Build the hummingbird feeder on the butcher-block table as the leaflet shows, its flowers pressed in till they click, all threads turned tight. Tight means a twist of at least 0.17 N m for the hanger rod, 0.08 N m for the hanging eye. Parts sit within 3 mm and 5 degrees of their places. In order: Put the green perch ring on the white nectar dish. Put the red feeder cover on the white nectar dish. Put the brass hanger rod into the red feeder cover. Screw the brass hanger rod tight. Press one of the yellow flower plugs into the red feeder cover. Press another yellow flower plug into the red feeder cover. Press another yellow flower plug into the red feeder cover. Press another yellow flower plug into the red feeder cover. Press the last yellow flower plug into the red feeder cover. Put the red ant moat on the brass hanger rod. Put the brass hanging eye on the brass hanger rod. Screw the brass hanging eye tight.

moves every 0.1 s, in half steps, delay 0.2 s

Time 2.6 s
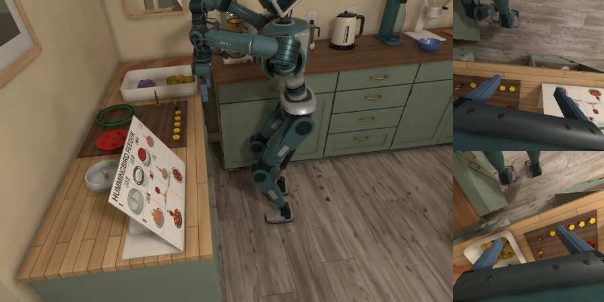C539 R464630603500600500495500400110e491586672 L473635506500600500496500400110e542586478

hold
R500494500 L500494500
R500480500e500482500 L500480500e500482500
R500466500e500464500 L500466500e500464500
R500460500e500458500 L500460500e500458500
R500466500e500462500 L500466500e500462498
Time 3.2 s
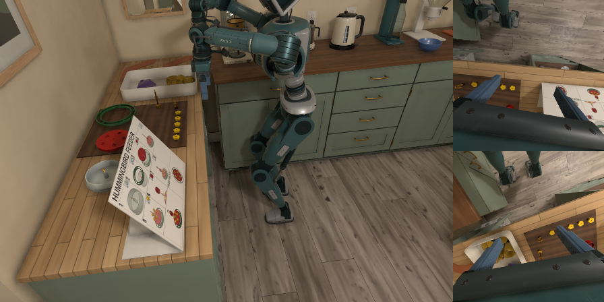C539 R464627603500600500495500400110e491585672 L473631506500600500496500400110e542584478

R500478500e500474500 L500478500e500476498
Re500492502
hold
hold
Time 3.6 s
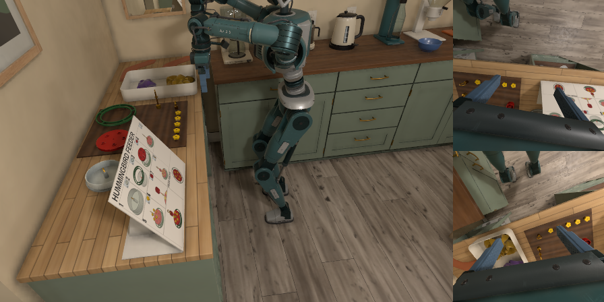C539 R464620603500600500495500400110e491576672 L473625506500600500496500400110e542576478

hold
hold
B501501505
B504502515
B508503526
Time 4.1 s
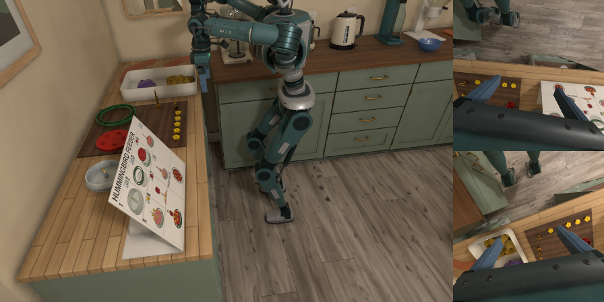C539 R464620603500600500495500400110e491577672 L473625506500600500496500400110e542577478

B511504536
B513506546
B515507554
B517508561
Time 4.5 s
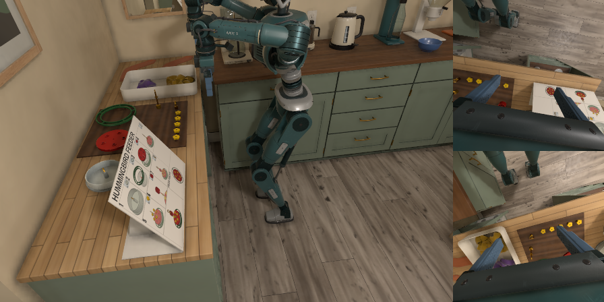C539 R460621592500600500504500400110e483577665 L478625497500600500505500400110e548577475

B519509568
B520510572
B521510576
B521510577
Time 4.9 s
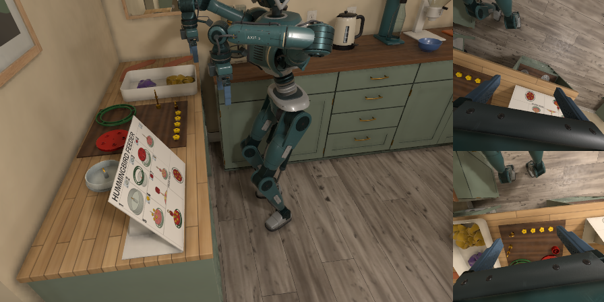C539 R456621568500600500524500403110e465577644 L493625477500600500525500403110e565577470

B521510576
B521510574
B520510570
B518509565
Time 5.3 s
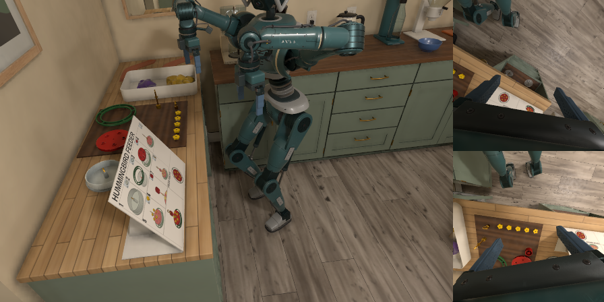C539 R458620537500600500546500411110e448577614 L515625458500600500547500412110e587577468

B516508558
B514507551
B512505542
B509503532
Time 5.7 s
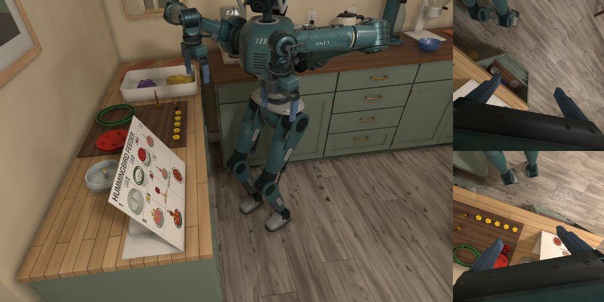C539 R465620513500600500562500422110e440577586 L536625447500600500563500422110e605577470

B506502521
B503501510
hold
hold
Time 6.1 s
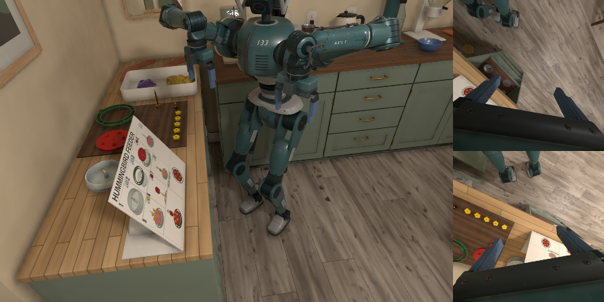C539 R469620503500600500569500428110e438577571 L546625443500600500570500428110e614577473

hold
hold
R481512515500510500460
R457524532500520500460
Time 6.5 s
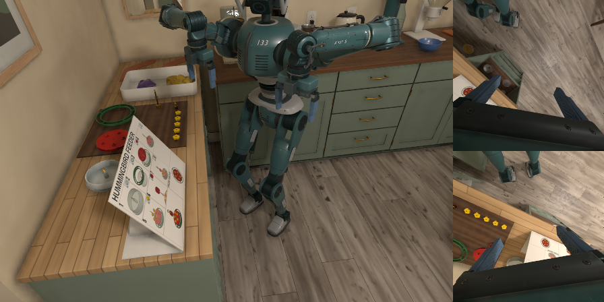C539 R469620503500600500569500428110e438577570 L546625443500600500569500428110e615577473

R436534547500530500460
R426542555500538500460
R423544558500542500460
R421544558500544500460e463518576
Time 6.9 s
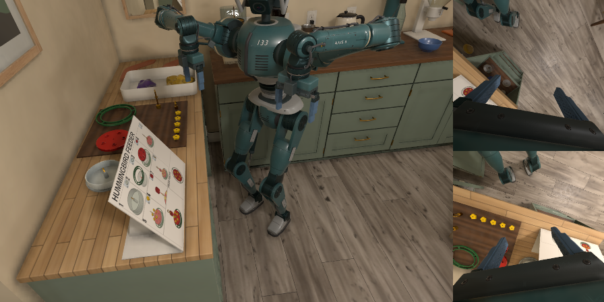C539 R459626511500600500555500416085e432579578 L546625443500600500570500428110e615577473

R421542558500548500460e471516576
R423542560500550500460e473524574
R421544560502550500460e478526573
R421544558502552500500e485522568
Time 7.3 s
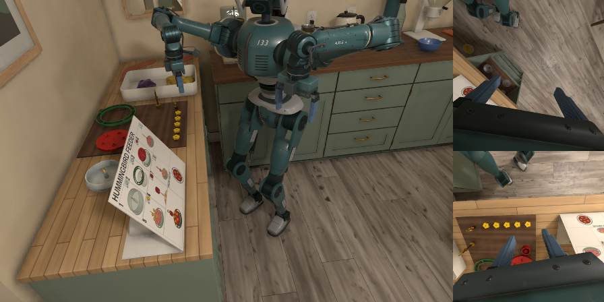C539 R442636525500600500522500402049e424584595 L546625443500600500570500428110e615577473

R423542558500554500500
R423542558500554500500
R421544558500554500500
R419544558500556500500
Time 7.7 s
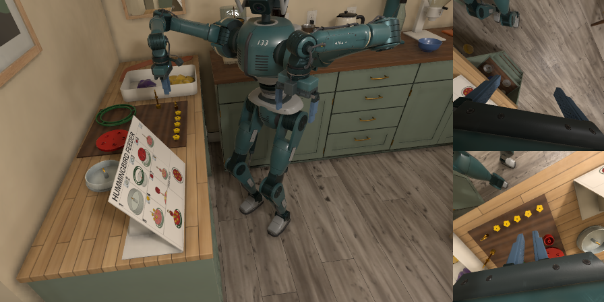C539 R425646539500600500481500402013e420590611 L546625443500600500570500428110e615577473

R421544558502556502500
R421544558502554502500e503520547
R421544558500554500500e504520542
R421544558500554500500e505522538
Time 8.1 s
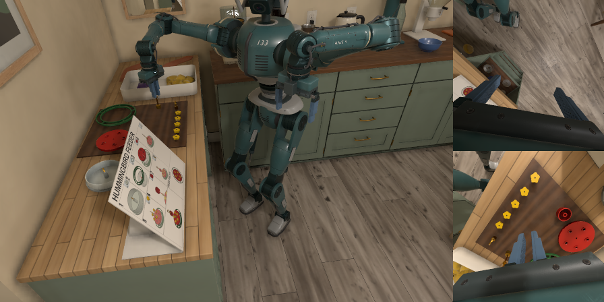C539 R408656552500600500442500418013e419597624 L546625443500600500570500428110e615577473

R421544558500552500500e504520529
R421542558500550502500
R423544558500548502500
R423546558500546500500
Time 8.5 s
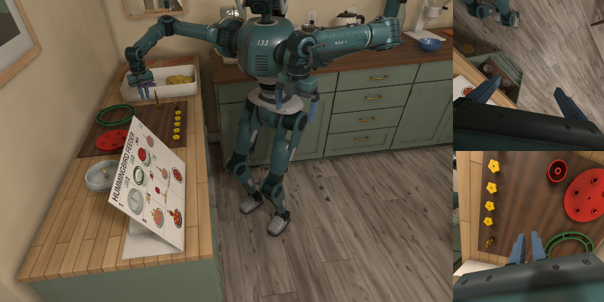C539 R390666566501600500414500449013e420601632 L546625443500600500570500428110e615577473

R423548558500544500500
R426552555500542502500
R441556543500536502500
R460558529500526500500
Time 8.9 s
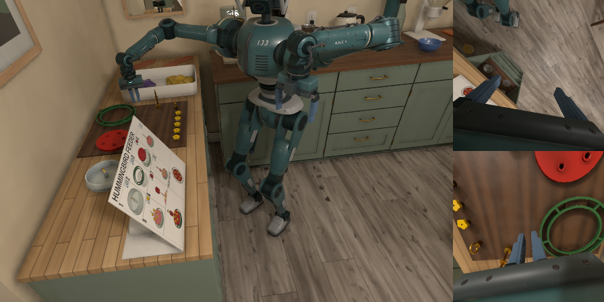C539 R374677579501600500402501482013e421606635 L546625443500600500570500428110e615577473

R479552514500514500500
R493540503
R500520500500502502500
hold
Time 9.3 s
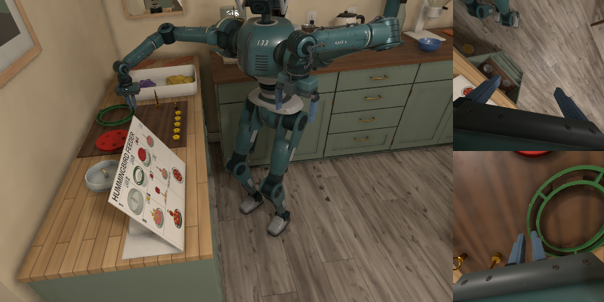C539 R366689585501600500400501498013e419611632 L546625443500600500570500428110e615577473

R500500500
hold
R500502500
R500510502
R499518504502500498500
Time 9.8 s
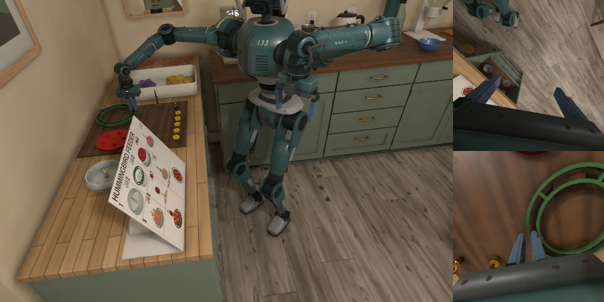C539 R366690585500600500400500499013e419611632 L546625443500600500570500428110e615577473

R500522502
R500524500500500500500e497504493
R500524500e497502493
R500520500
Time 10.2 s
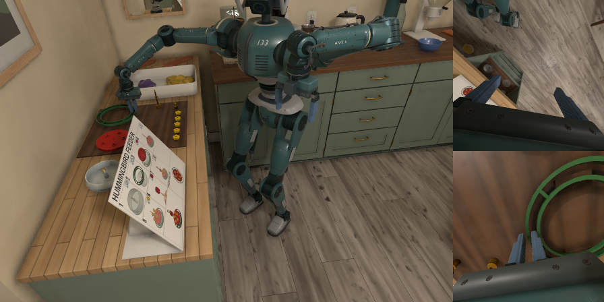C539 R366694586501600501400501499013e419613631 L546625443500600500570500428110e615577473

R500512500
hold
hold
R500498500500500500486
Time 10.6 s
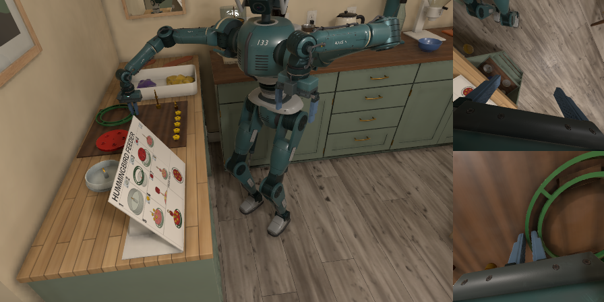C539 R366698586500600500400500499013e419614630 L546625443500600500570500428110e615576473

R500496500
hold
hold
hold
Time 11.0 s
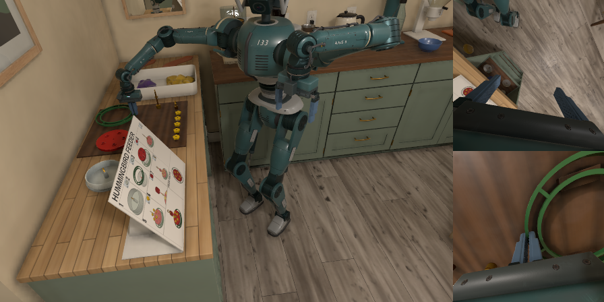C539 R366697586500600500400500499005e419613630 L546625443500600500570500428110e615576473

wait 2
R500496500
R500476502500498502500
R500450508500494502500
R505434525500484500500
R511428549500476500500
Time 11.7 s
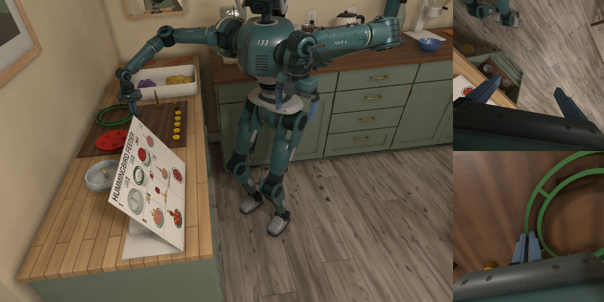C539 R366695586500600500400500498004e419613631 L546625443500600500570500428110e615576473

R515434568500472500500
R517444581500470500500
R518452583500470500500
R517460579502474500500
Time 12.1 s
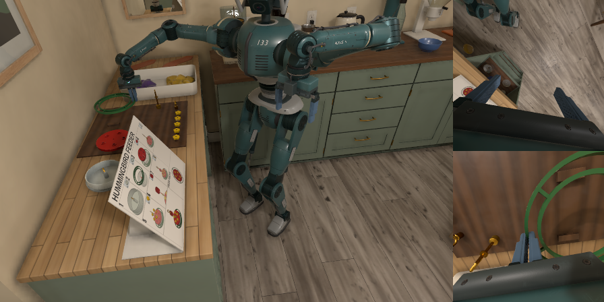C539 R368680596500600500402500482004e424609644 L546625443500600500570500428110e615576473

R514478562502480498500
R508492542500488498500
R502498521
R501500506
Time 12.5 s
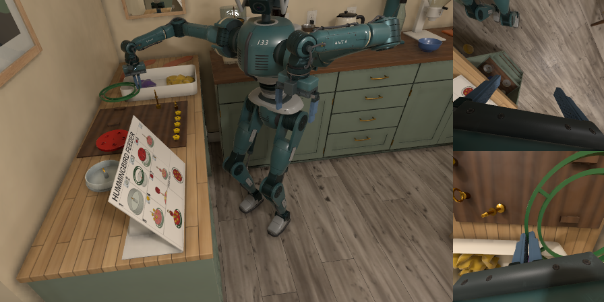C539 R373672612500600500407500463004e432611657 L546625443500600500570500428110e615576473

hold
hold
R500500498500500502500 B502501502
B508506509
B517512518
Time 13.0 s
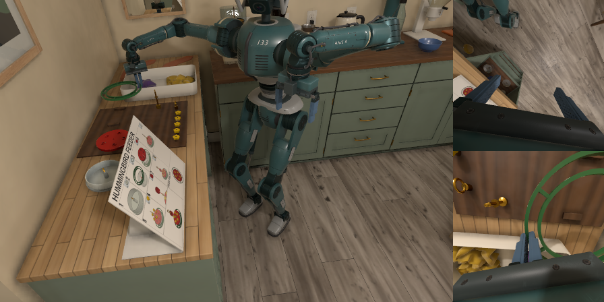C539 R373672615501600500408501461004e433612659 L546625443500600500570500428110e615576473

B525518528
B533524536
B539529543
B544533549
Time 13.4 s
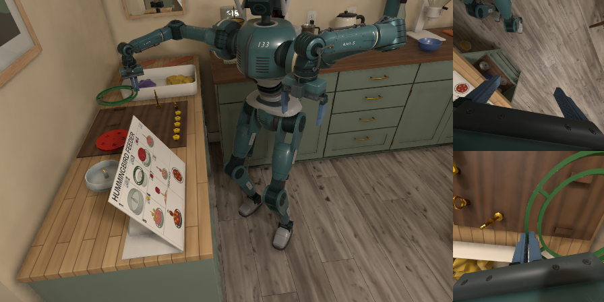C539 R370672598500600500410500456004e428612645 L552625436500600500573500432110e618576469

B546535552
B548536554
B548536555
B547536554
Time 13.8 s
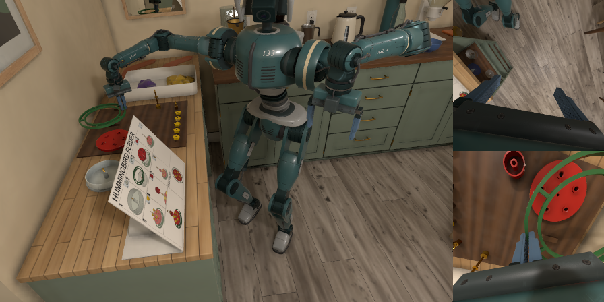C539 R366672549500600500417500444004e416612604 L569625415500600500582500443110e631577458

B544534550
B540530544
B533524537
B526519530
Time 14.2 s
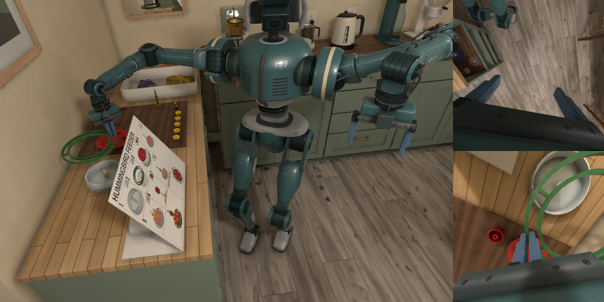C539 R370672494500600500428500431004e410612557 L593625395500600500591500458110e646577448

B519513521
B511507512
hold
hold
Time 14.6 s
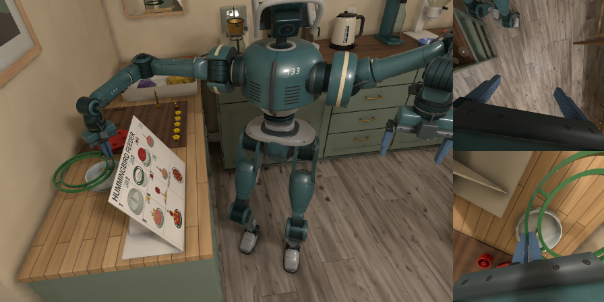C539 R377672463500600500435500424004e411612529 L608625386500600500594500466110e656577443

hold
hold
hold
hold
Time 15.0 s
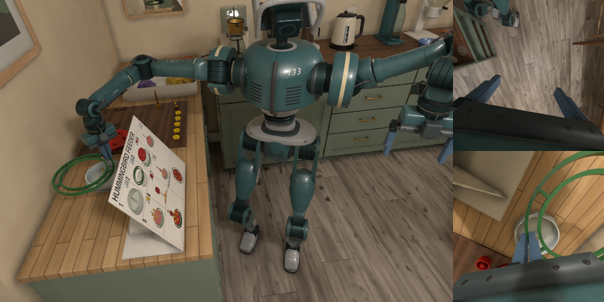C539 R377672461500600500435500424004e411612528 L608625386500600500594500467110e656576443

hold
hold
R495506524500494500500
R488512551500486500500
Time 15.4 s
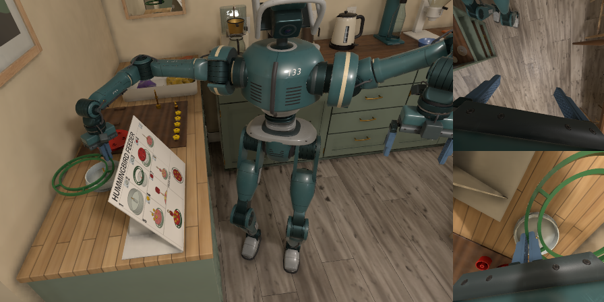C539 R377672461500600500435500424004e411612528 L608625386500600500594500467110e656576443

R482518574500476500500
R479522588500468500500
R480528594500466500500
R481534588502468500500
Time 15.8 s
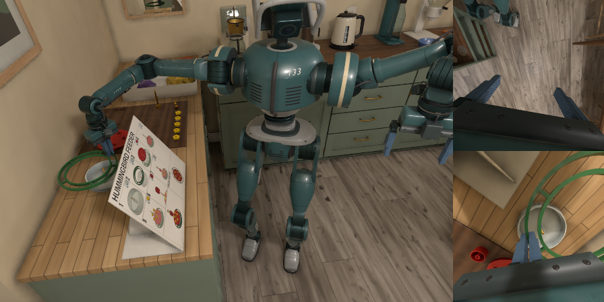C539 R375675473500600500447500415004e413614535 L608625385500600500594500467110e656576443

R485542568502472502500
R489546547500480502500e513514525
R493542523500490500500e506512509
R497534506
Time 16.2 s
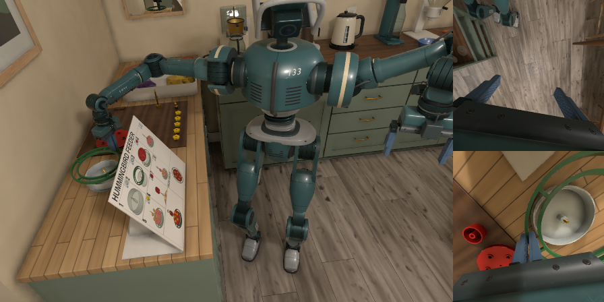C539 R371684491500600500467500405004e418618547 L609625385500600500594500467110e656576443

R500520500
hold
hold
hold
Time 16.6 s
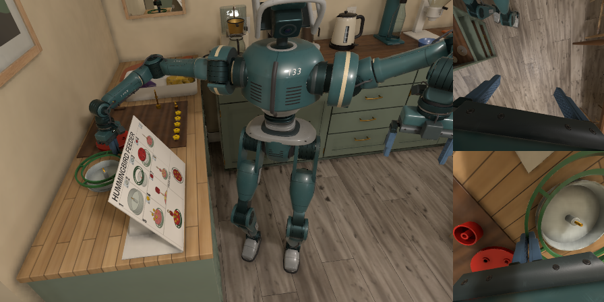C539 R371690492500600501470501405004e418619548 L608625385500600500594500467110e656576443

R498504502498500500500
R495508503496500499500
R497518504
R500526502
R500530498
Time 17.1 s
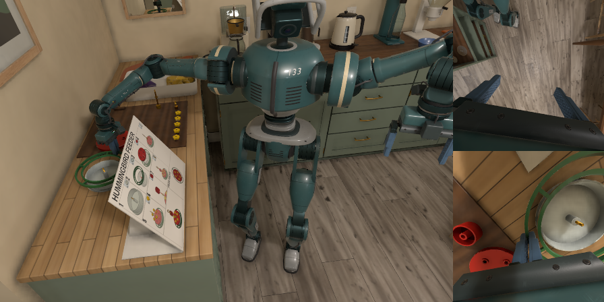C539 R370691493500600499470499405004e418619548 L609625385500600500594500467110e656576443

R500530498
R500530500
R500526502
R500514500
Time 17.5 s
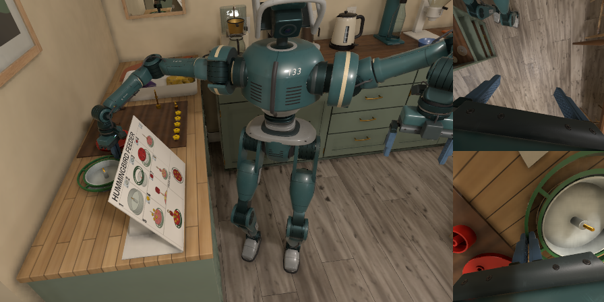C539 R370697493500600499470499405004e417618546 L609625385500600500594500467110e656576443

hold
R500500500
hold
R500500500500500500511
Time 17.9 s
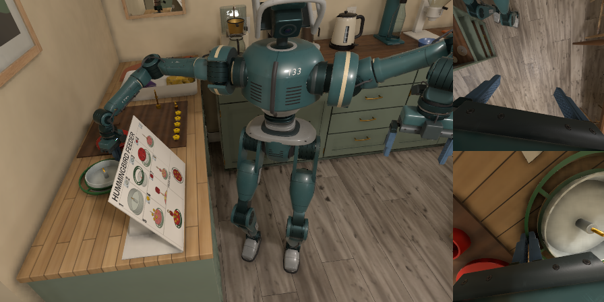C539 R370701493500600499470499405004e417618545 L609625385500600500594500467110e656576443

hold
hold
hold
R500496500
R499476504500510500500
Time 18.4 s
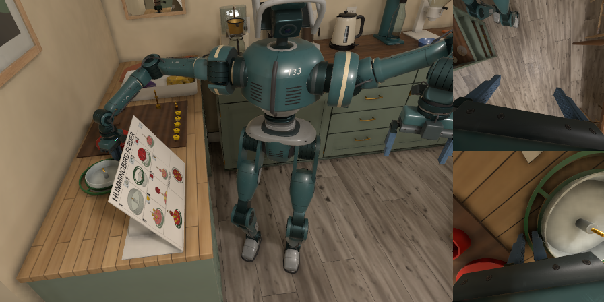C539 R370701493500600499470499405015e417618545 L609625385500600500594500467110e656576443

R498456512500522500500
R496450530500538500500
R492454549500554500500
R489464565500564500500
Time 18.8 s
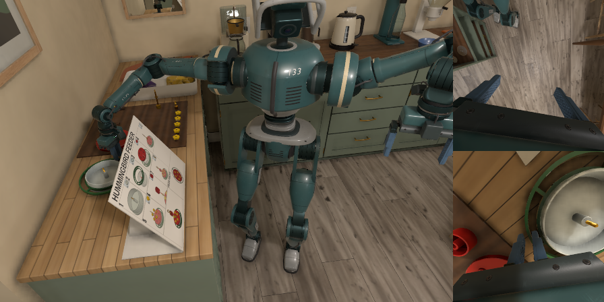C539 R370696494500600499462499407015e418619547 L609625385500600500594500467110e656576443

R488476571502568498500
R490486573502568498500e524512533
R487490575500568500500e526514534
R487492579500568500500e526510532
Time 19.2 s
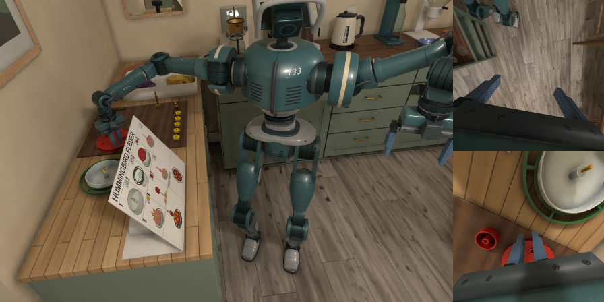C539 R368688507500600500424500435015e424620556 L609625385500600500594500467110e656576443

R489496577502564500500e523506527
R490506561502550500500
R493516546500534500500
R497524526500518500500
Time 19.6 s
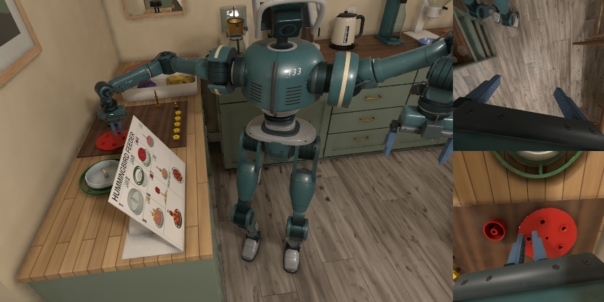C539 R366686524500600500402500481015e430622563 L609625385500600500594500467110e656576443

R498528508
R498518500
hold
R500500498500500500500
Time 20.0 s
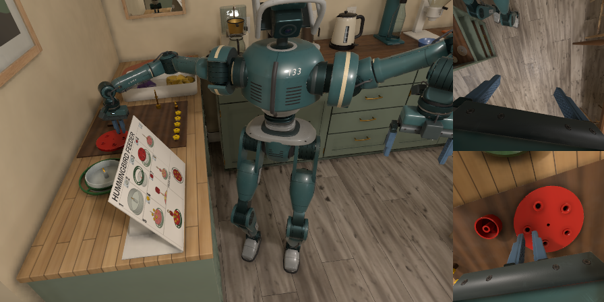C539 R365691531500600500400500497015e431623564 L609625385500600500594500467110e656576443

hold
R500500498500500500515
R502508498
R506518499
R504522499
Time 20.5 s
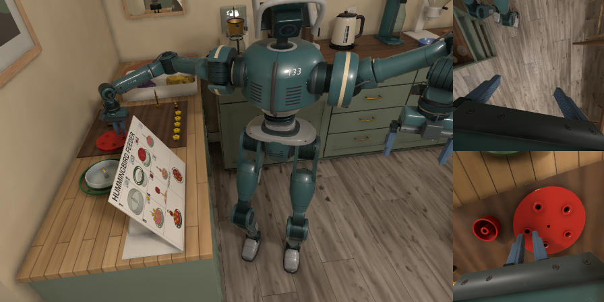C539 R365692530500600500400500497021e431623564 L609625385500600500594500467110e656576443

R500520500e500510498
R500518500
R500516500
hold
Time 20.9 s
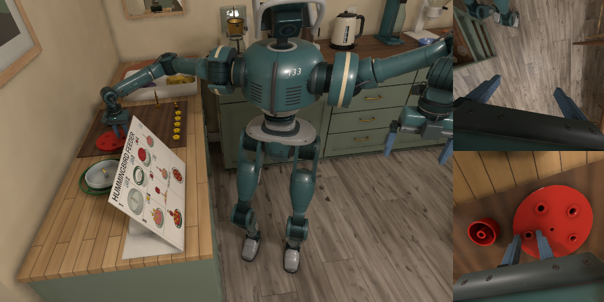C539 R366696530500600500400500497030e431624564 L609625385500600500594500467110e656576443

hold
R500500500
hold
R500500500500500500469
hold
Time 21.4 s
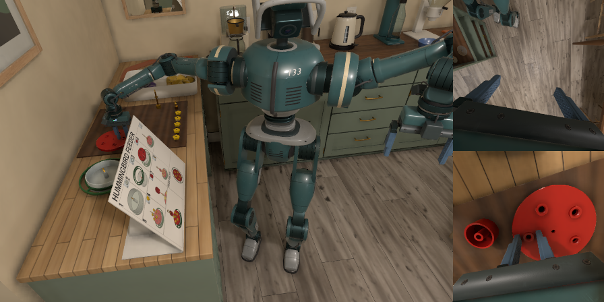C539 R366698530500600500400500497030e430624564 L609625385500600500594500467110e656576443

hold
hold
R500496500
R501478496
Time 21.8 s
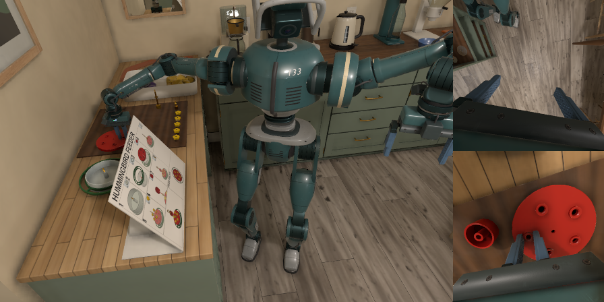C539 R366698530500600500400500497020e430624564 L609625385500600500594500467110e656576443

R502458488500498500500
R509452465500492500500
R512454439500486500500e488494488
R514462417500482500500e478496475
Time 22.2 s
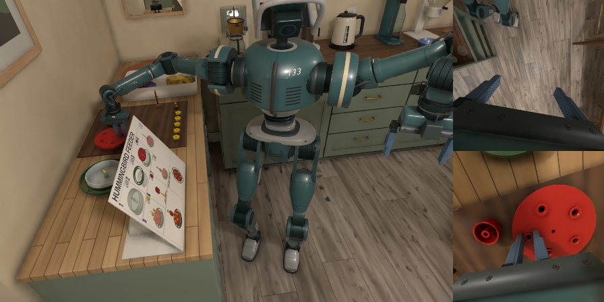C539 R366692528500600500400500496020e431623564 L609625385500600500594500467110e656576443

R516470407500482500500e470490466
R517476401500480500500e467488459
R519478404500480500500e470490457
R519478402500480500500e467486451
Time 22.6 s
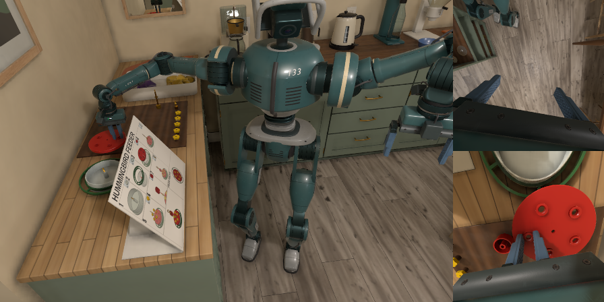C539 R369684510500600501402500482020e426621559 L609625385500600500594500467110e656577443

R517480401498478500500e466482444
R517486403498480500500e469484441
R516492405500484502500
R512510427500486502500
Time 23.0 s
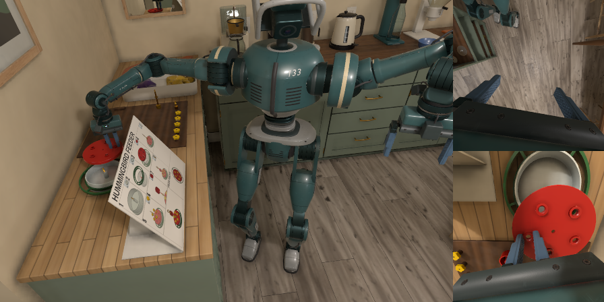C539 R373679488500600500406501466020e419618548 L609625385500600500594500467110e656577443

R510526451500490500500
R505532476498496500500
R501530494
R500518502
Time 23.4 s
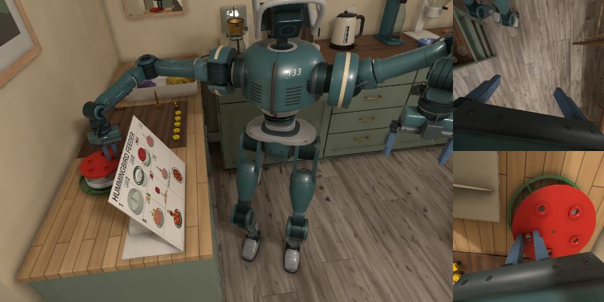C539 R375683473500600501409500458020e413615537 L609625385500600500594500467110e656577443

R500506500
R500500500
hold
hold
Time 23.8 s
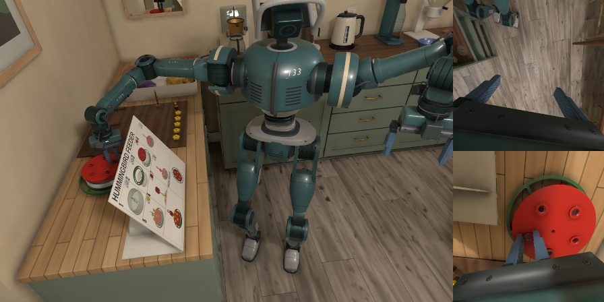C539 R375686473500600500409500458020e413615535 L609625385500600500594500467110e656577443

R500502502
R498508502
R498518500
R500524500
R500526500
R500524500
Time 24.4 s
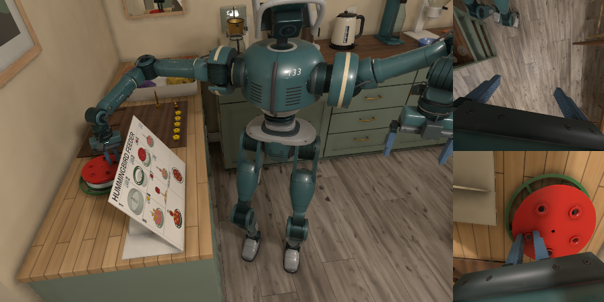C539 R375688473500600500409500458020e413615535 L609625385500600500594500467110e656577443

hold
R500504500
hold
hold
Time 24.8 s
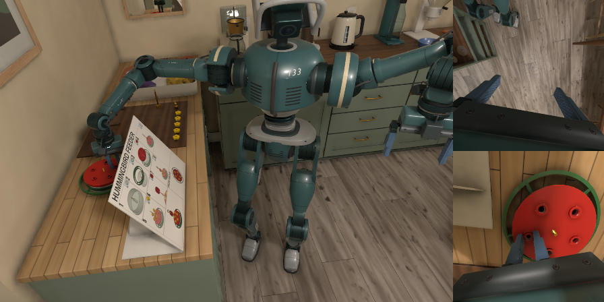C539 R375693473500600500409500458020e412615534 L608625385500600500594500467110e656577443

R500500500502500500520
hold
hold
hold
hold
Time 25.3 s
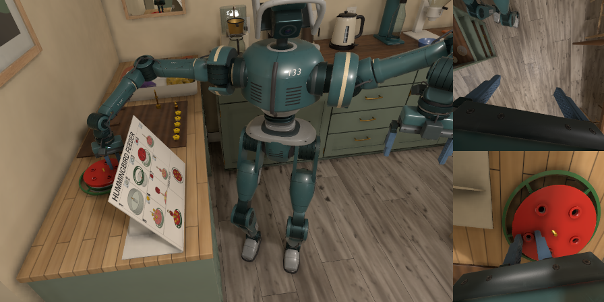C539 R375693473500600501409500458030e412615533 L609625385500600500594500467110e656577443

hold
R500496500
R500474502
R501452506
R502444521
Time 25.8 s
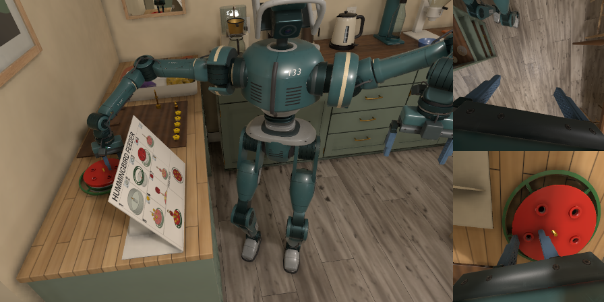C539 R375693473500600501409500458040e412615533 L609625385500600500594500467110e656577443

R505446538500498500500
R508456563e527522560
R508466583e536530574
R510478594e542524575
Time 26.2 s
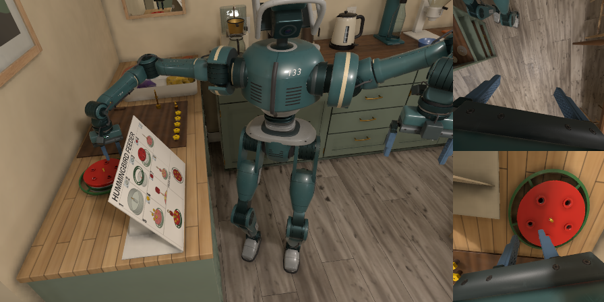C539 R375681478500600501409500458040e415615540 L609625385500600500594500467110e656577443

R513486600e549522575
R513492602
R511496600500498500500
R513498602e558512560
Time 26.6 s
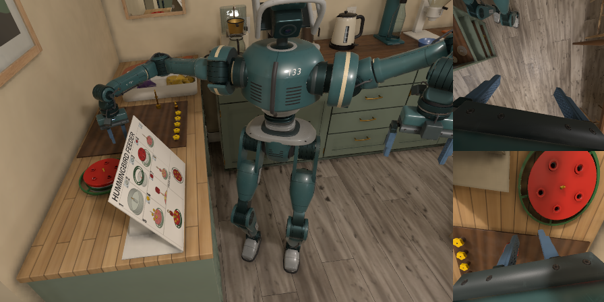C539 R378676498500600501410500457040e424621557 L609625385500600500594500467110e656576443

R513498602e559512554
R513498602e558510548
R513498602e559504544
R513498602502498500500e557498540
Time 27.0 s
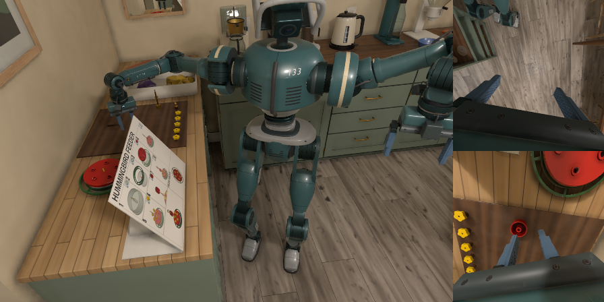C539 R382675521499600500410500456040e438624570 L609625385500600500594500467110e656576443

R513498602e553498533
R513498602e552500528
R513498602e546500523
R513498602500498498500e545494521
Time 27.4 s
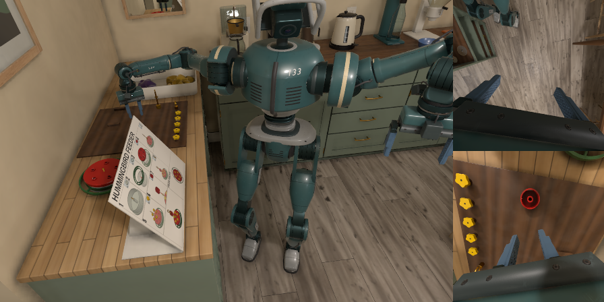C539 R385675543499600500410500456040e451625579 L609625385500600500594500467110e656576443

R511498598e537484517
R510500575e526450515
R507502548500498500500
R505502540e500372498 Le498498500
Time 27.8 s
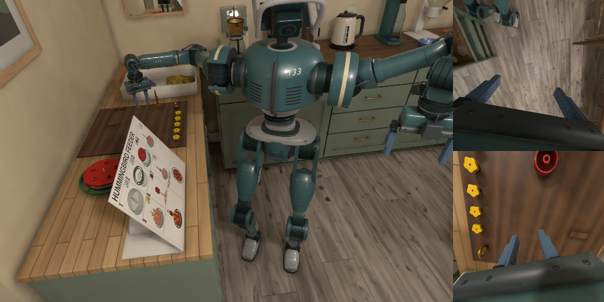C539 R388674566500600500411500455040e461623584 L609625385500600500594500467110e656576443

R505502540e494356491
R507496550e493388482
R509498569e497434485
R511502590e498460489
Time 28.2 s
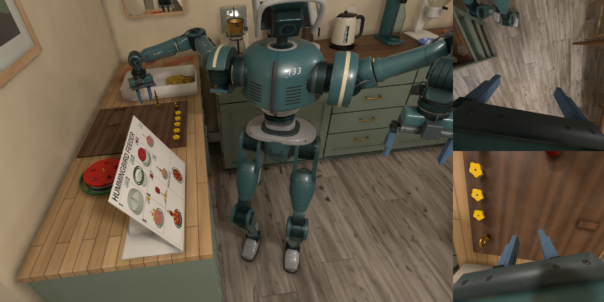C539 R390674576500600500411500454040e462602584 L608625385500600500594500467110e656576443

R511508598e497488495
R511516590e497516504
R509530561e491518502
R504540531e486512497
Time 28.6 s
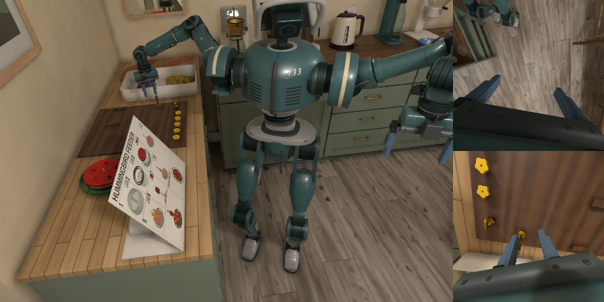C539 R393675594500600500411500454040e461593582 L609625385500600500594500467110e656576443

R500540512
R499534504
R502520500
hold
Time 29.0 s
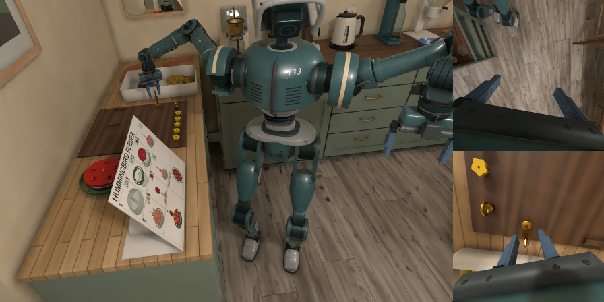C539 R394682603500600500411500454040e459597582 L608625385500600500594500467110e656576443

hold
R500500500
R500500500500500500460
R504502499500500498500
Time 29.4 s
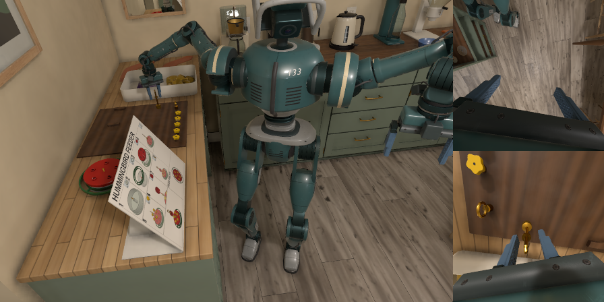C539 R394685603500600500411500454040e459598582 L609625385500600500594500467110e656576443

R508504500
hold
hold
hold
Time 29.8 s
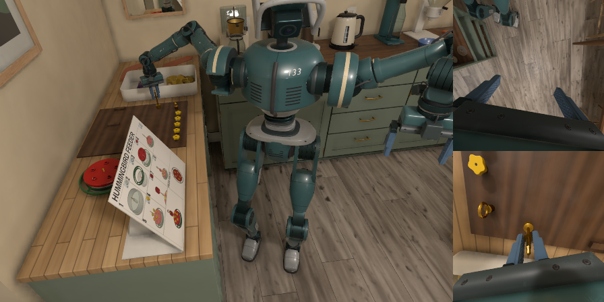C539 R395685603500600500411501454017e459598582 L609625385500600500594500467110e656576443

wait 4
R500496500
R500478498500498500500
R499456494e502464492
R496450471500494500500e497446483
R489454443500488500500
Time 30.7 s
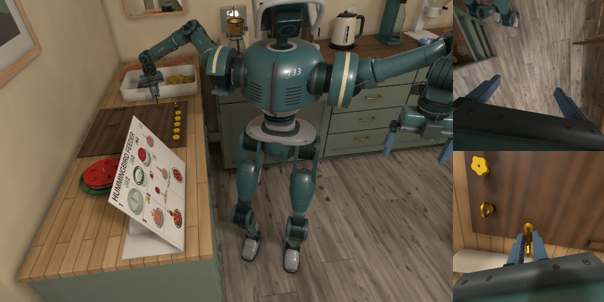C539 R395682603500600500412501453017e460597582 L608625386500600500594500467110e656576443

R483468419500484498500
R481480407500482500500
R481488400498480500500
R479490400498480500500
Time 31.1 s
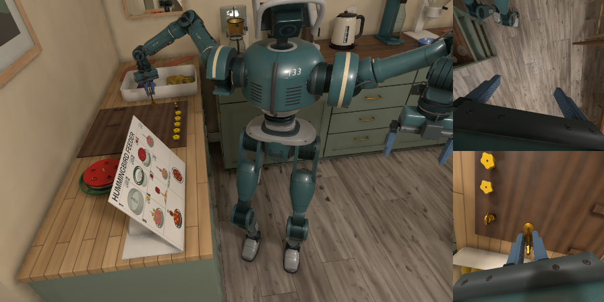C539 R392674589501600501416501445017e458586579 L609625385500600500594500467110e656576443

R479490400500478500500
R479490398500478500500
R479492398498478500500
R479492400498476500500
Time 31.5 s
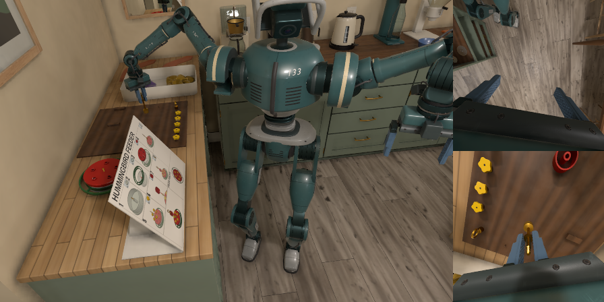C539 R387671567500600501427501432017e453581574 L608625385500600500594500467110e656576443

R479490400500476500500
R481490400500476500500
R481492400498476500500
R479492400498474500500
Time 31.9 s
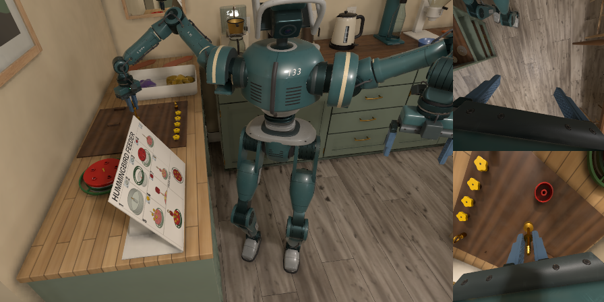C539 R381669545501600501440501420017e444580568 L608625385500600500594500467110e656576443

R479490400500476500500e455522469
R479490398500476500500
R479490400498476502500
R479492400498476502500
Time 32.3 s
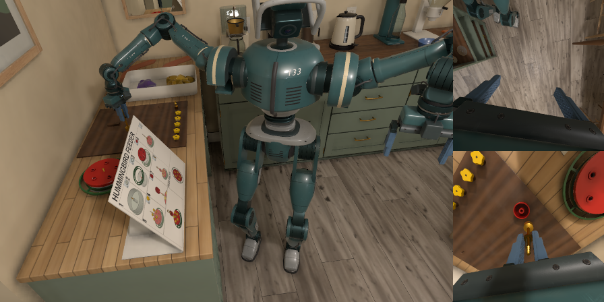C539 R376667522501600501456501410017e435583561 L608625385500600500594500467110e656576443

R479490400500476500500
R479490400500478500500
R479492398500480500500
R479492400500480500500
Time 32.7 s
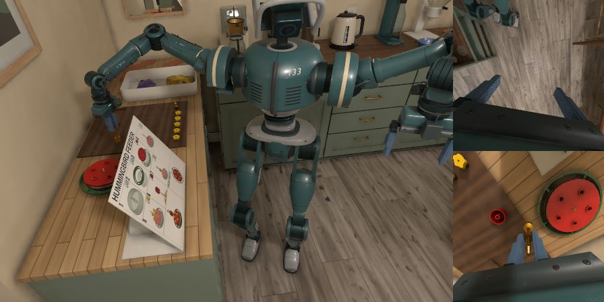C539 R371665500501600501474501404017e424590551 L609625385500600500594500467110e656576443

R479496400498480502500
R478504404498482502500
R482518423500486502500
R490530447500490502500
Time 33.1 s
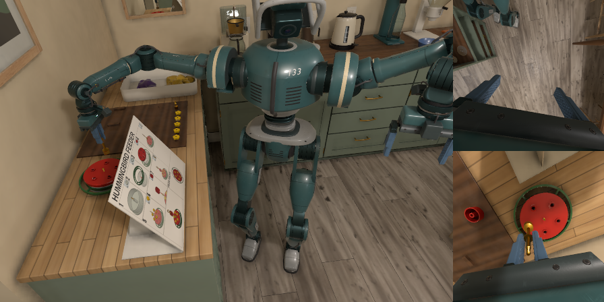C539 R366664478501600501489501401017e414606537 L609625385500600500594500467110e656576443

R495534473
R497530493500498500500
R500518500
R500506500
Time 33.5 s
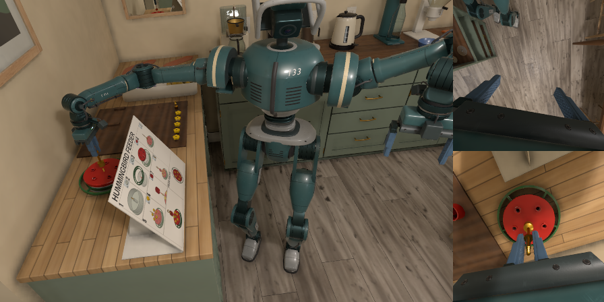C539 R363671468500600501495501400017e411620526 L609625385500600500594500467110e656576443

hold
hold
R500502500
R500504500498500502500
R500510500
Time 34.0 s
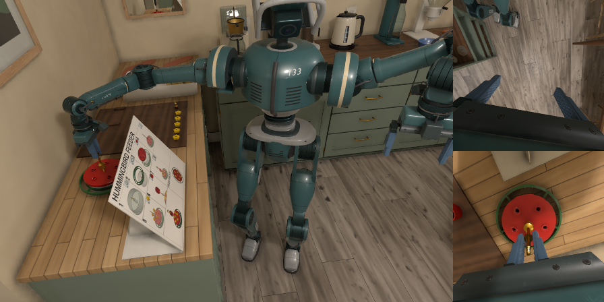C539 R363673468500600501495501400017e411621525 L609625385500600500594500467110e656576443

R500514500
R500518500
R500514500500508500500
R500508500500546500500
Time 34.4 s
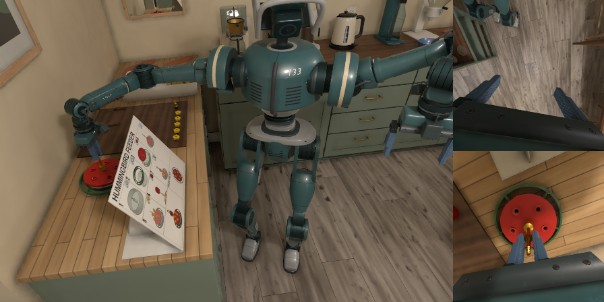C539 R363675468500600500495500400017e411620526 L609625385500600500594500467110e656576443

R500504500500586500500
R500504500500604500500
R500504500500610500500
R500504500500610500500
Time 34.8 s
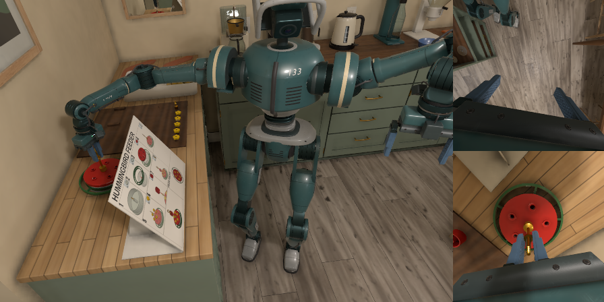C539 R363676468500600500453500412017e411621526 L609625385500600500594500467110e656576443

R500504500500610500500
R500504500498610500500
R500504500498608500500
R500504500500610500500
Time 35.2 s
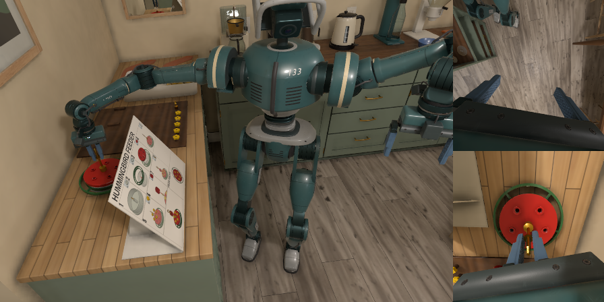C539 R363676468499600500403500476017e411621526 L609625385500600500594500467110e656576443

R500504500500610498500
R500504500500608498500
R500504500500610500500
R500504500500610500500
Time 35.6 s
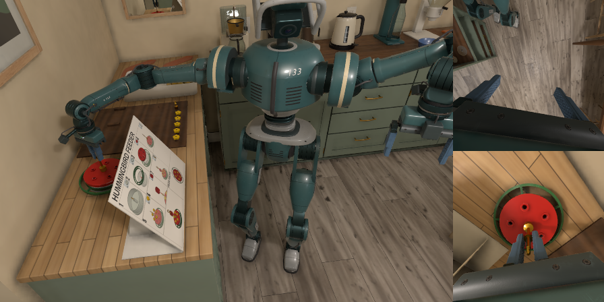C539 R363676468500600500417500555017e411621526 L609625385500600500594500467110e656576443

R500504500500610500500
R500504500500610500500
R500504500500610498500
R500504500500610498500
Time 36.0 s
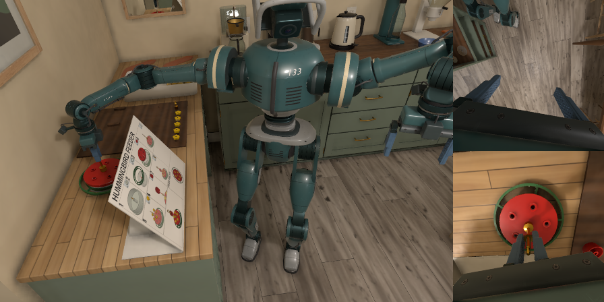C539 R363676468499600500485500599017e411621526 L609625385500600500594500467110e656576443

R500504500500610500500
R500504500500610500500
R500504500500610500500
R500504500500610500500
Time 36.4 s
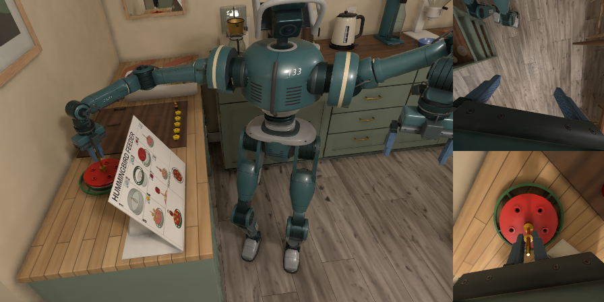C539 R363677468499600500563500578017e411622526 L609625385500600500594500467110e656576443

R500504500498610500500
R500504500498610500500
R500504500500602498500
R500504500500562498500
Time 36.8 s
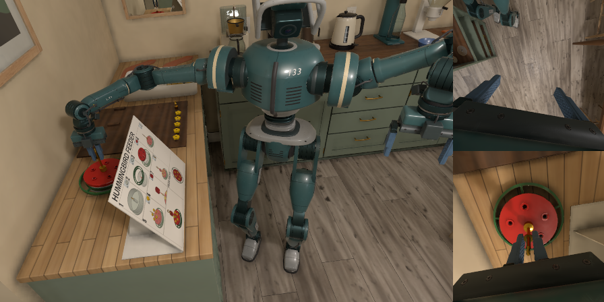C539 R363677468499600500600501505017e411622526 L609625385500600500594500467110e656576443

R500504500500522500500
hold
hold
R500506500500500500510
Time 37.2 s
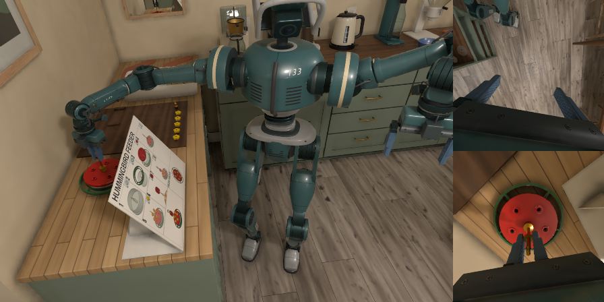C539 R363677468499600500594501467017e411622526 L609625385500600500594500467110e656576443

R500506500500500500509
hold
hold
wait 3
R500498500
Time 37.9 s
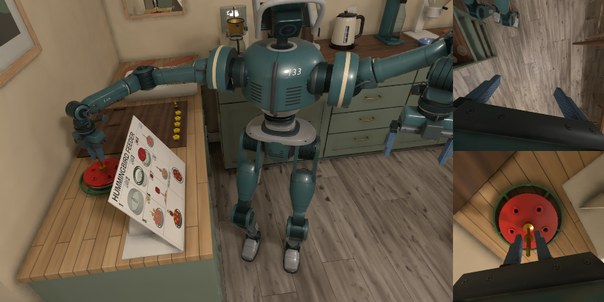C539 R363677468499600500594501467026e411622526 L609625385500600500594500467110e656576443

R500498500500492500500
R500500500500454500500
R500500500500416500500
R500498500500398500500
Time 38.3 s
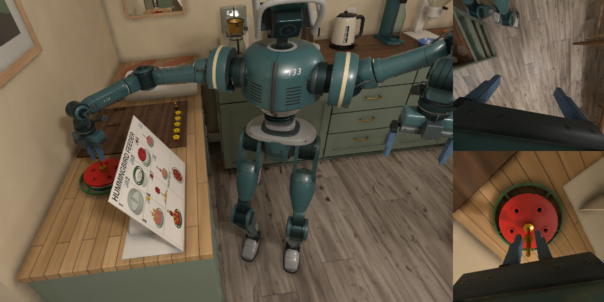C539 R363677468500600500597500474026e411622526 L609625385500600500594500467110e656576443

R500498500500396500500
R500500500500394500500
R500500500500394500500
R500500500500394502500
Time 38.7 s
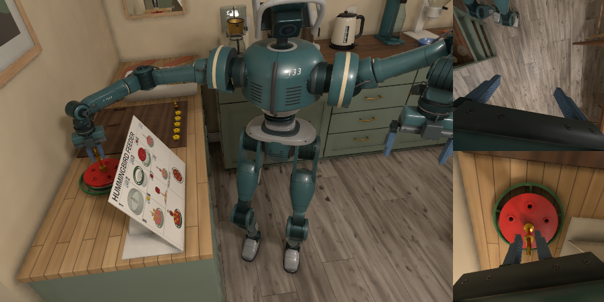C539 R363677468500600500587500548026e411622526 L609625385500600500594500467110e656576443

R500500500500396502500
R500500500502394500500
R500500500502394500500
R500500500500394500500
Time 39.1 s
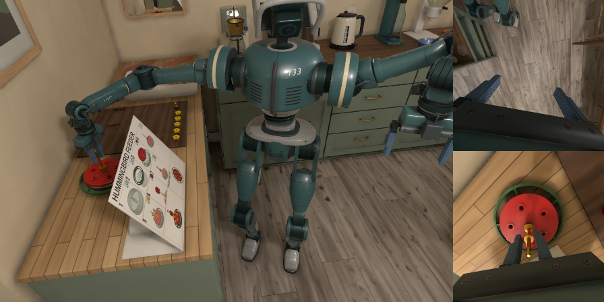C539 R363677468500600500525500597026e411622526 L609625385500600500594500467110e656576443

R500498500500394500500
R500498500500396500500
R500500500500396500500
R500500500500394500500
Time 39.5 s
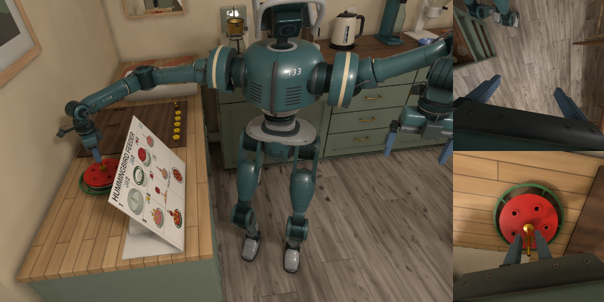C539 R363677468500600501447499585026e411622525 L609625385500600500594500467110e656576443

R500500500498394500500
R500500500498396500500
R500500502500394500500
R500500500500394502500
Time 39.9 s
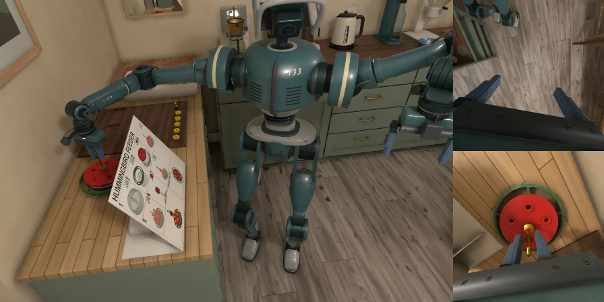C539 R363677468500600500402500520026e411622526 L609625385500600500594500467110e656576443

R500498500500394502500
R500500500502394500500
R500500500502396500500
R500500500500396500500
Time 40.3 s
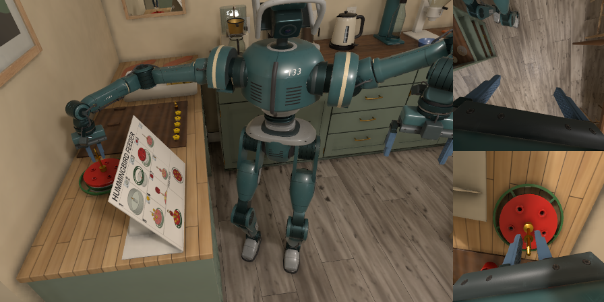C539 R363677468499600500418499443026e411621526 L609625385500600500594500467110e656576443

R500500502500394500500
R500500502500394500500
R500500500500402500500
R500500500500440500500
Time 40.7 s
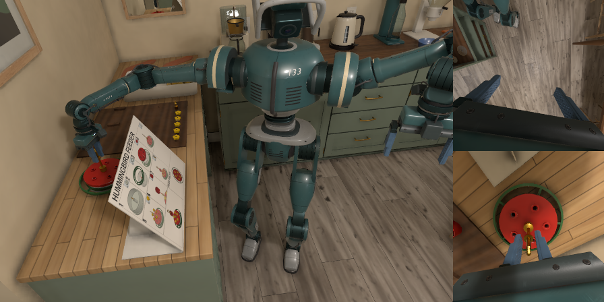C539 R363677468499600500485500401026e411621526 L609625385500600500594500467110e656576443

R500500500500480500500
hold
hold
R500500500500500500474
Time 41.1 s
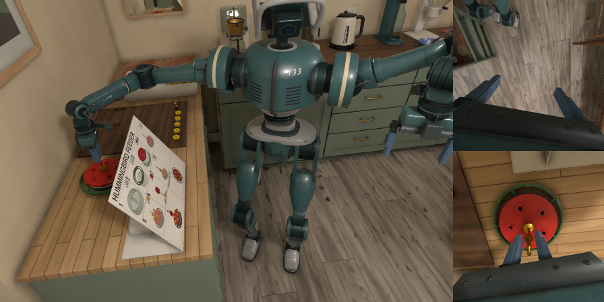C539 R363677468500600500522500402026e411621526 L609625385500600500594500467110e656576443

hold
hold
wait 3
R500500500500508500500
R500500500500546500500
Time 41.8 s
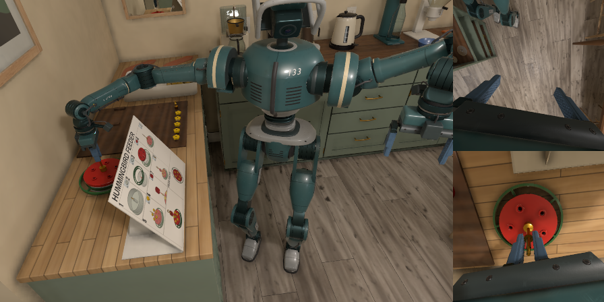C539 R363677468500600500522500402017e411621526 L609625385500600500594500467110e656576443

R500500500500586500500
R500500500500604500500
R500500500500606498500
R500500500500606498500
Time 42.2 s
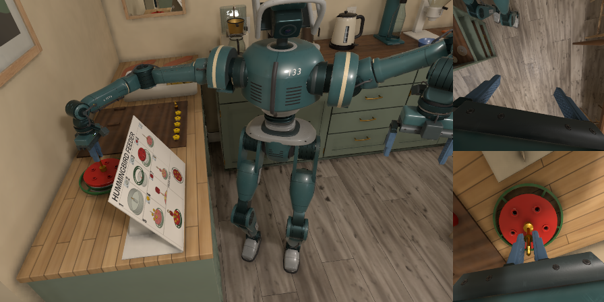C539 R363677468499600500478500403017e411621526 L609625385500600500594500467110e656576443

R500500500500608500500
R500502500500608500500
R500502498500606500500
R500502498500606500500
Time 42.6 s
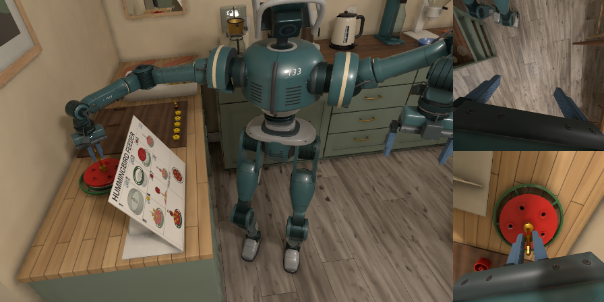C539 R363677468500600500413500450017e411621526 L609625385500600500594500467110e656576443

R500502500500606500500
R500502500500608500500
R500502500500608500500
R500502498498608500500
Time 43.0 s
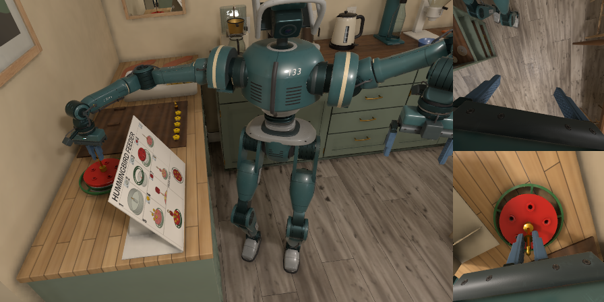C539 R363677468499600500404499529017e411621526 L609625385500600500594500467110e656576443

R500502498498608500500
R500502500500606500500
R500502500500606498500
R500502500498608498500
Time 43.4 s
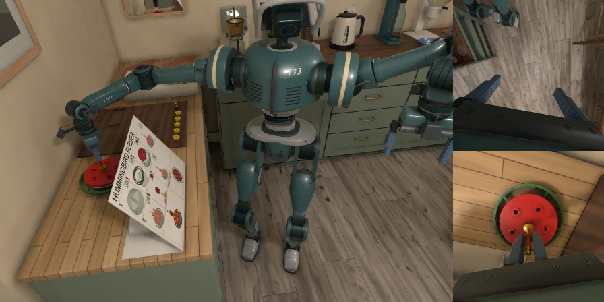C539 R363677468499600500456499590017e411621526 L609625386500600500594500467110e656576443

R500502500500608500500
R500502500500608500500
R500502500500606500500
R500502500500606500500
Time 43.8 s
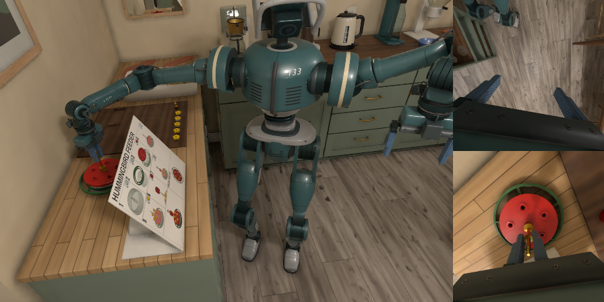C539 R363677468500600500536500593017e411622526 L609625385500600500594500467110e656576443

R500502500500608500500
R500502500500608500500
R500504500500606500500
R500504500500606500500
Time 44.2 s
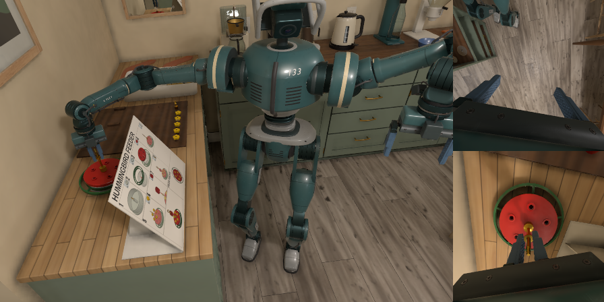C539 R363677468500600500593500537017e411622526 L609625385500600500594500467110e656576443

R500504500498600500500
R500504500500562500500
hold
hold
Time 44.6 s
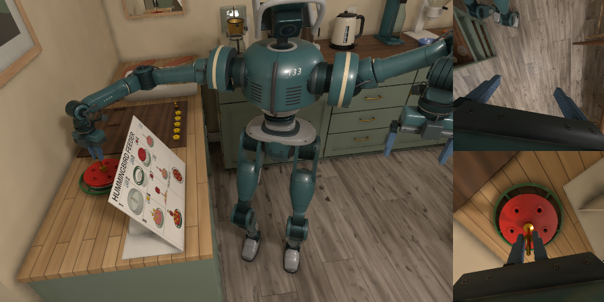C539 R363677468499600500593500464017e411622526 L609625385500600500594500467110e656576443

hold
R500504500500500500510
R500504500500500500509
hold
hold
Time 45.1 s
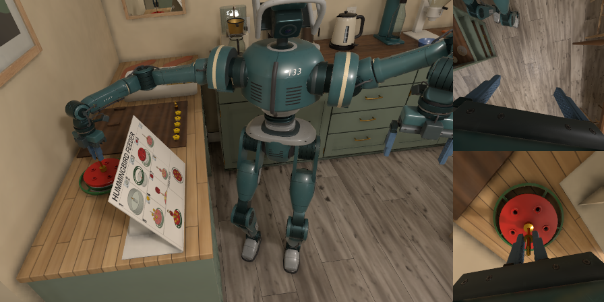C539 R363677468500600500592501460018e411622526 L609625385500600500594500467110e656576443

R500498500500474500500
R500498500500432500500
R500500500500404500500
R500500500500394500500
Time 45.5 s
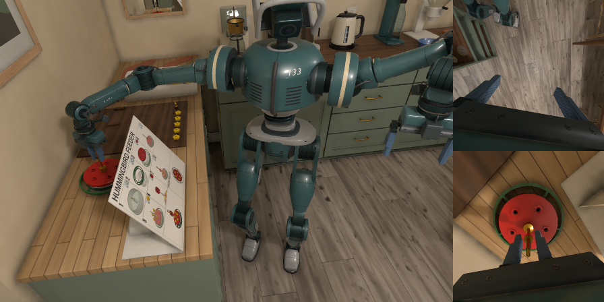C539 R363677468500600500595500468026e411622526 L609625385500600500594500467110e656576443

R500498500500394500500
R500498500500394500500
R500500500500394500500
R500500500500394500500
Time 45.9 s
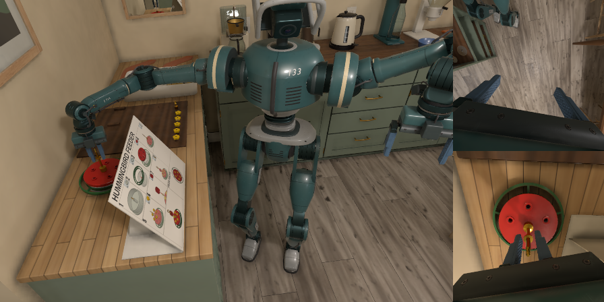C539 R363677468500600500590500543026e411622526 L609625385500600500594500467110e656576443

R500500500500392500500
R500500500500392502500
R500500500500394502500
R500500500500394500500
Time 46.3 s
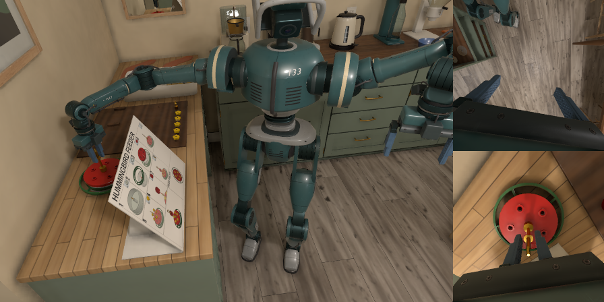C539 R363677468500600500530500595026e411622526 L609625385500600500594500467110e656576443

R498500500500394500500
R500500500500394500500
R500500500500394500500
R500500500500392500500
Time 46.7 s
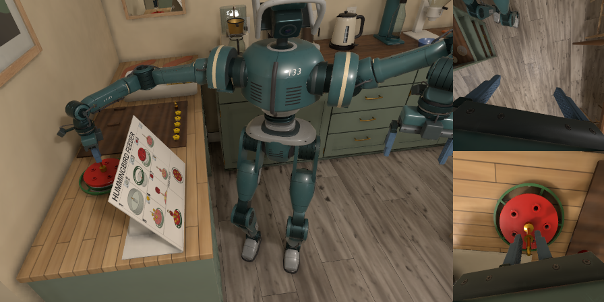C539 R363677468500600500451500587026e411622526 L609625385500600500594500467110e656576443

R500500500500394500500
R500500500500394500500
R500500500500394500500
R500500500500394500500
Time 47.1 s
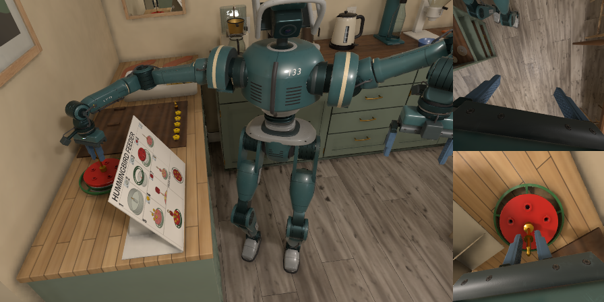C539 R363677468500600500403500524026e411622526 L609625385500600500594500467110e656576443

R500500500500394502500
R500500500500394502500
R500498500500394500500
R500498500500394500500
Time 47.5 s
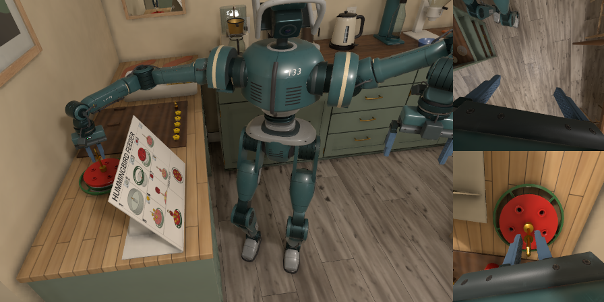C539 R363677468500600500416500446026e411621526 L609625385500600500594500467110e656576443

R500500500500392500500
R500500500502394500500
R500500500500418500500
R500502500500462500500
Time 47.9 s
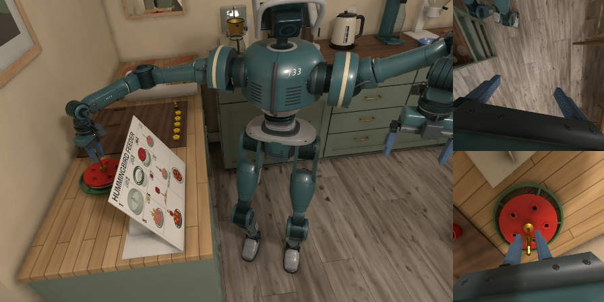C539 R363677468500600500482500402026e411621526 L609625385500600500594500467110e656576443

hold
hold
R500500500500500500500
hold
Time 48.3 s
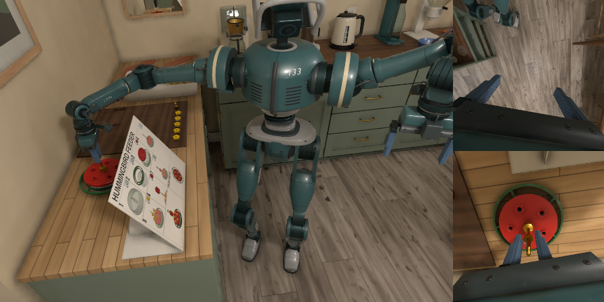C539 R363677468500600500520500402026e411621526 L609625385500600500594500467110e656576443

hold
R500500500500500500474
hold
hold
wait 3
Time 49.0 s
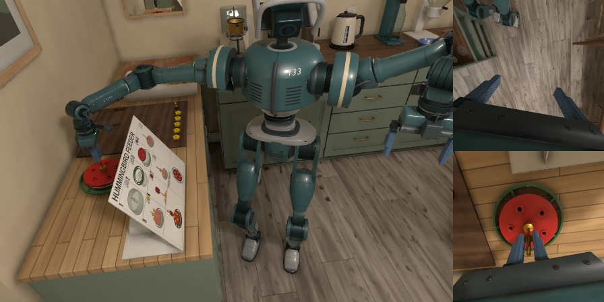C539 R363677468500600500520500402017e411621526 L609625385500600500594500467110e656576443

R500500500500524500500
R500500500500568500500
R500500500500598500500
R500500500500604500500
R500500500500606500500
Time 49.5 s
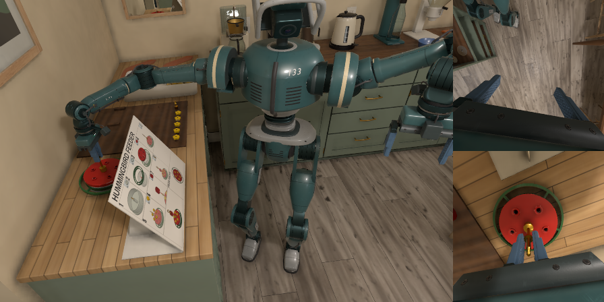C539 R363677468500600500486500401017e411621526 L609625385500600500594500467110e656576443

R500500500500608500500
R498500500500606500500
R498500500498606500500
R500500500498608500500
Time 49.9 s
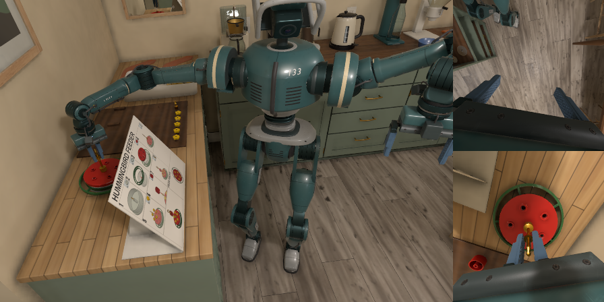C539 R363677468500600501418500443017e411621526 L609625385500600500594500467110e656576443

R500500500500606500500
R500502500500606500500
R500502500500606500500
R500502502500606500500
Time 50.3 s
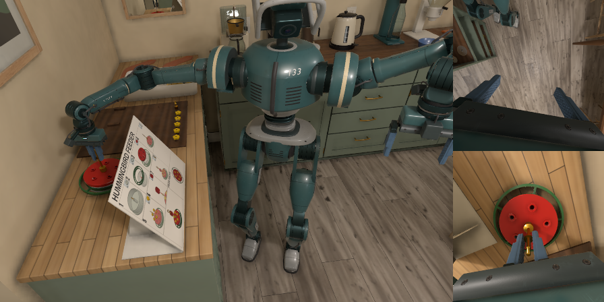C539 R363677468500600500402500520017e411622526 L609625385500600500594500467110e656576443

R500502502500608500500
R500502502500608498500
R500502500500606498500
R500502500500606500500
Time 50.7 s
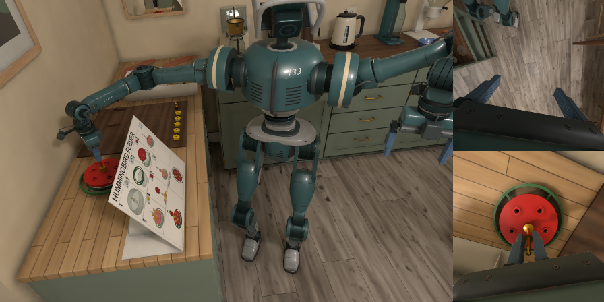C539 R363677468499600500448499585017e411622526 L609625385500600500594500467110e656576443

R500502500500606500500
R500502500500606500500
R500502500500606500500
R500502500500606500500
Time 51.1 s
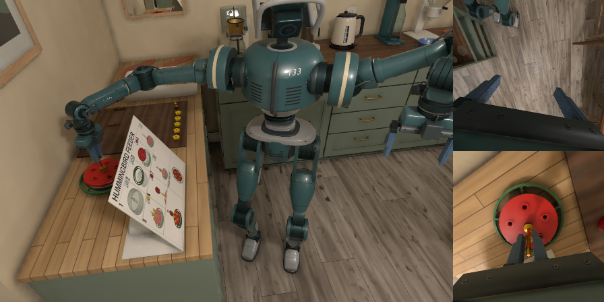C539 R363677468500600500526500596017e411622526 L609625385500600500594500467110e656576443

R500502500500608500500e501492504
R500502500500606500500
R500502500500606500500
R500502500500606500500
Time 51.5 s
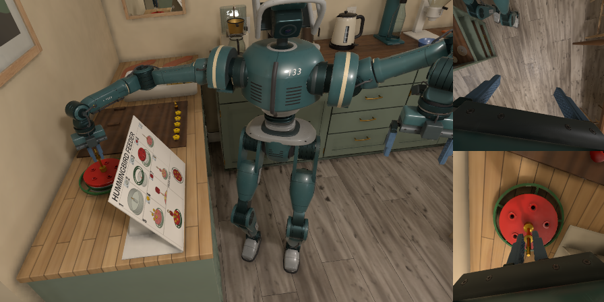C539 R363677468500600501588500547017e411622526 L609625385500600500594500467110e656576443

R500502500500608500500
R500502500500584500500
R500502500500538500500
hold
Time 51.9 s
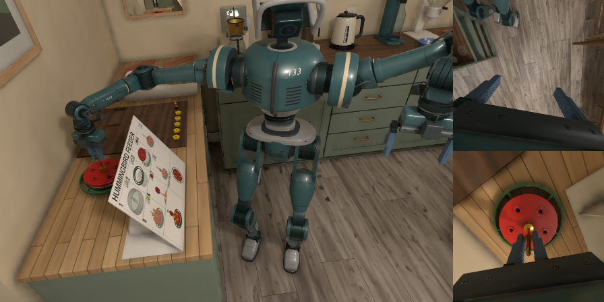C539 R363677468500600501595500470017e411622526 L609625385500600500594500467110e656576443

hold
R500502500500500500510
R500502500500500500509
hold
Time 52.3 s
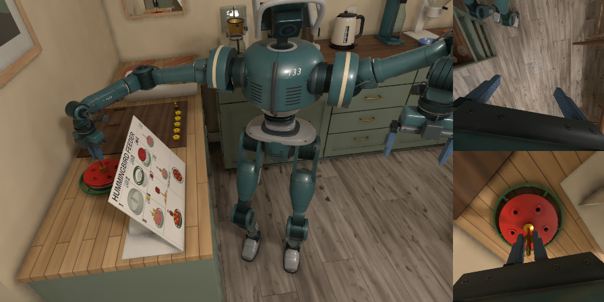C539 R363677468500600501592500461017e411622526 L609625385500600500594500467110e656576443

R500500500
R500500500498492500500
R500500500500454500500
R500498500500416502500
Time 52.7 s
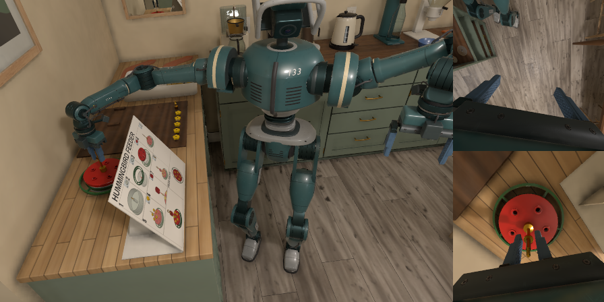C539 R363678468500600500592500462026e411622526 L609625385500600500594500467110e656576443

R500500500500398500500
R500500500500394500500
R500500498500394500500
R498500500500396500500
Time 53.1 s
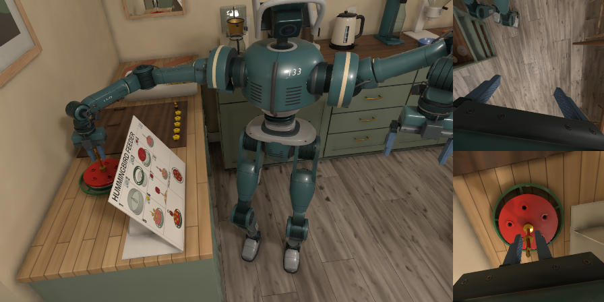C539 R363677468500600500597500524026e411621526 L609625385500600500594500467110e656576443

R500500500500394500500
R500500500500394502500
R500498502500394502500
R500500502500394500500
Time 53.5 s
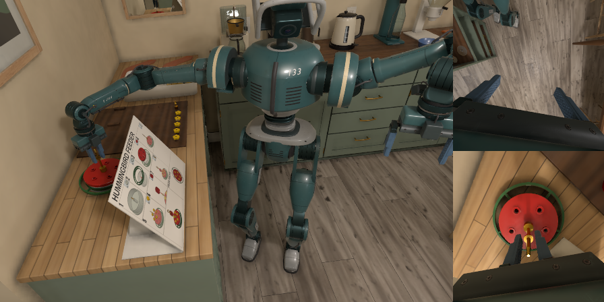C539 R363677468500600500550500587026e411621526 L609625385500600500594500467110e656576443

R500500500500396500500
R500500498500394500500
R500500498500394500500
R500500500500396500500
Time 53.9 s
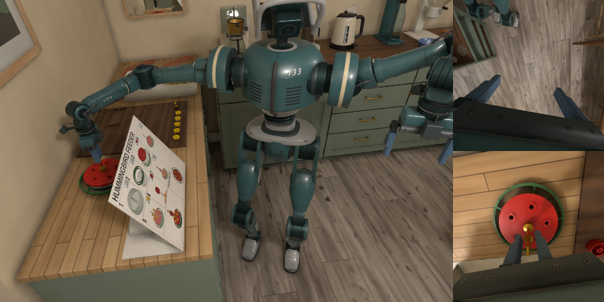C539 R363677468500600500471500596026e411621526 L609625385500600500594500467110e656576443

R498498500500396502500
R498498500500394502500
R500500500500394500500
R500500500500394500500
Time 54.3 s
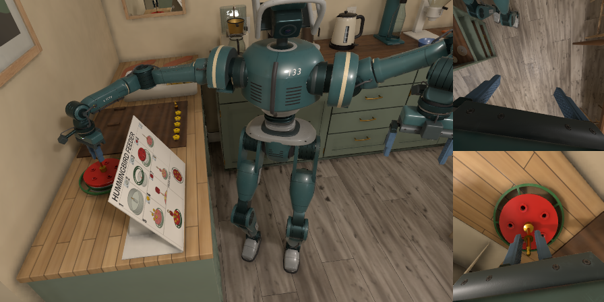C539 R363677468499600500411499545026e411621526 L609625385500600500594500467110e656576443

R500500500500394500500
R500500500500394500500
R500500500500394500500
R500500500500396500500
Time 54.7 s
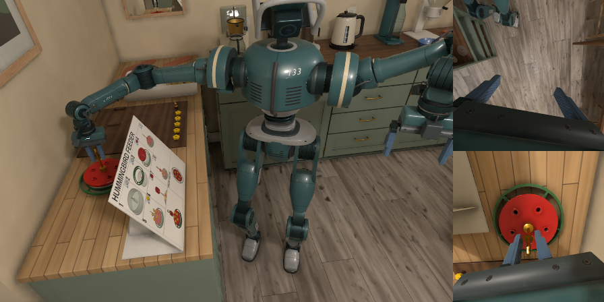C539 R363677468500600500406500466026e411621526 L609625385500600500594500467110e656576443

R500500500500396500500
R500500500500394500500
R500500500500394500500
R500500500500402500500
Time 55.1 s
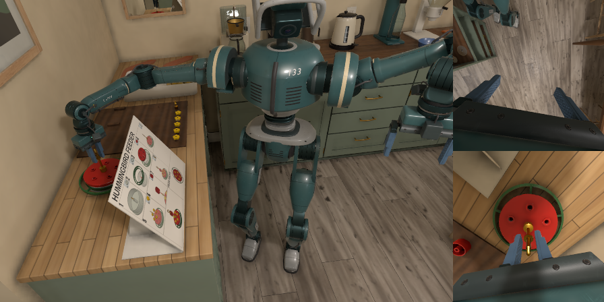C539 R363677468500600500459500409026e411621526 L609625385500600500594500467110e656576443

R500500500500440500500
hold
hold
R500500500500500500500
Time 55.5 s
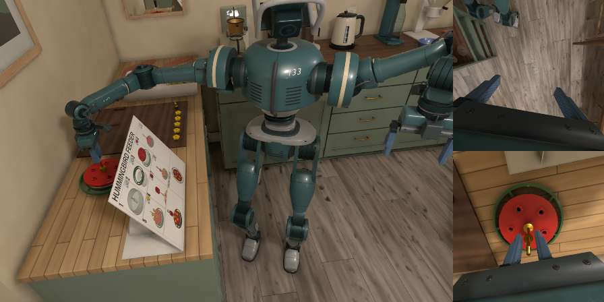C539 R363677468500600500515500401026e411621526 L609625385500600500594500467110e656576443

hold
R500500500500500500474
hold
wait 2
R500500500500508500500
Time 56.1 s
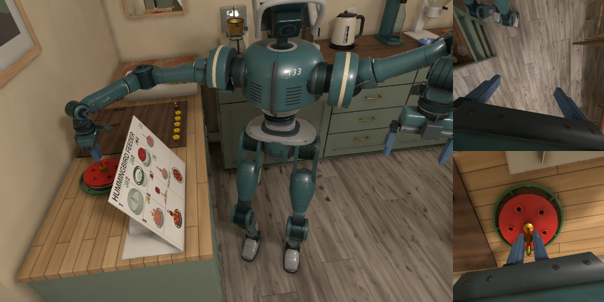C539 R363677468500600500516500401017e411621526 L609625385500600500594500467110e656576443

R500500500500544500500
R500500500500584500500
R500500500500602500500
R500500500500606500500
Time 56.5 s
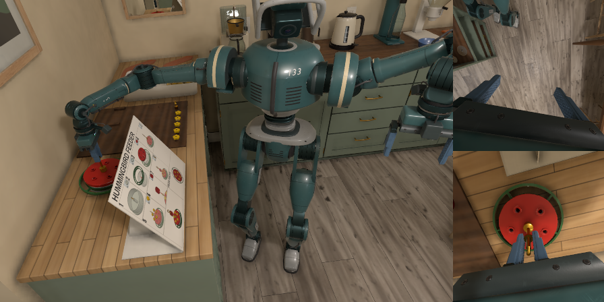C539 R363677468500600500501500400017e411621526 L609625385500600500594500467110e656576443

R500500500500606500500
R500500500500606500500
R500500500500606500500
R500502500500606498500
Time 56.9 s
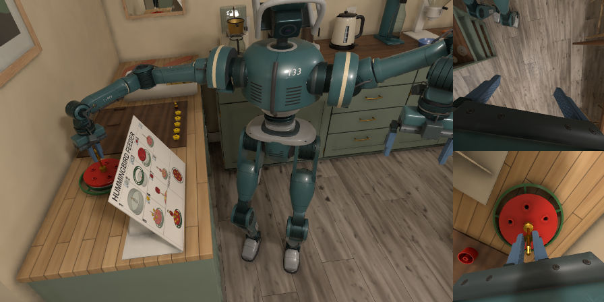C539 R363677468500600500429500429017e411621526 L609625385500600500594500467110e656576443

R500502500500606498500
R500502500500606500500
R500502500500606500500
R500502500500606500500
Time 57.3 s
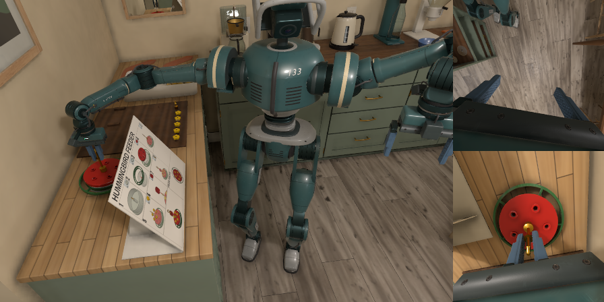C539 R363677468500600500400500503017e411621526 L609625385500600500594500467110e656576443

R500502500500606500500
R500502500500606500500
R500502500500606500500
R500502500500604500500
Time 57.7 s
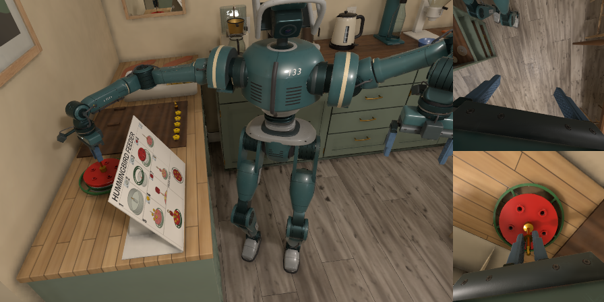C539 R363677468500600500433500575017e411621526 L609625385500600500594500467110e656576443

R500502500500606500500
R500502500498606500500
R500502500498606500500
R500502500500606498500
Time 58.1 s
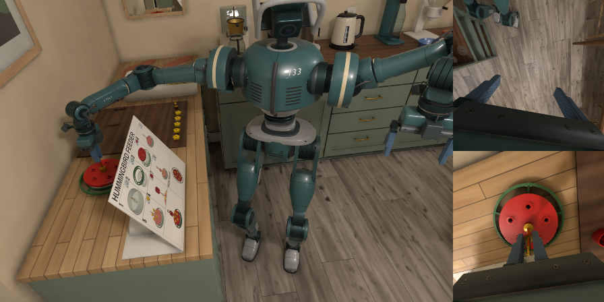C539 R363677468499600501508500600017e411622526 L609625385500600500594500467110e656576443

R500502500500606498500
R500502500500604500500
R500502500500606500500
R500504500500606500500
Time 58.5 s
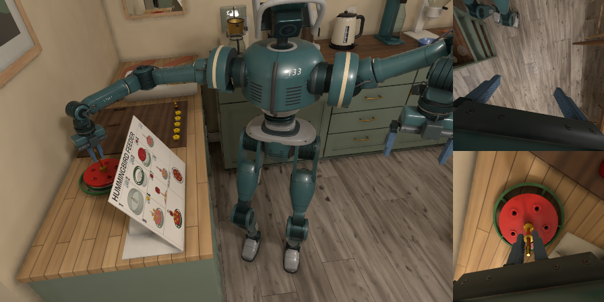C539 R363677468500600500578500563017e411622526 L609625385500600500594500467110e656576443

R500504500500606500500
R500504500500598500500
R500504500500560500500
R500504500500520500500
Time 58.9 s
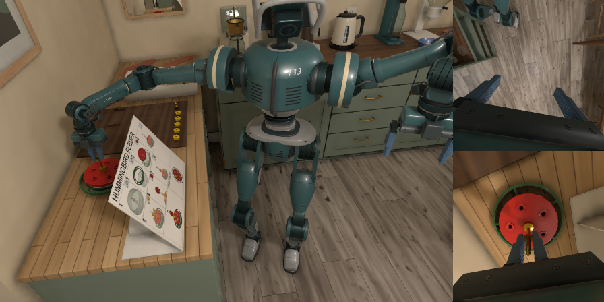C539 R363677468499600500599501487017e411622526 L609625385500600500594500467110e656576443

hold
hold
R500504500500498500510
R500504500500498500509
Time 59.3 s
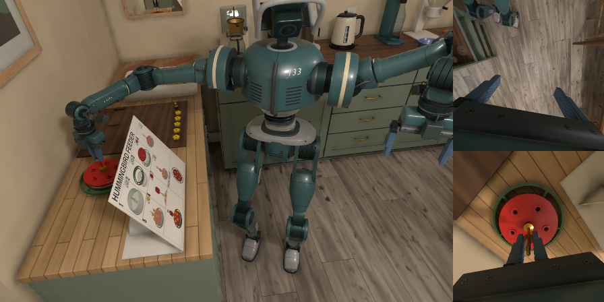C539 R363677468499600500592501460017e411622526 L609625385500600500594500467110e656576443

R500502500
hold
R500498500500492500500
R500498500500456500500
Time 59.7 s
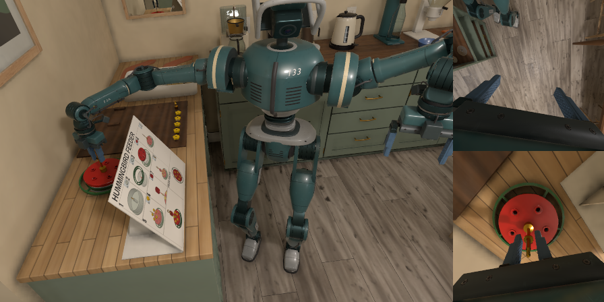C539 R363678468500600501592501461026e411622526 L608625385500600500594500467110e656576443

R500500500500416500500
R500500500500398500500
R500500500500396500500
R500500500500396500500
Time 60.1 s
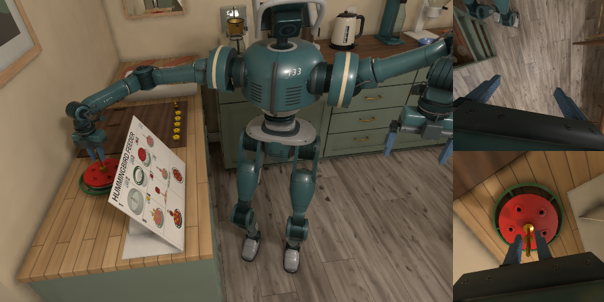C539 R363678468500600500600501493026e411622526 L609625385500600500594500467110e656576443

R500500500500396500500
R500500500500396500500
R500500500500396500500
R500500500500396500500
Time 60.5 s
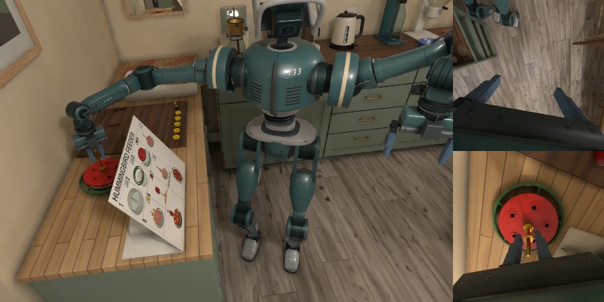C539 R363678468500600500574500567026e411622526 L609625385500600500594500467110e656576443

R500500500500396500500
R500498500500396500500
R500498500500396502500
R500500500500396502500
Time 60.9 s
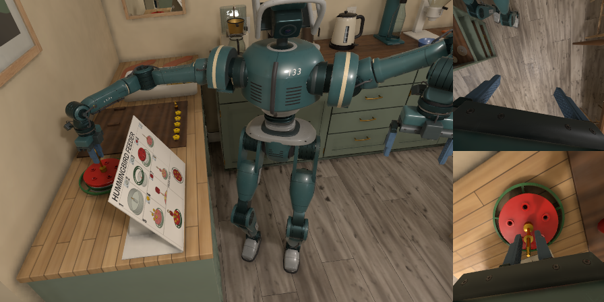C539 R363678468500600500503500600026e411622526 L609625385500600500594500467110e656576443

R500500500500396500500
R498500500500396500500
R498500500500396500500
R500500500500396500500
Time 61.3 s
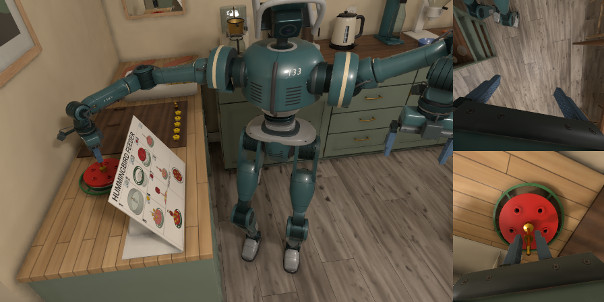C539 R363677468500600500431500572026e411621526 L609625385500600500594500467110e656576443

R500500500500396500500
R500500500500394500500
R500500500500394500500
R500500500500396500500
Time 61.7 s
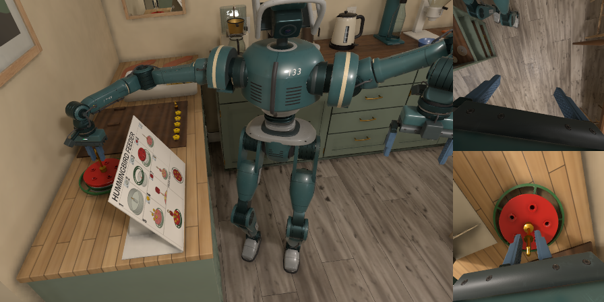C539 R363677468500600500400500501026e411621526 L609625385500600500594500467110e656576443

R500500500500396500500
R500500500500396500500
R500500500500396500500
R500500500500396500500
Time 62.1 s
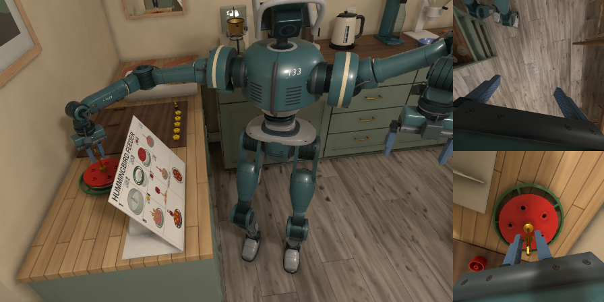C539 R363677468500600500430500428026e411621526 L609625385500600500594500467110e656576443

R500498500500402502500
R500498500500440502500
R500500500500480500500
hold
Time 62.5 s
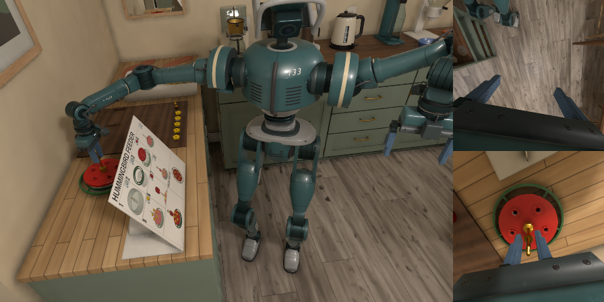C539 R363677468500600500501500400026e411621526 L609625385500600500594500467110e656576443

hold
R500500500500502500474
hold
R500500500500500500500
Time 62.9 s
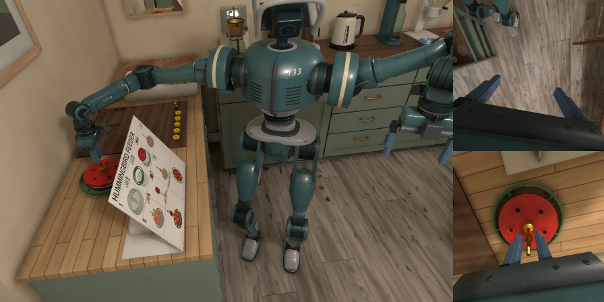C539 R363677468500600500510500401026e411621526 L609625385500600500594500467110e656576443

hold
R500500500500506500500
R500500500500544500500
R500500500500584500500
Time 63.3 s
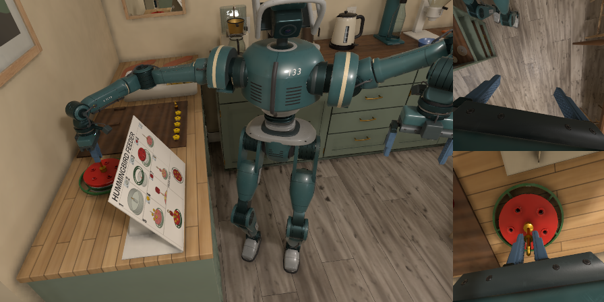C539 R363677468500600500510500400017e411621526 L609625385500600500594500467110e656576443

R500502500500600500500
R500502500500602500500
R500502500500602500500
R500502500500604500500
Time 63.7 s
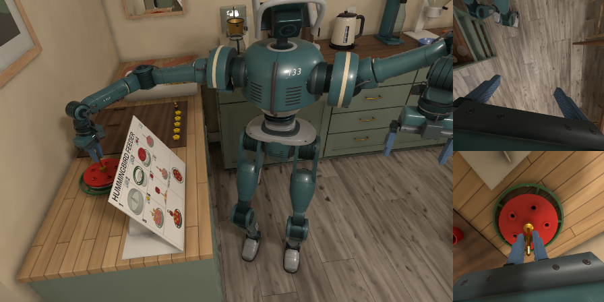C539 R363677468499600500458500409017e411621526 L609625385500600500594500467110e656576443

R500502500500604500500
R500502500498604500500
R500502500498604500500
R500504500500602500500
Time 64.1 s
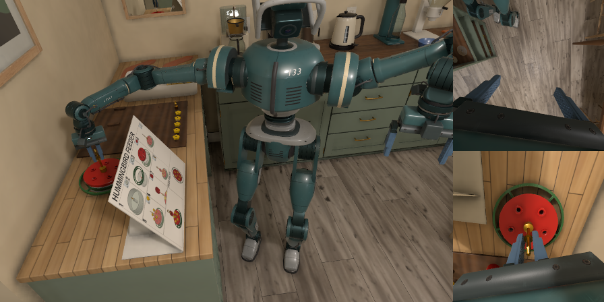C539 R363677468499600501406500466017e411621526 L609625385500600500594500467110e656576443

R500504500500602498500
R500504500500604498500
R500504500500604500500
R500504500500604500500
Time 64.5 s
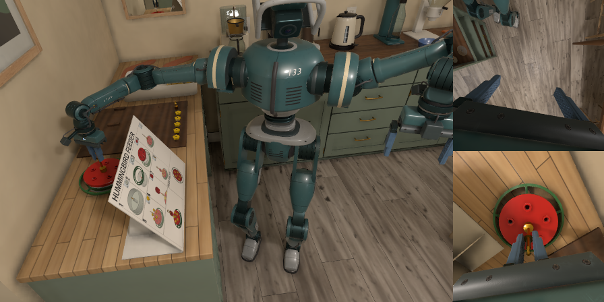C539 R363677468500600500410500543017e411622526 L609625385500600500594500467110e656576443

R500504500500602500500
R500506500500602498500
R500506500500604498500
R500506500500604500500
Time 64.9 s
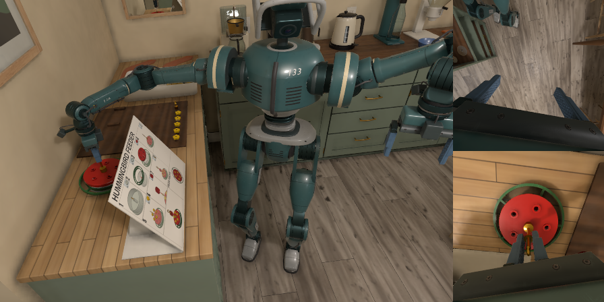C539 R363677468499600500467500595017e411622526 L609625385500600500594500467110e656576443

R500506500500602500500
R500506500500602500500
R500506500500594500500
R500506500500584500500
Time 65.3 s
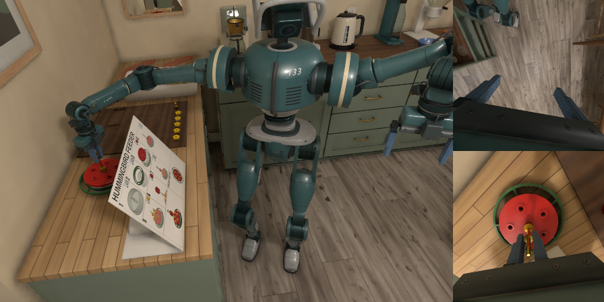C539 R363677468500600500544500590017e411622526 L609625385500600500594500467110e656576443

R500506500498570500500
R500506500498558500500
R500506502500546498500
R500506502500534498500
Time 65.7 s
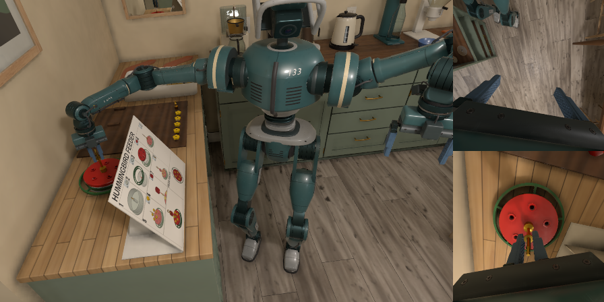C539 R363677468499600500589501545017e411622526 L609625385500600500594500467110e656576443

R500506500500520500500
hold
hold
R500502500502500498525
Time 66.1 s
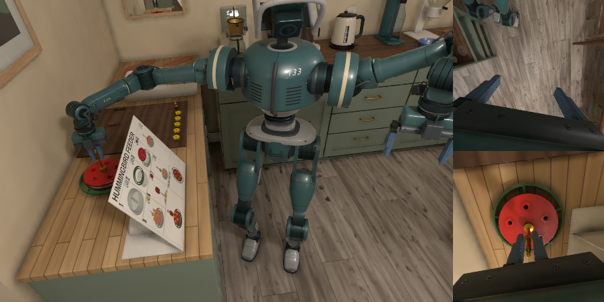C539 R363678468499600500598501520017e411622526 L609625385500600500594500467110e656576443

R500500500
R500500500500500500500
hold
R500498500
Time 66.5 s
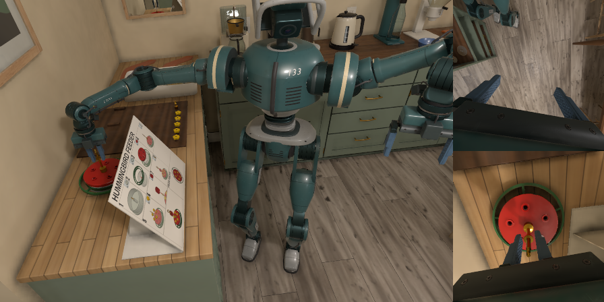C539 R363678468500600501598500520030e411622525 L608625385500600500594500467110e656576443

R500498500500492500500
R500500500500456500500
R500500500500418500500
R500500500500402500500
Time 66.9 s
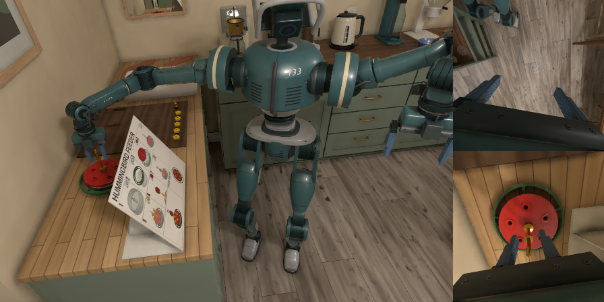C539 R363678468500600500598500522042e411622526 L609625385500600500594500467110e656576443

R500500500500398500500
R500500500500398500500
R500500500500398500500
R500500500500398500500
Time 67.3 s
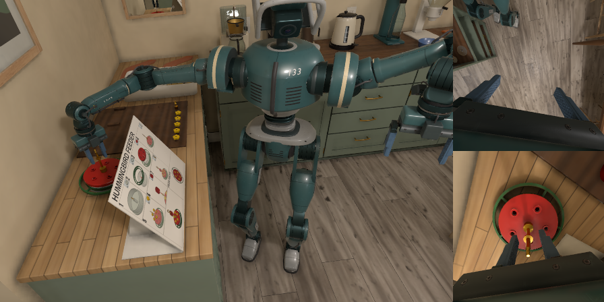C539 R363678468500600500561500579042e411622526 L609625385500600500594500467110e656576443

R500500500500398500500
R500500500500398500500
R500500500500396500500
R500500500500398502500
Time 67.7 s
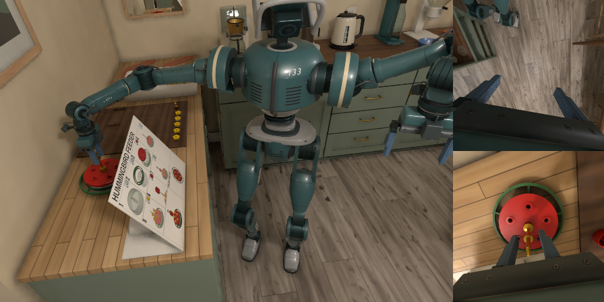C539 R363678468500600500487500599042e411622526 L609625385500600500594500467110e656576443

R500500500500398502500
R500500500500398500500
R500500500500398500500
R500500500500398500500
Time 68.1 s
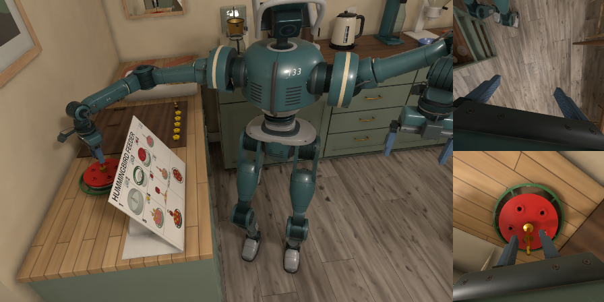C539 R363678468499600500420499560042e411621526 L609625385500600500594500467110e656576443

R498502500498406500500
R500506500492440498500
R500510502486480497500
R500514502478498496500
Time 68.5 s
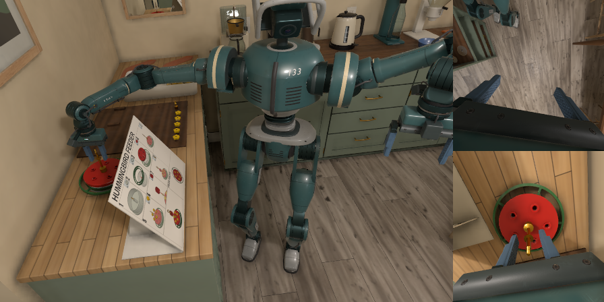C539 R363678468500600500401500489042e411621526 L609625385500600500594500467110e656576443

R500514500473500493500
R502514498471500492500
R500514498469500492500
R500514500471500492500
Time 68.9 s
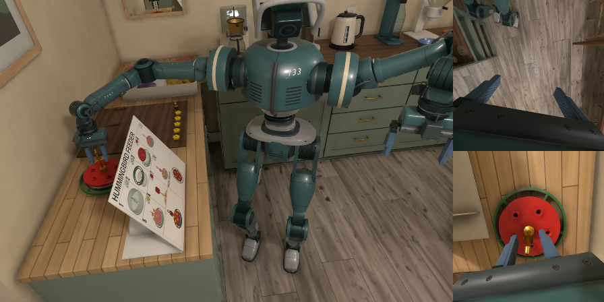C539 R363680468503599485402500480042e412616531 L609625385500600500594500467110e656576443

R500516500473502495500
R500524500480502496500
R500530500488500498500
R500532498
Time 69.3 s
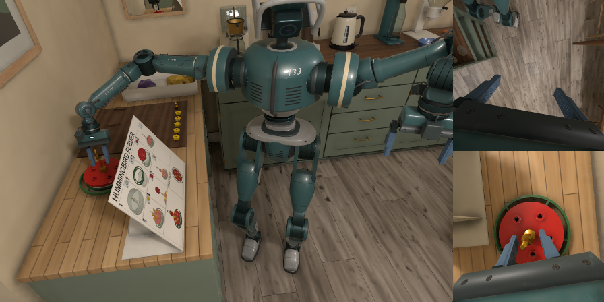C539 R363684468507593463402500480042e413609535 L609625385500600500594500467110e656576443

R500528500
R502516500
hold
R500500500
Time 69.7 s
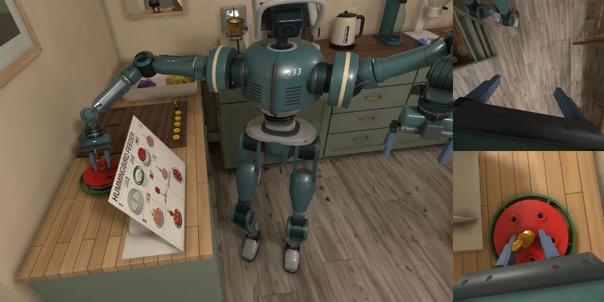C539 R363690468508590458402500480042e412611534 L609625385500600500594500467110e656576443

hold
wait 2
R498498498500500500460
R498498498500500500460
R498502500500500500460
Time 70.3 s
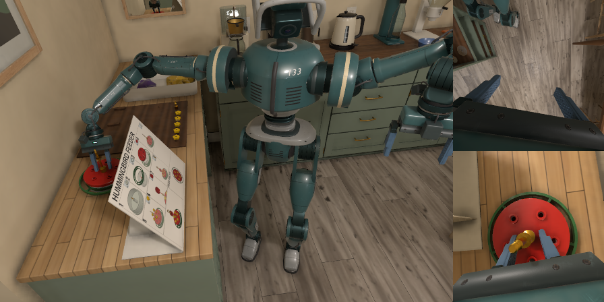C539 R363691468508591458402500480042e412612534 L609625385500600500594500467110e656576443

R500506500500502500500
R500506500500508500500
R500508500500516500500
R500508500500524498500
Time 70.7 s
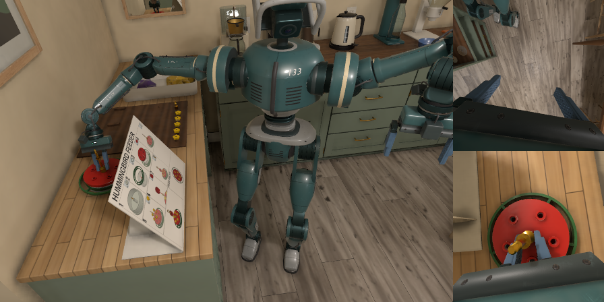C539 R363691468508590458402500481024e412612534 L609625385500600500594500467110e656576443

R500508500500530498500
R502508502500532498500
R502508502500528498500
R502508502502518498500
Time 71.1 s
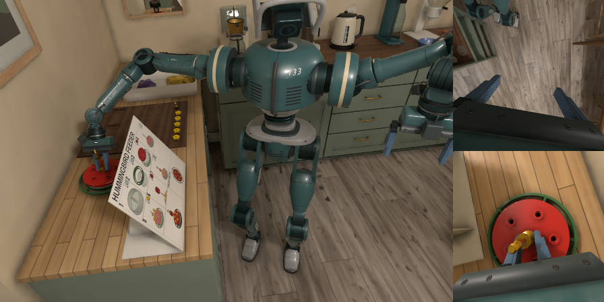C539 R363691467500590457400500499024e413608535 L609625385500600500594500467110e656576443

hold
hold
R502504502500502498518
R502502502
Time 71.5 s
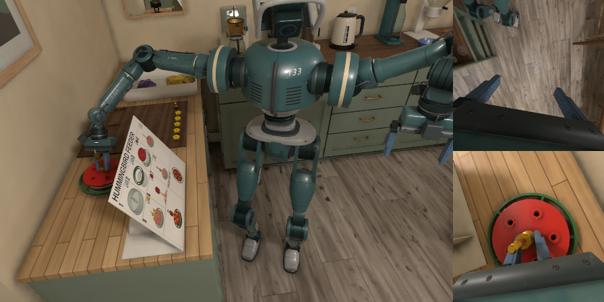C539 R363691467496590457400500509024e413606536 L609625385500600500594500467110e656576443

R500498500
R500498500502500500500
hold
R500496502
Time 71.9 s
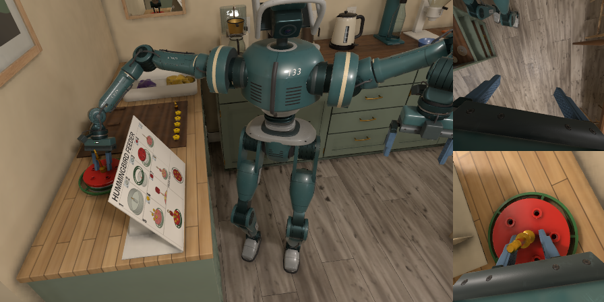C539 R363691468496590457400500510042e413605536 L609625385500600500594500467110e656576443

R500476510e508482514
R502450521
R502428531
R503420535
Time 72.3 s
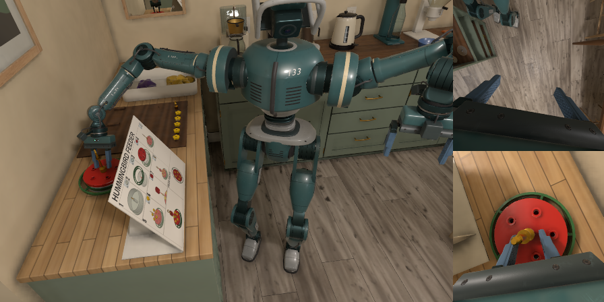C539 R363687469496590458400500510042e414604537 L608625385500600500594500467110e656576443

R502432529
R502452521
R500476510
hold
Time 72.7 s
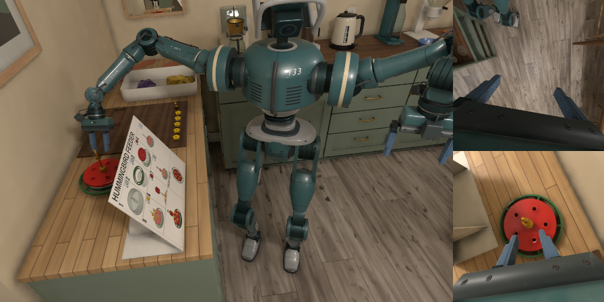C539 R364672476496590458400500510042e418592542 L609625385500600500594500467110e656576443

hold
R500500500
Re500512508
Re501524516
Re499528516
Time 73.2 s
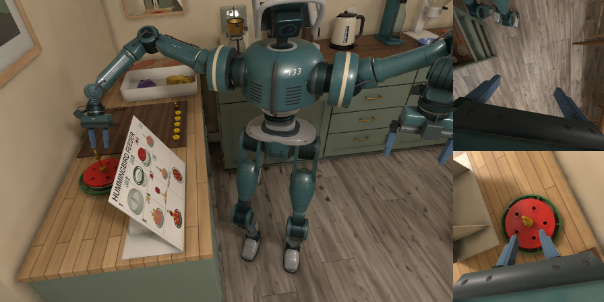C539 R364670477496590458400500510042e419590543 L609625385500600500594500467110e656576443

R498500500e499526514
Re499530514
Re501528515
Re502526513
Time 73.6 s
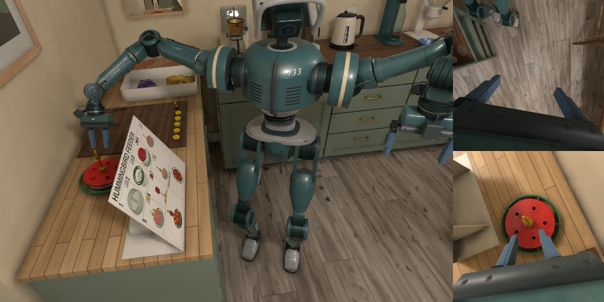C539 R364670477496590457400500510042e420595546 L609625385500600500594500467110e656576443

R500500500e500522508
Re500524508
R500498500e500526508
R500498498500500502500e500526508
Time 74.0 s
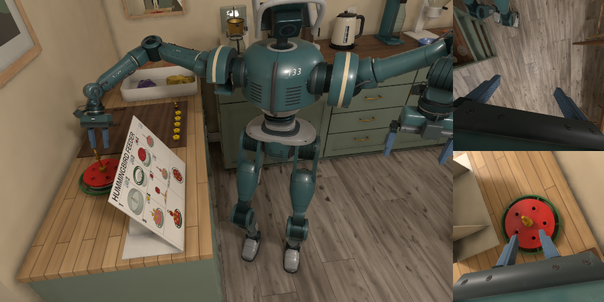C539 R364670477496590457401500510042e420601549 L609625385500600500594500467110e656576443

Re499526506
Re499524504
R498500500e501520504
Re501520504
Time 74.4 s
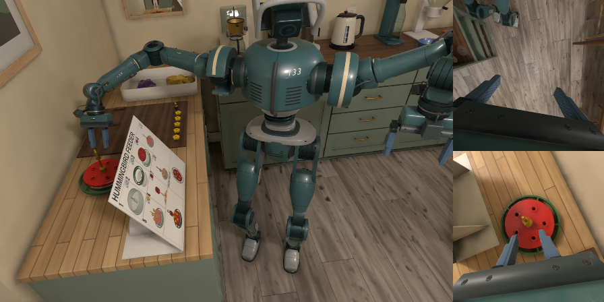C539 R364670477496590457401500510042e420607551 L609625385500600500594500467110e656576443

R500498502e499522504
Re499524504
hold
R500500500
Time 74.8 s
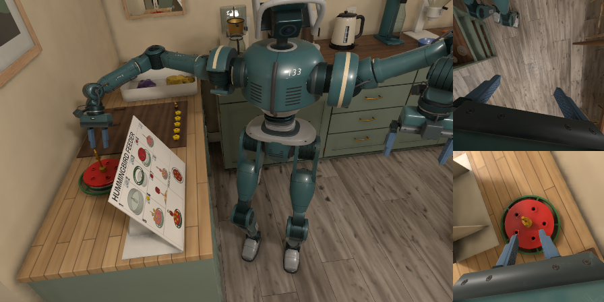C539 R364670477496590457400500510042e420611551 L609625385500600500594500467110e656576443

hold
hold
R524506515504494501500
R548512534506488499500e523504537 Le502500500
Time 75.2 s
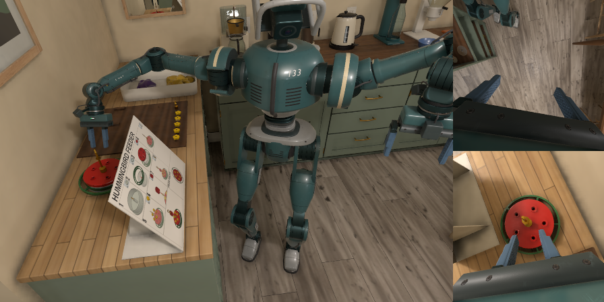C539 R364670477496590457401500510042e420613552 L609625385500600500594500467110e656577443

R568514550510482500500e534504547
R582518559514476501500e539498552
R587522564516474501500e543494551
R589522564518472501500
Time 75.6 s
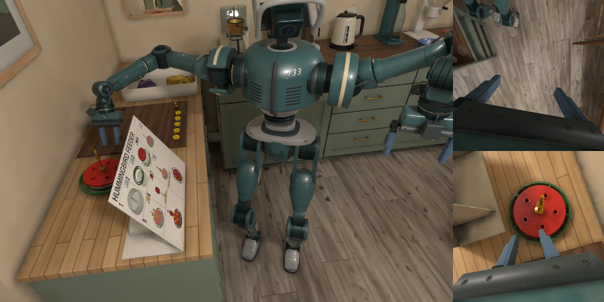C539 R376672485500593463400499499042e425614558 L609625385500600500594500467110e656576443

R589522564518470501500
R587520564518468501500
R587520566520468504500e551482541
R587520566519470506500e556484539
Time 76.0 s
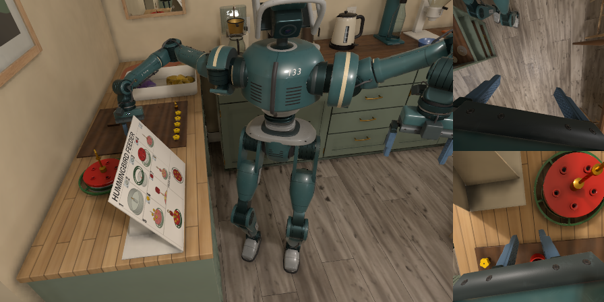C539 R396677499505597476403499477042e436611570 L609625385500600500594500467110e656576443

R585520564517470505500e558478538
R583522563515470505500e557470531
R582530561515474507500e558472528
R575536555513478507500e548464517
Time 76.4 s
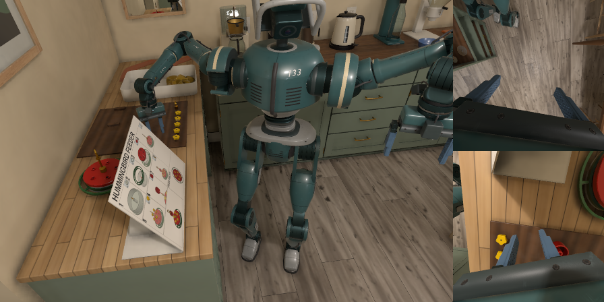C539 R415682513504599490411500455042e448607578 L609625385500600500594500467110e656577443

R552542539509482504500e516460501
R528546522506488503500e486466487
R513544509e469476480
R504536501e465484479
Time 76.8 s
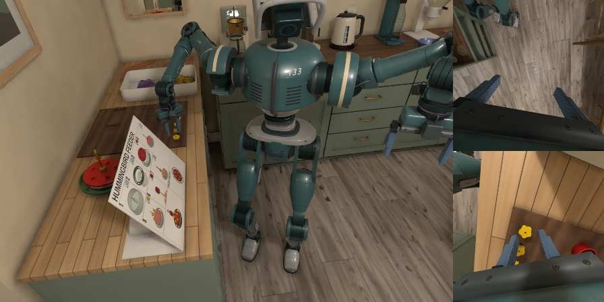C539 R429690523500600499419500441042e457599582 L609625385500600500594500467110e656576443

R500522500e476494485
hold
hold
hold
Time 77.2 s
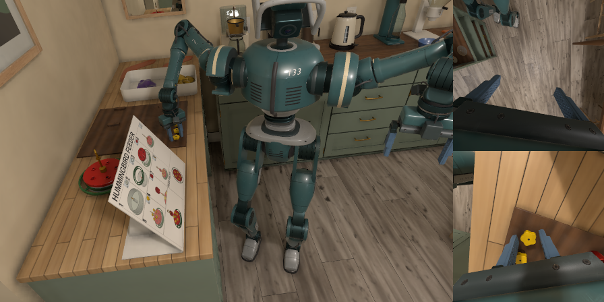C539 R430697523500600500420500440042e451595578 L608625385500600500594500467110e656576443

R500498500502500500460
R498498500502500500460
R498498500500500500461
hold
hold
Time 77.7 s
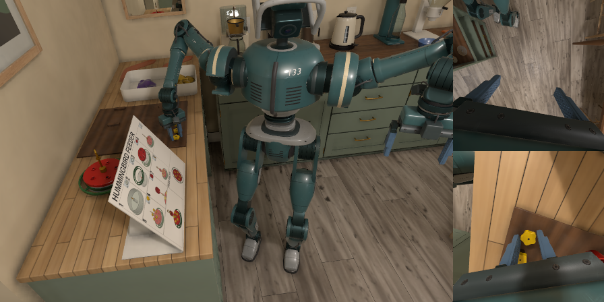C539 R430696523500600501420500441030e451595578 L609625385500600500594500467110e656576443

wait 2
R500496500
R500474500
R498452500
R489440496
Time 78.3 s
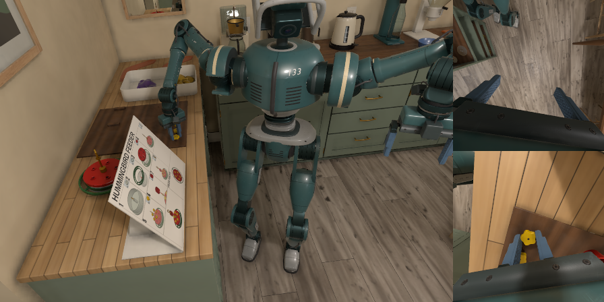C539 R430696523500600500420500441028e451595578 L609625385500600500594500467110e656576443

R473440491e516486503
R449450482500502500500e493502497
R430464474e464510485
R416478469500502500500e444518473
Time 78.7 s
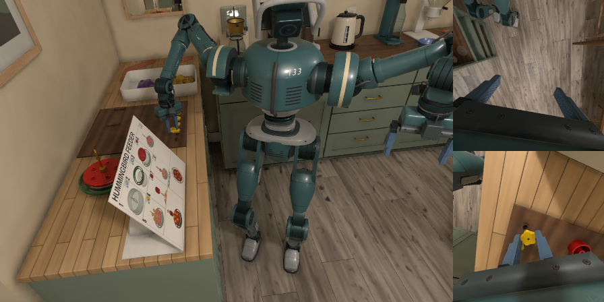C539 R427684522500600501420500441028e456590579 L609625385500600500594500467110e656576443

R407488466500502500500e437520467
R405494463500502500500e434524461
R406498461e435526457
R409500456500502502500e436524451
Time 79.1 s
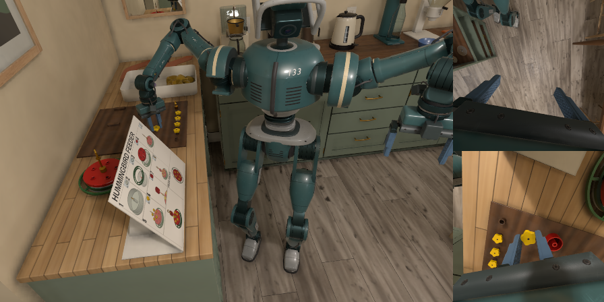C539 R409678516500600500419501442028e445593574 L609625385500600500594500467110e656576443

R412500450500504502500e439528447
R415500445
R418498439500502502500
R423500436500502502500
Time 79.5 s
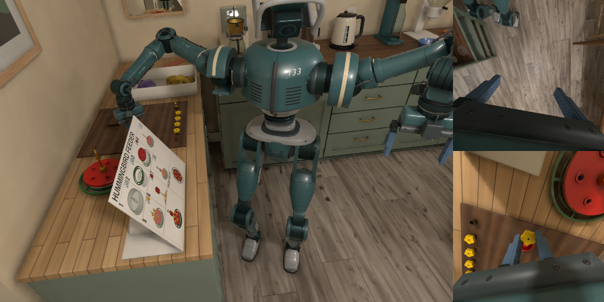C539 R388678507501600501417501444028e431599563 L609625385500600500594500467110e656576443

R426500431500504502500
R431500427
R433502426
R433506426502502502500
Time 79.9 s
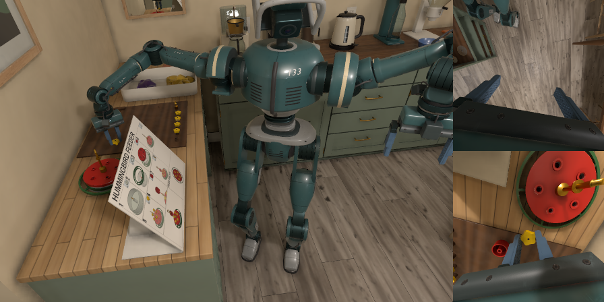C539 R370677493501600500416501445028e418606548 L609625385500600500594500467110e656576443

R437512427
R450526443500502502500
R466536463
R481538482
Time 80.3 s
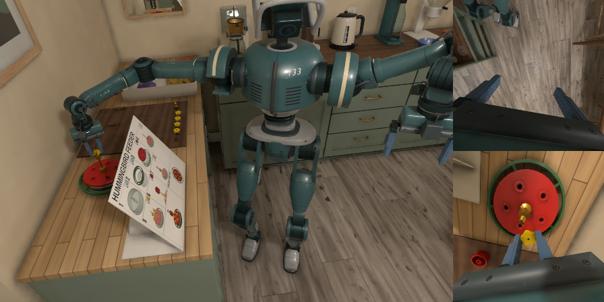C539 R356678477501600501416501446028e411616526 L609625385500600500594500467110e656576443

R493534495
R500520500
hold
R500500502
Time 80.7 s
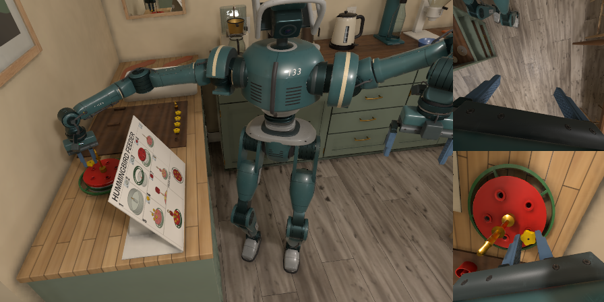C539 R351686472500600500415500447028e410621517 L609625385500600500594500467110e656576443

hold
hold
R500502502
R500506502
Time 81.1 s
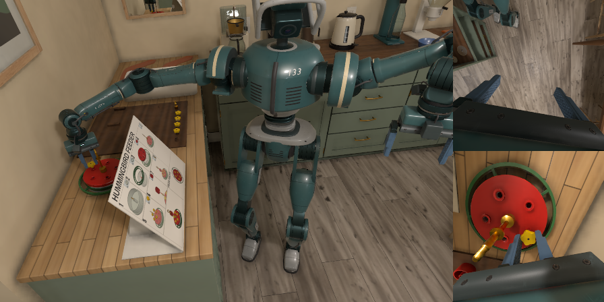C539 R351687472500600500415500447028e410621517 L609625385500600500594500467110e656576443

R500512502502502500500
R500518500
R500520500500500500500
R500520502
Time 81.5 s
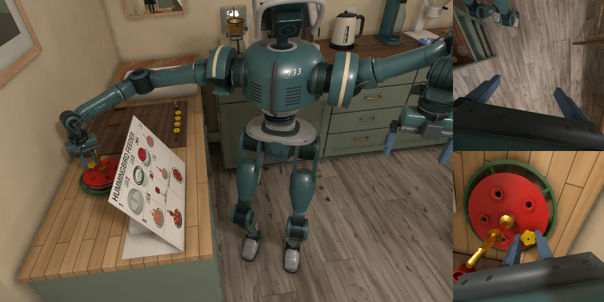C539 R351689472500600501415500448028e410621517 L609625385500600500594500467110e656576443

R500518500
R500520500
R500522500
hold
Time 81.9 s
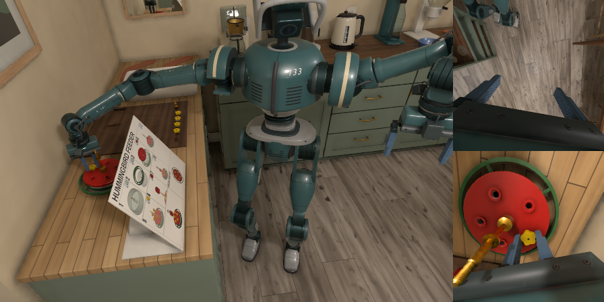C539 R351691472499600500415500448028e410622516 L609625386500600500594500467110e656576443

R500514502
R500508502
R500504502
R500502502
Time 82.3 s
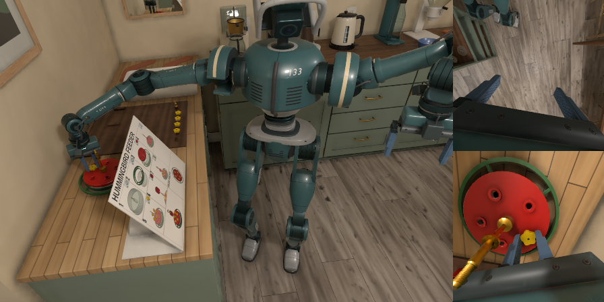C539 R351692472500600501415500448028e410622516 L609625385500600500594500467110e656576443

R500500502
hold
hold
R500500502500500500514
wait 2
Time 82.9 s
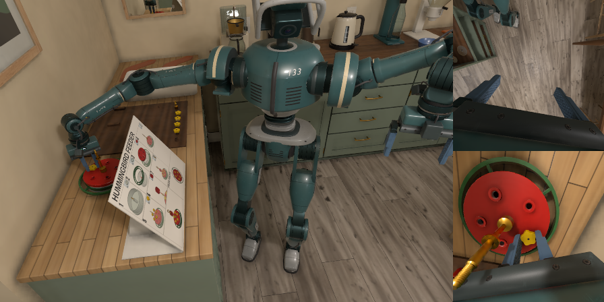C539 R351691472500600501415500447028e410622516 L609625385500600500594500467110e656576443

R500500498
R504488501500502498500
R511468508500504500500
R526462525500512500500
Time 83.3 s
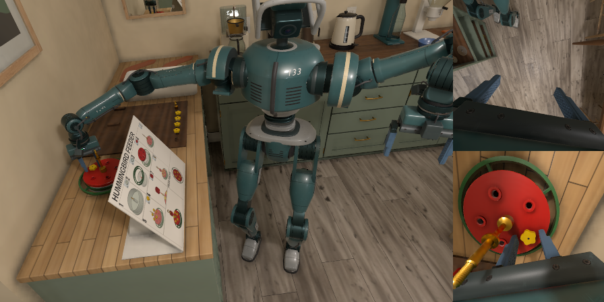C539 R351691472500600501415500448042e410622516 L609625385500600500594500467110e656576443

R552470547500520500500
R571482563500526500500
R582492571500530500500
R584498571498532498500e535454592
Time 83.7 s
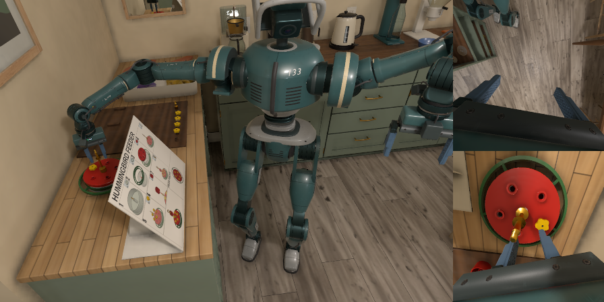C539 R359684479499600501409500458042e411616528 L608625385500600500594500467110e656576443

R586502572498536498500
R584502571500538498500
R584502573500538498500
R584502573500536498500
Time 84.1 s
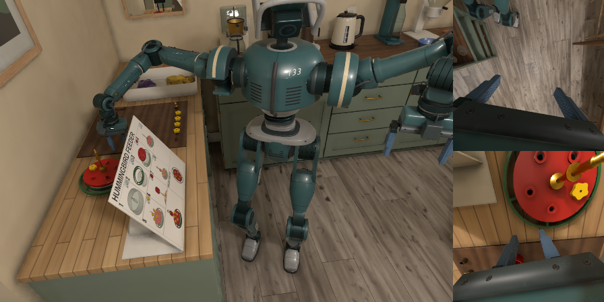C539 R378684495499600500402499482042e419605549 L609625385500600500594500467110e656576443

R584502573500536498500e561460563
R584502573500538500500
R582502571500538500500
R582502573500536498500
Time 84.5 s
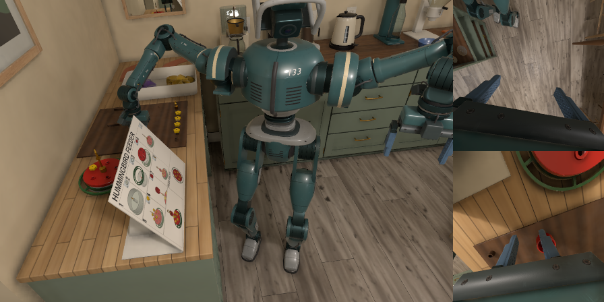C539 R397684511500600501401500511042e432595563 L609625385500600500594500467110e656576443

R582502573500534498500e581464544
R582506571500532500500e584472539
R580514569498528500500e573460520
R565524555500524498500e536452495
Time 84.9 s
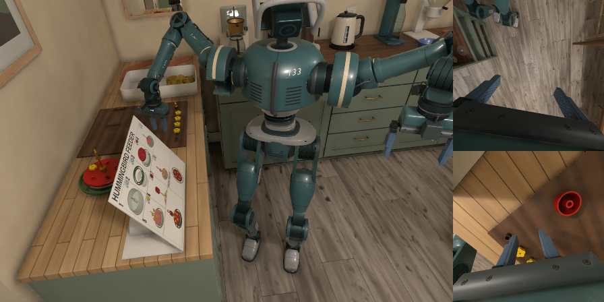C539 R416685526500600500407499537042e449586574 L609625385500600500594500467110e656576443

R542536535500516498500e494468480
R521544518500510498500e468488477
R507542507e454500475
R502530502e461502480
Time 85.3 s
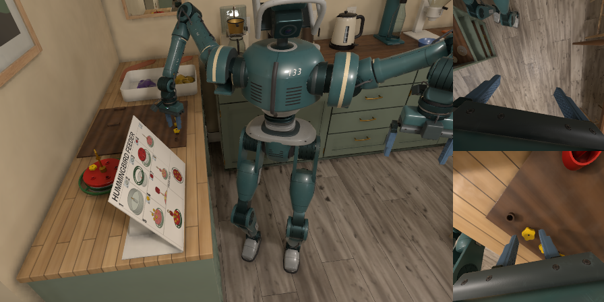C539 R428691536500600500414500552042e457578574 L609625385500600500594500467110e656576443

R500512500e482502490
R500502500
R500500500
hold
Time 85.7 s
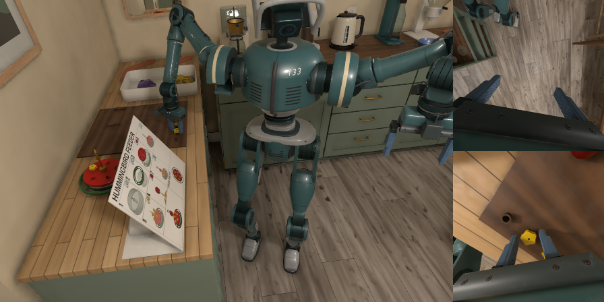C539 R429696537500600500415500553042e450578570 L608625385500600500594500467110e656576443

R500500500500500500460
R500500500500500500460
R500500500500500500460
hold
hold
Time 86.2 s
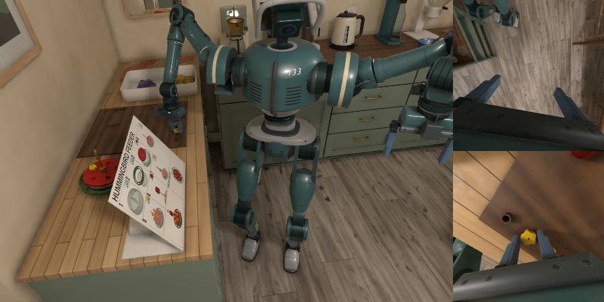C539 R429696537500600500415500553031e450578570 L609625385500600500594500467110e656576443

hold
R498486498500502500500e502482490
R494464497500508500500e505454473
R480448486500520500500e502442460
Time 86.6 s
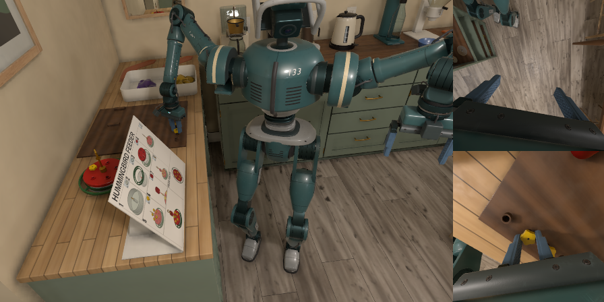C539 R429696537500600500415500553028e450578570 L609625385500600500594500467110e656576443

R456442467500536500500e500460469
R434446452500550500500
R423456446500558500500
R420462442500562500500
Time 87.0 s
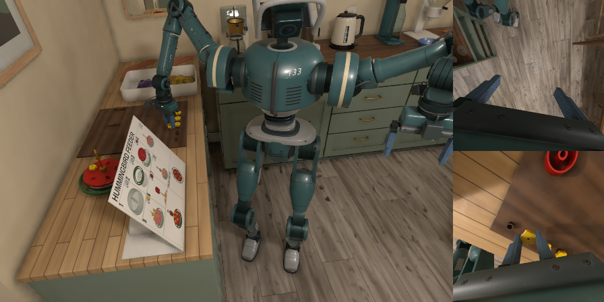C539 R421684532500600501428500569028e450568564 L609625385500600500594500467110e656576443

R420462440500566500500
R420462438500568500500
R421464436500570502500
R425464434500572502500
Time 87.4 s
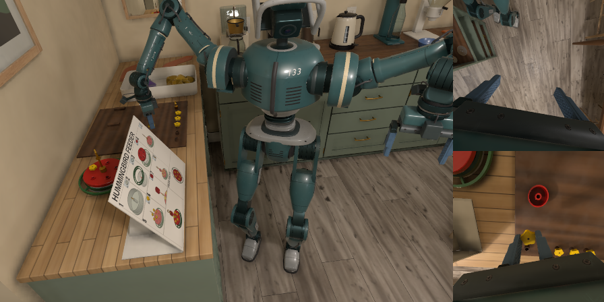C539 R403675519501600501469500595028e443569559 L609625385500600500594500467110e656576443

R428462431500574500500
R429462427500576500500
R433464426500574502500e459518451
R436464422500574502500
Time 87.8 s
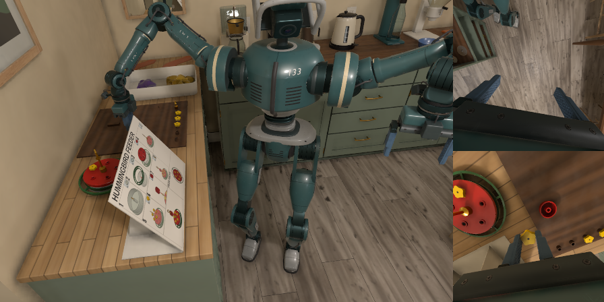C539 R386667504501600500525500597028e433571549 L609625385500600500594500467110e656576443

R440464421500574500500
R443464418500572500500
R445464414500570502500
R450468413500566502500
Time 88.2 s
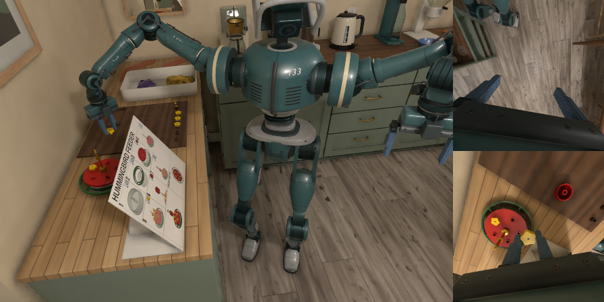C539 R372658487501600501573499568028e424575536 L609625385500600500594500467110e656576443

R453474417500560502500
R456486422500552502500
R461504429500544502500
R470526445498534502500
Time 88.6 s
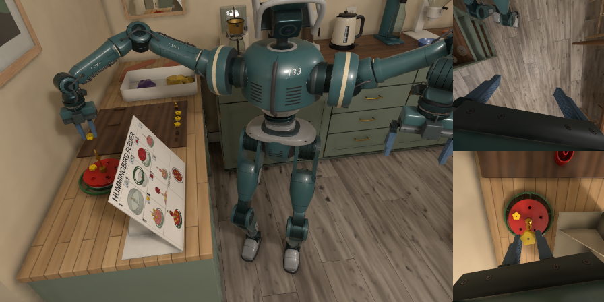C539 R361652469500600501597500526028e417579518 L609625385500600500594500467110e656576443

R482548466498526502500
R491570484500518502500
R495590493
R498600500
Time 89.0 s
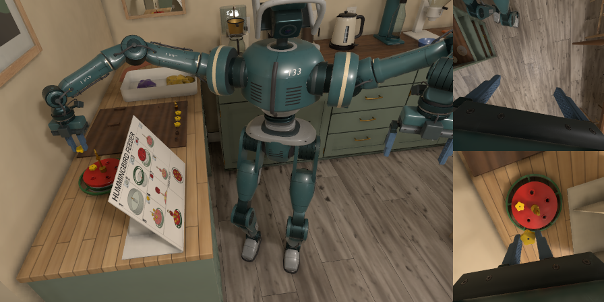C539 R355660458500600500600500501028e415586502 L609625385500600500594500467110e656576443

R500594502
R500578502
R500556500
R500534500
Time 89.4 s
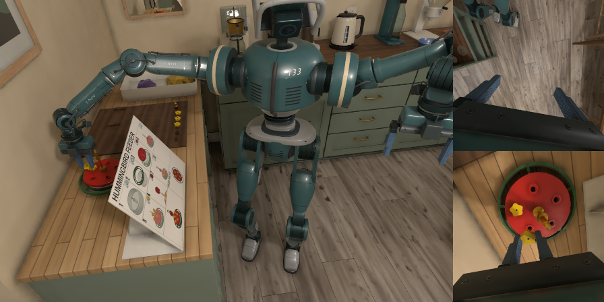C539 R355681458500600501600500500028e413595497 L608625385500600500594500467110e656576443

R500516500
hold
hold
R503502494498500500500
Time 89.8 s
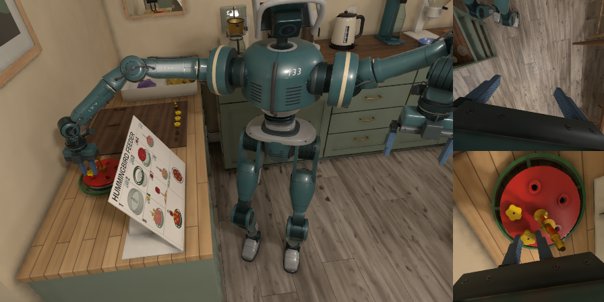C539 R355687458499600500600501500028e412600495 L609625385500600500594500467110e656576443

R506506489
R507514493e506496479
R502518498500498502500e508494467
R500514500e506498481
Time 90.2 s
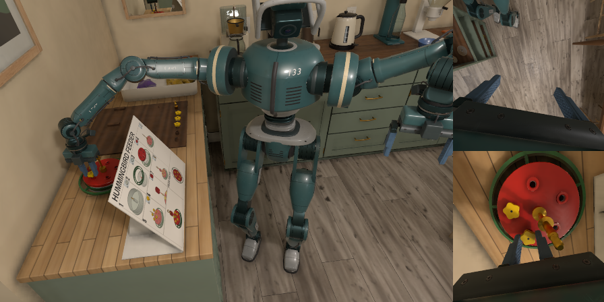C539 R356688457500600499600500500028e412600495 L609625385500600500594500467110e656576443

hold
hold
hold
hold
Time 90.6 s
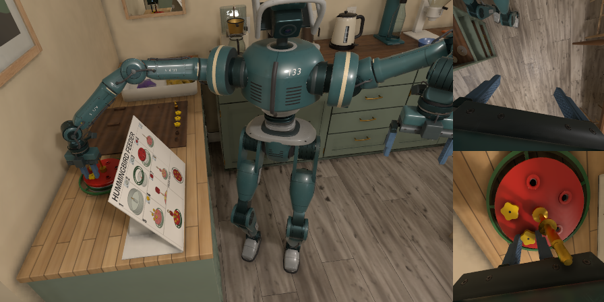C539 R356691457499600499600501501028e413599490 L608625385500600500594500467110e656576443

R498500502498500500500
R498502502e503498493
hold
hold
hold
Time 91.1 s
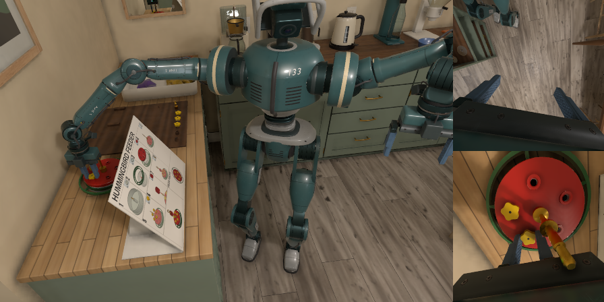C539 R356691457499600498600501501028e413599490 L609625385500600500594500467110e656576443

hold
R498502500500500502500
R498504500
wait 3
R500502500 L498502500
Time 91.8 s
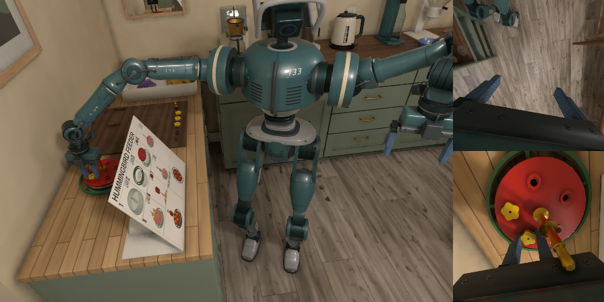C539 R356691457498600498600502501028e413599489 L609625385500600500594500467110e656576443

Re501502504 L498510500e500512500
Re501506506 L500520500e500522500
Re503510507 L500526500e500528500
R498502500500498500500e503512507 L500528500e500532500
Re503512507 L500530500e500534500
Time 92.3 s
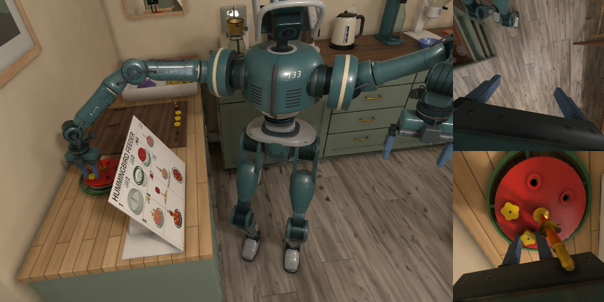C539 R356691457498600498600502501028e414600490 L609628385500600500594500467110e656579443

Re503512507 L498530500e500530500
R498504500e503510505 L498524500e500524500
Re502508502 L500516500e500516500
hold
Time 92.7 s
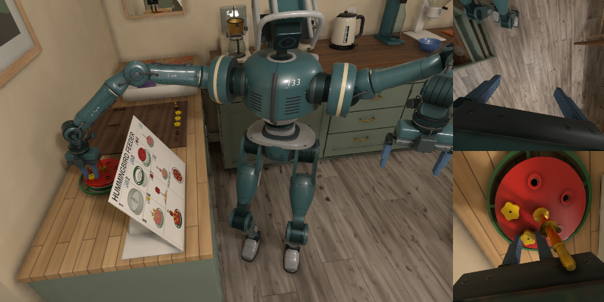C539 R356691457498600498600502502028e414602492 L609635386500600500594500467110e656586443

hold
hold
hold
R500506500
R500510500500502500500 L498500500
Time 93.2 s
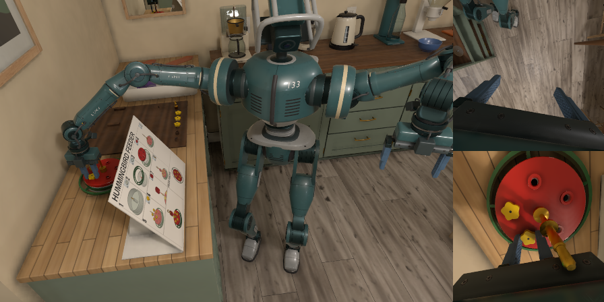C539 R356691457498600498600502502028e415603492 L609636385500600500594500467110e656588443

R500518500
R500524500
R500524500
hold
R500516500
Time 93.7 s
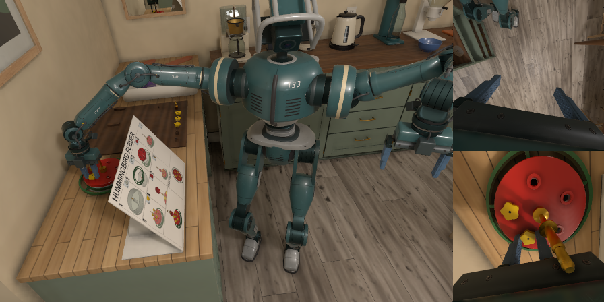C539 R356691457498600499600502501028e414604491 L609636386500600500594500467110e656588443

R500510500
R500506500
R500504500
hold
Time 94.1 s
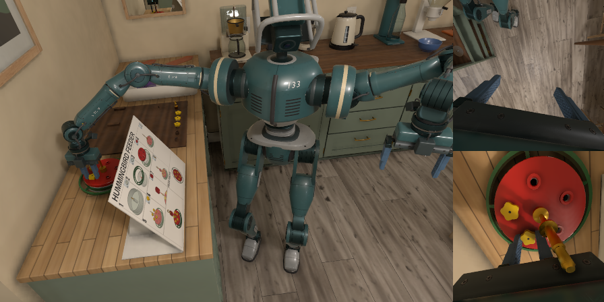C539 R356691457498600499600502501028e415603491 L609637386500600500594500467110e656588443

hold
R500504500498500500514
hold
hold
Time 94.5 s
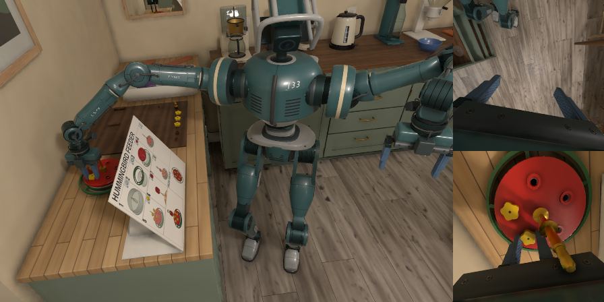C539 R356691457498600499600502501029e415603492 L609636385500600500594500467110e656588443

R500500498500500500500
R500484500
R498456500
R500428500
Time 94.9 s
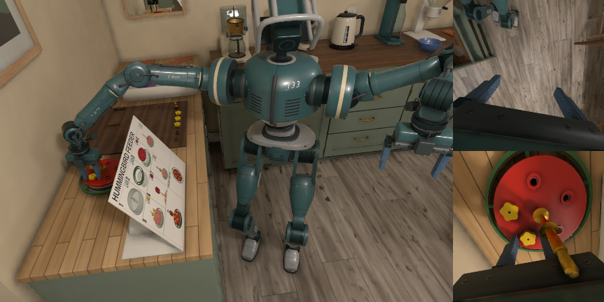C539 R356691457498600498600502501042e414603492 L609636385500600500594500467110e656588443

R500406498
R500398500500498500500
R502400502500494500500
R503416517502486498500
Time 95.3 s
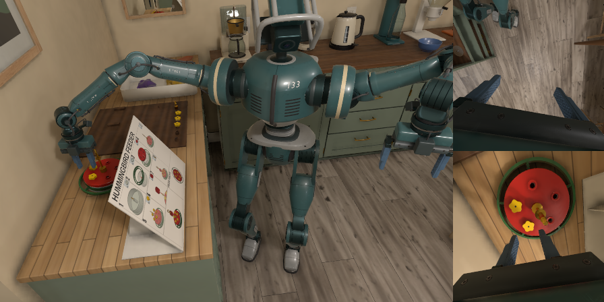C539 R355674457498600498600502501042e417595494 L609636385500600500594500467110e656588443

R507440538502476498500
R511468561502468500500
R514494584500460500500
R516514597502452498500
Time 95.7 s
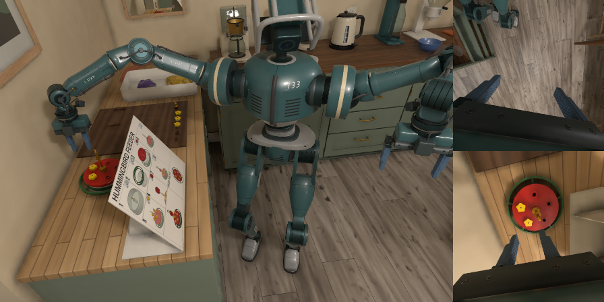C539 R357657463499600498599502515042e420587500 L609637385500600500594500467110e656588443

R517528599502448498500
R518536597502450498500
R516544595502452500500
R512546574502462500500
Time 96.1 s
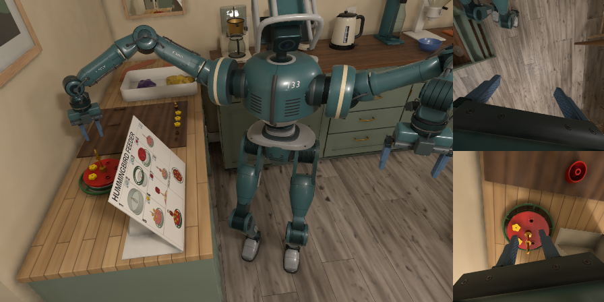C539 R361661484499600499587501549042e422582519 L608636385500600500594500467110e656588443

R507544546502474500500
R504532523502486500500
hold
R502502502500498500500
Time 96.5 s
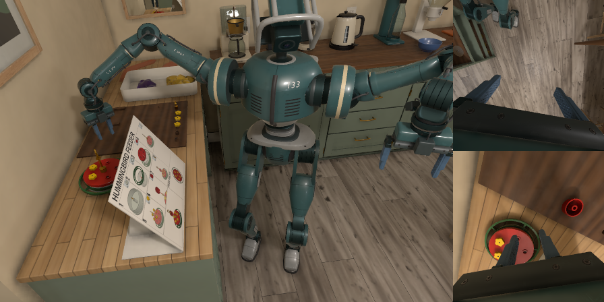C539 R363671498500600500572500570042e423584531 L609636385500600500594500467110e656588443

R500500500
hold
B500500496
B500500484
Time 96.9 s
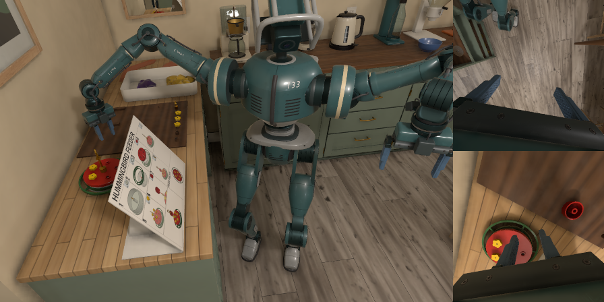C539 R363672499499600500570501571042e423585532 L609636385500600500594500467110e656588443

B501500467
B501499452
B501499441
R500500500 B501499436
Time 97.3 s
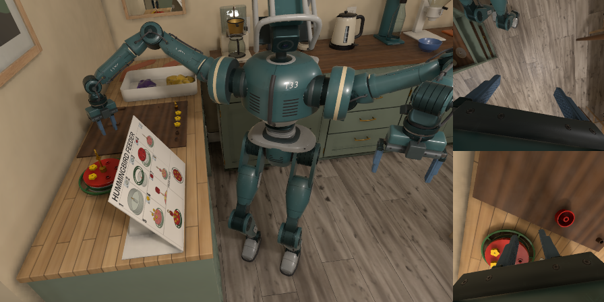C539 R363672511499600500575501566042e424585538 L600636381500600500592500461110e653588437

B501499437
B501500443
B501500454
B501500468
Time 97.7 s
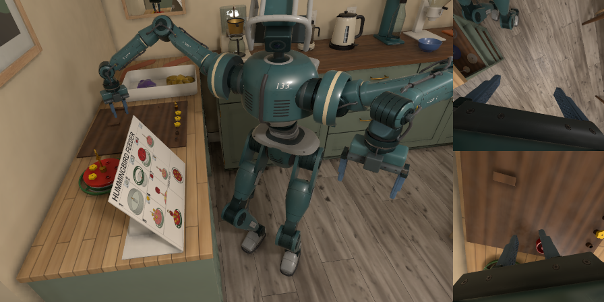C539 R367672546499600500587501550042e432585560 L575636373500600500583500444110e638588418

B501500485
hold
hold
hold
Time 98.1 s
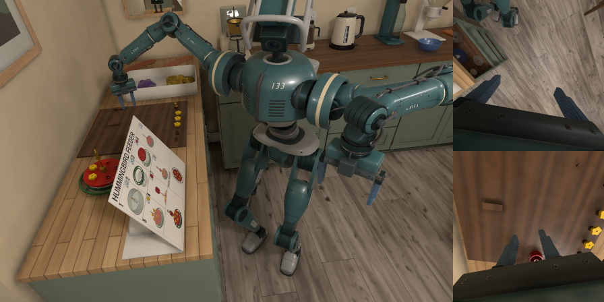C539 R371672560499600500590501543042e438585571 L564636370501600500578500437110e628588408

hold
hold
hold
Re502510513
Re504524529
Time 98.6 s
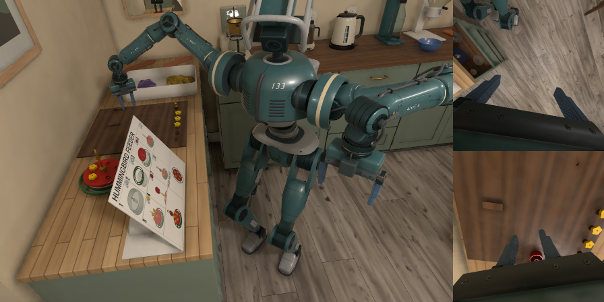C539 R371672559499600500590501543042e438585570 L564636370500600500578500437110e628588409

Re505534536
Re506536534
R500500500e504536529
Re505536527
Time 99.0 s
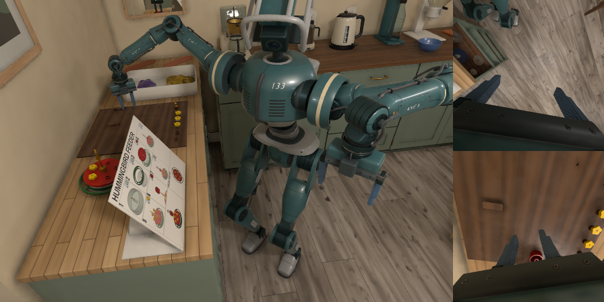C539 R371672559499600500590501543042e439589575 L564637370500600500578500437110e628588408

R498500498e503538525
Re502540523
R500500500e502540521
R500498500e501538516
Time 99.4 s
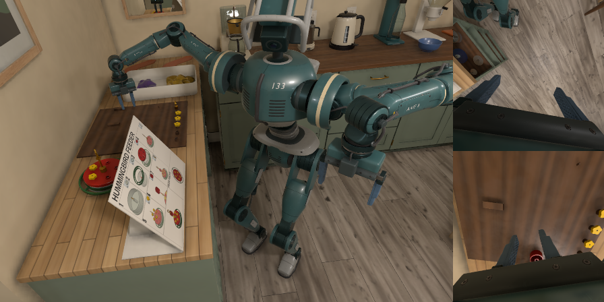C539 R371672559500600500590501543042e440597582 L564636370500600500578500437110e628588409

Re501538515
Re502534513
Re502534511
R498500500e502534509
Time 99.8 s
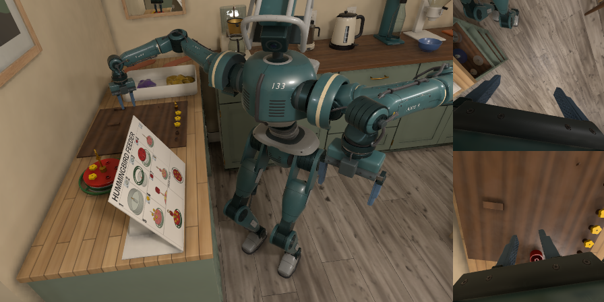C539 R371672559500600500590500543042e441606586 L564636370500600500578500437110e628588408

Re497528504
Re499526504
Re499528504
R500498500500500502500e499524504
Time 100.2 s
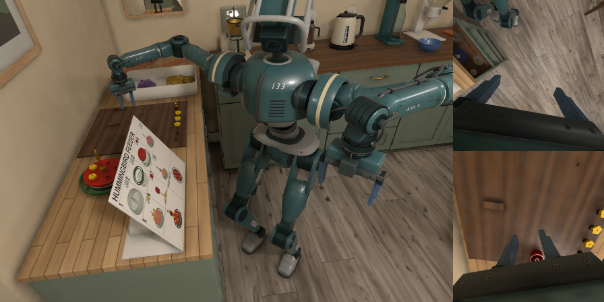C539 R371672559500600500590500543042e440613587 L564636370500600500578500437110e628588409

Re501524504
Re498524502
Re498524502
R500500502e498524502
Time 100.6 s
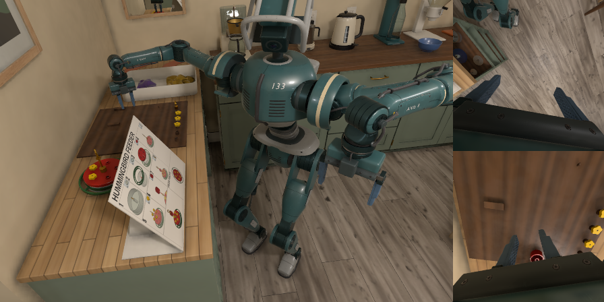C539 R371672559499600499590501543042e441619588 L564636370500600500578500437110e628588409

Re496522499
R500498500502500500500e496522497 Le500504500
Re499520496
hold
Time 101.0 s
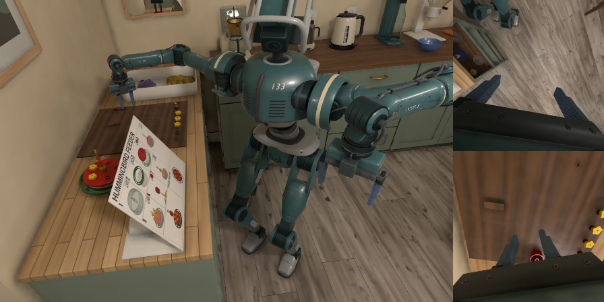C539 R371672559499600500590501543042e440624588 L564637370500600500578500437110e628588409

hold
hold
R504502501
R527506497
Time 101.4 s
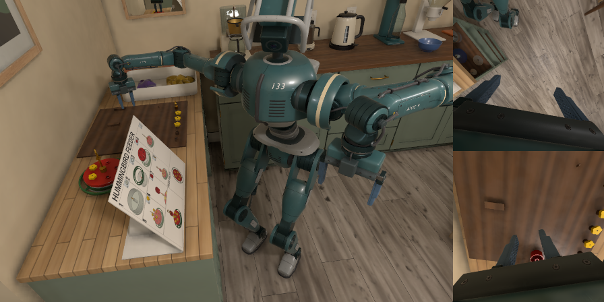C539 R371672559499600500590501543042e440626588 L564636370500600500578500437110e628588408

R556512493
R582518489e552518539
R598522489e565524543
R606526488
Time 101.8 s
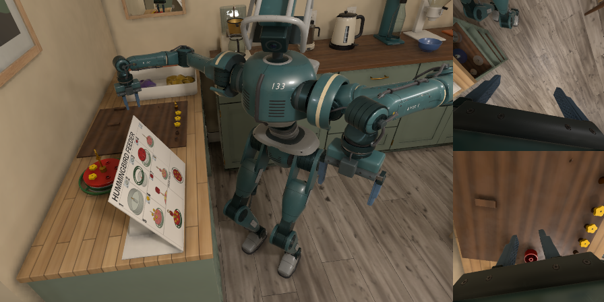C539 R380674558499600501590501543042e444627591 L564636370500600500578500437110e628588408

R608526488
R607526486
R607526486498502498500e568512526
R604532488e569514522
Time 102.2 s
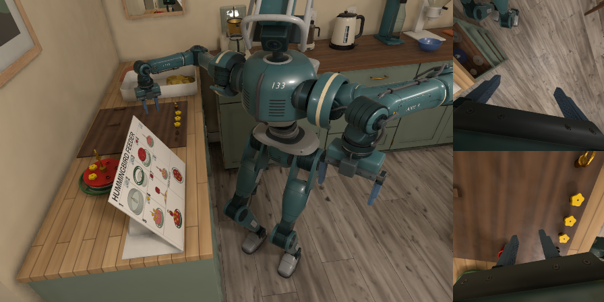C539 R403679555499600500590501543042e460631600 L564637370500600500578500437110e628588408

R596540488e566512517
R569546491e545504509
R538548495500500498500e524502505
R516546499e508502502
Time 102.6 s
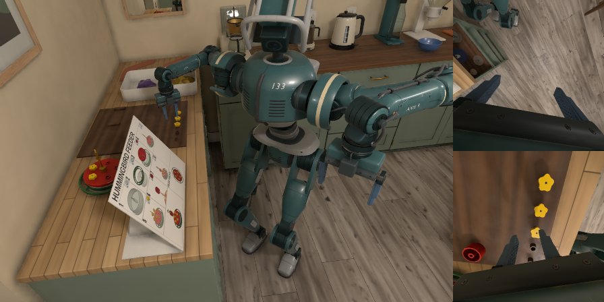C539 R424687551499600500591501542042e475633605 L564636370500600500578500437110e628588408

R504538499e500504500
R500520500
R500506500
hold
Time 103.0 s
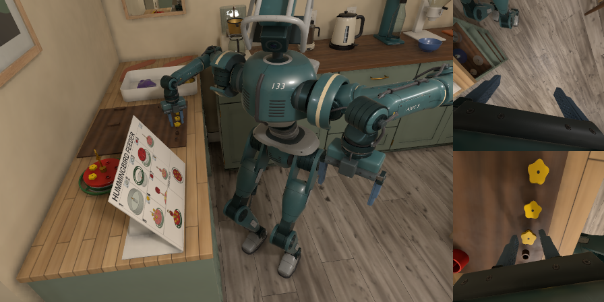C539 R428696551500600500591500542042e478634606 L564637370500600500578500437110e628588408

hold
R500500498500502500460
R501502496498502500460
R499502496498500500464
R498500498500500500500
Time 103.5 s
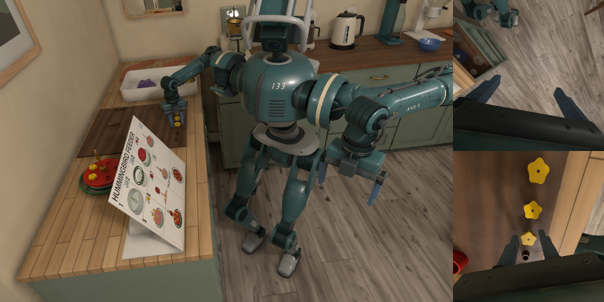C539 R428696551500600500591500541036e478634606 L564636370500600500578500437110e628588408

R500500500
hold
hold
R500496500
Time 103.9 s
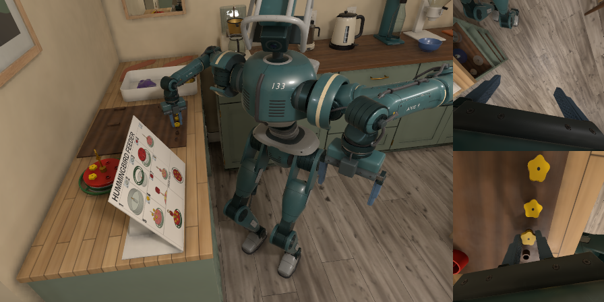C539 R428697550500600500591500541028e478634606 L564636370500600500578500437110e628588408

R496478497
R489456494
R467448479
R444450465500502500500e427498480
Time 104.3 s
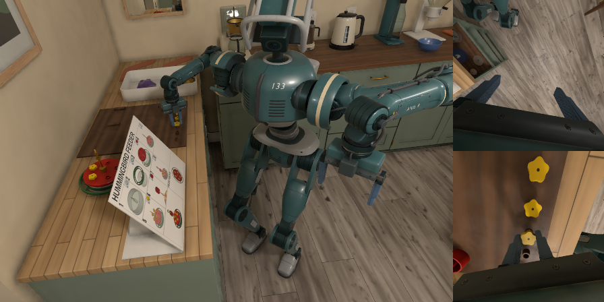C539 R428694550500600500591500541028e478633606 L564636370500600500578500437110e628588408

R426458451e405500467
R419468445500502500500e399492456
R417470443500502500500e404486451
R418470441e409482444
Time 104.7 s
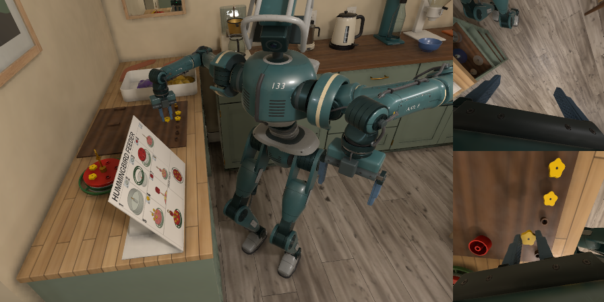C539 R416684543500600500591500540028e463633602 L564636370500600500578500437110e628588408

R423472436500502502500
R426472433
R428472429500502500500
R433472424500502500500
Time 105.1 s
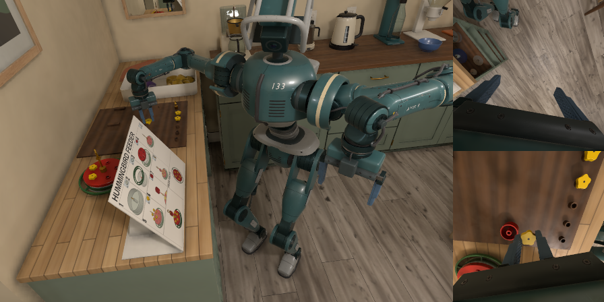C539 R398677530500600500592499539028e442629590 L564636370500600500578500437110e628588408

R440470419500502502500
R447470414500502502500
R456470410500502502500e456474414
R465470406500502502500e462468411
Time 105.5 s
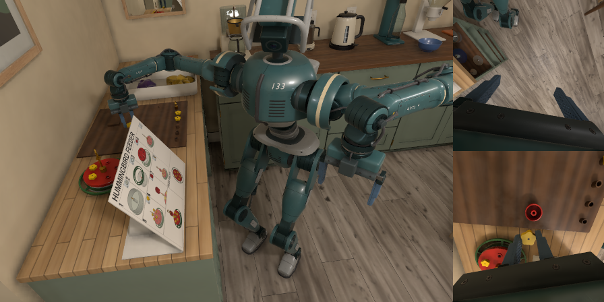C539 R382670514501600500593499538028e427623573 L564636370500600500578500437110e628588408

R476470404e469474410
R485472401500502502500e475478408
R489478400500502500500
R491480398
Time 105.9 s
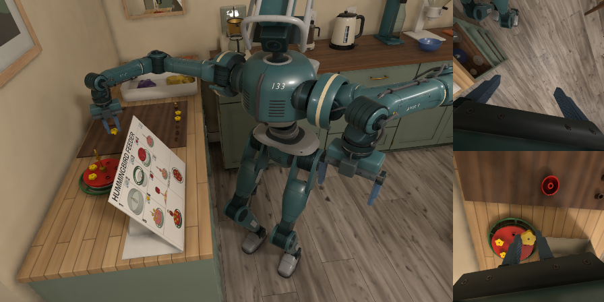C539 R374664493500600500593500536028e418617553 L564636370500600500578500437110e628588408

R495490401498502500500
R496502407
R495520424
R497540444
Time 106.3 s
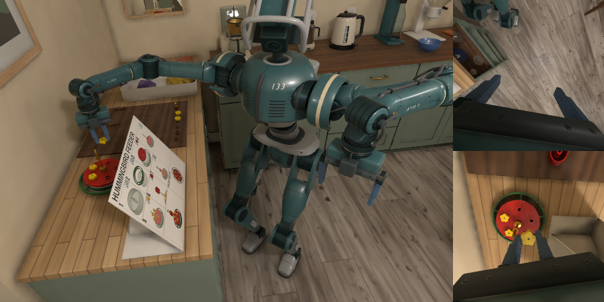C539 R372659471501600500594499535028e415614531 L564636370500600500578500437110e628588408

R498562469500502502500
R498578489
R500584500
R500576500
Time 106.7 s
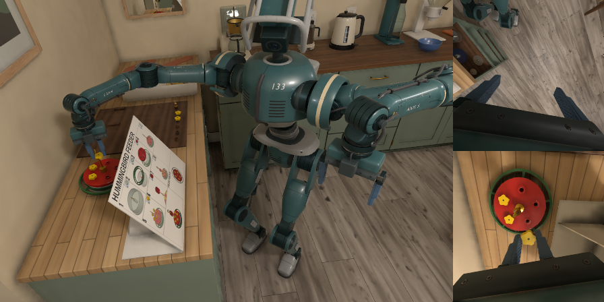C539 R370668458500600500594500534028e415617518 L564636370500600500578500437110e628588408

R500560500
R500540500
R500520500
R500506500
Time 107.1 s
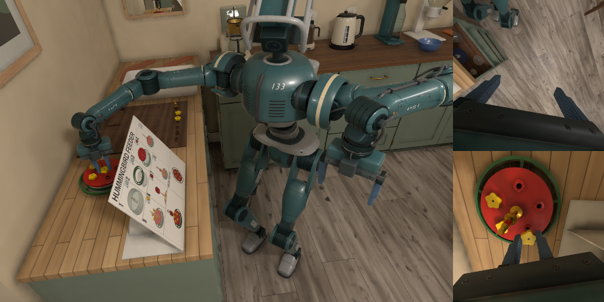C539 R370684458500600500594500534028e415624518 L564636370500600500578500437110e628588408

hold
hold
R500502502
R497506504
R497512504
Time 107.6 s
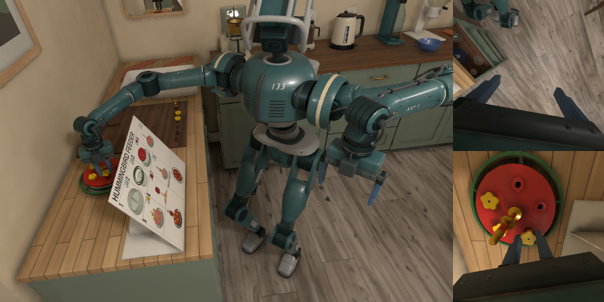C539 R370687458500600500594500534028e415625518 L564636370500600500578500437110e628588408

R500518500
R500520500
R500518500
R500518500
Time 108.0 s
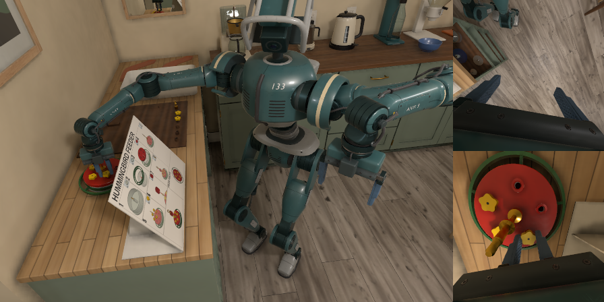C539 R370689458500600500594500534028e415626518 L564636370500600500578500437110e628588408

R500520500
hold
hold
R500512500
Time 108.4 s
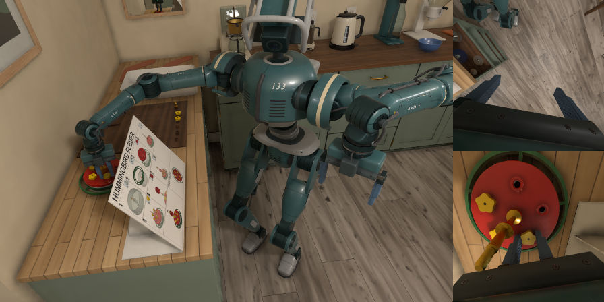C539 R370691458499600500594501534028e415627517 L564636370500600500578500437110e628588408

R500506500
R500502500
R500500500
hold
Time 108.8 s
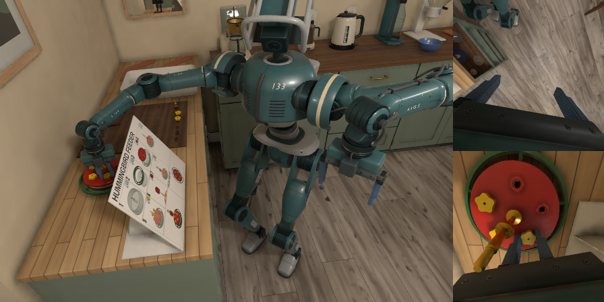C539 R370691458500600500594500534028e415627517 L564637370500600500578500437110e628588408

hold
R500500500500500500513
hold
hold
hold
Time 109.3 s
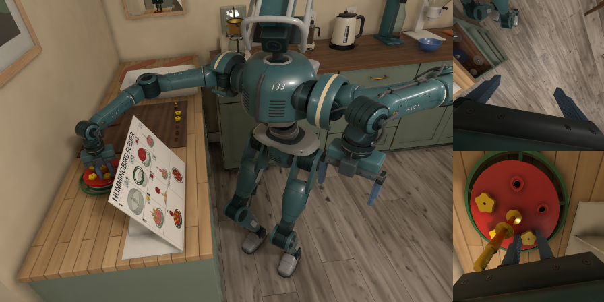C539 R370691458500600500594500534034e415627518 L564636370500600500578500437110e628588408

R500484500
R500458500
R500432500
R500410500
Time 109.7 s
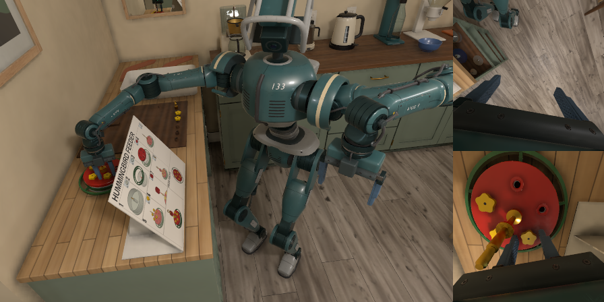C539 R370690458500600500594500534041e415626518 L564636370500600500578500437110e628588408

R500402502
R500406502
R502418511
R507436528
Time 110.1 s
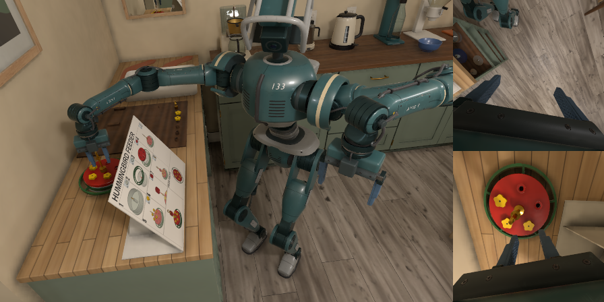C539 R370672459500600500594500534041e415619519 L564636370500600500578500437110e628588408

R512458551e497478558
R520476575500498500500
R523492590
R526504597
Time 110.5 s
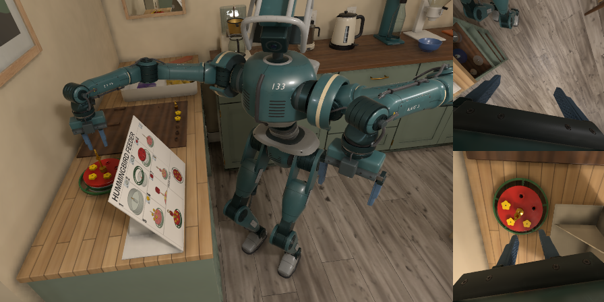C539 R372657465500600500594500534041e415613525 L564636370500600500578500437110e628588408

R528512599500498498500
R527516601
R530518599500498500500
R532520596500498500500
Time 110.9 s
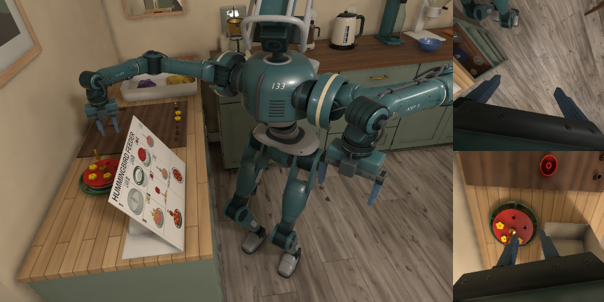C539 R378658485500600500594500535041e417615548 L564636370500600500578500437110e628588408

R536522597502498498500
R540522596502498498500
R545520594500498498500
R548520591
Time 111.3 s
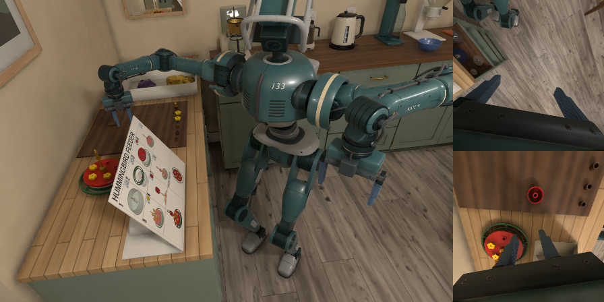C539 R386662507499600500593501537041e425621569 L564636370500600500578500437110e628588408

R550520589500498500500e568536570
R553520586500496500500
R557522582
R562522581502498498500e590498562
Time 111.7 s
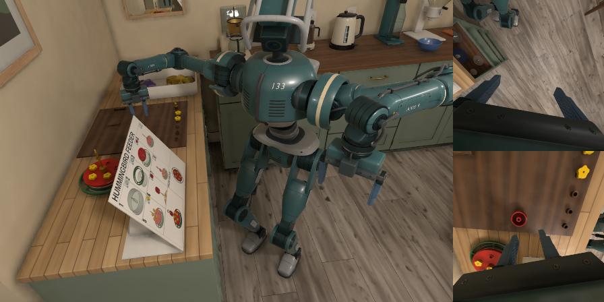C539 R397666527499600499593501538041e439628587 L564636370500600500578500437110e628588408

R562522581e597474558
R562524579500498498500e604472551
R560532577e603492536
R557540572500498500500e601506526
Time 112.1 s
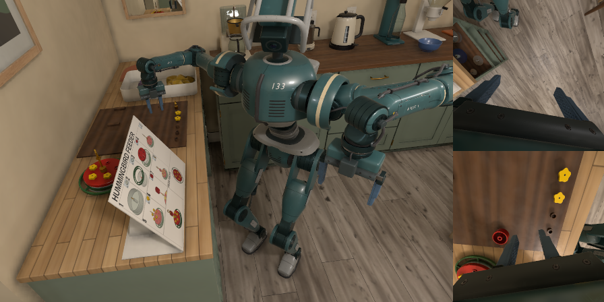C539 R411672545500600500592500540041e459629600 L564637370500600500578500437110e628588408

R547548560e590508518
R536556546e568506509
R523558529e538510501
R511558514e516510499
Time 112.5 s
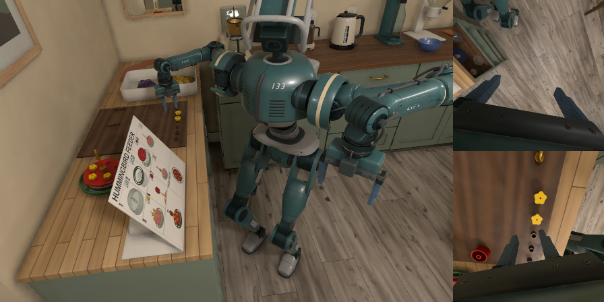C539 R423680560500600499591501541041e482629607 L564636370500600500578500437110e628588408

R503552505e500506498
R500542500e494500499
R498526500e494490501
R500512500e494494499
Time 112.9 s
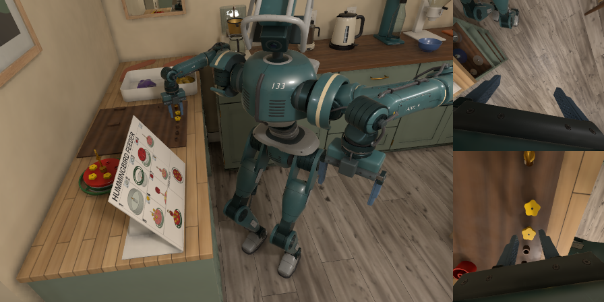C539 R427693564500600499591500541041e488631607 L564636370500600500578500437110e628588408

R500502500500498500500
hold
hold
R502500498502502500460
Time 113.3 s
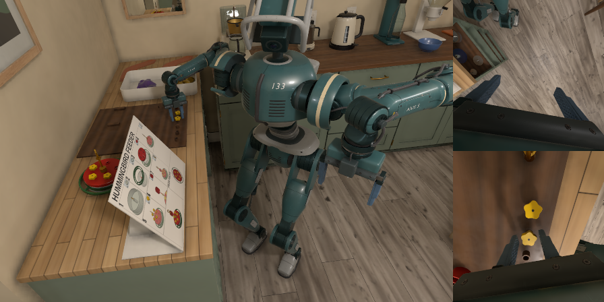C539 R426697564500600500591500541041e487630607 L564637370500600500578500437110e628588408

R503500496502502500460
R500500498500500500463
R500500500
hold
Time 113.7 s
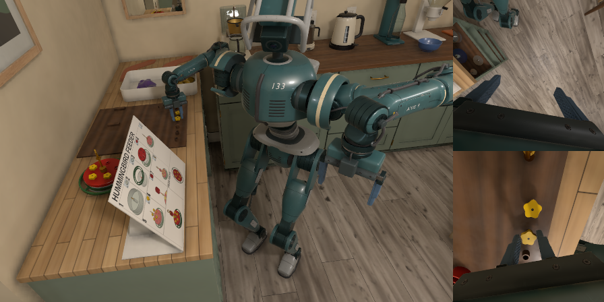C539 R427697564500600500591500541029e487630607 L564636370500600500578500437110e628588408

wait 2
R500496500
R498478498502498500500
R493458493502494500500
R475456471500488498500
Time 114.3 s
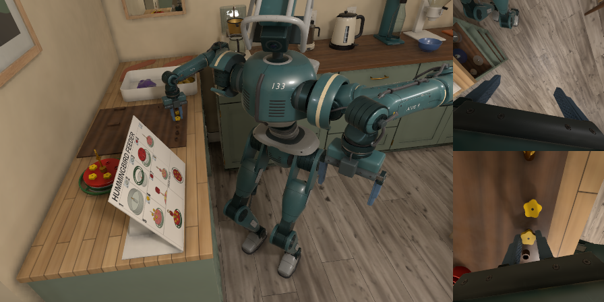C539 R427696564500600500591500541028e487630607 L564636370500600500578500437110e628588408

R455464448498480498500e421500487
R440474433500474500500e404506479
R433482424500472500500e394502469
R434488420500470500500e392496459
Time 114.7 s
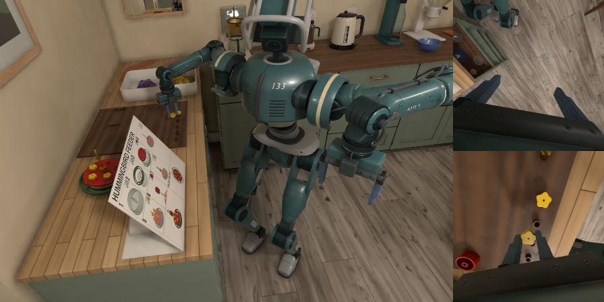C539 R421687558501600501587499549028e478628606 L564636370500600500578500437110e628588408

R434492418500468500500e401496454
R437492416498466502500
R441490417498466502500
R443490414500466502500
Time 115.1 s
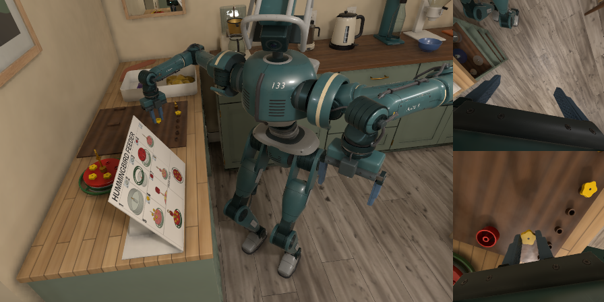C539 R406684541501600501573499568028e454628598 L564637370500600500578500437110e628588408

R446490410500464500500
R452492409500464500500
R457490408498464502500
R461490405498464502500
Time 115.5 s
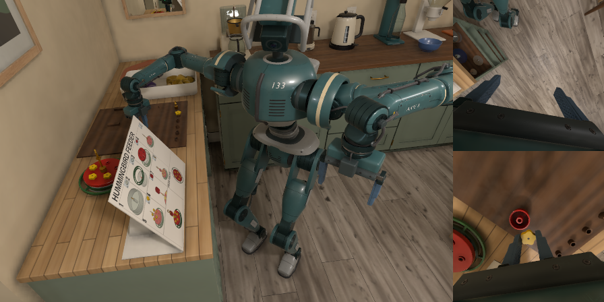C539 R393682522501600501552499585028e435625583 L564636370500600500578500437110e628588408

R466492404500466500500
R470492401500468500500
R473490399500470502500
R472496401500470502500e474490405
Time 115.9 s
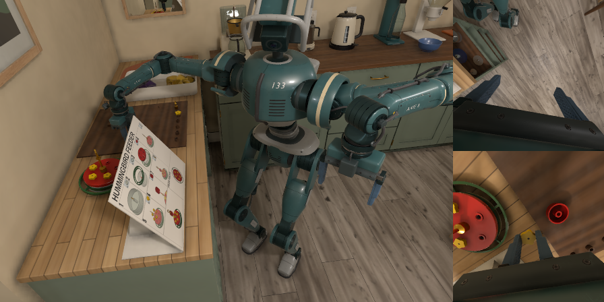C539 R383680501501600500527499596028e422623564 L564636370500600500578500437110e628588408

R474504405498472502500e480488406
R480516423498478502500e487498422
R488530449500484502500
R493536474
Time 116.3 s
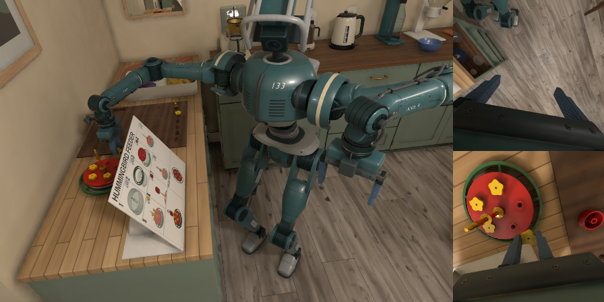C539 R377679479501600500504500600028e415621543 L564637370500600500578500437110e628588408

R497534493500498500500
R500520500
R500508502
hold
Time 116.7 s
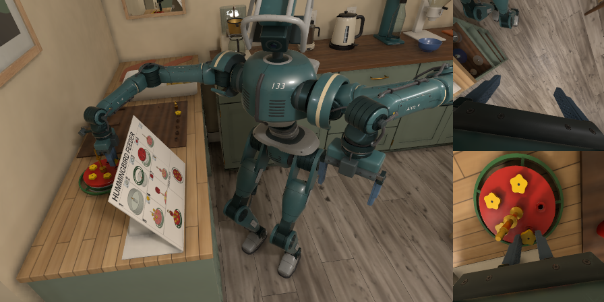C539 R375686472500600500496500600028e414623535 L564636370500600500578500437110e628588408

hold
R500502500
R500506500500502502500
R500516502
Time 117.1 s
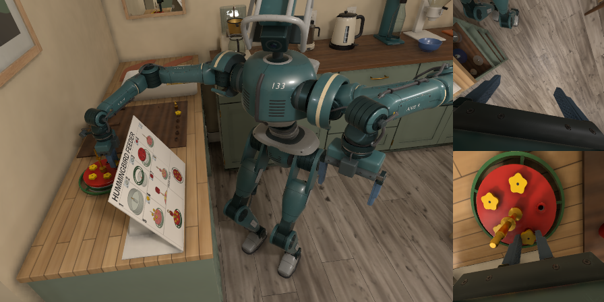C539 R375687472500600500496500600028e414624535 L564636370500600500578500437110e628588408

R500524502
R500526500
R500524500
R500520500
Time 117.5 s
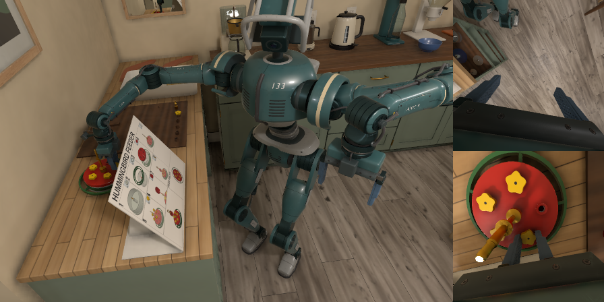C539 R375691472499600500497500600028e414625535 L564636370500600500578500437110e628588408

R500520500500500498500
R500512500
R500506500
R500502500
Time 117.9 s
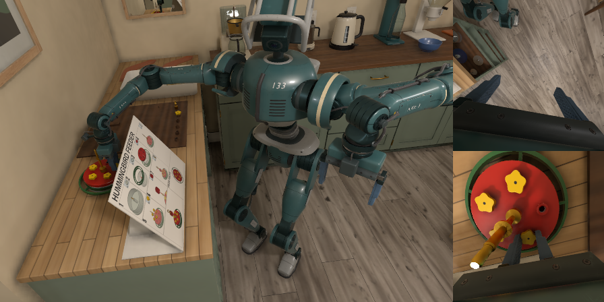C539 R375692472499600500497500600028e414625535 L564636370500600500578500437110e628588408

R500500500
R500498500
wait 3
R500498500500500500513
hold
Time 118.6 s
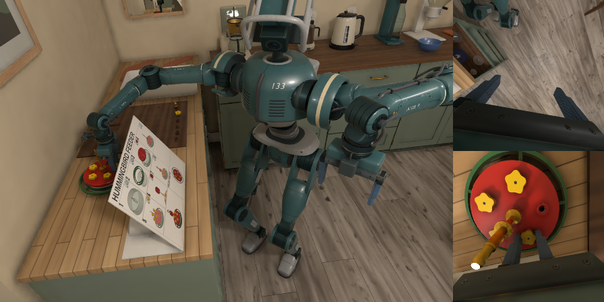C539 R375692472499600500497500600028e414625535 L564636370500600500578500437110e628588408

hold
hold
R500498502
R502480509
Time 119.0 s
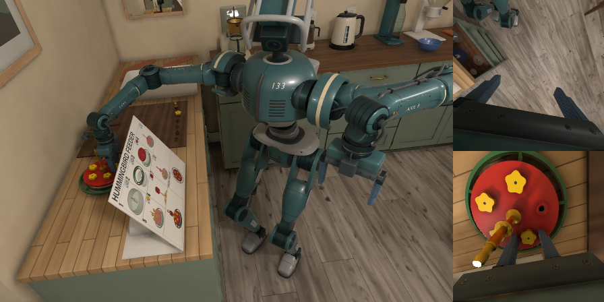C539 R375691472499600500497500600041e414625535 L564636370500600500578500437110e628588408

R504464519
R509464549
R515476578500498500500
R520488594
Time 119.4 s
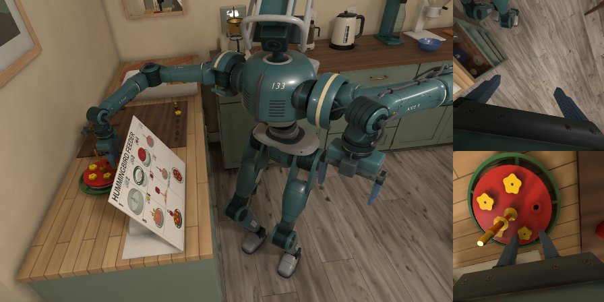C539 R376686476499600500497500600041e414624538 L564636370500600500578500437110e628588408

R523496600500498498500
R525498603500498498500
R525500603500498500500
R529502601500496500500
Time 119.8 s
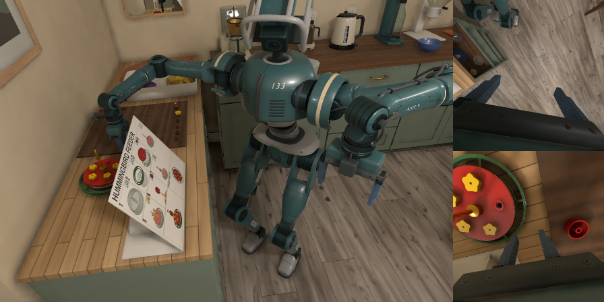C539 R381684496499600500496500600041e419623557 L564636370500600500578500437110e628588408

R532502598
R534502598502498498500
R536502599e565510574
R540502597500498498500e574512569
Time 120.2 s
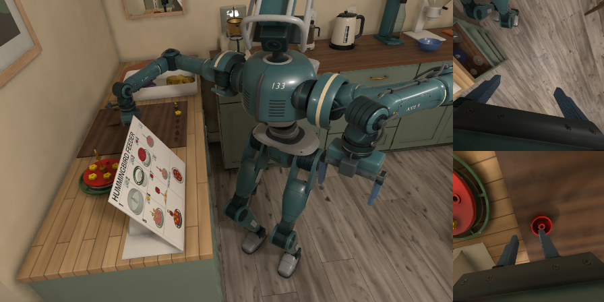C539 R388684519499600499494500600041e430624577 L564636370500600500578500437110e628588408

R545500594500496498500e579512566
R548502591e580504558
R552504590500498500500e586506551
R554500588500498500500e594504549
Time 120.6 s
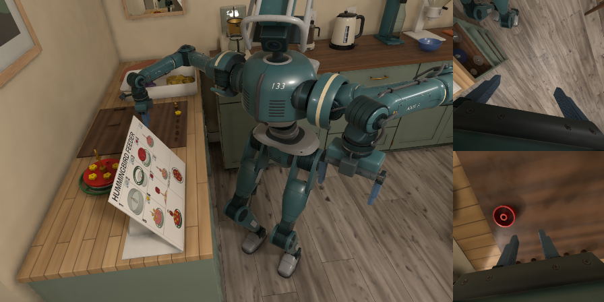C539 R398684540500600500492500600041e446626593 L564636370500600500578500437110e628588408

R558500587500498498500e598504541
R561502585502498498500e599502534
R561506583502498500500e603498526
R560512581500498500500e601496518
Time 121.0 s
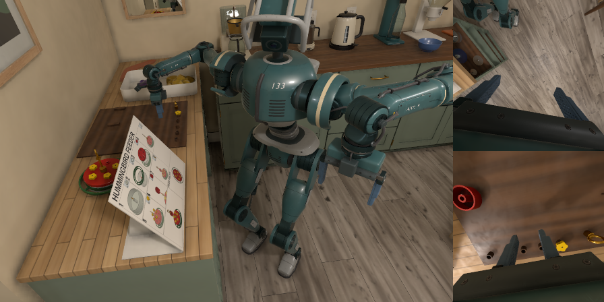C539 R411685559500600499490501600041e468628604 L564636370500600500578500437110e628588408

R555518576500498498500e588500509
R539530552
R519540526
R508542510e506486501
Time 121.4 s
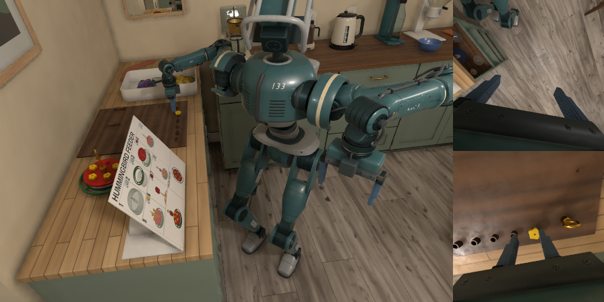C539 R424688576500600500489500599041e490627607 L564636370500600500578500437110e628588408

R502536502e488474500
R500520500e489478502
R500506500
hold
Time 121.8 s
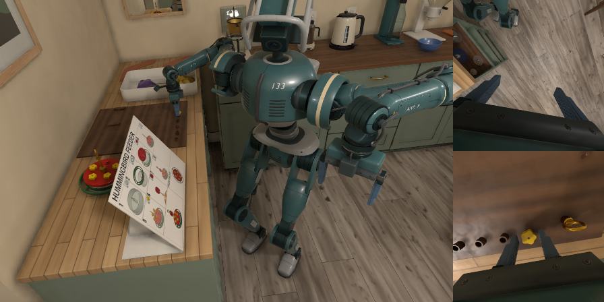C539 R426696578501600500489500599041e492625607 L564636370500600500578500437110e628588408

hold
R500500500500500500460
R502500500500500500460e500486500
R502500502500500500464e498484500
R500500500
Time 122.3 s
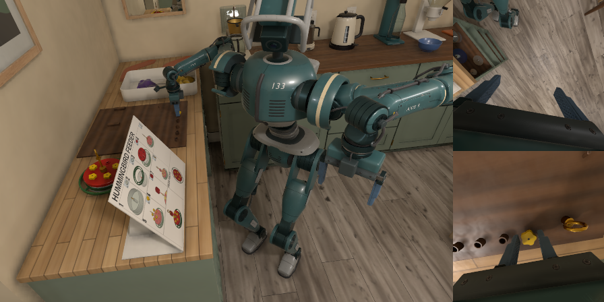C539 R426697578500600500489500599032e492624607 L564636370500600500578500437110e628588408

hold
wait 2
R500496500
R498478498500498500500e500478500
R495460493500496500500
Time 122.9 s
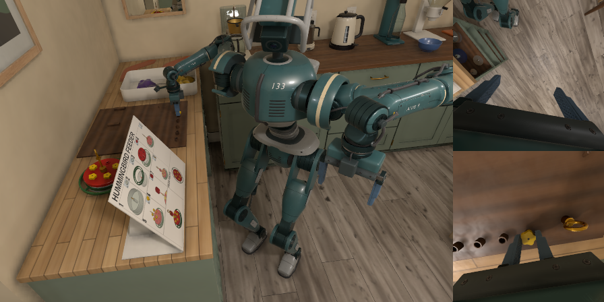C539 R426697578500600500489500599028e492622607 L564636370500600500578500437110e628588408

R480458468500490500500
R464464442500482500500
R455474426500476500500e424504491
R451484417500474500500e411510485
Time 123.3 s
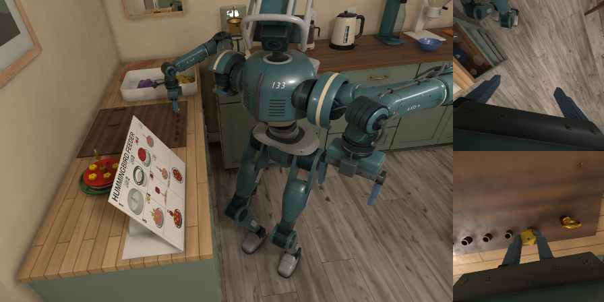C539 R424690575500600500485500599028e489618607 L564636370500600500578500437110e628588408

R447488414500474500500e403512477
R447490414498472500500
R446492412498470500500
R448492412500470500500
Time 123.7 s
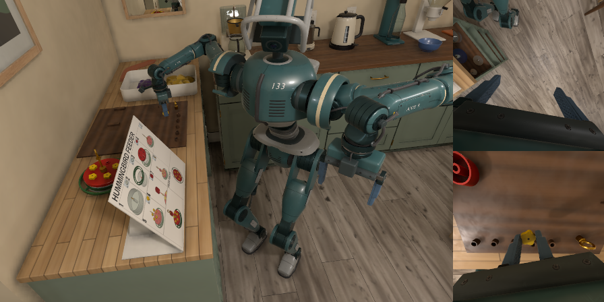C539 R413685557500600500466500594028e470619604 L564636370500600500578500437110e628588408

R447492414500468502500e416514451
R447492414500468502500e419516444
R447490414500468500500e422514438
R447492414500468500500
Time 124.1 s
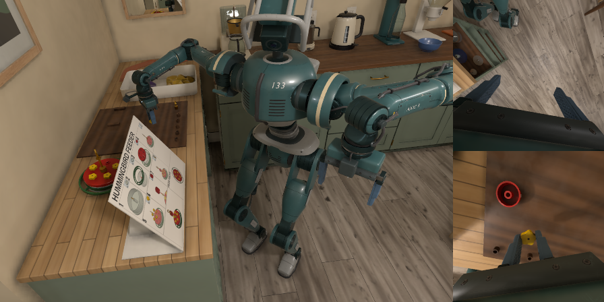C539 R400683538501600500445500583028e449621595 L564637370500600500578500437110e628588408

R447492414500468502500
R447492414500468502500
R447492414500468500500
R448492412500470500500
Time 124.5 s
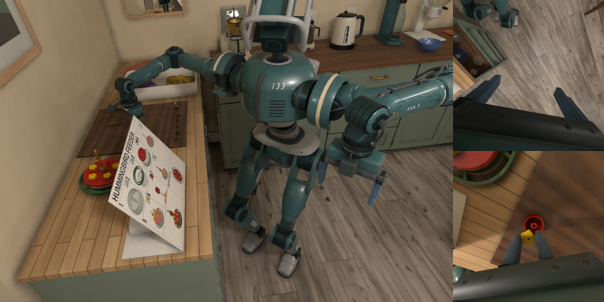C539 R388681519501600500426500567028e432624579 L564636370500600500578500437110e628588408

R447492414500472502500
R445492414498472502500e461498407
R447496414498472502500
R449504417500476502500
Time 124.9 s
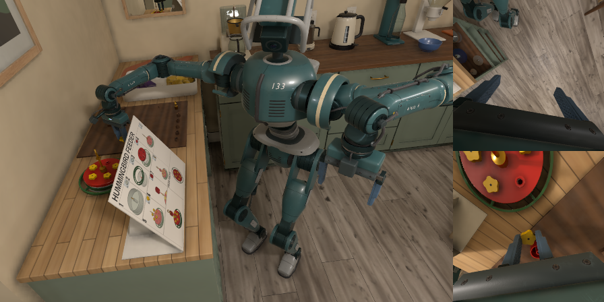C539 R376679500501600501412501548028e420626560 L564636370500600500578500437110e628588408

R460520435502482502500
R472532458500486502500
R485536481
R495534495500498502500
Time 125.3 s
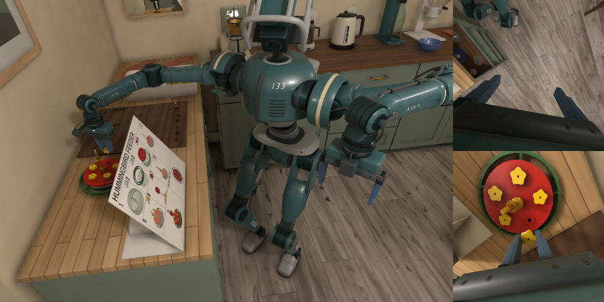C539 R365681483501600501405501531028e414626539 L564637370500600500578500437110e628588408

R500520502
R500506502
hold
hold
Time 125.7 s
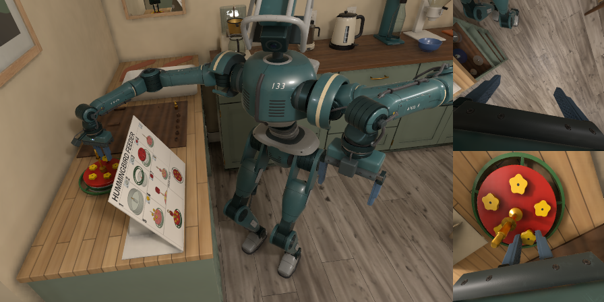C539 R363687481500600500404500527028e414629535 L564636370500600500578500437110e628588408

R500502500
R500506500498500500500
R500516500
R500524500
R500528500
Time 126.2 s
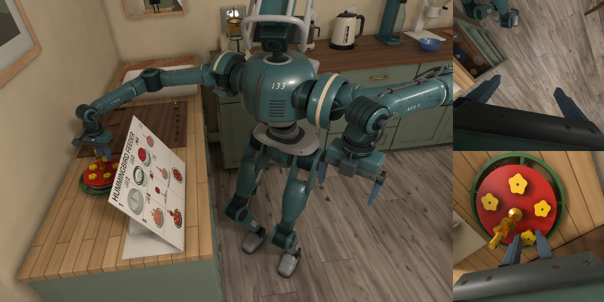C539 R363688481500600500404500527028e414629535 L564636370500600500578500437110e628588408

R500526500
hold
hold
R500512500
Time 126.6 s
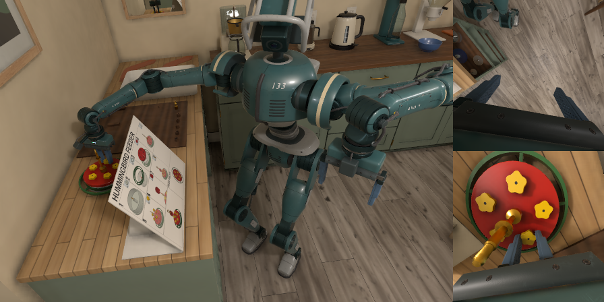C539 R363691481500600499404500528028e414630535 L564636370500600500578500437110e628588408

R500506500
R500502500
R500500500
hold
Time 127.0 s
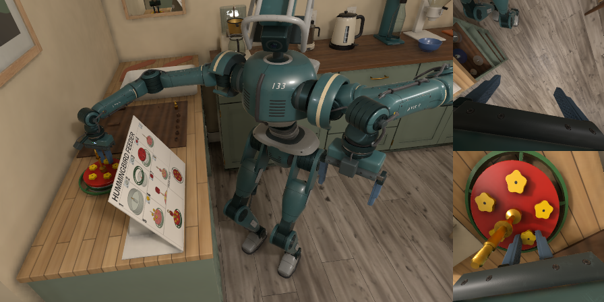C539 R363692481500600499404500527028e414630535 L564637370500600500578500437110e628588408

hold
R500500500500500500522
hold
hold
hold
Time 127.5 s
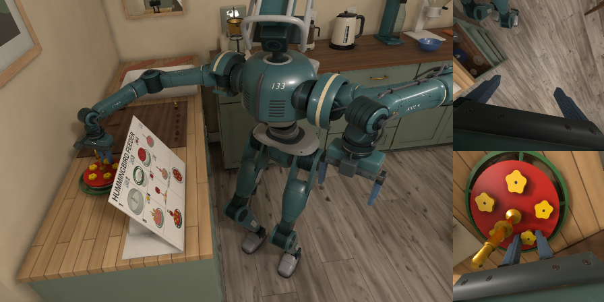C539 R363692481500600499404500527033e414630535 L564636370500600500578500437110e628588408

hold
hold
R502488502
R504470509500498500500
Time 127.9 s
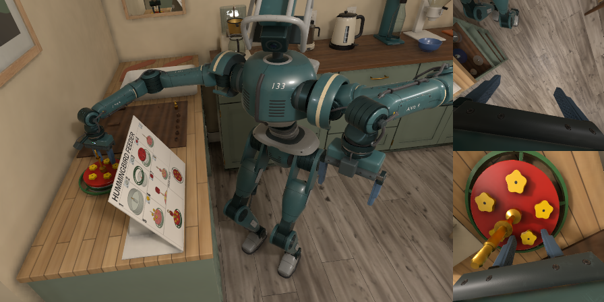C539 R363692481500600500404500527050e414630535 L564636370500600500578500437110e628588408

R515460527500496500500
R530464555500492500500
R540474577500488500500
R544484586500486498500
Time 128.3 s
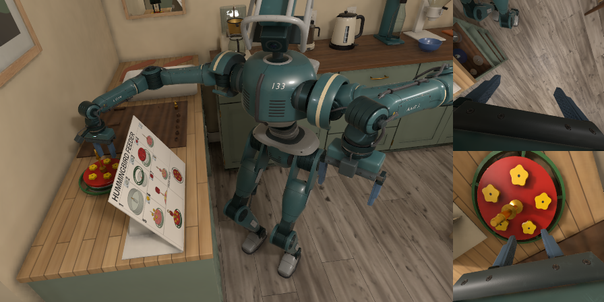C539 R366685485500600499403500525050e415628540 L564637370500600500578500437110e628588408

R546490588500486498500
R548494591500486498500
R548498591500486498500
R546504588500486500500
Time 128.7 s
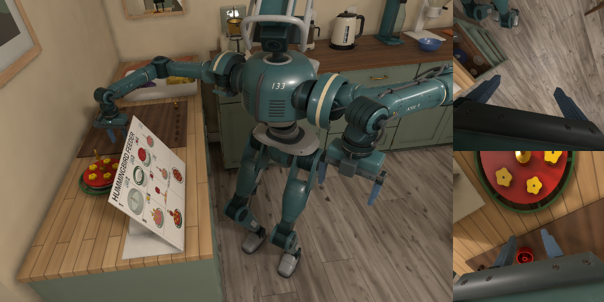C539 R376682504500600499401500515050e420626561 L564636370500600500578500437110e628588408

R540516575502488500500
R530528555502492498500
R516536534500496498500
R506536513
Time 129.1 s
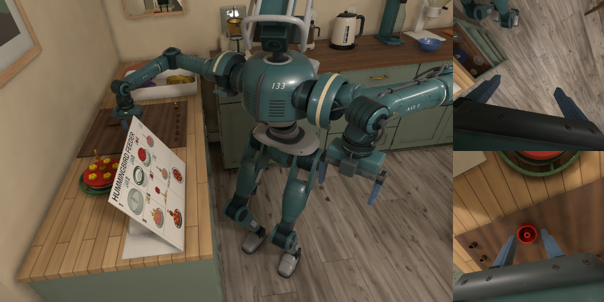C539 R386684521499600500400499506050e431623579 L564636370500600500578500437110e628588408

R502528502
hold
hold
hold
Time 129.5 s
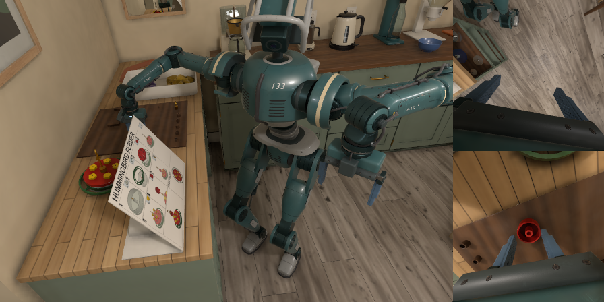C539 R387691524500600500400500505050e434623581 L564636370500600500578500437110e628588408

hold
R498504500500498500515
R498512500
R500522500
R500528500
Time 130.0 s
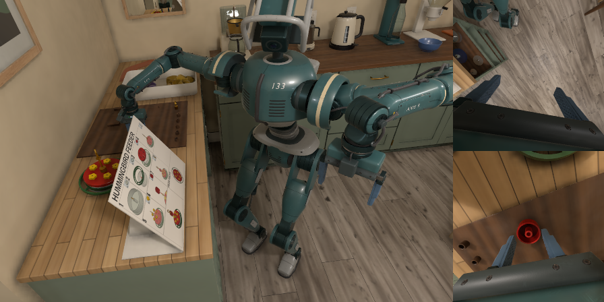C539 R387691524500600500400500504057e433623581 L564636370500600500578500437110e628588408

R500530500
R500526500
R500516500
hold
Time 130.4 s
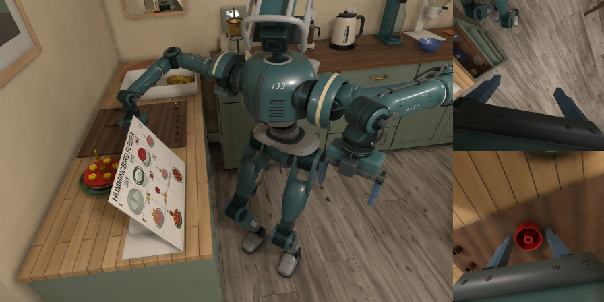C539 R387697524500600500400500504065e432623580 L564636370500600500578500437110e628588408

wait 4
R500500498
hold
hold
hold
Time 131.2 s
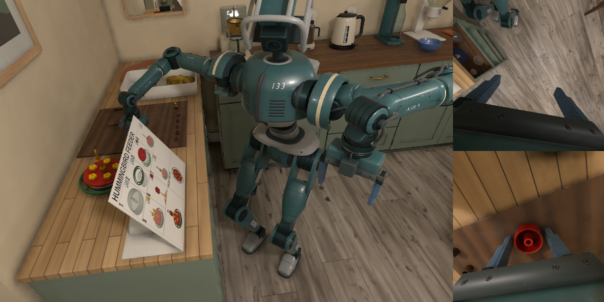C539 R387699524500600500400500504065e432623580 L564636370500600500578500437110e628588408

R500498502502502498460
R500498502502502498460
R500500502500502500460
R500500502500500500460
R500500500500500500490
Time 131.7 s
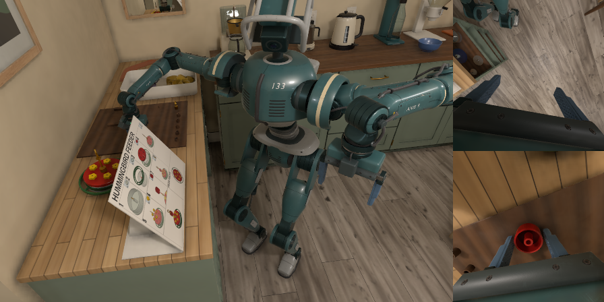C539 R387698524501600501400501505055e432623579 L564636370500600500578500437110e628588408

R500500500500500500490
R500500500500500500490
R500496500
R498478498
R496454491
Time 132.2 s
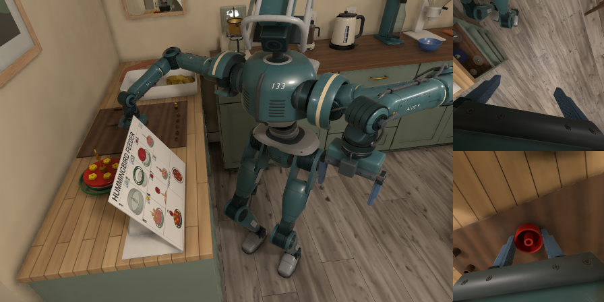C539 R387698524501600501400501505050e432623580 L564636370500600500578500437110e628588408

R488440469
R480436447
R473440431
R470446423
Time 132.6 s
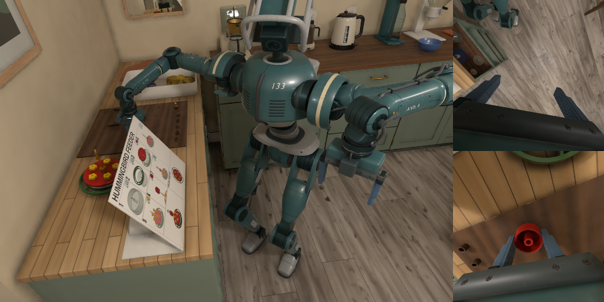C539 R385690521501600500400501505050e431623579 L564636370500600500578500437110e628588408

R469448419e459500427 Le500500500
R467450418
R467450418500498502500
R469452419
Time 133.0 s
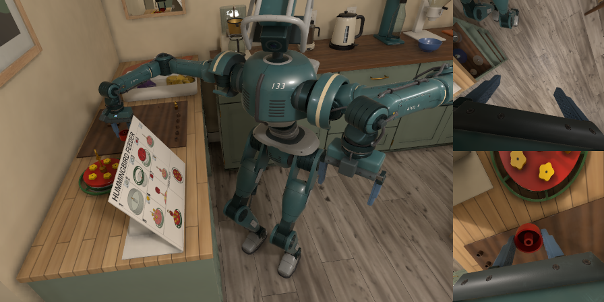C539 R379677505501600501400501505050e422625565 L564636370500600500578500437110e628588408

R467450418
R469452419
R469454419
R470458423
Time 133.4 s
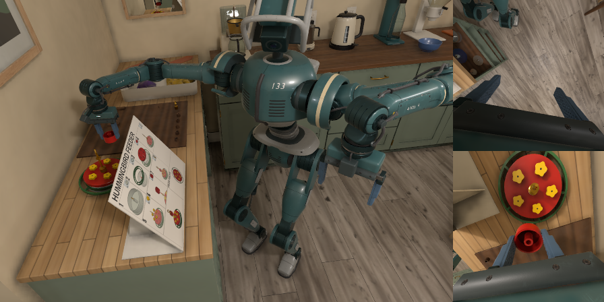C539 R371666487501600501400501504050e415623545 L564636370500600500578500437110e628588408

R475474438
R482494458
R490514478
R497526493
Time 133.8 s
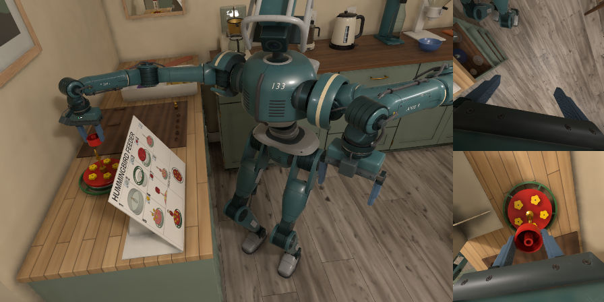C539 R364657471501600501400501504050e414618523 L564637370500600500578500437110e628588408

R500520502
hold
R500500500498500500500
hold
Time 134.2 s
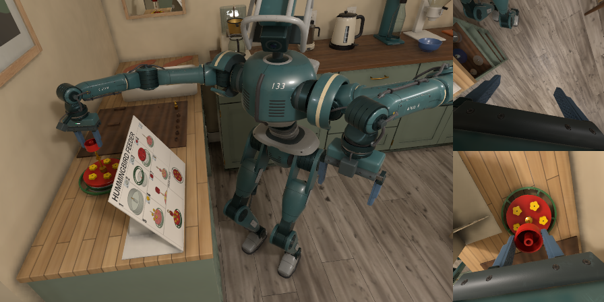C539 R363661468500600501400500504050e415619520 L564636370500600500578500437110e628588408

R500502500
R500512500
R500524500
R500528500
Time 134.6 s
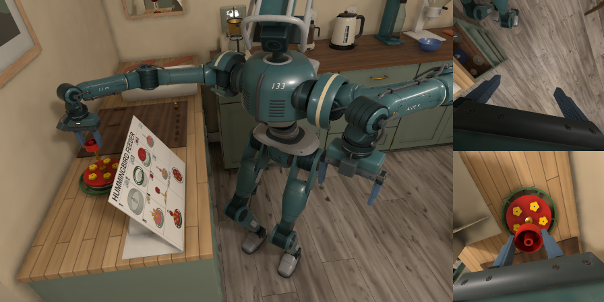C539 R363661468500600500400500504050e415619520 L564636370500600500578500437110e628588408

R500528500
R500530502
R500530500
R500528500
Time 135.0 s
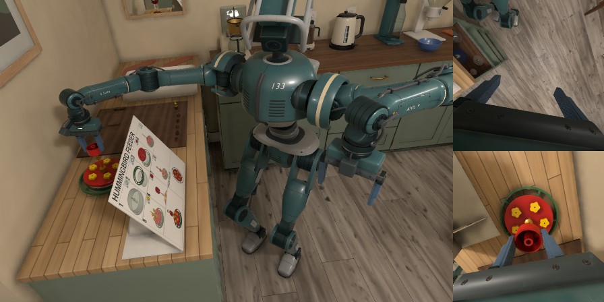C539 R363667468500600500400500504050e414622521 L564636370500600500578500437110e628588408

R500522500
R500512500
hold
hold
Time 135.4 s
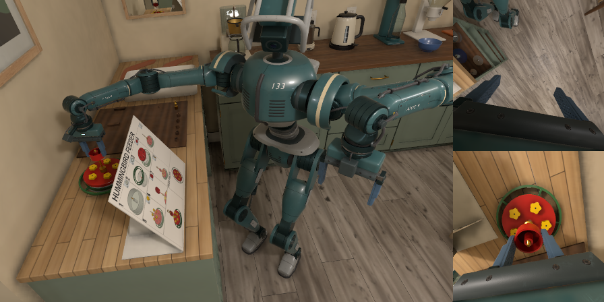C539 R363673468500600500400500504050e414625522 L564636370500600500578500437110e628588408

R500500500502500500510
R500500500502500500509
R500500500500500500500
hold
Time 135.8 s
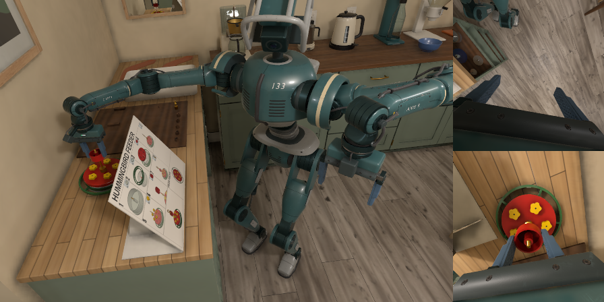C539 R363673468500600500400500504056e414625522 L564636370500600500578500437110e628588408

R500496500
R503478505
R507458516
R514458542
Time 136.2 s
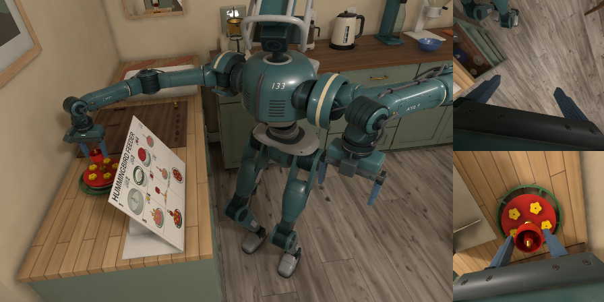C539 R363673468500600500400500504059e414625522 L564636370500600500578500437110e628588408

R526470564500498500500
R535486584
R539500595e513500611
R540510599500498498500e523500612
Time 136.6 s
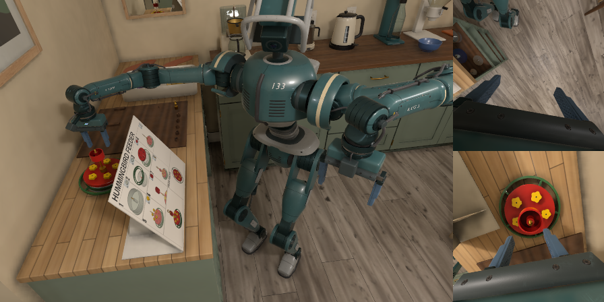C539 R367665476500600500400500503059e414623533 L564637370500600500578500437110e628588408

R542516598500496498500
R542518598
R540518597500498498500
R540518597500496498500
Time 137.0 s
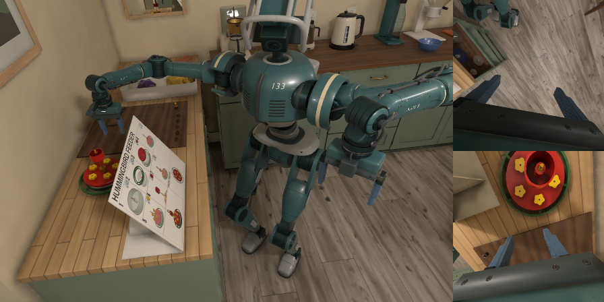C539 R376666498500600500400500501059e419623557 L564637370500600500578500437110e628588408

R540516597
R542516598500498500500
R540516597500496500500
R540518597e570500569
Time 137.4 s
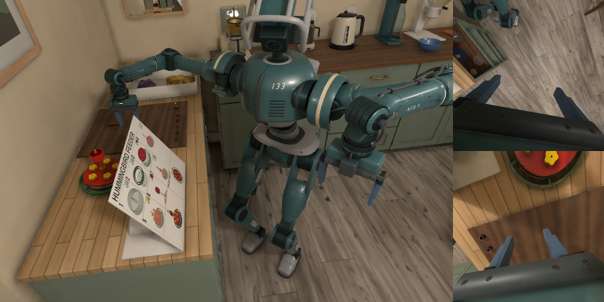C539 R385670519500600500400500499059e431623578 L564636370500600500578500437110e628588408

R540518597500498498500
R540516597500496498500
R540516596
R540516596500498500500e583502543
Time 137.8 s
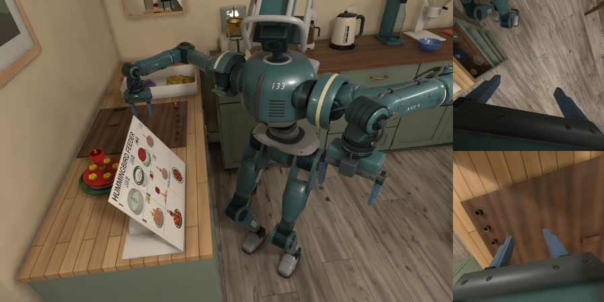C539 R395674541500600500400500497059e448623594 L564636370500600500578500437110e628588408

R538516597500498500500e586506537
R538518597500498500500e582500528
R540518597502498498500e583498524
R540516597502496498500e580498518
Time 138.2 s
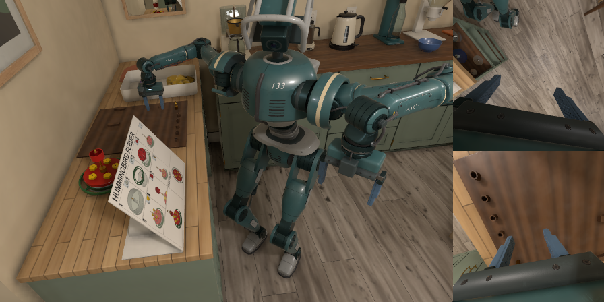C539 R404678562500600499400500495059e467622603 L564636370500600500578500437110e628588408

R540518597e577504513
R537524593500498500500e566510509
R534532586e556508505
R525542562
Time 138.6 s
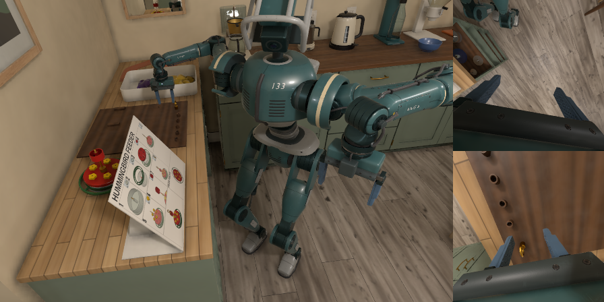C539 R414682583500600500400500493059e485623607 L564637370500600500578500437110e628588408

R514546533
R506542513
R501534504
R498520500
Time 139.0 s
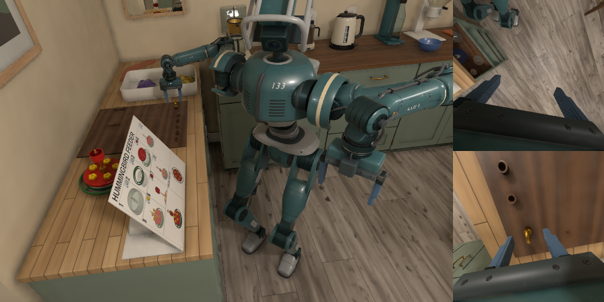C539 R420691597500600499400500492059e493625607 L564636370500600500578500437110e628588408

R498506498
hold
hold
R502500500500500500460
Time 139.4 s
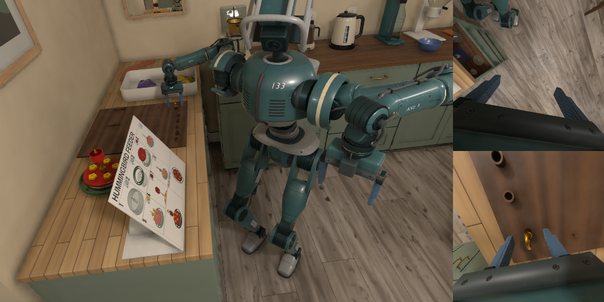C539 R420696597500600500400500492059e493626607 L564636370500600500578500437110e628588408

R502500500500500500460
R502500500502500500460
R500500500502500500460
R500500500500500500461
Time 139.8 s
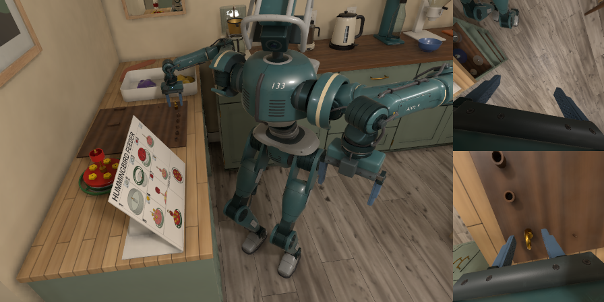C539 R420696597500600500400500492048e493626607 L564636370500600500578500437110e628588408

hold
hold
hold
hold
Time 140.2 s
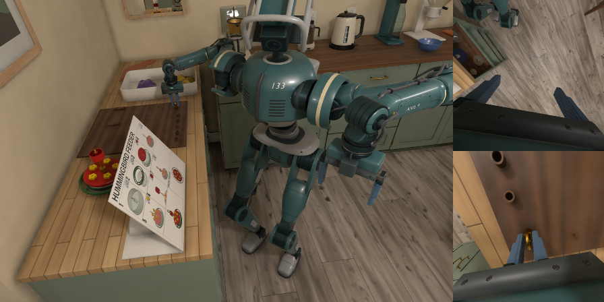C539 R421696597500600500400500492012e493626607 L564636370500600500578500437110e628588408

hold
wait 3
R500496500
R500476498e500496500
R497454493500498500500e500486502
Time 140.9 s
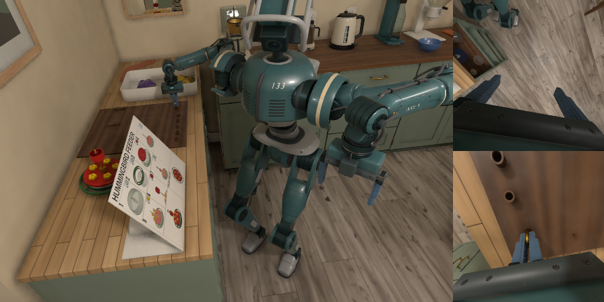C539 R421695597500600500400500492005e493626607 L564636370500600500578500437110e628588408

R489446471500494500500e485486501
R478450445500492500500
R468458422500490500500
R462466411500488498500
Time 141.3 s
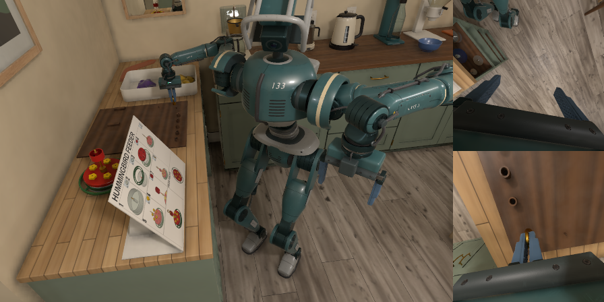C539 R419686593500600500401500489005e492624607 L564636370500600500578500437110e628588408

R460472404498486498500e425496489
R460476404498486500500e421508485
R461476405500486502500
R460476404500486502500
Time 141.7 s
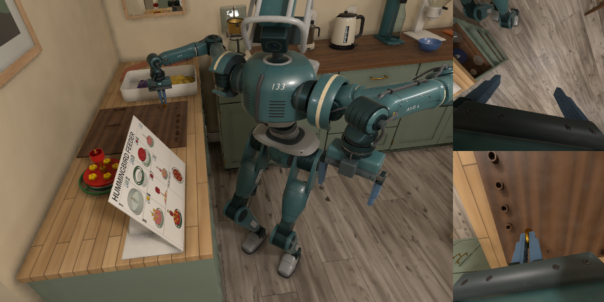C539 R410679573501600500402501480005e479621606 L564637370500600500578500437110e628588408

R460478403498484500500
R460476403498484500500e416506461
R461476405500484500500e415510453
R460476404500484502500e417508445
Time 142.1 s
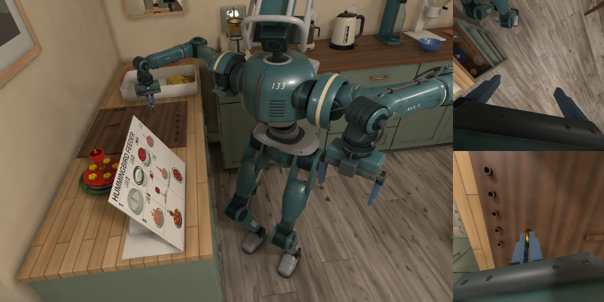C539 R400673552501600500405501468005e460621601 L564637370500600500578500437110e628588408

R460476403500484502500
R460476404500484500500
R460476404500482500500
R460476404498482500500
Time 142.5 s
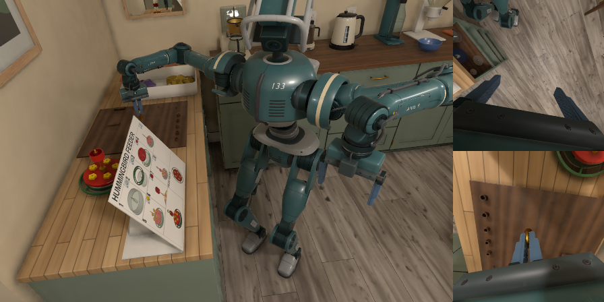C539 R391667531500600500410500457005e441622589 L564636370500600500578500437110e628588408

R460476403498484502500
R461476405500486502500
R461476405500484502500
R460476404500484500500
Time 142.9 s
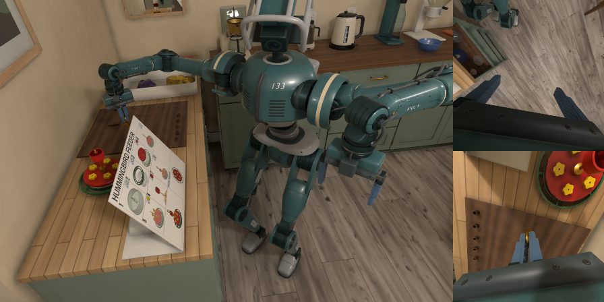C539 R381662510501600500416500446005e426623571 L564636370500600500578500437110e628588408

R460474404500486500500e470486394
R460476404500486502500
R460476404500488502500
R461480407500488502500
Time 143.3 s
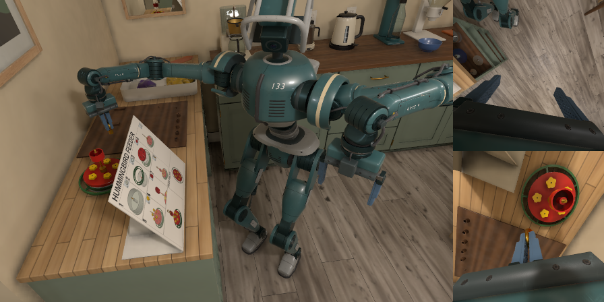C539 R372657488501600500423501436005e416622549 L564637370500600500578500437110e628588408

R468490424500490502500
R476504444500494502500
R485520473
R493528493
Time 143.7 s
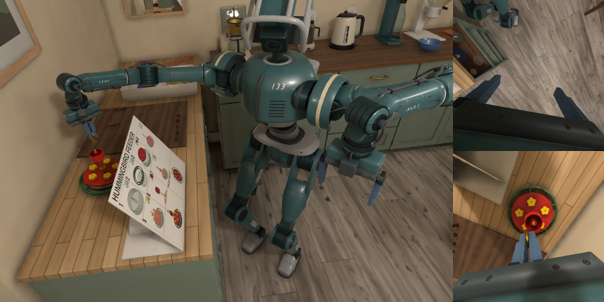C539 R364653470501600500428501430005e414618524 L564637370500600500578500437110e628588408

R498520502
R500506500
hold
hold
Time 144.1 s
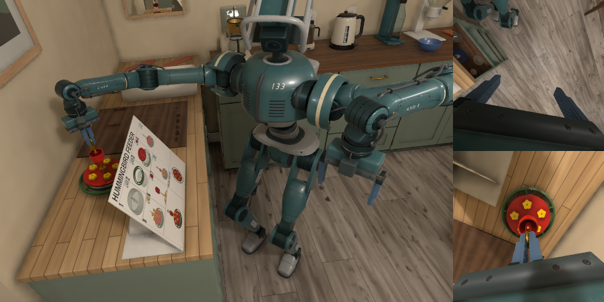C539 R363658468501600500429500430005e415619519 L564636370500600500578500437110e628588408

R502504502
R502508502
R500512502500500502500
R500514500
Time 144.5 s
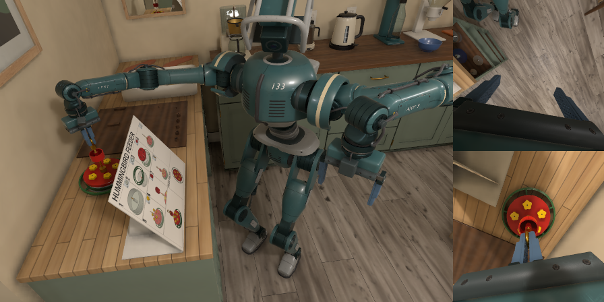C539 R363658468500600500429500430005e415619520 L564636370500600500578500437110e628588408

R500516500
R500514500500506500500
R500508500500542500500
R500506500500584500500
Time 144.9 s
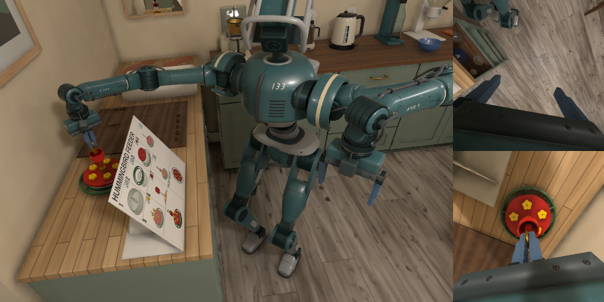C539 R363662468500600500428500430005e414621521 L564636370500600500578500437110e628588408

R500506500500602500500
R500506500500604500500
R500506500498604500500
R500506500498604500500
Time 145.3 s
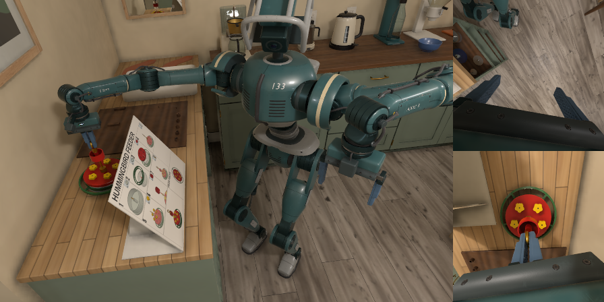C539 R363662468500600501401500484005e414621521 L564636370500600500578500437110e628588408

R500506500500604500500
R500506500500604500500
R500506500498604500500
R500506500500606500500
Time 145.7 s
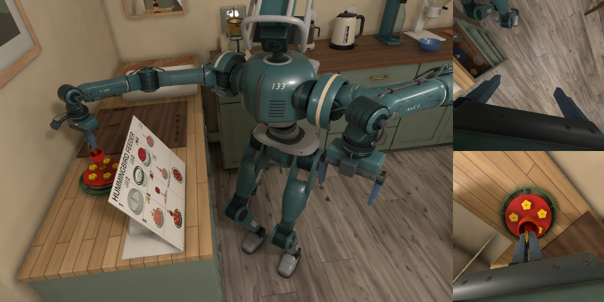C539 R363662468500600501419500559005e414622520 L564636370500600500578500437110e628588408

R500506500500606500500
R500506500500604500500
R500506500500604500500
R500506500500604500500
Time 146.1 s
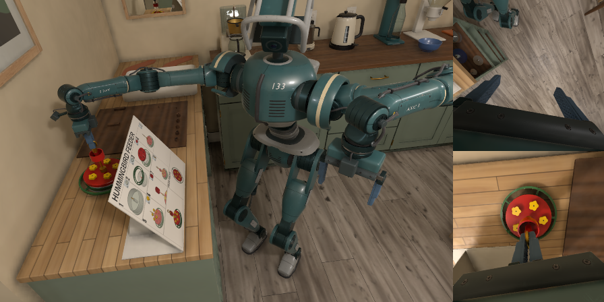C539 R363662468500600500485500599005e414622520 L564636370500600500578500437110e628588408

R500506500500604500500
R500506500500604500500
R500506500500604500500
R500506500500604500500
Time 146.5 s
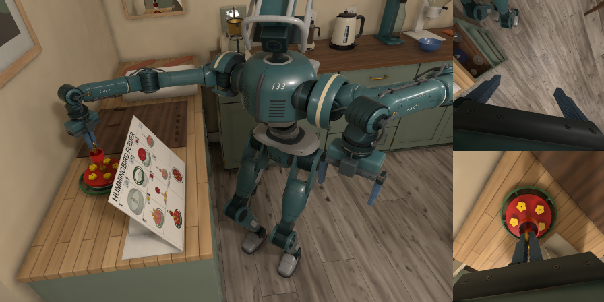C539 R363662468500600500560500580005e414623520 L564636370500600500578500437110e628588408

R500506500500604500500
R500506500500604500500
R500506500500604500500
R500506500500598500500
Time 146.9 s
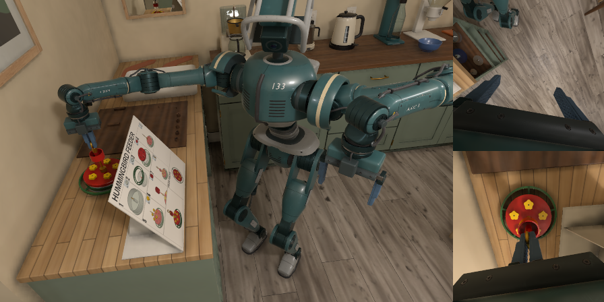C539 R363662468500600500599500514005e414624520 L564636370500600500578500437110e628588408

R500506500500562500500
hold
hold
hold
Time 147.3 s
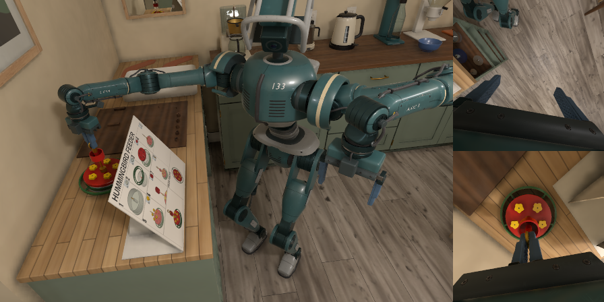C539 R363662468500600500591500459005e415624520 L564636370500600500578500437110e628588408

R500506500500502500538
hold
R500504502500500500500
hold
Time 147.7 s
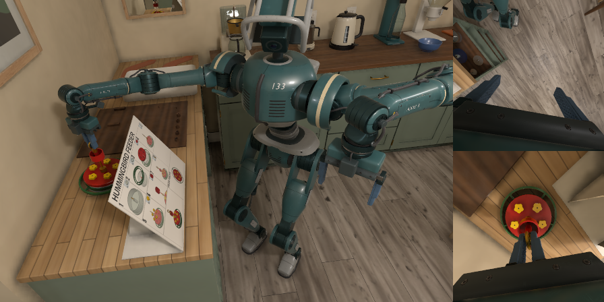C539 R363662468500600500591500458016e415624520 L564636370500600500578500437110e628588408

hold
hold
hold
hold
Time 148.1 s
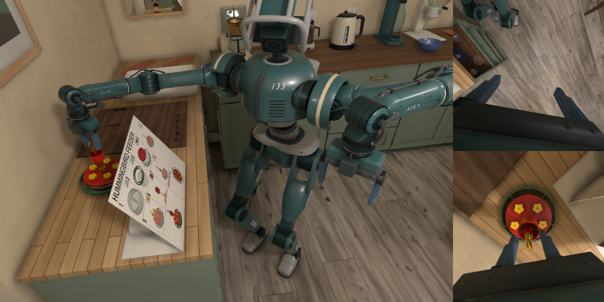C539 R363663468500600500591500458043e414625520 L564636370500600500578500437110e628588408

R500500500500478500500
R500500500500440500500
R500500500500414500500
R500500500500406500500
R500500500500406500500
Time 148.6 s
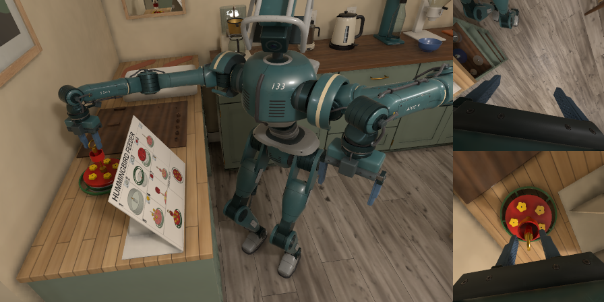C539 R363663468500600500599500487043e414625520 L564636370500600500578500437110e628588408

R500498500500406500500
R500498500500406500500
R500500500500406500500
R500500500500406500500
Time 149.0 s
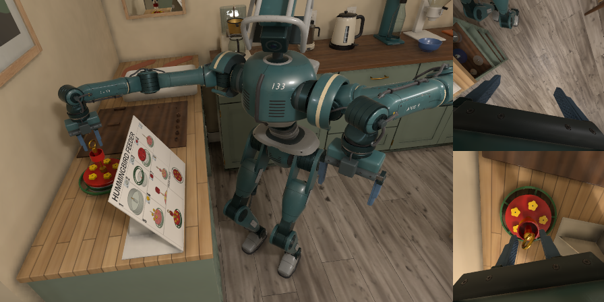C539 R363662468500600500583500556043e414624520 L564636370500600500578500437110e628588408

R498500498500408500500
R500498498500408502500
R500498500500406502500
R500500502500406500500
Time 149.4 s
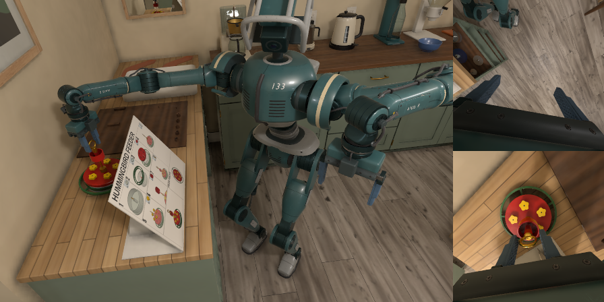C539 R363662468500600500525500597043e414623520 L564636370500600500578500437110e628588408

R500500500500406500500
R500500498500426500500
R500500500500466500500
R500500500500492500500
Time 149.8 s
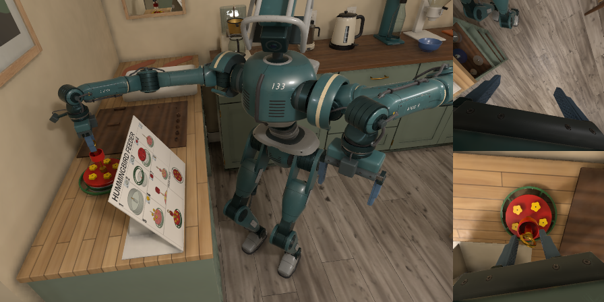C539 R363662468500600500457500590043e414623521 L564636370500600500578500437110e628588408

hold
hold
R500500500500500500460
R500500500500500500460
R500500500500500500461
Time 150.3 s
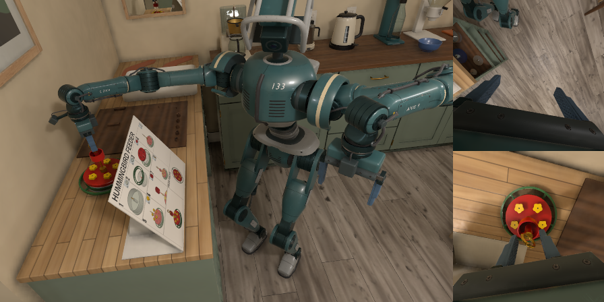C539 R363662468500600500449500586043e414623521 L564636370500600500578500437110e628588408

hold
hold
hold
hold
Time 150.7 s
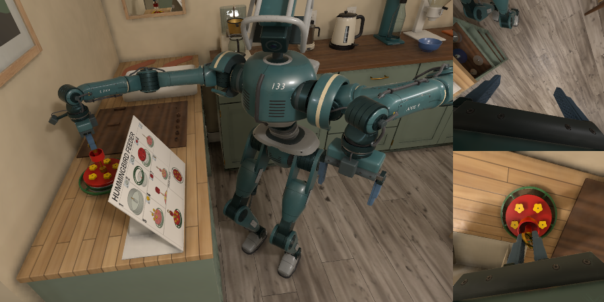C539 R363662468500600500449500586012e414623521 L564636370500600500578500437110e628588408

hold
R500500500500524500500
R500500500500562500500
R500502500500586500500
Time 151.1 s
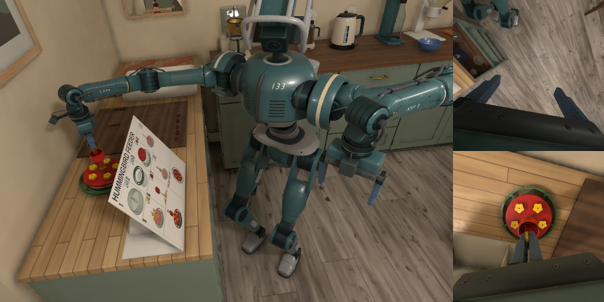C539 R363662468500600500449500586005e414623521 L564636370500600500578500437110e628588408

R500502500500594500500
R500502500500598500500
R500502500500598500500
R500502500500596500500
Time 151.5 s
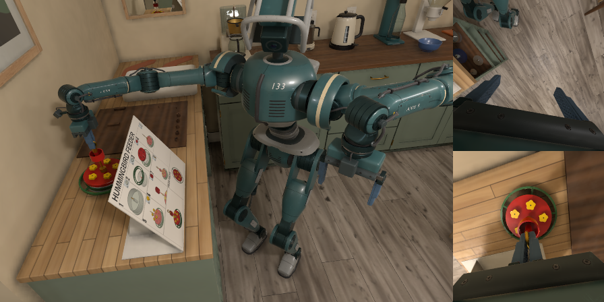C539 R363662468500600500505500600005e414623520 L564636370500600500578500437110e628588408

R500502500500596500500
R500502500498596500500
R500502500498596500500
R500504500500596500500
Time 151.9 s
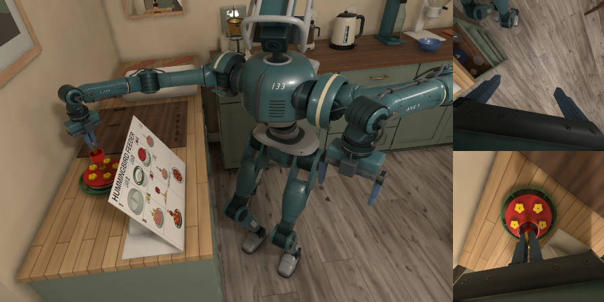C539 R363662468500600501571500570005e414624520 L564636370500600500578500437110e628588408

R500504500498596500500
R500504500498596500500
R500504500498596500500e497498506
R500504500498574500500
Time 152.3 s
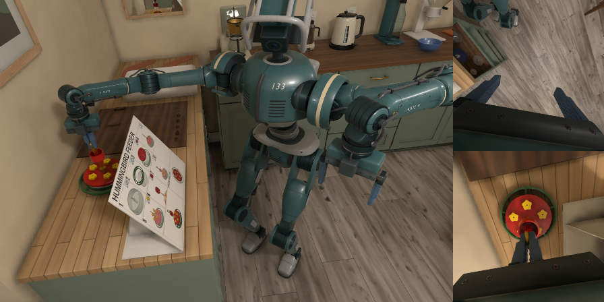C539 R363662468500600501600500504005e414624520 L564636370500600500578500437110e628588408

R500504500500536500500
hold
hold
R500504500498498500538
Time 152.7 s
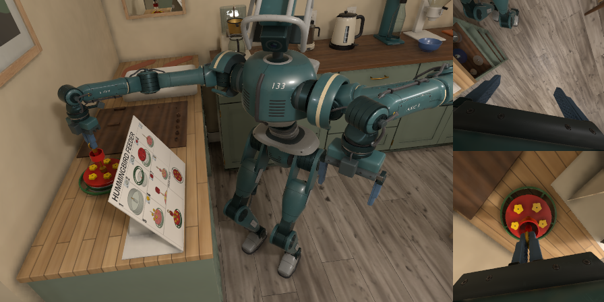C539 R363662468500600501588500453005e415624520 L564636370500600500578500437110e628588408

hold
hold
hold
hold
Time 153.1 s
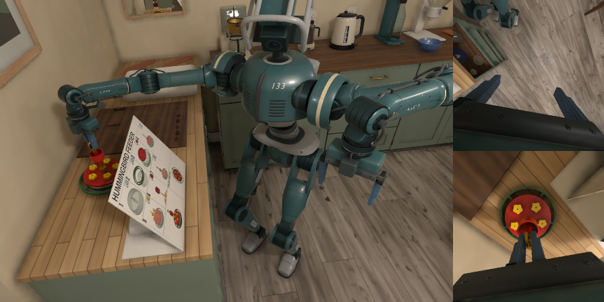C539 R363662468500600500588500453016e414624520 L564636370500600500578500437110e628588408

hold
hold
hold
R500500500500492500500
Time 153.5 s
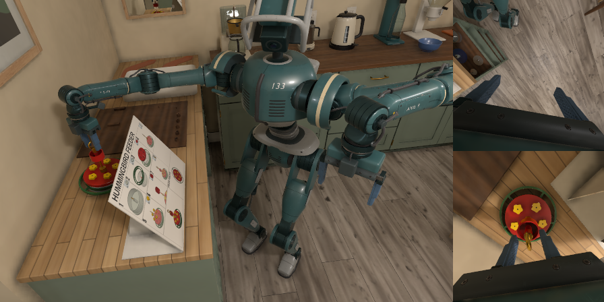C539 R363663468500600500588500453043e414624520 L564636370500600500578500437110e628588408

R500500500500456500500
R500500500500416500500
R500498500500398502500
R500498500500394502500
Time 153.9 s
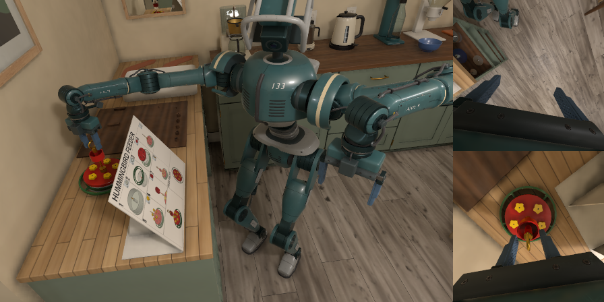C539 R363663468500600500597500475043e414624520 L564636370500600500578500437110e628588408

R500500500502394500500
R500500500502392500500
R500500500500394500500
R500500500500394500500
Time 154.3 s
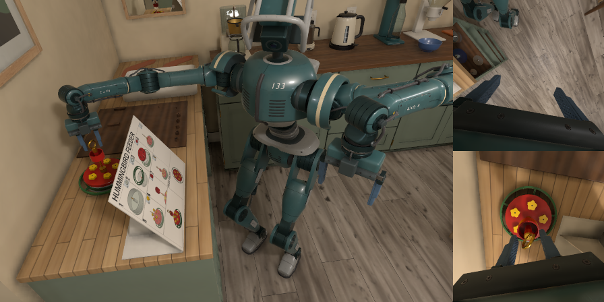C539 R363663468500600501585500553043e414623520 L564636370500600500578500437110e628588408

R500500500500394500500
R500500500500394500500
R498500500500394500500
R500498500500394500500
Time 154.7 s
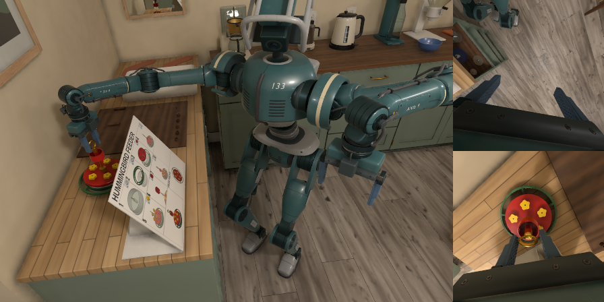C539 R363663468500600500519500598043e414623521 L564636370500600500578500437110e628588408

R500498500500394500500
R500500502500394500500
R500502500500394500500
R500500500500392500500
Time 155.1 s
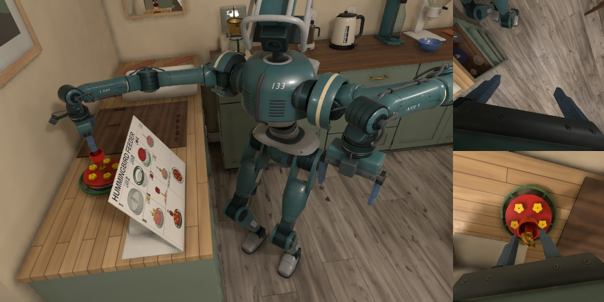C539 R363662468500600500442500581043e414622520 L564636370500600500578500437110e628588408

R500498500500394500500
R500500500500394500500
R500500500500394500500
R500500500500394500500
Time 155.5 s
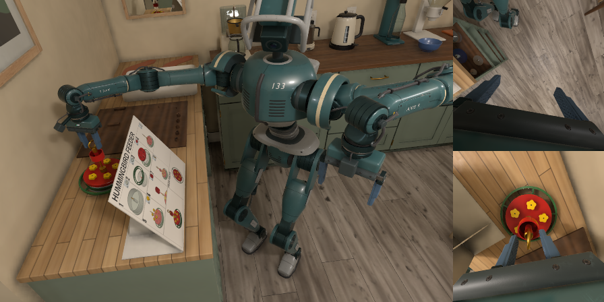C539 R363662468500600500401500514043e414622521 L564636370500600500578500437110e628588408

R500500500500394500500
R500500500500392500500
R500498500500394500500
R500498500500394500500
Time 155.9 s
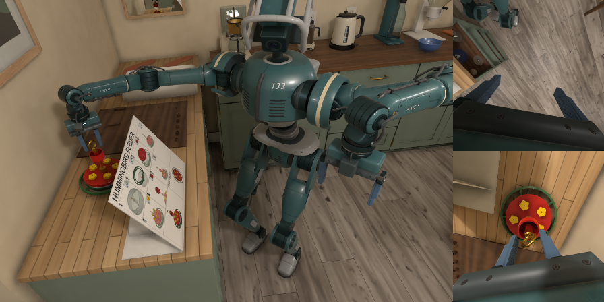C539 R363662468500600501422500437043e414621521 L564636370500600500578500437110e628588408

R500500500500394500500
R500500500500394500500
R500500500500394500500
R500500500500402500500
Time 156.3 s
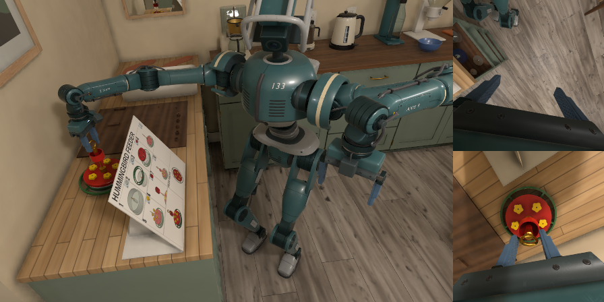C539 R363662468500600500493500400043e414621521 L564636370500600500578500437110e628588408

R500500500500438500500
hold
hold
hold
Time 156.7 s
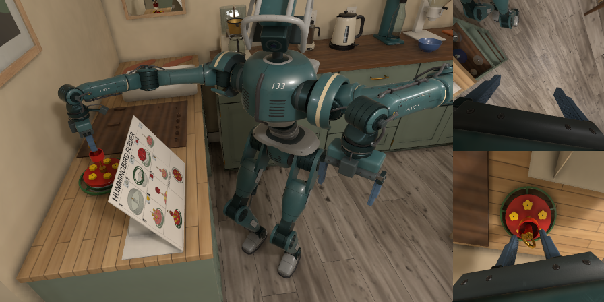C539 R363662468500600500549500413043e414621521 L564636370500600500578500437110e628588408

R500500500500500500460
R500500500500500500460
R500500500500500500460
hold
hold
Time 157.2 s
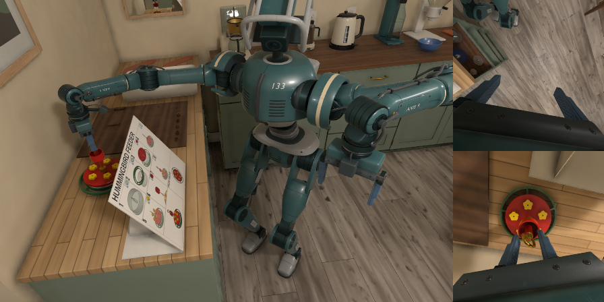C539 R363662468500600500549500413032e414621521 L564636370500600500578500437110e628588408

hold
hold
hold
R500500500500524500500
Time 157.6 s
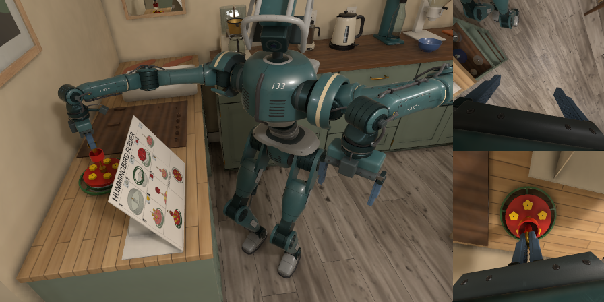C539 R363662468500600500549500413005e414621521 L564636370500600500578500437110e628588408

R500502500500568500500
R500502500500596500500
R500502500500604500500
R500502500500606500500
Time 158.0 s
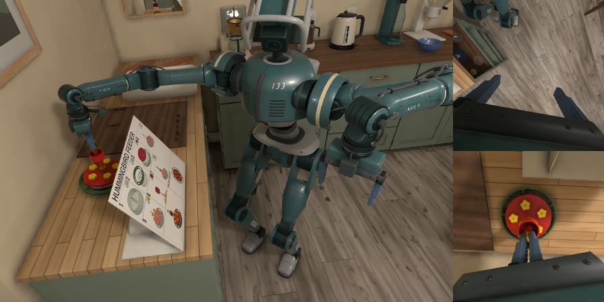C539 R363662468500600500526500403005e414621521 L564636370500600500578500437110e628588408

R500502500500606500500
R500502500500606500500
R500502500498606500500
R500502500498608500500
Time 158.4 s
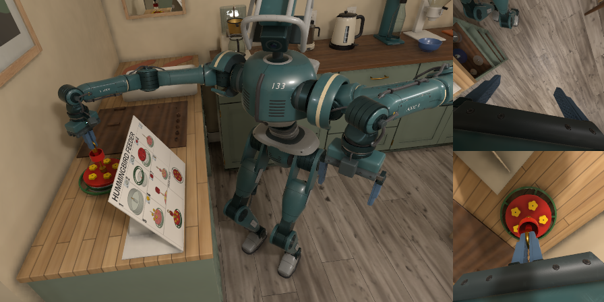C539 R363662468500600500448500414005e414621521 L564636370500600500578500437110e628588408

R498502500500608500500
R498502500498606500500
R498502500498606500500
R498502500500606500500
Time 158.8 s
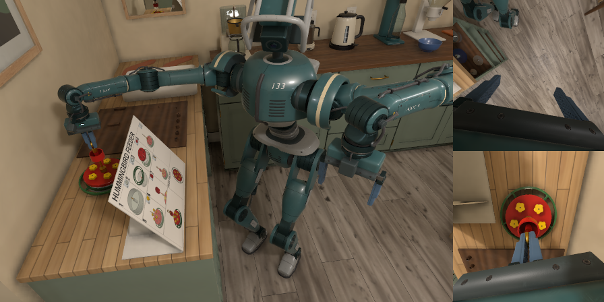C539 R363662468500600501402500479005e414622520 L564636370500600500578500437110e628588408

R498502500500606500500
R498502500500606502500
R500502500500606502500
R498502500498606500500
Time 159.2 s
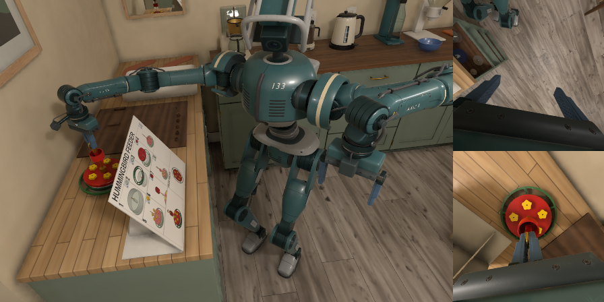C539 R363662468500600501418500557005e415622520 L564636370500600500578500437110e628588408

R498504500500606500500
R500504500500606502500
R500504500500606502500
R500504500500606500500
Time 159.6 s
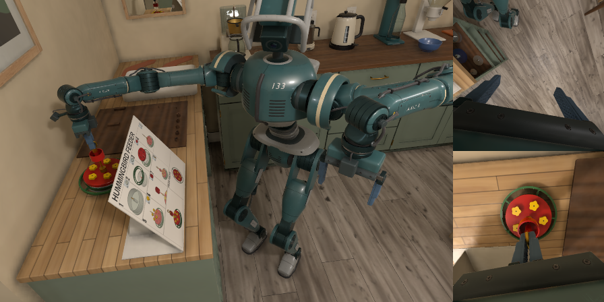C539 R363662468500600500485500599005e415623520 L564636370500600500578500437110e628588408

R500504500500606500500
R500504500500606500500
R500504500500606500500
R500504500500606500500e499498504
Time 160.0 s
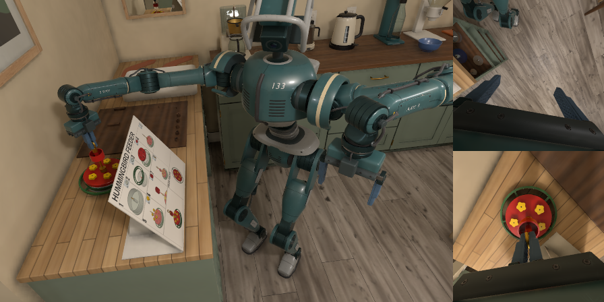C539 R363662468500600500562500579005e414624520 L564636370500600500578500437110e628588408

R500504500500606500500
R500504500500606500500
R500504500500608500500
R500504500500582500500
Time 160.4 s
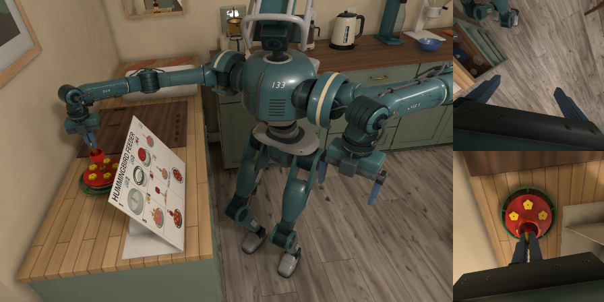C539 R363662468500600500600500510005e414623520 L564636370500600500578500437110e628587408

R500504500500538500500
hold
hold
R500504500500500500538
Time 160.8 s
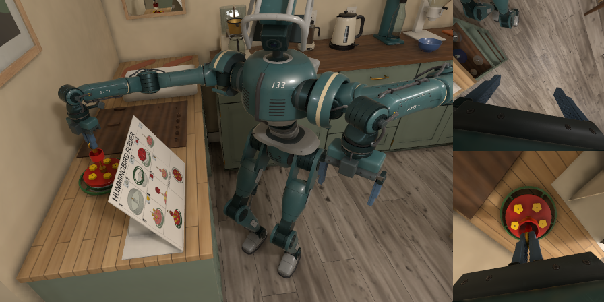C539 R363662468500600500589500454005e414624520 L564637370500600500578500437110e628587408

hold
hold
hold
hold
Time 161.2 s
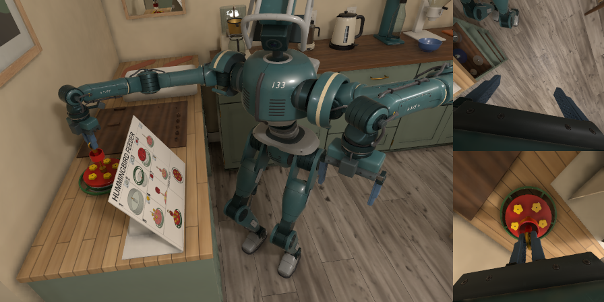C539 R363663468500600500588500453016e414624520 L564636370500600500578500437110e628587408

hold
hold
hold
R500500500500492500500
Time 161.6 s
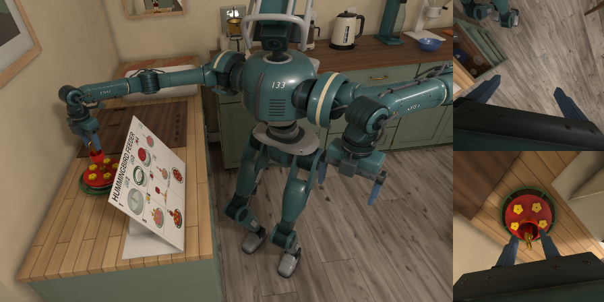C539 R363663468500600500588500453043e414624520 L564636370500600500578500437110e628587408

R500500500500454500500
R498500500500414500500
R498500500500398500500
R500500498500394500500
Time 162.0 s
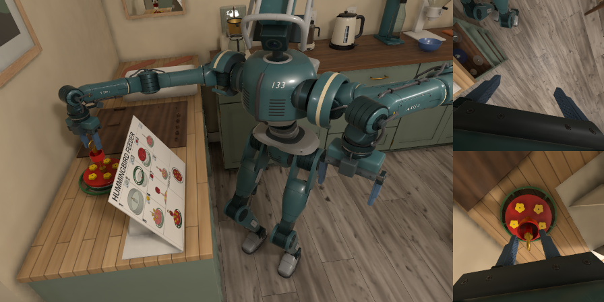C539 R363663468500600500597500476043e414624520 L564636370500600500578500437110e628587408

R500498500500394500500
R500498500500394500500
R500500500500394500500
R500500500500394502500
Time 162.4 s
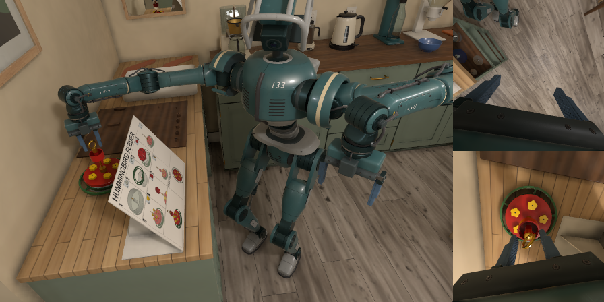C539 R363663468500600500584500554043e414623520 L564636370500600500578500437110e628587408

R500500500500394502500
R500500500500394500500
R500500500500392500500
R500500500500394500500
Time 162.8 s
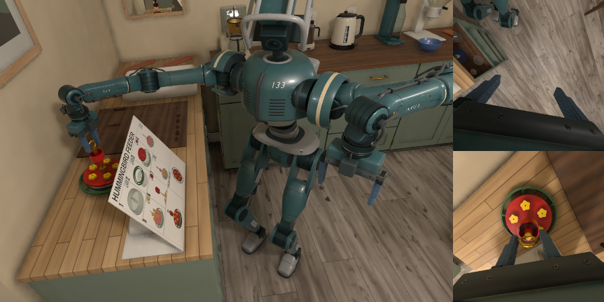C539 R363663468500600500519500598043e414623521 L564636370500600500578500437110e628587408

R500500500502394500500
R500500500500394500500
R500500500500394500500
R500500500500394502500
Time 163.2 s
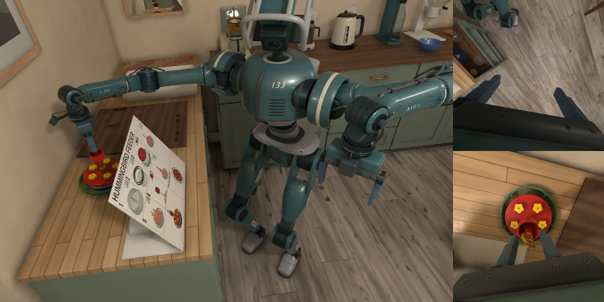C539 R363663468500600501441500581043e414622520 L564636370500600500578500437110e628587408

R500500498500394500500
R500500500500394500500
R500500500500392500500
R500500502500394500500
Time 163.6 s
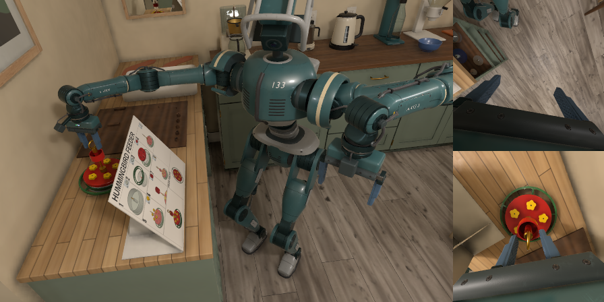C539 R363663468500600500401500513043e414622521 L564636370500600500578500437110e628587408

R500498500500394500500
R500500500500392500500
R500500500500394500500
R500500500500396500500
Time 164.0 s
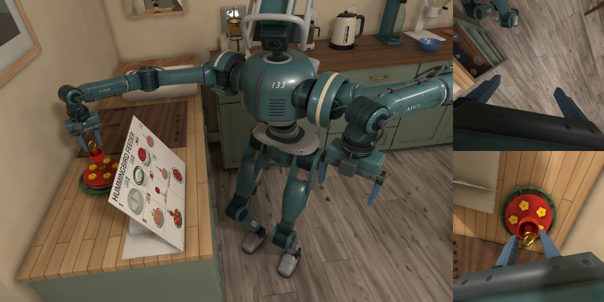C539 R363662468500600500423500436043e414621521 L564636370500600500578500437110e628587408

R500500498500394500500
R500500498500394500500
R500498500500394500500
R500498500502400500500
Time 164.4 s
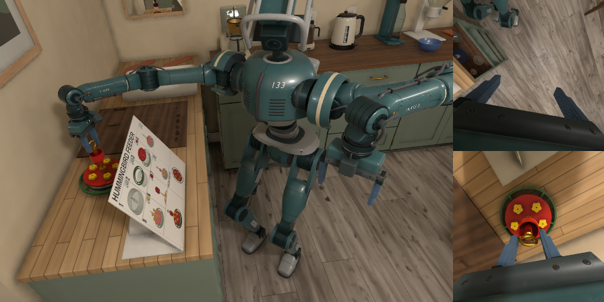C539 R363663468500600500493500400043e414621521 L564636370500600500578500437110e628587408

R500500500502438500500
hold
R500500502500498500500
hold
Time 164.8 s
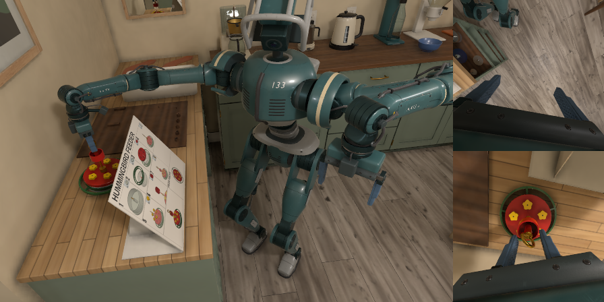C539 R363662468500600500549500413043e414621521 L564636370500600500578500437110e628587408

R500500500500500500460
R500500500500500500460
R500500500500500500461
hold
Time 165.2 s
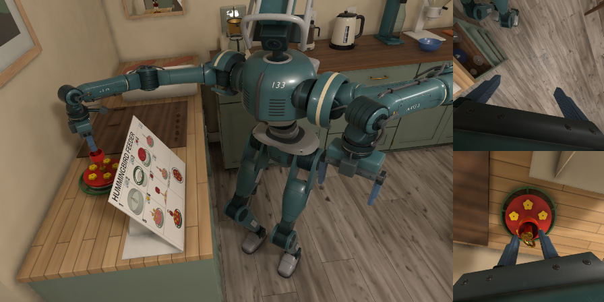C539 R363662468500600500549500413035e414621521 L564636370500600500578500437110e628587408

hold
hold
hold
hold
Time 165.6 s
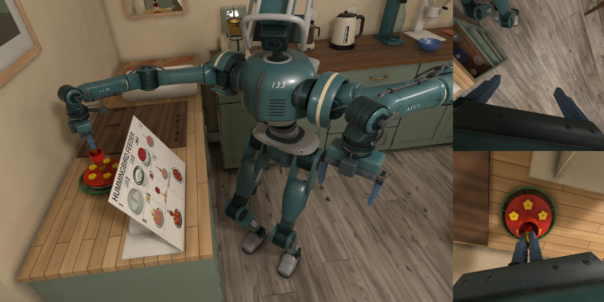C539 R363662468500600500549500413006e414621521 L564636370500600500578500437110e628587408

R500502500500508500500
R500502500500546500500
R500502500500586500500
R500502500500602500500
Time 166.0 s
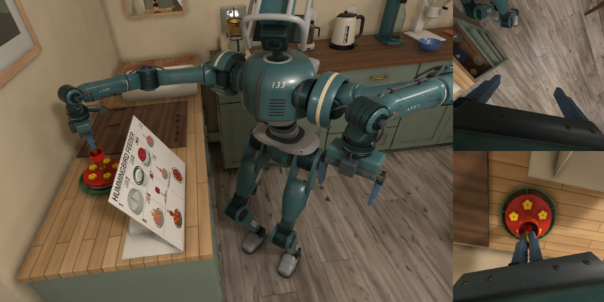C539 R363662468500600500543500409005e414621521 L564636370500600500578500437110e628587408

R498502500500606500500
R498502500500606500500
R500502500500606500500
R500502502500606500500
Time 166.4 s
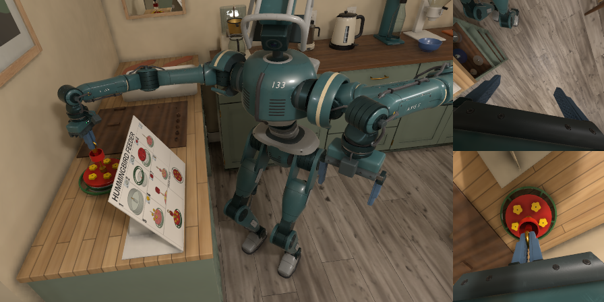C539 R363662468500600500467500406005e414621521 L564636370500600500578500437110e628587408

R500502502500606500500
R500502502500606500500
R500502502500608500500
R500502502500606500500
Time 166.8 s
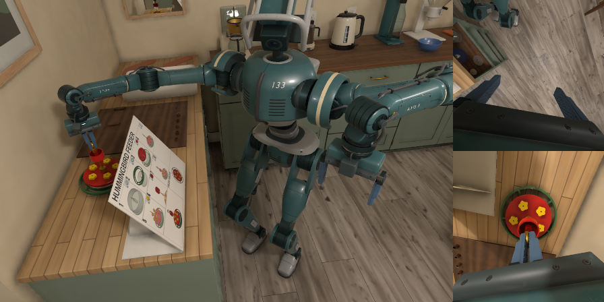C539 R363662468500600500409500459005e414621521 L564637370500600500578500437110e628587408

R500502502500606500500
R500504502500606500500
R500504500500606500500
R500504500500606500500
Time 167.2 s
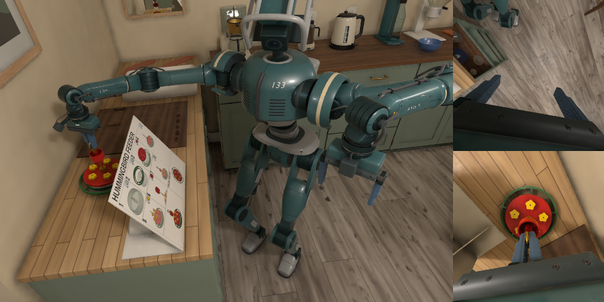C539 R363662468500600500408500539005e414622521 L564636370500600500578500437110e628587408

R500504502500606500500
R500504502500606500500
R500504500500606500500
R500504500500606500500
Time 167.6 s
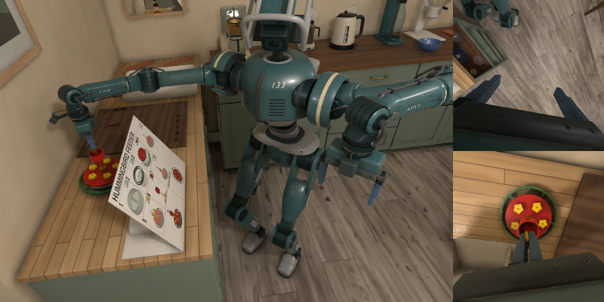C539 R363662468500600500465500594005e414623520 L564637370500600500578500437110e628587408

R500504500500606500500
R500504500500606500500
R500504500500606500500
R500504500500606500500
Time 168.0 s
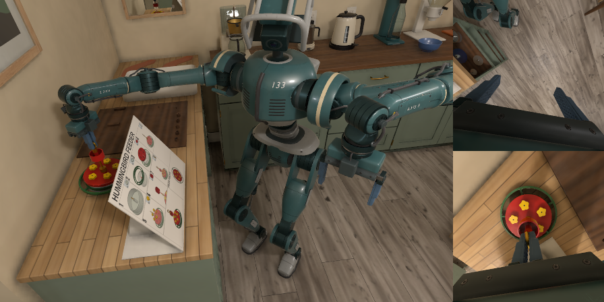C539 R363662468500600500544500590005e414623520 L564636370500600500578500437110e628587408

R500504500500608500500
R500504500500608500500
R500504500500606500500
R500504500500606500500e499500504
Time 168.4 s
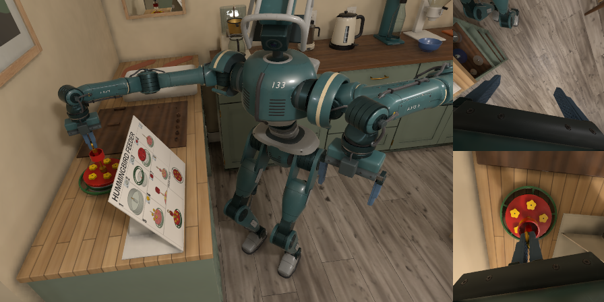C539 R363662468500600500596500529005e414624520 L564636370500600500578500437110e628587408

R500504500500598500500
R500504500500560500500
R500504500500520500500
hold
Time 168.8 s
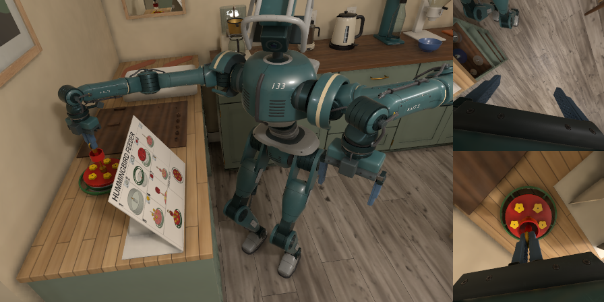C539 R363662468500600500590500457005e414624520 L564636370500600500578500437110e628588408

R500504500500500500500
hold
R500504500500498500538
hold
hold
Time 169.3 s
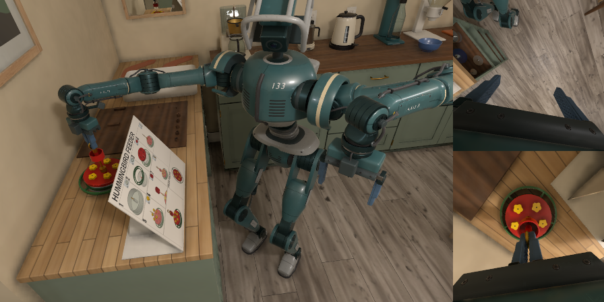C539 R363662468500600500588500453005e414624520 L564636370500600500578500437110e628588408

hold
R500500498
hold
hold
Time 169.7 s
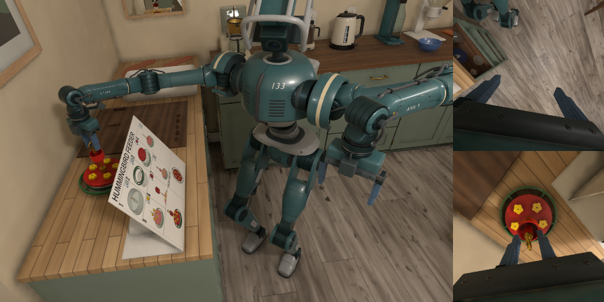C539 R363663468500600500588500453038e414625520 L564636370500600500578500437110e628588408

hold
R500500500500494500500
R500500500500456500500
R500500500500414500500
R500500500500396500500
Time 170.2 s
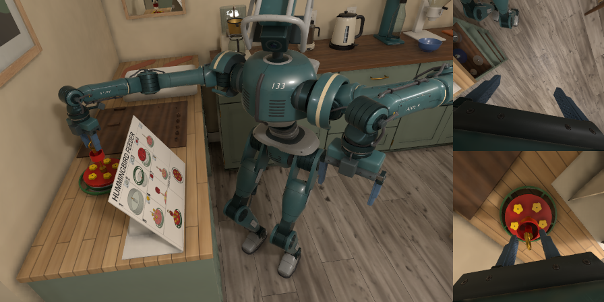C539 R363663468500600500589500455043e414624520 L564636370500600500578500437110e628588408

R500500500500394500500
R500498500500394500500
R500500502500394500500
R500500502500394500500
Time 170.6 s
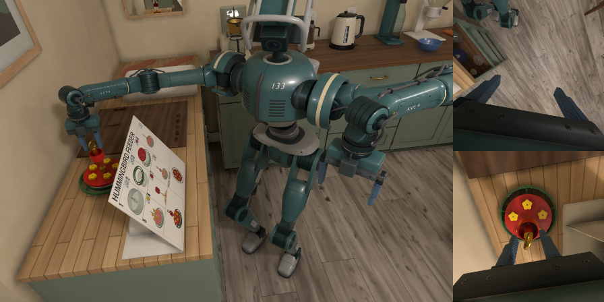C539 R363663468500600500597500526043e414624520 L564636370500600500578500437110e628588408

R500500500500394500500
R500500500500394500500
R500500500500394502500
R500500500500394502500
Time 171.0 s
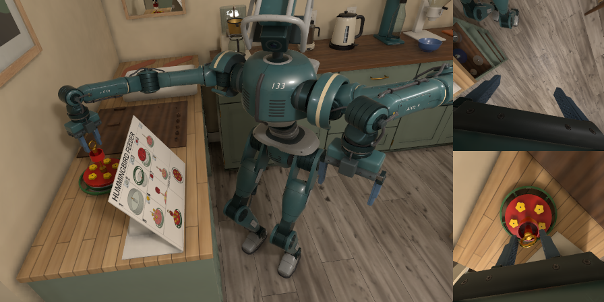C539 R363663468500600500548500588043e414623521 L564636370500600500578500437110e628588408

R500500500500394500500
R500498500500394500500
R500498500500394500500
R500500500500394500500
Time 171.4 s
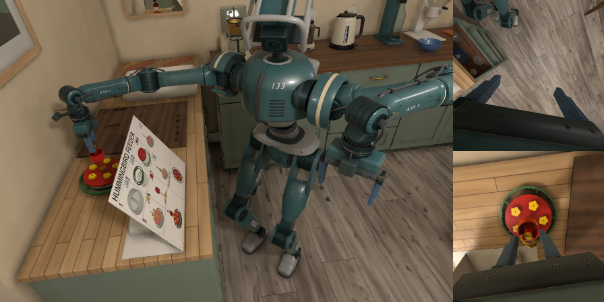C539 R363663468500600500469500595043e414623521 L564636370500600500578500437110e628588408

R500500498500394500500
R500500500500394500500
R500500500500394500500
R498500500500394500500
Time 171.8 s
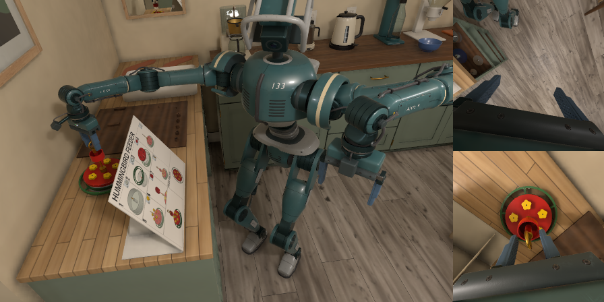C539 R363663468500600500409500542043e414622521 L564636370500600500578500437110e628588408

R498500500500394500500
R500500500500394500500
R500500502500394502500
R500500502500394502500
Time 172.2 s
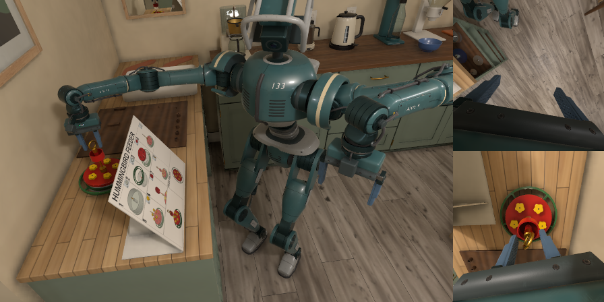C539 R363663468500600500407500463043e414622521 L564636370500600500578500437110e628588408

R500500500500394500500
R500498498500394498500
R500498500502394500500
R500500500502394500500
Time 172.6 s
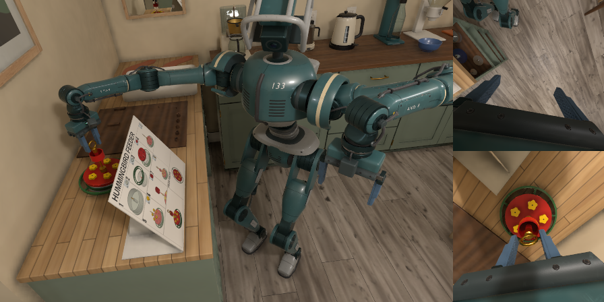C539 R363663469500600500464500407043e414622521 L564636370500600500578500437110e628588408

R500502502500402500500
R500500500500440500500
R500500500500480500500
hold
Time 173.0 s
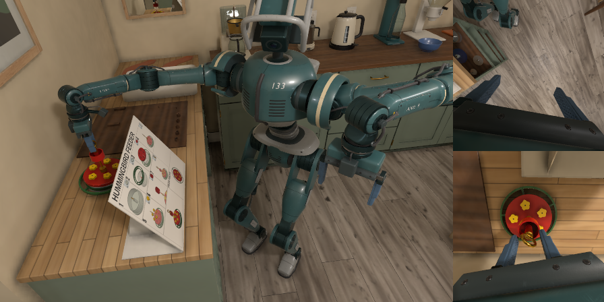C539 R363663468500600500540500409043e414621521 L564636370500600500578500437110e628588408

R500500500500500500500
hold
R500500502500500500460
R500500500500500500460
R500500500500500500460
hold
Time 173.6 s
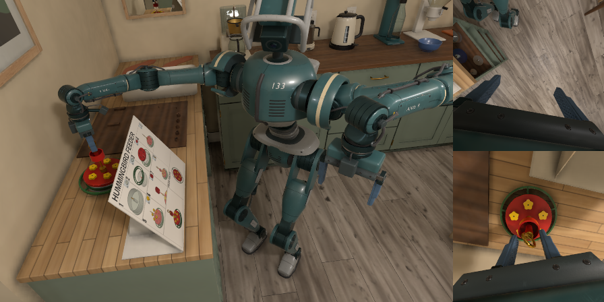C539 R363663469500600500549500413043e414621521 L564636370500600500578500437110e628588408

R500500500500500500460
R500500500500500500467
hold
hold
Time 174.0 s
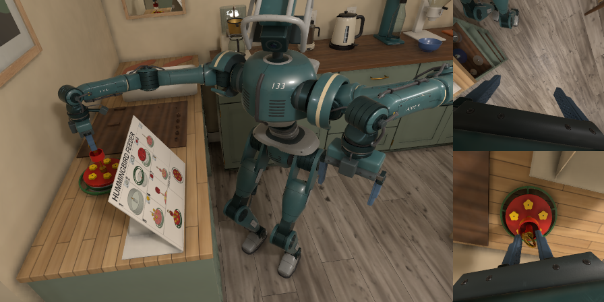C539 R363663469500600500549500413024e414621521 L564636370500600500578500437110e628588408

hold
hold
R500502500500508500500
R500502500500544500500
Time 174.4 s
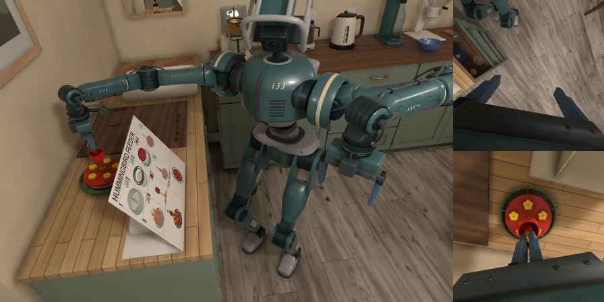C539 R363663468500600500549500413005e414621521 L564636370500600500578500437110e628588408

R500502500500584500500
R500502502500600500500
R500504502500602500500
R500504500500604500500
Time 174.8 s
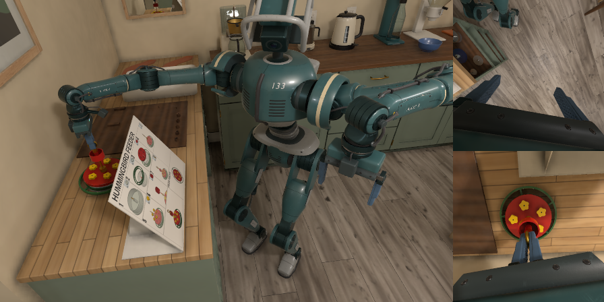C539 R363663468500600500517500401005e414621521 L564636370500600500578500437110e628588408

R500504500500604500500
R500504500500602500500
R500504500500604500500
R500506500498604500500
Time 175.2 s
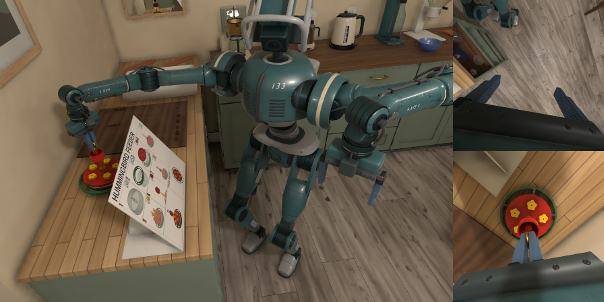C539 R363663468500600500442500418005e414622521 L564636370500600500578500437110e628588408

R500506500498604500500
R500506500500604500500
R500506500500604500500
R500508500498604500500
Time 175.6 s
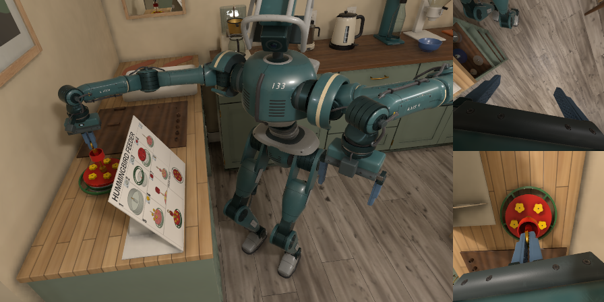C539 R363663468500600500401500484005e414622521 L564636370500600500578500437110e628588408

R500508500498604500500
R500508500500602500500
R500508500500602500500
R500510500500604500500
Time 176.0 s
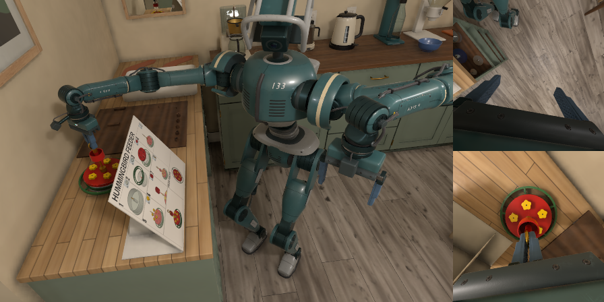C539 R363663468500600500420500560005e414623520 L564636370500600500578500437110e628588408

R500510500500604500500
R500510500500604500500
R500510500500602500500e499500506
R500510500500594500500
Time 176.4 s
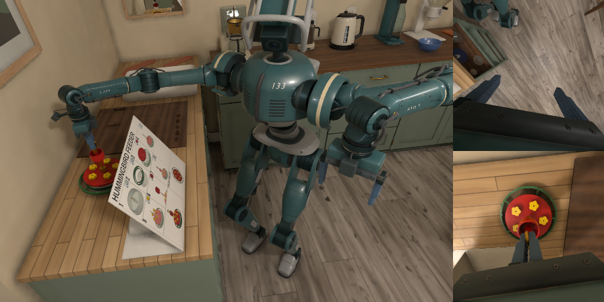C539 R363663468500600500486500599005e414623520 L564636370500600500578500437110e628588408

R500510500500584500500
R500510500500570500500
R500510500500558500500
R500510500500546500500
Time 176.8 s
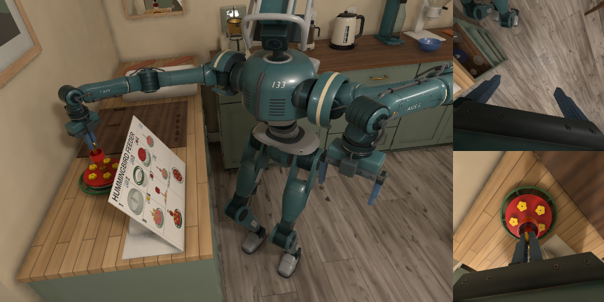C539 R363663468500600500555500584005e414623521 L564637370500600500578500437110e628587408

R500510500500534500500
R498510500500520500500
hold
hold
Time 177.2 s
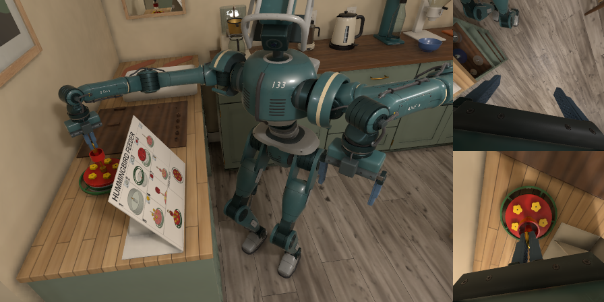C539 R363663468500600500580500560005e414623521 L564637370500600500578500437110e628587408

R498504502500502500540
R498500502
R498498500
hold
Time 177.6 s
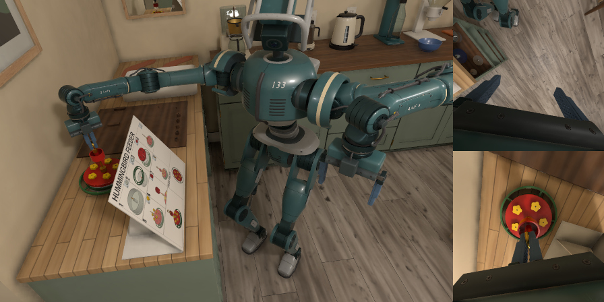C539 R363663468500600500582500557007e414623521 L564636370500600500578500437110e628587408

hold
R500496500
R500474500
R501452504
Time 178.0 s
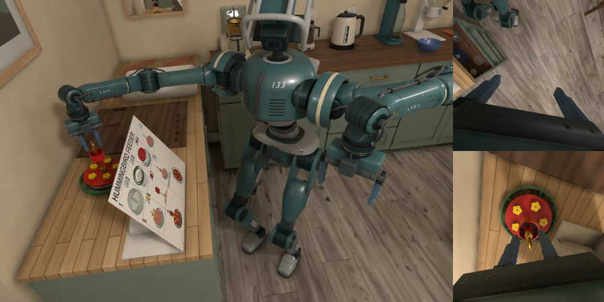C539 R363663468500600500582500557043e414623520 L564636370500600500578500437110e628587408

R507442518
R514444535
R523454560
R529470579500498500500
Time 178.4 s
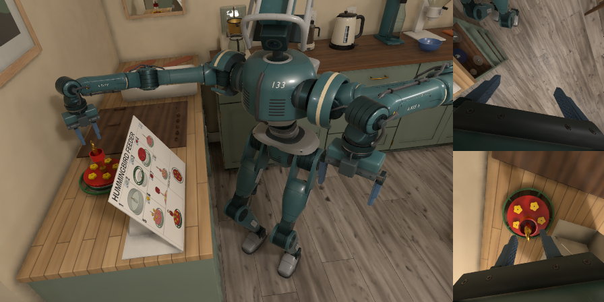C539 R364654470500600500582500557045e414620521 L564636370500600500578500437110e628587408

R534484588
R535492584
R526502564
R516510542
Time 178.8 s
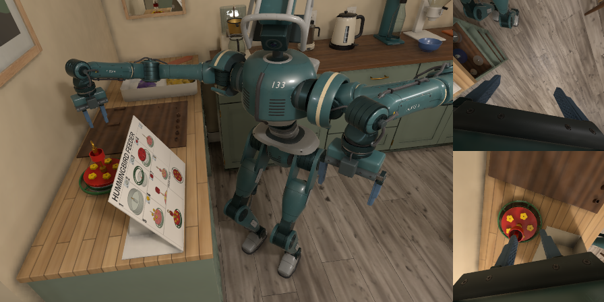C539 R370646486499600500582501557045e414620539 L564636370500600500578500437110e628587408

R508510520
hold
hold
hold
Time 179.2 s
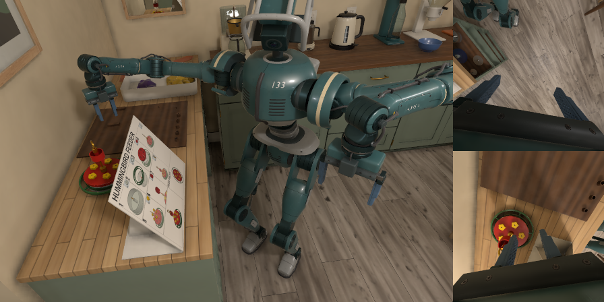C539 R374647496500600500582500557045e417621551 L564636370500600500578500437110e628587408

hold
hold
hold
hold
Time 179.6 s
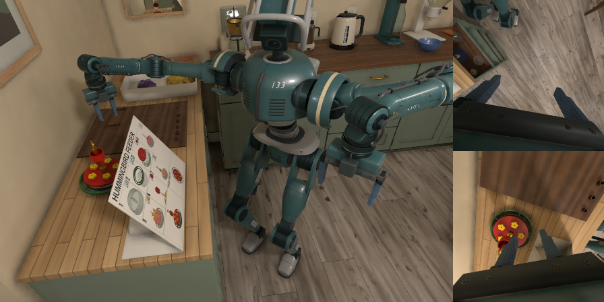C539 R374647496500600500582500558045e417621550 L564636370500600500578500437110e628587408

hold
hold
hold
hold
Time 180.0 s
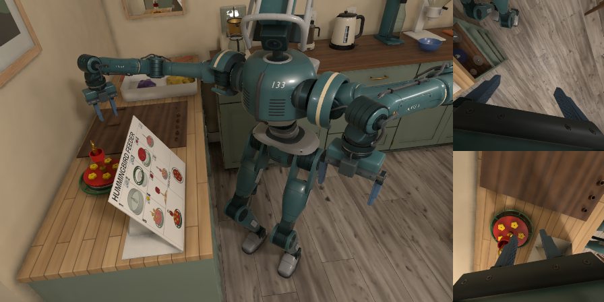C539 R374647496500600500582500558045e417621550 L564636370500600500578500437110e628587408

done
